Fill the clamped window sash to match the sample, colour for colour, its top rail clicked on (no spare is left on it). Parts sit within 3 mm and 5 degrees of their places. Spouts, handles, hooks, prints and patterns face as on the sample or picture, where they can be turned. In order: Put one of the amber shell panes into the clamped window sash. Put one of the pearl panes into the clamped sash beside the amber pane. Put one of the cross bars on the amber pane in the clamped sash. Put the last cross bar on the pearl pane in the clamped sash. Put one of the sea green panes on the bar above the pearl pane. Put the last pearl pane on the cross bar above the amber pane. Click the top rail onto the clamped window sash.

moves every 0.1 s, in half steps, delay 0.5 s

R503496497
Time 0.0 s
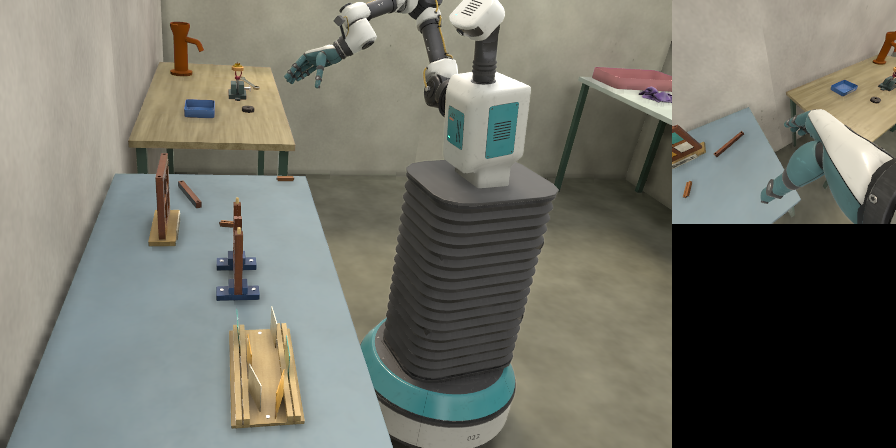C526 R485608693461576449421501561096t515488623i521606624m504606625r487607622l472604602e577551757

hold
Ri501500500r500489501l500498501
Ri502500500m501500500r500458494l502476507
Rm502500500r502436467l506446496
Rm502500500r503448447l507438468
Ri501500500r502476456l504462454
Rl502488462
Rl500500484
Rr500501495l501500494
Rr500500498l500500498 B500502500
Rr500500498 B501506502
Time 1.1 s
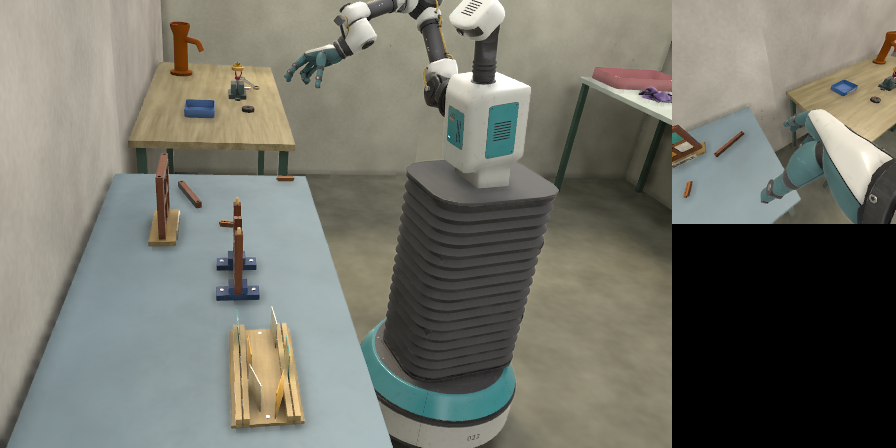C526 R485608693461576449421501561096t515488623i523606624m506606625r490540581l478541587e577551757

Rr500500498 B503513504
Rr500500498 B505520506
B506527508
B507532510
R501498496 B509538511
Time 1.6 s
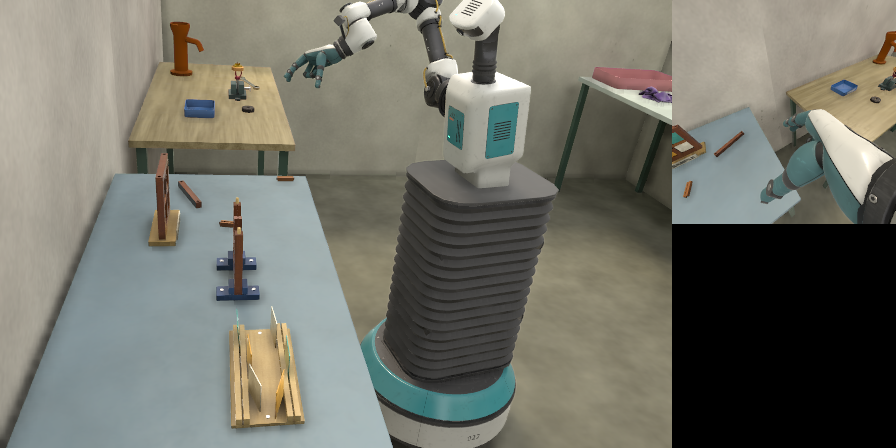C526 R485608693461576448421501561096t515488623i524605624m506606625r490540568l479539560e577550756

B510544513
B511550514
B512555516
B513559517
B513564519
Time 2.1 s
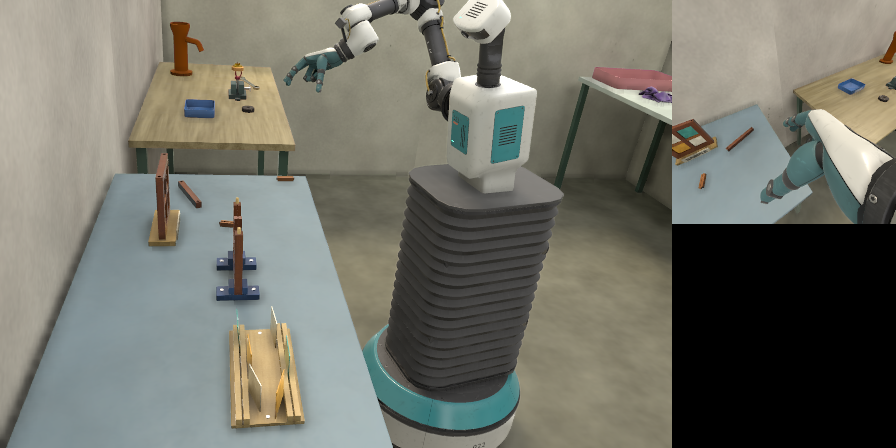C526 R486608677462576448419501559096t515488623i524605624m506606625r490540566l478539560e577550740

B514567520
B515569520
B515571521
B515574522
B516575522
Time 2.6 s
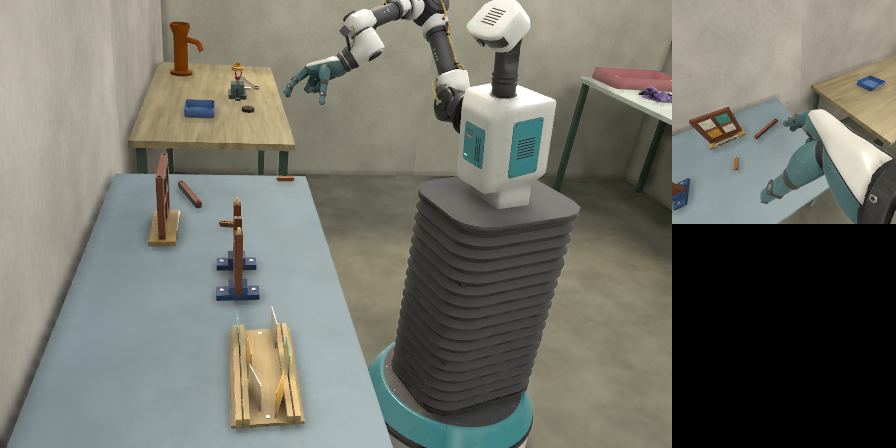C526 R490608642465576445416501555096t515488623i524605624m506606625r490540566l478539560e577550708

B516576522
B516576522
B516574522
B516574522
B515573521
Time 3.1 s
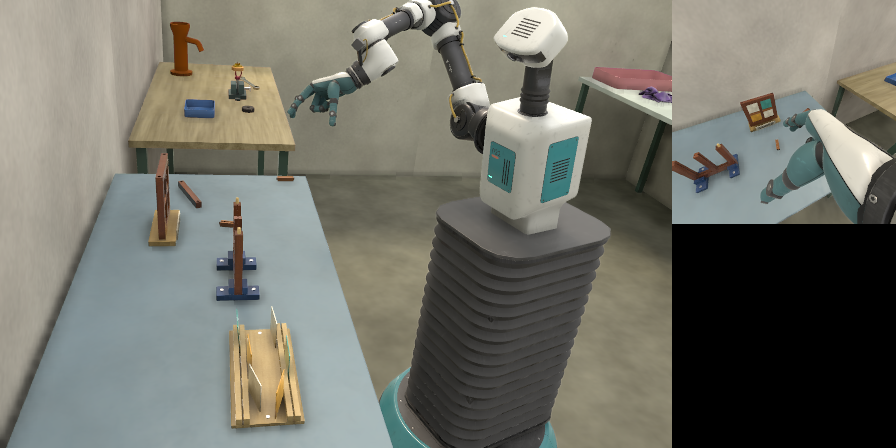C526 R498608595469576443412501548096t515488623i524605624m506606625r490540566l478539560e579550668

B514570520
B514566520
B514564519
B513559517
B512555516
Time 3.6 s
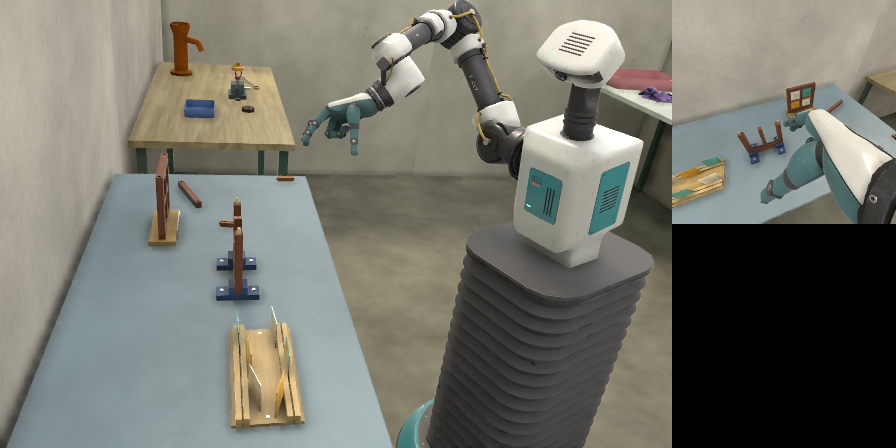C526 R510608546474576441409501541096t515488623i524605624m506606625r490540566l478539560e585551626

B511550515
B509544513
B508540511
B507533510
B506527508
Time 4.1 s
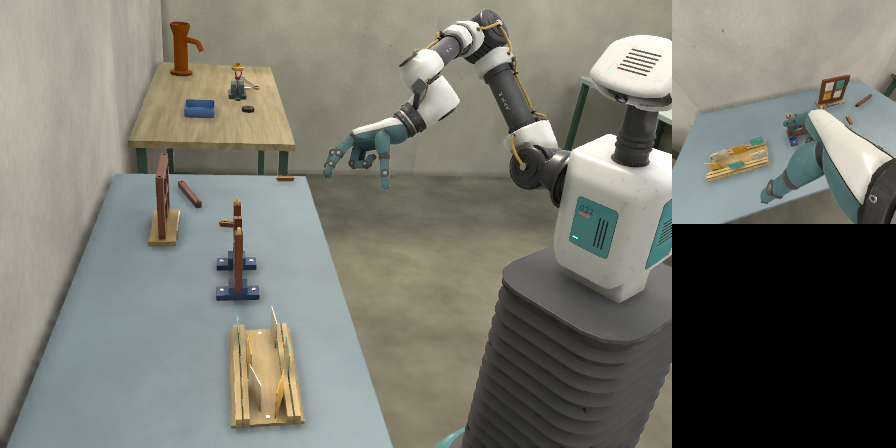C526 R523608506478576439406501535096t515488623i524605624m506606625r490540566l478539560e593551591

B505520506
B503514504
R502496501 B502507502
hold
hold
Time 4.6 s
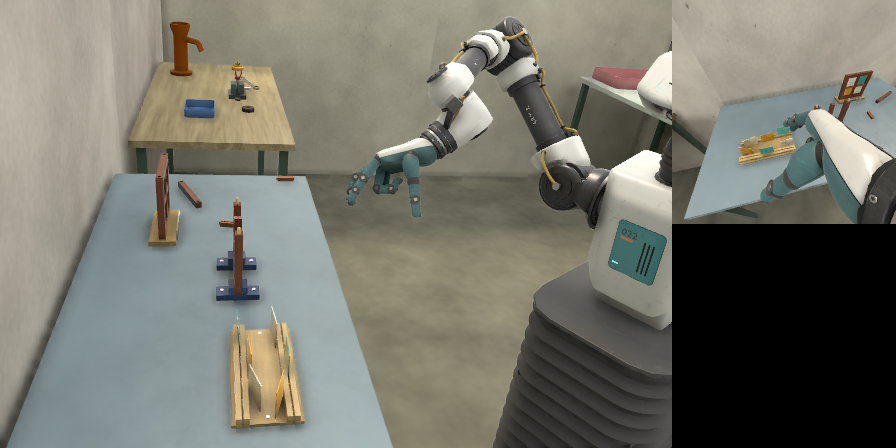C526 R533608480480576438405500531096t515488623i524605624m506606625r490540566l478539560e598551571

hold
hold
hold
hold
hold
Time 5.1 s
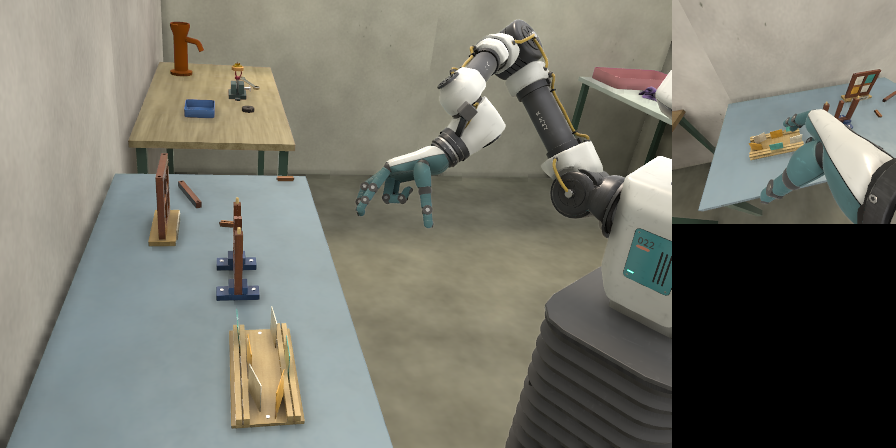C526 R535608475481576438405501530096t515488623i524605624m506606625r490540566l478539560e599551567

hold
hold
hold
hold
E490496
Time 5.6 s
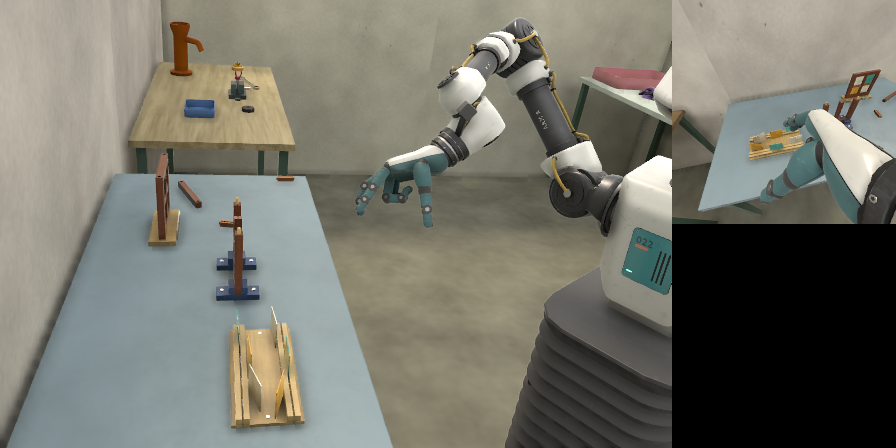C526 R536608475481576438405501530096t515488623i524605624m506606625r490540566l478539560e600551566

E465487
E431475
E398463
E380456
E380456
E400463
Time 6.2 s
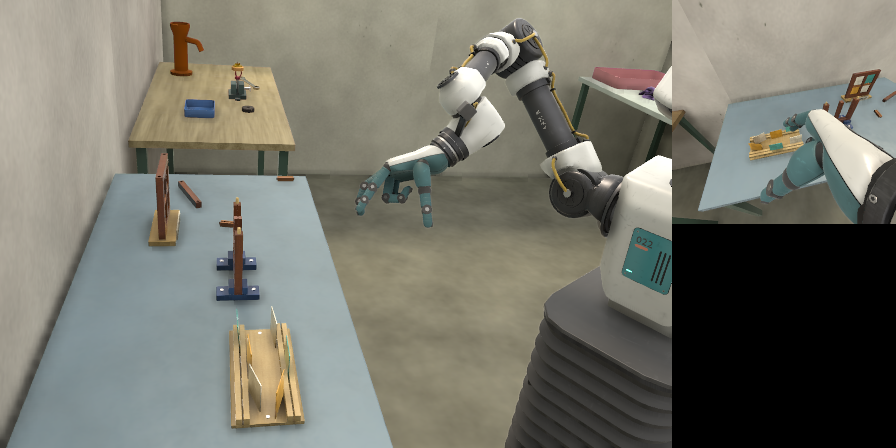C526 R536608475481576438405501530096t515488623i524605624m506606625r490540566l478539560e600551566

E435476
hold
hold
hold
hold
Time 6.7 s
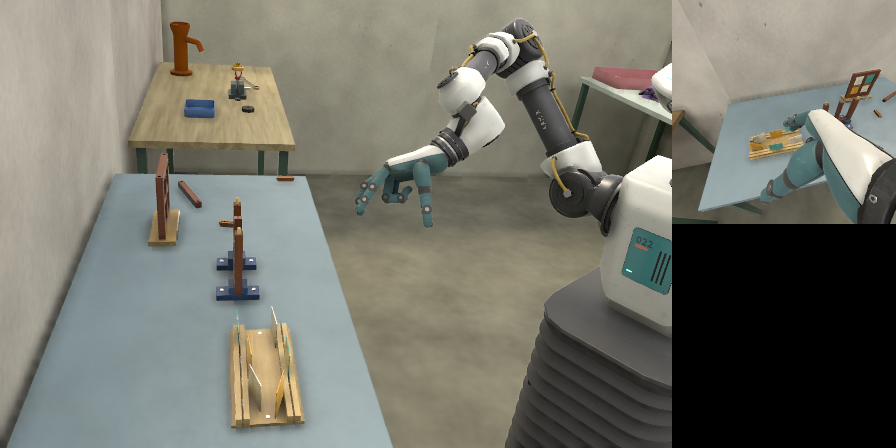C526 R536608475481576438405501530096t515488623i524605624m506606625r490540566l478539560e600551566

hold
hold
hold
R504498498
R508498493498498498500
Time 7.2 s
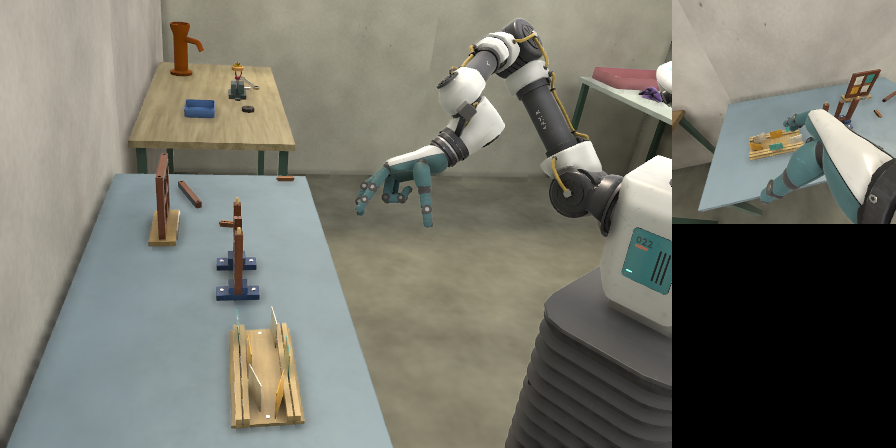C526 R536608475481576438405501530096t515488623i524605624m506606625r490540566l478539560e600551566

R511500487494496494500
R517500481489494491500
R520502475483494487500
R526502468479492485500
R531500462475490482500
R537496457473488480500
R543490453466486476500
R545482451462486475500
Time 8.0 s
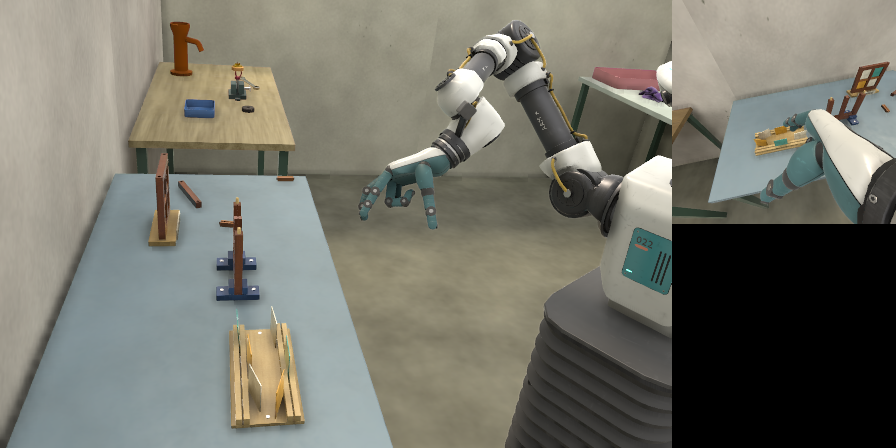C526 R538609472487573433404508527096t515488623i524605624m506606625r490540566l478539560e598552567

R545472449456486471500
R545464451452488469500
R543454453448488468500
R539440457443490464500
R532428464437492462500
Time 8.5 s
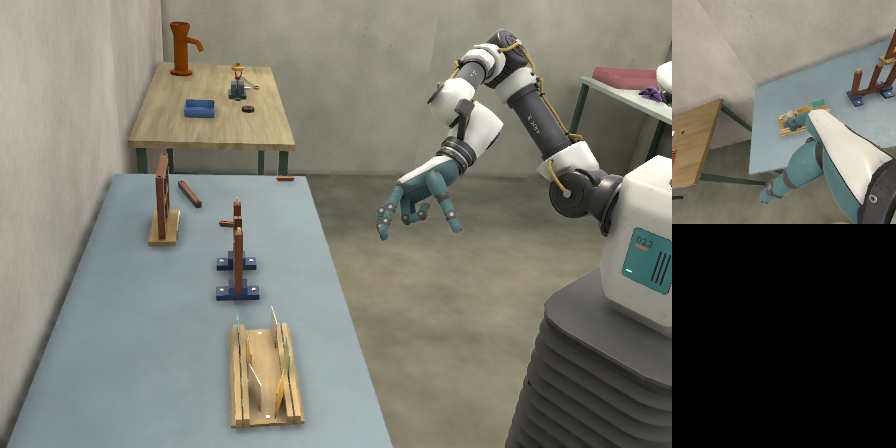C526 R547607461506554416405530512096t515488623i524605624m506606625r490540566l478539560e593559571

R520420473433494461500
R507414485431496459500
R490410499431500455500
R473410514428506451500
R454416529426512447500
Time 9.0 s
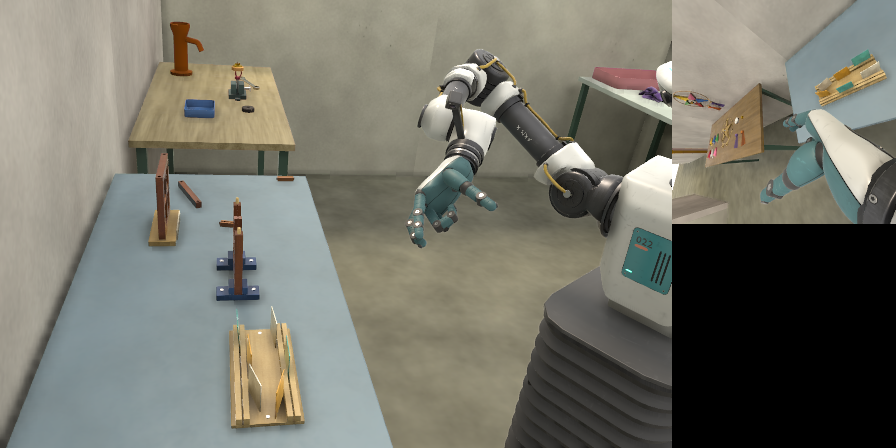C526 R557594450523509403418555485096t515488623i524605624m506606625r490540566l478539560e586572575

R435430545428516443500e476612502
R416448556430520439500e480614497
R398476567433524434500
R387506574435526430500
R381536576441530426500
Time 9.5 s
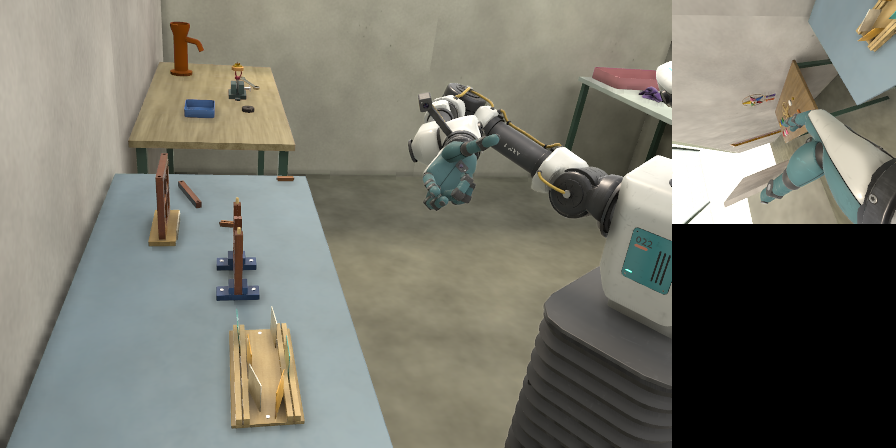C526 R553571451512447416440564451096t515488623i524605624m506606625r490540566l478539560e579592578

R381574576446530420500
R390612568454530415500e506618470
R406644557460528411500e511618463
R417650552458528409500e511606457
R420608560438530416500e502596442
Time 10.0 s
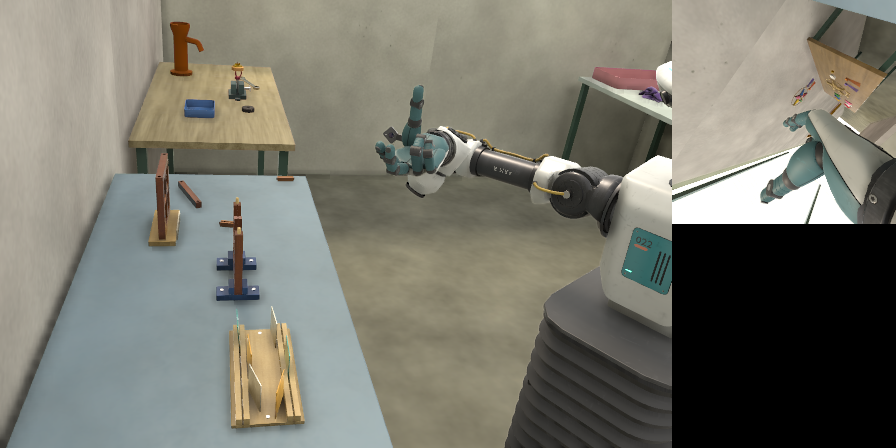C526 R525567470459419459462556426096t515488623i524605624m506606625r490540566l478539560e575618576

R421542568419536431500
R427494569406538448500
R438482558403536457500
R445482548399534459500
R454486531399532459500
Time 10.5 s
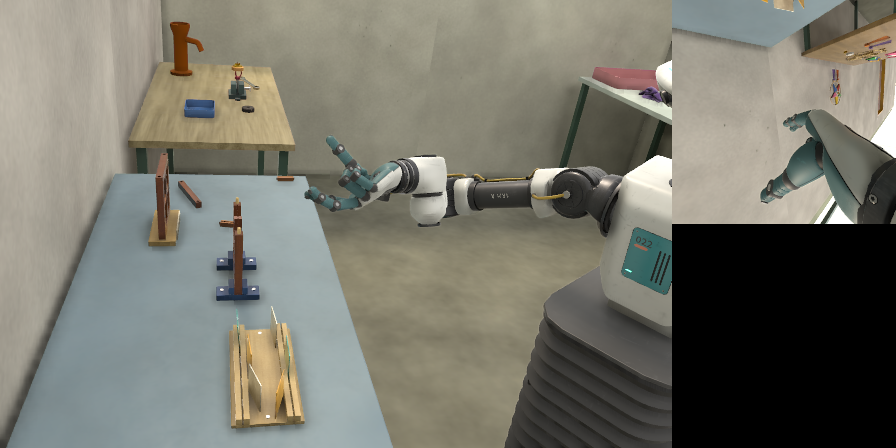C526 R500599487408461501481544412096t515488623i524605624m506606625r490540566l478539560e577645567

R461488515401528461500
R468486498403526463500
R471488486407526464500
R465506480421528463500
R457534483449530465500
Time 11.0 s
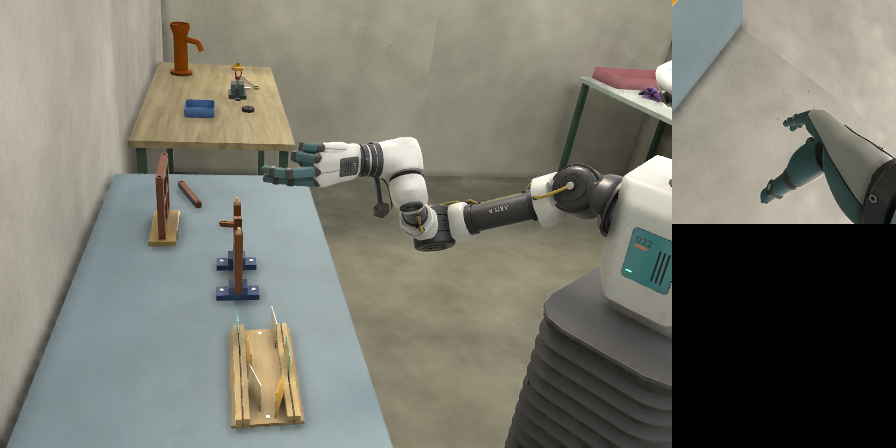C526 R484601501409518536460480410096t515488623i524605624m506606625r490540566l478539560e570653546

R453558483474528468500
R456568479488526471500
R466568472494524472500
R478564465498520474500
R487560457500518474500
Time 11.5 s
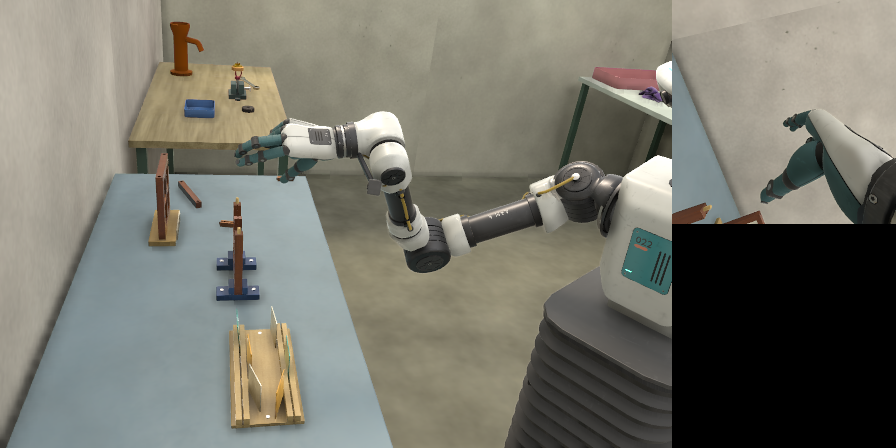C526 R475605498430567525432447450096t515488623i524605624m506606625r490540566l478539560e563649522

R495556452502516476500
R500550448504514478500
R506544445507510479500
R510538443507508479500
R514532445507508481500
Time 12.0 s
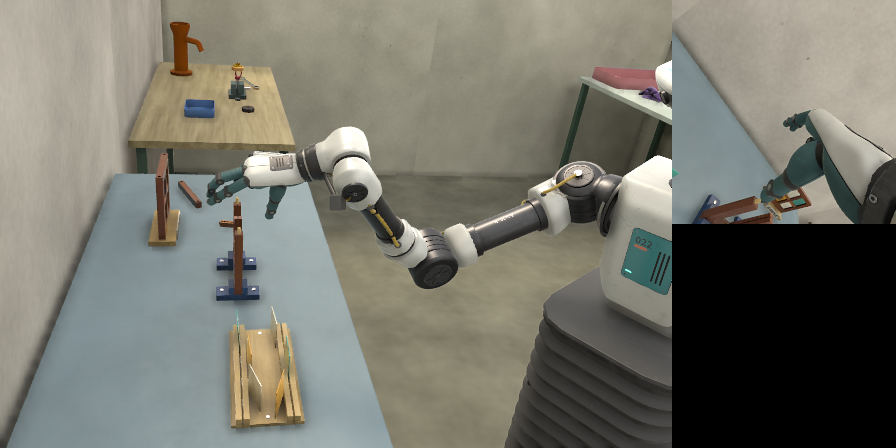C526 R468622491454583531413464468096t515488623i524605624m506606625r490540566l478539560e563646504

R518526447509506483500
R520522448509504487500
R521518450509504487500
R521514452509504489500
R521508458509502491500
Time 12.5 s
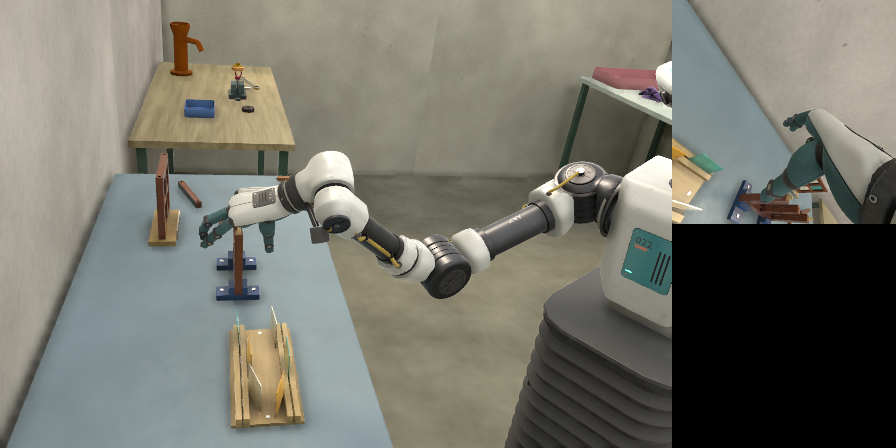C526 R469634478473588538405482475096t515488623i524605624m506606625r490540566l478539560e565641489

R521508460507500491500
R520506467508500493500
R518502471506502496500
R516500475506502496500
R513498481
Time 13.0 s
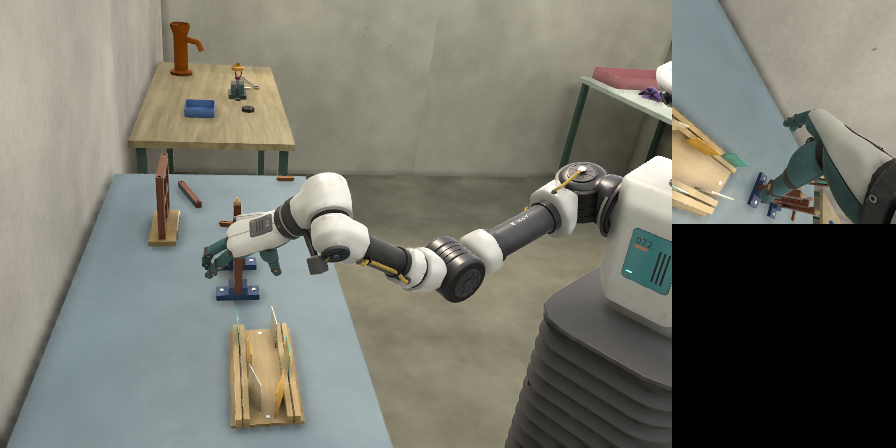C526 R474639467483587546403493477096t515488623i524605624m506606625r490540566l478539560e568636479

R511500487504500498500
R509498491
hold
hold
hold
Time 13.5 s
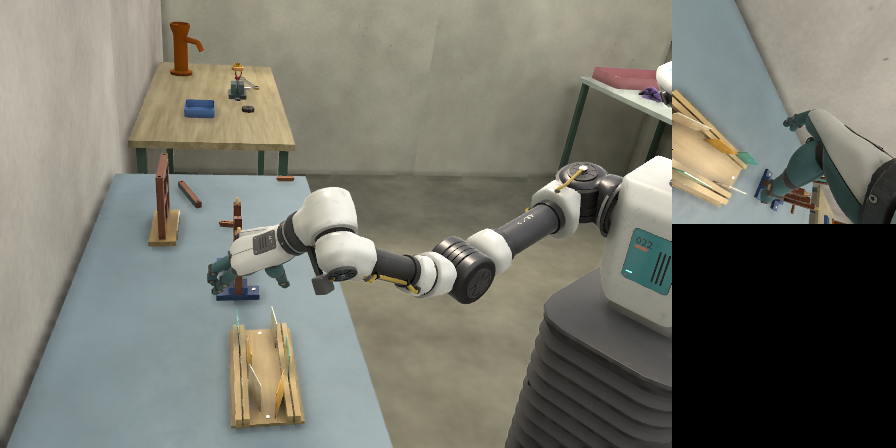C526 R477640460488585551402499478096t515488623i524605624m506606625r490540566l478539560e570632474

hold
hold
R504494500
R506492502
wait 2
R504496500
hold
Rt500501500i500499500m500499500
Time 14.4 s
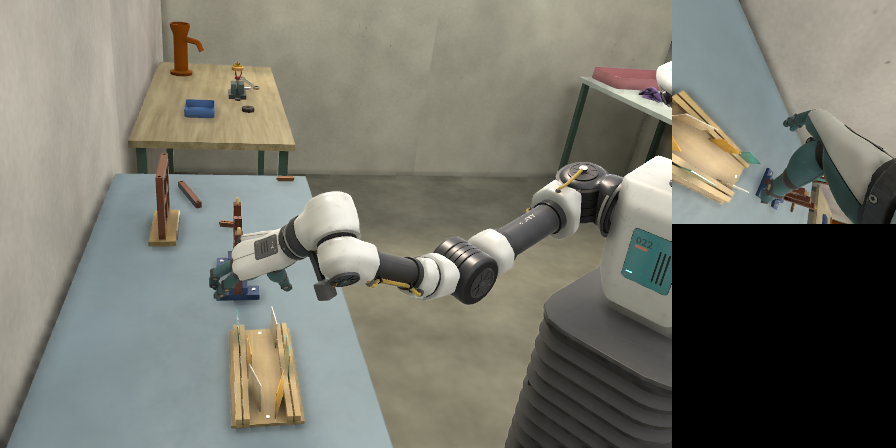C526 R478641459488585551402500478096t515488623i524605624m506606625r490540566l478539560e570632473

R504506500t500512501i500485501m500488500
R504520498500498502500i500485501
R504544498500498504500t500514501i500487500m500488500
R504566496499498508500t500511500i500489500m500488500
R502576496499498508500t500512500i500488500m500488500
R504572496498498506500t500513500i500488500m500488500
R504556498t500512500i500488500m500488500
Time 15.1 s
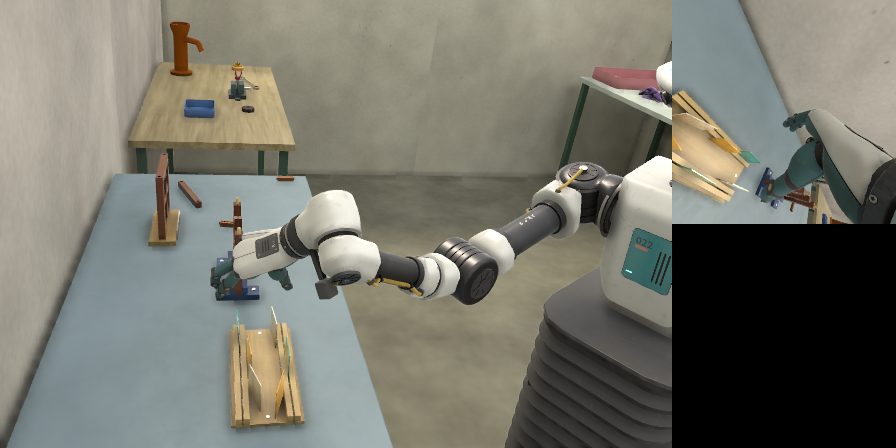C526 R478641459488585551402500478089t515494624i524596626m506600625r490540566l478539560e571634474

R504540500500500504500t500510500i500488500m500488500
R502524500t500509500i500488500m500488500
R504514500t500509500i500489500m500488500
R504506500t500510500i500494500m500489500
Rt500510500i500496500m500494500
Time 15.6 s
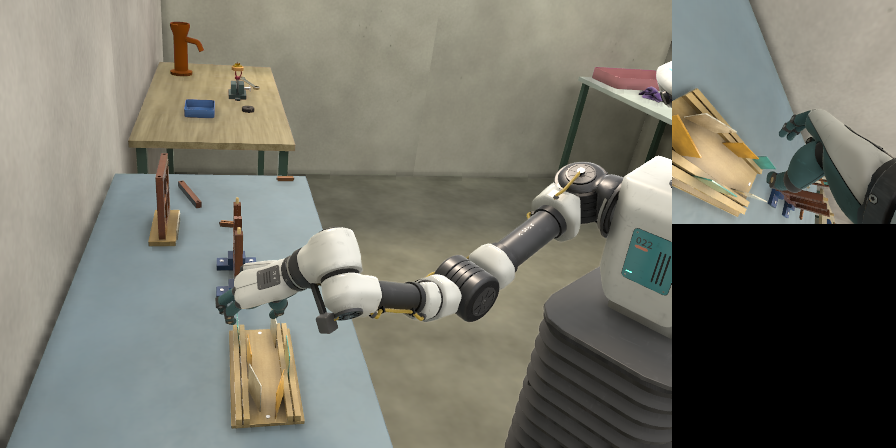C526 R478657458483585550403495476051t515513624i524578625m506581625r490540566l478539560e575646476

R502500502t500504500m500496500
Rt500504500
Rt500504499i500497499m500496499l501501499
Rt500501500i500499500m500499500l501500500
Rt500501500
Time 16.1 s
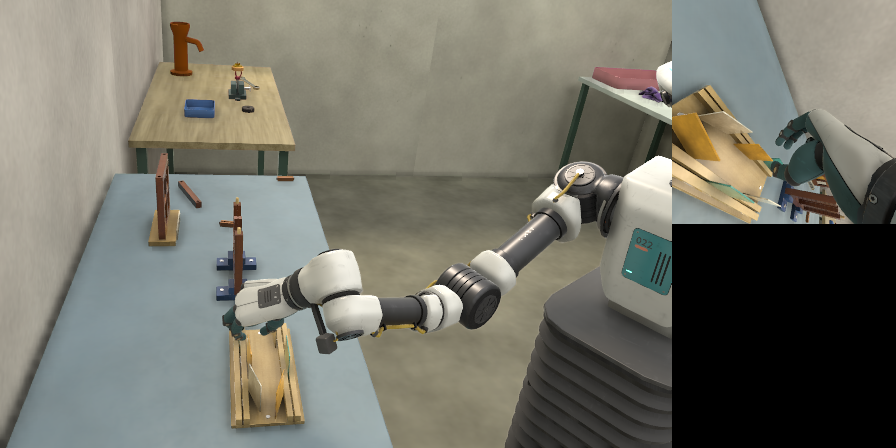C526 R478663458482584551403494476020t515528625i524562626m506563626r490540566l478539560e576648477

Ri500501500
R502500502m500501500
R500506502498500500500
R500514502
R502518502
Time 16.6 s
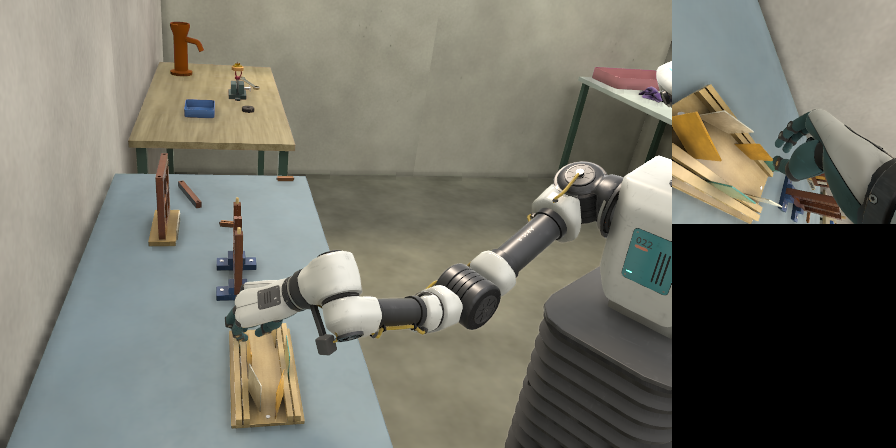C526 R478663458482584551403494476012t515533624i524560625m506560626r490540566l479539560e576648477

R504518500
R504516500500500502500
R504516500
R504518502
R502516500
R502510500t500505500i500496500m500495500
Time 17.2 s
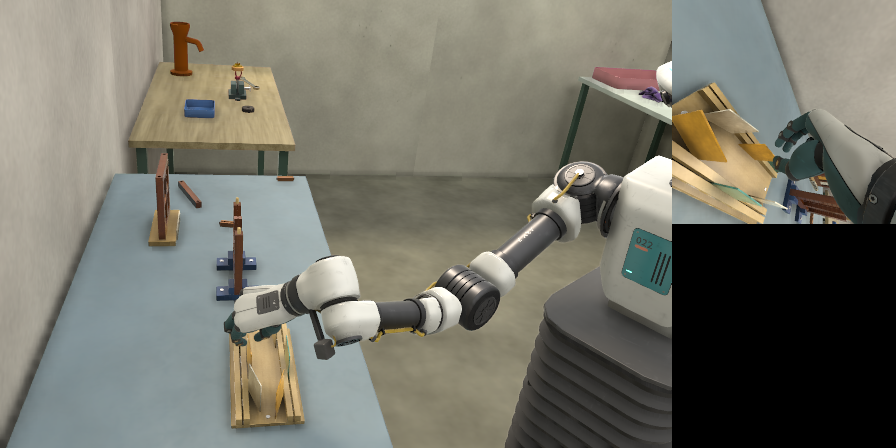C526 R478667459482585550403494476012t515533624i524560625m506560625r490540566l479539560e576650478

R502504500
Rt500505500i500496500m500495500
R504498500t500505500i500495500m500494500
Rt500505500m500495500
Ri500495500
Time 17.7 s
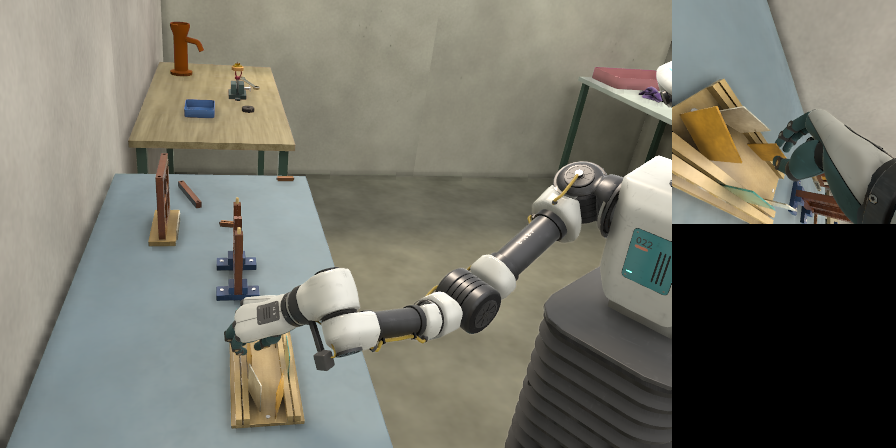C526 R478672458482585550403493476010t515534625i524560625m506560626r490540566l479539560e577652478

Rt500506498i499498499m500498498
Rt501513495i498496498m500495497r500501498l500501498
Rt502520491i498493496m499492495r500500497l501500497
Ri498492496l501500497
R502486502i498491496m499490495r500500497l501500497
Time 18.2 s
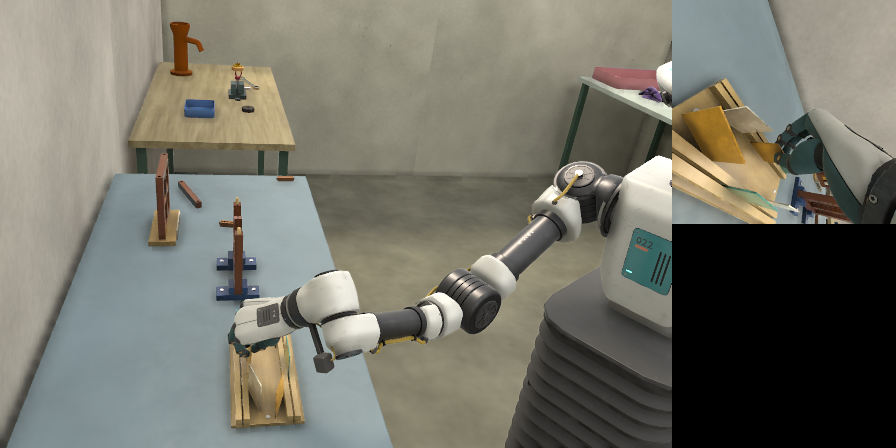C526 R478672458482585550403493476000t515539625i524554626m506553626r490540566l479539560e577652479

R502474500t502518493r500500497
R502452502l500500498
R502436504r500500497l500500498
R499418516498502500500
R496404530r500501497l500501498
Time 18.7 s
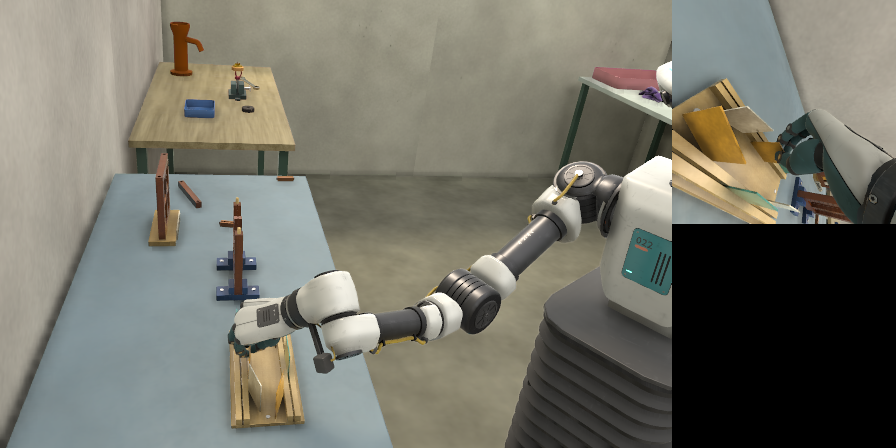C526 R478672458482585550403493476000t515542624i523554625m506553625r490540563l479539556e577652479

R491396549496502500500
R488400563496502500500
R483410575496502498500r500501498l500501499
R482416585496502498500
R482424591496502500500
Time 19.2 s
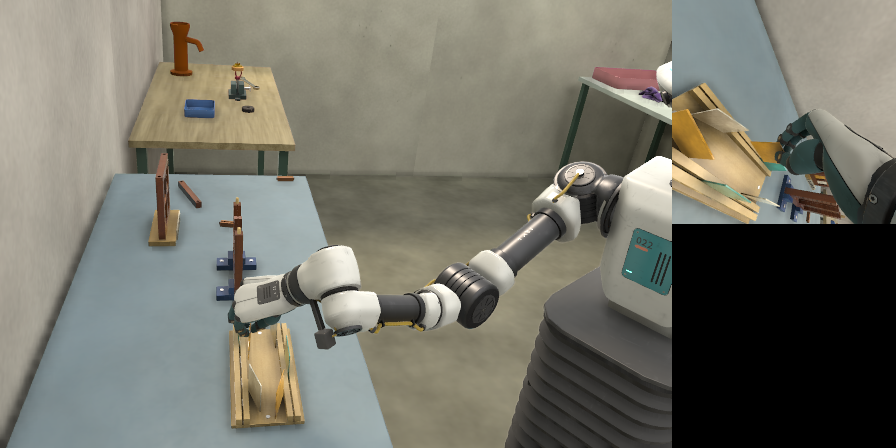C526 R477657461482585549403493477000t515542624i523554625m506552625r490540559l479540553e574647478

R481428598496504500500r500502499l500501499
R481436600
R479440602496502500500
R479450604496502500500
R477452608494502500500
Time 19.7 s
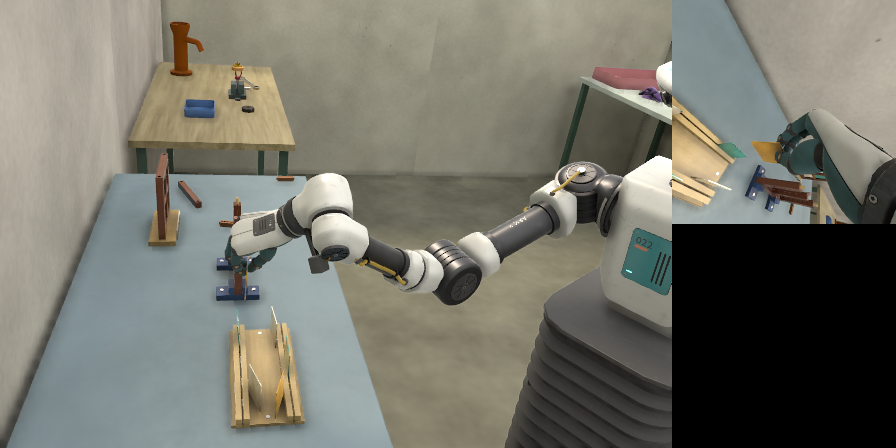C526 R473637479483587547403493479000t515542624i523554625m506552625r490541557l478541552e565639487

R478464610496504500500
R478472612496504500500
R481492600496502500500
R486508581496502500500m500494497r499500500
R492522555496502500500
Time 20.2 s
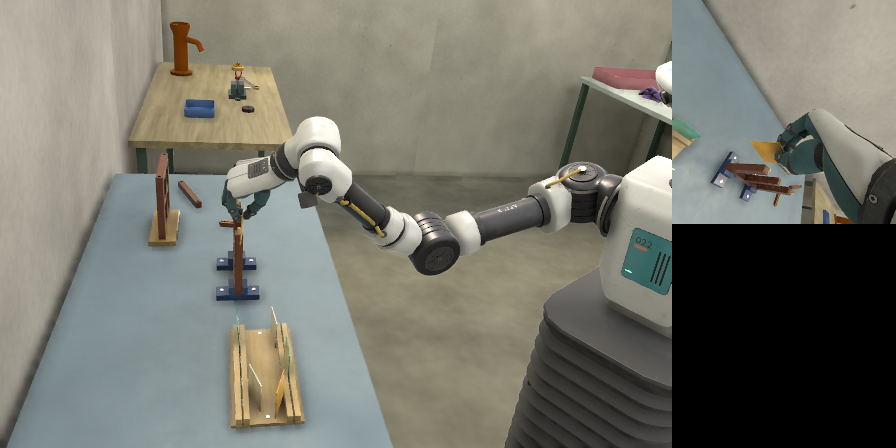C526 R467624504485589544402492481000t516542624i523554625m506552625r490543556l478542551e558632501

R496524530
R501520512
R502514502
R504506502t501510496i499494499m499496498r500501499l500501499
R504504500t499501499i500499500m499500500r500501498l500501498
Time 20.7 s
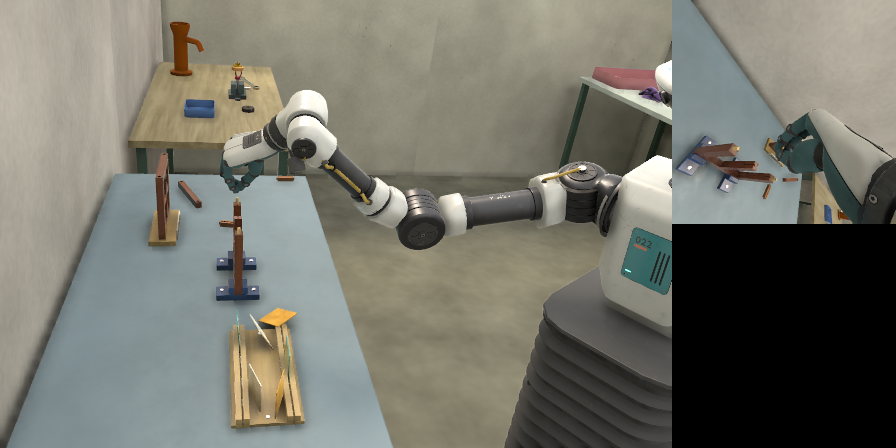C526 R462624526486590541402492484000t516545623i523553624m506550624r490543556l478542551e555629516

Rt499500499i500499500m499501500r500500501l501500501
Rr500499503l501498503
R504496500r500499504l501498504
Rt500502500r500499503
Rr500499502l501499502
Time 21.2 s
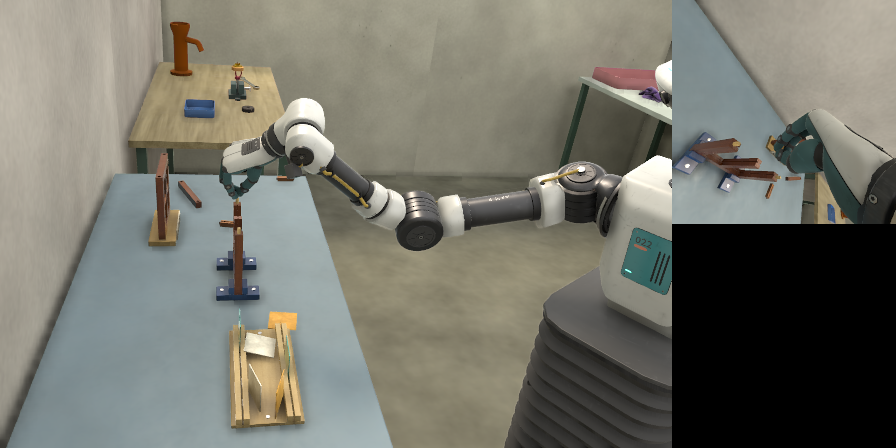C526 R461628527486590541402492484000t516545623i524553625m506550624r490543555l478543550e556632519

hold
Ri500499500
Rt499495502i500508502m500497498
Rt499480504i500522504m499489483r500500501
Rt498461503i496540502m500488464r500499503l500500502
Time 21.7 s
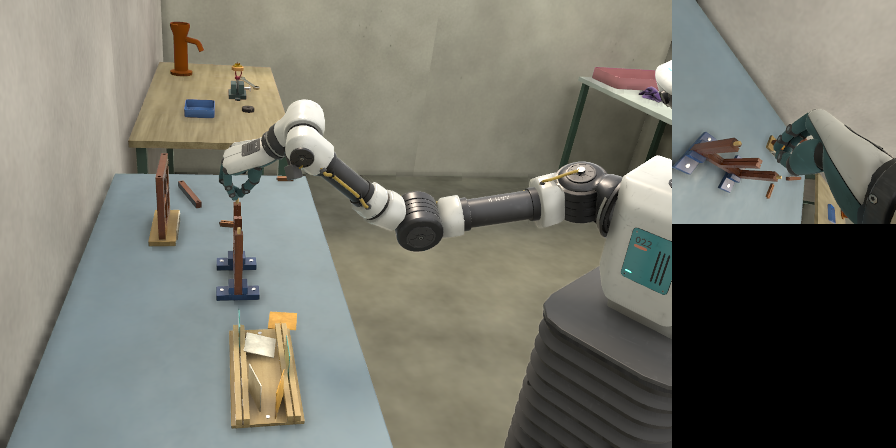C526 R461628527486590541402492484000t516543623i524553625m505551624r490542559l478540554e556632519

Rt498455499i493540497m500495457r500498504l500499504
Rt501469498i493529495m501504468
Rt501478495i494516495m501505486r500500502
Rt501489497i497509497m501502495r500500502l500500502
hold
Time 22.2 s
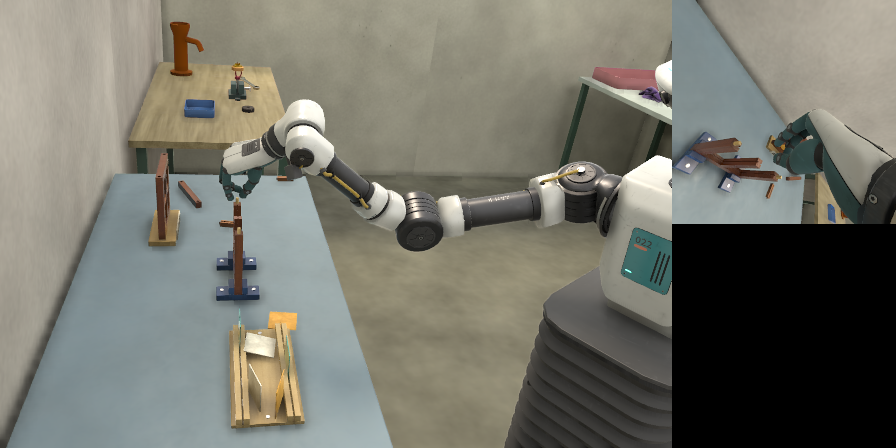C526 R461628527486590541402492484017t515525627i524576629m505540606r490541561l479540555e556632519

Rr500500502
hold
hold
R508496495494502498500t500508501i500496501
R515498489490502497500t500516501i500489502
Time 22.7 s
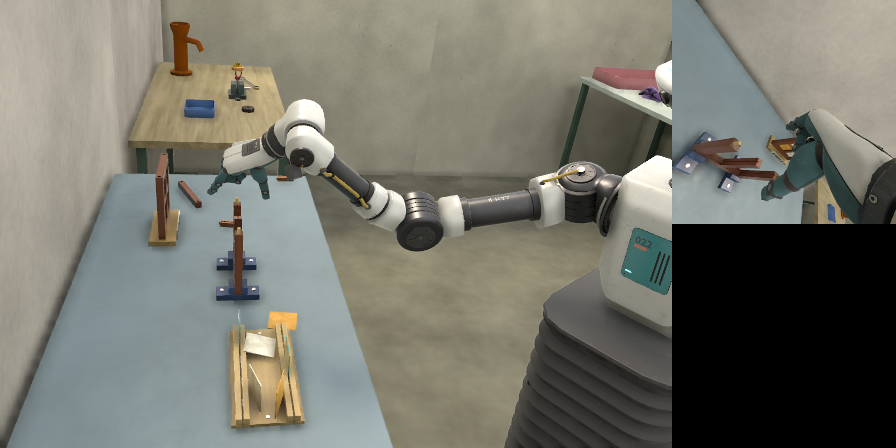C526 R461628527486590541402492484070t515489623i515604624m506543574r490540565l478539559e556632519

R532502474484504495500t500516498i500488501
R551510458479506493500t500513493i500487496
R566520445473508492500t500509491i500489491
R572530439473508492500t500503495
R572544439473508492500t500504493i500496493
R566558441475506492500t500502498i500499500
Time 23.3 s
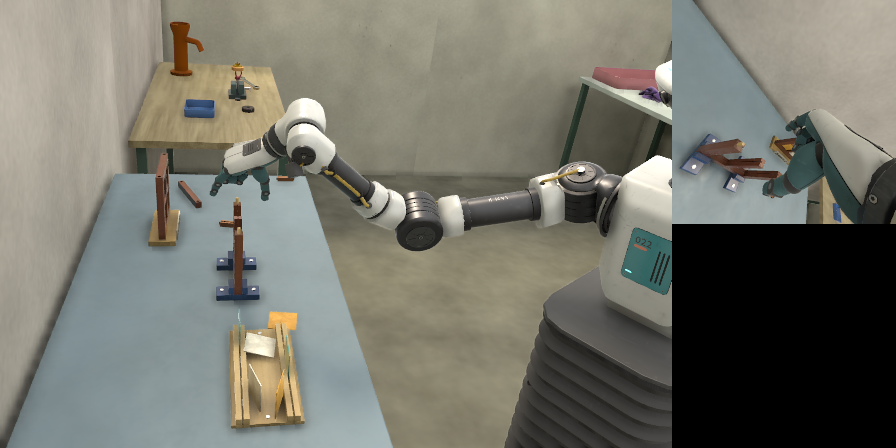C526 R464629525488593535401493486052t515502624i515595626m506543574r490540566l478539560e556633519

R557574450477506494500t500506497i500495500m500500499r500501498l501500499
R549586458482504495500t500502498i500499499m500501500r500501500l501500500
R540596467484504495500t500506498i500494498m500500499r500500498l500500499
R530598476486504495500t500508498i501491498m500500497r500500497l500500497
R521598485490504497500t500497499i500501497m500500501r500500501l500500501
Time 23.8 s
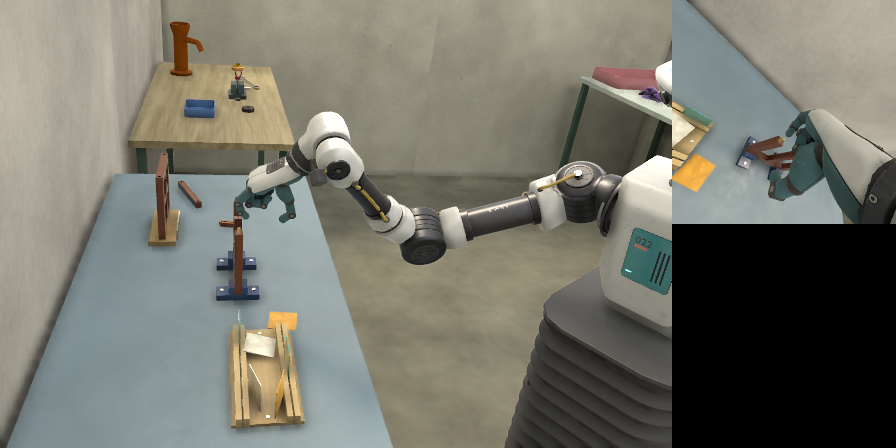C526 R480638510495599516400496493036t515512613i515583616m506543574r490540566l478539560e561646524

R515594489492502499500t500498501i500502500m500500501r500500501l500500501
R510580493494500498500t500501500i500500499m500500498r500501499l500501499
R506564496t500497500i500503499m500500501r500500501l500500501
R504542498496500500500i500503498l500500501
R504530500
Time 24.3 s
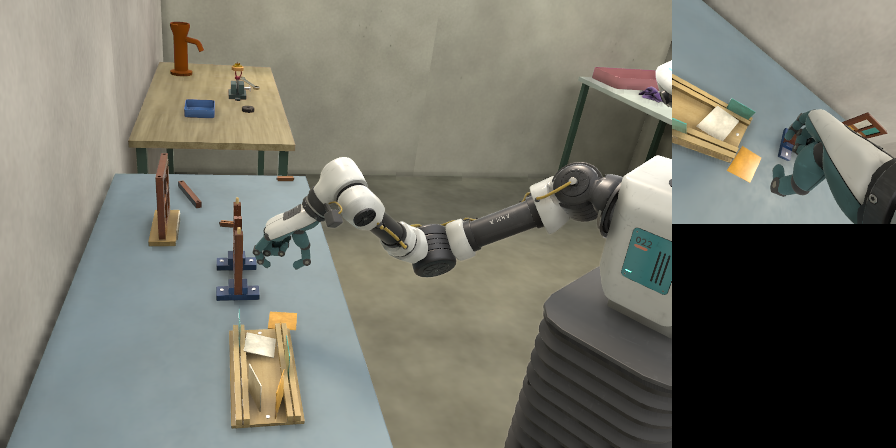C526 R488662502499600503400499497025t515519611i516575614m506543572r490540564l479539558e571659535

R502516500
R502508500500502500500
R502504500
hold
hold
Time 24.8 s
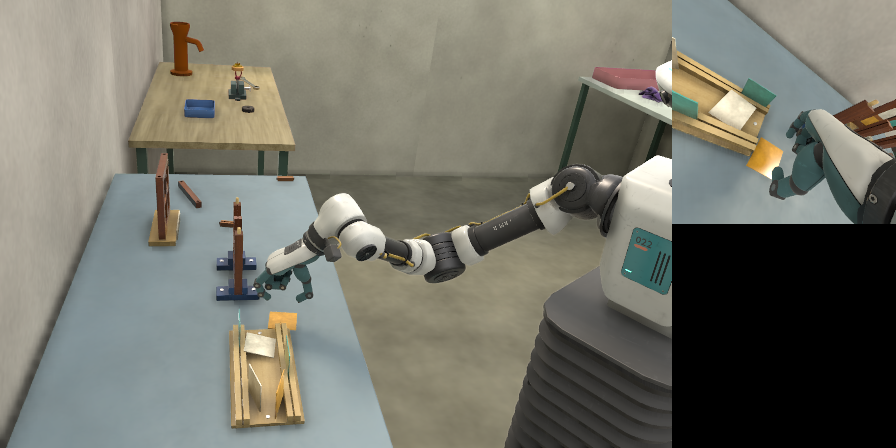C526 R489677501500600500400500497034t515513611i515581612m506543574r490540566l478539560e576665539

hold
R504520496500498500500
R506540494
R506546496
R502530500
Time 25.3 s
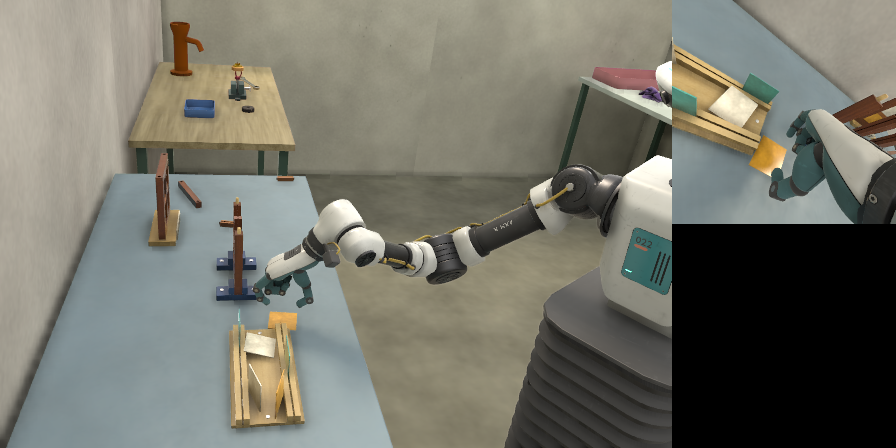C526 R489679501500600500400500498034t515513611i515581612m506543574r490540566l478539560e577665539

R502514500
hold
hold
hold
hold
hold
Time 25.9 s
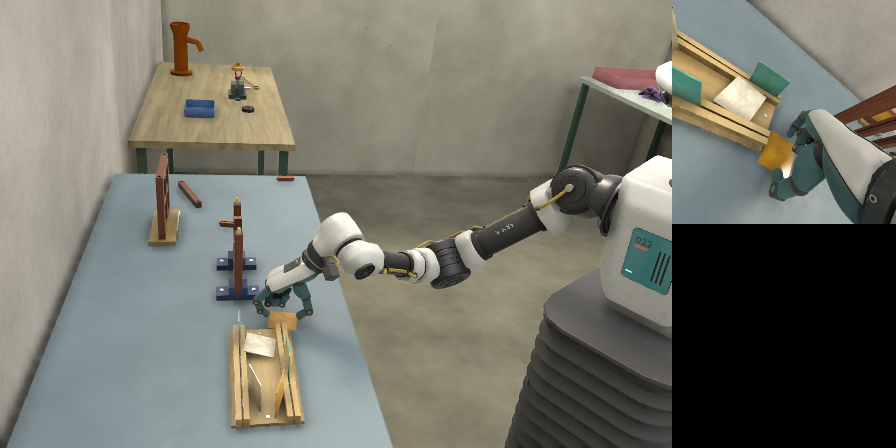C526 R489687501500600500400500497034t515513611i515581612m506543574r490540566l478539560e580668539

R502498500
R502500500
R502504500
R502504500
R504504500
R504504500
R502496500
hold
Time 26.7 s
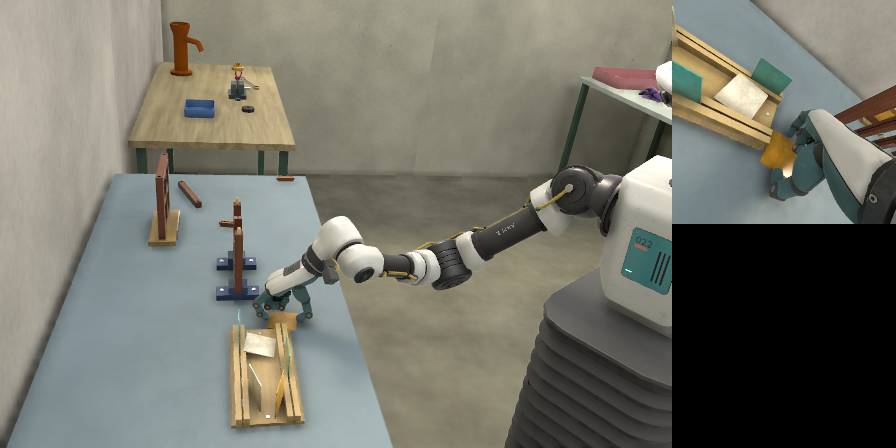C526 R489688501500600500400500497034t515513611i515581612m506543574r490540566l478539560e580669539

hold
hold
hold
hold
R504498500
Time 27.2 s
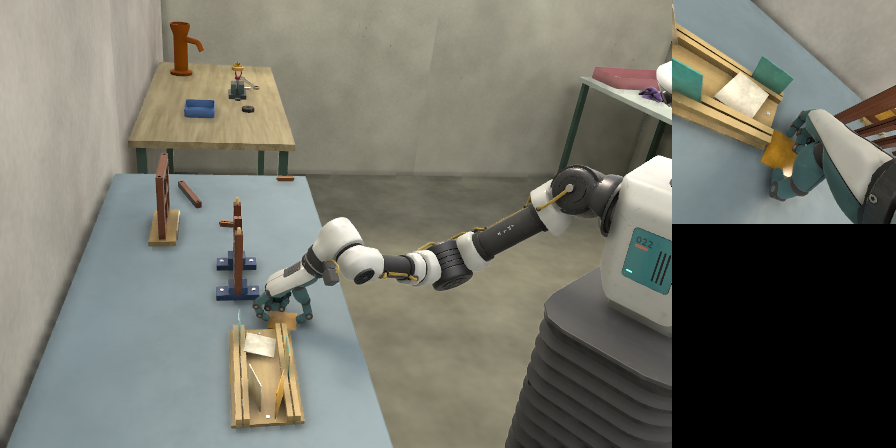C526 R489688501500600500400500497034t515513611i515581612m506543574r490540566l478539560e580669538

R504500500i499501500
hold
Rt499499500
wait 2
R502502500502500500500t501504496i501495496
R502504500
Rt501504496
R502500500t499500502i500498501
Rt499503502i501494501m500500497r500500498l501500498
Rt499504501i501493500r500500497
Ri501493498m500500497l501500497
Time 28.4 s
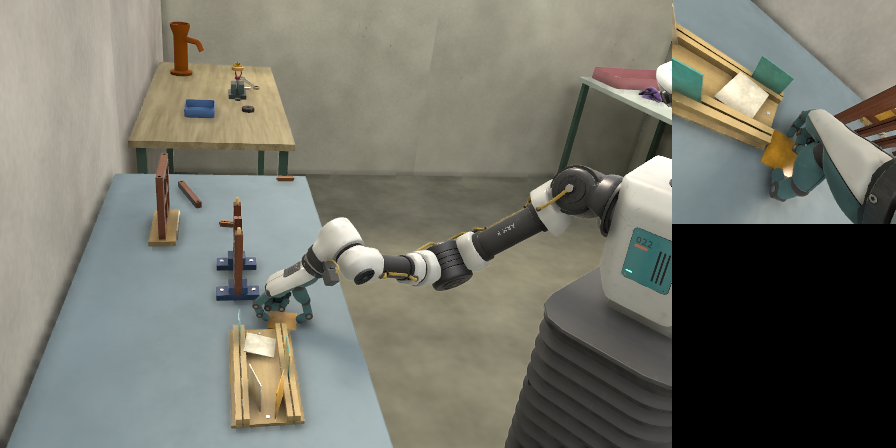C526 R489689501500600500400500497033t515514609i515580610m506543574r490540566l478539560e580669538

Rt499505499m500500497r500500497
Rm500500497r500500497l501500497
hold
Rm500500497r500500497l500500498
R504498502m500500497l500500498
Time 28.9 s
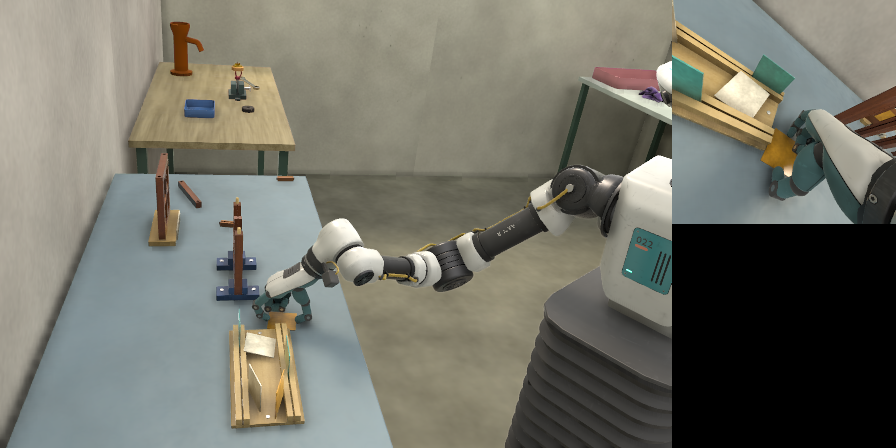C526 R489689501500600500400500497032t516514609i516580610m506543572r490540564l479539558e580669538

R504492502
R504486502m500500497r500501497l500501498
R502482500
R502478498
R502478498m500501498r499501499l500501499
R502478500
R504480500
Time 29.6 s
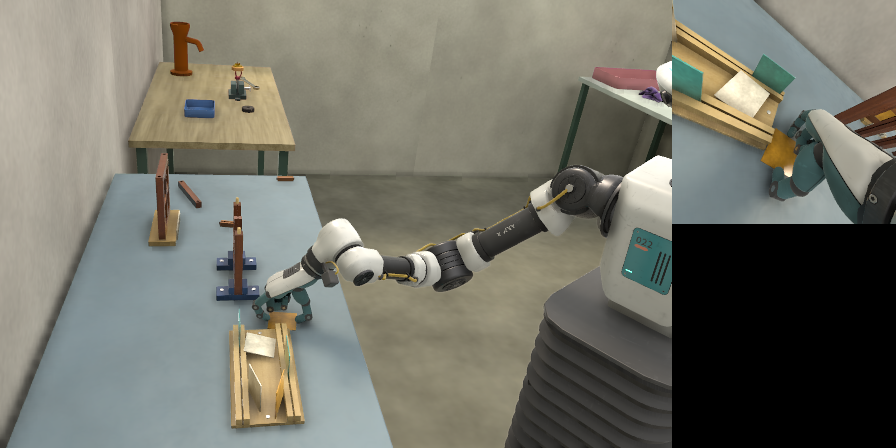C526 R489689501500600500400500497033t515514609i515580609m506544566r490540559l479539553e580669538

R504478500r500501499l500501499
R502474500
R502476500
hold
hold
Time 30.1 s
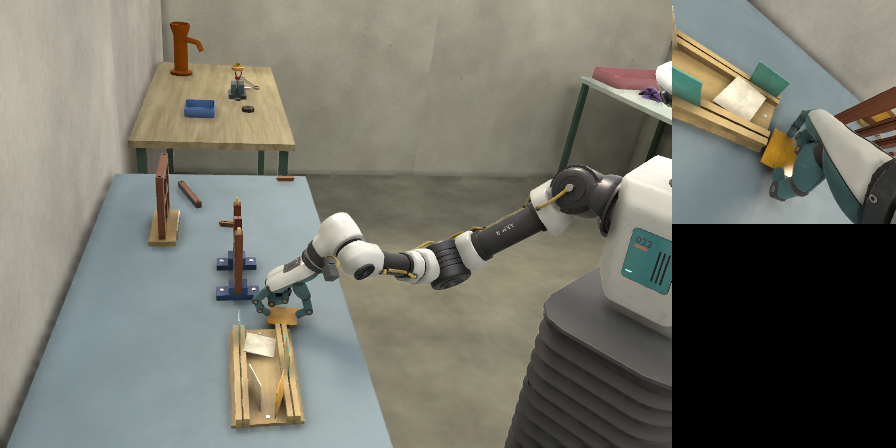C526 R489685501500600500400500497033t515514609i516580609m506545563r490541557l478541552e579667538

R502496500
hold
hold
hold
hold
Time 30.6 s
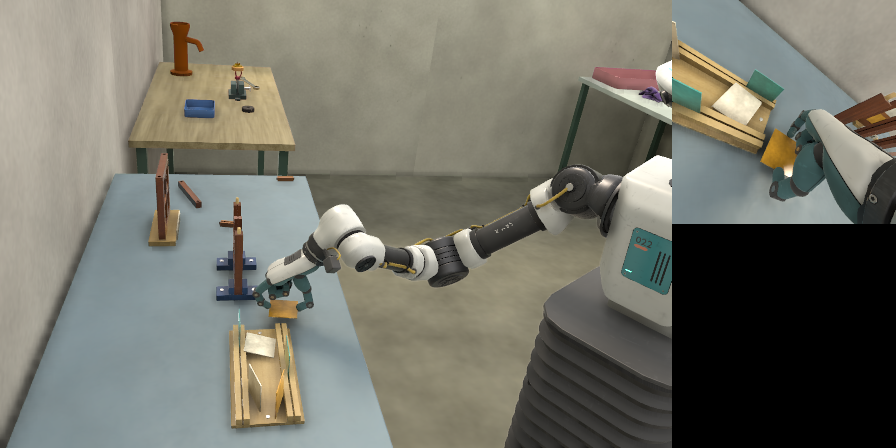C526 R489681501500600500400500497033t515514609i516580609m506545563r490542556l478542551e578666538

R502496498
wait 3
R508482497500496500500
R518470495500490500500
R541460485500482500500
R568464475500474500500
R592472466500468500500
R606482461500466500500
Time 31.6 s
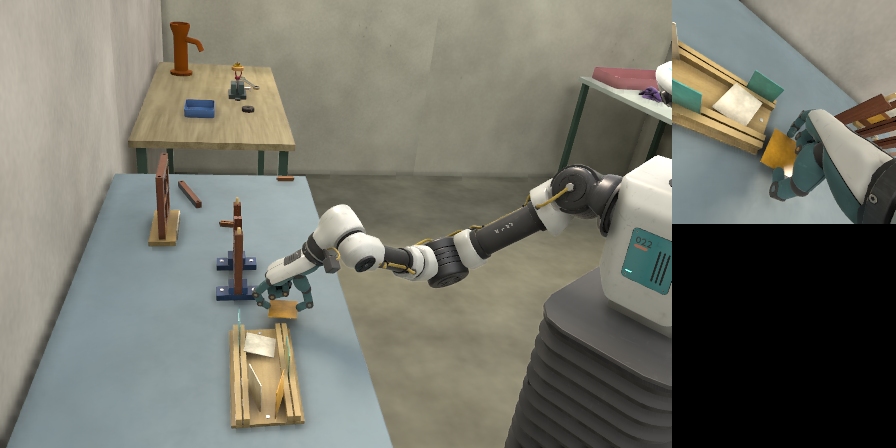C526 R489681500500600500400500497033t515514609i516580609m506545563r490542556l478542551e578666538

R611494458500466498500
R609502458500468498500
R596512463500470498500
R576520469498474498500
R551522478498480498500
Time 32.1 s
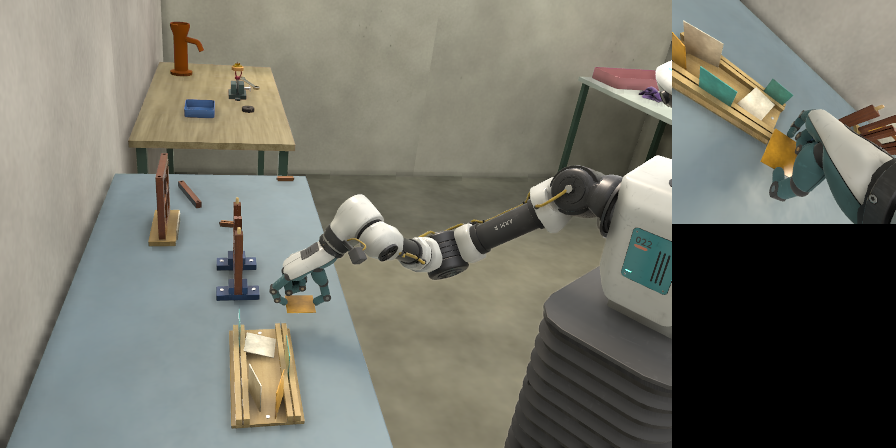C526 R503674495499600501402499479033t515514609i516580609m506545563r490542556l478542551e581665548

R531522488500486498500
R516516493500492500500
R508512495500494500500
R504506498
hold
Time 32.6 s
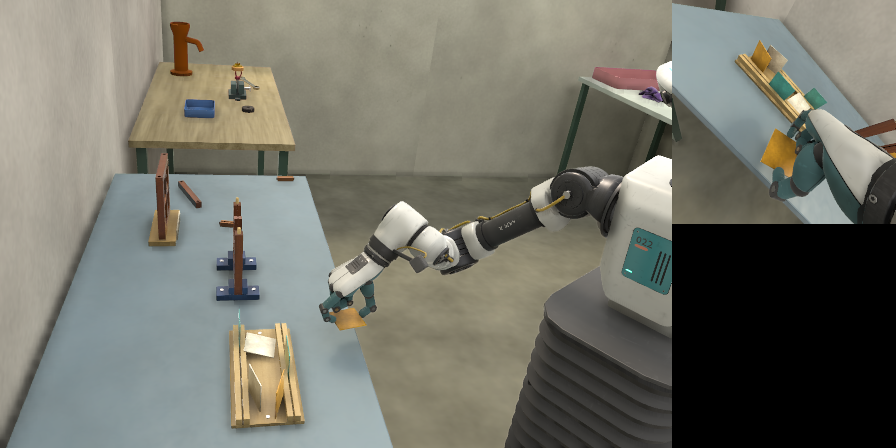C526 R525677487500600500410500456033t515514609i516580609m506545563r490542556l478542551e589669555

hold
hold
R502516498
R502532498
R504538500t501506499i500494500r500501500
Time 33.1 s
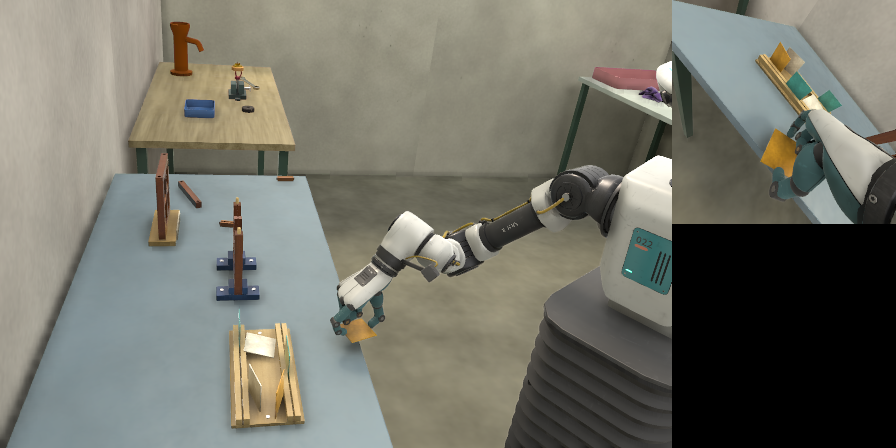C526 R527681486500600500413500450033t515514609i516580609m506545563r490542556l478542551e591669556

R504526500
R502514500
hold
hold
hold
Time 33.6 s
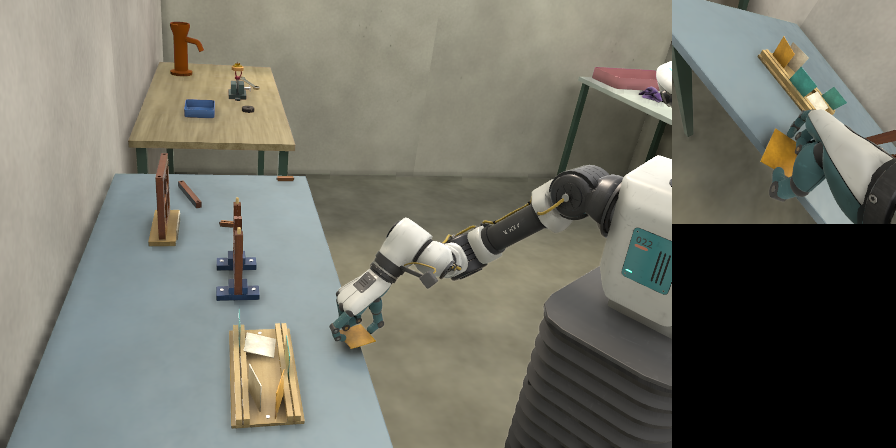C526 R527686486500600500413500450033t515514609i515580609m506545563r490542556l478542551e594672555

hold
R504498500
R504502500
R502504500
R502504498
R502496500
hold
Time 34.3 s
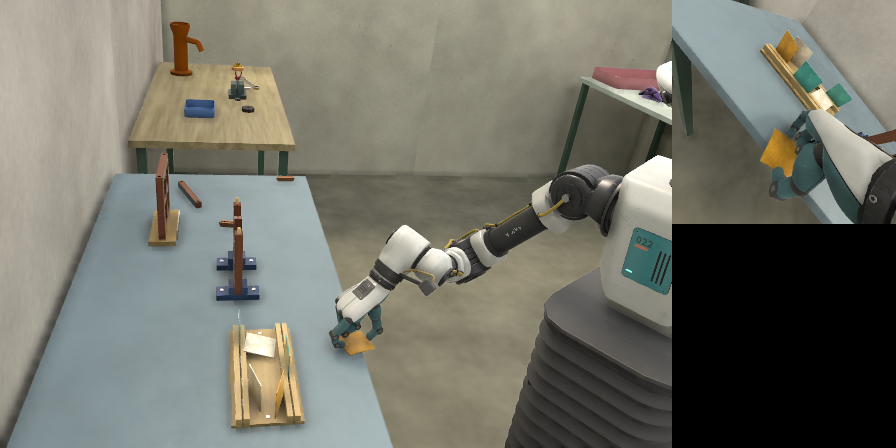C526 R527688486500600500413500450033t516514609i515580610m506545563r490543556l478542551e595673555

R502496500
hold
hold
hold
R502496498t500504499i501496499
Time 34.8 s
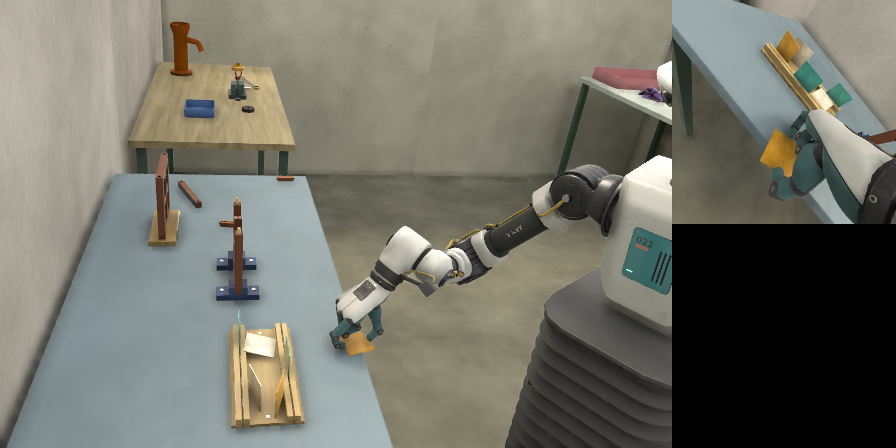C526 R527689486500600500413500450033t516514609i515580610m506545563r490543556l478542551e596673555

Rt500501500i500499500
R502494500t500499502i500501502
R502492500t499499502
R502492500t500499502
R502492498i500501501
R502486498m500499505r500499502l500499501
R502478498t500499500m500499506r500498506l501498505
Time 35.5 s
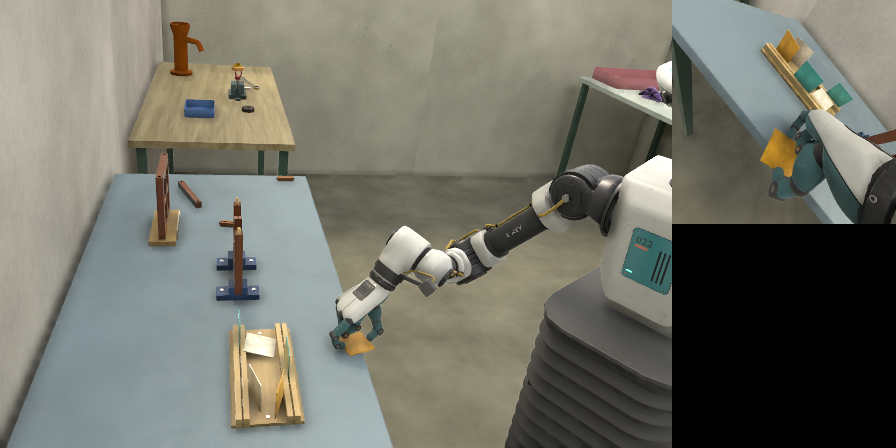C526 R527689486500600500413500450033t516514609i515580610m506545563r490543556l478542551e596674554

R502466500i500501500m500501507r500499504l500498504
R504456500m500500506r500499503l501498506
R504452500m500500505r500498503
R502458498m500499504r500498504l501500504
R502472498l500500502
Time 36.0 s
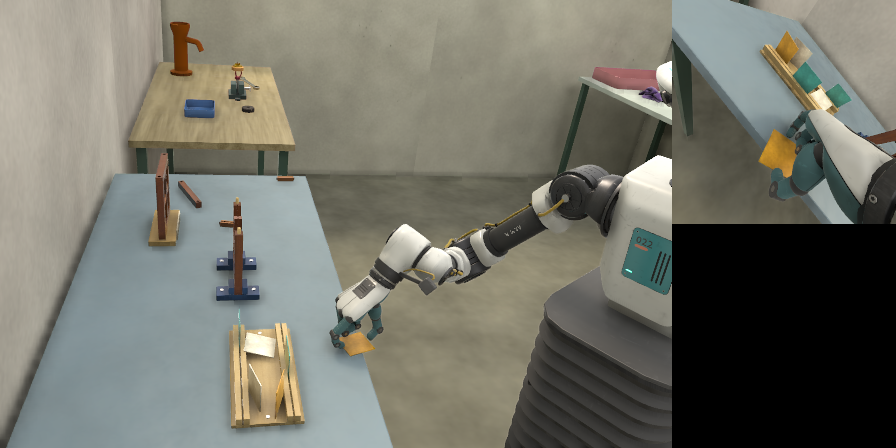C526 R527687486500600500413500450035t516513612i515581613m506544565r490542557l478541551e594673555

Rr500500502
hold
Rr500501501
Rr500501501
Rt500499501i500501502m500500501
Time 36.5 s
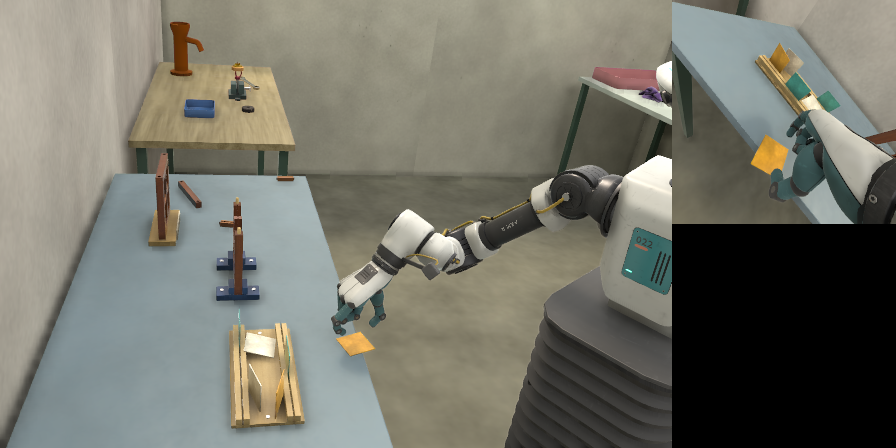C526 R527678486500600500413500450036t516512612i515582613m506543574r490539564l479539559e589668557

Rt500495506i501506507m499501511
Rt502488511i503515512m498511532
Rt499481510i506519509m499539546
Rt498482506m501559538
Rt502488501i506505501m502545519
Rt500496500i503503500m502529503
Rt500499500
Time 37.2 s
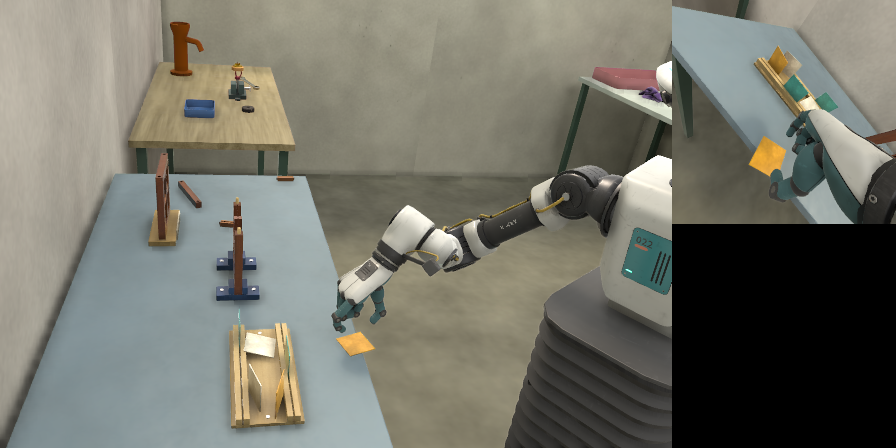C526 R527677486500600500413500450041t516509615i515587618m506543581r490540566l478539559e589667557

hold
R504496498500500502500t499512501i500488501m500489500
R504496500499502508500t500511501m500488500
R508500499499504516500t500514501i501488500m500488500
R512502501498506524500t500511500i501490500m500488500
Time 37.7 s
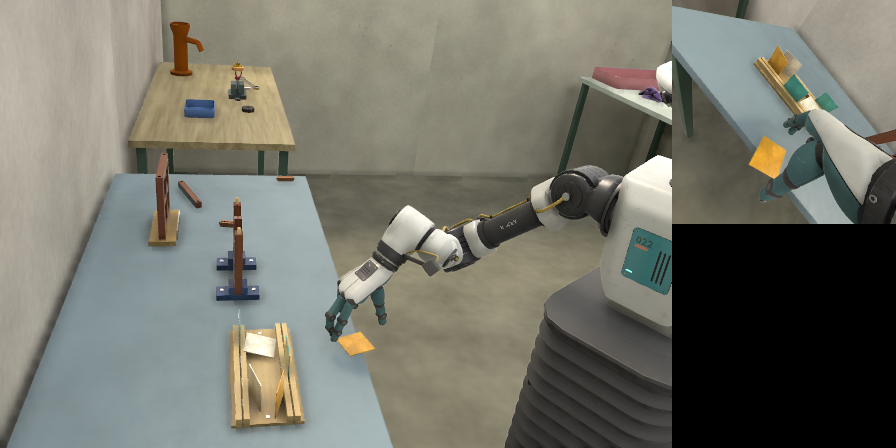C526 R527677486500600500413500450096t516488623i523605625m506602626r490540566l478539559e589667557

R516504501496508530500t500512500i500489500m500488500
R520506505497510536500t500512500i500489500m500488500
R524510504497510540500t500511500i500489500m500488500
R526512506497510540500t500510500i500488500m500488500
R524514506497512540500t500509500i500488500m500488500
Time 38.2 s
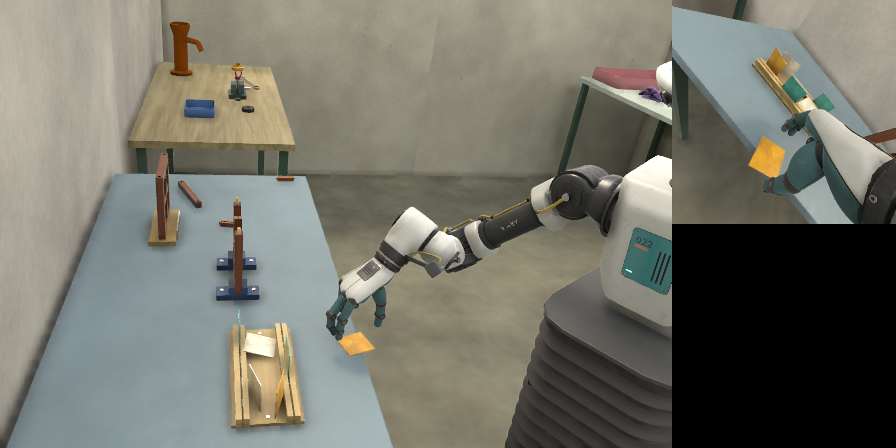C526 R528678486493600500413494452075t515502625i524591626m506593625r490540566l478539559e593671556

R525514508497512540500t500509500i500487500m500487500
R525516508497512540500t500510500i500494500m500494500
R527516508497512540500t500506500i500497500
R525514508497512540500t500504499i499496499m500497499r500500499
R524516506497510540500t500504500i500497500m500498500r499500500
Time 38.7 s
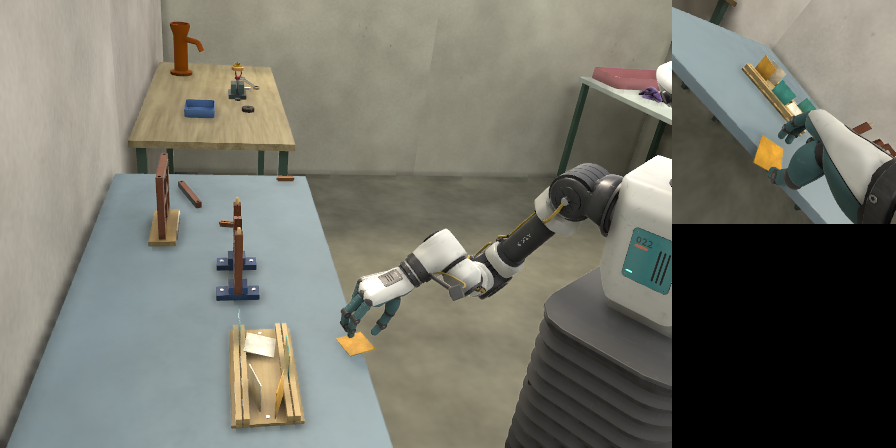C526 R531680487464593498415466459039t515519625i524573626m506573626r490540566l478539559e617685550

R524516506497510540500t500503499i500497499m500497499
R524518504497510538500t500502500i501500500m500499500r500500501
R522516502497510538500
R518514503497508540500i500501500
R516510503497508538500
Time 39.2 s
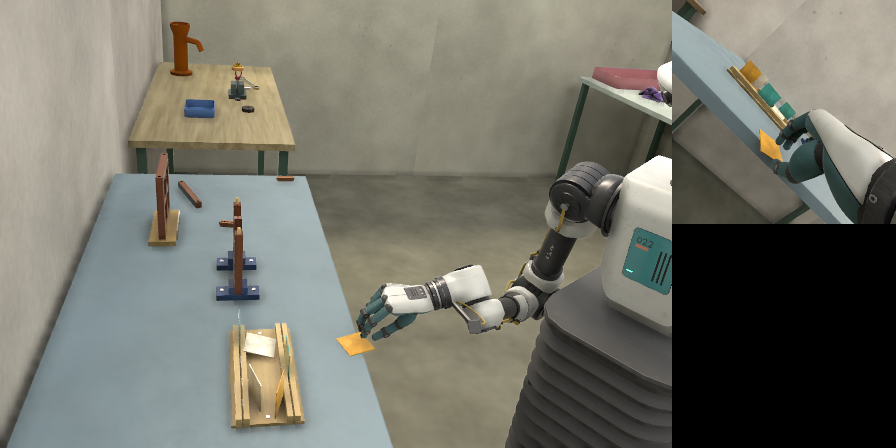C526 R536683490435576501427439469019t515529624i523563625m506563625r490540565l478539559e643688547

R512508501496506532500
R508502497496504524500
R504500498497502516500
R504498498499502510500
R502498500500502506500
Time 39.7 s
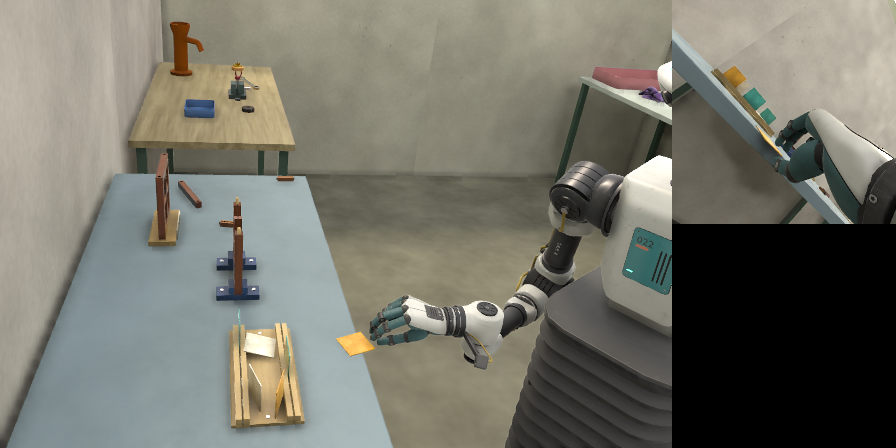C526 R540687491415552506449418476015t515531624i524562625m506562625r490540566l478539559e647684554

R502498500500502504500
hold
hold
R500498498500500502500
hold
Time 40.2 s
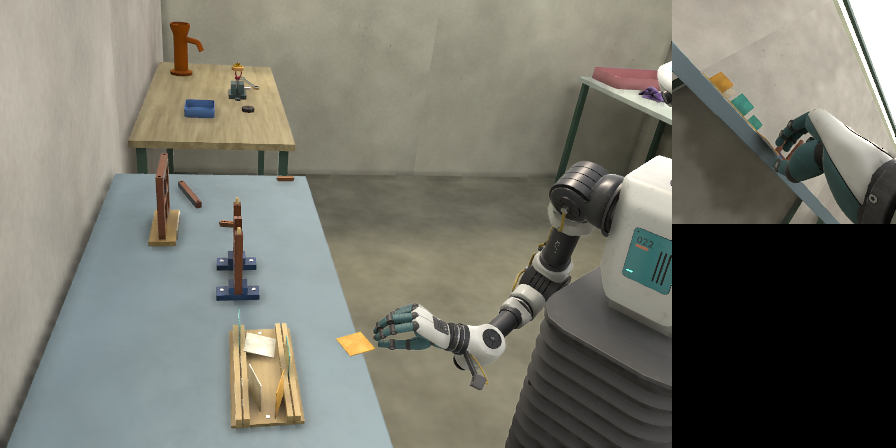C526 R541688492408537508462410479016t515531624i524562625m506562625r490540566l478539559e646684554

hold
hold
hold
R496496494
R487496491500500498500
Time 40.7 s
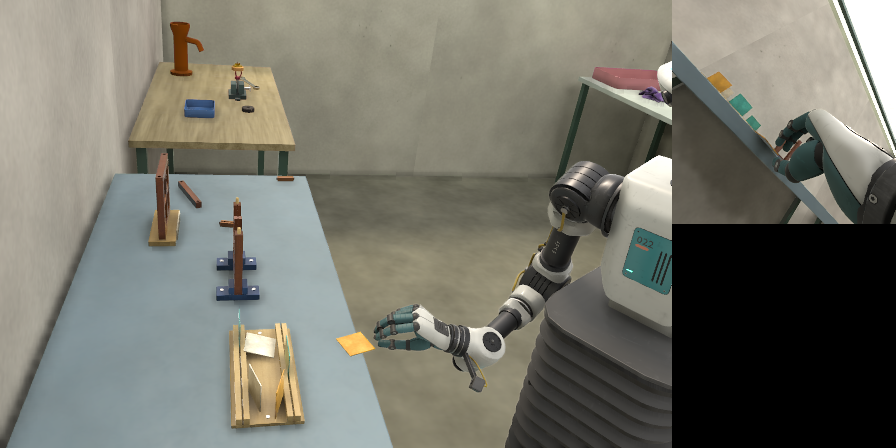C526 R541688492407536509463409479016t515531624i524562625m506562625r490540566l478539559e646685554

R479496487
R479496485
R479498485
R481498487
R485498491
R489496493t500505500i500496500m500495500
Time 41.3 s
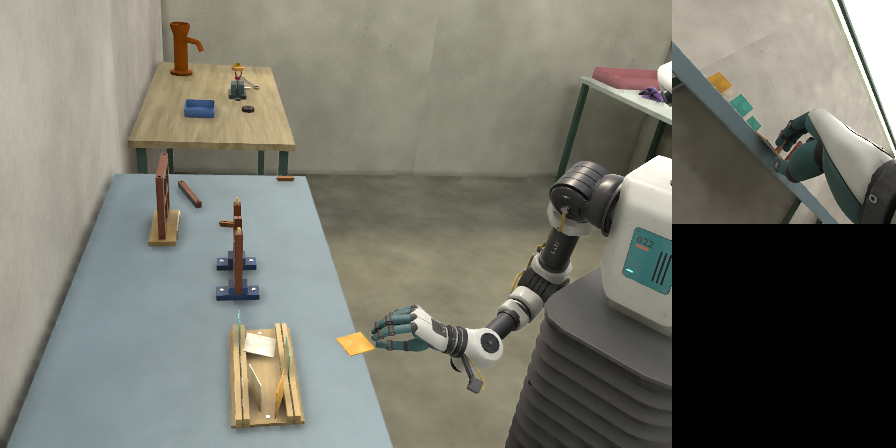C526 R539688490407536509463409480016t515531624i524562625m506562625r490540566l478539559e644685552

R494498494
R496498494i500496500m500495500
Rt500504500i500496500m500495500
R500496498t500504500i500496500m500495500
Rt500504500i500501500m500495500
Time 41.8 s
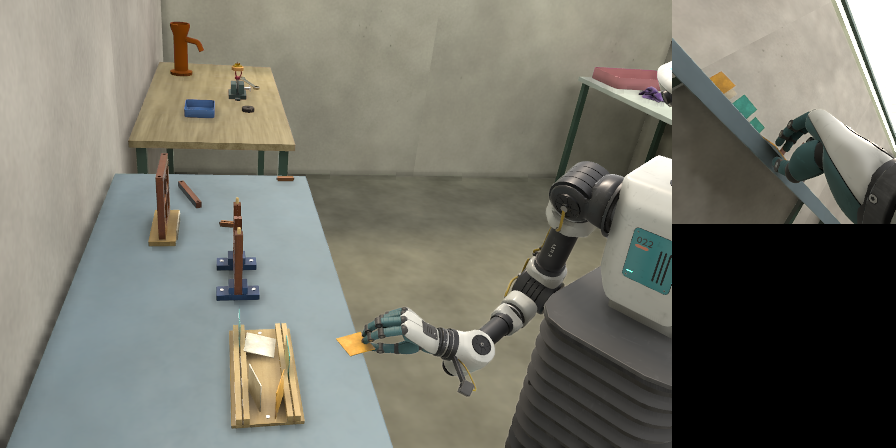C526 R535688488407536509463410480014t515532624i524562625m506561625r490540566l478539559e641687549

Rt500504500i500501500
Rt500504499i499497499m500498499r500500499
Rt500509496i499493498m499495496r500500497l501501498
Rt501513494i498492497m499493495
R502496500t501516493i498492497m499491495r500500497l501501497
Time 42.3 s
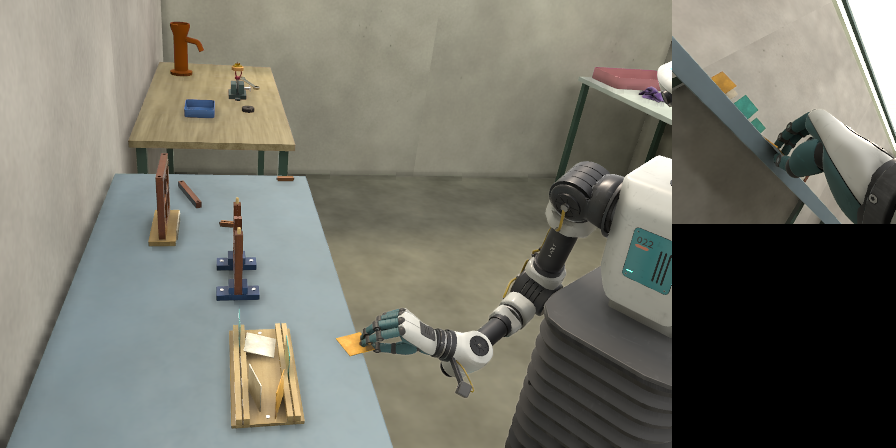C526 R534688487407536509463410480002t515538625i524557626m507553626r490540566l478539559e640687549

R504492500t501511496i499495498m500494497r500500497
R504486502r500500497l500500498
R506482502m499494497r500500497l500500498
R506476502r500500497l500500498
R508470503
R510464503r500501497l500501498
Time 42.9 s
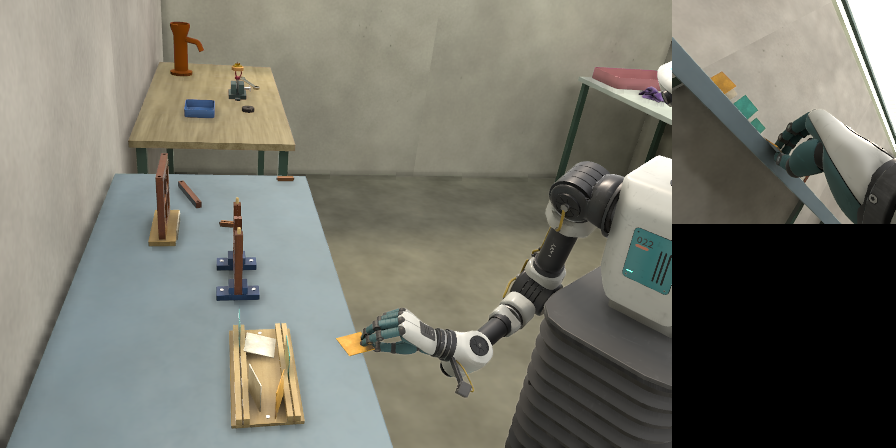C526 R534687487407536509463409480000t516540624i523555625m506553625r490540563l479540557e640687549

R512464503
R510466503
R508474501t501509497r499501499l500501498
R504480502
hold
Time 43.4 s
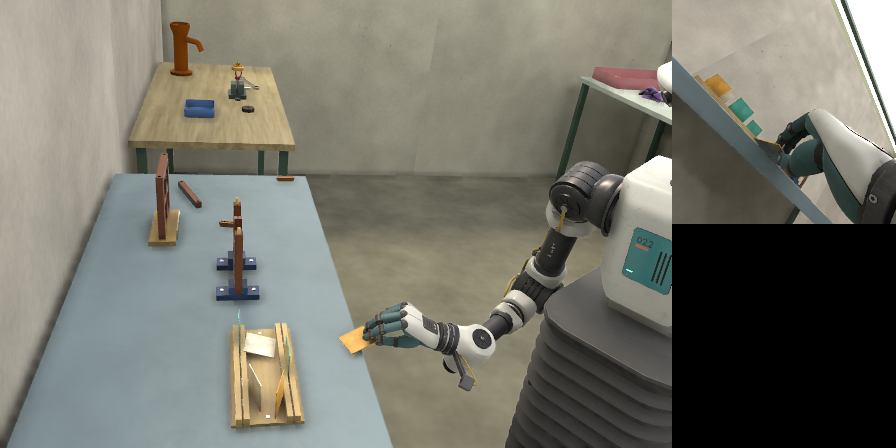C526 R535683488407536509463410479000t515541623i524555625m506552625r490540559l479540554e641687550

R502492500r500502499
hold
hold
hold
R500482498502502498500
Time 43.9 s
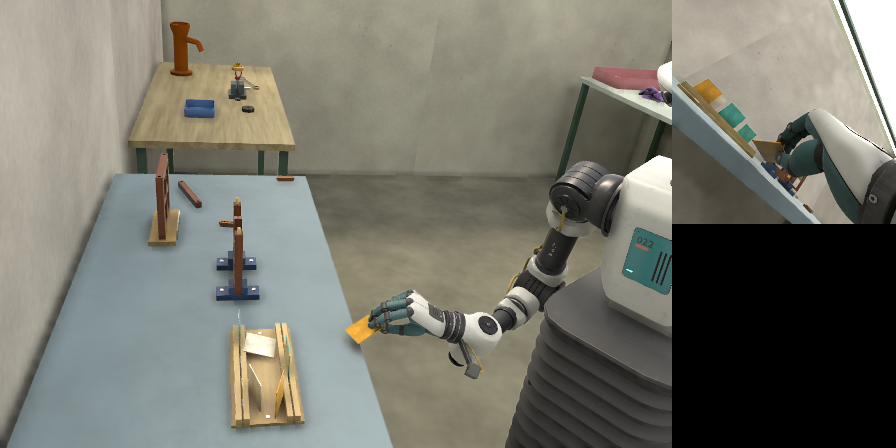C526 R537677489407537508462410480000t515541623i524555625m506552625r490542557l478542551e642686551

R496464500504502494500
R486438503505502486500
R476424508509502479500
R463418511510504475500t501511496i499494498m500493496
R451420513512504473500t501512495m500492496
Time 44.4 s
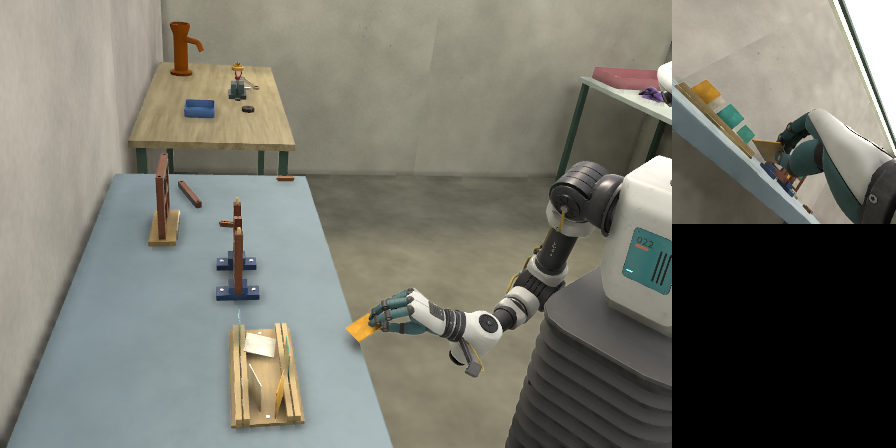C526 R537676489407537509462410479000t515541623i524555625m506552625r490543556l478542551e642686551

R439422518514504469500t501514495i498493498m499491496
R429422521516504465500
R422424526515504463500m499491495
R414428530515504461500
R412432534515504461500
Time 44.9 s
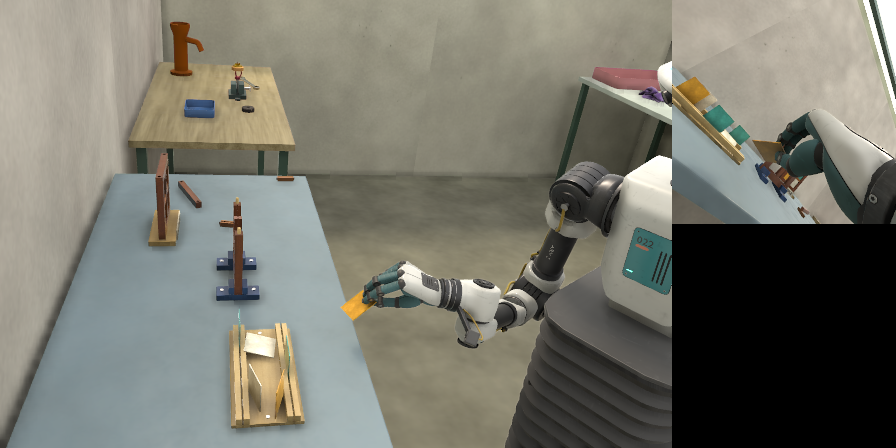C526 R530660492415551514447419475000t515541623i524555625m507552625r490543556l478542551e634689543

R410432538515506463500
R411434540513506463500
R411438542513506461500
R411442542511506461500
R409444544511506463500
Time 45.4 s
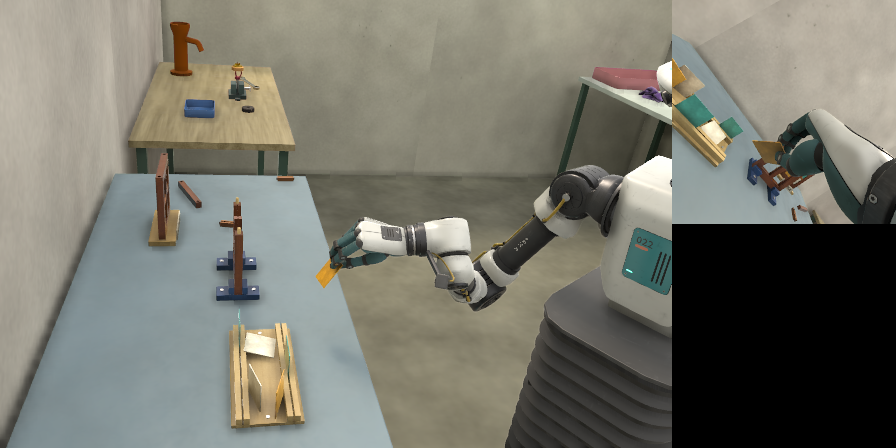C526 R511645498434572523425442467000t515541623i523555625m507552625r490543556l478542551e594678544

R411450544509504463500
R415456544510504465500
R417462546510504467500
R423472545508504473500
R427476545507504479500
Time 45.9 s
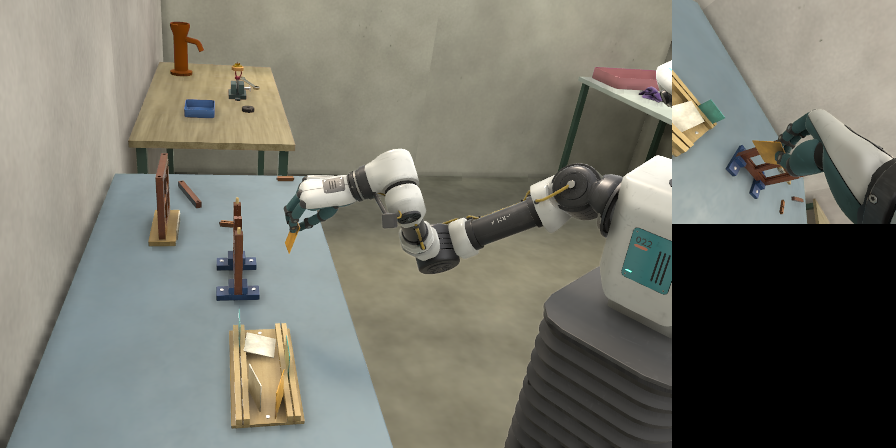C526 R490632509461586534410473466000t515541623i523555625m507552625r490543556l478542551e569656536

R435490545505502486500
R447506540
R464522531
R479526519
R493522509
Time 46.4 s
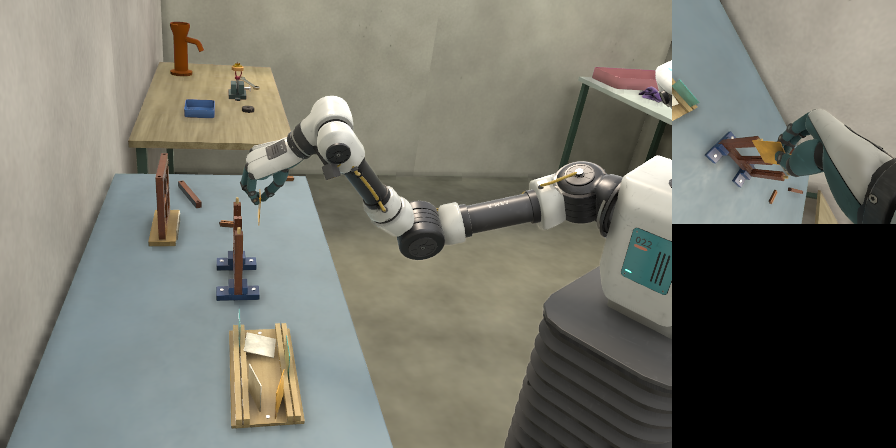C526 R471624520486591540405499468000t515541623i523555625m507552625r490543556l478542551e556634519

R500514502t500508497i500495498m499494497
R504506500
R504502500
Ri499496499
hold
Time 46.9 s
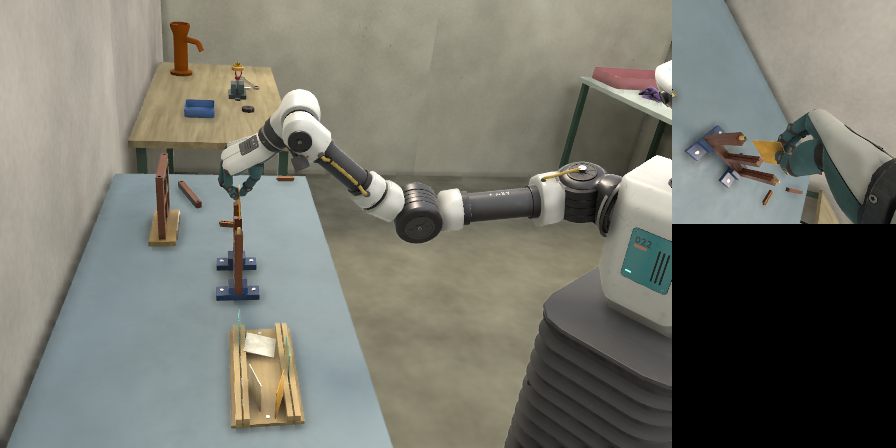C526 R462629527489590541405503468000t515541623i523555625m507552625r490543556l478542551e554628518

hold
hold
hold
hold
R506496500
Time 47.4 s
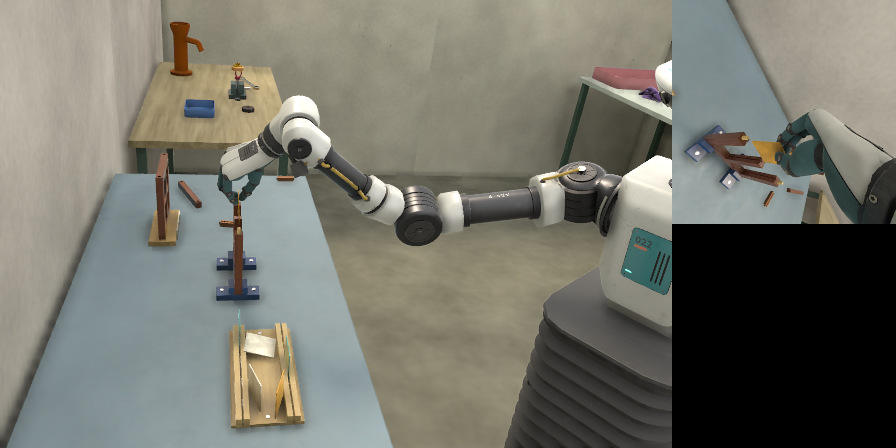C526 R462630527488590541405502468000t515541624i523555625m506552625r490543556l478542551e555629519

hold
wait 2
R504494502
R504496504496496504500
R506496506492494507500
R506502506
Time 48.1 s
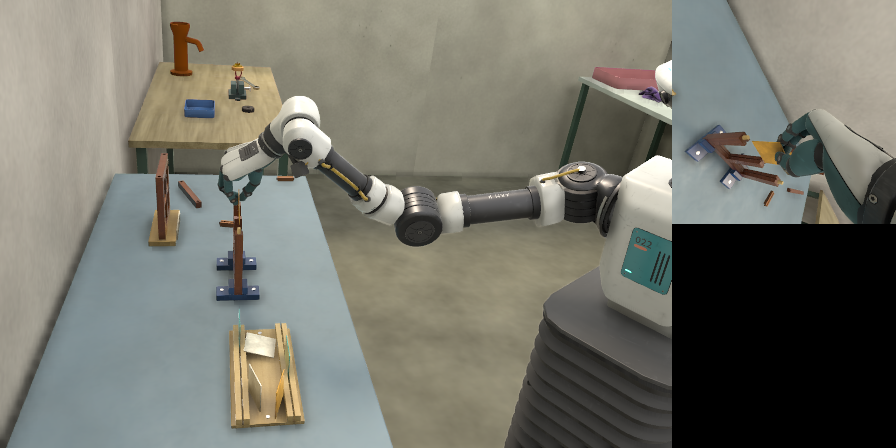C526 R462630527488590541405502468000t515541624i523555625m506552625r490543556l478542551e555630519

R504506502496498502500
R504510498
R504508498
R504506500
R502504504
R502502506
R502502506
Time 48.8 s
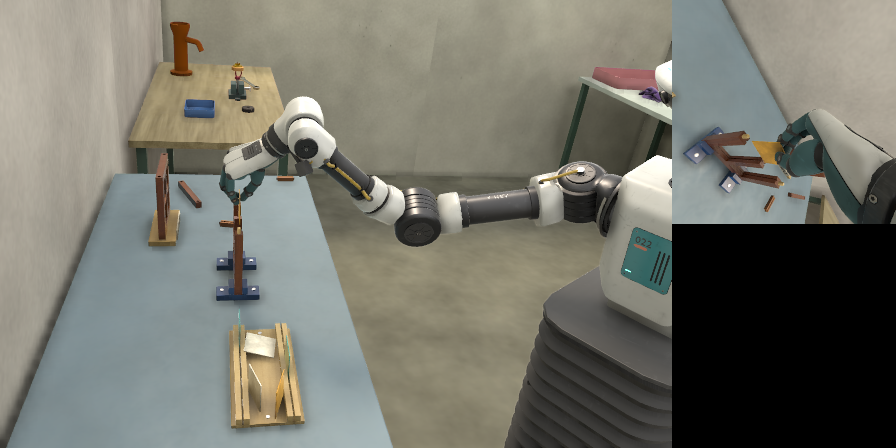C526 R462632528485591537406498465000t515541624i523555625m506552625r490543556l478542551e556633524

R504504502
R504506498504500502500
R506508494506500502500
R505510492508500503500
R505508492510500503500
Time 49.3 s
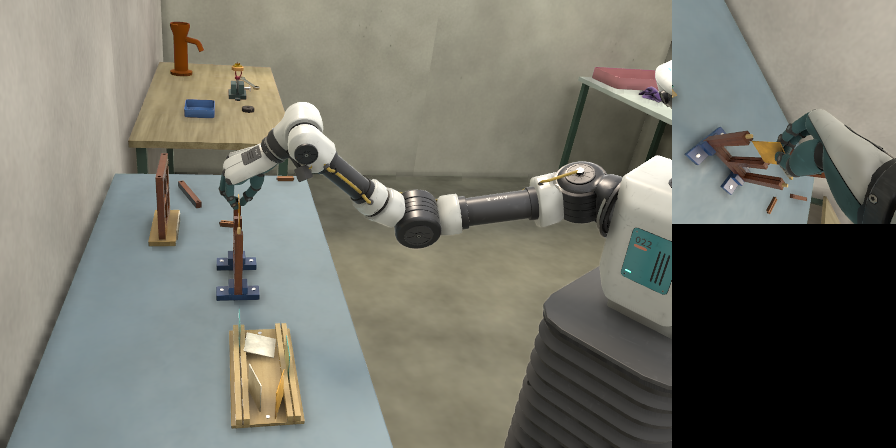C526 R462634528485591537406498465000t515541624i523555625m506552625r490543556l478542551e556634525

R505506492512500503500
R505508492510500501500
R506508494510500501500
R504506496
R504502498
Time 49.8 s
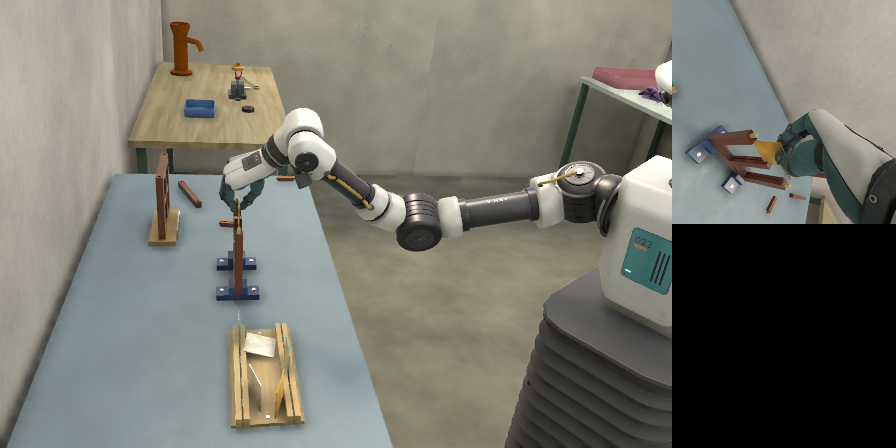C526 R462636527483590541406498465000t515541624i523555625m506552625r490543556l478542551e557637525

R504500500502500500500
hold
hold
R502500500500502500500
R502506498500506500500
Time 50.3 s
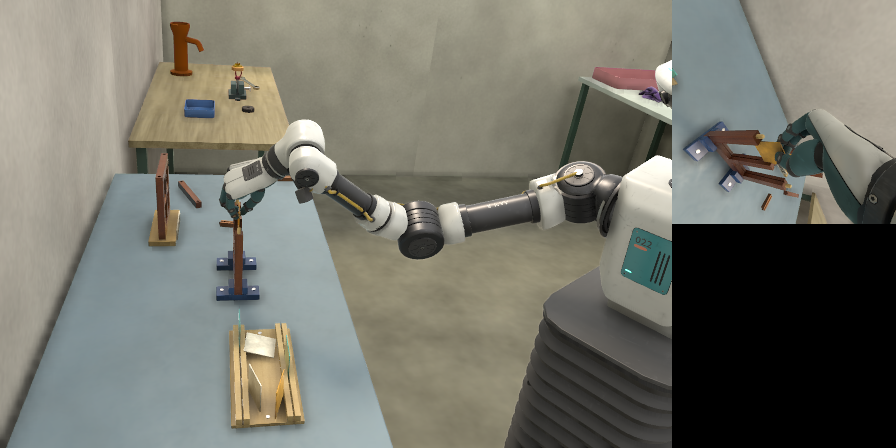C526 R462639526482586548406500465000t515541624i523555625m506552625r490543556l478542551e558640523

R502514498500510498500
R502518498502512498500
R502520500502512498500
R502520500502512498500
R502520500500514498500
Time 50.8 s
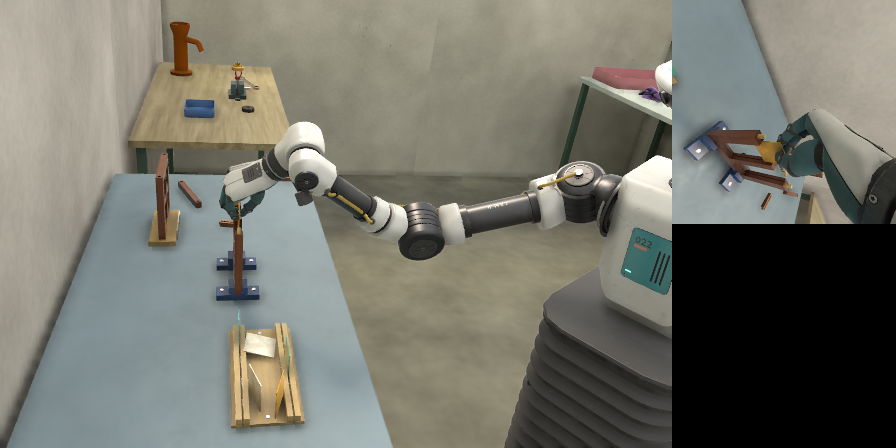C526 R462640526483586548406501466000t515541624i523555625m506552625r490543556l478542551e558640522

R502520500500514498500
R502524500500512498500
R502526498500508498500
R504530500
R504532500500502500500
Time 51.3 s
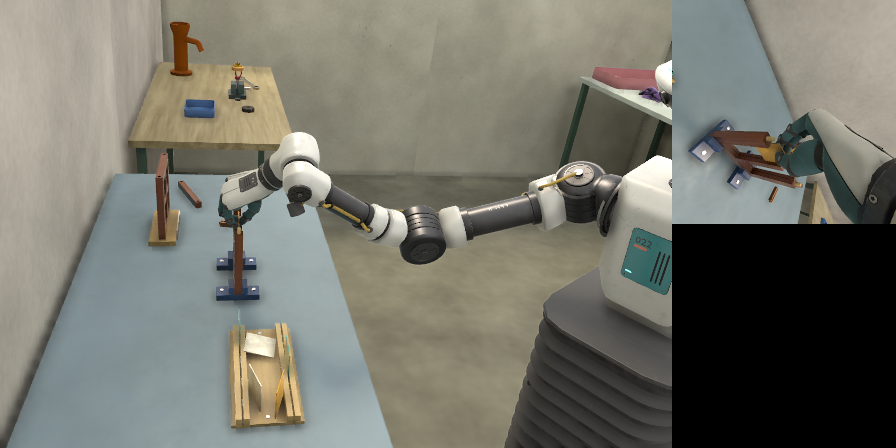C526 R462645526489586551403503475000t515541624i523554625m506552625r490543556l478542551e558641519

R504536500t501508497i500496498m499493496
R504536500
R504534500
R504532500
R504526500
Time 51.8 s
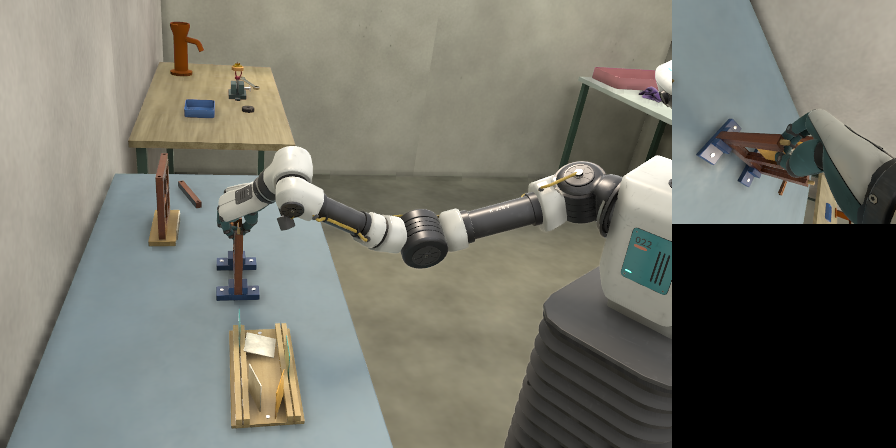C526 R462652526494586551402504482000t515540624i523554625m506553625r490543556l478542551e559643518

R504522500
R504510500
hold
Rt502510497
Rt502511496m500492496
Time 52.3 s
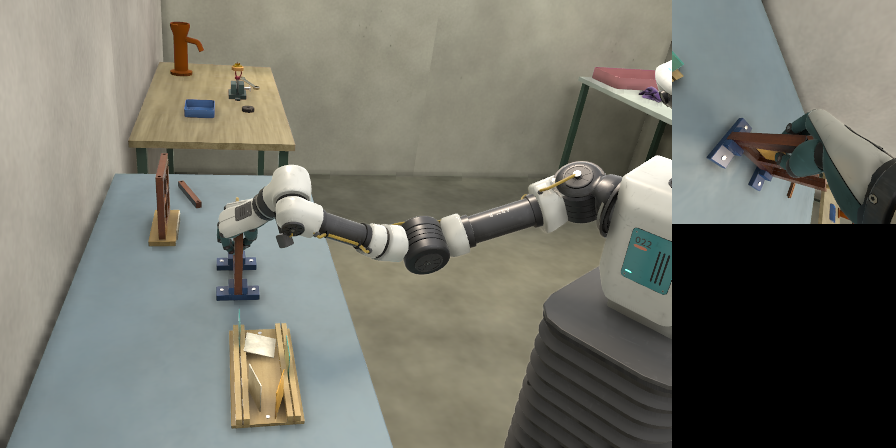C526 R462662526495586551402504483000t515540624i524553624m506552625r490543556l478542551e561647519

Rt503513495i498495498m499491495
Rt501507498i499498499m500495498
R504496500t500499500i501500500m499500500
R504494500t500497500i501502500m500502500
Rt500496500i500504500m500504500
R504486502t500496500i500504500
R504474502t500498500m500504500
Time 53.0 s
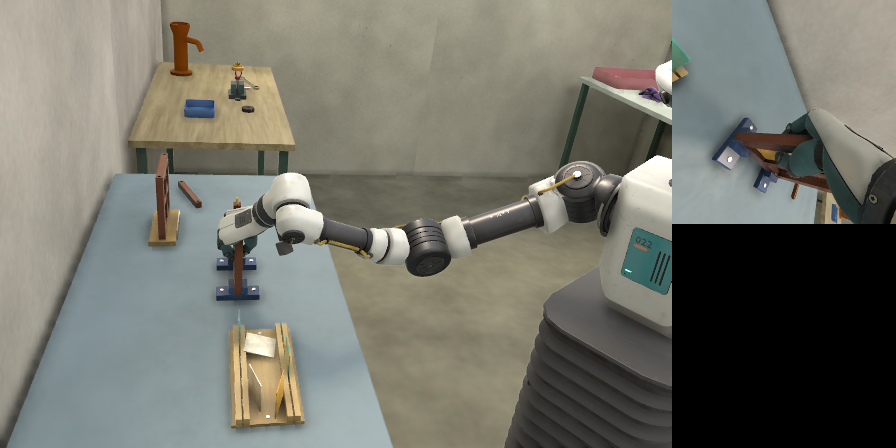C526 R462664526495586551402504483000t515540623i523553625m506552625r490543556l478542551e562648519

R504456502t500498500i500502500m500504500r500500503l500499501
R504442500r500498506l501498505
R502430500t500498500i499502500r500496505l500498504
R502428500t500499501i500501501r500498505l501499506
R504426498i500501501r500501503l500499504
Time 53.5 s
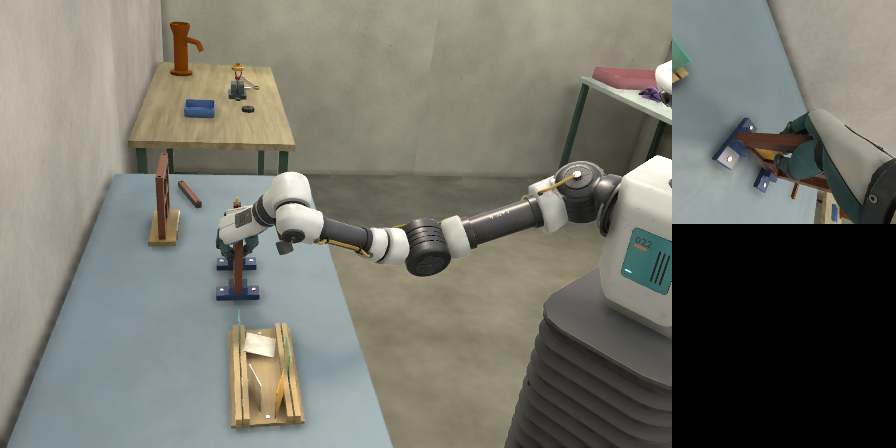C526 R462662526495586551402504483007t515535624i524558625m506557625r490543556l478542551e561647519

R506428496r500501503l501499504
R509432481500496502500r500500502l500500502
R515446457500492502500
R521464428500490504500r500499501
R527484404500490504500
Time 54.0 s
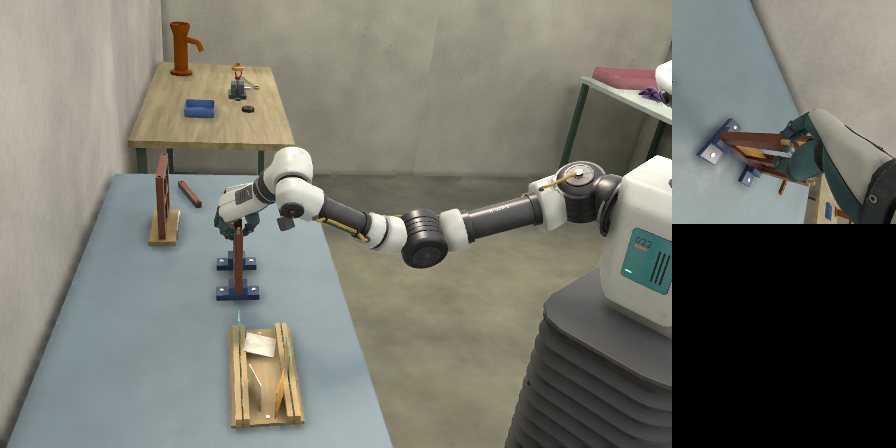C526 R462648526495586551402504483011t514534624i524560625m506560625r490541563l479539557e558640516

R531500394500490504500
R532512387500490504500
R530518390500490504500
R531522392500492504500
R531524392500492504500
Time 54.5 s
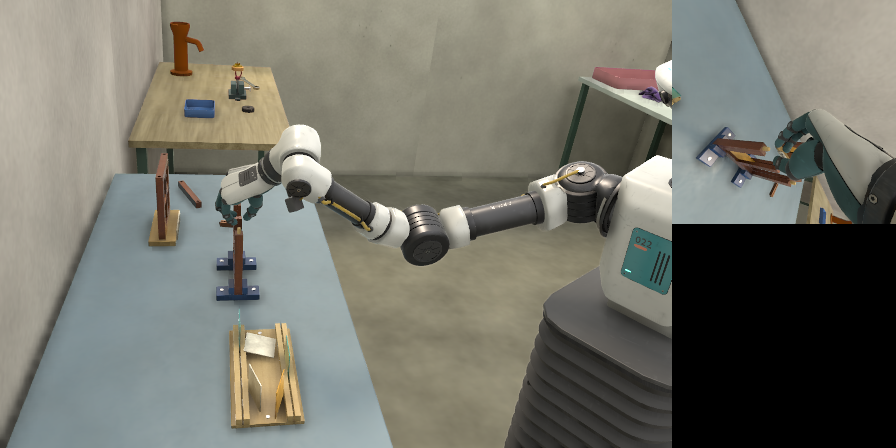C526 R465637514490586550403502477011t514534625i524560626m506560625r490540565l478539559e558637508

R531528392498492504500
R529530394498492502500
R529532394498492502500
R529534394500490502500
R531538396500490504500
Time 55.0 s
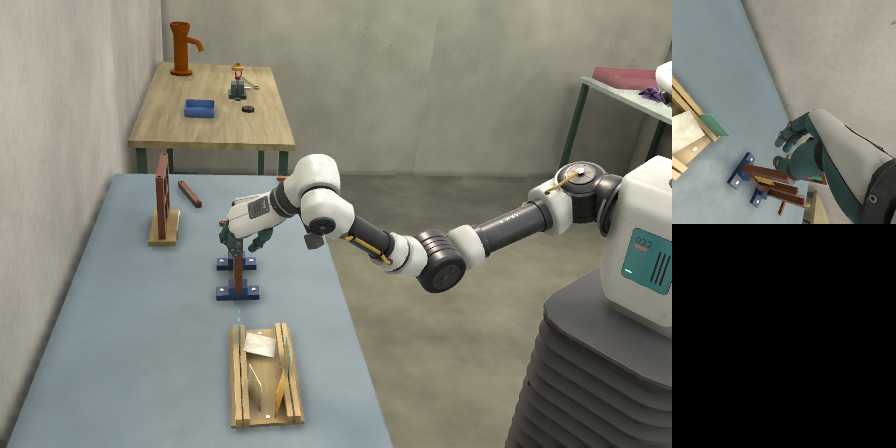C526 R471642487483585550405499470011t514534625i524560626m506560625r490540566l478539559e564643493

R529540400498490504500
R529542402498490504500
R526540410498492504500
R521538426498492504500
R514532449
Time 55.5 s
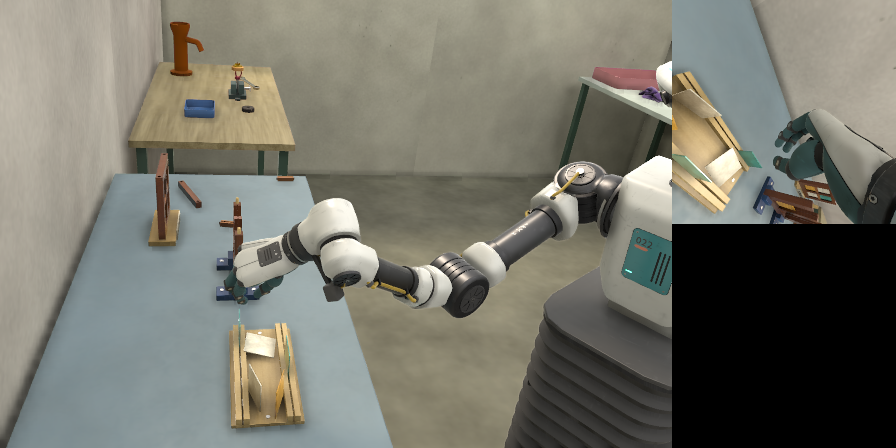C526 R478651461478585548407497463011t514534625i524560626m506560625r490540566l478539559e573646479

R512526469500494502500
R509518483
R505512492
R504506496498498500500
R504502498
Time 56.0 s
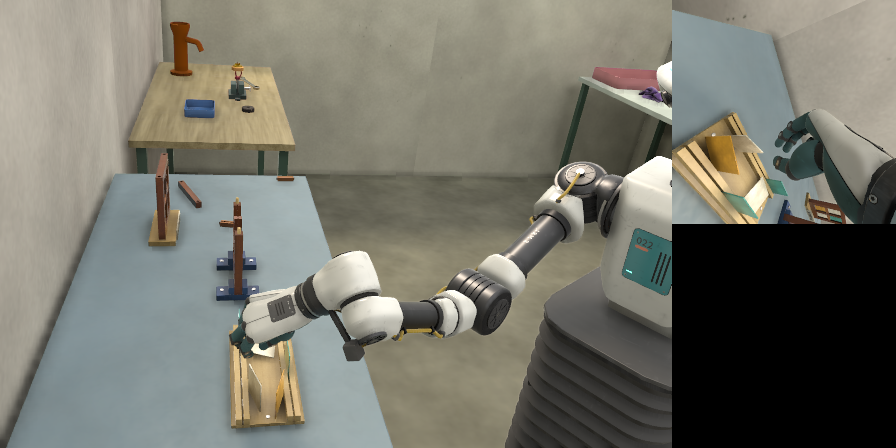C526 R482661441472585545410494457011t514534625i524560626m506560625r490540566l478539559e580647471

R504500500
hold
hold
hold
R502500500500500502500
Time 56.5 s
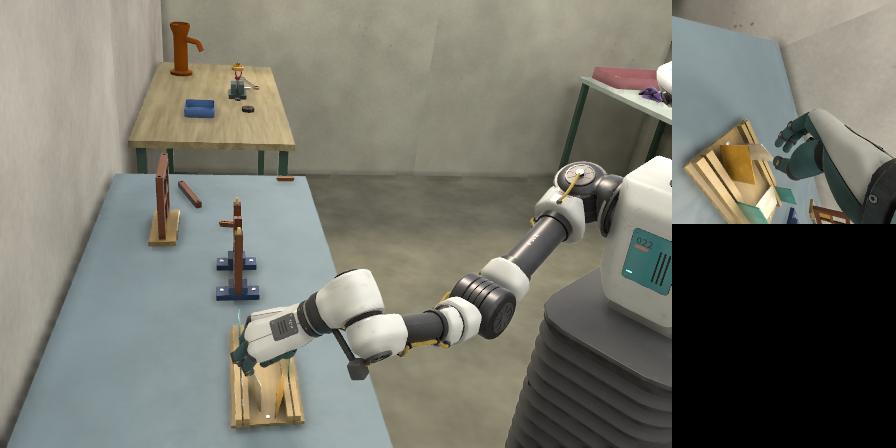C526 R483665439471585544411493455011t514534625i524560626m506560625r490540566l478539559e581649470

R502506502
R502516502
R502520500
R502522500
R504520500
R504516502
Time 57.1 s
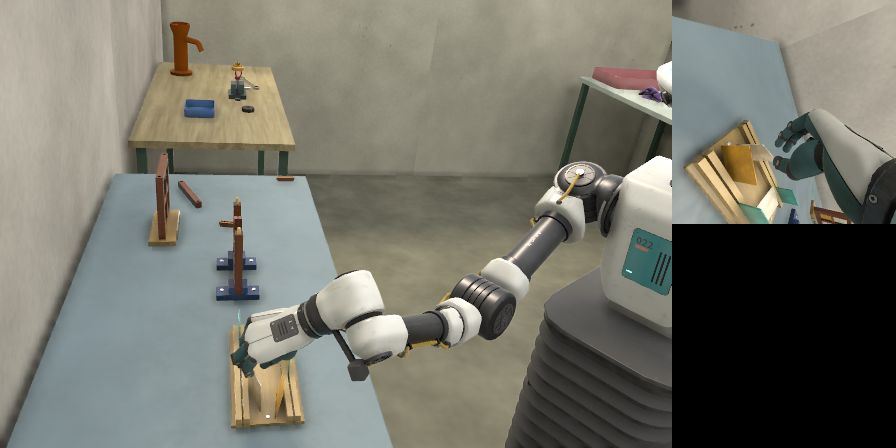C526 R483666439470585544411493455011t514534625i524560626m506560625r490540566l478539559e582649471

R502510500t501506500i500494500m500495500
R502504500
R502500500t500506500i500494500
Rt500506500i500494500m500495500
Rm500495500
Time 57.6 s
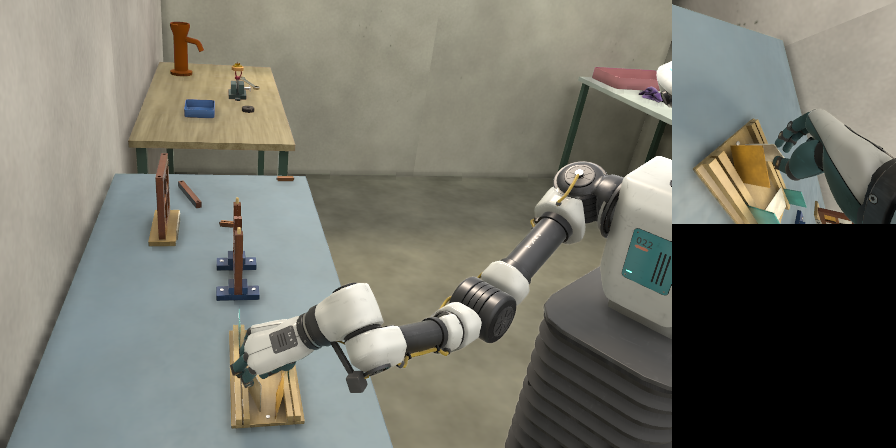C526 R483671439470585544411493455011t514534625i524560626m506560625r490540566l478539559e583651471

Rt500503499i499497499m500500499
Rt501510496i498495498m500498498r500500499l501500499
Rt502518492i498493496m500495496r500500497l501500497
Rt503522491i498494497m499491496
Rm499491495r500500497
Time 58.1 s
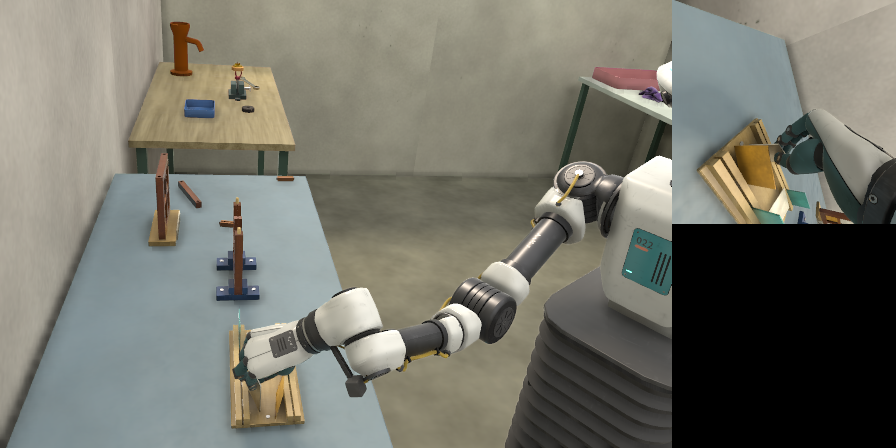C526 R483672439470585544411492455000t515539626i525553627m506554626r490540566l478539559e583652472

R504488500i497491496m499490495r500500497l500500498
R504476500t503519493i498489496l501500498
R502456502m500491496r500500497l501501498
R500440506500502500500r500501497l500501498
R497424518500504500500
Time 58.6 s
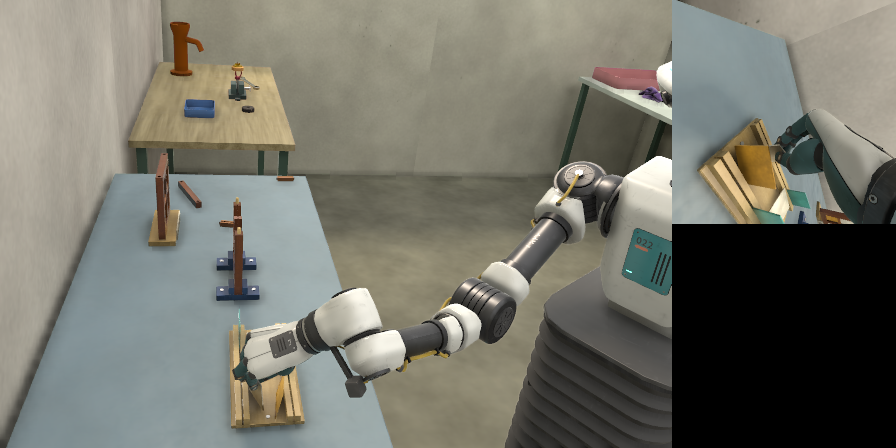C526 R483673439470585544411493455000t514542624i523553626m506555625r490540563l479539557e583652472

R495412536498506500500i497490496m499490495r500501498l500500498
R490406559498506500500
R485412575498508498500r499501498l500501498
R482422585498508498500
R480432594498508498500
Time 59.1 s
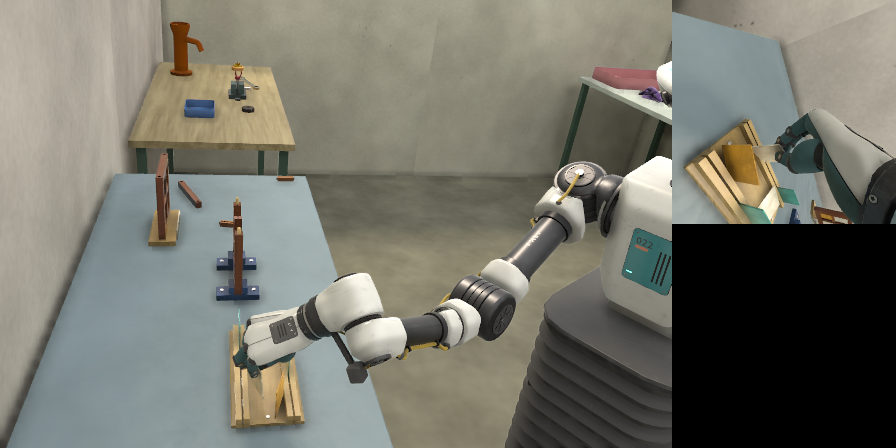C526 R483663440471585545411493456000t515542625i525552626m507555625r490541559l479540553e581648471

R481436600498506500500t503520492r500502499
R481442602498506500500
R479448602496508500500
R477452604496508498500
R477454606498508498500
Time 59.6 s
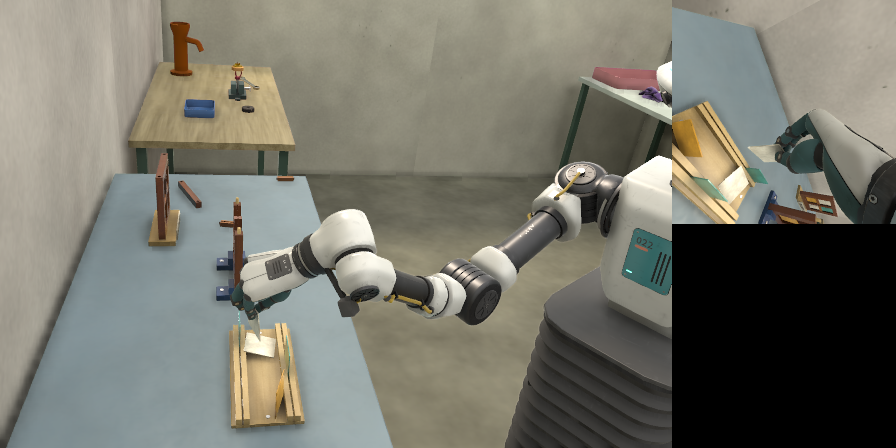C526 R478644458474586544408493461000t515542625i525552626m507554625r490542556l478541551e573644477

R479458608498508500500
R479460608498508500500
R479464608498506500500
R477466608498506500500
R478470612498508500500
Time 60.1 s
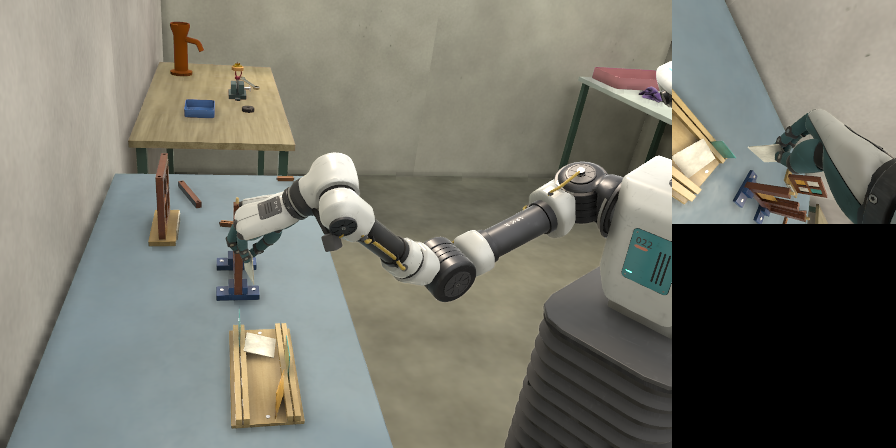C526 R473633483478587544406492467000t515542625i525552626m507554625r490543556l478541551e564640491

R476474612496508500500
R478478612496508500500
R478484610496508500500t504520492
R480492610496508500500
R481504600498508502500
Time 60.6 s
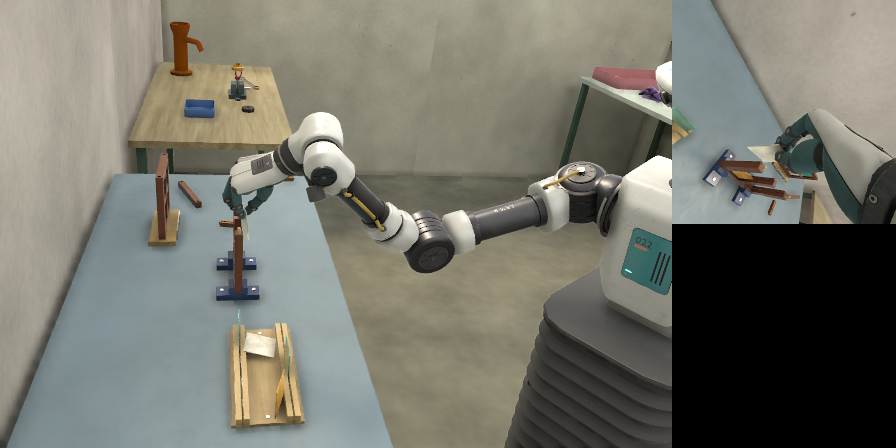C526 R467625509480588543404492473000t515542625i525552626m507554625r490543556l478541551e557635508

R484514583498508502500
R490522557498506500500
R496522532498506500500
R501520514
R502512504
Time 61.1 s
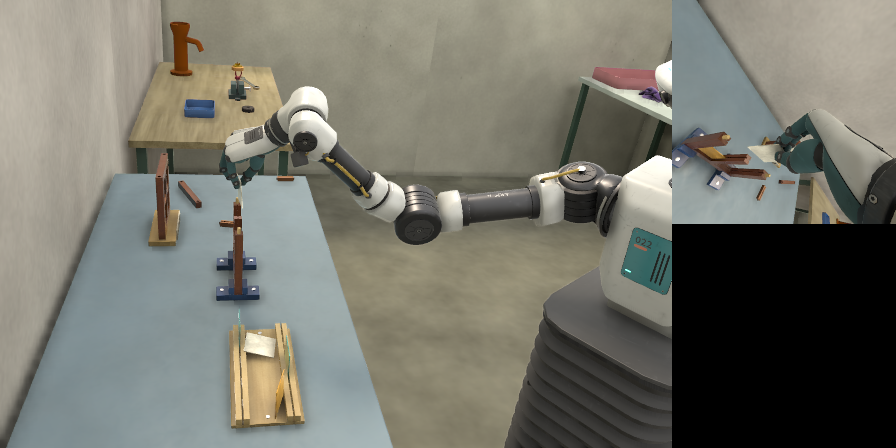C526 R461623536483589541403491479000t515542625i525552626m507554625r490543556l478541551e555629524

R502506502
R504504502
hold
hold
hold
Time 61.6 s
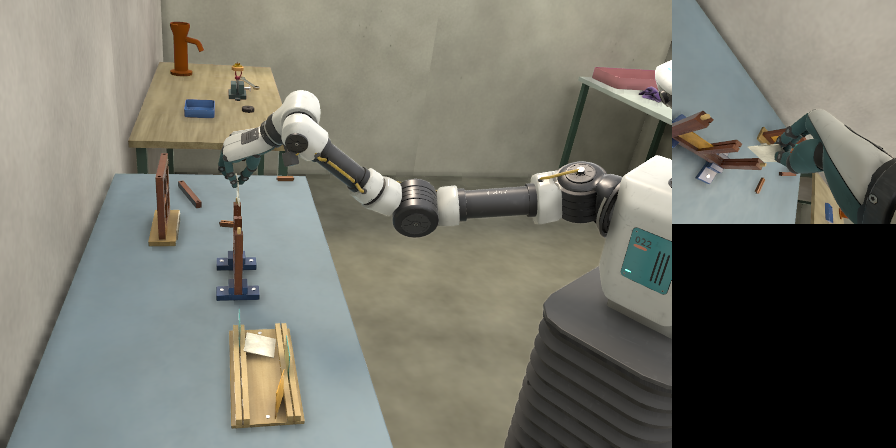C526 R459629544485590541402491483000t515542625i525552626m507554625r490543556l478541551e556630529

hold
R504500500498504502500
R506506500496506506500
R506510500497508508500
R506508500499508508500
R506506500498506506500
R506508500
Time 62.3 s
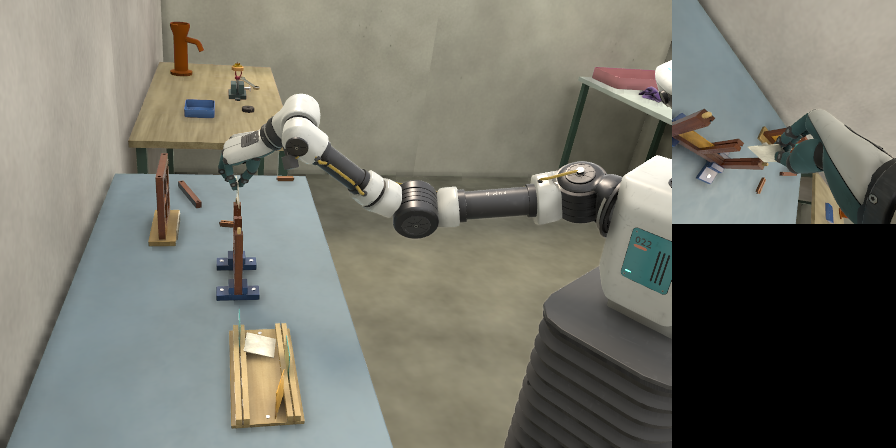C526 R459630544485590541402491483000t515542625i525552626m507554625r490543556l478541551e556631530

R504506504
R502502506
R502500506
R504504502t505520492
R504506498502500500500
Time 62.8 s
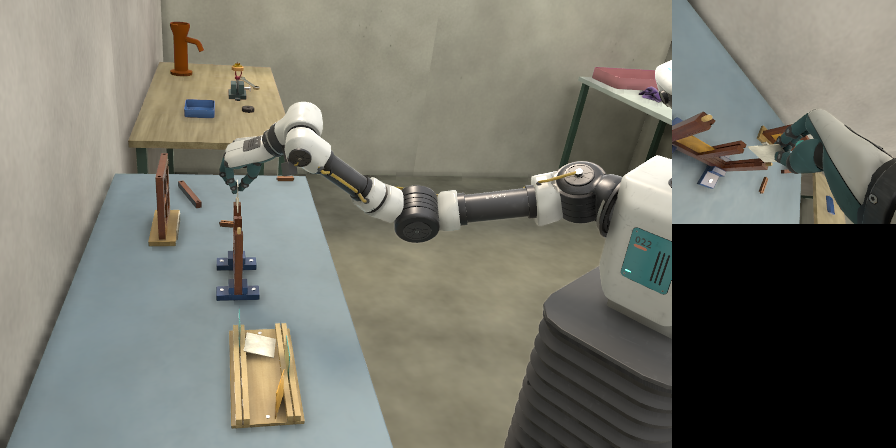C526 R459633544482590540402486489000t515542625i525552626m507554625r490543556l478541551e558636533

R504508496506500502500
R506508494510500501500
R505508492510500503500
R505506492510500501500
R505508492510500501500
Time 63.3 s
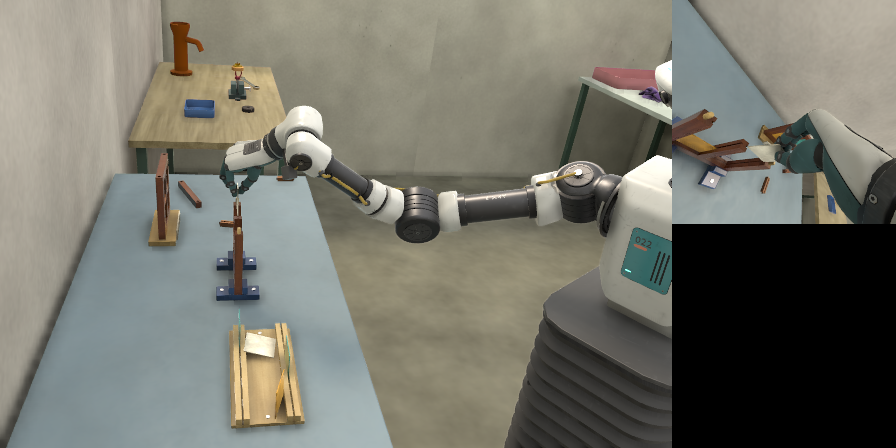C526 R459635545482590540402485489000t515541625i525552626m507554625r490543556l478541551e558637534

R505510492510500501500
R504508494508500501500
R504502498
hold
hold
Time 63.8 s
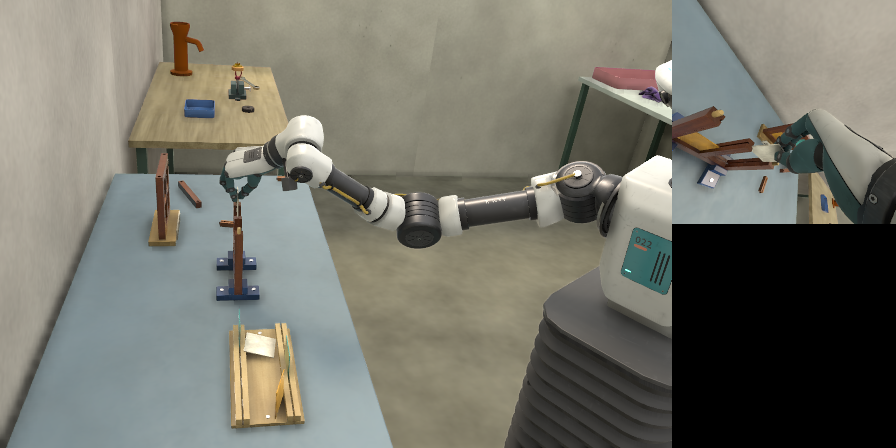C526 R459637543481587546402485488000t516541625i525552626m507554625r490543556l478541551e559640533

R504502500502500498500
R502510500502498496500
R502518498501498492500
R502522500501498490500
R502524500503500488500
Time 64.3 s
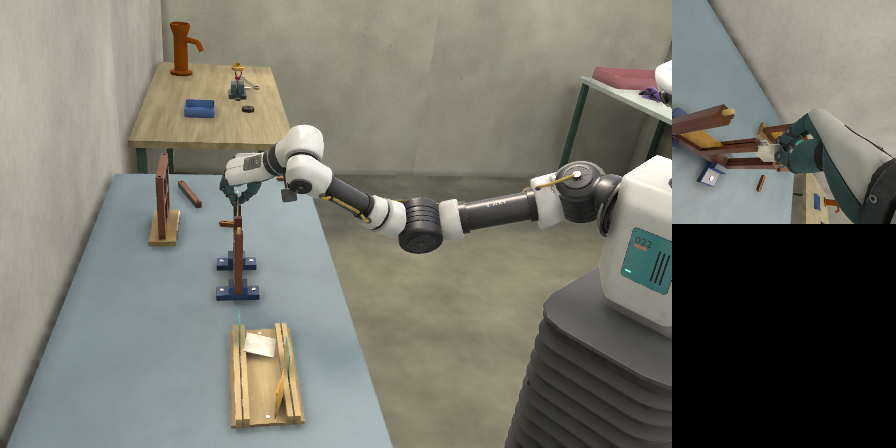C526 R459639543481584550402485488000t516541625i525552626m507554625r490543556l478541551e560641532

R502524500503500488500
R502524500503498488500
R502526500503498488500
R502528500
R504532498500500496500i496489495m499492496
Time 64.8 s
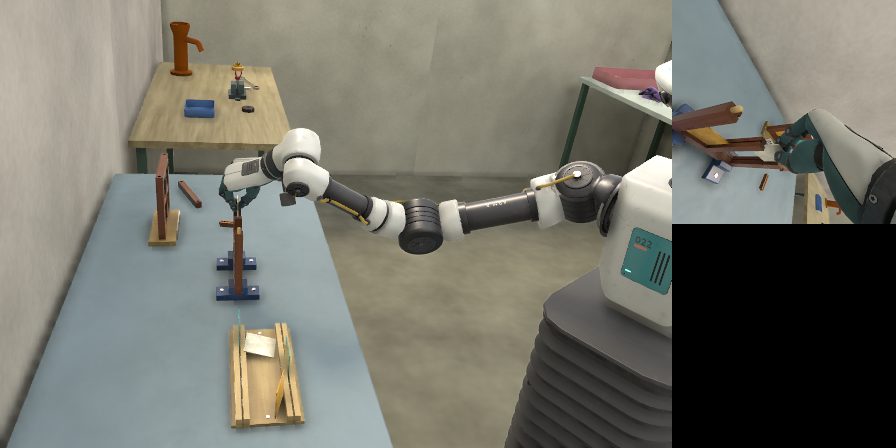C526 R459644543485585551401491486000t516541625i525552626m507554625r490543556l478541551e559641530

R506534500
R504534500
R504532502
R504532500
R504532500
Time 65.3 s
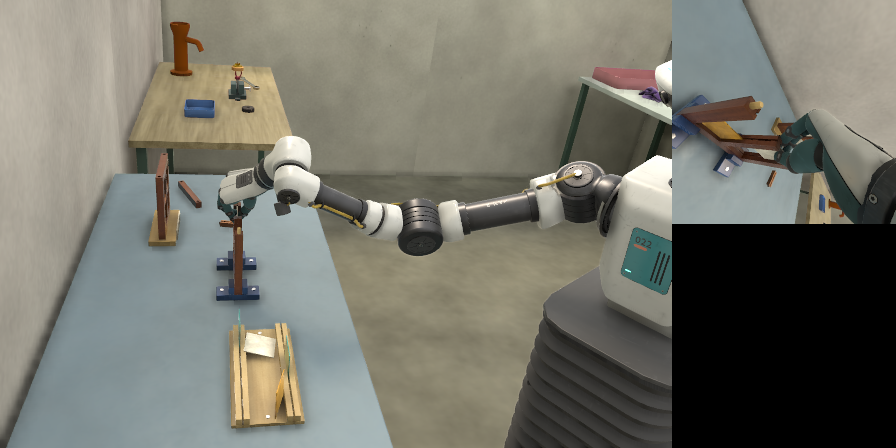C526 R459651543492584553401500486000t516541625i525552626m506553625r490543556l478541551e559641528

R504530500
R504526500
R504520500
R504510500
hold
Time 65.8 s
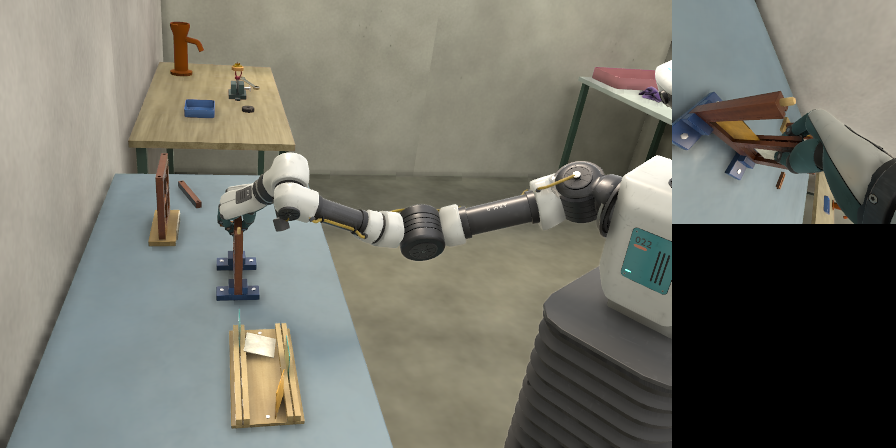C526 R459660543493585553401500486000t516541625i524553626m506553625r490543556l478541551e561645529

hold
Rt503515494i498491496m500494497
R504496500t501505498i499497499m500498499
R504494500t500499500i500501500m500501500
R504492500502500500500t500497500i500503500m500503500
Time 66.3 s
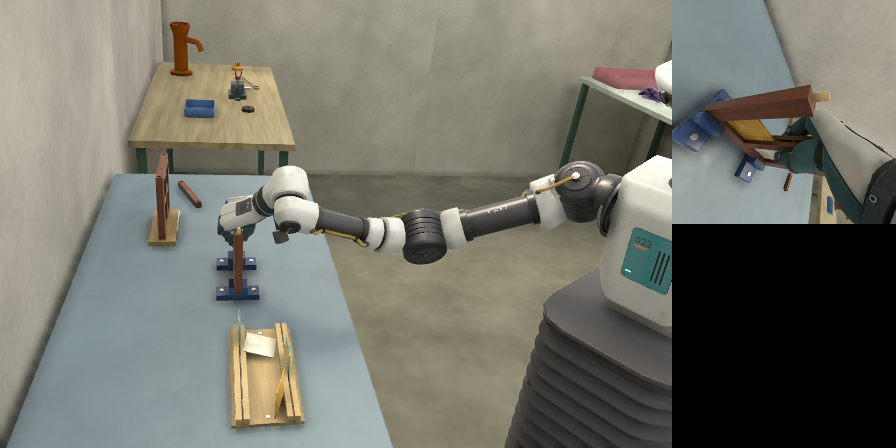C526 R459665543493585552401500486000t516541625i524553626m506553625r490543556l478541551e562647530

R504484500t500495500i500506500m500505500
R504472498t500492499i500510500m500508500r500497503l500500503
R504454498t500494500i500506500m500504501r500499504l500499503
R504442500t500497500i500502500r500498507l501498506
R504434502m500499500r500499504
R504434502t500501500r500500502l500500503
R504434500r500500502l500500502
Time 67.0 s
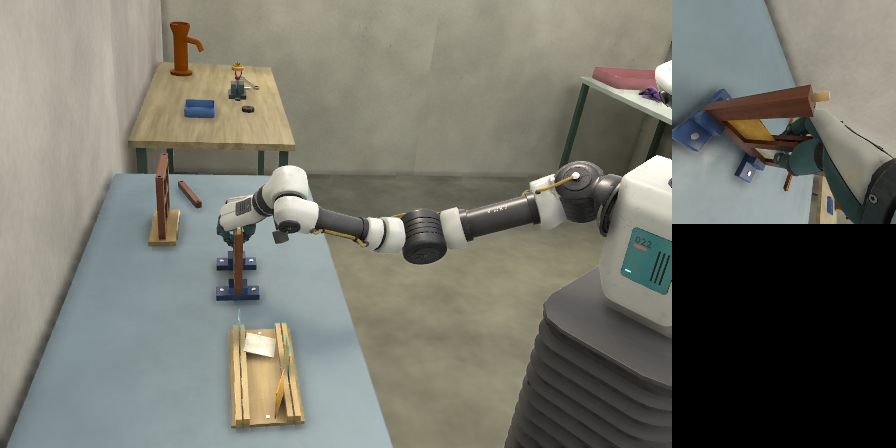C526 R459664543493585553401501486005t515537625i524557626m507557625r490543556l478541551e562646529

R504434500l500500502
R504432500r500499503
R504434500r500500502
R504444500r500500502
R504456500r500500501
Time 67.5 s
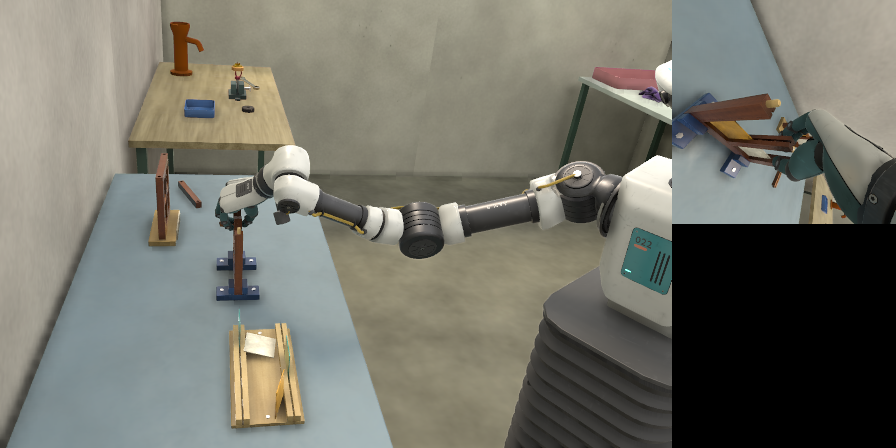C526 R459651543493585553401501486013t515533625i524561626m506560625r490541562l478540557e559640527

R504474500
hold
hold
hold
B500499499
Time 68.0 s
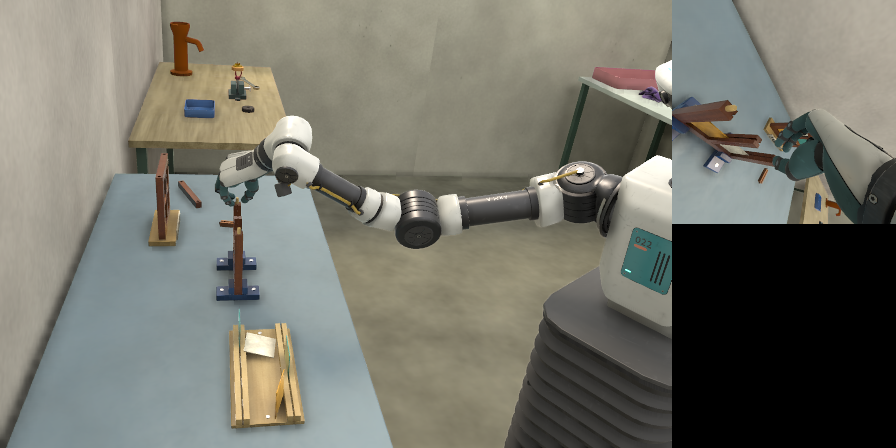C526 R459637543493584553401501486012t515533625i524561626m506560625r490540566l478539559e556632524

B499494498
B497487496
B496480494
B495474491
B494468488
B492463486
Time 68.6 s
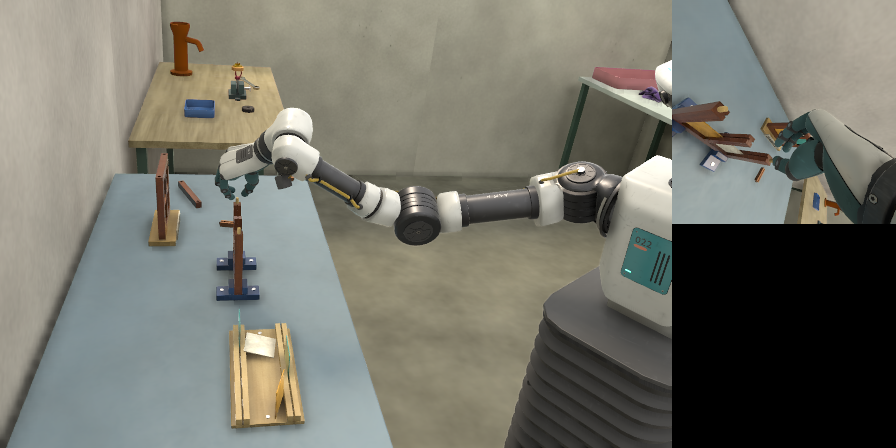C526 R459635543493584553401501486012t515533625i524561626m506560625r490540566l478539559e555631524

B491459485
B490455484
B490451483
B490449482
B490449482
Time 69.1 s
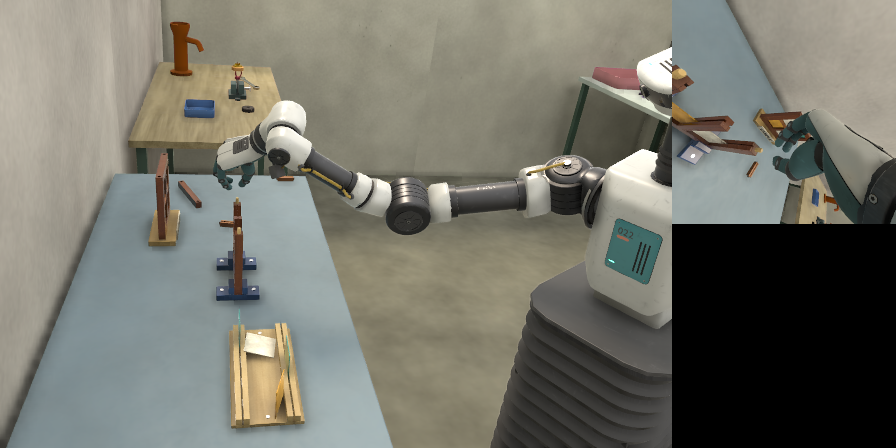C526 R454635561495584553401501489012t515533625i524561626m506560625r490540566l478539559e549631541

B489449482
B489450482
B490452483
B491456484
B491459486
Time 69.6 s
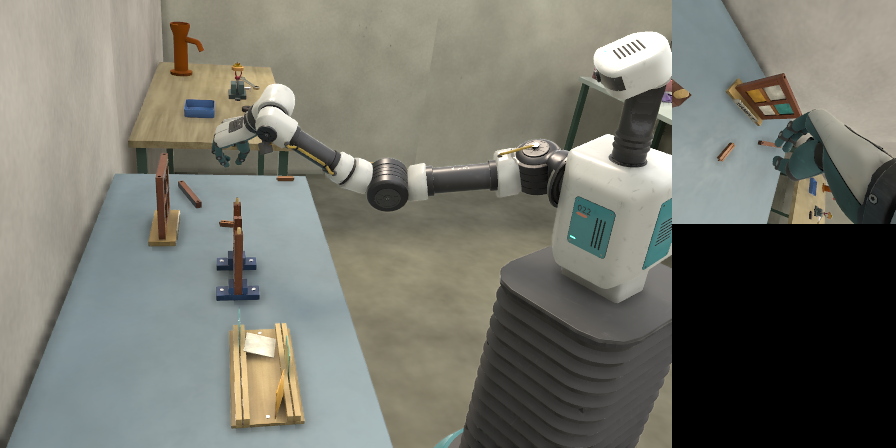C526 R447636596498585553400501495012t515533625i524561626m506560625r490540566l478539559e541631571

B492463487
B494468489
B495474490
B496480493
B497487495
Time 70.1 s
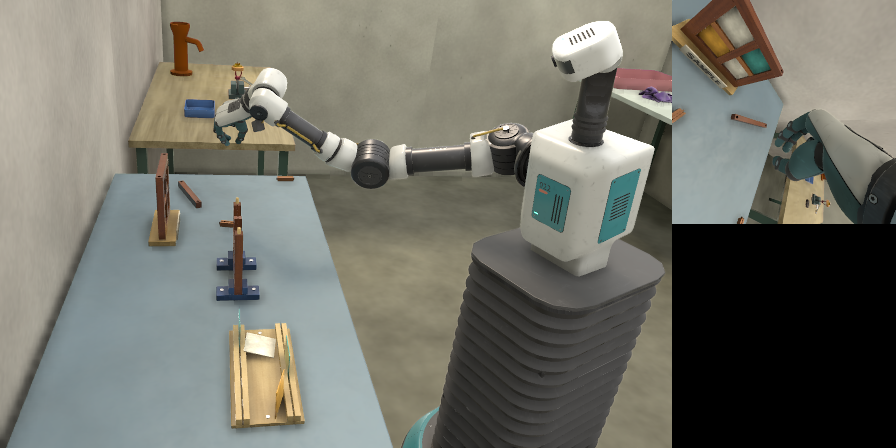C526 R442635632501585553400501501012t515533625i524561626m506560625r490540566l478539559e534631600

B499494498
hold
hold
hold
hold
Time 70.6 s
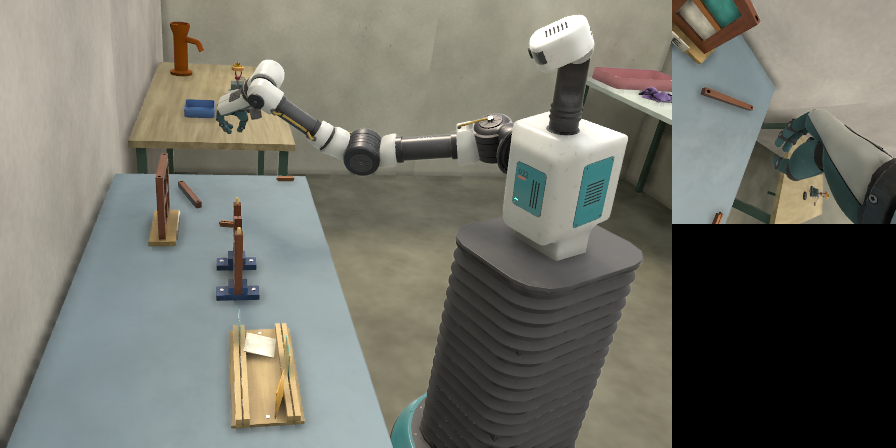C526 R440635652503585553400501504012t515533625i524561626m506560625r490540566l478539559e531631615

hold
hold
hold
hold
R505496497498494501500t500494500i500505500m500506500
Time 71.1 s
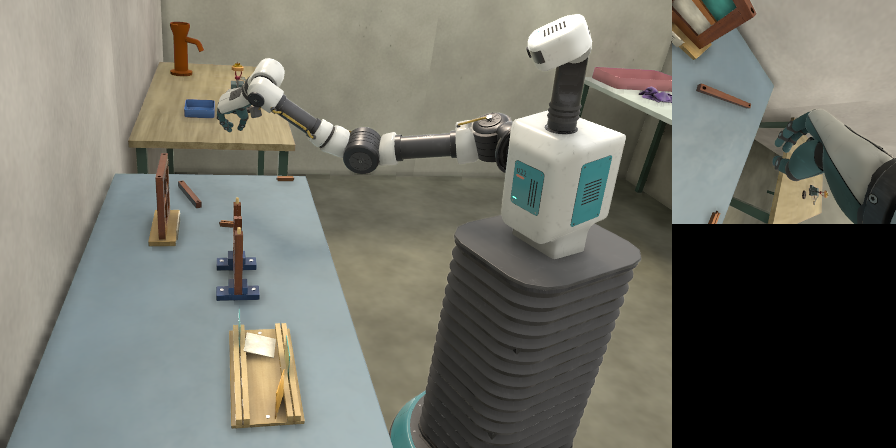C526 R440635653503584554400501504012t515533625i524561626m506560625r490540566l478539559e531631616

R505498497498488501500
R508504492496478501500
R509508481494472500500
R512516468494464500500
R514520459491460498500
R516526452491458498500
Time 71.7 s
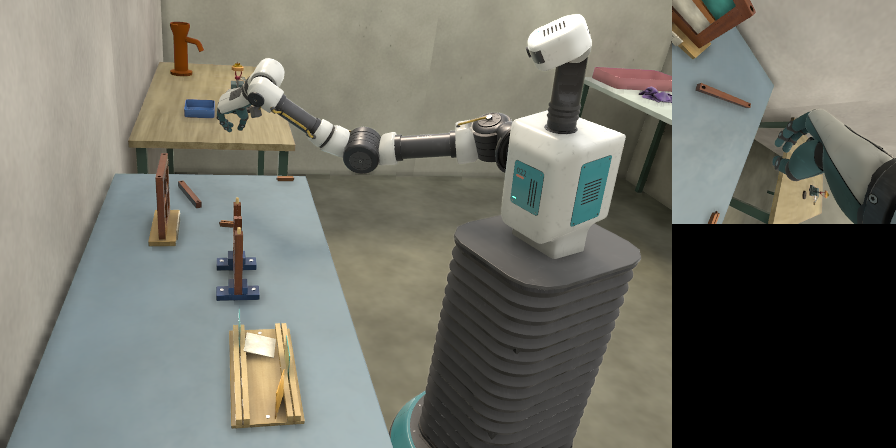C526 R440635653502585553400501502017t515531625i524563626m506563625r490540566l478539559e532632617

R516526450491458498500
R517530446491458498500
R514532445491458496500
R516534442493458496500
R514534443493458496500
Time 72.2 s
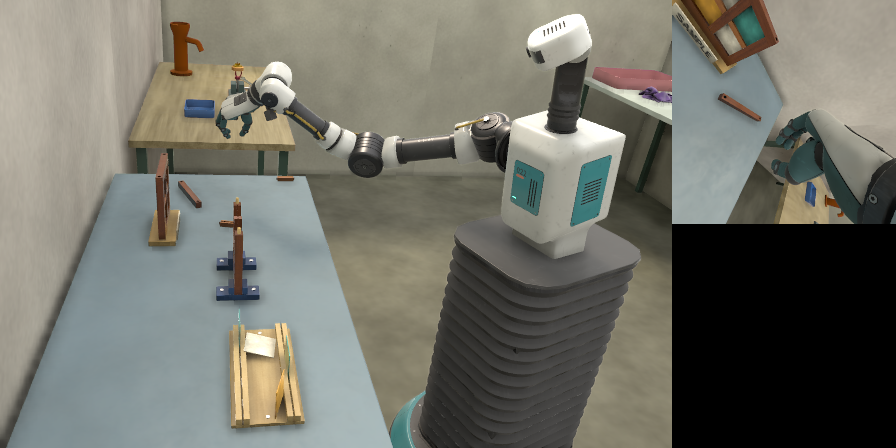C526 R442640647489587548403501476023t515527625i524566626m506566625r490540566l478539559e537639627

R516534442493460496500
R514536443492460494500
R513536441492458494500
R514538443492458494500
R514538443494458493500
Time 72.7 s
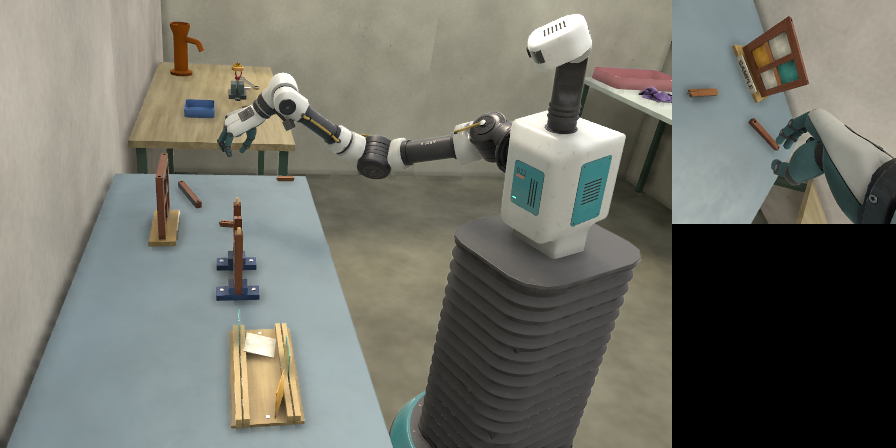C526 R444648633476590536417501444023t515527625i524566626m506566625r490540566l478539559e544643636

R514540445494458493500
R512538445496458493500
R511540449496460493500
R512540451496460493500
R512540458496460493500
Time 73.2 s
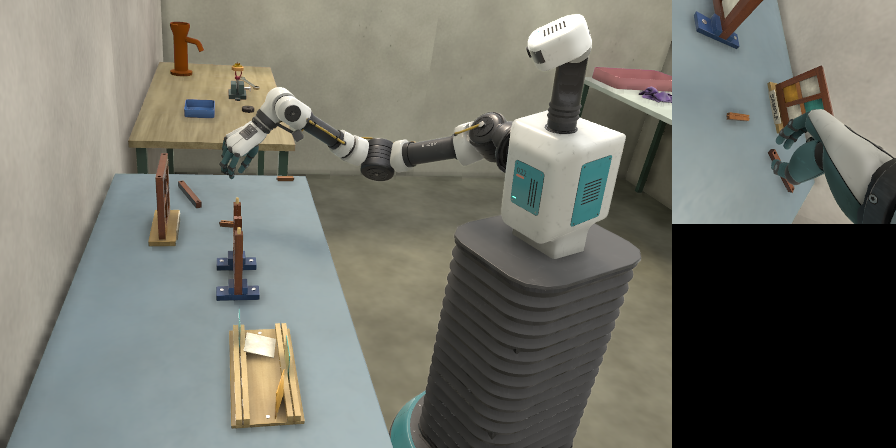C526 R447658619471593522441500419023t515527625i524566626m506566625r490540566l478539559e545646636

R510536466498464494500
R506530476498470494500
R505520486499478496500
R504512491499484496500
R505508495499490498500
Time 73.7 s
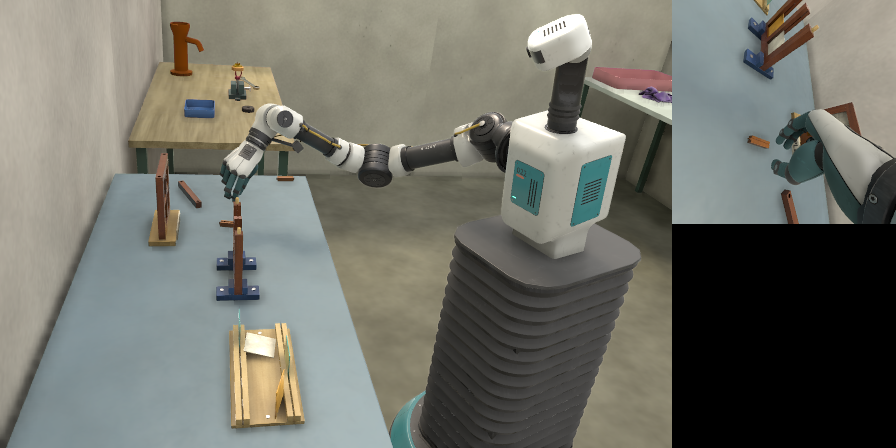C526 R449669606471595509472500404023t515527625i524566626m506566625r490540566l478539559e542647628

R503504497
R504500501502498499500
hold
R504496501500498500500
hold
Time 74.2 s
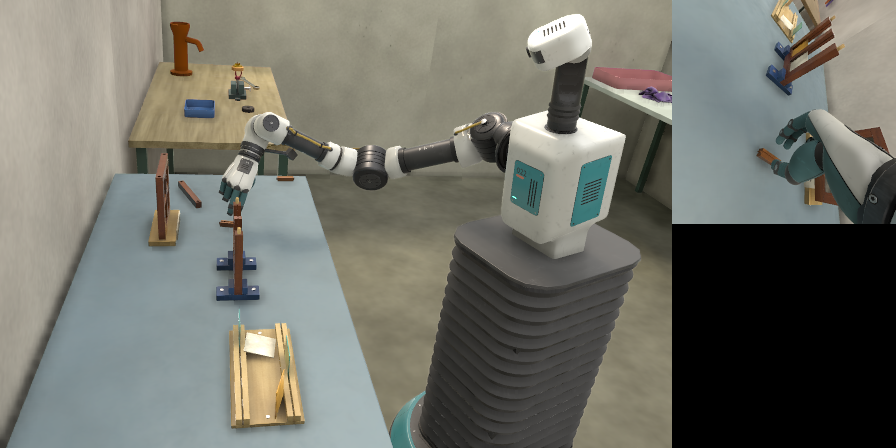C526 R449676601474597502493500400023t515527625i524566626m506566625r490540566l478539559e538645621

hold
R504496499
hold
R502500499
R499504504500498500500
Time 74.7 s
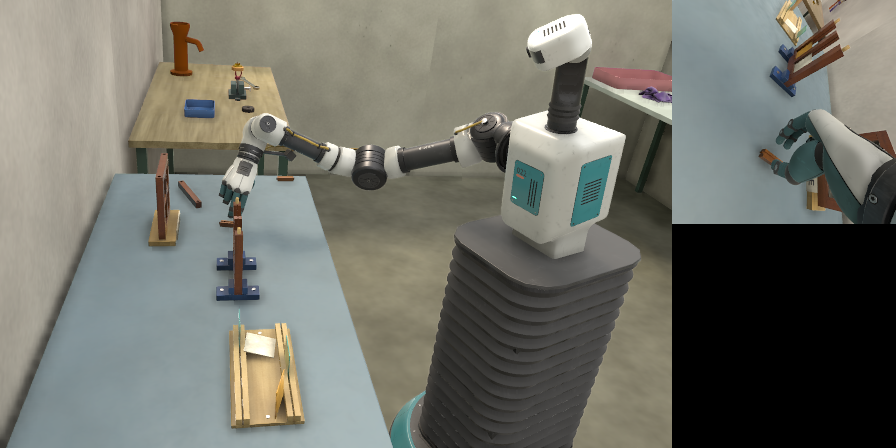C526 R450676601474597501495500400023t515527625i524566626m506566625r490540566l478539559e538645621

R497506505
R499504502
R502506499
R504512499
R504516501
R504518499
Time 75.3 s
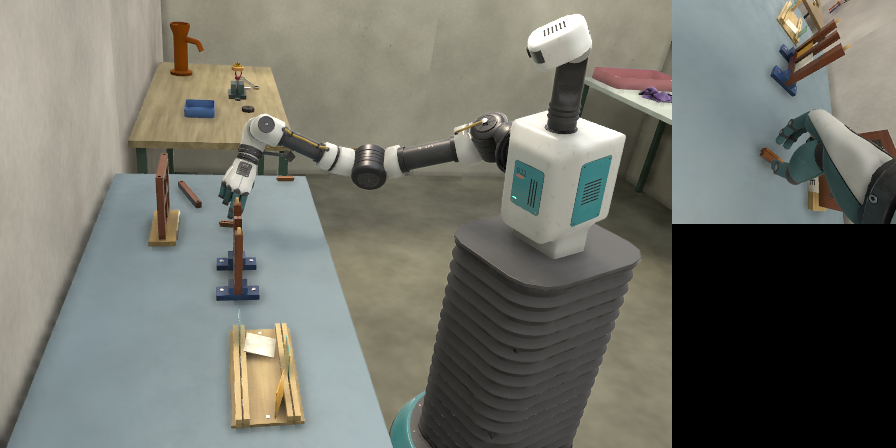C526 R449678602474597501496500400023t515527625i524566626m506566625r490540566l478539559e537644620

R504516499
R506514498
R504508499t500506500i500493500m500495500
R504502499
Rt500506500i500493499m500495500
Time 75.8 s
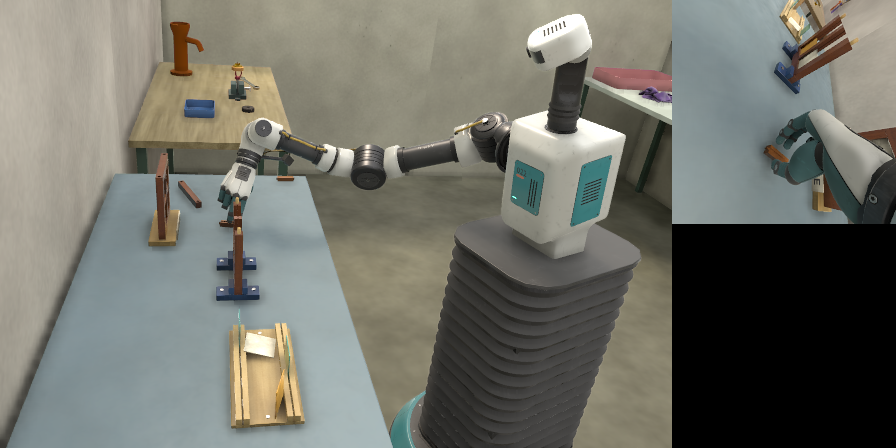C526 R448682602474597501496500400023t515527625i524566626m506566625r490540566l478539559e537644620

Rt500505500i500492499m500495500
Rt500500499i499498499m500495500
Rt500504498i499497499m500499499
Rt501513496i498495498m499497498r500500498l501500499
Rt502521493i498492497m499494496r500500497l501500497
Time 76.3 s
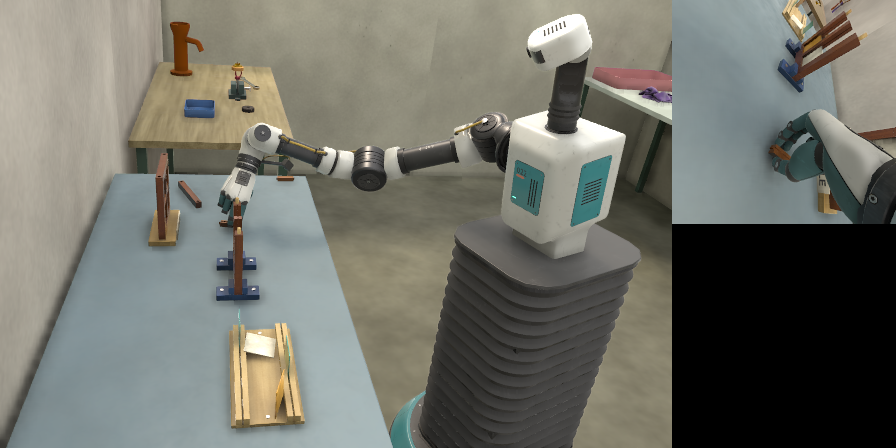C526 R449684602474597501496500400013t515532625i524560626m506561625r490540566l478539559e537645619

Rt503521493i498490497m499492496
R504496499i498490496r500500497
R504482499r500500497l500500498
R503464497502504499500t502519493l500500498
R504436491500510500500t502516495i499491497m500493497r500500497l500501498
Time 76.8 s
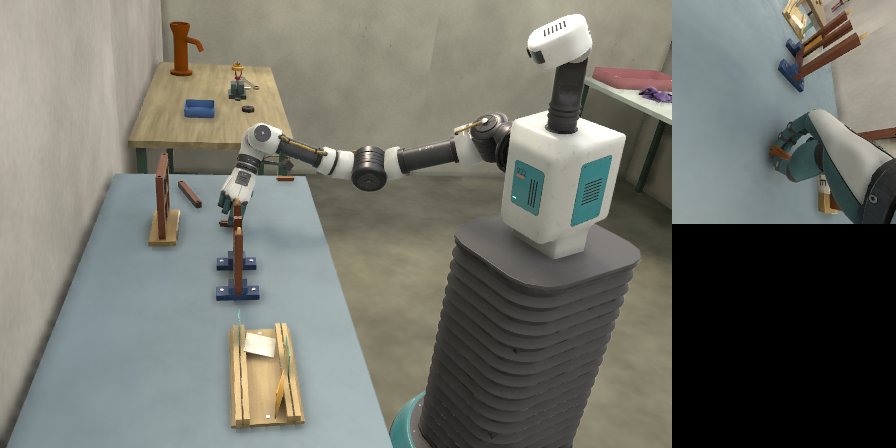C526 R449684602474597501496500400010t515534624i523559625m506560625r490540565l479539558e537645619

R507418480500518500500t502513496i499492498m500495498l501501498
R509404464500526500500r500501497l500501498
R511402449499532498500l500501498
R514402436499536498500t501513496r500501498l500501498
R514406426499536496500
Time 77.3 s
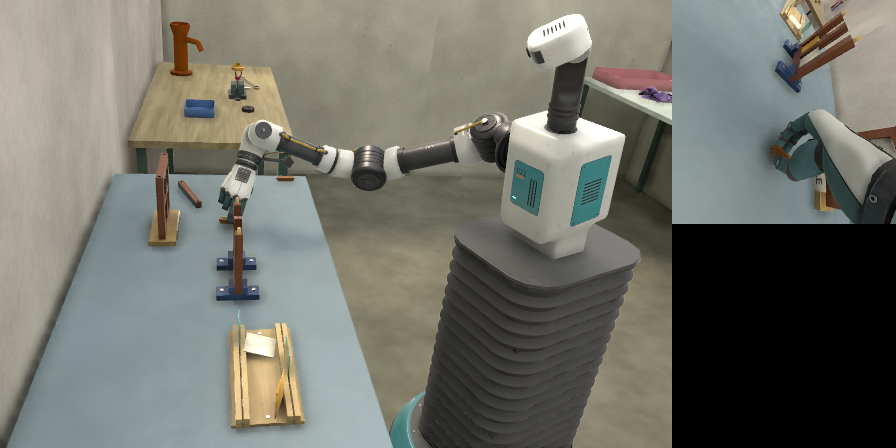C526 R449679601475597502493500400010t515534624i523559625m506560625r490540561l479540555e537645620

R516414419499536496500
R516418413499538498500t502515495i499491497m500493497r499501499
R517424409499538498500t502513496i499493497m500494498l500500499
R519426406498538499500t502515495i499492497m500493497
R518432404498538499500t502517494i498491496r500502499
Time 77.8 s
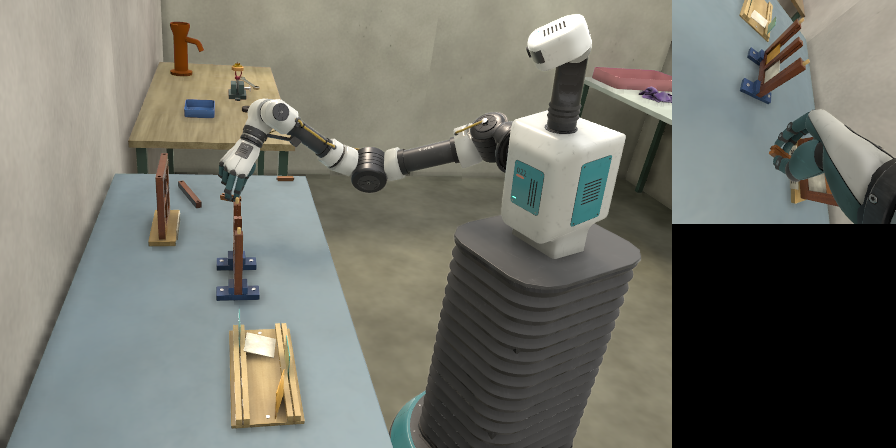C526 R451657590477597508468500405010t515534624i523559626m506560625r490541557l479542552e537646616

R520438404498540499500t502513496i499493497m500494497
R519442400499540498500t502514495i499492497
R519448400499540498500t502513496i499493498
R520456402499540498500t502515495i498492497m499493497
R518464404498542499500t501513496i498493498m499494498
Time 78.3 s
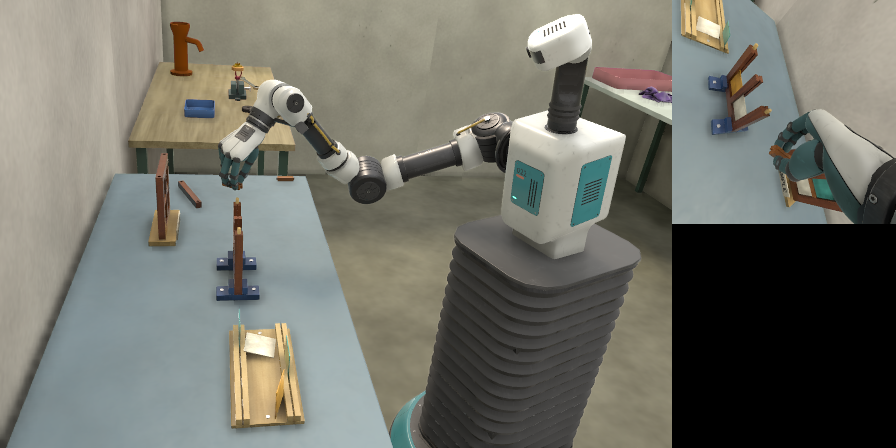C526 R454639568483598512440499420010t515534624i524558625m506560625r490542556l478542551e534644592

R518476410498540501500
R516488413498540501500
R516508421498540501500t502513496
R515524430498538501500i499492497
R511540449498532501500
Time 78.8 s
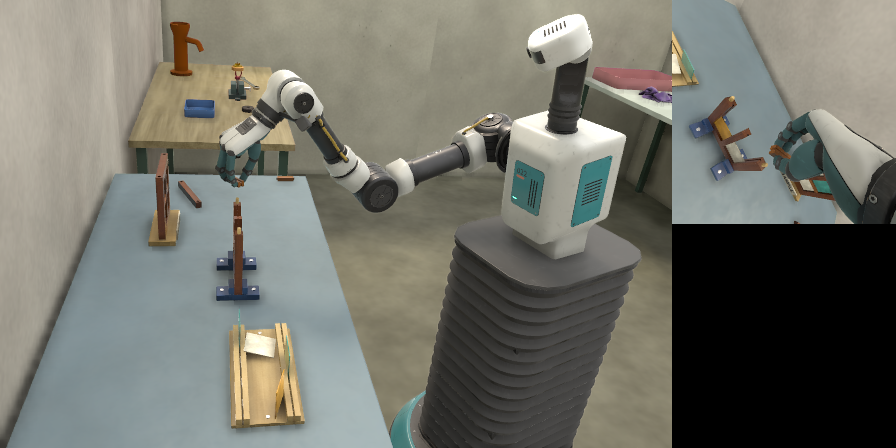C526 R459628545490598515417500444010t515534624i524559625m506560625r490543556l478542550e537635565

R508548467498526501500
R504544484500518500500
R504532493500510500500
R503520497500506500500
R504510499
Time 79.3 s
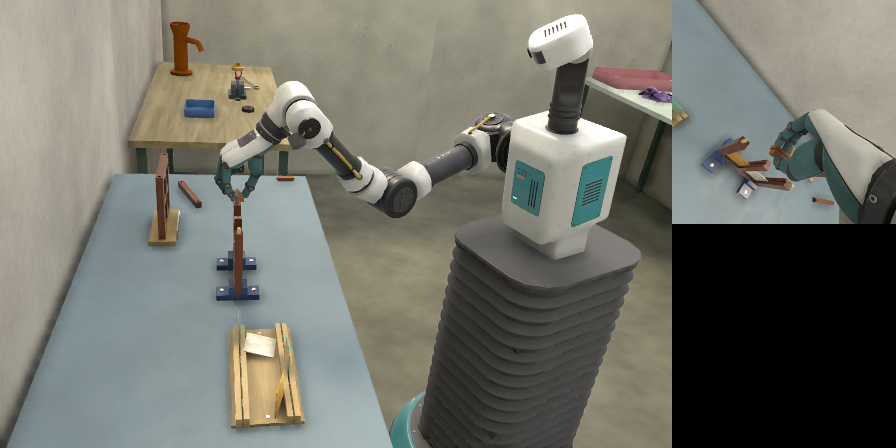C526 R462631527495599516404499473010t515534624i524558625m506560625r490543556l478542550e545632550

R502506499
R502502499
hold
hold
hold
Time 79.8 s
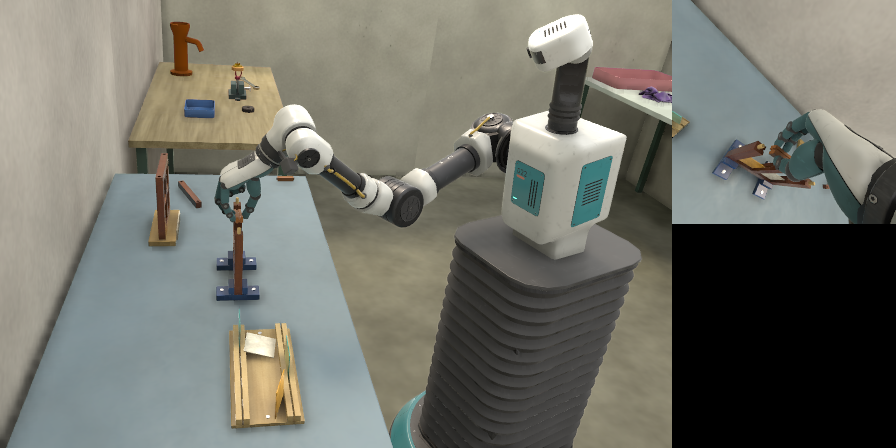C526 R462640525496599516402499482010t515534624i524558625m506560625r490543556l478542550e548636549

R504500501500502500500
R504504501499506502500
R504508501499508504500
R504508499499506504500
R504508499
R502504501500502500500
R503500503
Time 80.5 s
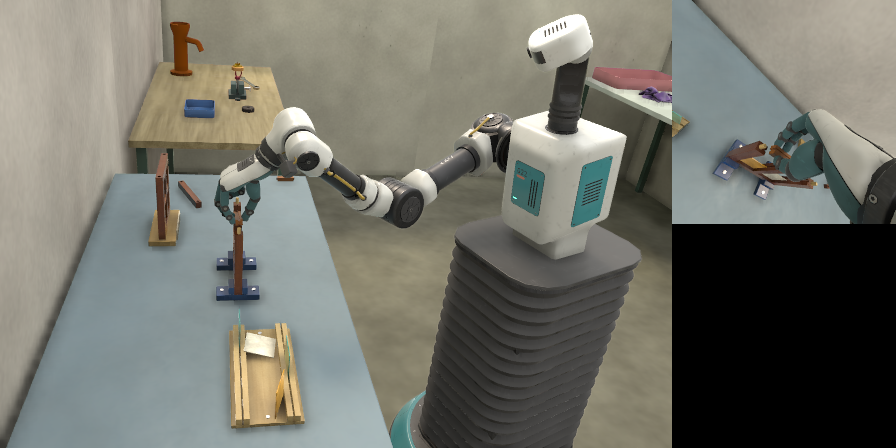C526 R462641525497599516401499483010t515534624i524558625m506560625r490543556l478542550e548637549

R503500503502500501500
R504502499506500500500
R503504497511500501500
R503504495511500503500
R503506495511500503500
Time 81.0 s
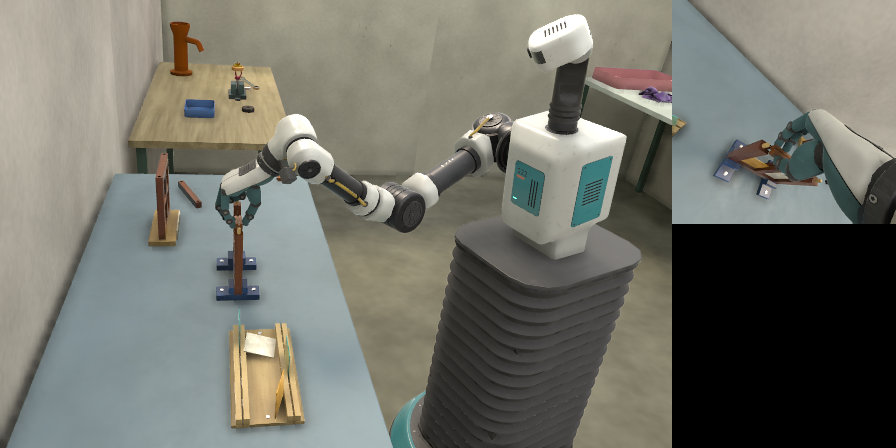C526 R462643525495599515401497487010t515534624i524558625m506560625r490543556l478542550e549639549

R505508495509500502500
R503508497m500493496
R504508499
R504508499
R504508499500498500500
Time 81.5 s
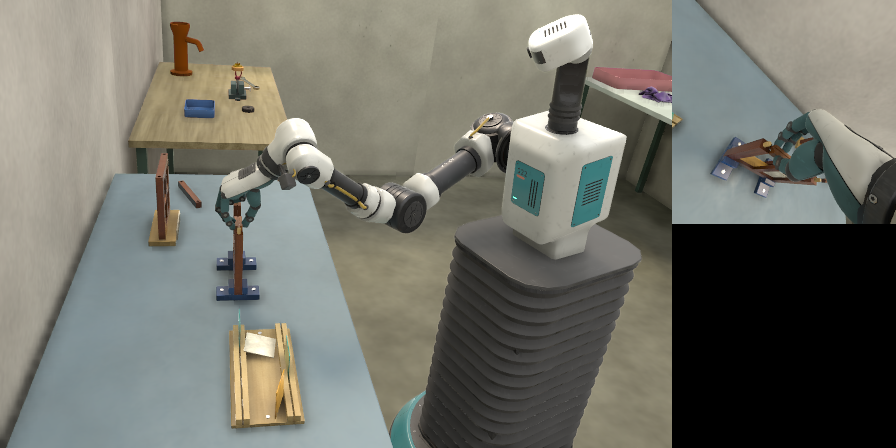C526 R462645525494598521401497487010t515534624i524559625m506560625r490543556l478542550e550639547

R504510499
R502510499
R502510499
R504508499
R504508499
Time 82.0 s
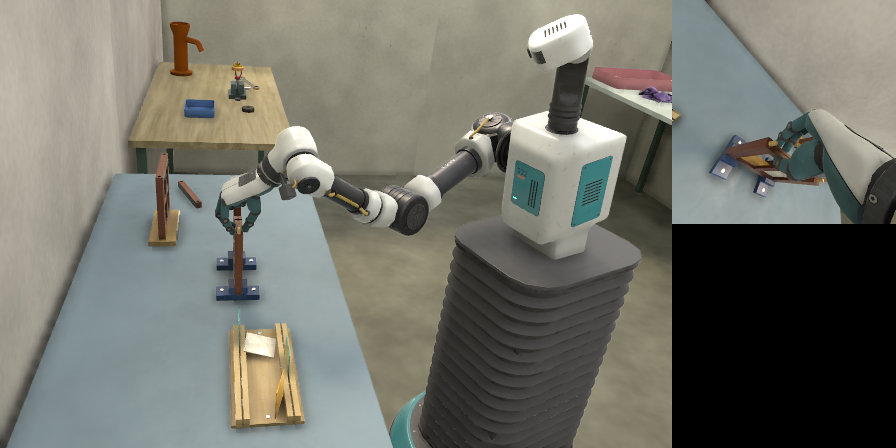C526 R462647525494597524401497487010t515534624i524558625m507559624r490543556l478542550e551641547

R504508499
R502510499
R504510499t502513496m499494498
R504510499
R504508499
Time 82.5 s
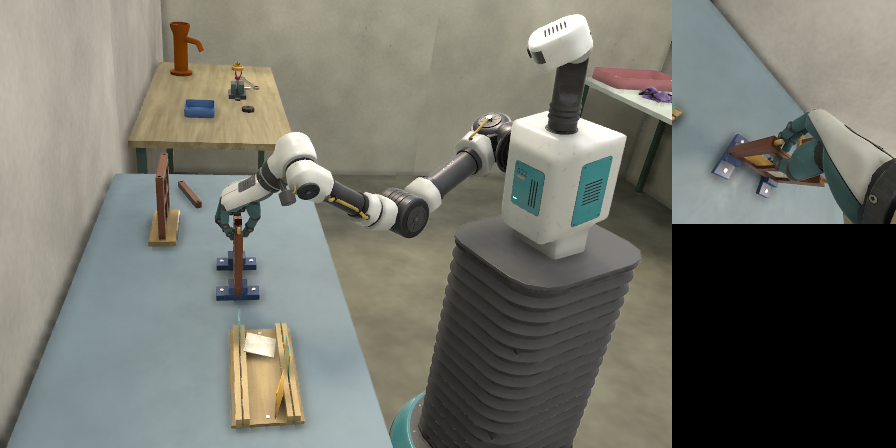C526 R462650525494597524401497486010t515534624i524558625m507559624r490543556l478542550e552642548

R502508499
R502508499
R502510499
R504510499
R504510499
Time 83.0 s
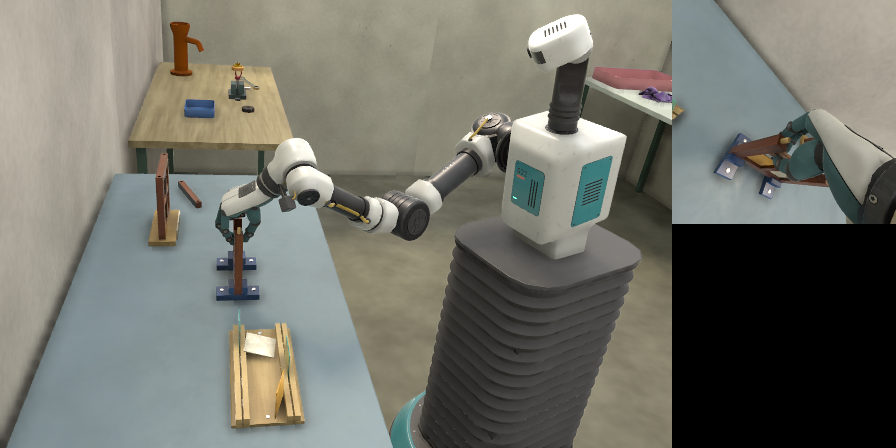C526 R462654525494597524401497486010t515534624i524559625m506560625r490543556l478542550e552644548

R504510499
R502508499
R502510499
R502508499
R504510499
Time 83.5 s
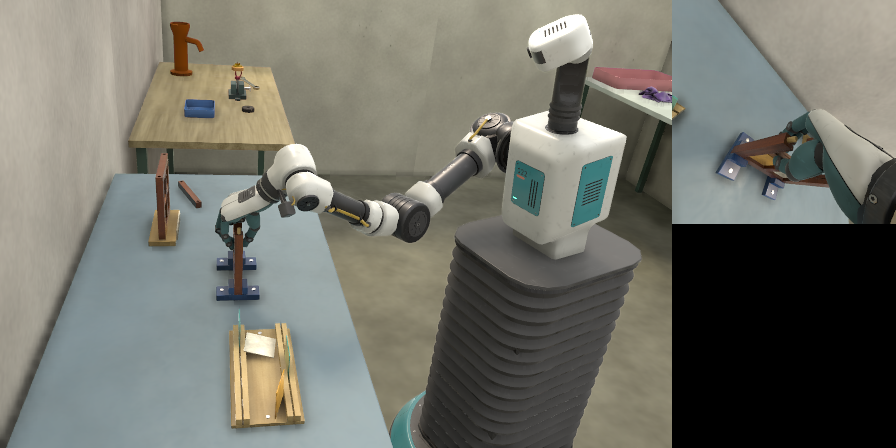C526 R462657525494597524401497486010t515534624i524558625m506560625r490543556l478542550e553646548

R504508499
R504506499
hold
Rt502515495i498492497m499493497
Rt503517494i498491496m499492496
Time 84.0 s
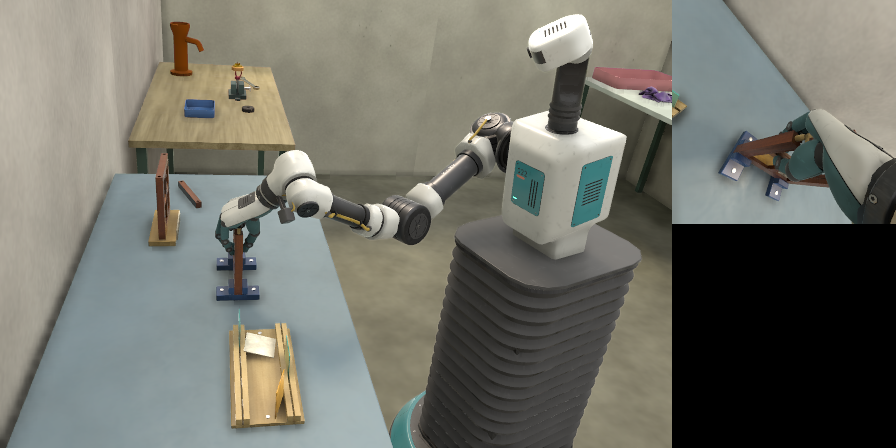C526 R462660525494597524401497486010t515534624i524558625m506560625r490543556l478542550e554647549

Rt503519493i498490496m499491496
Rt502512497i499494498m500495498
R502498499t500502500i500499500m500499500
R502496499t500498500i500502500m500502500
Rt500496500i500504500m500504500
R504490501
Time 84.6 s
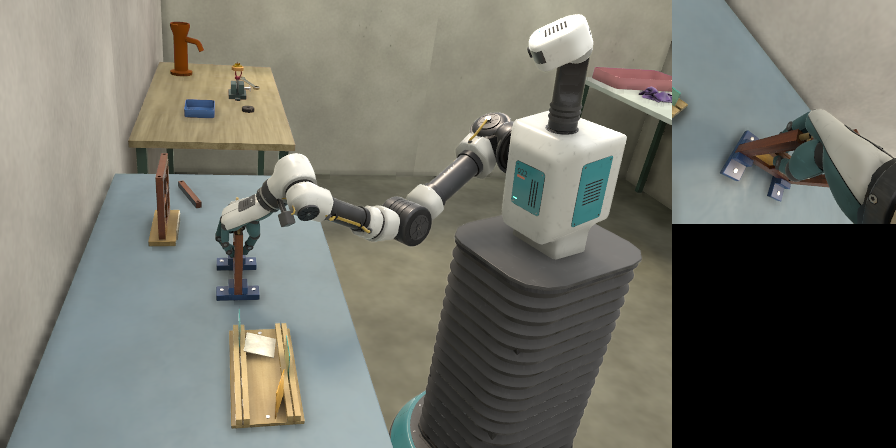C526 R462661525494597524401497486010t515534624i524558625m506559624r490543556l478542550e554648549

R504476501
R504458499i500502500r500500503l500500503
R502442499r500498506l500499503
R502432499r500496505l501498506
R502424499r500498505l500499503
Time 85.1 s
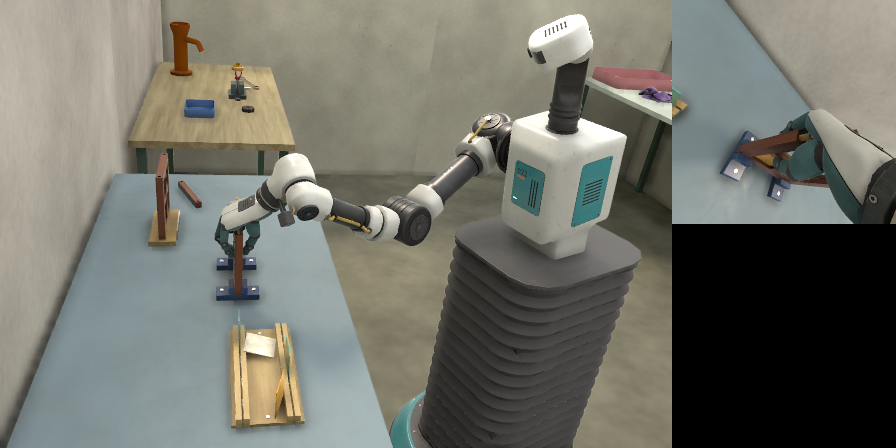C526 R462661525494597524401497486016t515531624i524561625m506562625r490543556l478542550e554648549

R501422504502504499500t500498500i500502500m501503500r500501503l501498503
R498420515502512499500r500501503l501499503
R491424537500522500500r500500502
R481438569500530500500l500500502
R476458595500534500500r500499501
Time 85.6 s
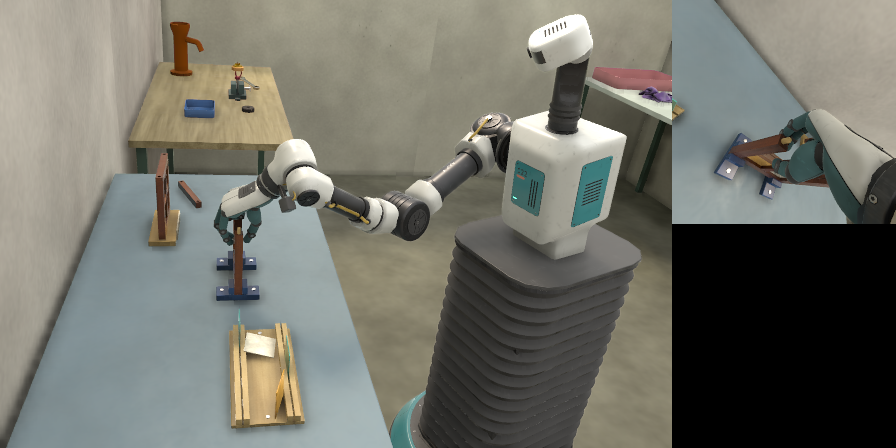C526 R462650525494597524401497486019t515529624i524564625m506563625r490541561l479540555e551641547

R476476612500534500500r500499501l500500501
R479490615500532500500
R483500616502530499500
R485506616502528499500
R489514617500526500500
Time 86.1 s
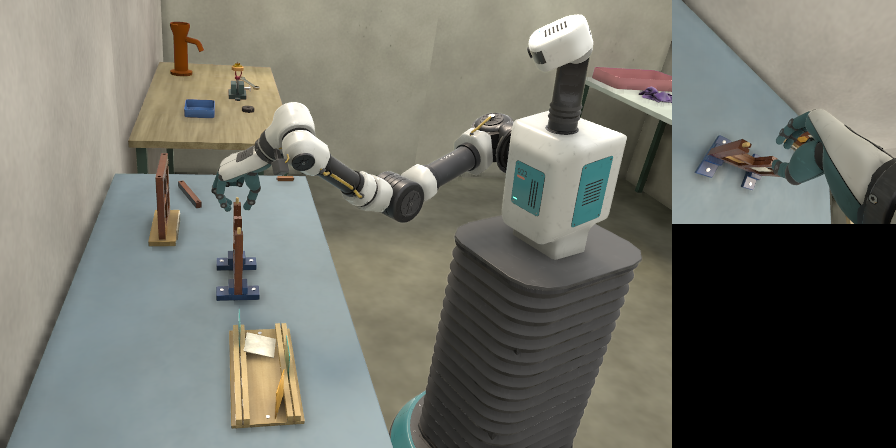C526 R460634534498597525400498501023t515528624i524566625m507566625r490541565l479539559e544630550

R493516616500526500500
R495518615500526500500
R497520615502526499500
R500522616502526499500
R502524615502524499500
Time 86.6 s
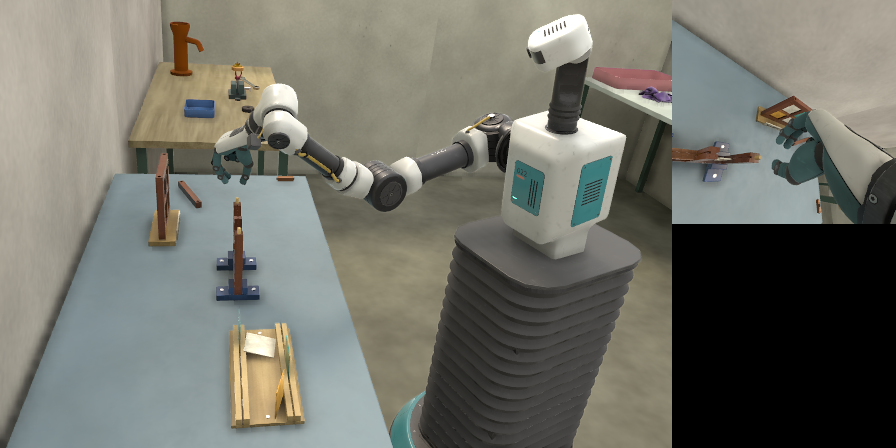C526 R454634562505597525404498526023t515528624i524566625m507566625r490540566l479539559e537633564

R504524617500524500500
R507526614500524500500
R511528613500526500500
R513530612500524500500
R513528612500524500500
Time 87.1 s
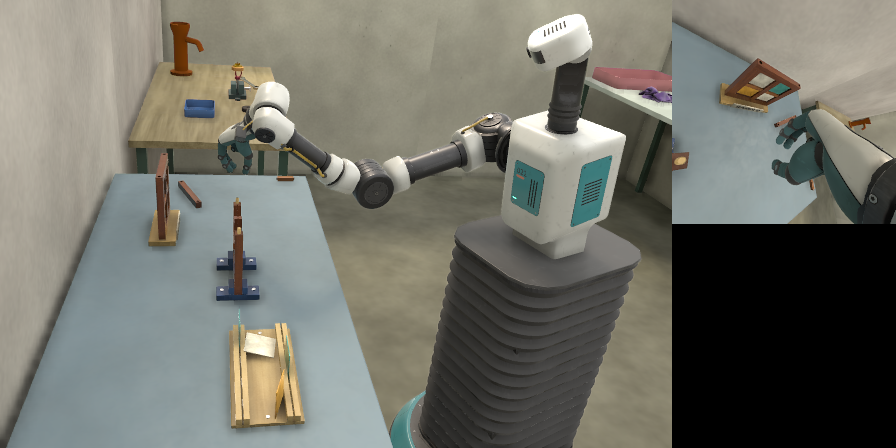C526 R453639590511597523412498547023t515528624i524566625m507566625r490540566l479539559e533639581

R515530612500524500500
R519530611500524500500
R521532612502524499500
R523532612502526501500
R527534611500526500500
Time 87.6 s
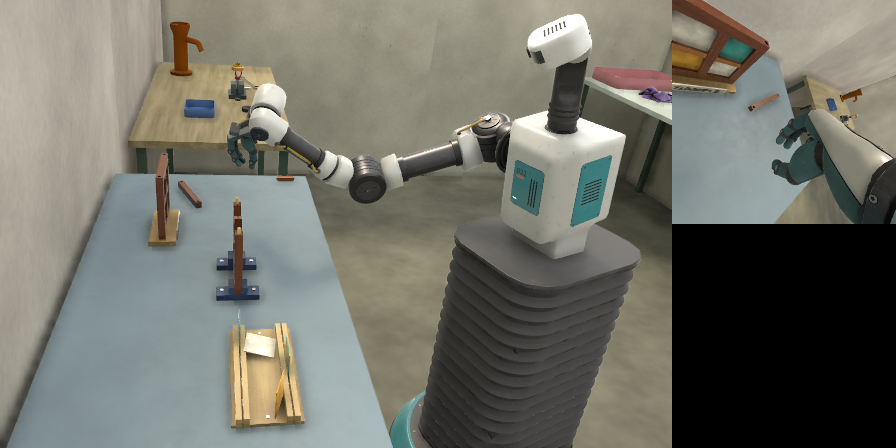C526 R455647618515597520423499563023t515528624i524566625m507566625r490540566l479539559e534644600

R531534608500526500500
R533536607500526500500
R533538607500526500500
R536540606500528500500
R540540603500530500500
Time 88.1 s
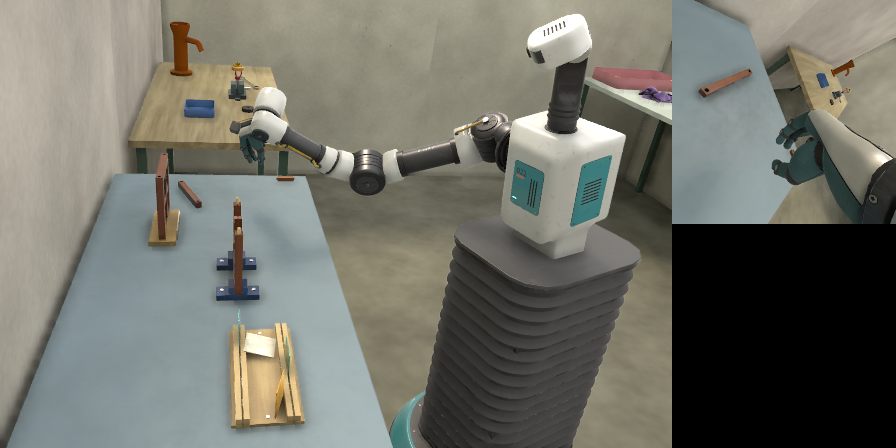C526 R459656645519597517438499578023t515528624i524566625m507566625r490540566l479539559e537646618

R539540593501530502500
R536538580501528502500
R528532561500524500500
R522524538500518500500
R513514519500512500500
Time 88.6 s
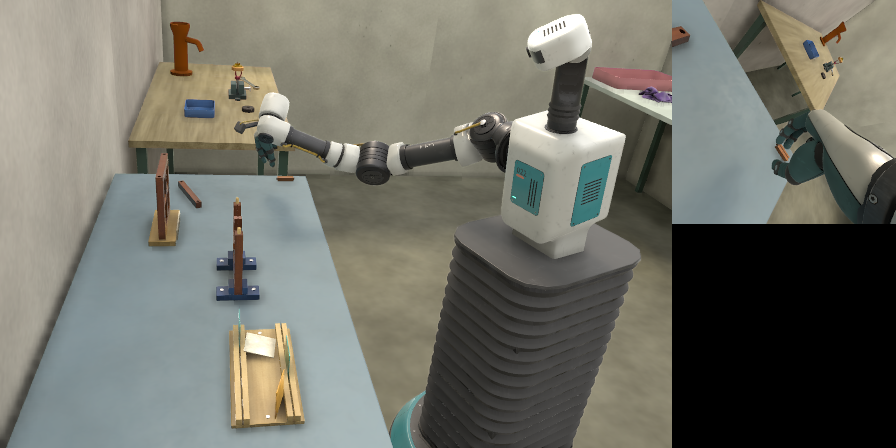C526 R466666671523597511457500590023t515528624i524566625m507566625r490540566l479539559e543644633

R510508506502508499500
R507502502502506499500
R504500499
hold
hold
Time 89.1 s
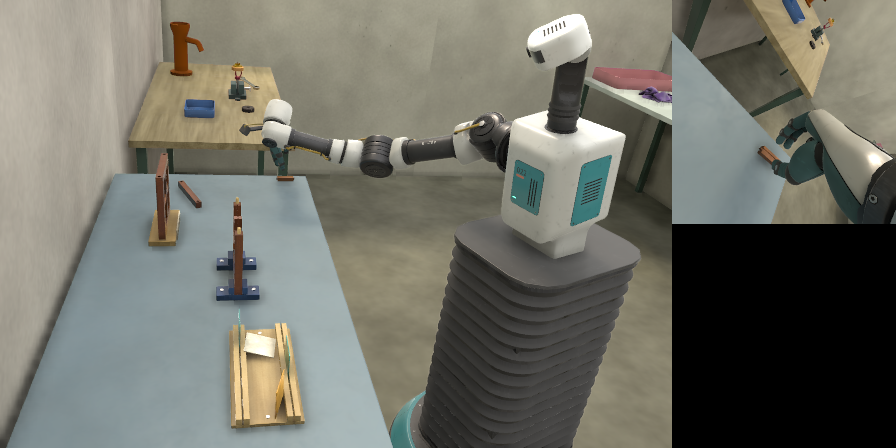C526 R472675686525597506475500597023t515528624i524566625m507566625r490540566l479539559e544643637

R506496498
hold
hold
R506500498
R505506497498502501500
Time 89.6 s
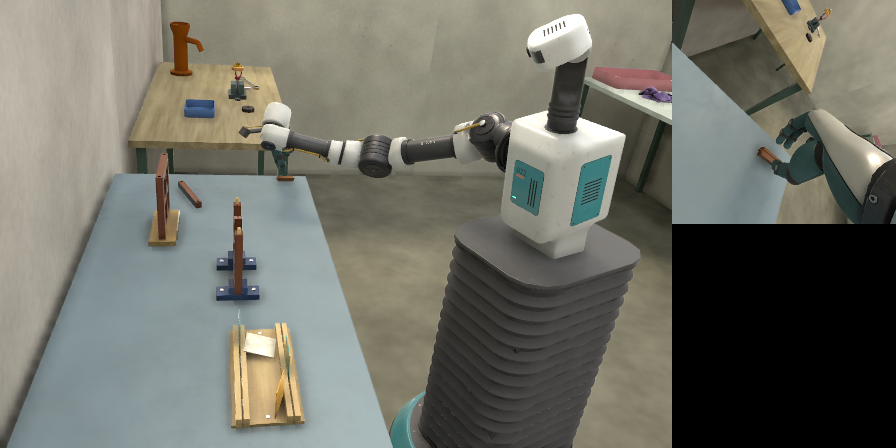C526 R473676687525597506479500598023t515528624i524566625m507566625r490540566l479539559e543642636

R505516497
R505520497
R506524498
R506520498
R506516498
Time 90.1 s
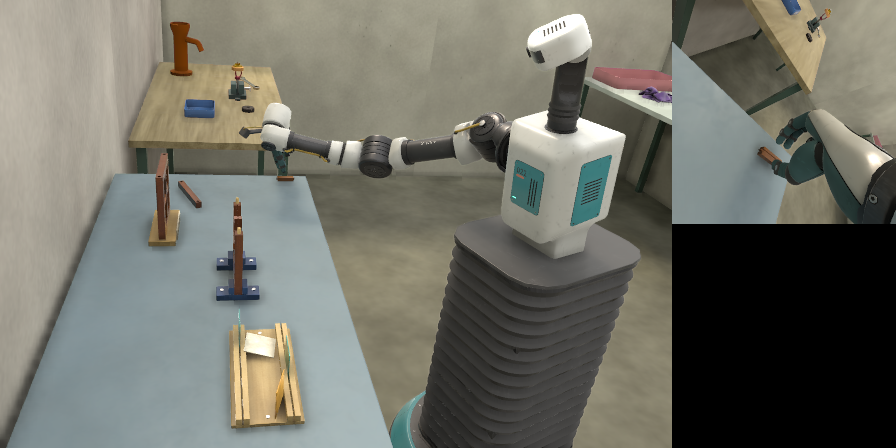C526 R473677687525597506479500598023t515528624i524566625m507566625r490540566l479539559e543643636

R506510498t500505500i500496500m500496500
R506506498
Rt500505500i500496500
Rt500505500i500496500m500496500
R504496499t500504500i500496500m500496500
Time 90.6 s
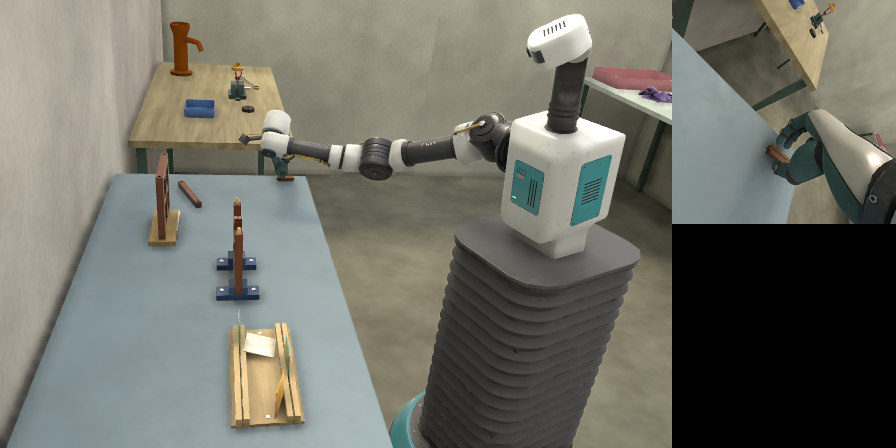C526 R473683687525597505480500598023t515528624i524566625m507566625r490540566l479539559e544644635

Rt501500500i500497500m500496500
Rt501505498i499498499m499499499
Rt502513496i498495498m499497498r500501498l500501498
Rt502521493i498493497m499494497r500500497l501500497
Rt502520493i498491497m500492497l501500497
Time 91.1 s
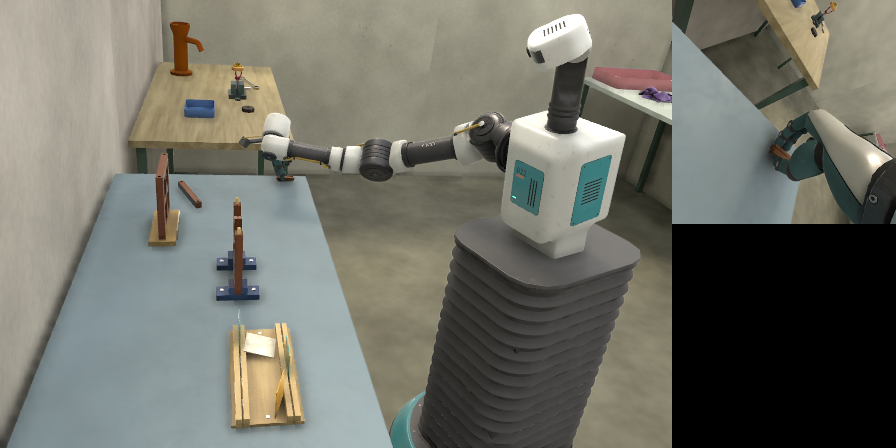C526 R473684687525597505480500598013t515533625i524560626m507561625r490540566l479539559e544644635

R506488498i499490497r500500497l501501497
R508478498r500500497l501500497
R514468492m499491496l500500498
R528466482r500500497l500500498
R542470472
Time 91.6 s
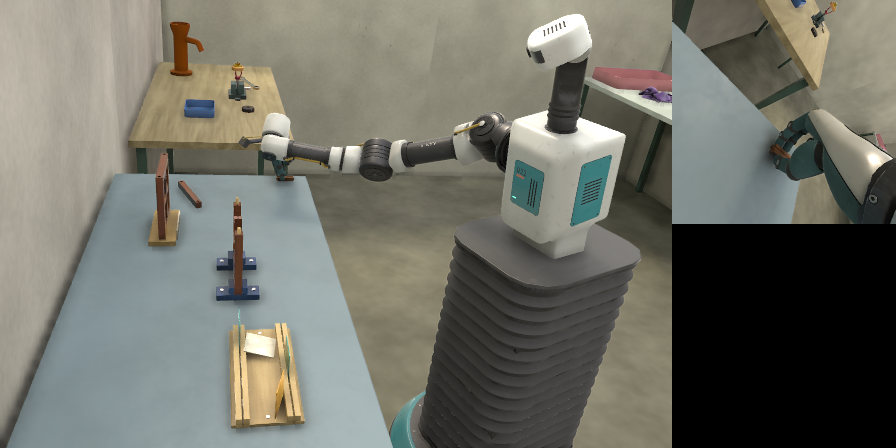C526 R473684687525597505480500598010t515536624i523560625m506561625r490540563l479539557e544644635

R555476465
R554484463500500500500i498490496r500501498l500501498
R545490467
R529492478
R516494490r499501499l500501499
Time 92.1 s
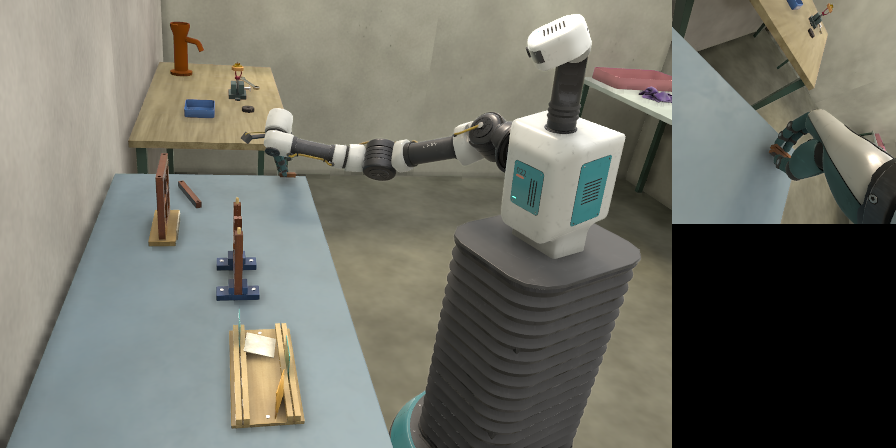C526 R477679684525597505480500598009t515536624i524560626m506561625r490540559l479540553e549646642

hold
hold
Rr500501499
B500501500
B501507503
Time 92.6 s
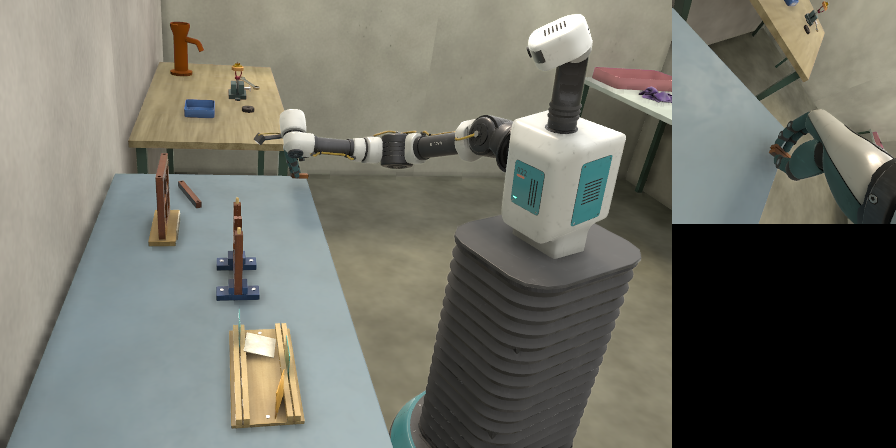C526 R485677678525597506479500598009t514536624i524560625m506561625r490541557l479541551e559643655

B503518507
B506531513
B508544518
B509554523
B509561525
B510565527
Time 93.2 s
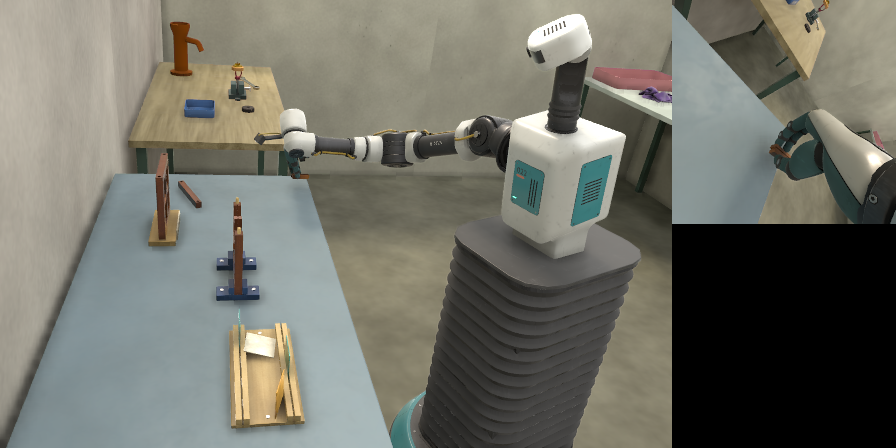C526 R485678676525597505479501598009t514536624i524560625m506561625r490542556l478541551e560643652

B510566527
B510563527
B509558524
B508550521
Rt501517494r500501500 B507539516
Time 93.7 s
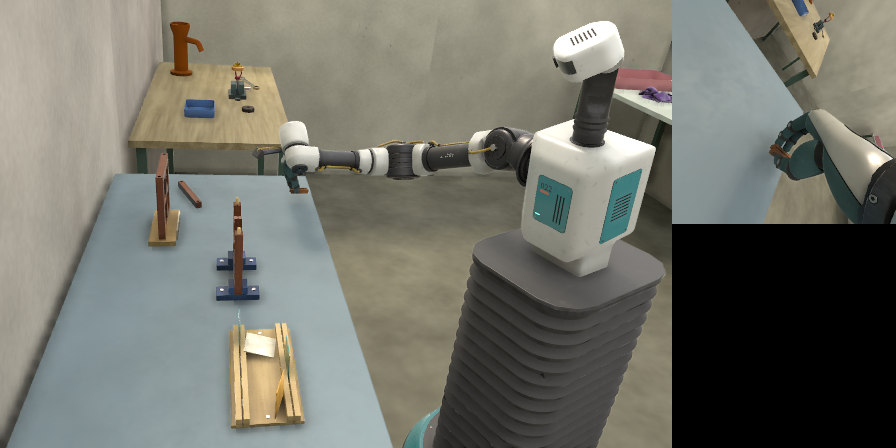C526 R487677639525597507472500596009t514536624i524560625m506561625r490542556l478541551e563643619

B505527512
B502514506
hold
hold
hold
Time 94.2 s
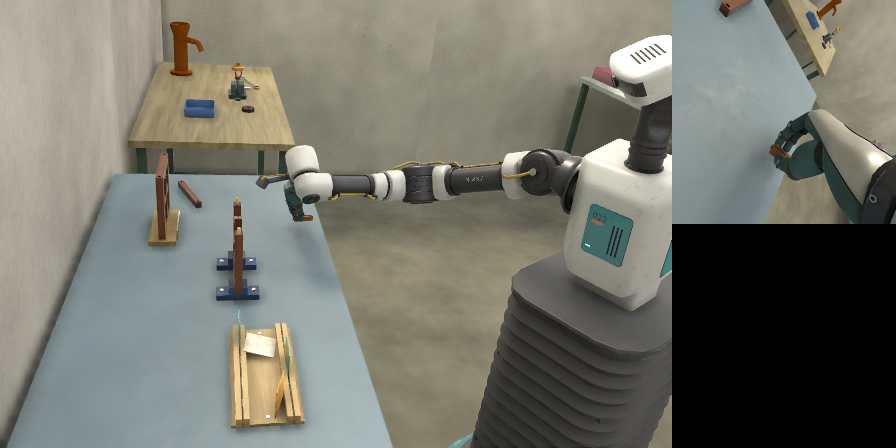C526 R492677598524597509464500593009t514536624i524560625m506561625r490542556l478541551e569643586

hold
hold
hold
hold
hold
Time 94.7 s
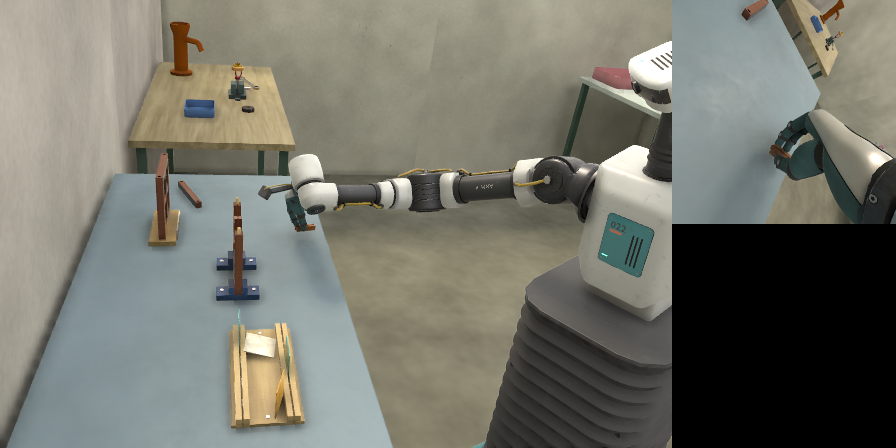C526 R493678591524597509462500593009t514536624i524560625m506561625r490543556l478541551e570643582

R500482498500494500500
R496466494500488502500
R481444489500478502500
R465432483498472502500
R446422472498466502500
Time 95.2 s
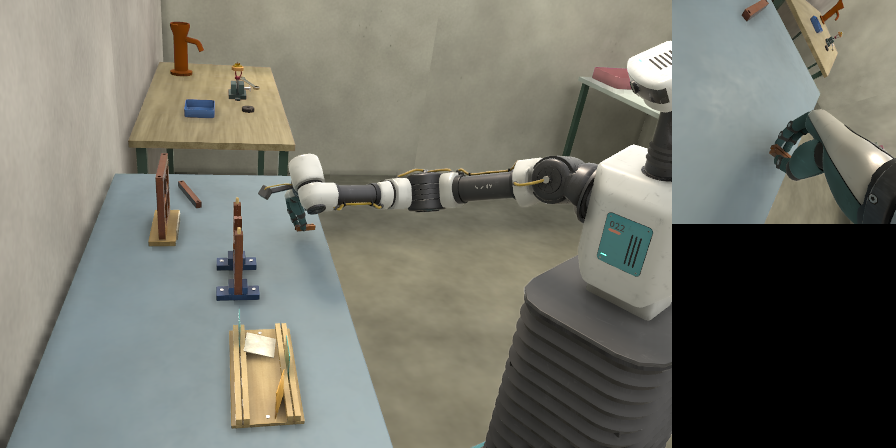C526 R493677591524597510462500593009t514536624i524560625m506561625r490543556l478541551e570643582

R435420463498464502500
R430420455498460502500
R432418449498460504500
R436420447498458504500
R439422443498458504500
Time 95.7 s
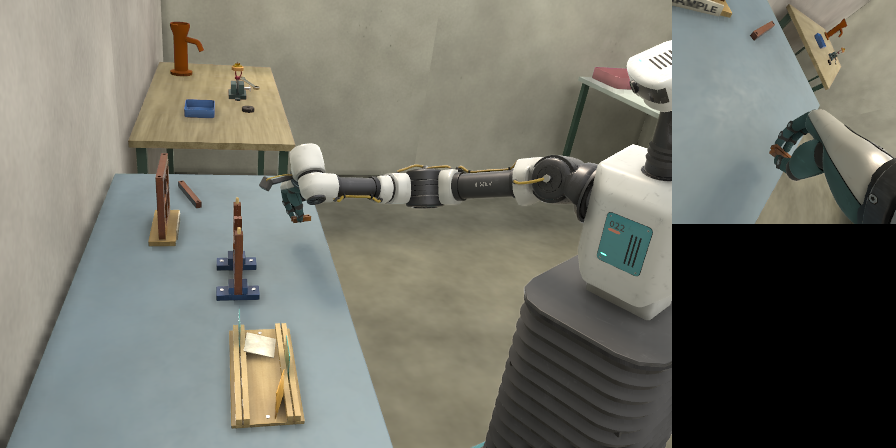C526 R488667589521597512449500586009t514536624i524560625m506561625r490543556l478541551e566642577

R445426440498458504500
R453430438498460504500
R461434437498458504500
R467440436498458502500t503517494m500490496
R477448434498458502500
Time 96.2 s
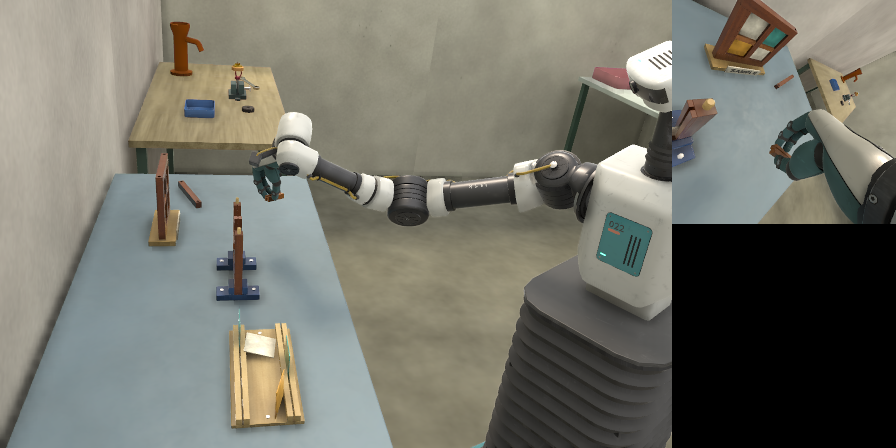C526 R471649577515598516424501565009t514536624i524560625m506561625r490543556l478541551e554636553

R485456433496460502500
R495466434496460502500
R501476436496460502500
R507496441496460502500
R514514447496460500500
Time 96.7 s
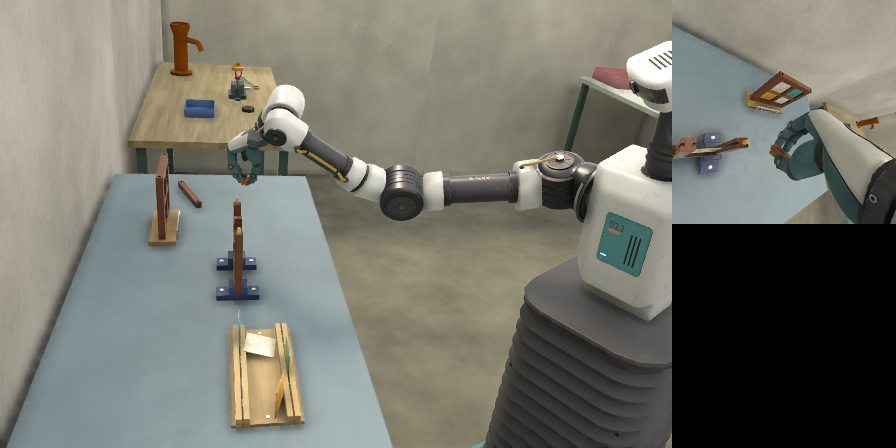C526 R459633562507598518406500535009t514536624i524560625m506561625r490543556l478541551e548624540

R517534459498466500500
R516544471498472500500
R511542485498482500500
R508532493498488500500
R506518498498494500500
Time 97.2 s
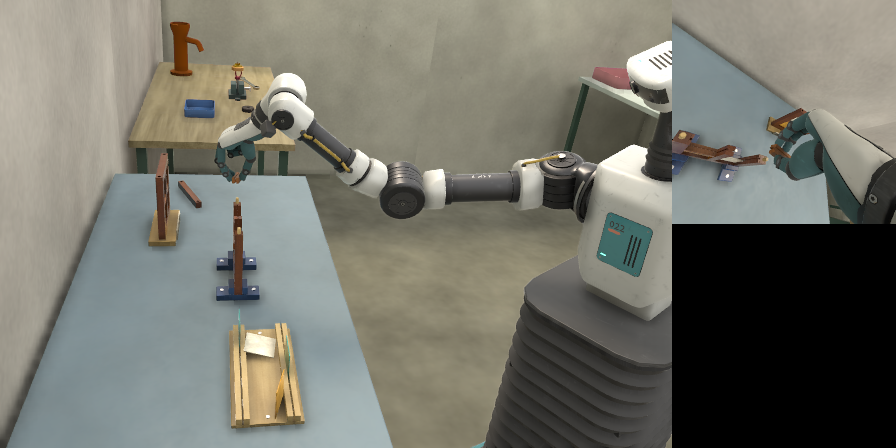C526 R458629547499599517400499502009t514536624i524560625m507560625r490543556l478541551e549626538

R504512500
R504504500500498500500
R504502500
hold
hold
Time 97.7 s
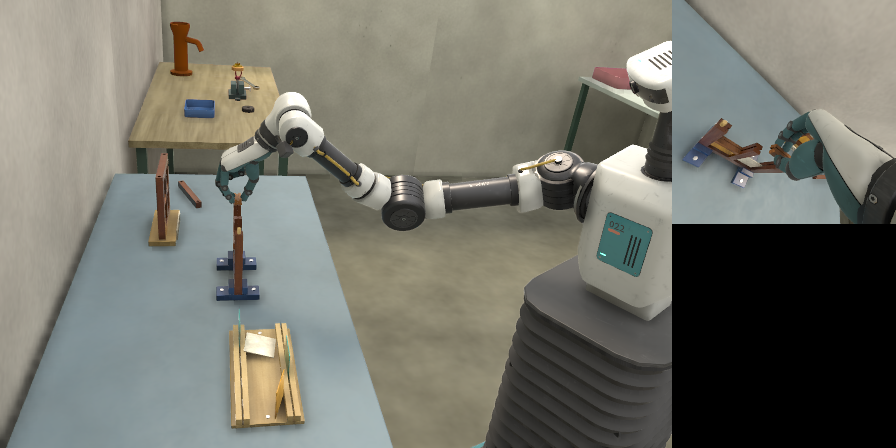C526 R459638542496599516401499483009t514536624i524560625m507560625r490543556l478541551e551635544

hold
R504500500498500502500
R504504500498502504500
R504508500498502506500
R504508500
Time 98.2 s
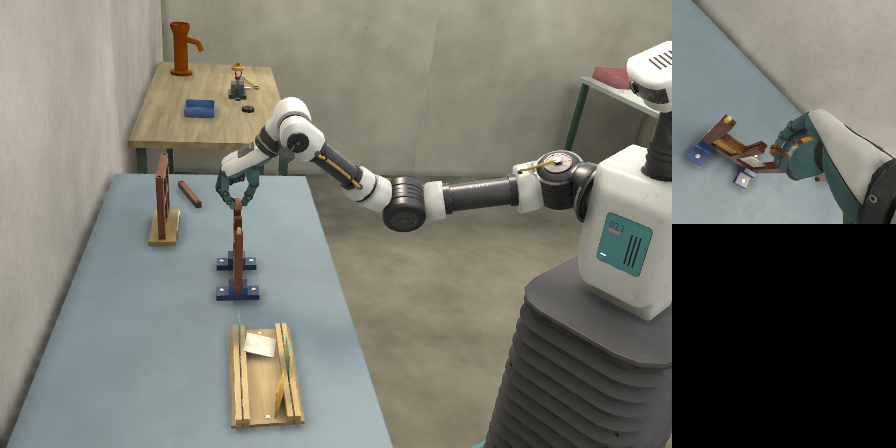C526 R460640542496599515402499482009t514536624i524560625m507560625r490543556l478541551e552635545

R502508500
R502504502
R502500504
R504500504502500502500
R504502500504500502500
R504504498508500501500
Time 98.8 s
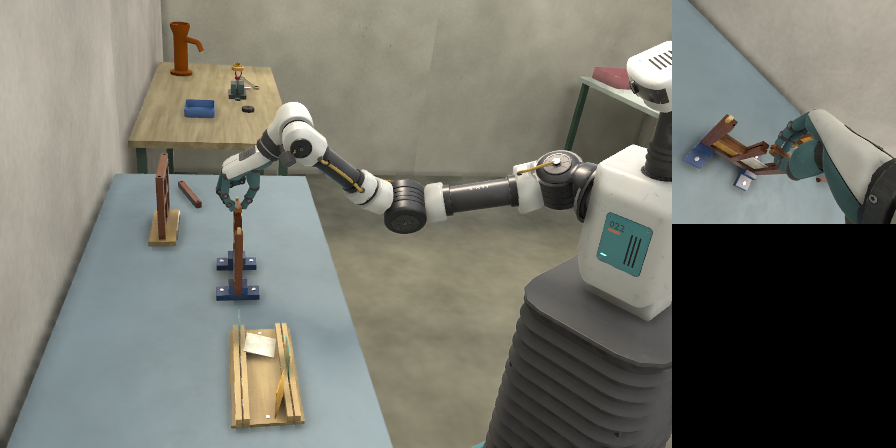C526 R460642542494599515402496483009t514536624i524560625m507560625r490543556l478541551e553638548

R504506496512500501500
R504506496512500503500
R506506496510500503500
R504506496506500502500
R504508498
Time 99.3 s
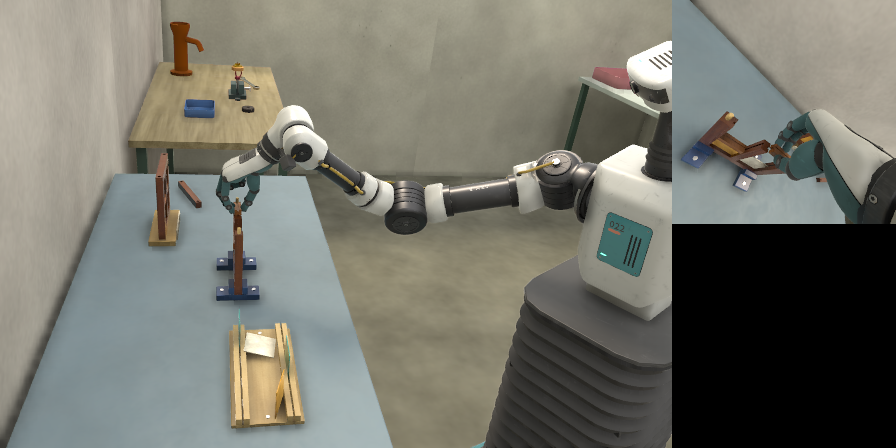C526 R459644542493598516402496483009t515535624i524560625m507560625r490543556l478541551e554639548

R504510498
R504508500
R504508500
R504508500
R504510500
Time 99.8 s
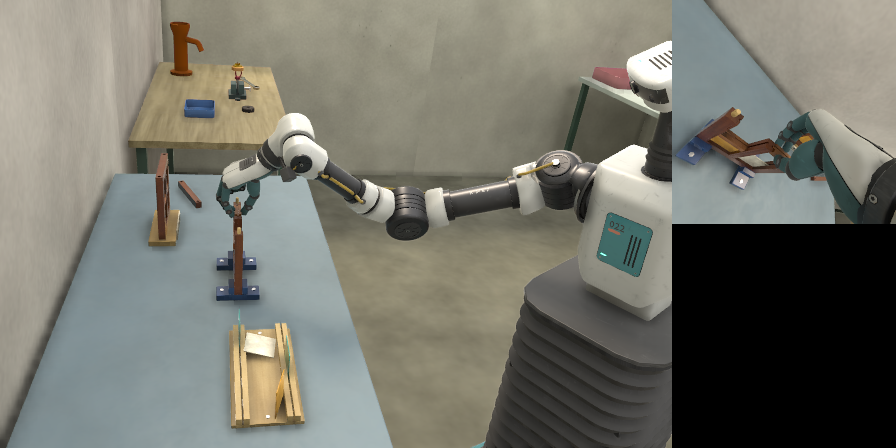C526 R459646542492597524402496483009t515535624i524560625m507560625r490543556l478541551e554642546

R504508500
R504510500
R504508500
R502508500
R502508500
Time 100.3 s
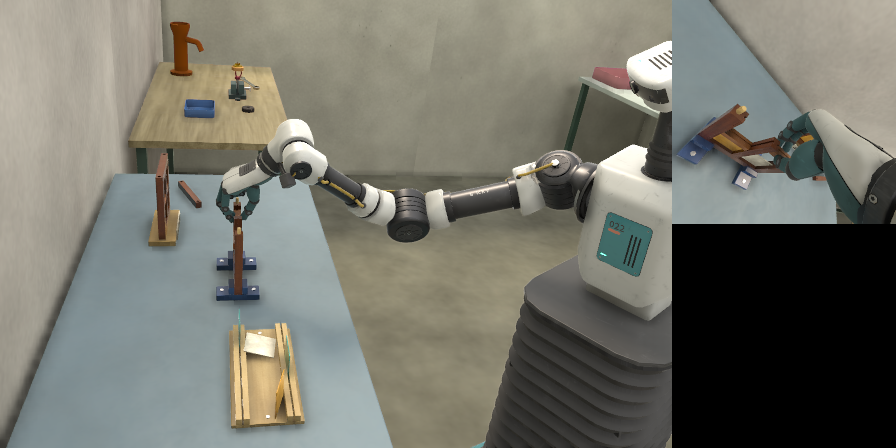C526 R459649541492597524402496483009t515535624i524560625m507560625r490543556l478541551e555643547

R504510498
R504510500
R504508500
R504508500
R504508498
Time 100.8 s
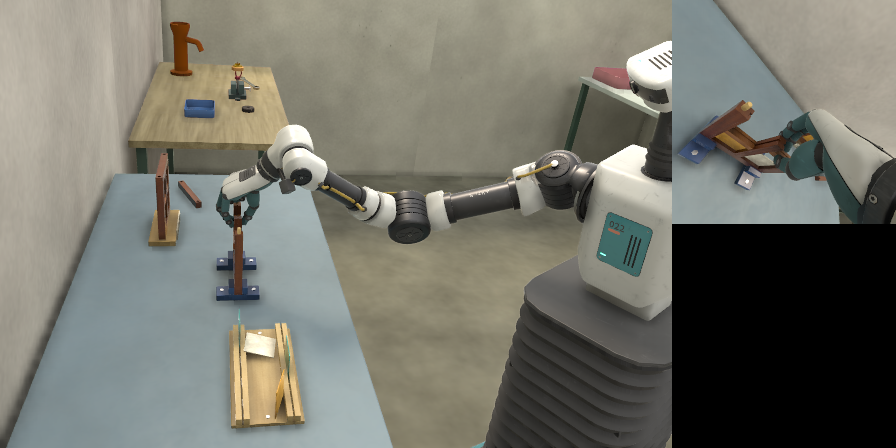C526 R459652542492597524402496483009t515535624i524560625m507560625r490543556l478541551e556645548

R504508500
R504508500
R502508500t501517494m499490495
R502508498
R504510498
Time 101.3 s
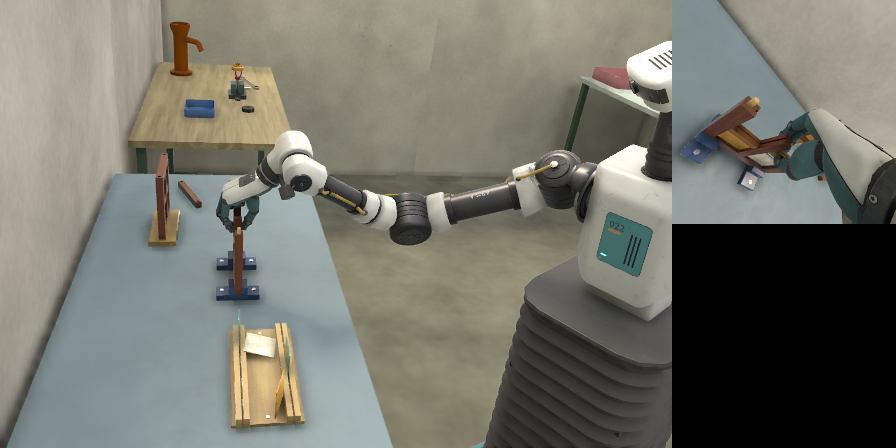C526 R459656542492597524402496483009t515535624i524560625m507560625r490543556l478541551e557646549

R504510500
R504510500
R504508500
hold
hold
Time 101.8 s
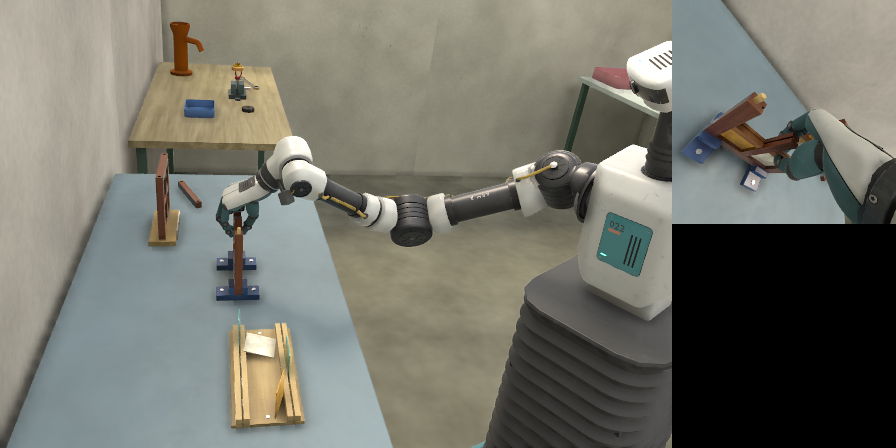C526 R459659541492597524402496483009t515535624i524560625m506560625r490543556l478541551e558648549

Rt501513496i499493498m500493497
R502496500t500504499i499497499m500497499
Rt500499500i500501500m500501500
R504492500t500497500i500503500m500503500
R504482500t500497500i500504500m500504500
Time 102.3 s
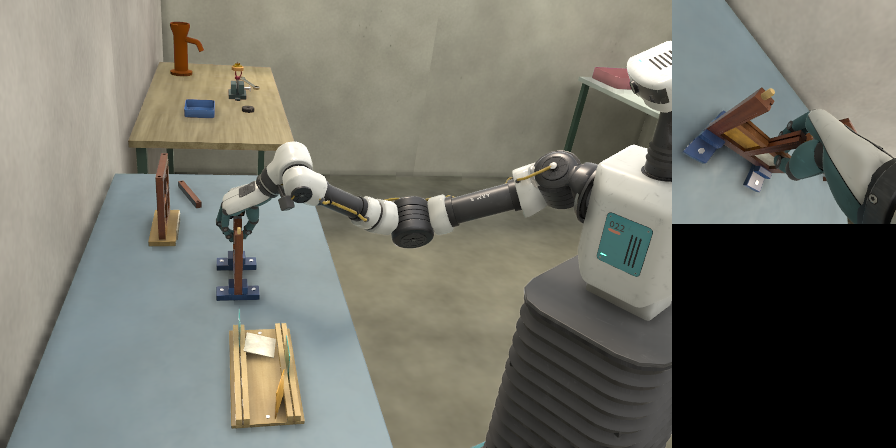C526 R459661541492597524402496483010t514535624i524560625m506560624r490543556l478541551e558649550

R504466500
R502448500t500498500i500501500m500501500r500499502l500499501
R504434500r500500504l501497503
R504426500t501499500r500498506l500498505
R504422500t501503500i500497500m500496501r500498508l501499508
R504418496502500502500t501505499i500499500m500499500l500500505
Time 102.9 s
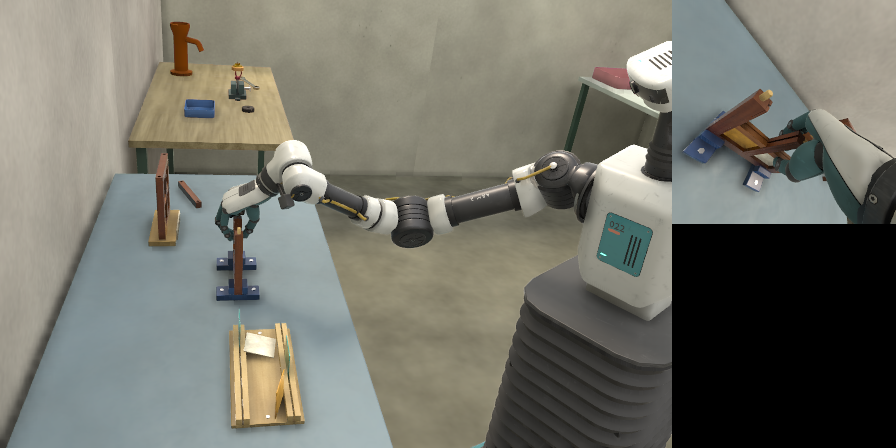C526 R459658541492597524402496483017t514531624i524564625m506564625r490543556l478541551e557647549

R505414486504500502500t500503500i500497500m500497500l500500503
R511422461506500502500t501506498i499497499m500498499
R515442435508500501500t500498500i500501500m500501500
R519474408512500503500t500504499i500498500m500498500r500500499
R520502396512500505500t501508498i500496499m500496499r500500497l501501498
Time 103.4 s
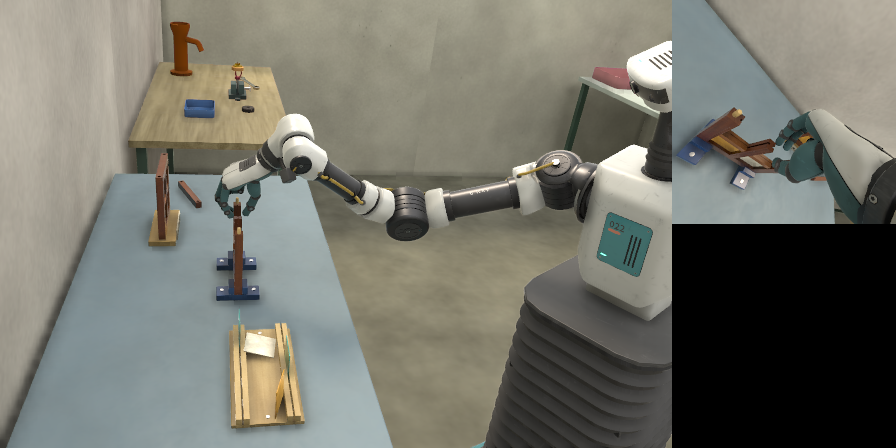C526 R459642541492597524402496483014t515533624i524562625m506562625r490540565l479539559e553640544

R521526390512500503500t501513496i499493498m499494498l501501497
R522538394510502503500t500495502i500501501m500501501r500500501l500500501
R522548394510502503500t499491503l500500502
R522554398510500503500l500500502
R520560400510500503500
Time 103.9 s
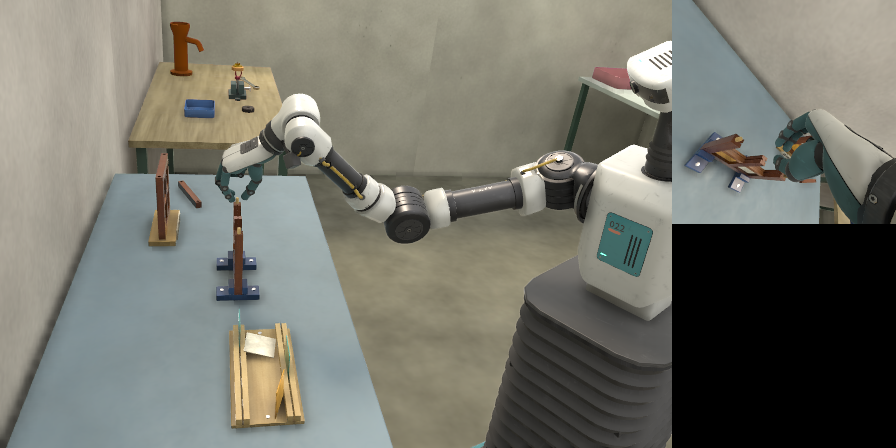C526 R462632525490594531402495482006t515538623i524559625m506559625r490540565l478539559e552636526

R521562404508500503500
R519566406508500503500
R517566414508500503500
R514562427508500503500
R514554443508500501500
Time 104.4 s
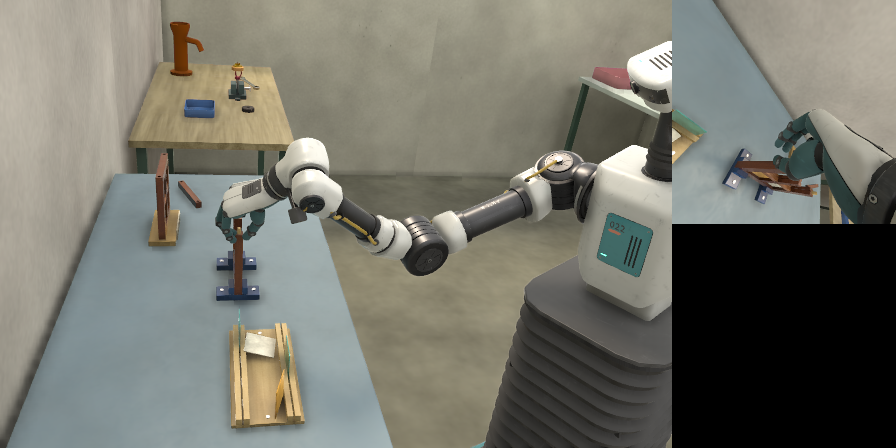C526 R466644501487591539402494483011t515534624i524560626m506560625r490540566l479539559e559644508

R509540463506500502500
R508528479
R505516492502500502500
R506510496
R502504498
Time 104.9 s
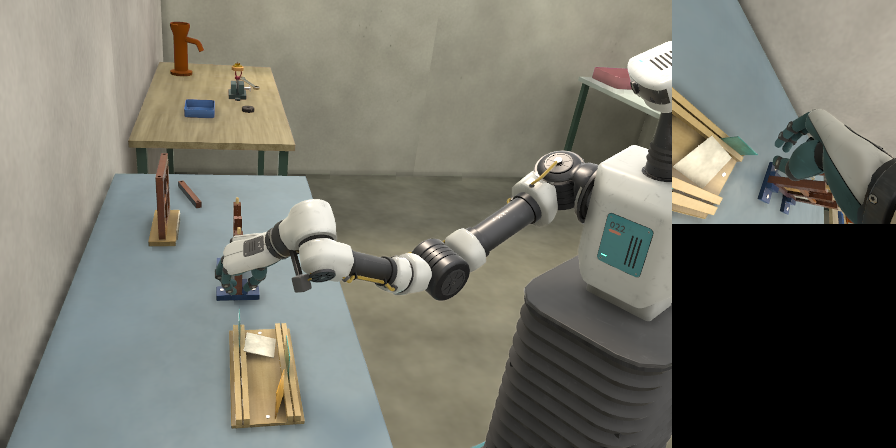C526 R470660481486588546402493483011t515534625i524560626m506560625r490540566l479539559e567648496

R502502498
hold
hold
hold
R504500502
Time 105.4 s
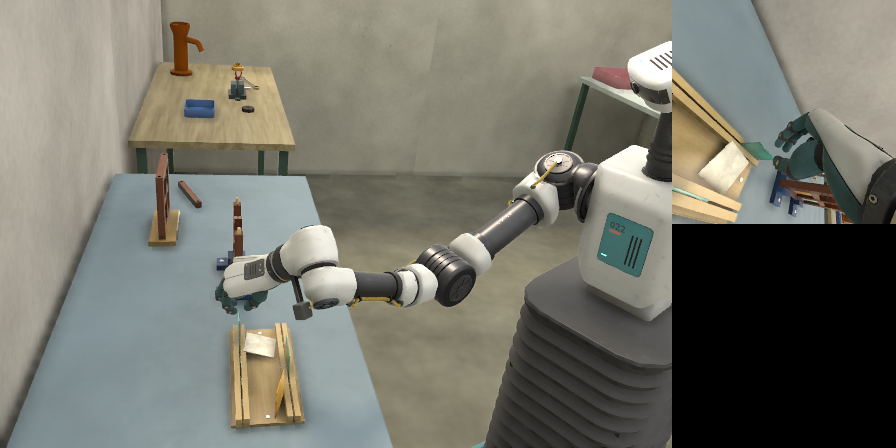C526 R470665478485587548402493482011t515534625i524560626m506560625r490540566l479539559e568649495

R504506502502500500500
R502514502
R502518502
R504522502
R504520502
R502516500
R502510500t500506500i500494500m500495500
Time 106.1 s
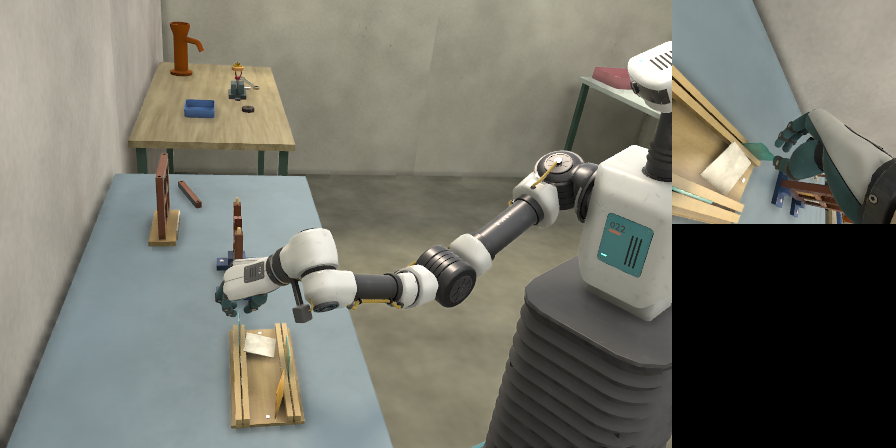C526 R470666478485586548402493482011t515534625i524560626m506560625r490540566l479539559e569649495

R502504500
R504500500t500506500i500493500m500494500
Rt500505500i500494500m500494500
R504496500t500504499i500496499m500498499
Rt501511496i498494497m499496497r500500498l500500499
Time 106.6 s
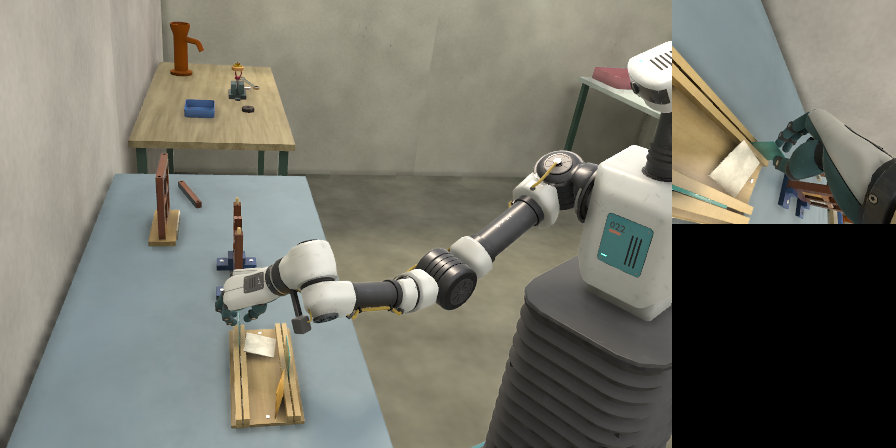C526 R470672479485586548402493482011t515534625i524560626m506560625r490540566l479539559e569651496

Rt502518492i498492496m499494495r500500497l501500497
Rt502519492i497491496m499492496
Ri498490496r500500497
Rr500500497l500500498
R502488500l500500498
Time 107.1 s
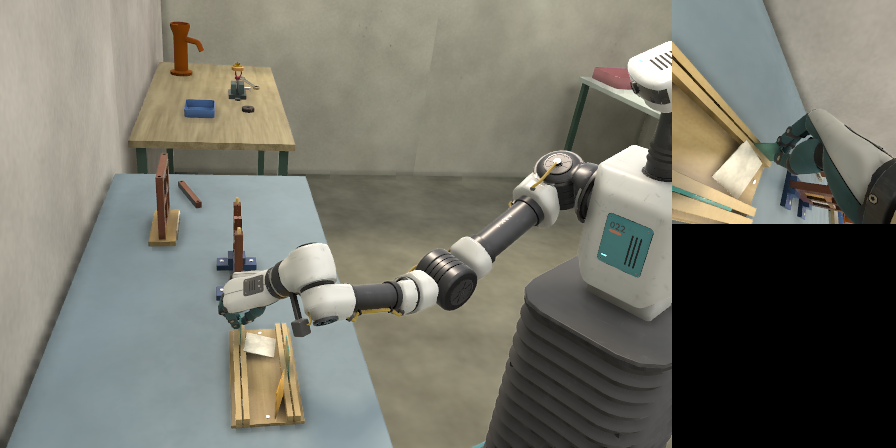C526 R470672478485586548402493482000t515539625i524553626m507554626r490540566l479539559e569651496

R502474500i497490496r500500497l500500498
R502454502l500501498
R504434504r500501497l500501498
R503414508
R501396516498500500500l500501498
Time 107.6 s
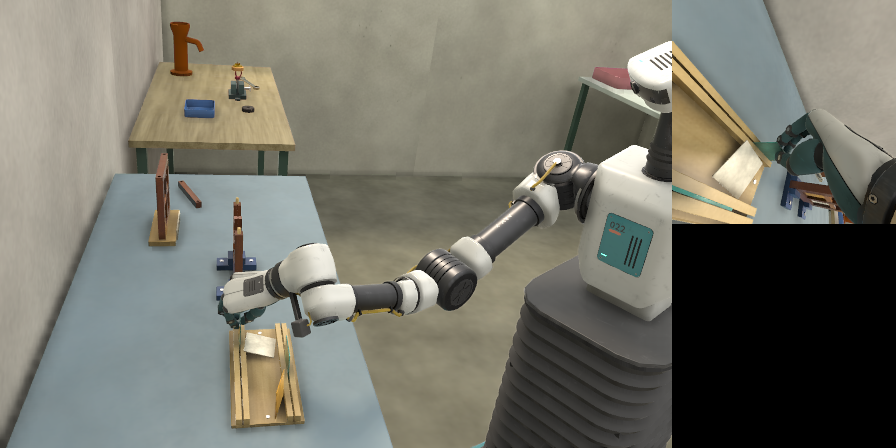C526 R470673478485586548402493482000t515541624i525553626m506553625r490540561l479540555e569651496

R498384528r499501498
R495384542496500500500
R493392559
R490400573496500500500r500502499
R489412585496500500500
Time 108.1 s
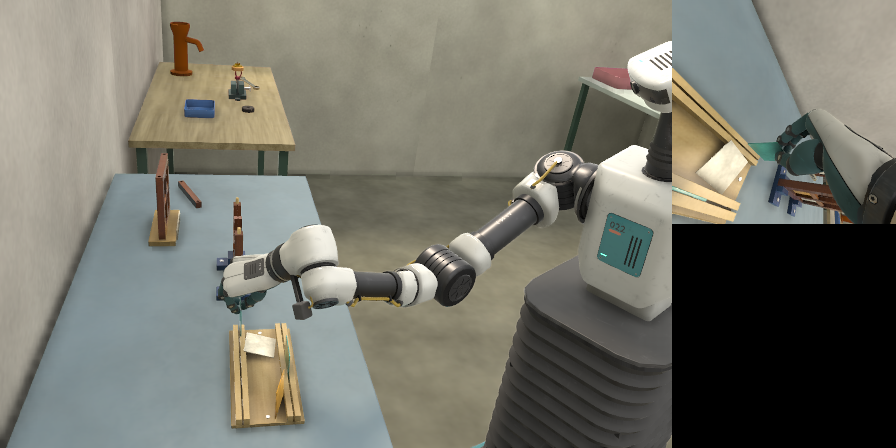C526 R470659479485586548402493482000t515541624i524552625m506553625r490541558l479541553e567646494

R487422595496502500500
R488436601496502500500
R486446607496500500500
R485456612496500500500
R483464616494500500500
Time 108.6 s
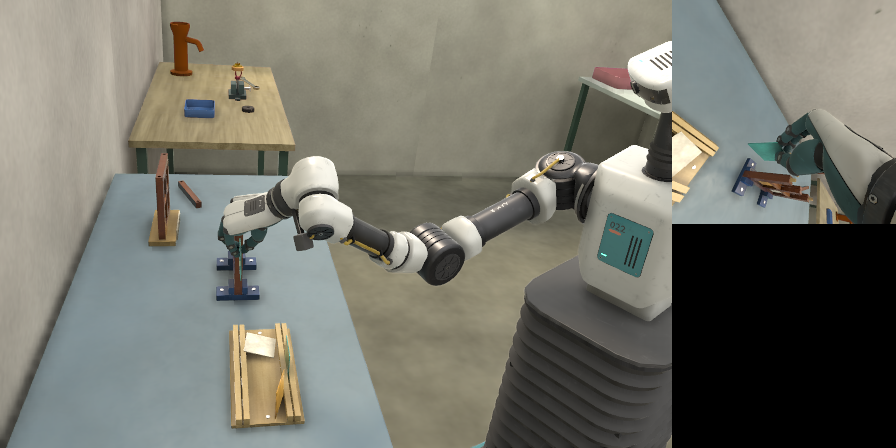C526 R468634492485588546402492482000t515541624i524552625m506553625r490543556l478541551e559636500

R483478616494500500500
R483492618494500500500
R486510605496500500500
R489526587496500500500
R495534559496500500500
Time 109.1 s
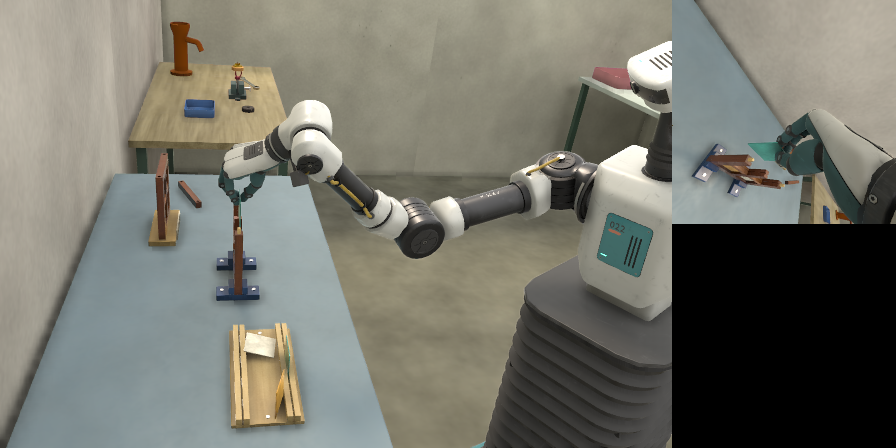C526 R463622518485589543402492483000t515541624i524552625m506553625r490543556l478541551e552631516

R499532532
R501524514
R502516504
R504508502
R504504500
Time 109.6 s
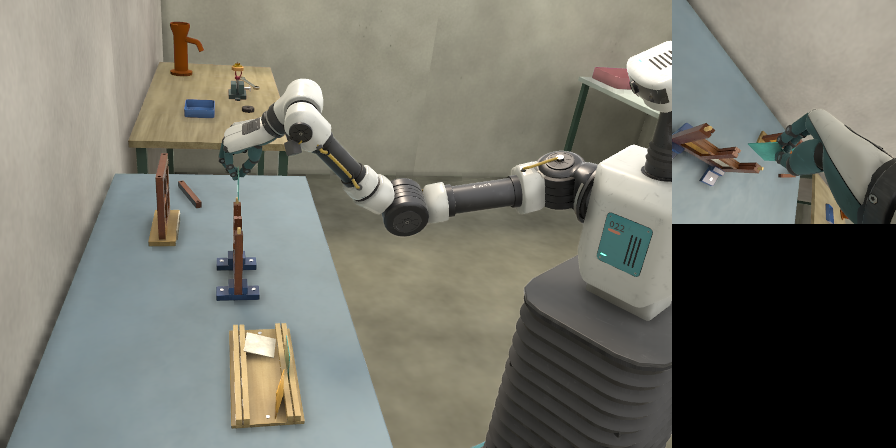C526 R459624542486591538402491483000t515541624i524552625m506553625r490543556l478541551e550632536

hold
hold
hold
hold
R504500500
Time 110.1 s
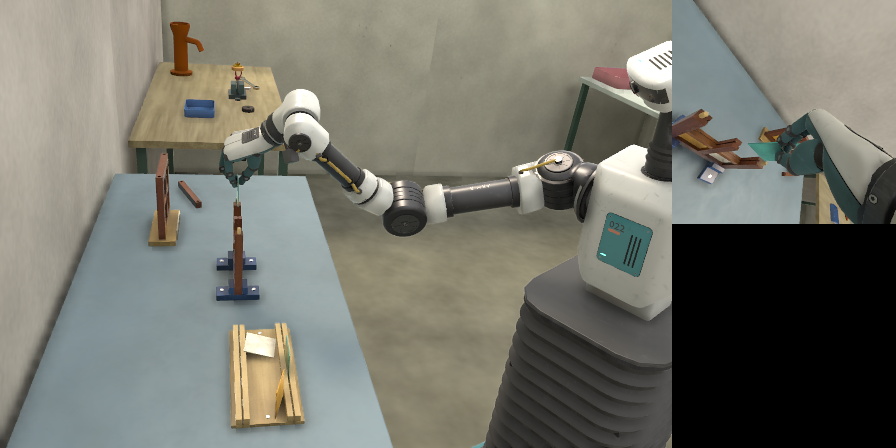C526 R459629545485591538402491484000t515541624i524552625m506553625r490543556l478541551e551636540

R504506500
R504508500
R504508500
R504508500
R504508500i497489495
R502504502
R502502504
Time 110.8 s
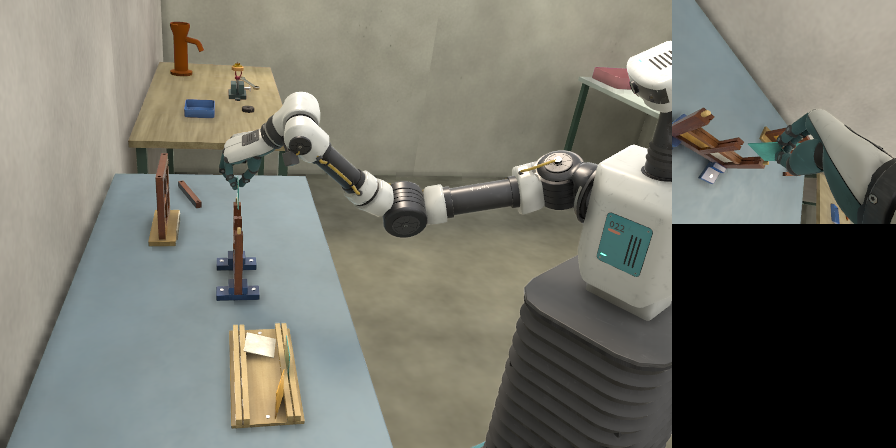C526 R459631545486591538402491484000t515541624i524552625m506553625r490543556l478541551e552637540

R502502504
R504504504
R504506500
R506508496504500500500
R505508492508502501500
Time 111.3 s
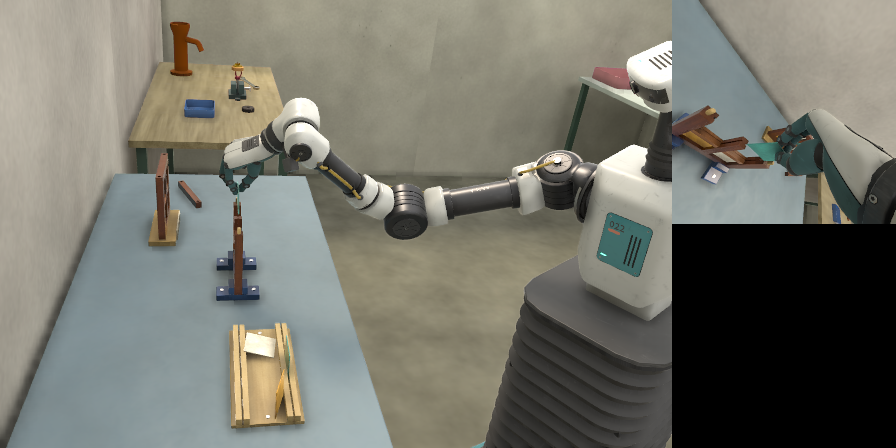C526 R459634545485591538402491484000t515541624i524552625m506554625r490543556l478541551e552638541

R505510490510500501500
R502496500498500500500
R500494502496498498500
Rt504518493i497490496
hold
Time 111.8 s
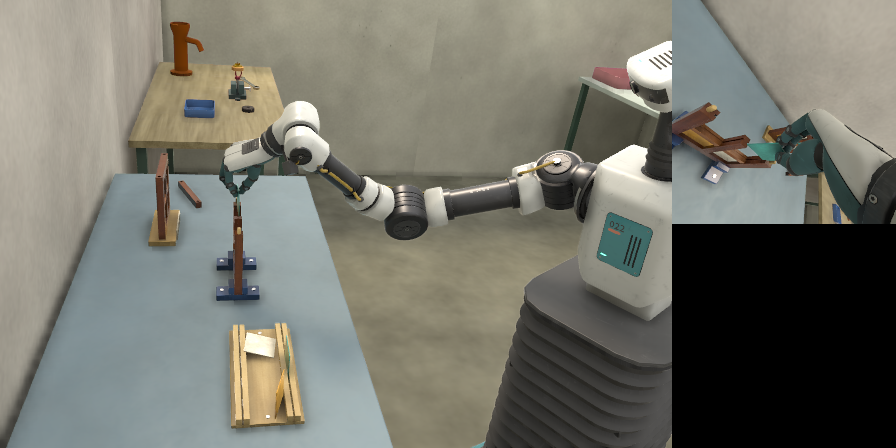C526 R459635546485591539402491484000t514541624i524552625m506554625r490543556l478541551e553640542

hold
hold
R504488500502500500500
R504480500
R504472498
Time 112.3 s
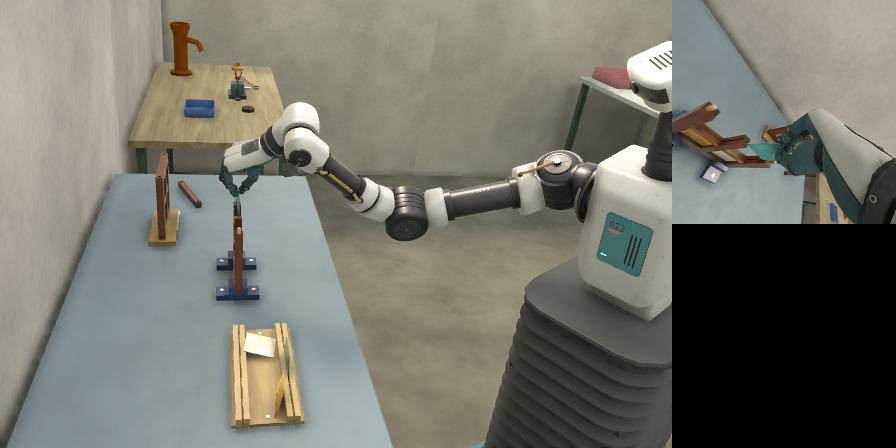C526 R459635546485591540402491483000t514541624i524552625m506554625r490543556l478541551e553639542

R504472500
R504478500
R504486500
hold
R502494500
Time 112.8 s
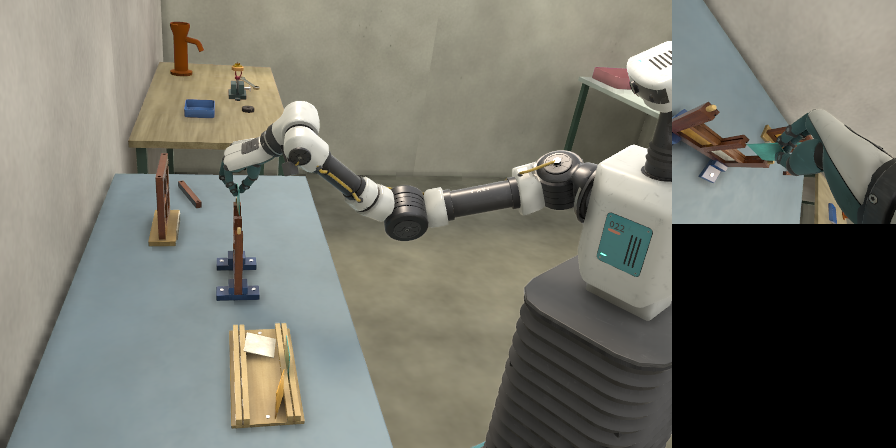C526 R459633546485590541402491483000t515541624i524552625m506554625r490543556l478541551e552638540

hold
hold
hold
R504496498498504502500
R506496496498508504500
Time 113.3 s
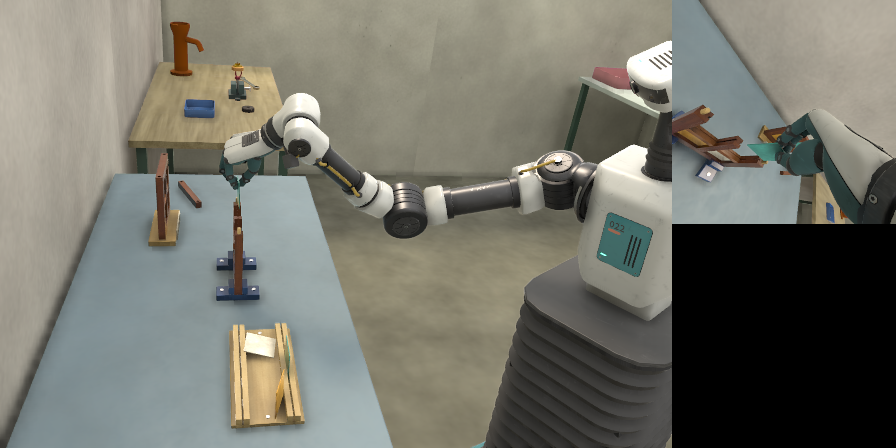C526 R459630546485590541402492483000t515541624i524552625m506554625r490543556l478541551e551636539

R506500496498508504500
R506504498
R504508500500502502500
R504508500
R502508500
R502506502
R502504504
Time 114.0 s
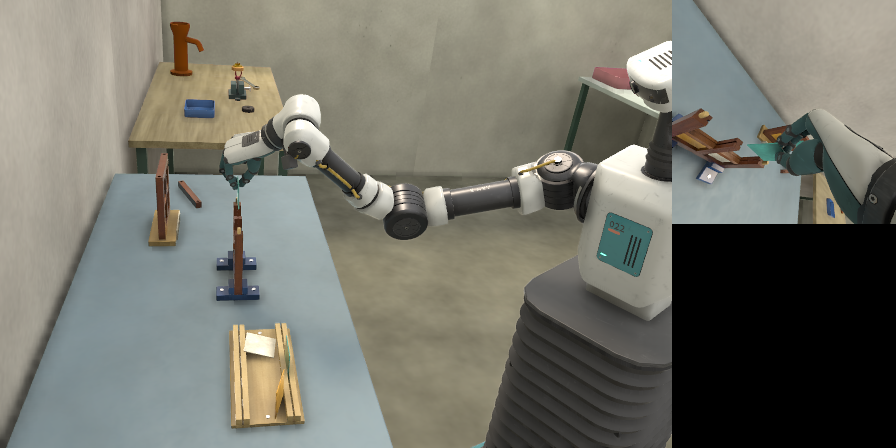C526 R459631545485590540401489487000t515541624i524552625m506554625r490543556l478541551e552637539

R504502506
R504502504
R504506500
R504508496504500500500
R504508494508500501500
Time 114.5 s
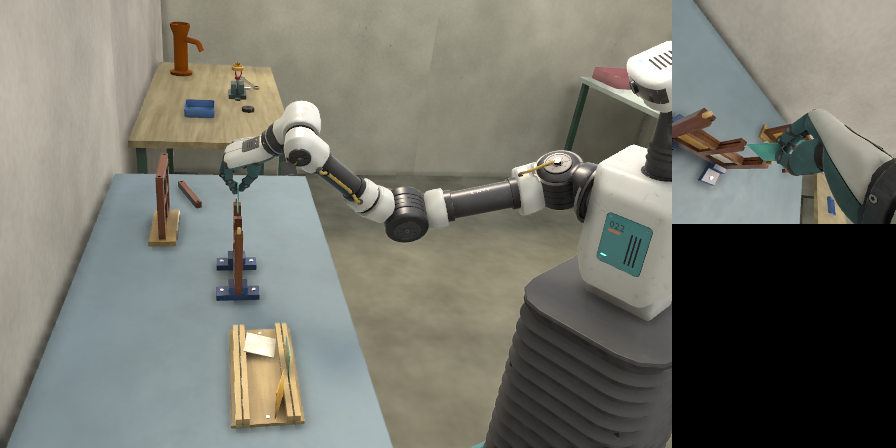C526 R459634545485590540401489488000t515541624i524552625m506554625r490543556l478541551e553639540

R505508492510500501500
R505508492510500503500
R505508492510500503500
R504508494510500501500t504518492i496489495
R504508494510500501500
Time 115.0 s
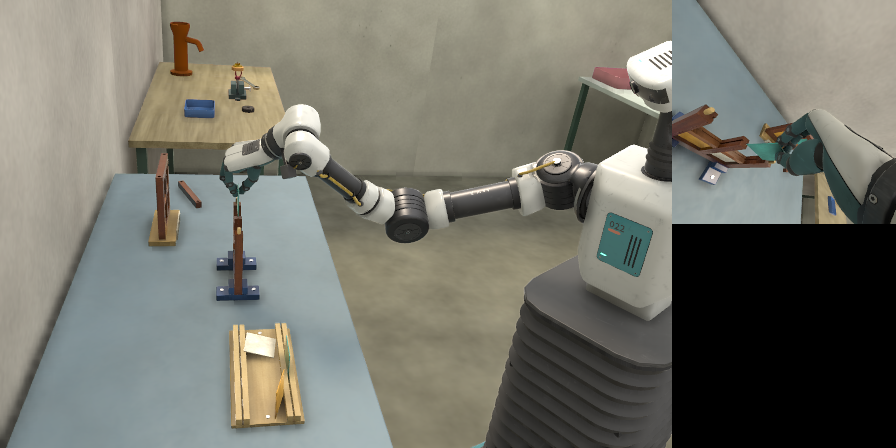C526 R459636545485590542401489488000t515541624i524552625m506554625r490543556l478541551e553641540

R504510496506500500500
R504510498504498498500
R504508502502498496500t505518493i499490496
R504508502
R504508500500500498500
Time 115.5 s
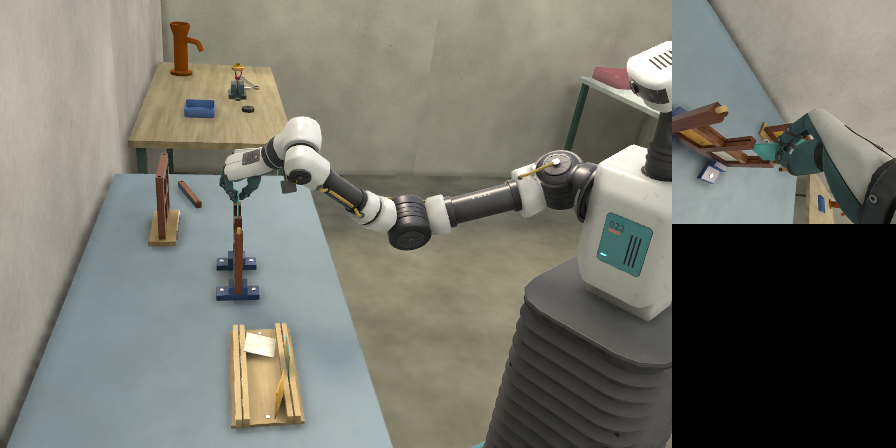C526 R459638544484586549402489487000t515541624i523552625m506554625r490543556l478541551e554644538

R502508500t504518493i497489495
R504510500
R504510500
R504508500
R504508500
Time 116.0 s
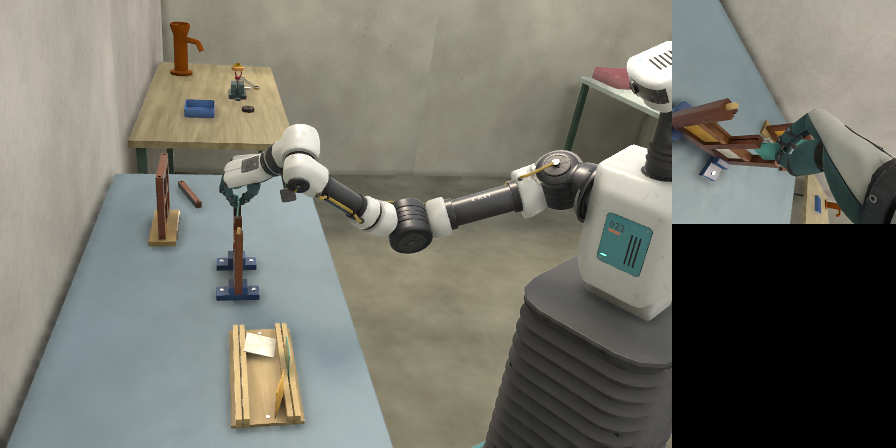C526 R459642544485585551401491486000t516541624i524552625m506553625r490543556l478541551e555645538

R504508500
R504508500
R504508500
R504510500
R504510500
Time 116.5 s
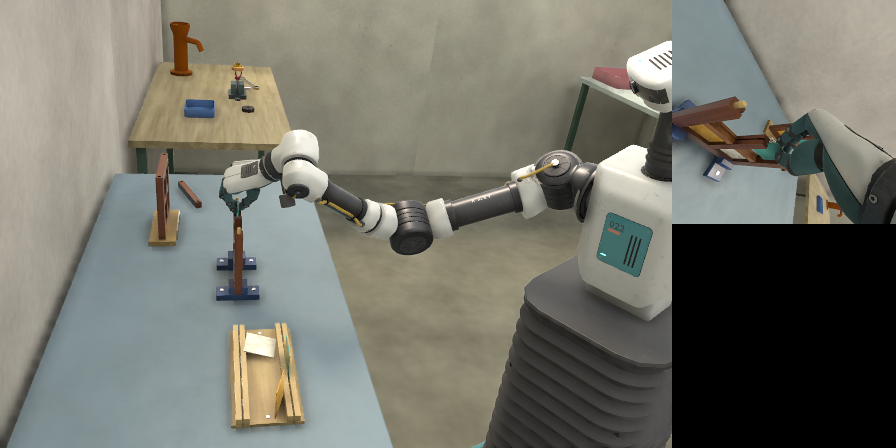C526 R459645544485585551401491486000t515541624i524552625m506553625r490543556l478541551e556647539

R504508500
hold
hold
hold
Rt502509497i498494498m500496498
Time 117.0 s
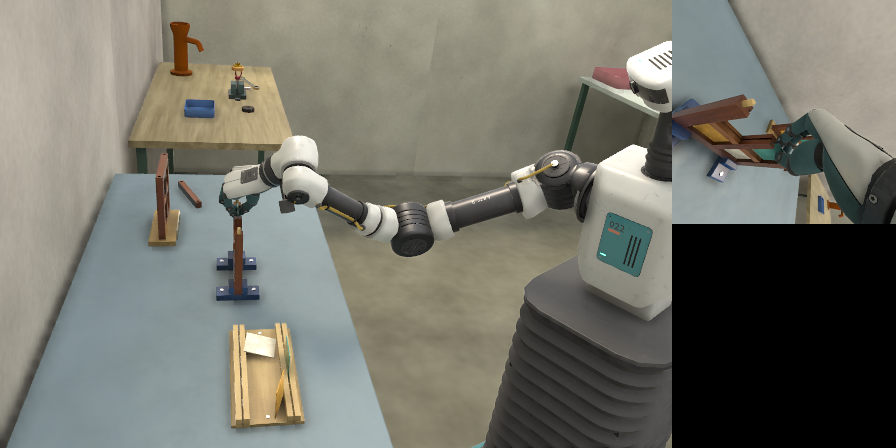C526 R459648544485585551401491486000t515541624i524552625m506553625r490543556l478541551e557648540

Rt500499500i500499500m500499500
R504494500t500498500i500502500m500502500
R504492500t500496500i500505500m500504500
R504486500t500494500i500508500m500506500r500499502l500499502
R504476500i500507500m500505500r500496503l501497503
R504462500i500504500r500499505l501498505
R504454500m500501500r500499503l500499503
R502456500r500500506l500500502
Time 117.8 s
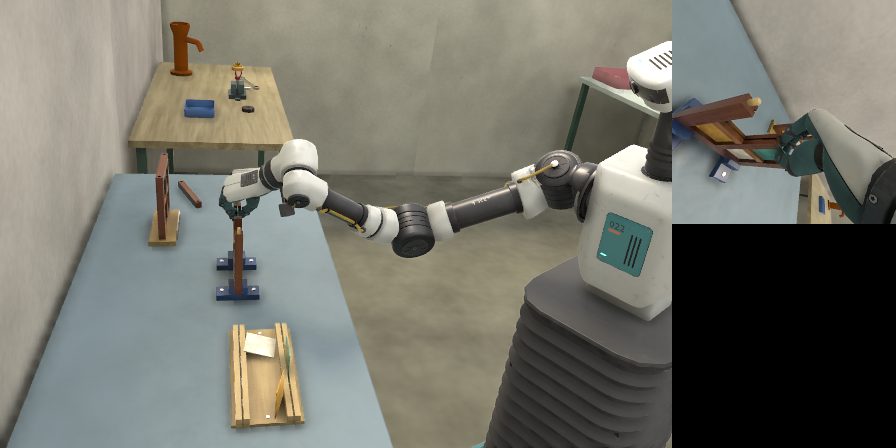C526 R459649544485585551401491486001t515539624i524554626m506555625r490543556l478541551e557649540

R502464500r500499505l500500502
R502478500
R504488500r500500502l501500502
Rl501500502
Rr500500501
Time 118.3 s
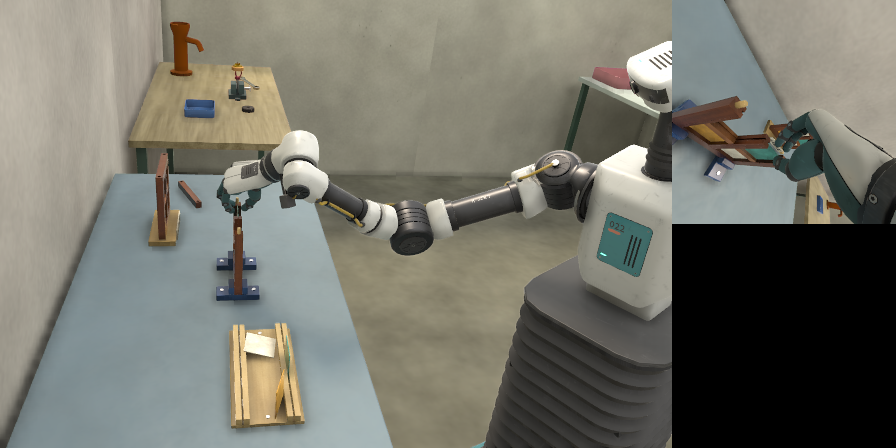C526 R459642544485585551401491486012t515533624i524561625m506561625r490541561l478539556e555645538

hold
Rt500499501i500502501m500499500l500500501
Rt500489502i499513503m499493494
Rt499474502i497528502m499482475
Rt500463500i494537499m500483459
Rt500466497i495532496m501492460
Rt501478496i494518495m501499477
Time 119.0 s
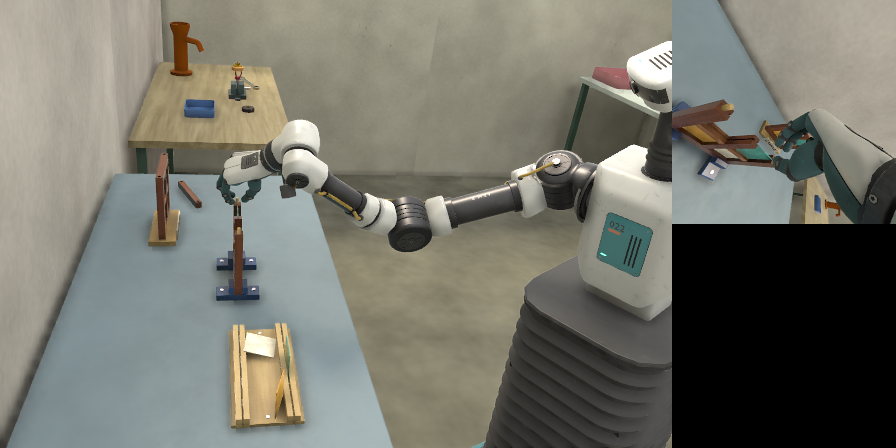C526 R459639544485585551401491486013t515533624i524561626m506561625r490540566l479539559e554644537

Rm501500491
Rm500501496
Rm500501497
hold
hold
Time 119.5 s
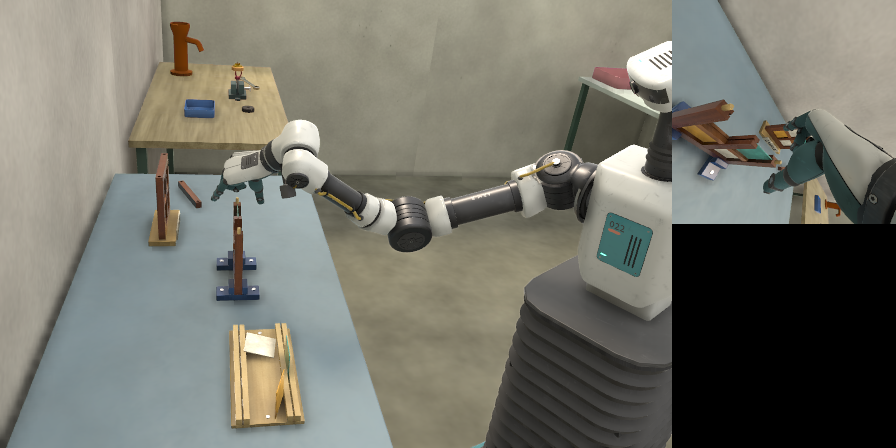C526 R459639544485585551401491486066t515492624i518604625m506543579r490540566l479539560e554644537

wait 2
R504480498500494500500t500515501i500484501
R506464496498490500500t500517500i500481497
R509448487496480498500t500515497i500483493
R514446477494474496500t500510491
R519456462492466497500t500504493i500496492
R524474450492462497500t500502495i500497494
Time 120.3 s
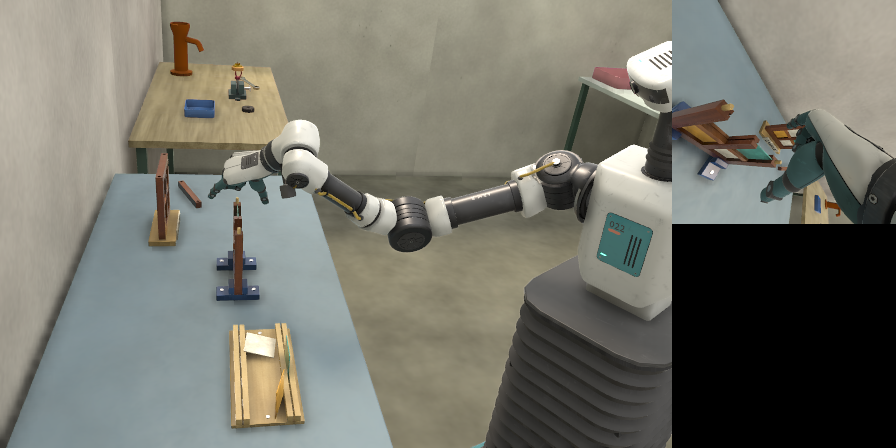C526 R459639544485585551402491485067t515491624i515602624m506543575r490540566l479539560e554643537

R525496440492460495500t500503497i500499500
R527510434492460495500t500506497i500496500m500500498r500500499l500500499
R529522430492460495500t500502496i500499499m500500499r499500500l500501500
R531532429493460492500t500501500i500497498r500500499
R530540427493460492500t500504501i500495498m500500498r500500498l500501498
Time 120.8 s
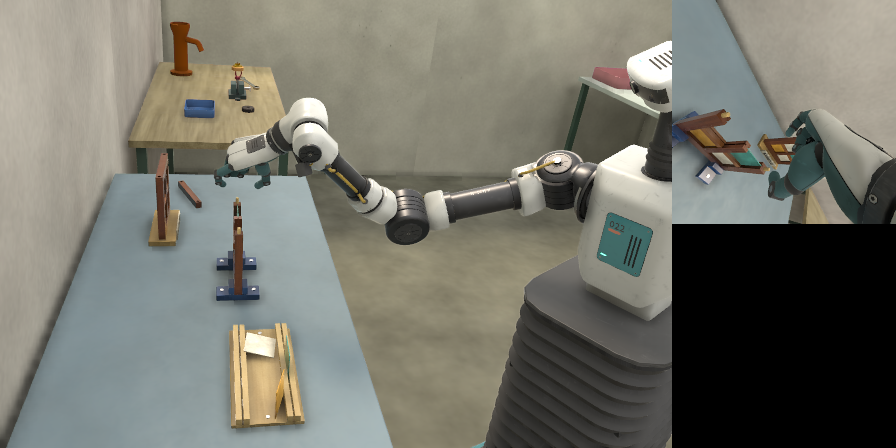C526 R462629537476587542407492463039t515509616i516582614m506543575r490540566l479539560e553640539

R530544425493462492500t500499499i500502500m500500501r501500500l501500500
R530550421493460492500r500500501
R530552421493460491500l500500501
R530556423493460491500l500500501
R530560423495460490500
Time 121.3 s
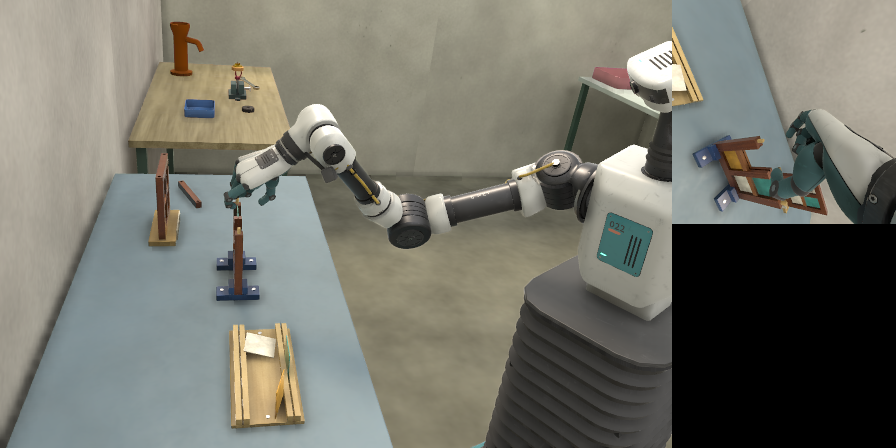C526 R468635520469591528424494435033t515513614i515579613m506543573r490540565l478540559e555645542

R528562424495460492500
R528562426497460490500
R527564430497460490500
R525562432497460490500
R523562436497462490500
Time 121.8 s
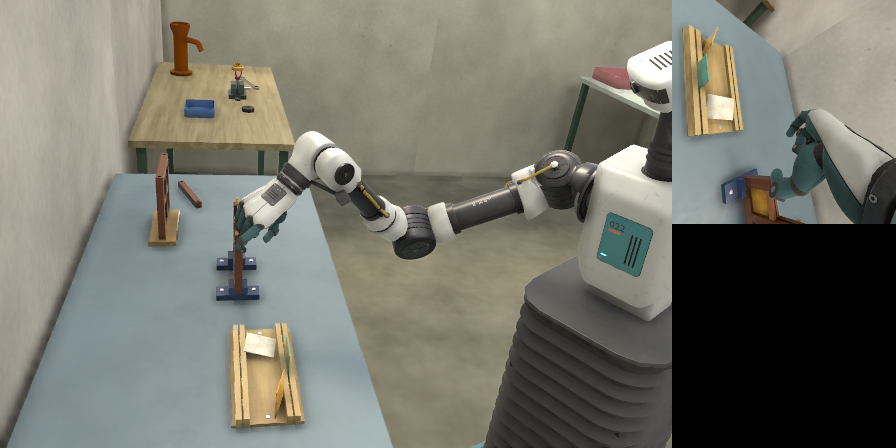C526 R474649500469594513449495414036t516512612i516582613m506543574r490540566l479539560e558652540

R522558444499462492500
R519550456499466492500
R514540471500474494500
R509526483500482496500
R505516492500486498500
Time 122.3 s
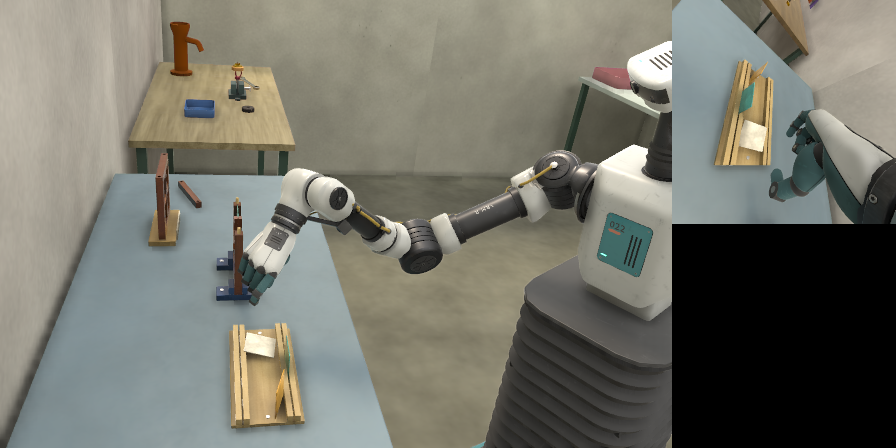C526 R480666483474596502479496402036t516512612i516582613m506543574r490540566l479539560e561655532

R502506498500492498500
R502504500500494498500
hold
R504498500
hold
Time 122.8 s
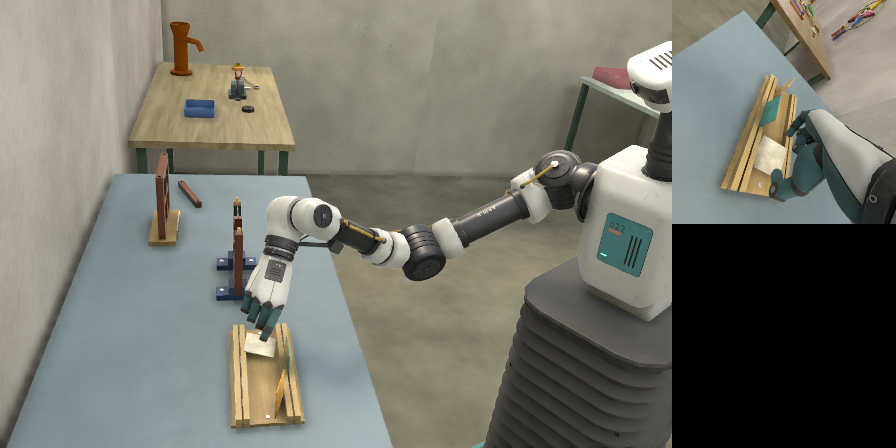C526 R482676476478598497500497400036t516512612i516582613m506543574r490540566l479539560e561655526

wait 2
R498510500502500502500
R494522500
R494528498
R496522498
R500512500
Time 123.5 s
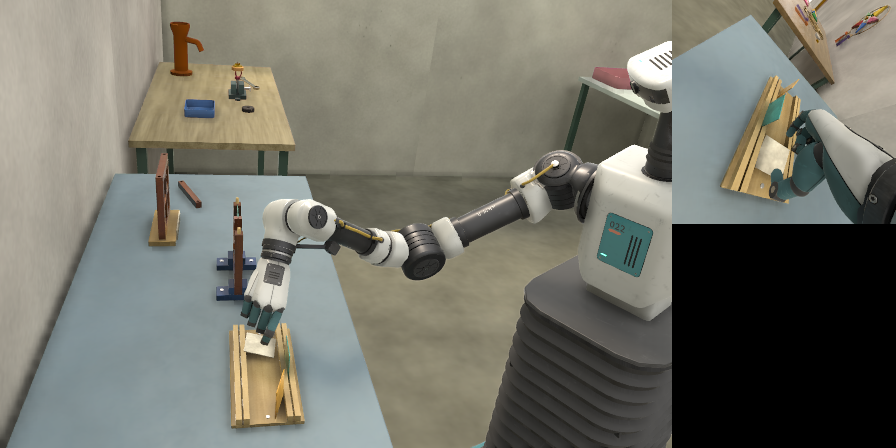C526 R482677475480598496503497400036t516512612i516582613m506543574r490540566l479539560e560654526

hold
hold
hold
hold
R502498500
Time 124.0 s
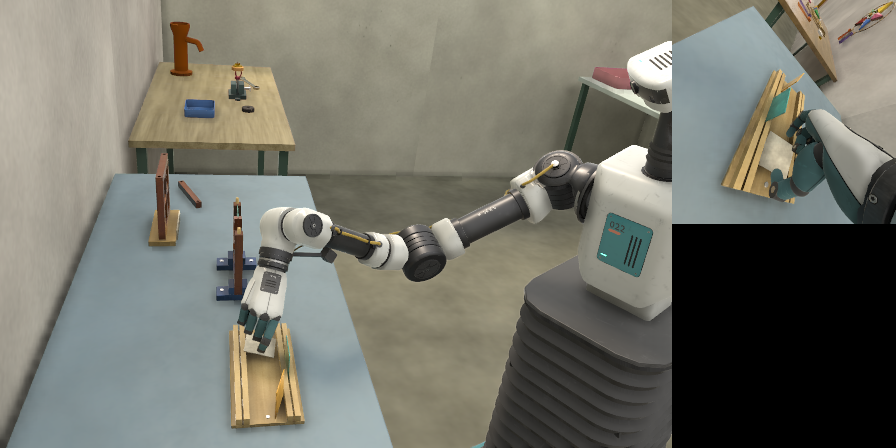C526 R481682475479598497503498400036t516512612i516582613m506543574r490540566l479539560e561654524

R502500498
R502500498
R502500500
R502502500
R502504500
R502502500
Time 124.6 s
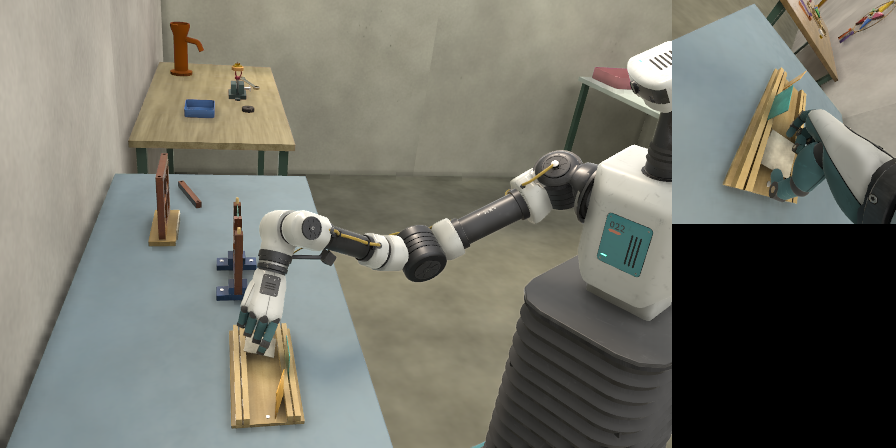C526 R481683476479598497503498400036t516512612i516582613m506543574r490540566l479539560e561654525

R502502500
R502500500
hold
hold
Rt501505495i501495495
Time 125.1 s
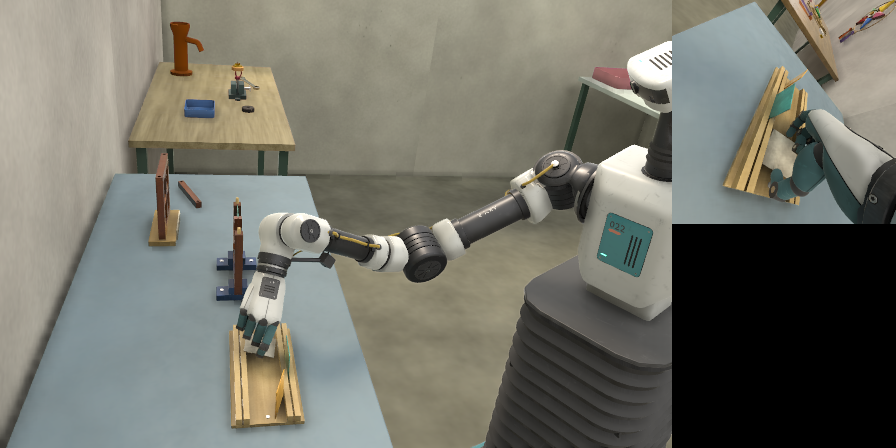C526 R480684475479598497503498400036t516512612i516582613m506543574r490540566l479539560e561654524

R502498500
R502500500i500497497
Rt498501502i499498502m500500499l500500499
Rt498503502i500494501m500500497r500500497l500500497
hold
Rt500504499i501495498m500500497r500500497
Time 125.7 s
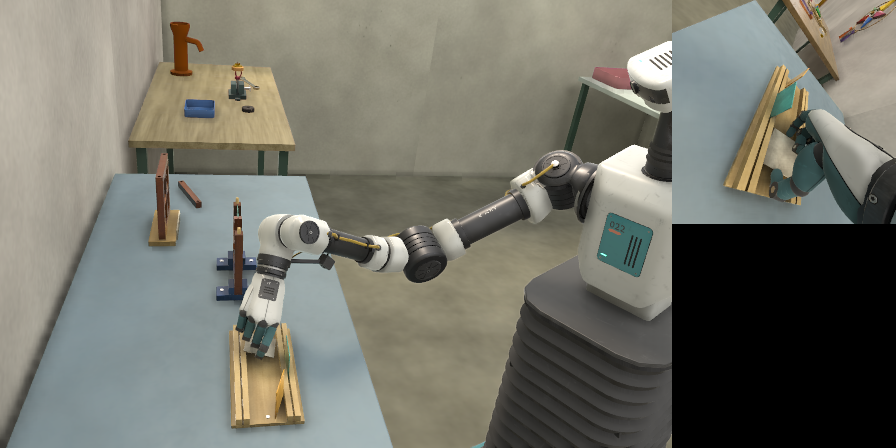C526 R480685475479598497503498400033t516514609i516580610m506543574r490540566l479539560e561654524

R502502502m500500497r500500497l501501498
Rm500500497r500500497l501501498
Rt500505499i501494499m500500497r500500497l501501498
Rm500500497r500500497l500500498
R502498502
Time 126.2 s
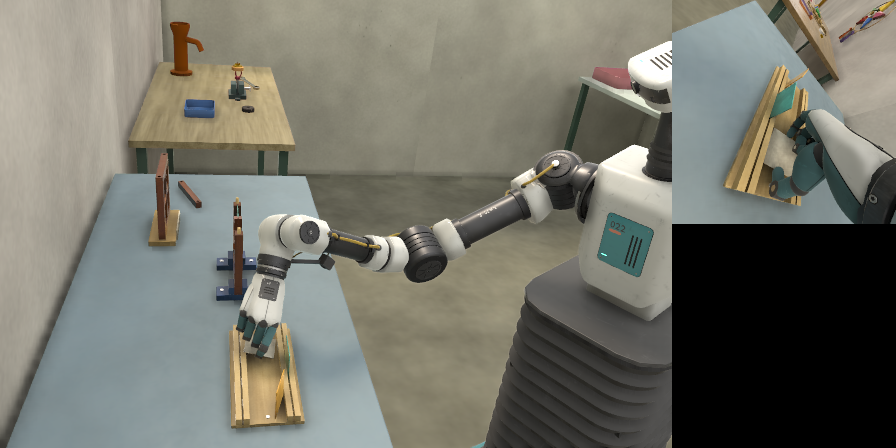C526 R480685475479598497503497400032t515514610i515580611m506543572r490540564l478539557e561654524

R502494502m500500497r500501497l500500498
R502488502
R502484502
R502478500i500494499m500501498r500501499l500501498
R502478500
R500476498
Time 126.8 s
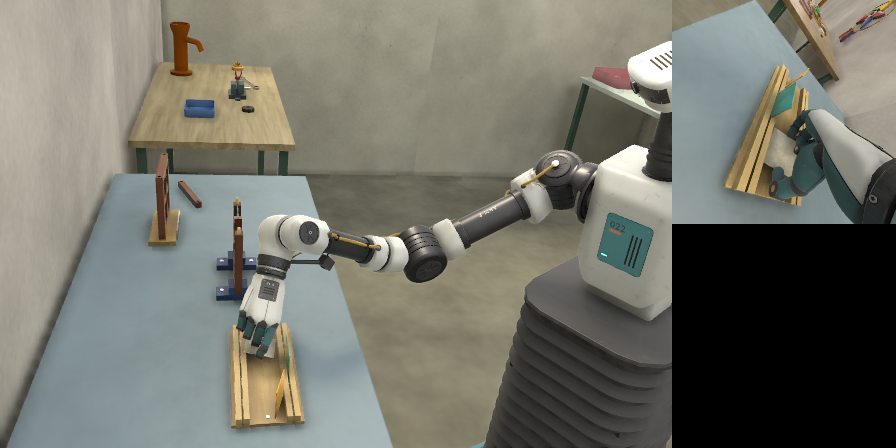C526 R480685475479598497503497400033t516514609i516580610m506543567r490540559l479540554e561654524

R502478500m500501499r499501499
R502476500
R504474500
R502476500
hold
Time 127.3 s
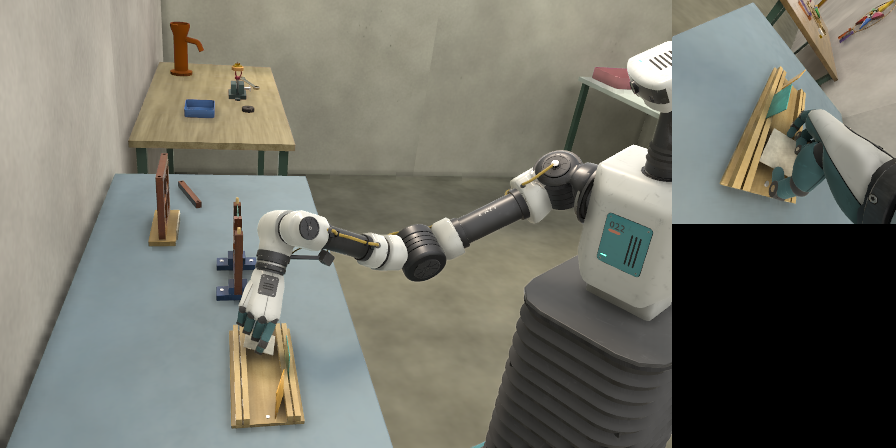C526 R480682475479598497503498400033t516514609i515580610m506544563r490542557l478541551e560653524

hold
R504496500
hold
R504494500
R504482500500504500500
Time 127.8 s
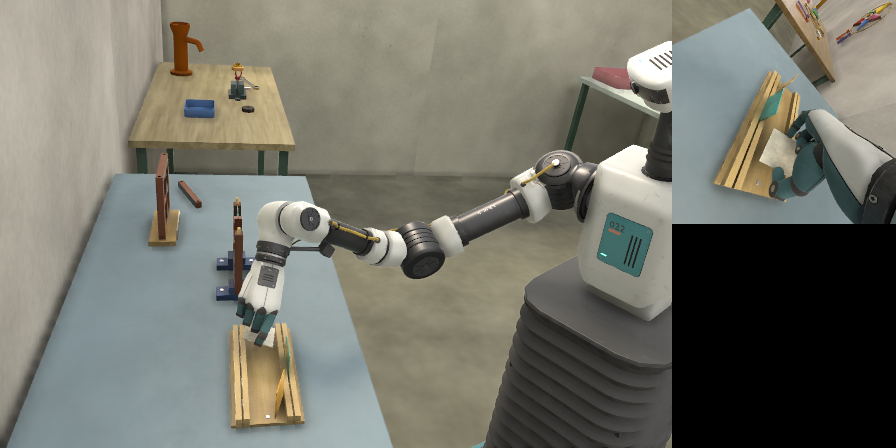C526 R479677475479598497503498400033t516514609i515580610m506545563r490542556l478542551e559651523

R502468500500510498500
R500456500500520496500
R498454502500528494500
R502460506502534494500
R511468511502538494500
R523482516499540492500
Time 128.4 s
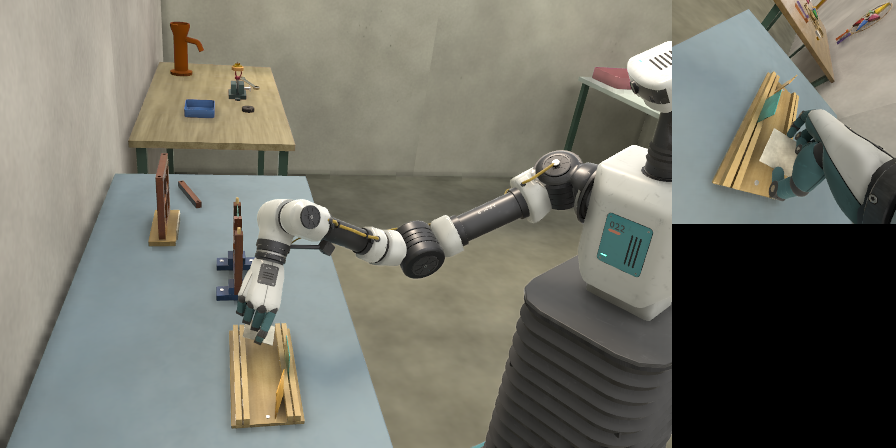C526 R480676475479598497501497400033t516514609i515580610m506545563r490542556l478542551e559651523

R534492523497540492500
R548500528497540492500
R561504533499540492500
R573508538499540492500
R584512544497540492500
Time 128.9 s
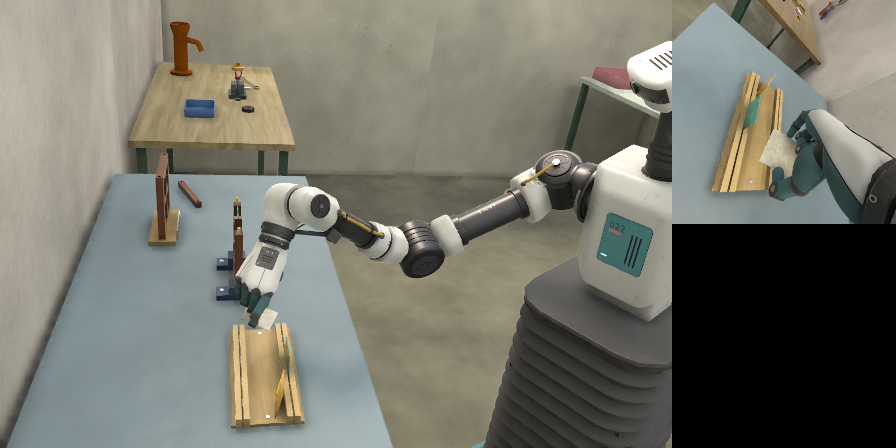C526 R480667477484599502476498403033t516514609i515580610m506545563r490542556l478542551e560653524

R594518547495540492500
R600520548495538492500
R602524546495538492500
R598526544496536494500
R585528537496532494500
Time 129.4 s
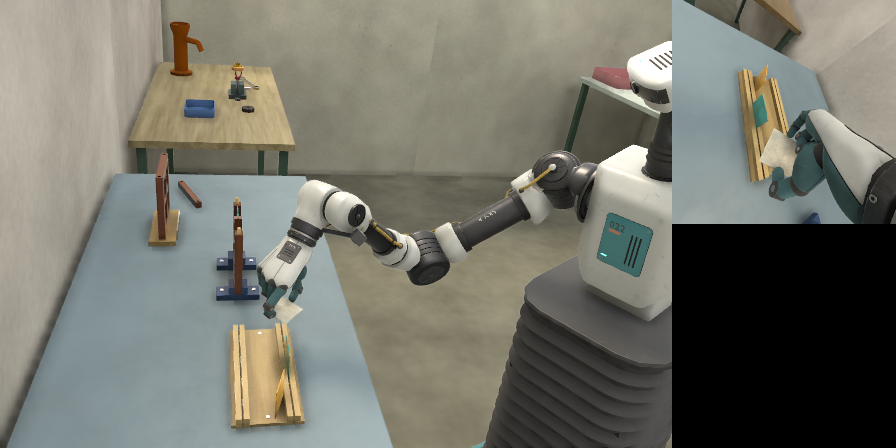C526 R493669485491600505445499417033t516514609i515580610m506545563r490542556l478542551e568665538

R566526529498526494500
R543522517498520494500
R525516508498514496500
R512510503
R508506501500504500500
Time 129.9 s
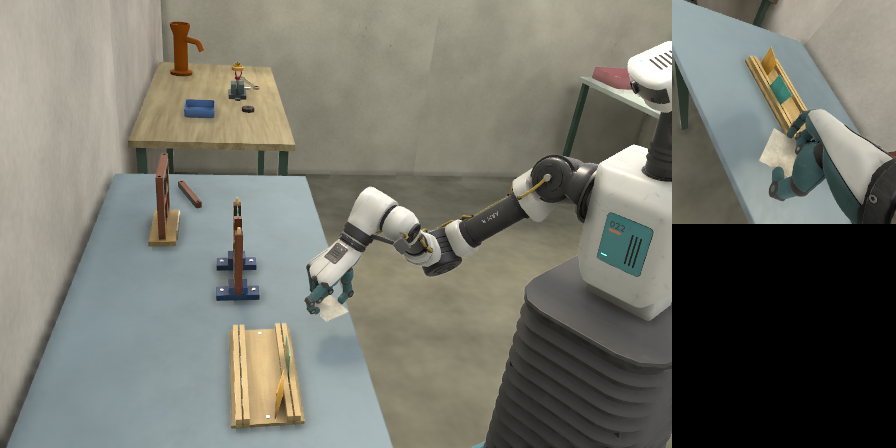C526 R517675496497600502422499438033t516514609i515580610m506545563r490542556l478542551e582671563

hold
R502500500500502500500
hold
hold
hold
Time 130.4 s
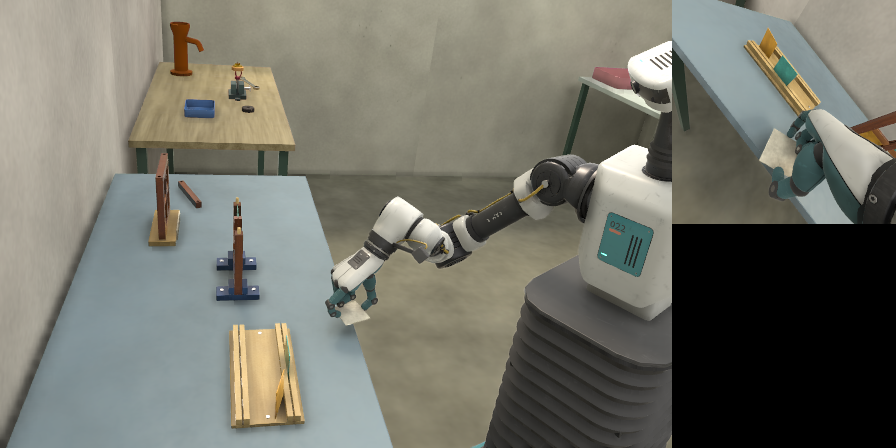C526 R525680499500600500414500448033t516514609i515580610m506545563r490542556l478542551e587672568

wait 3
R502496498
hold
Rt499505499i501494499r500501500
R502498498
hold
R502500498
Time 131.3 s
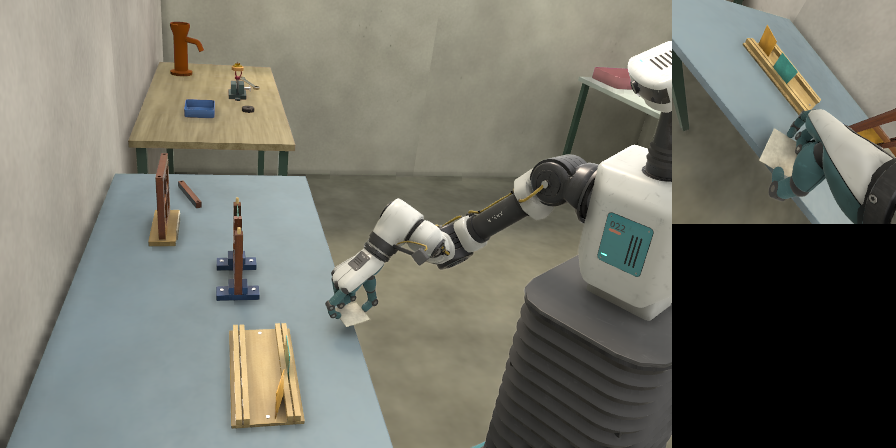C526 R525680500500600500414500449033t516514609i515580610m506545563r490542556l478542551e587672568

R502514498
R502532498
R502538500
R502528500
R502512500
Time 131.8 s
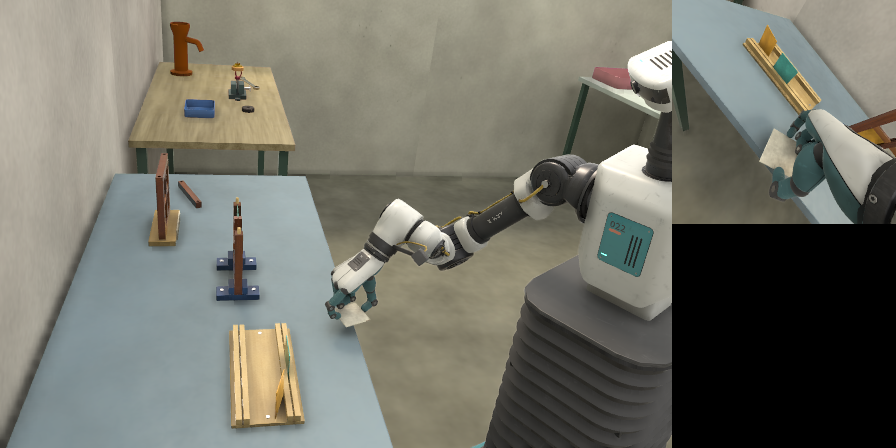C526 R525681500500600500414500449034t515514609i516580610m506545563r490543556l478542551e587673568

hold
hold
hold
R502498500
R502502498
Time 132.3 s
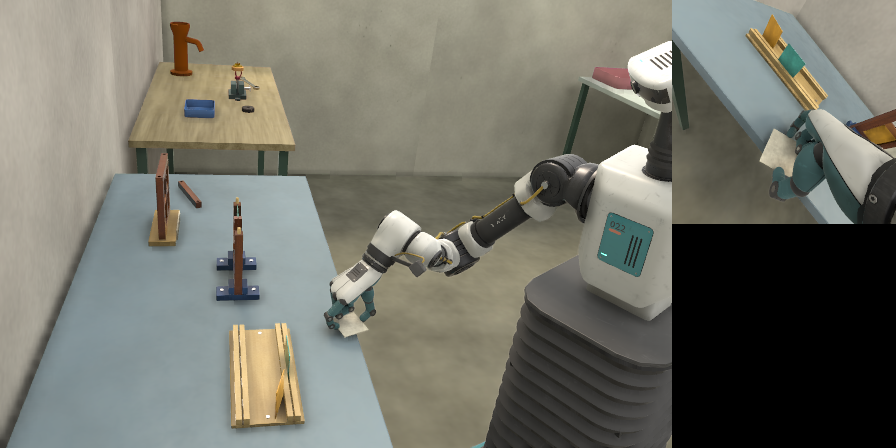C526 R524688500500600500414500450034t515514609i516580610m506545563r490543556l478542551e592676566

R502504498
R504504498
R504502500
R502496500
R502496500
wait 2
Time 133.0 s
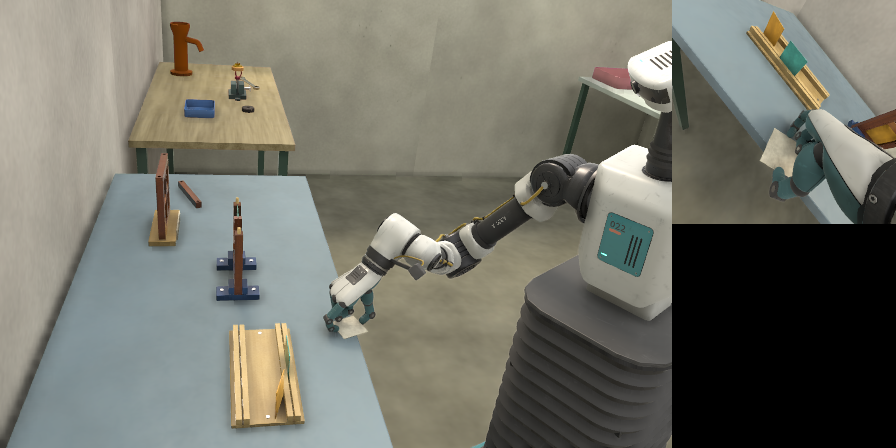C526 R524689499500600500414500449034t515514609i516580610m506545563r490543556l478542551e592677566

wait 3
R502496500500502500500t500502500i500497500
Rt500499500i500500501
R504494500t500498502i500502504
R504492498
Rt500498503i500502502
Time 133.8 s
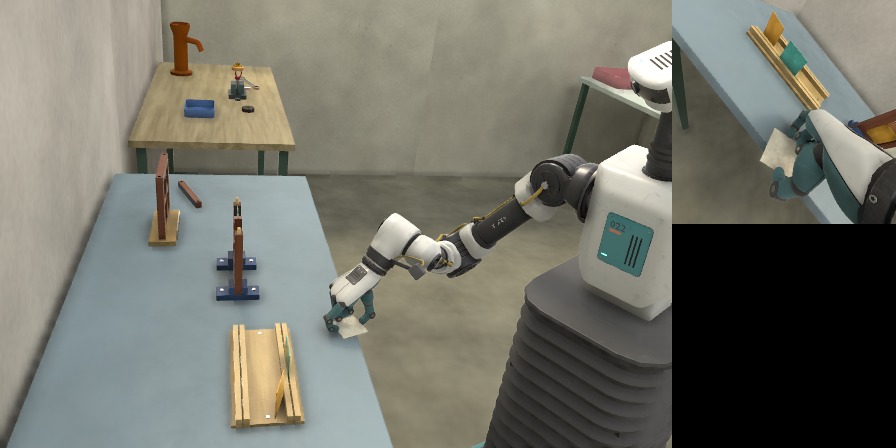C526 R524689499500600500414500450034t515514609i516580610m506545563r490543556l478542551e592676566

R502496498
R502490500i500502500
R502478500
R502464500m500499503r500499502l500499501
R502456498m500499506r500500504l501497503
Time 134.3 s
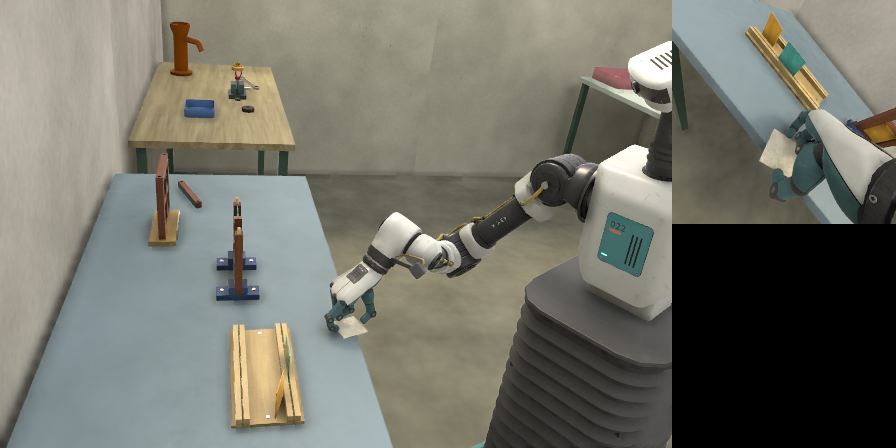C526 R525688499500600500413500450036t515512611i516581613m506545563r490543556l478542551e592676566

R502452498r500499504l501498505
R502458498m500500506r500497504
R502472500i499500500m500500505r500498504
Rm500499505r500499505l500501503
hold
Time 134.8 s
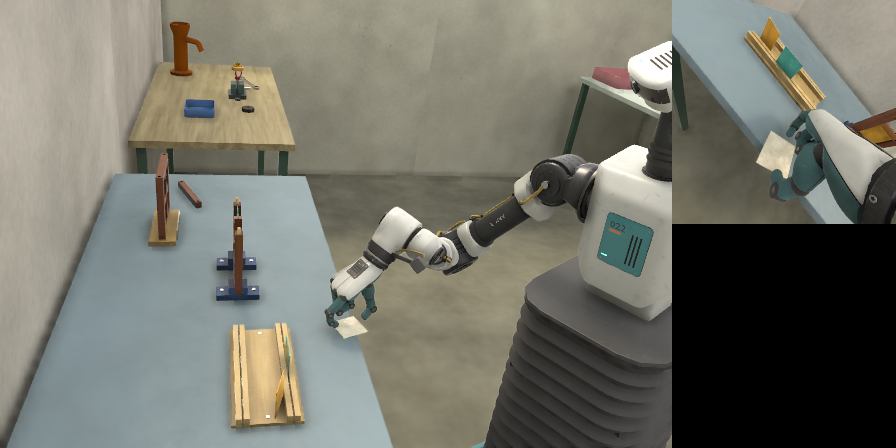C526 R524683500500600500413500450037t515511613i516583613m506544565r490542558l478540552e589674567

Rr500500502l500500502
Rr500500501l500500501
Ri501501501m500500501
Rt501496505i502506507m499501512
Rt503488510i503515511m499510532
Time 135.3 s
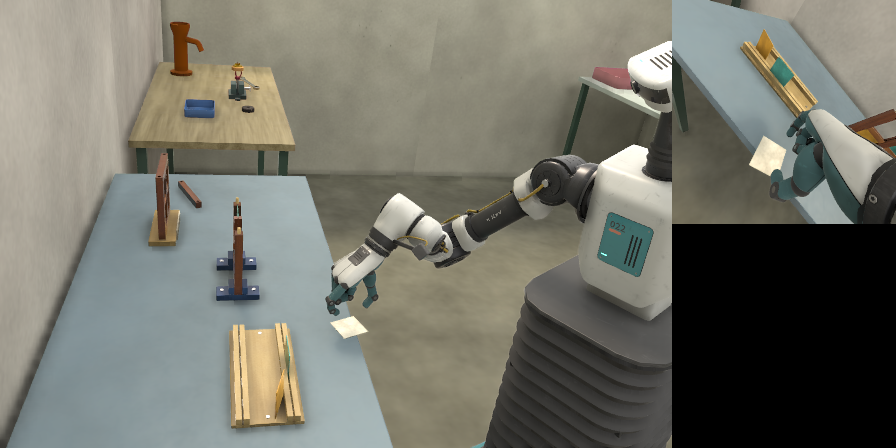C526 R524677500500600500413500450037t515511613i515583613m506543573r490540565l478540558e585671568

Rt500481510i506519509m499538547l501500501
Rt498482506i507512505m501560538
Rt500490501i506507500m501545519
Rt500496500m501527502l500499500
Rt500498499m501511499
Rt499499500
Rm500504500
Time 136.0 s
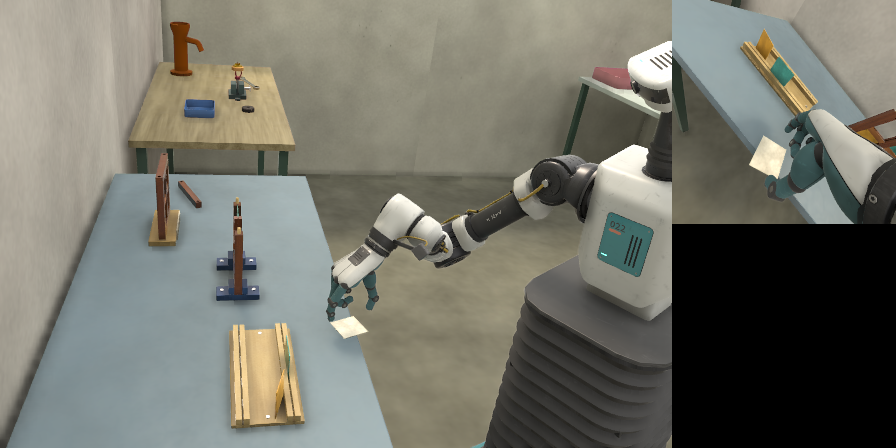C526 R524678500500600500413500450072t516496623i519602625m505564616r490540566l479540559e585671568

hold
R504496498500500504500t500513501i500489500m500488500
R504496500499502508500t500512501m500488500
R508498499499504516500t500514501i500490500m500488500
R510500501498506524500t500511500i500491499m500488500
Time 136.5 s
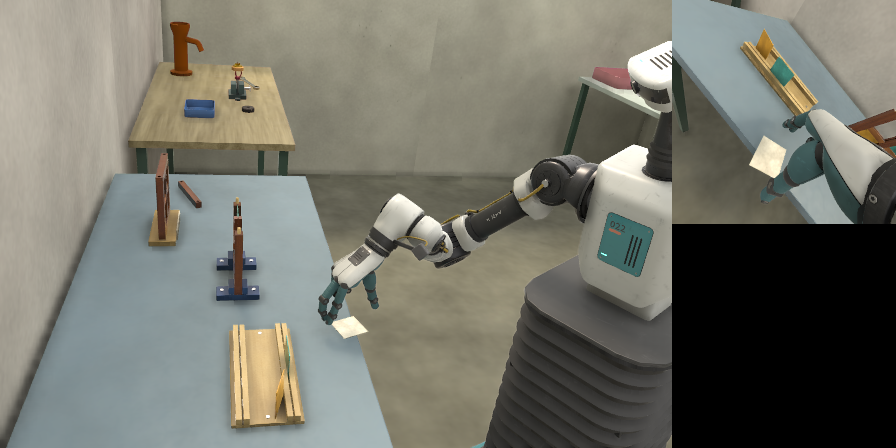C526 R524678500500600500413500450096t515488623i524603625m507605625r490540566l479539559e585671568

R516506501496508530500t500512500i500489500m500488500
R520508504495508537500t500512500i500489500m500488500
R525510506495510539500t500511500i500488500m500488500
R527510508497510540500t500510500i500488500m500488500
R527512508497510540500t500509500i500488500m500488500
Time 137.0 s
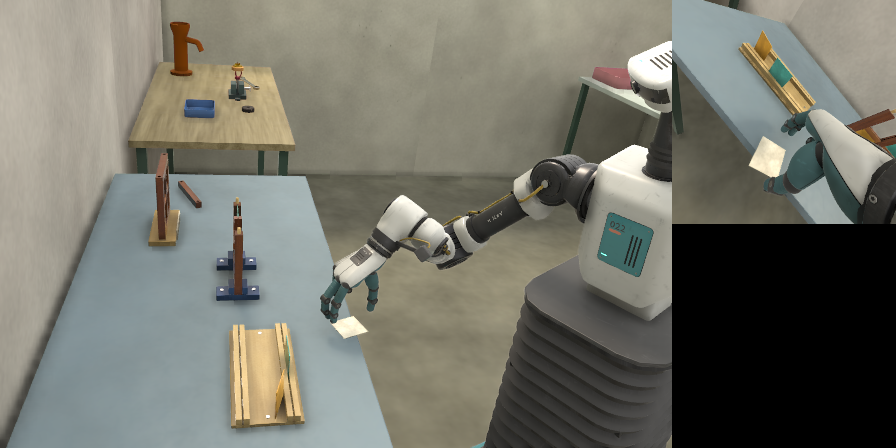C526 R525678500494600500413494452075t515502625i523591626m506593625r490540566l479539559e590675566

R525514508497510540500t500510500i500488500m500488500
R525516508495510541500t500510500i500494500m500495500
R525516508495510541500t500504500i500495500m500494500
R525514508495510541500t500505500
R525514508495510539500t500503499i500497499m500497499
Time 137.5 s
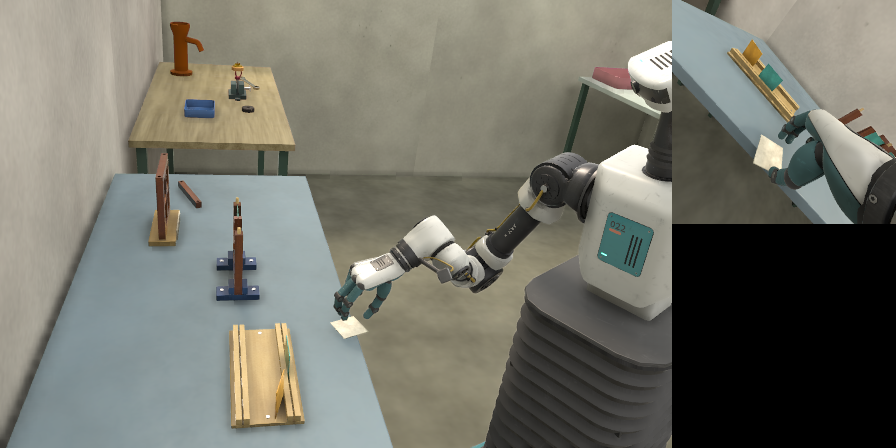C526 R528680501464593498415466459039t515519625i523573626m506573625r490540566l479539559e616687560

R523516506495510539500t500503500i500499500m500499500
R522516504497508536500
R520516504497508536500
R518514505497508538500
R516512503495508539500
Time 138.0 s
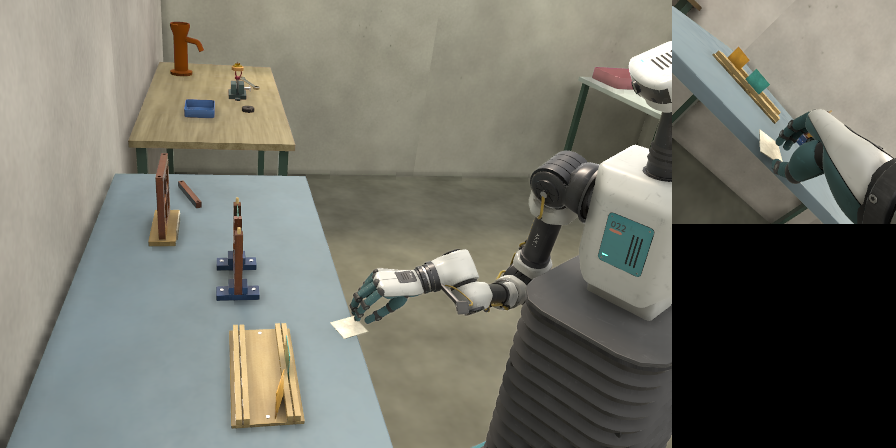C526 R533683504435576499428439468018t515529625i524563626m506563626r490540566l479539559e642688559

R514508501495506533500
R510504499496504526500
R506500500497502518500
R504498498499502512500
R502498498499502508500
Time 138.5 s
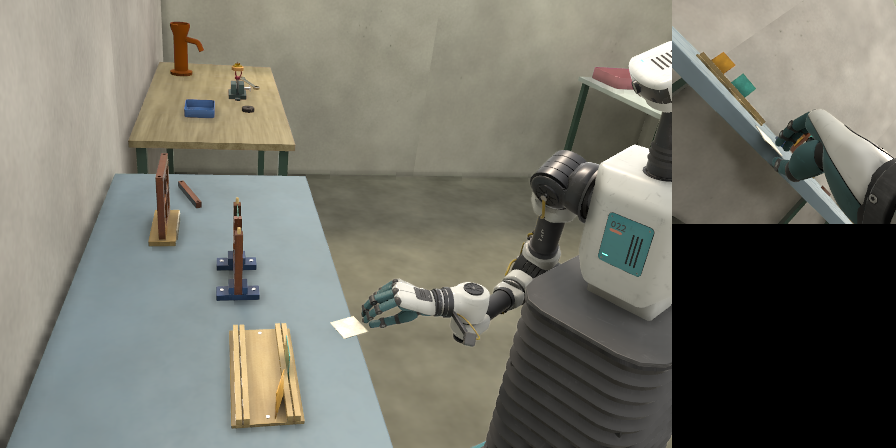C526 R537687505415553503448419474016t515531625i524562626m506562626r490540566l479539559e644683570

hold
hold
R502496500500500502500
hold
R502498500
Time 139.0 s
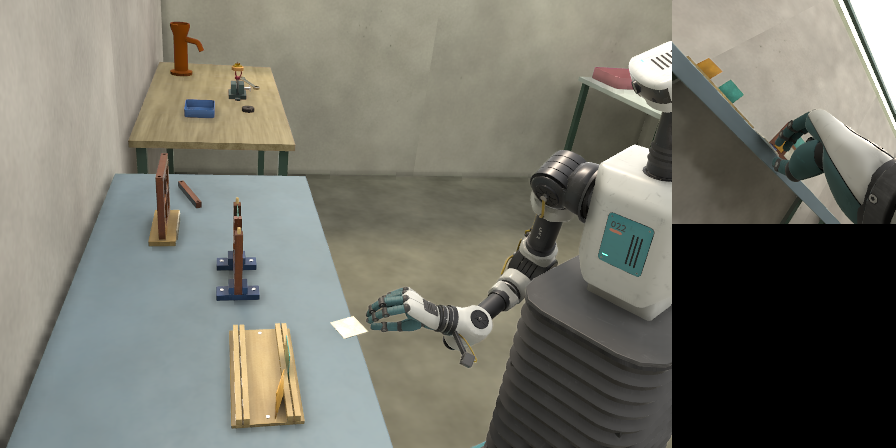C526 R538688506408538505462410478016t515531625i524562626m506562626r490540566l479539559e643683570

hold
hold
hold
hold
R492498495
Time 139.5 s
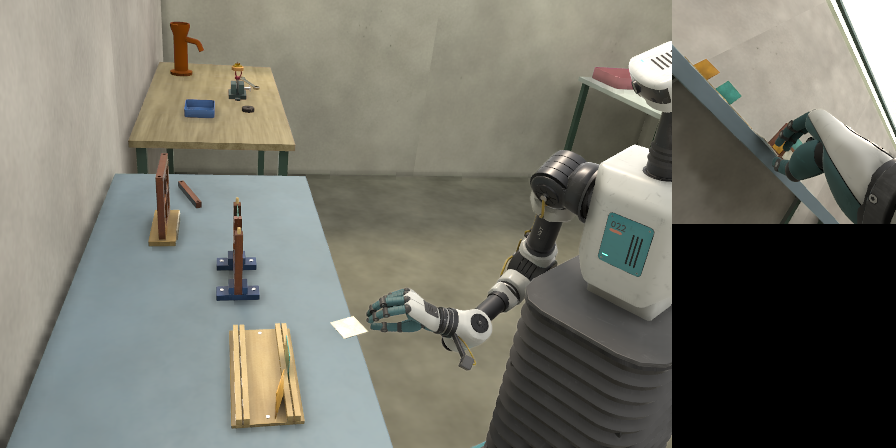C526 R538688506407536505464409478016t515531625i524562626m506562626r490540566l479539559e643683570

R483498489
R477498486500502500500
R479498486
R481498485
R481496487
R485498489
R487498491t500506500i500494500m500494500
R493498492
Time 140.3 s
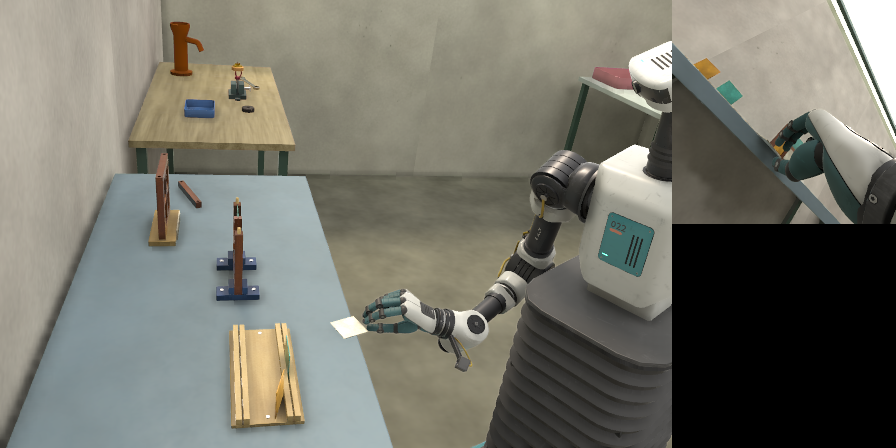C526 R535688504407536506464409479016t515531625i524562626m506562626r490540566l479539559e640685567

R496496494t500506500i500494500m500494500
Rt500506500i500495500m500494500
Rt500506500i500499500m500494500
Rt500503499i500497499m500499499
Rt500508497i499493498m500498498r500500499l500500499
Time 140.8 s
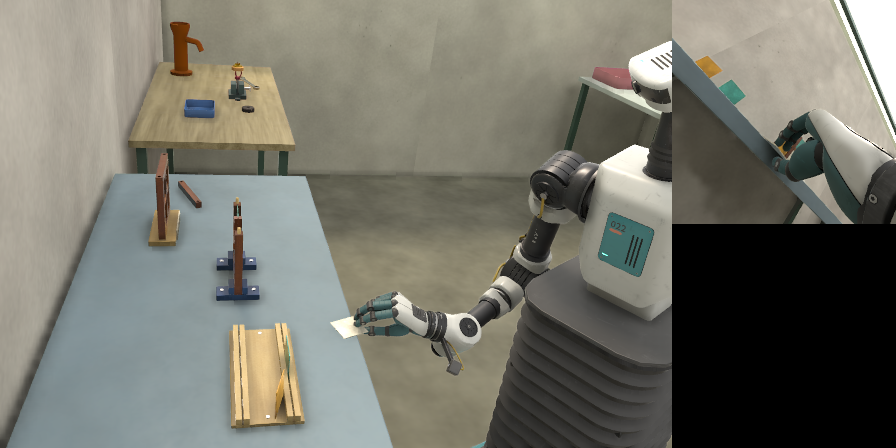C526 R531688502407536506464409479011t515534625i524560626m506560626r490540566l479539559e637687564

Rt501513494i498490496m499496496r500500497l501500497
Rt501514494m499494497
Rr500500497l501501497
R502496500t501516494i498489496m500494497r500500497l501501497
R502494500
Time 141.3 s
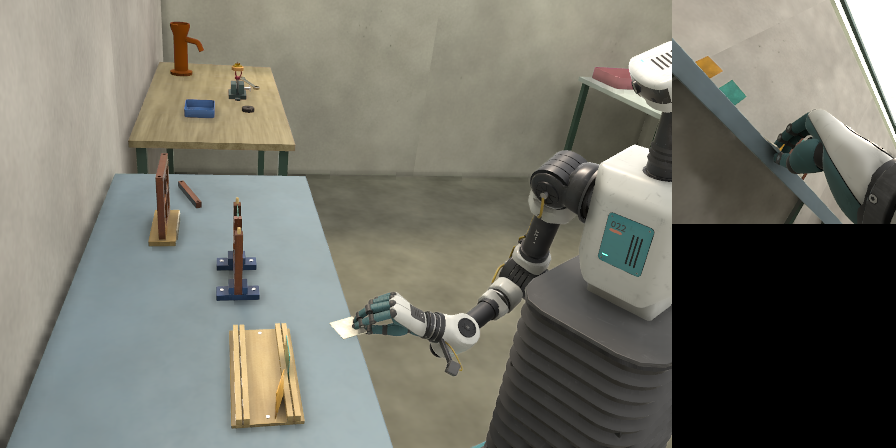C526 R531688501407536506464409479001t515539625i524557626m506553625r490540566l478539559e636687564

R504488502t501517494i497489496r500500497l500500498
R506482502r500501497l500500498
R508474503
R508468503
R508464503r500501498l500501499
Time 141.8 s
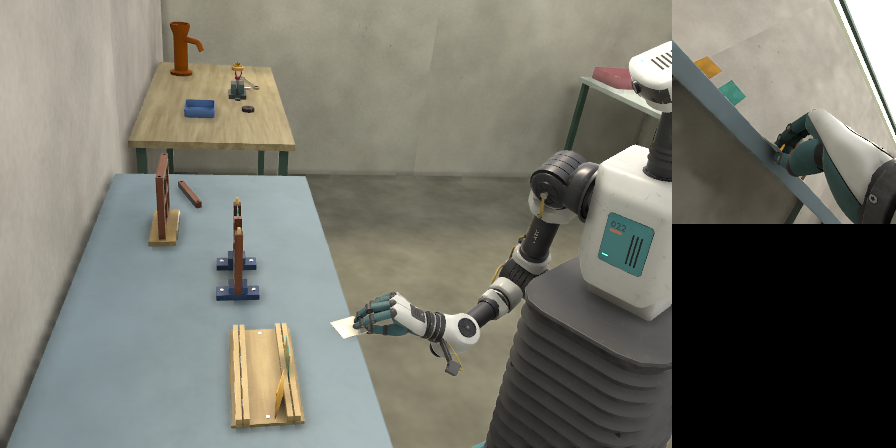C526 R531687501407536506464409479000t516540624i525555626m506552624r490540561l479540554e636687564

R510464503
R510468503t502515494m499492496l500501499
R508474501r499501499l500501499
R504482500
R504488500
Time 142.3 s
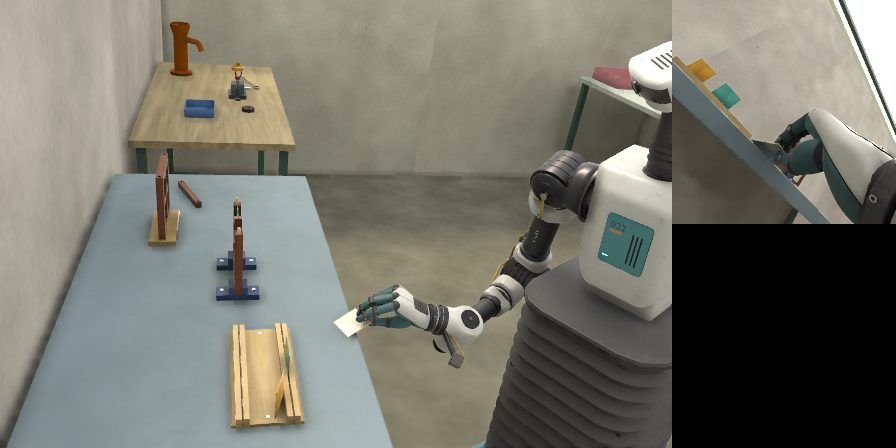C526 R532682502407536506463409479000t515542624i523554626m507553625r490541558l479540552e638686566

hold
hold
hold
R500480498502500498500
R498460500502500494500
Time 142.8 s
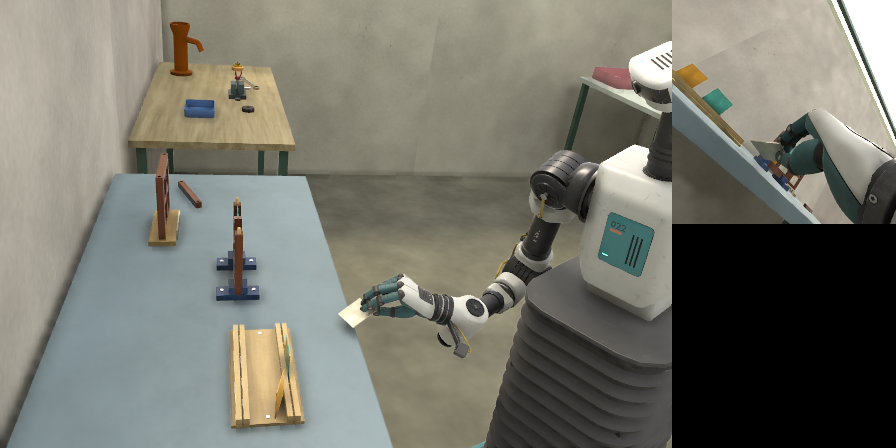C526 R533677503407536506463409479000t515542624i523554626m506553625r490542556l478542551e639686566

R488432501505502490500
R478416506509506483500
R467408509511506481500
R457412511510506479500
R445416514510508477500
R431414519512508471500t503514494r500501499
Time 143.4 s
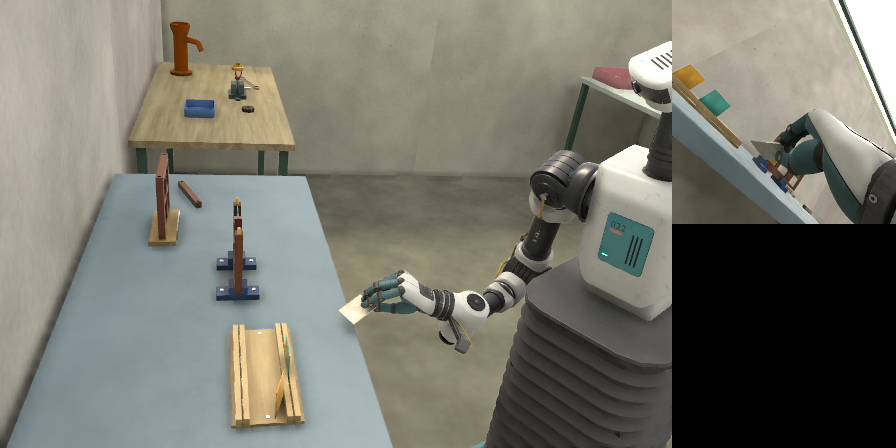C526 R533672503408539506461411478000t515542624i523554626m506553625r490542556l478542551e638686565

R420414522516508469500
R410414525515508467500
R406420530515510467500
R402426532513510465500
R399428536513510465500
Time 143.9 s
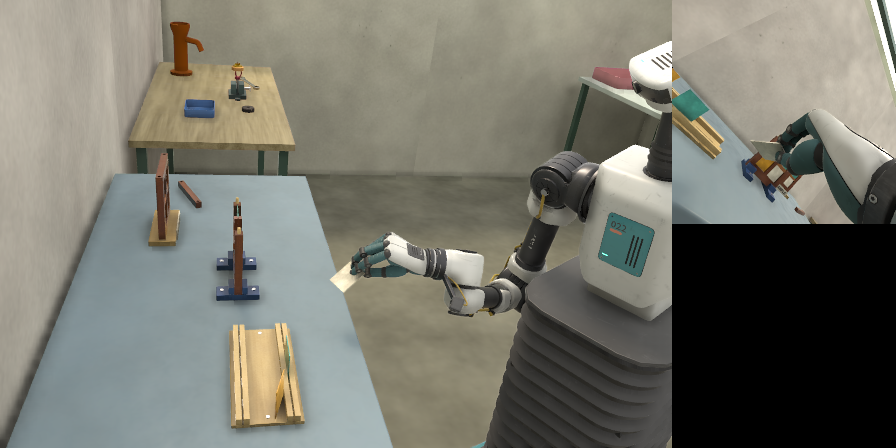C526 R523653506416553514445420474000t515542624i523554626m506553625r490542556l478542551e621691550

R397432538513512463500
R397440538513512463500
R393448537511512463500
R395458536511510463500
R402470534509510463500
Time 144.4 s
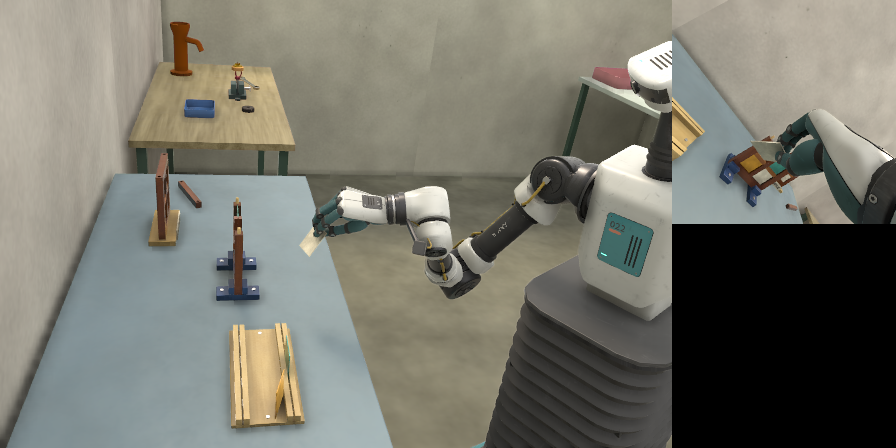C526 R501636513435572525424442469000t515542623i523554626m506553625r490543556l478542551e578673549

R412482531509510465500
R430498524508510469500m499491495
R447512518508508473500
R467520513504506480500
R483522509503506486500
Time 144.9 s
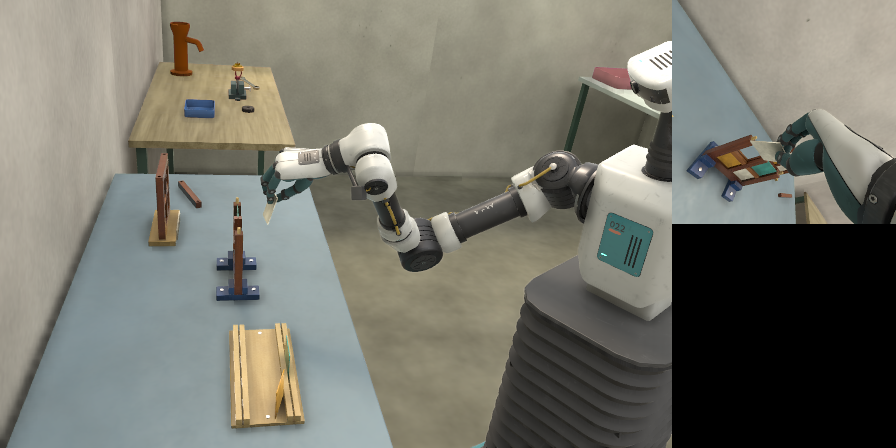C526 R476625522462585537408472471000t515542623i523554626m506553625r490543556l478542551e557650533

R494518504501504492500
R500512500502502496500
R502506500502500498500
R502502500
hold
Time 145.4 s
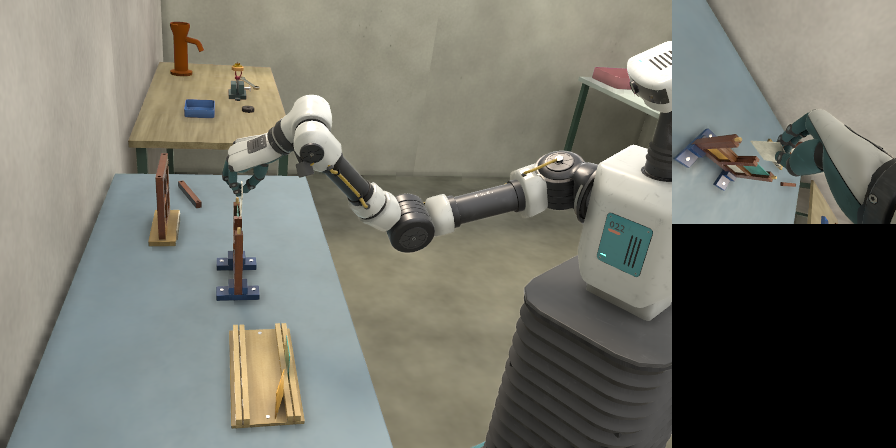C526 R463627527485589543403496476000t515542623i523554626m506553624r490543556l478542551e551635524

hold
R504496500
hold
hold
hold
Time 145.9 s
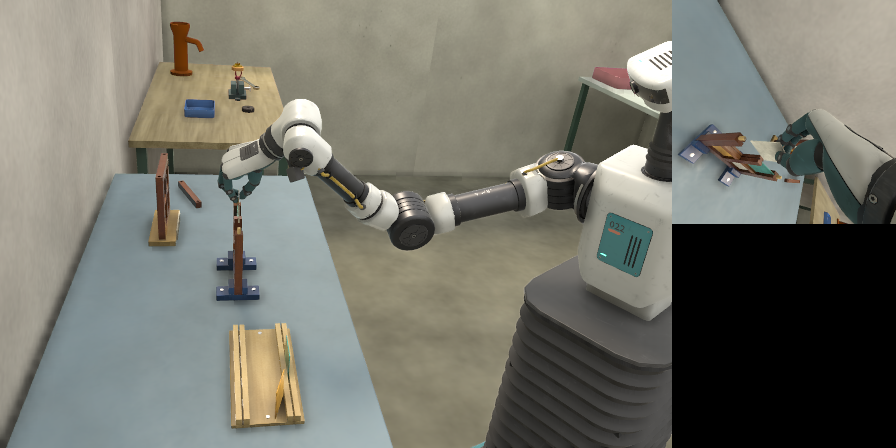C526 R462630527489589545403499477000t515542623i523554626m506553624r490543556l478542551e551634523

hold
R504496502
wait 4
R504500500
R506504500498498500500
R506508502498496500500
R504508502498496502500
R504508502
R504508500
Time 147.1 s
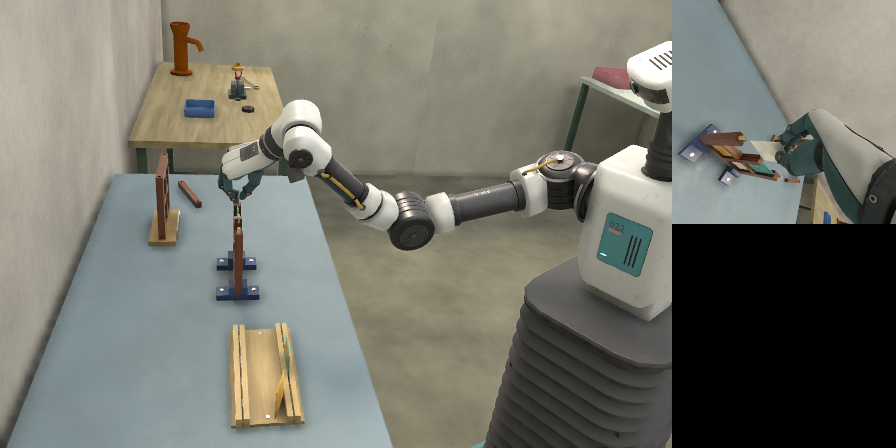C526 R462630527489589545403499477000t515542623i523554626m506553624r490543556l478542551e551635523

R502504504t503513495
R502502506
R502500506
R504504502
R504506498502500500500
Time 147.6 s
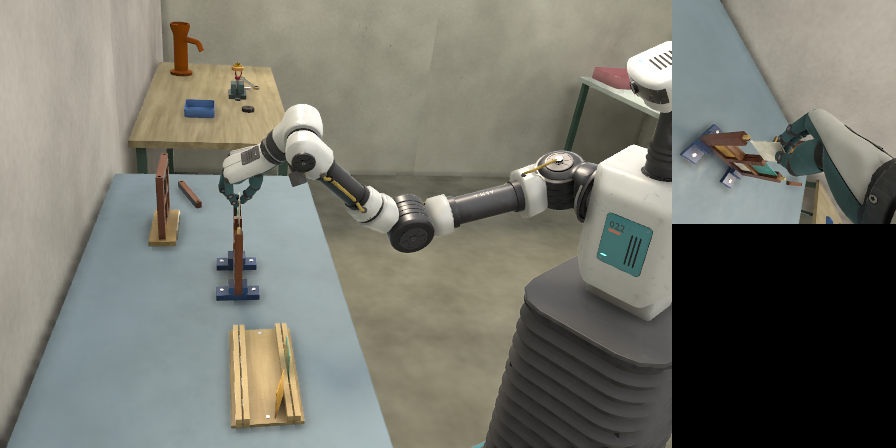C526 R462633527487589543403498475000t515542623i523554626m506553624r490543556l478542551e552638526

R504508494506500502500
R505510492508500501500
R505510492510500501500
R506508494510500501500
R506506494510500503500
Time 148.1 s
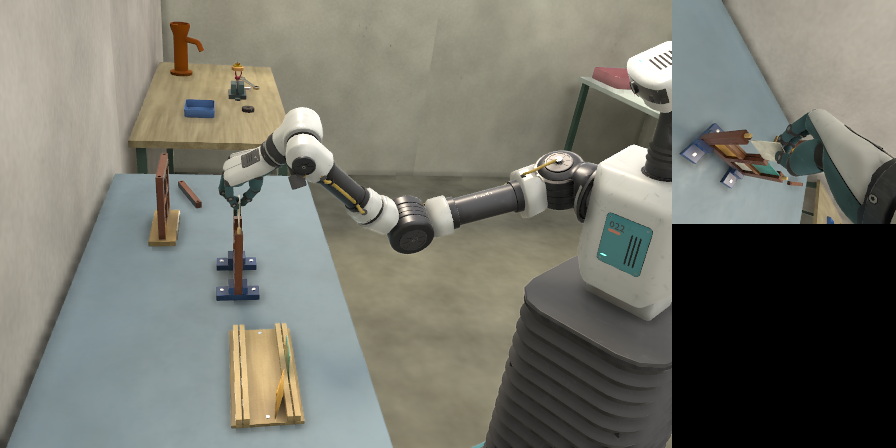C526 R462634528487589543403498475000t515542624i523554625m506553624r490543556l478542551e553639527

R506508494510500503500
R504508494508500501500
R504510498506504500500
R502508498502506500500
R502508500500508500500
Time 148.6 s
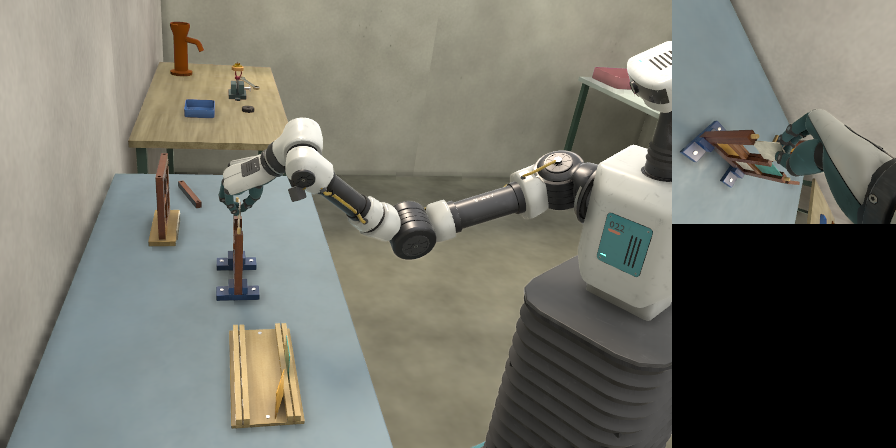C526 R462637527486586550403499475000t515542624i523554626m506553624r490543556l478542551e554642524

R502506500498508500500
R504508500
R504508500500502502500
R504510500
R504508500
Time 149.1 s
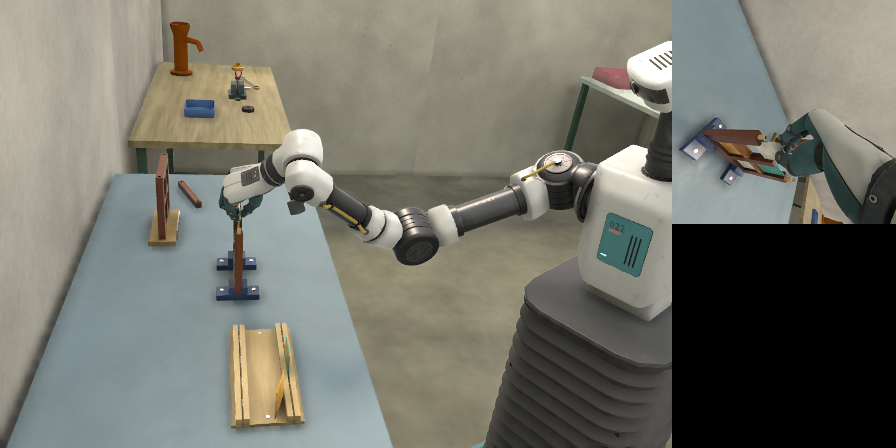C526 R463640526487583554403500477000t515541624i523554625m506553624r490543556l478542551e555643523

R504508500
R504510500
R504510500
R504510500
R506508500
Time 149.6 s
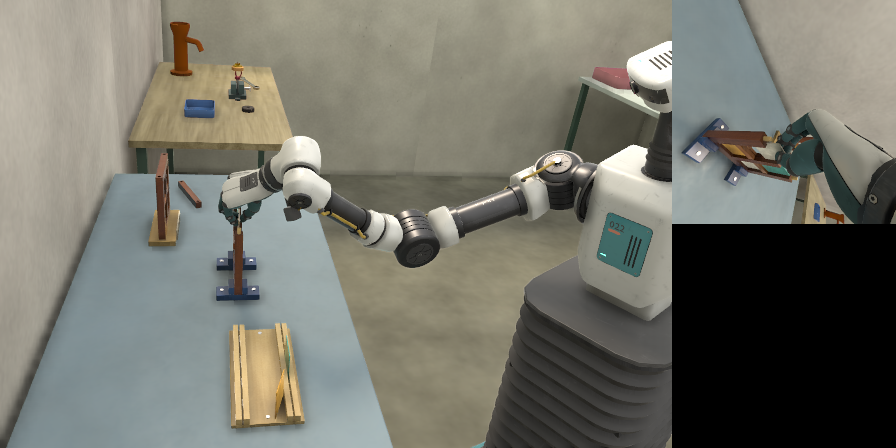C526 R462643526488583554402499480000t515541624i523554625m506553624r490543556l478542551e556645523

R506508500
R506508500
R506510500
hold
hold
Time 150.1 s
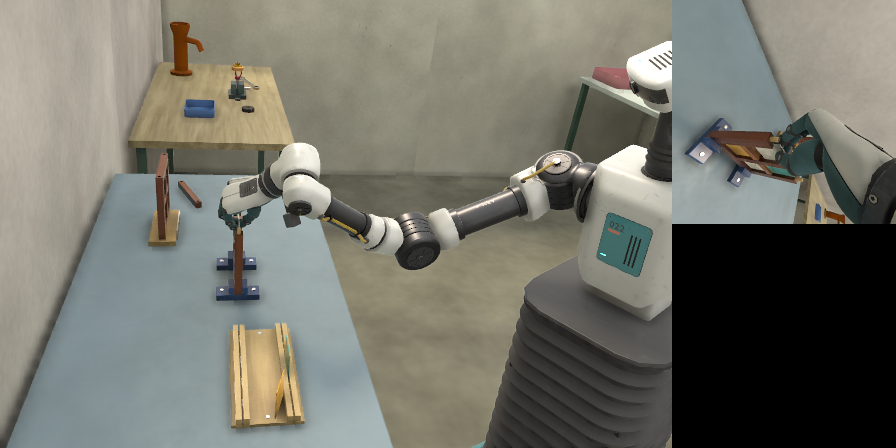C526 R462646526488583554402499480000t515542624i523554625m506553624r490543556l478542551e556647524

hold
Rt503510497i499492497m499492496
R504494500t501504499i500497499m500497499
Rt500499500i500501500m500501500
R506490500t500497500i500503500m500503500
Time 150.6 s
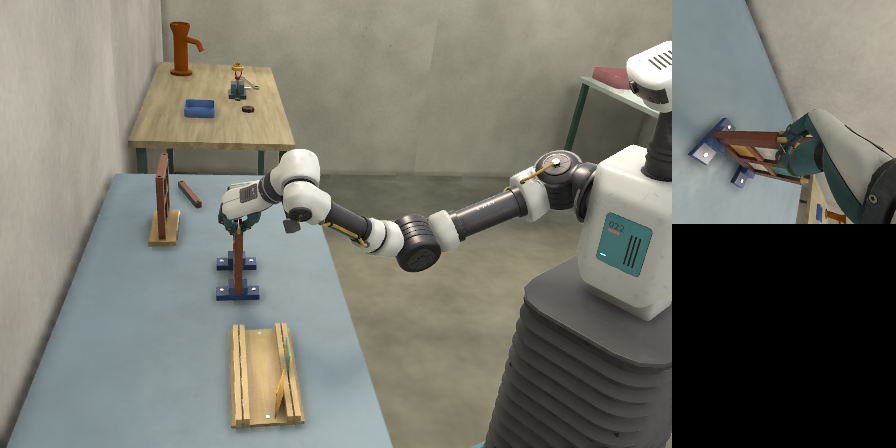C526 R462649526488583554402499480000t515542623i523554625m506554624r490543556l478542551e557648524

R504478500t500495500i500505500m500505500
R504462500
R502442500i499503500r500500501
R504430500t500498500r500499502l500499501
R504430500t500498500i500501500m500501500r500498506l501498505
R504442500r500499504l500498504
R504466500t501498500r500497504
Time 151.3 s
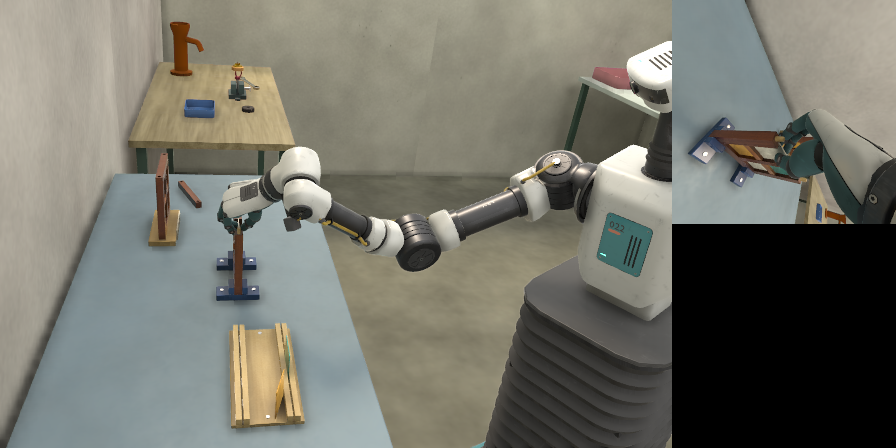C526 R463646526488583554402499480007t514537624i524559626m506559625r490543556l478542551e556646523

Rr500498504l501498503
R502496500l501499503
hold
Rr500501501
Rr500501501l500500501 B500499500
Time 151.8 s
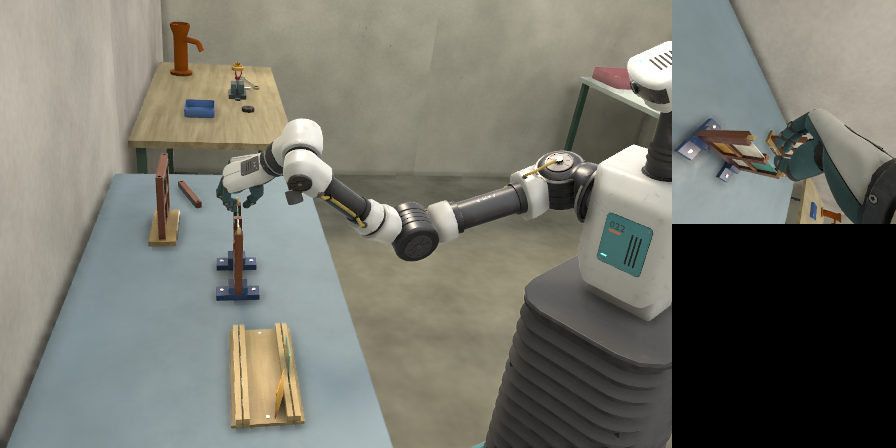C526 R463633526488583554402499480011t514534624i523561626m506560625r490541561l478539555e553638520

Rr500501501 B498496501
Rl500501501 B496492502
Rr500500501 B493487503
B491482504
Rl501500501 B489478505
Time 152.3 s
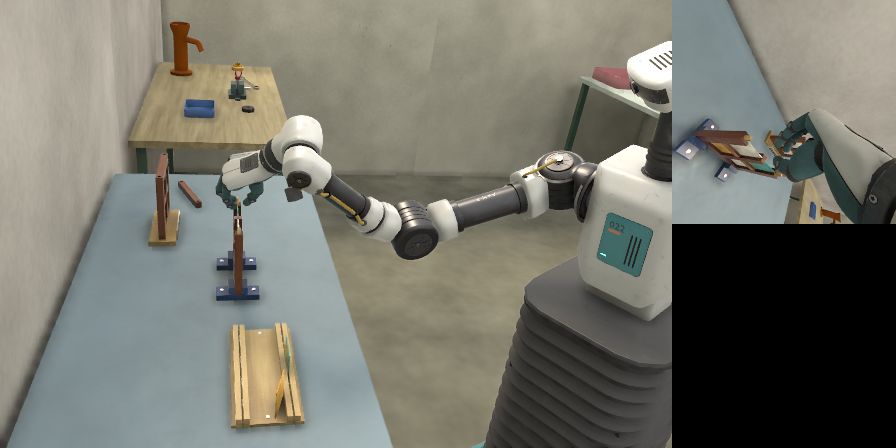C526 R463633526488583554402499480012t515533624i524561626m506560625r490540565l479538558e553638520

B488474506
B486471507
B484467508
B482464509
B481461509
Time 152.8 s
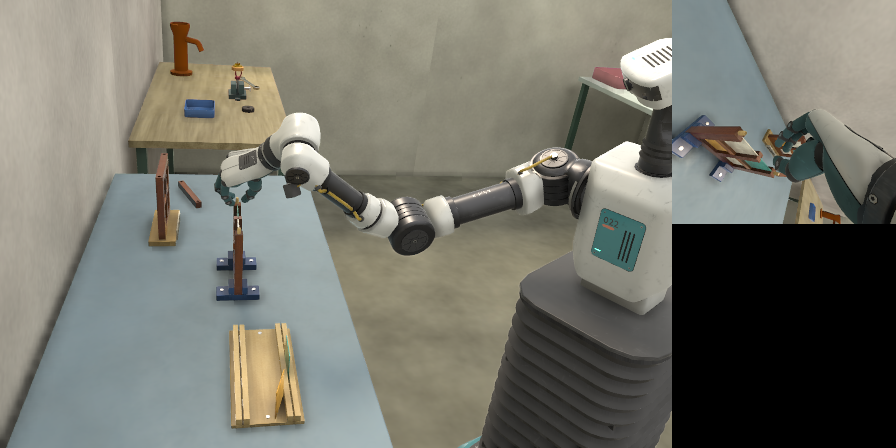C526 R460633532488583554402499479012t515533624i524561626m506560625r490540566l478539559e551638527

B480458510
R504496500 B479456510
B478454511
B478453511
B477452511
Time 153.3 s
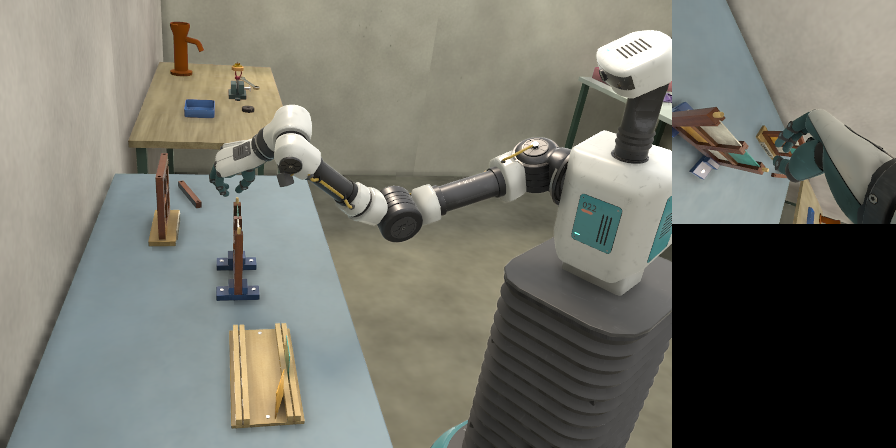C526 R455633544486583554403499476012t515533624i524561626m506560625r490540566l479539560e546638542

B477452511
B476451512
B476451512
B477453511
B478454510
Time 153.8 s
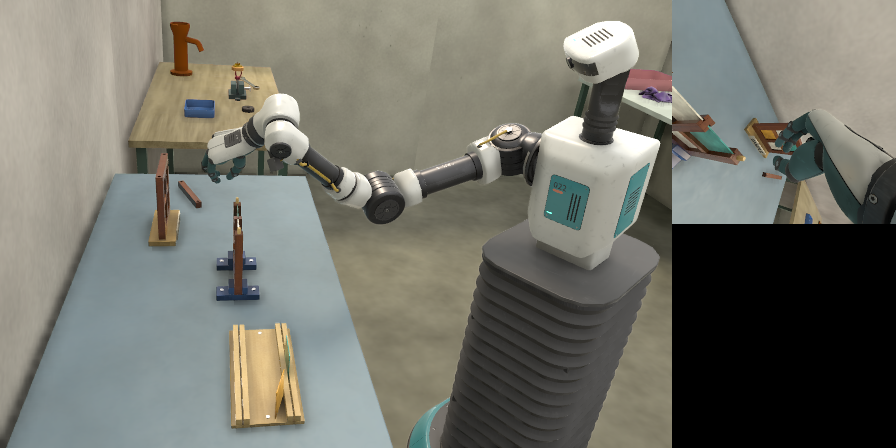C526 R447633561484583553404499473012t515533624i524561626m506560625r490540566l479539560e538638562

B479455510
B479457510
B480459510
B482462509
B483465508
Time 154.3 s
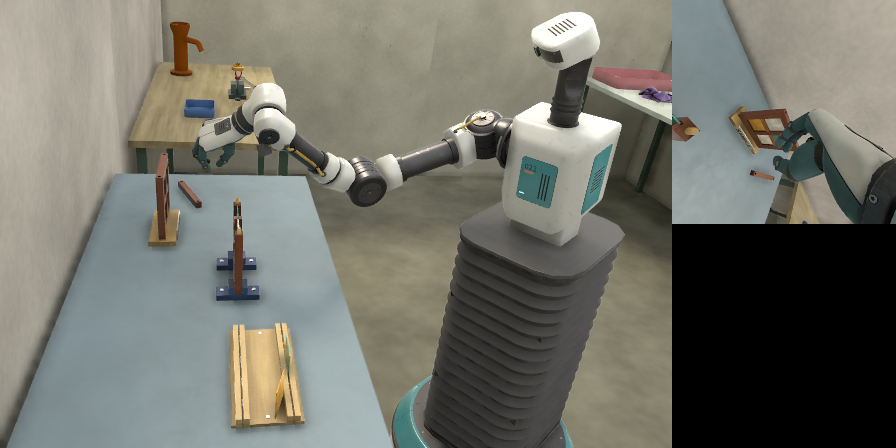C526 R438633579482583552405499469012t515533624i524561626m506560625r490540566l479539560e529638583

B485470507
B487473507
B489477506
B491480505
B493485503
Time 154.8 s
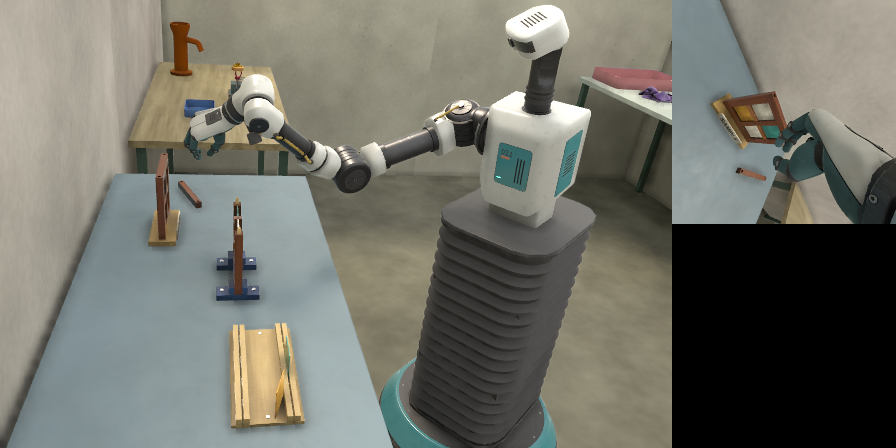C526 R430633593480583552406499466012t515533624i524561626m506560625r490540566l479539560e520638601

B495490502
B497495501
hold
hold
hold
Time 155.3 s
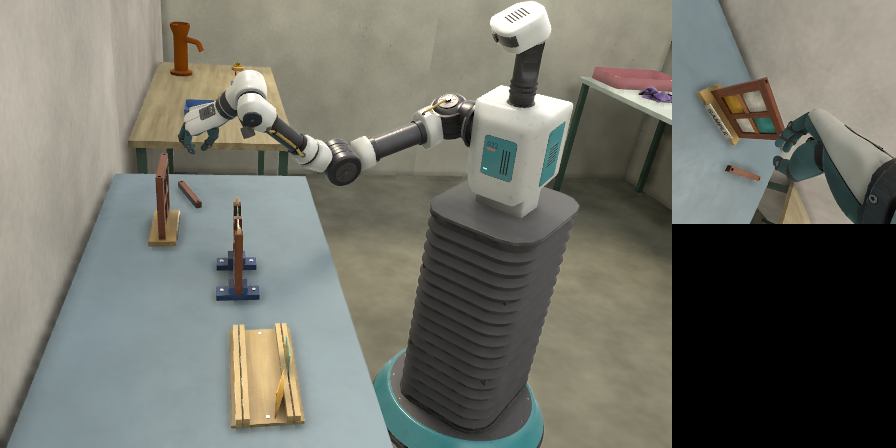C526 R425633601479583551407499464012t515533624i524561626m506560625r490540566l479539560e515638610

hold
hold
R509502511498498500500t500493500i500507499m500507500
R516512524496496498500
R520530544492494497500i500505500
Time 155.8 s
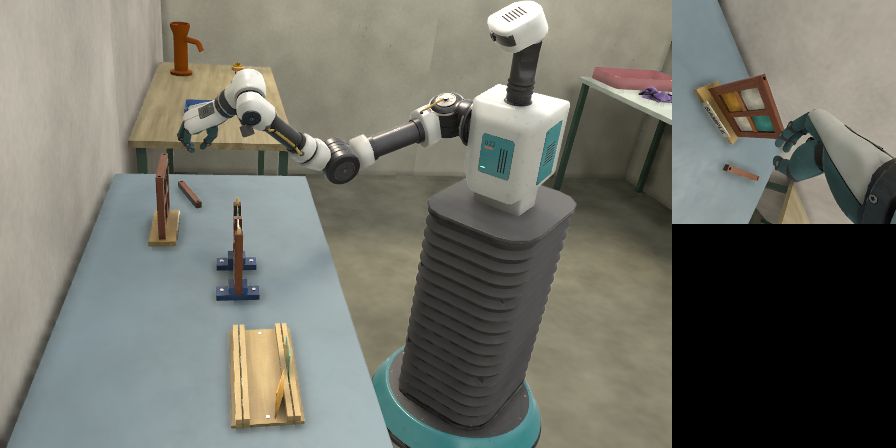C526 R425633601479583551407499464012t515533624i524561626m506560625r490540566l479539560e515638611

R518544560490492497500
R513556576490492495500
R504562585492492495500
R492566586492492495500t500500501
R480568582492492495500
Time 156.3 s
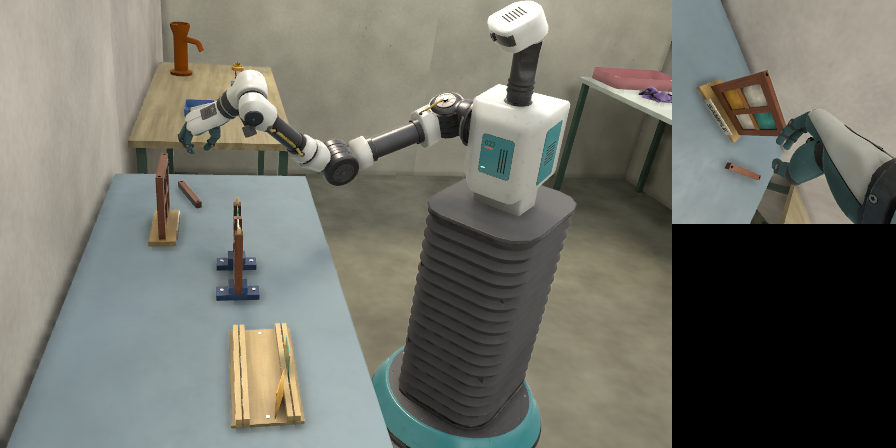C526 R426636605479585549408499462024t515527624i524567625m506567625r490540566l479539560e515643618

R466568577490492495500
R457568572490492495500
R451568568490494495500
R448566559492494497500
R453556546494494497500
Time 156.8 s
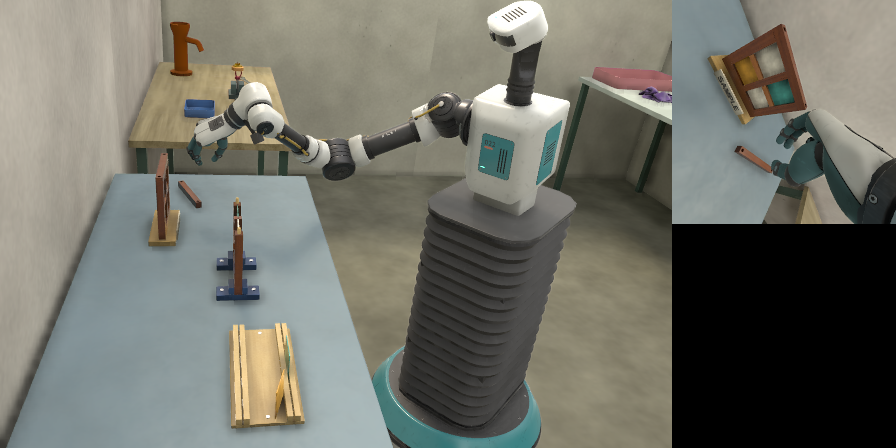C526 R425652625479588542411500455025t515526624i524567625m506567625r490540566l479539560e516649650

R463546535496494498500
R476532520496496500500
R487524511498498500500
R495514506498498500500
R500508502
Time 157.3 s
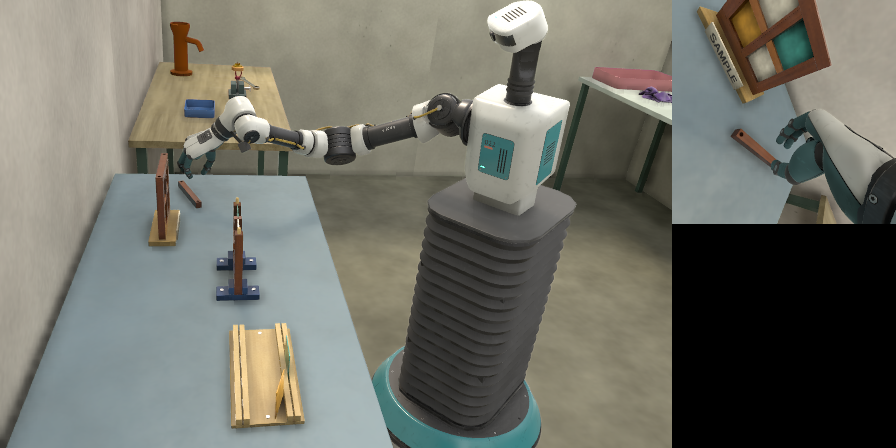C526 R414669639480592534413500450025t515527625i524567625m506567625r490540566l479539560e516646661

R502504502
hold
R504498500
hold
hold
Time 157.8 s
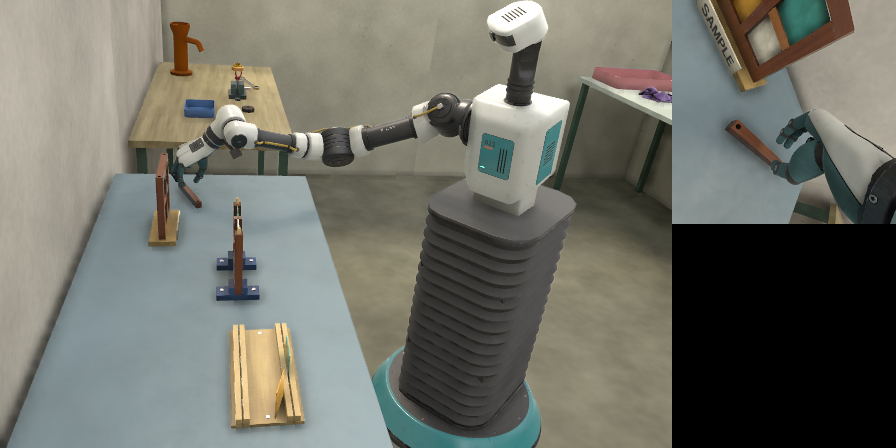C526 R409675642481593532414500448025t515527625i524567625m506567625r490540566l479539560e515645658

R506500501
R506506499
R506514499
R504518498
R504522500
R504520500
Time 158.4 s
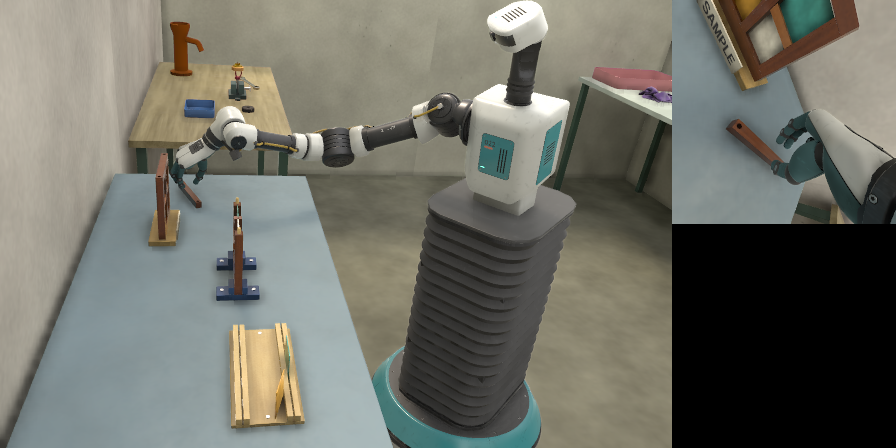C526 R409676642481593532414500448025t515527625i524567625m506567625r490540566l479539560e516646657

R506516501
R504510500t500506500i500495500m500495500
R504504500
Rt500506500i500494500
R504496500t500506500i500494500m500495500
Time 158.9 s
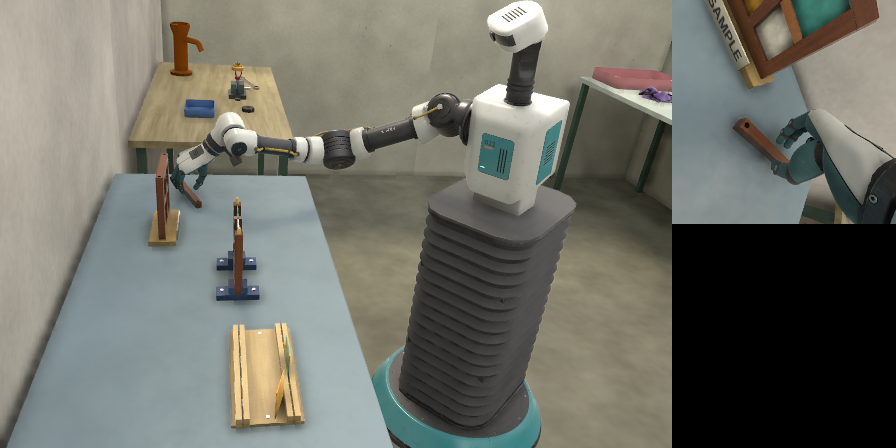C526 R409682642481593532414500448025t515527625i524567625m506567625r490540566l479539560e516648657

Rt500501500i500499500m500495500
Rt500503499i500498499m500499500
Rt501510497i499496498m500498498r500500499l500500499
Rt502517495i499493498m500496498r500500497l500500497
Rt502520493i498490497m499493496
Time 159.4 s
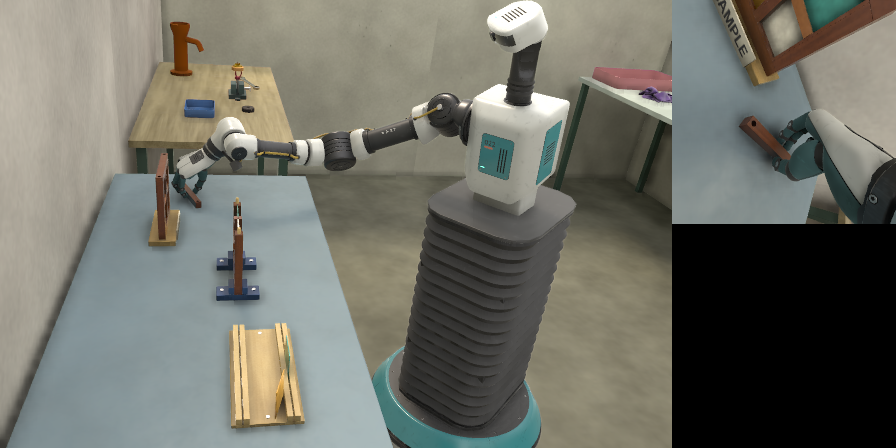C526 R410684642481593532414500448015t515532625i524561626m506562625r490540566l479539560e517648657

Rm499492497r500500497l501500497
R504488500t502518494r500500497l501501497
R504472500r500500497
R511446495r500500497l500500498
R520422484500504502500r500500497l500500498
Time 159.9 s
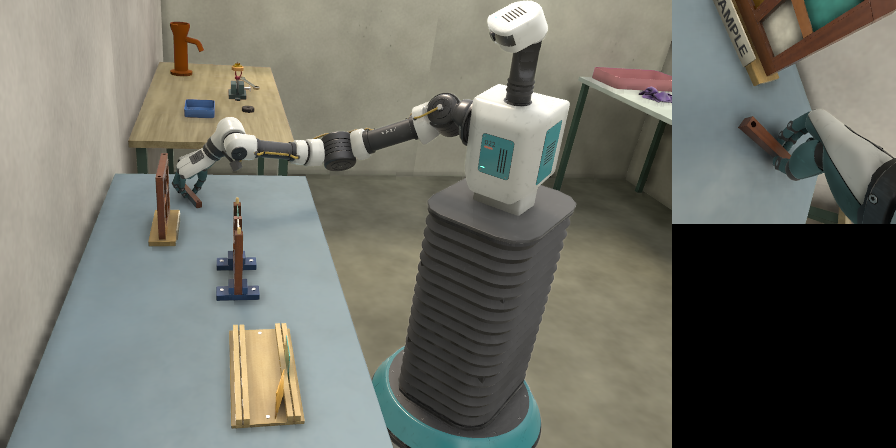C526 R409684642481593532414500448012t515534625i524561626m506561625r490540564l479539557e517648657

R535412467500506500500
R547410452500508500500
R558414437500508500500r500501498l500501498
R563422428500510500500
R566430420500510498500
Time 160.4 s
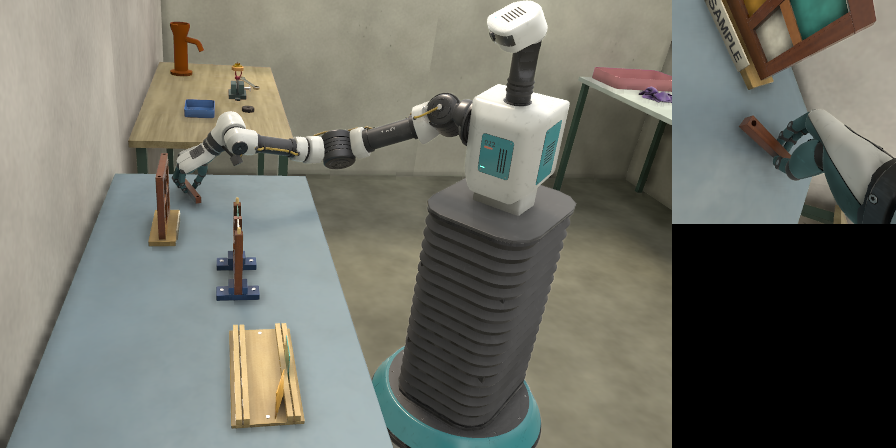C526 R411676641481593532414500449012t515534625i523561626m506561625r490540560l479540554e516647659

R565436414500508498500r500501499l500501499
R563442410500508500500
R563444406500508500500
R561448403500508500500r499502499
R560450401500508498500
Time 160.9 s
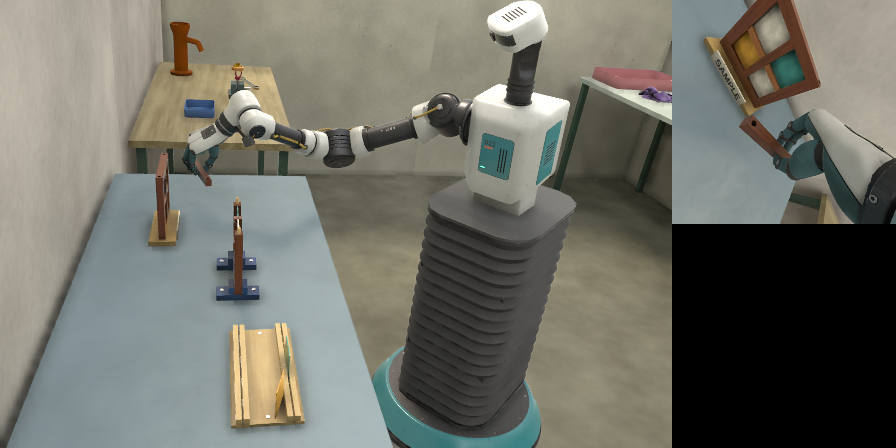C526 R423657626483593533411499455012t515534625i523561626m506561625r490540557l478541551e516648655

R558454399500508498500
R554458399500508500500
R552462396500508500500
R550464396502508500500
R546464394502508500500
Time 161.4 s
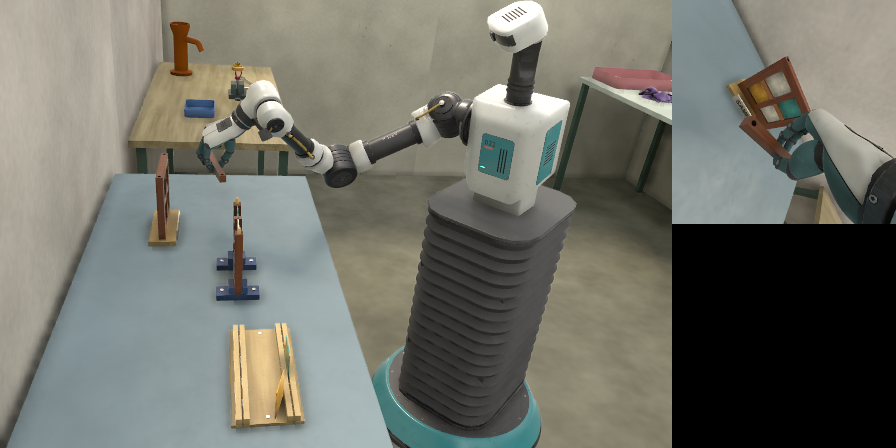C526 R438645604485593534408499461012t515534625i523561626m506561625r490542556l478542551e517652629

R545466392500508500500
R541470387500510500500
R539476387500510500500
R535482385500510500500
R531486386500510500500
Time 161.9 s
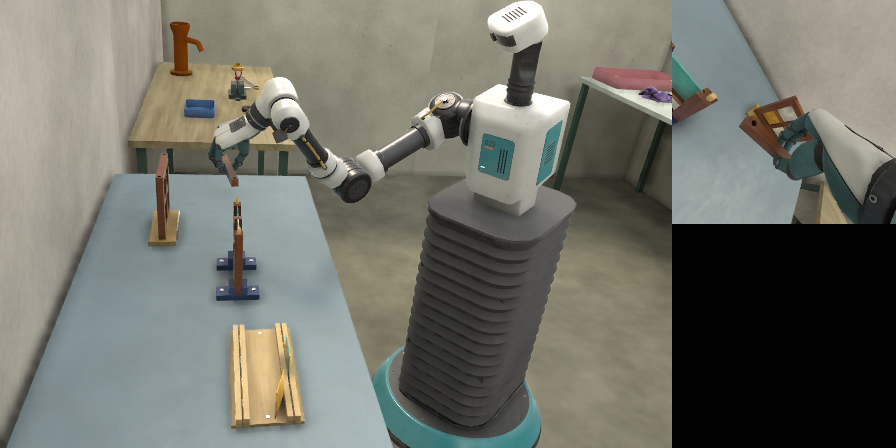C526 R450636579488593536405500468012t515534625i523561626m506561625r490543556l478542551e525647599

R524496394500510500500
R519508409500508502500
R513520431498508502500
R508524457
R504520480498504500500
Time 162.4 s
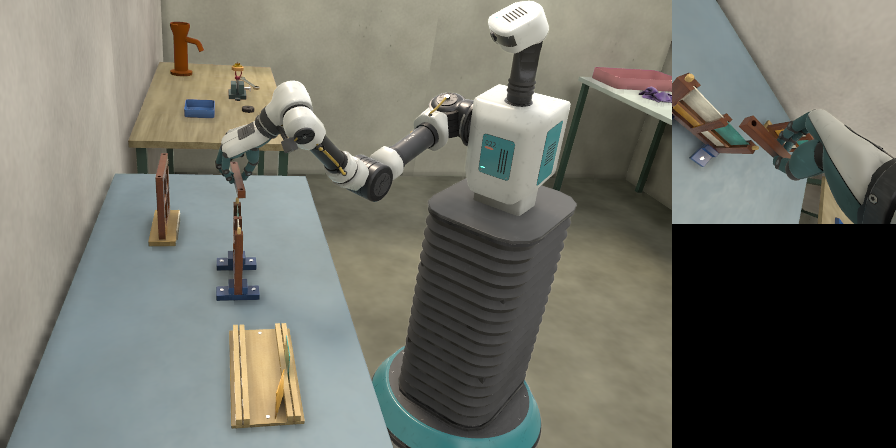C526 R458631551491593537403501476012t515534625i523561626m506561625r490543556l478542551e535633579

R503514492500502500500
R502508498
R504504500t501517494m500492496
R504502500
hold
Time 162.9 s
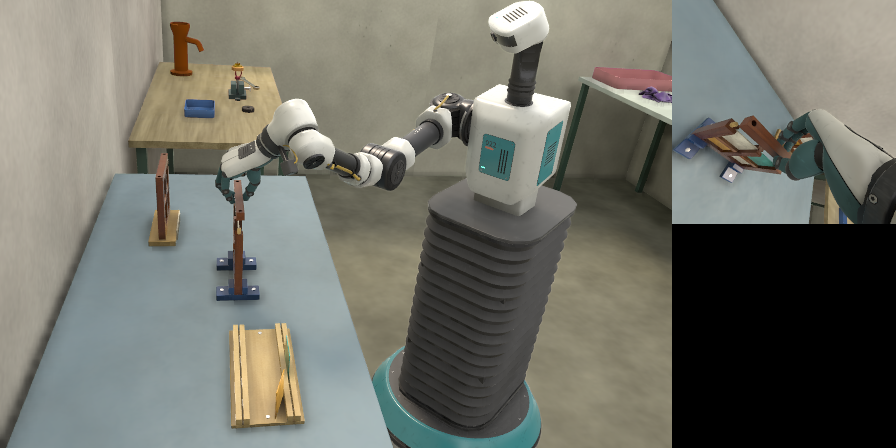C526 R461636536493593537402500481012t515534625i523561626m506561625r490543556l478542551e539625573

hold
hold
hold
R504500502496502502500
R504504502494502501500
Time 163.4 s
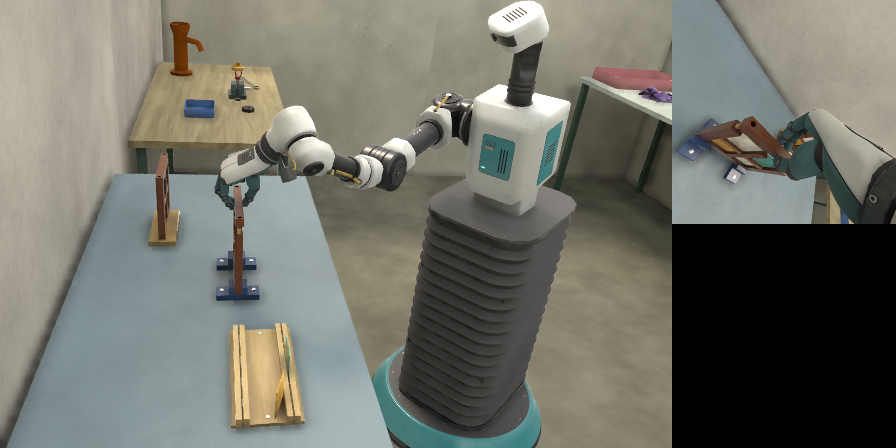C526 R461638536493593537402500482012t515534625i523560626m506561625r490543556l478542551e540626573

R502508502494502501500
R502506500
R502504500
R504504500
R504506500
R504508500
hold
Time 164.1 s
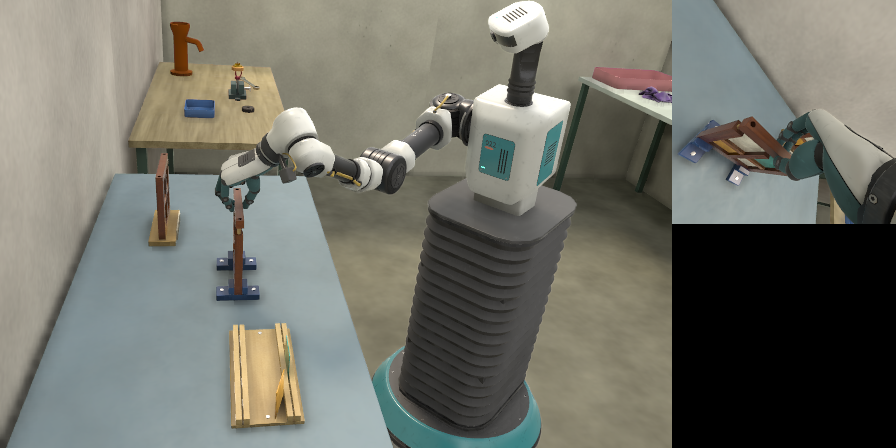C526 R460639536493594534401499483012t515534625i523560626m506561625r490543556l478542551e540628573

R504500500
hold
hold
R504498500t502521492i499488496m499490496
R504500500t504531486i498483493m499485493l500500501
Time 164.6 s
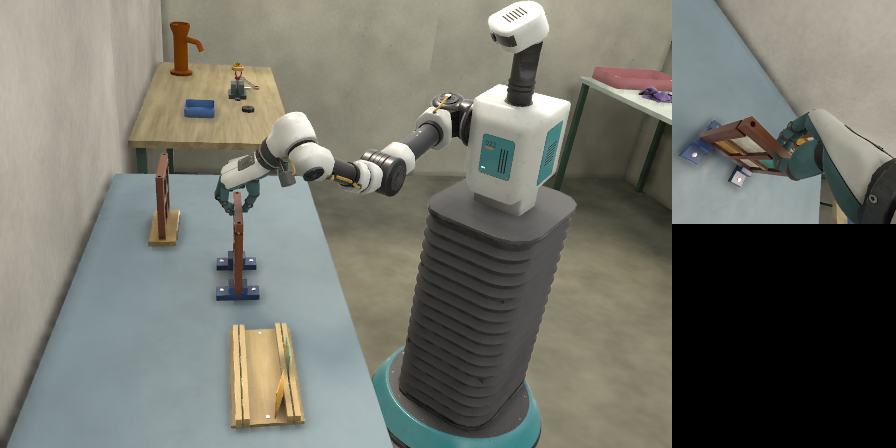C526 R460642536493594534401499483012t515534625i523560626m506561625r490543556l478542551e540630574

R504502500t504534484i497482492m499484492
R502502500i496481492
R504506500l501500500
R504508502t505534484
R502512502
R502514502
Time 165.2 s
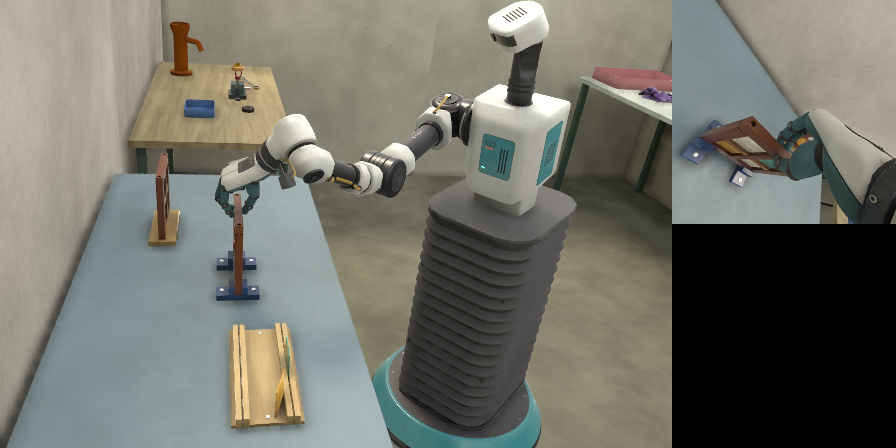C526 R460642536493594534401499483011t515534624i525560625m506561625r490543556l478542551e540630574

hold
hold
R502508500
R502502500
R504498502
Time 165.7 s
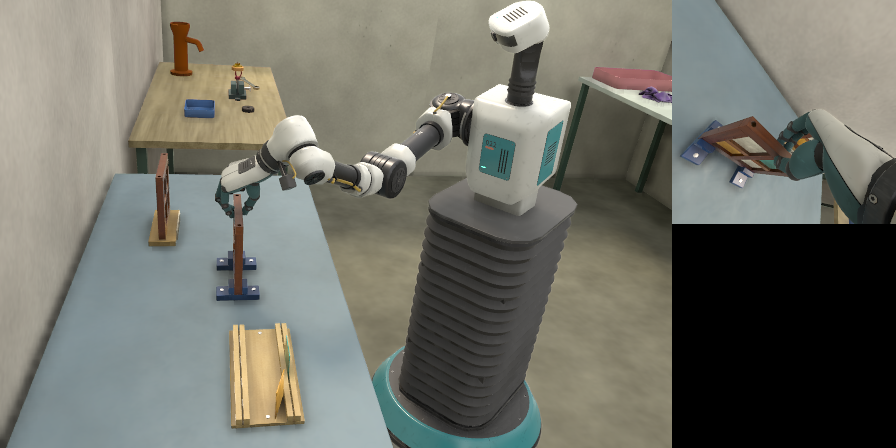C526 R460643535492594533401498483010t514535624i523560625m505560624r490543556l478542551e540631574

R504494502
R504492502
hold
hold
hold
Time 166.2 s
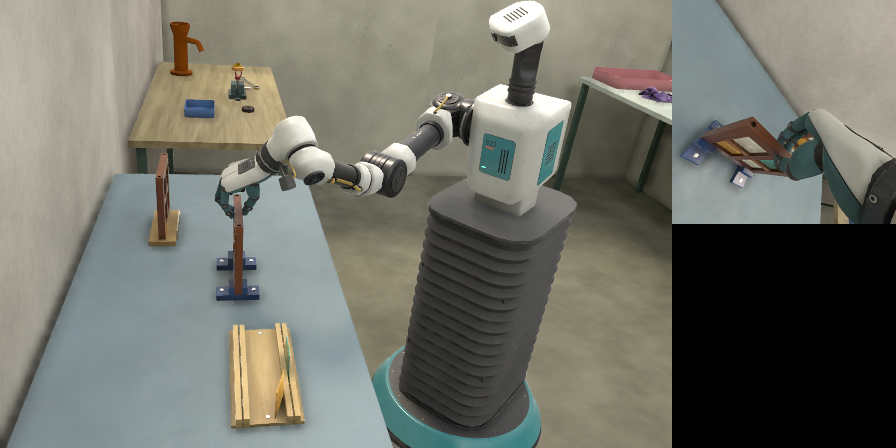C526 R460643536493594534401499483011t514534624i523560625m505560624r490543556l478542551e540630574

R504494500t504526489i498486495m500488495
R504496500t501509497i499495498m500496498
Rt500499500i500501500m500501500
Rt500497500i500503500m500503500
R504482500t500495500i500505500m500505500
R504464500t500497500i500502500m500502500r500499502l500499501
R504446500t500492500i500507500m500508500l500500502
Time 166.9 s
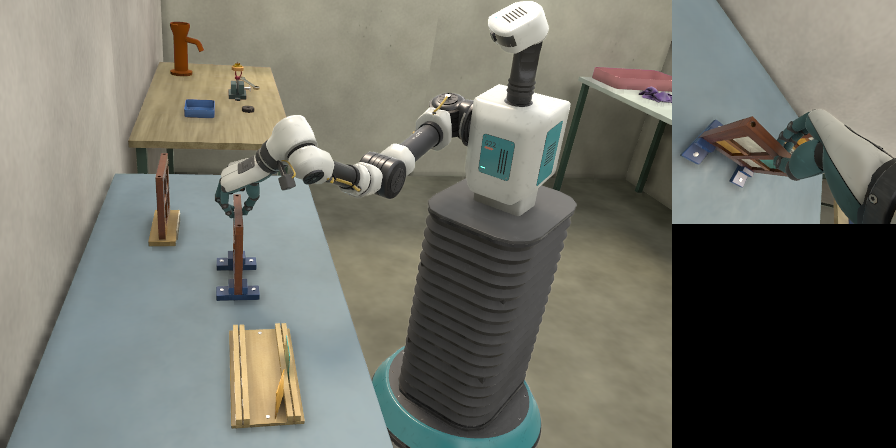C526 R460643536493594534401499483011t514534624i523560626m505561625r490543556l478542551e540630574

R510440497t501487500i500512500m500512500r500498506l500499503
R532444485m501510500r500499504l501497504
R555452471l501498505
R578466457r500500502l500500503
R591476452m500501500r500500502l500501503
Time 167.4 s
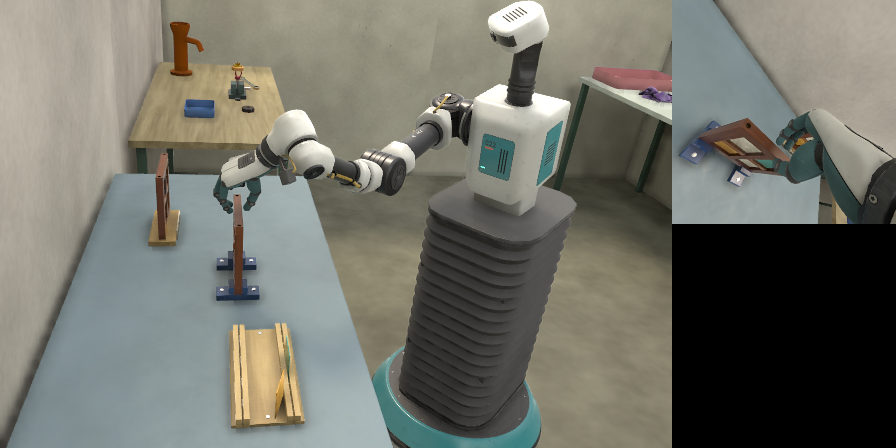C526 R461638536493594534401499483022t514528625i523566626m505566625r490542557l478541552e540627573

R591486452r500500502l500500502
R582492458r500500502
R563496468r500500502
R544498478r500500502l501500501
R525498488
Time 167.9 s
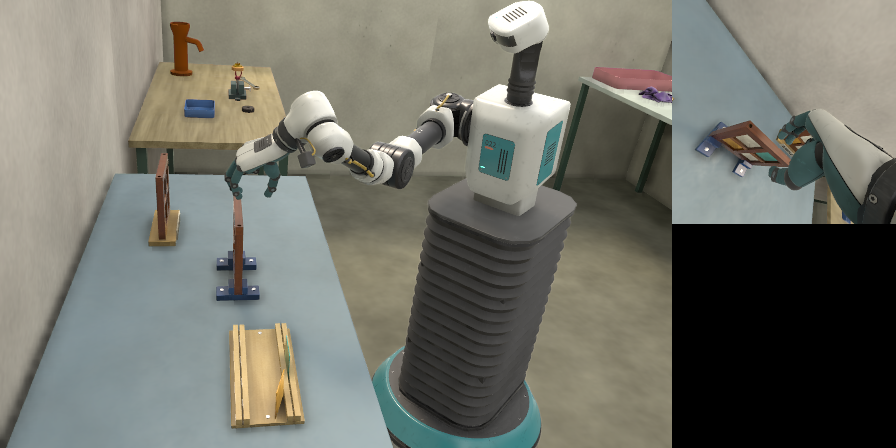C526 R473628528493594534401499483045t515517625i523577626m506576625r490541563l478540557e546622568

Rr500499501
hold
hold
hold
hold
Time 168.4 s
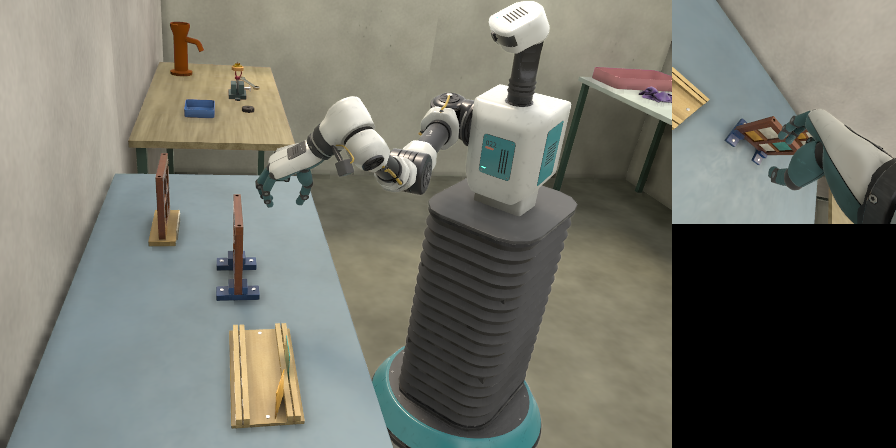C526 R487627521493594534401499483045t515516625i523577626m506577625r490541565l479539560e554623564

hold
hold
hold
hold
hold
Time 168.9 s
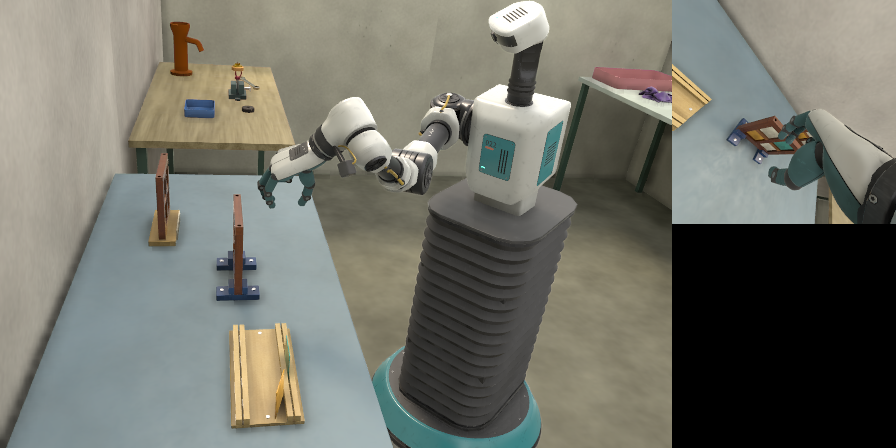C526 R487627521493594534401499483045t515516625i523577626m506577625r490540566l479539560e555623564

hold
hold
hold
hold
hold
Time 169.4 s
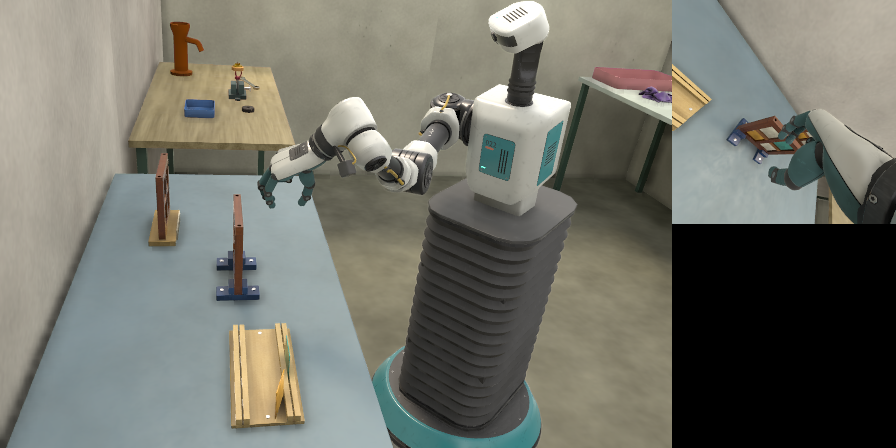C526 R487627521493594534401499483045t515516625i523577626m506577625r490540566l479539560e555623564

done
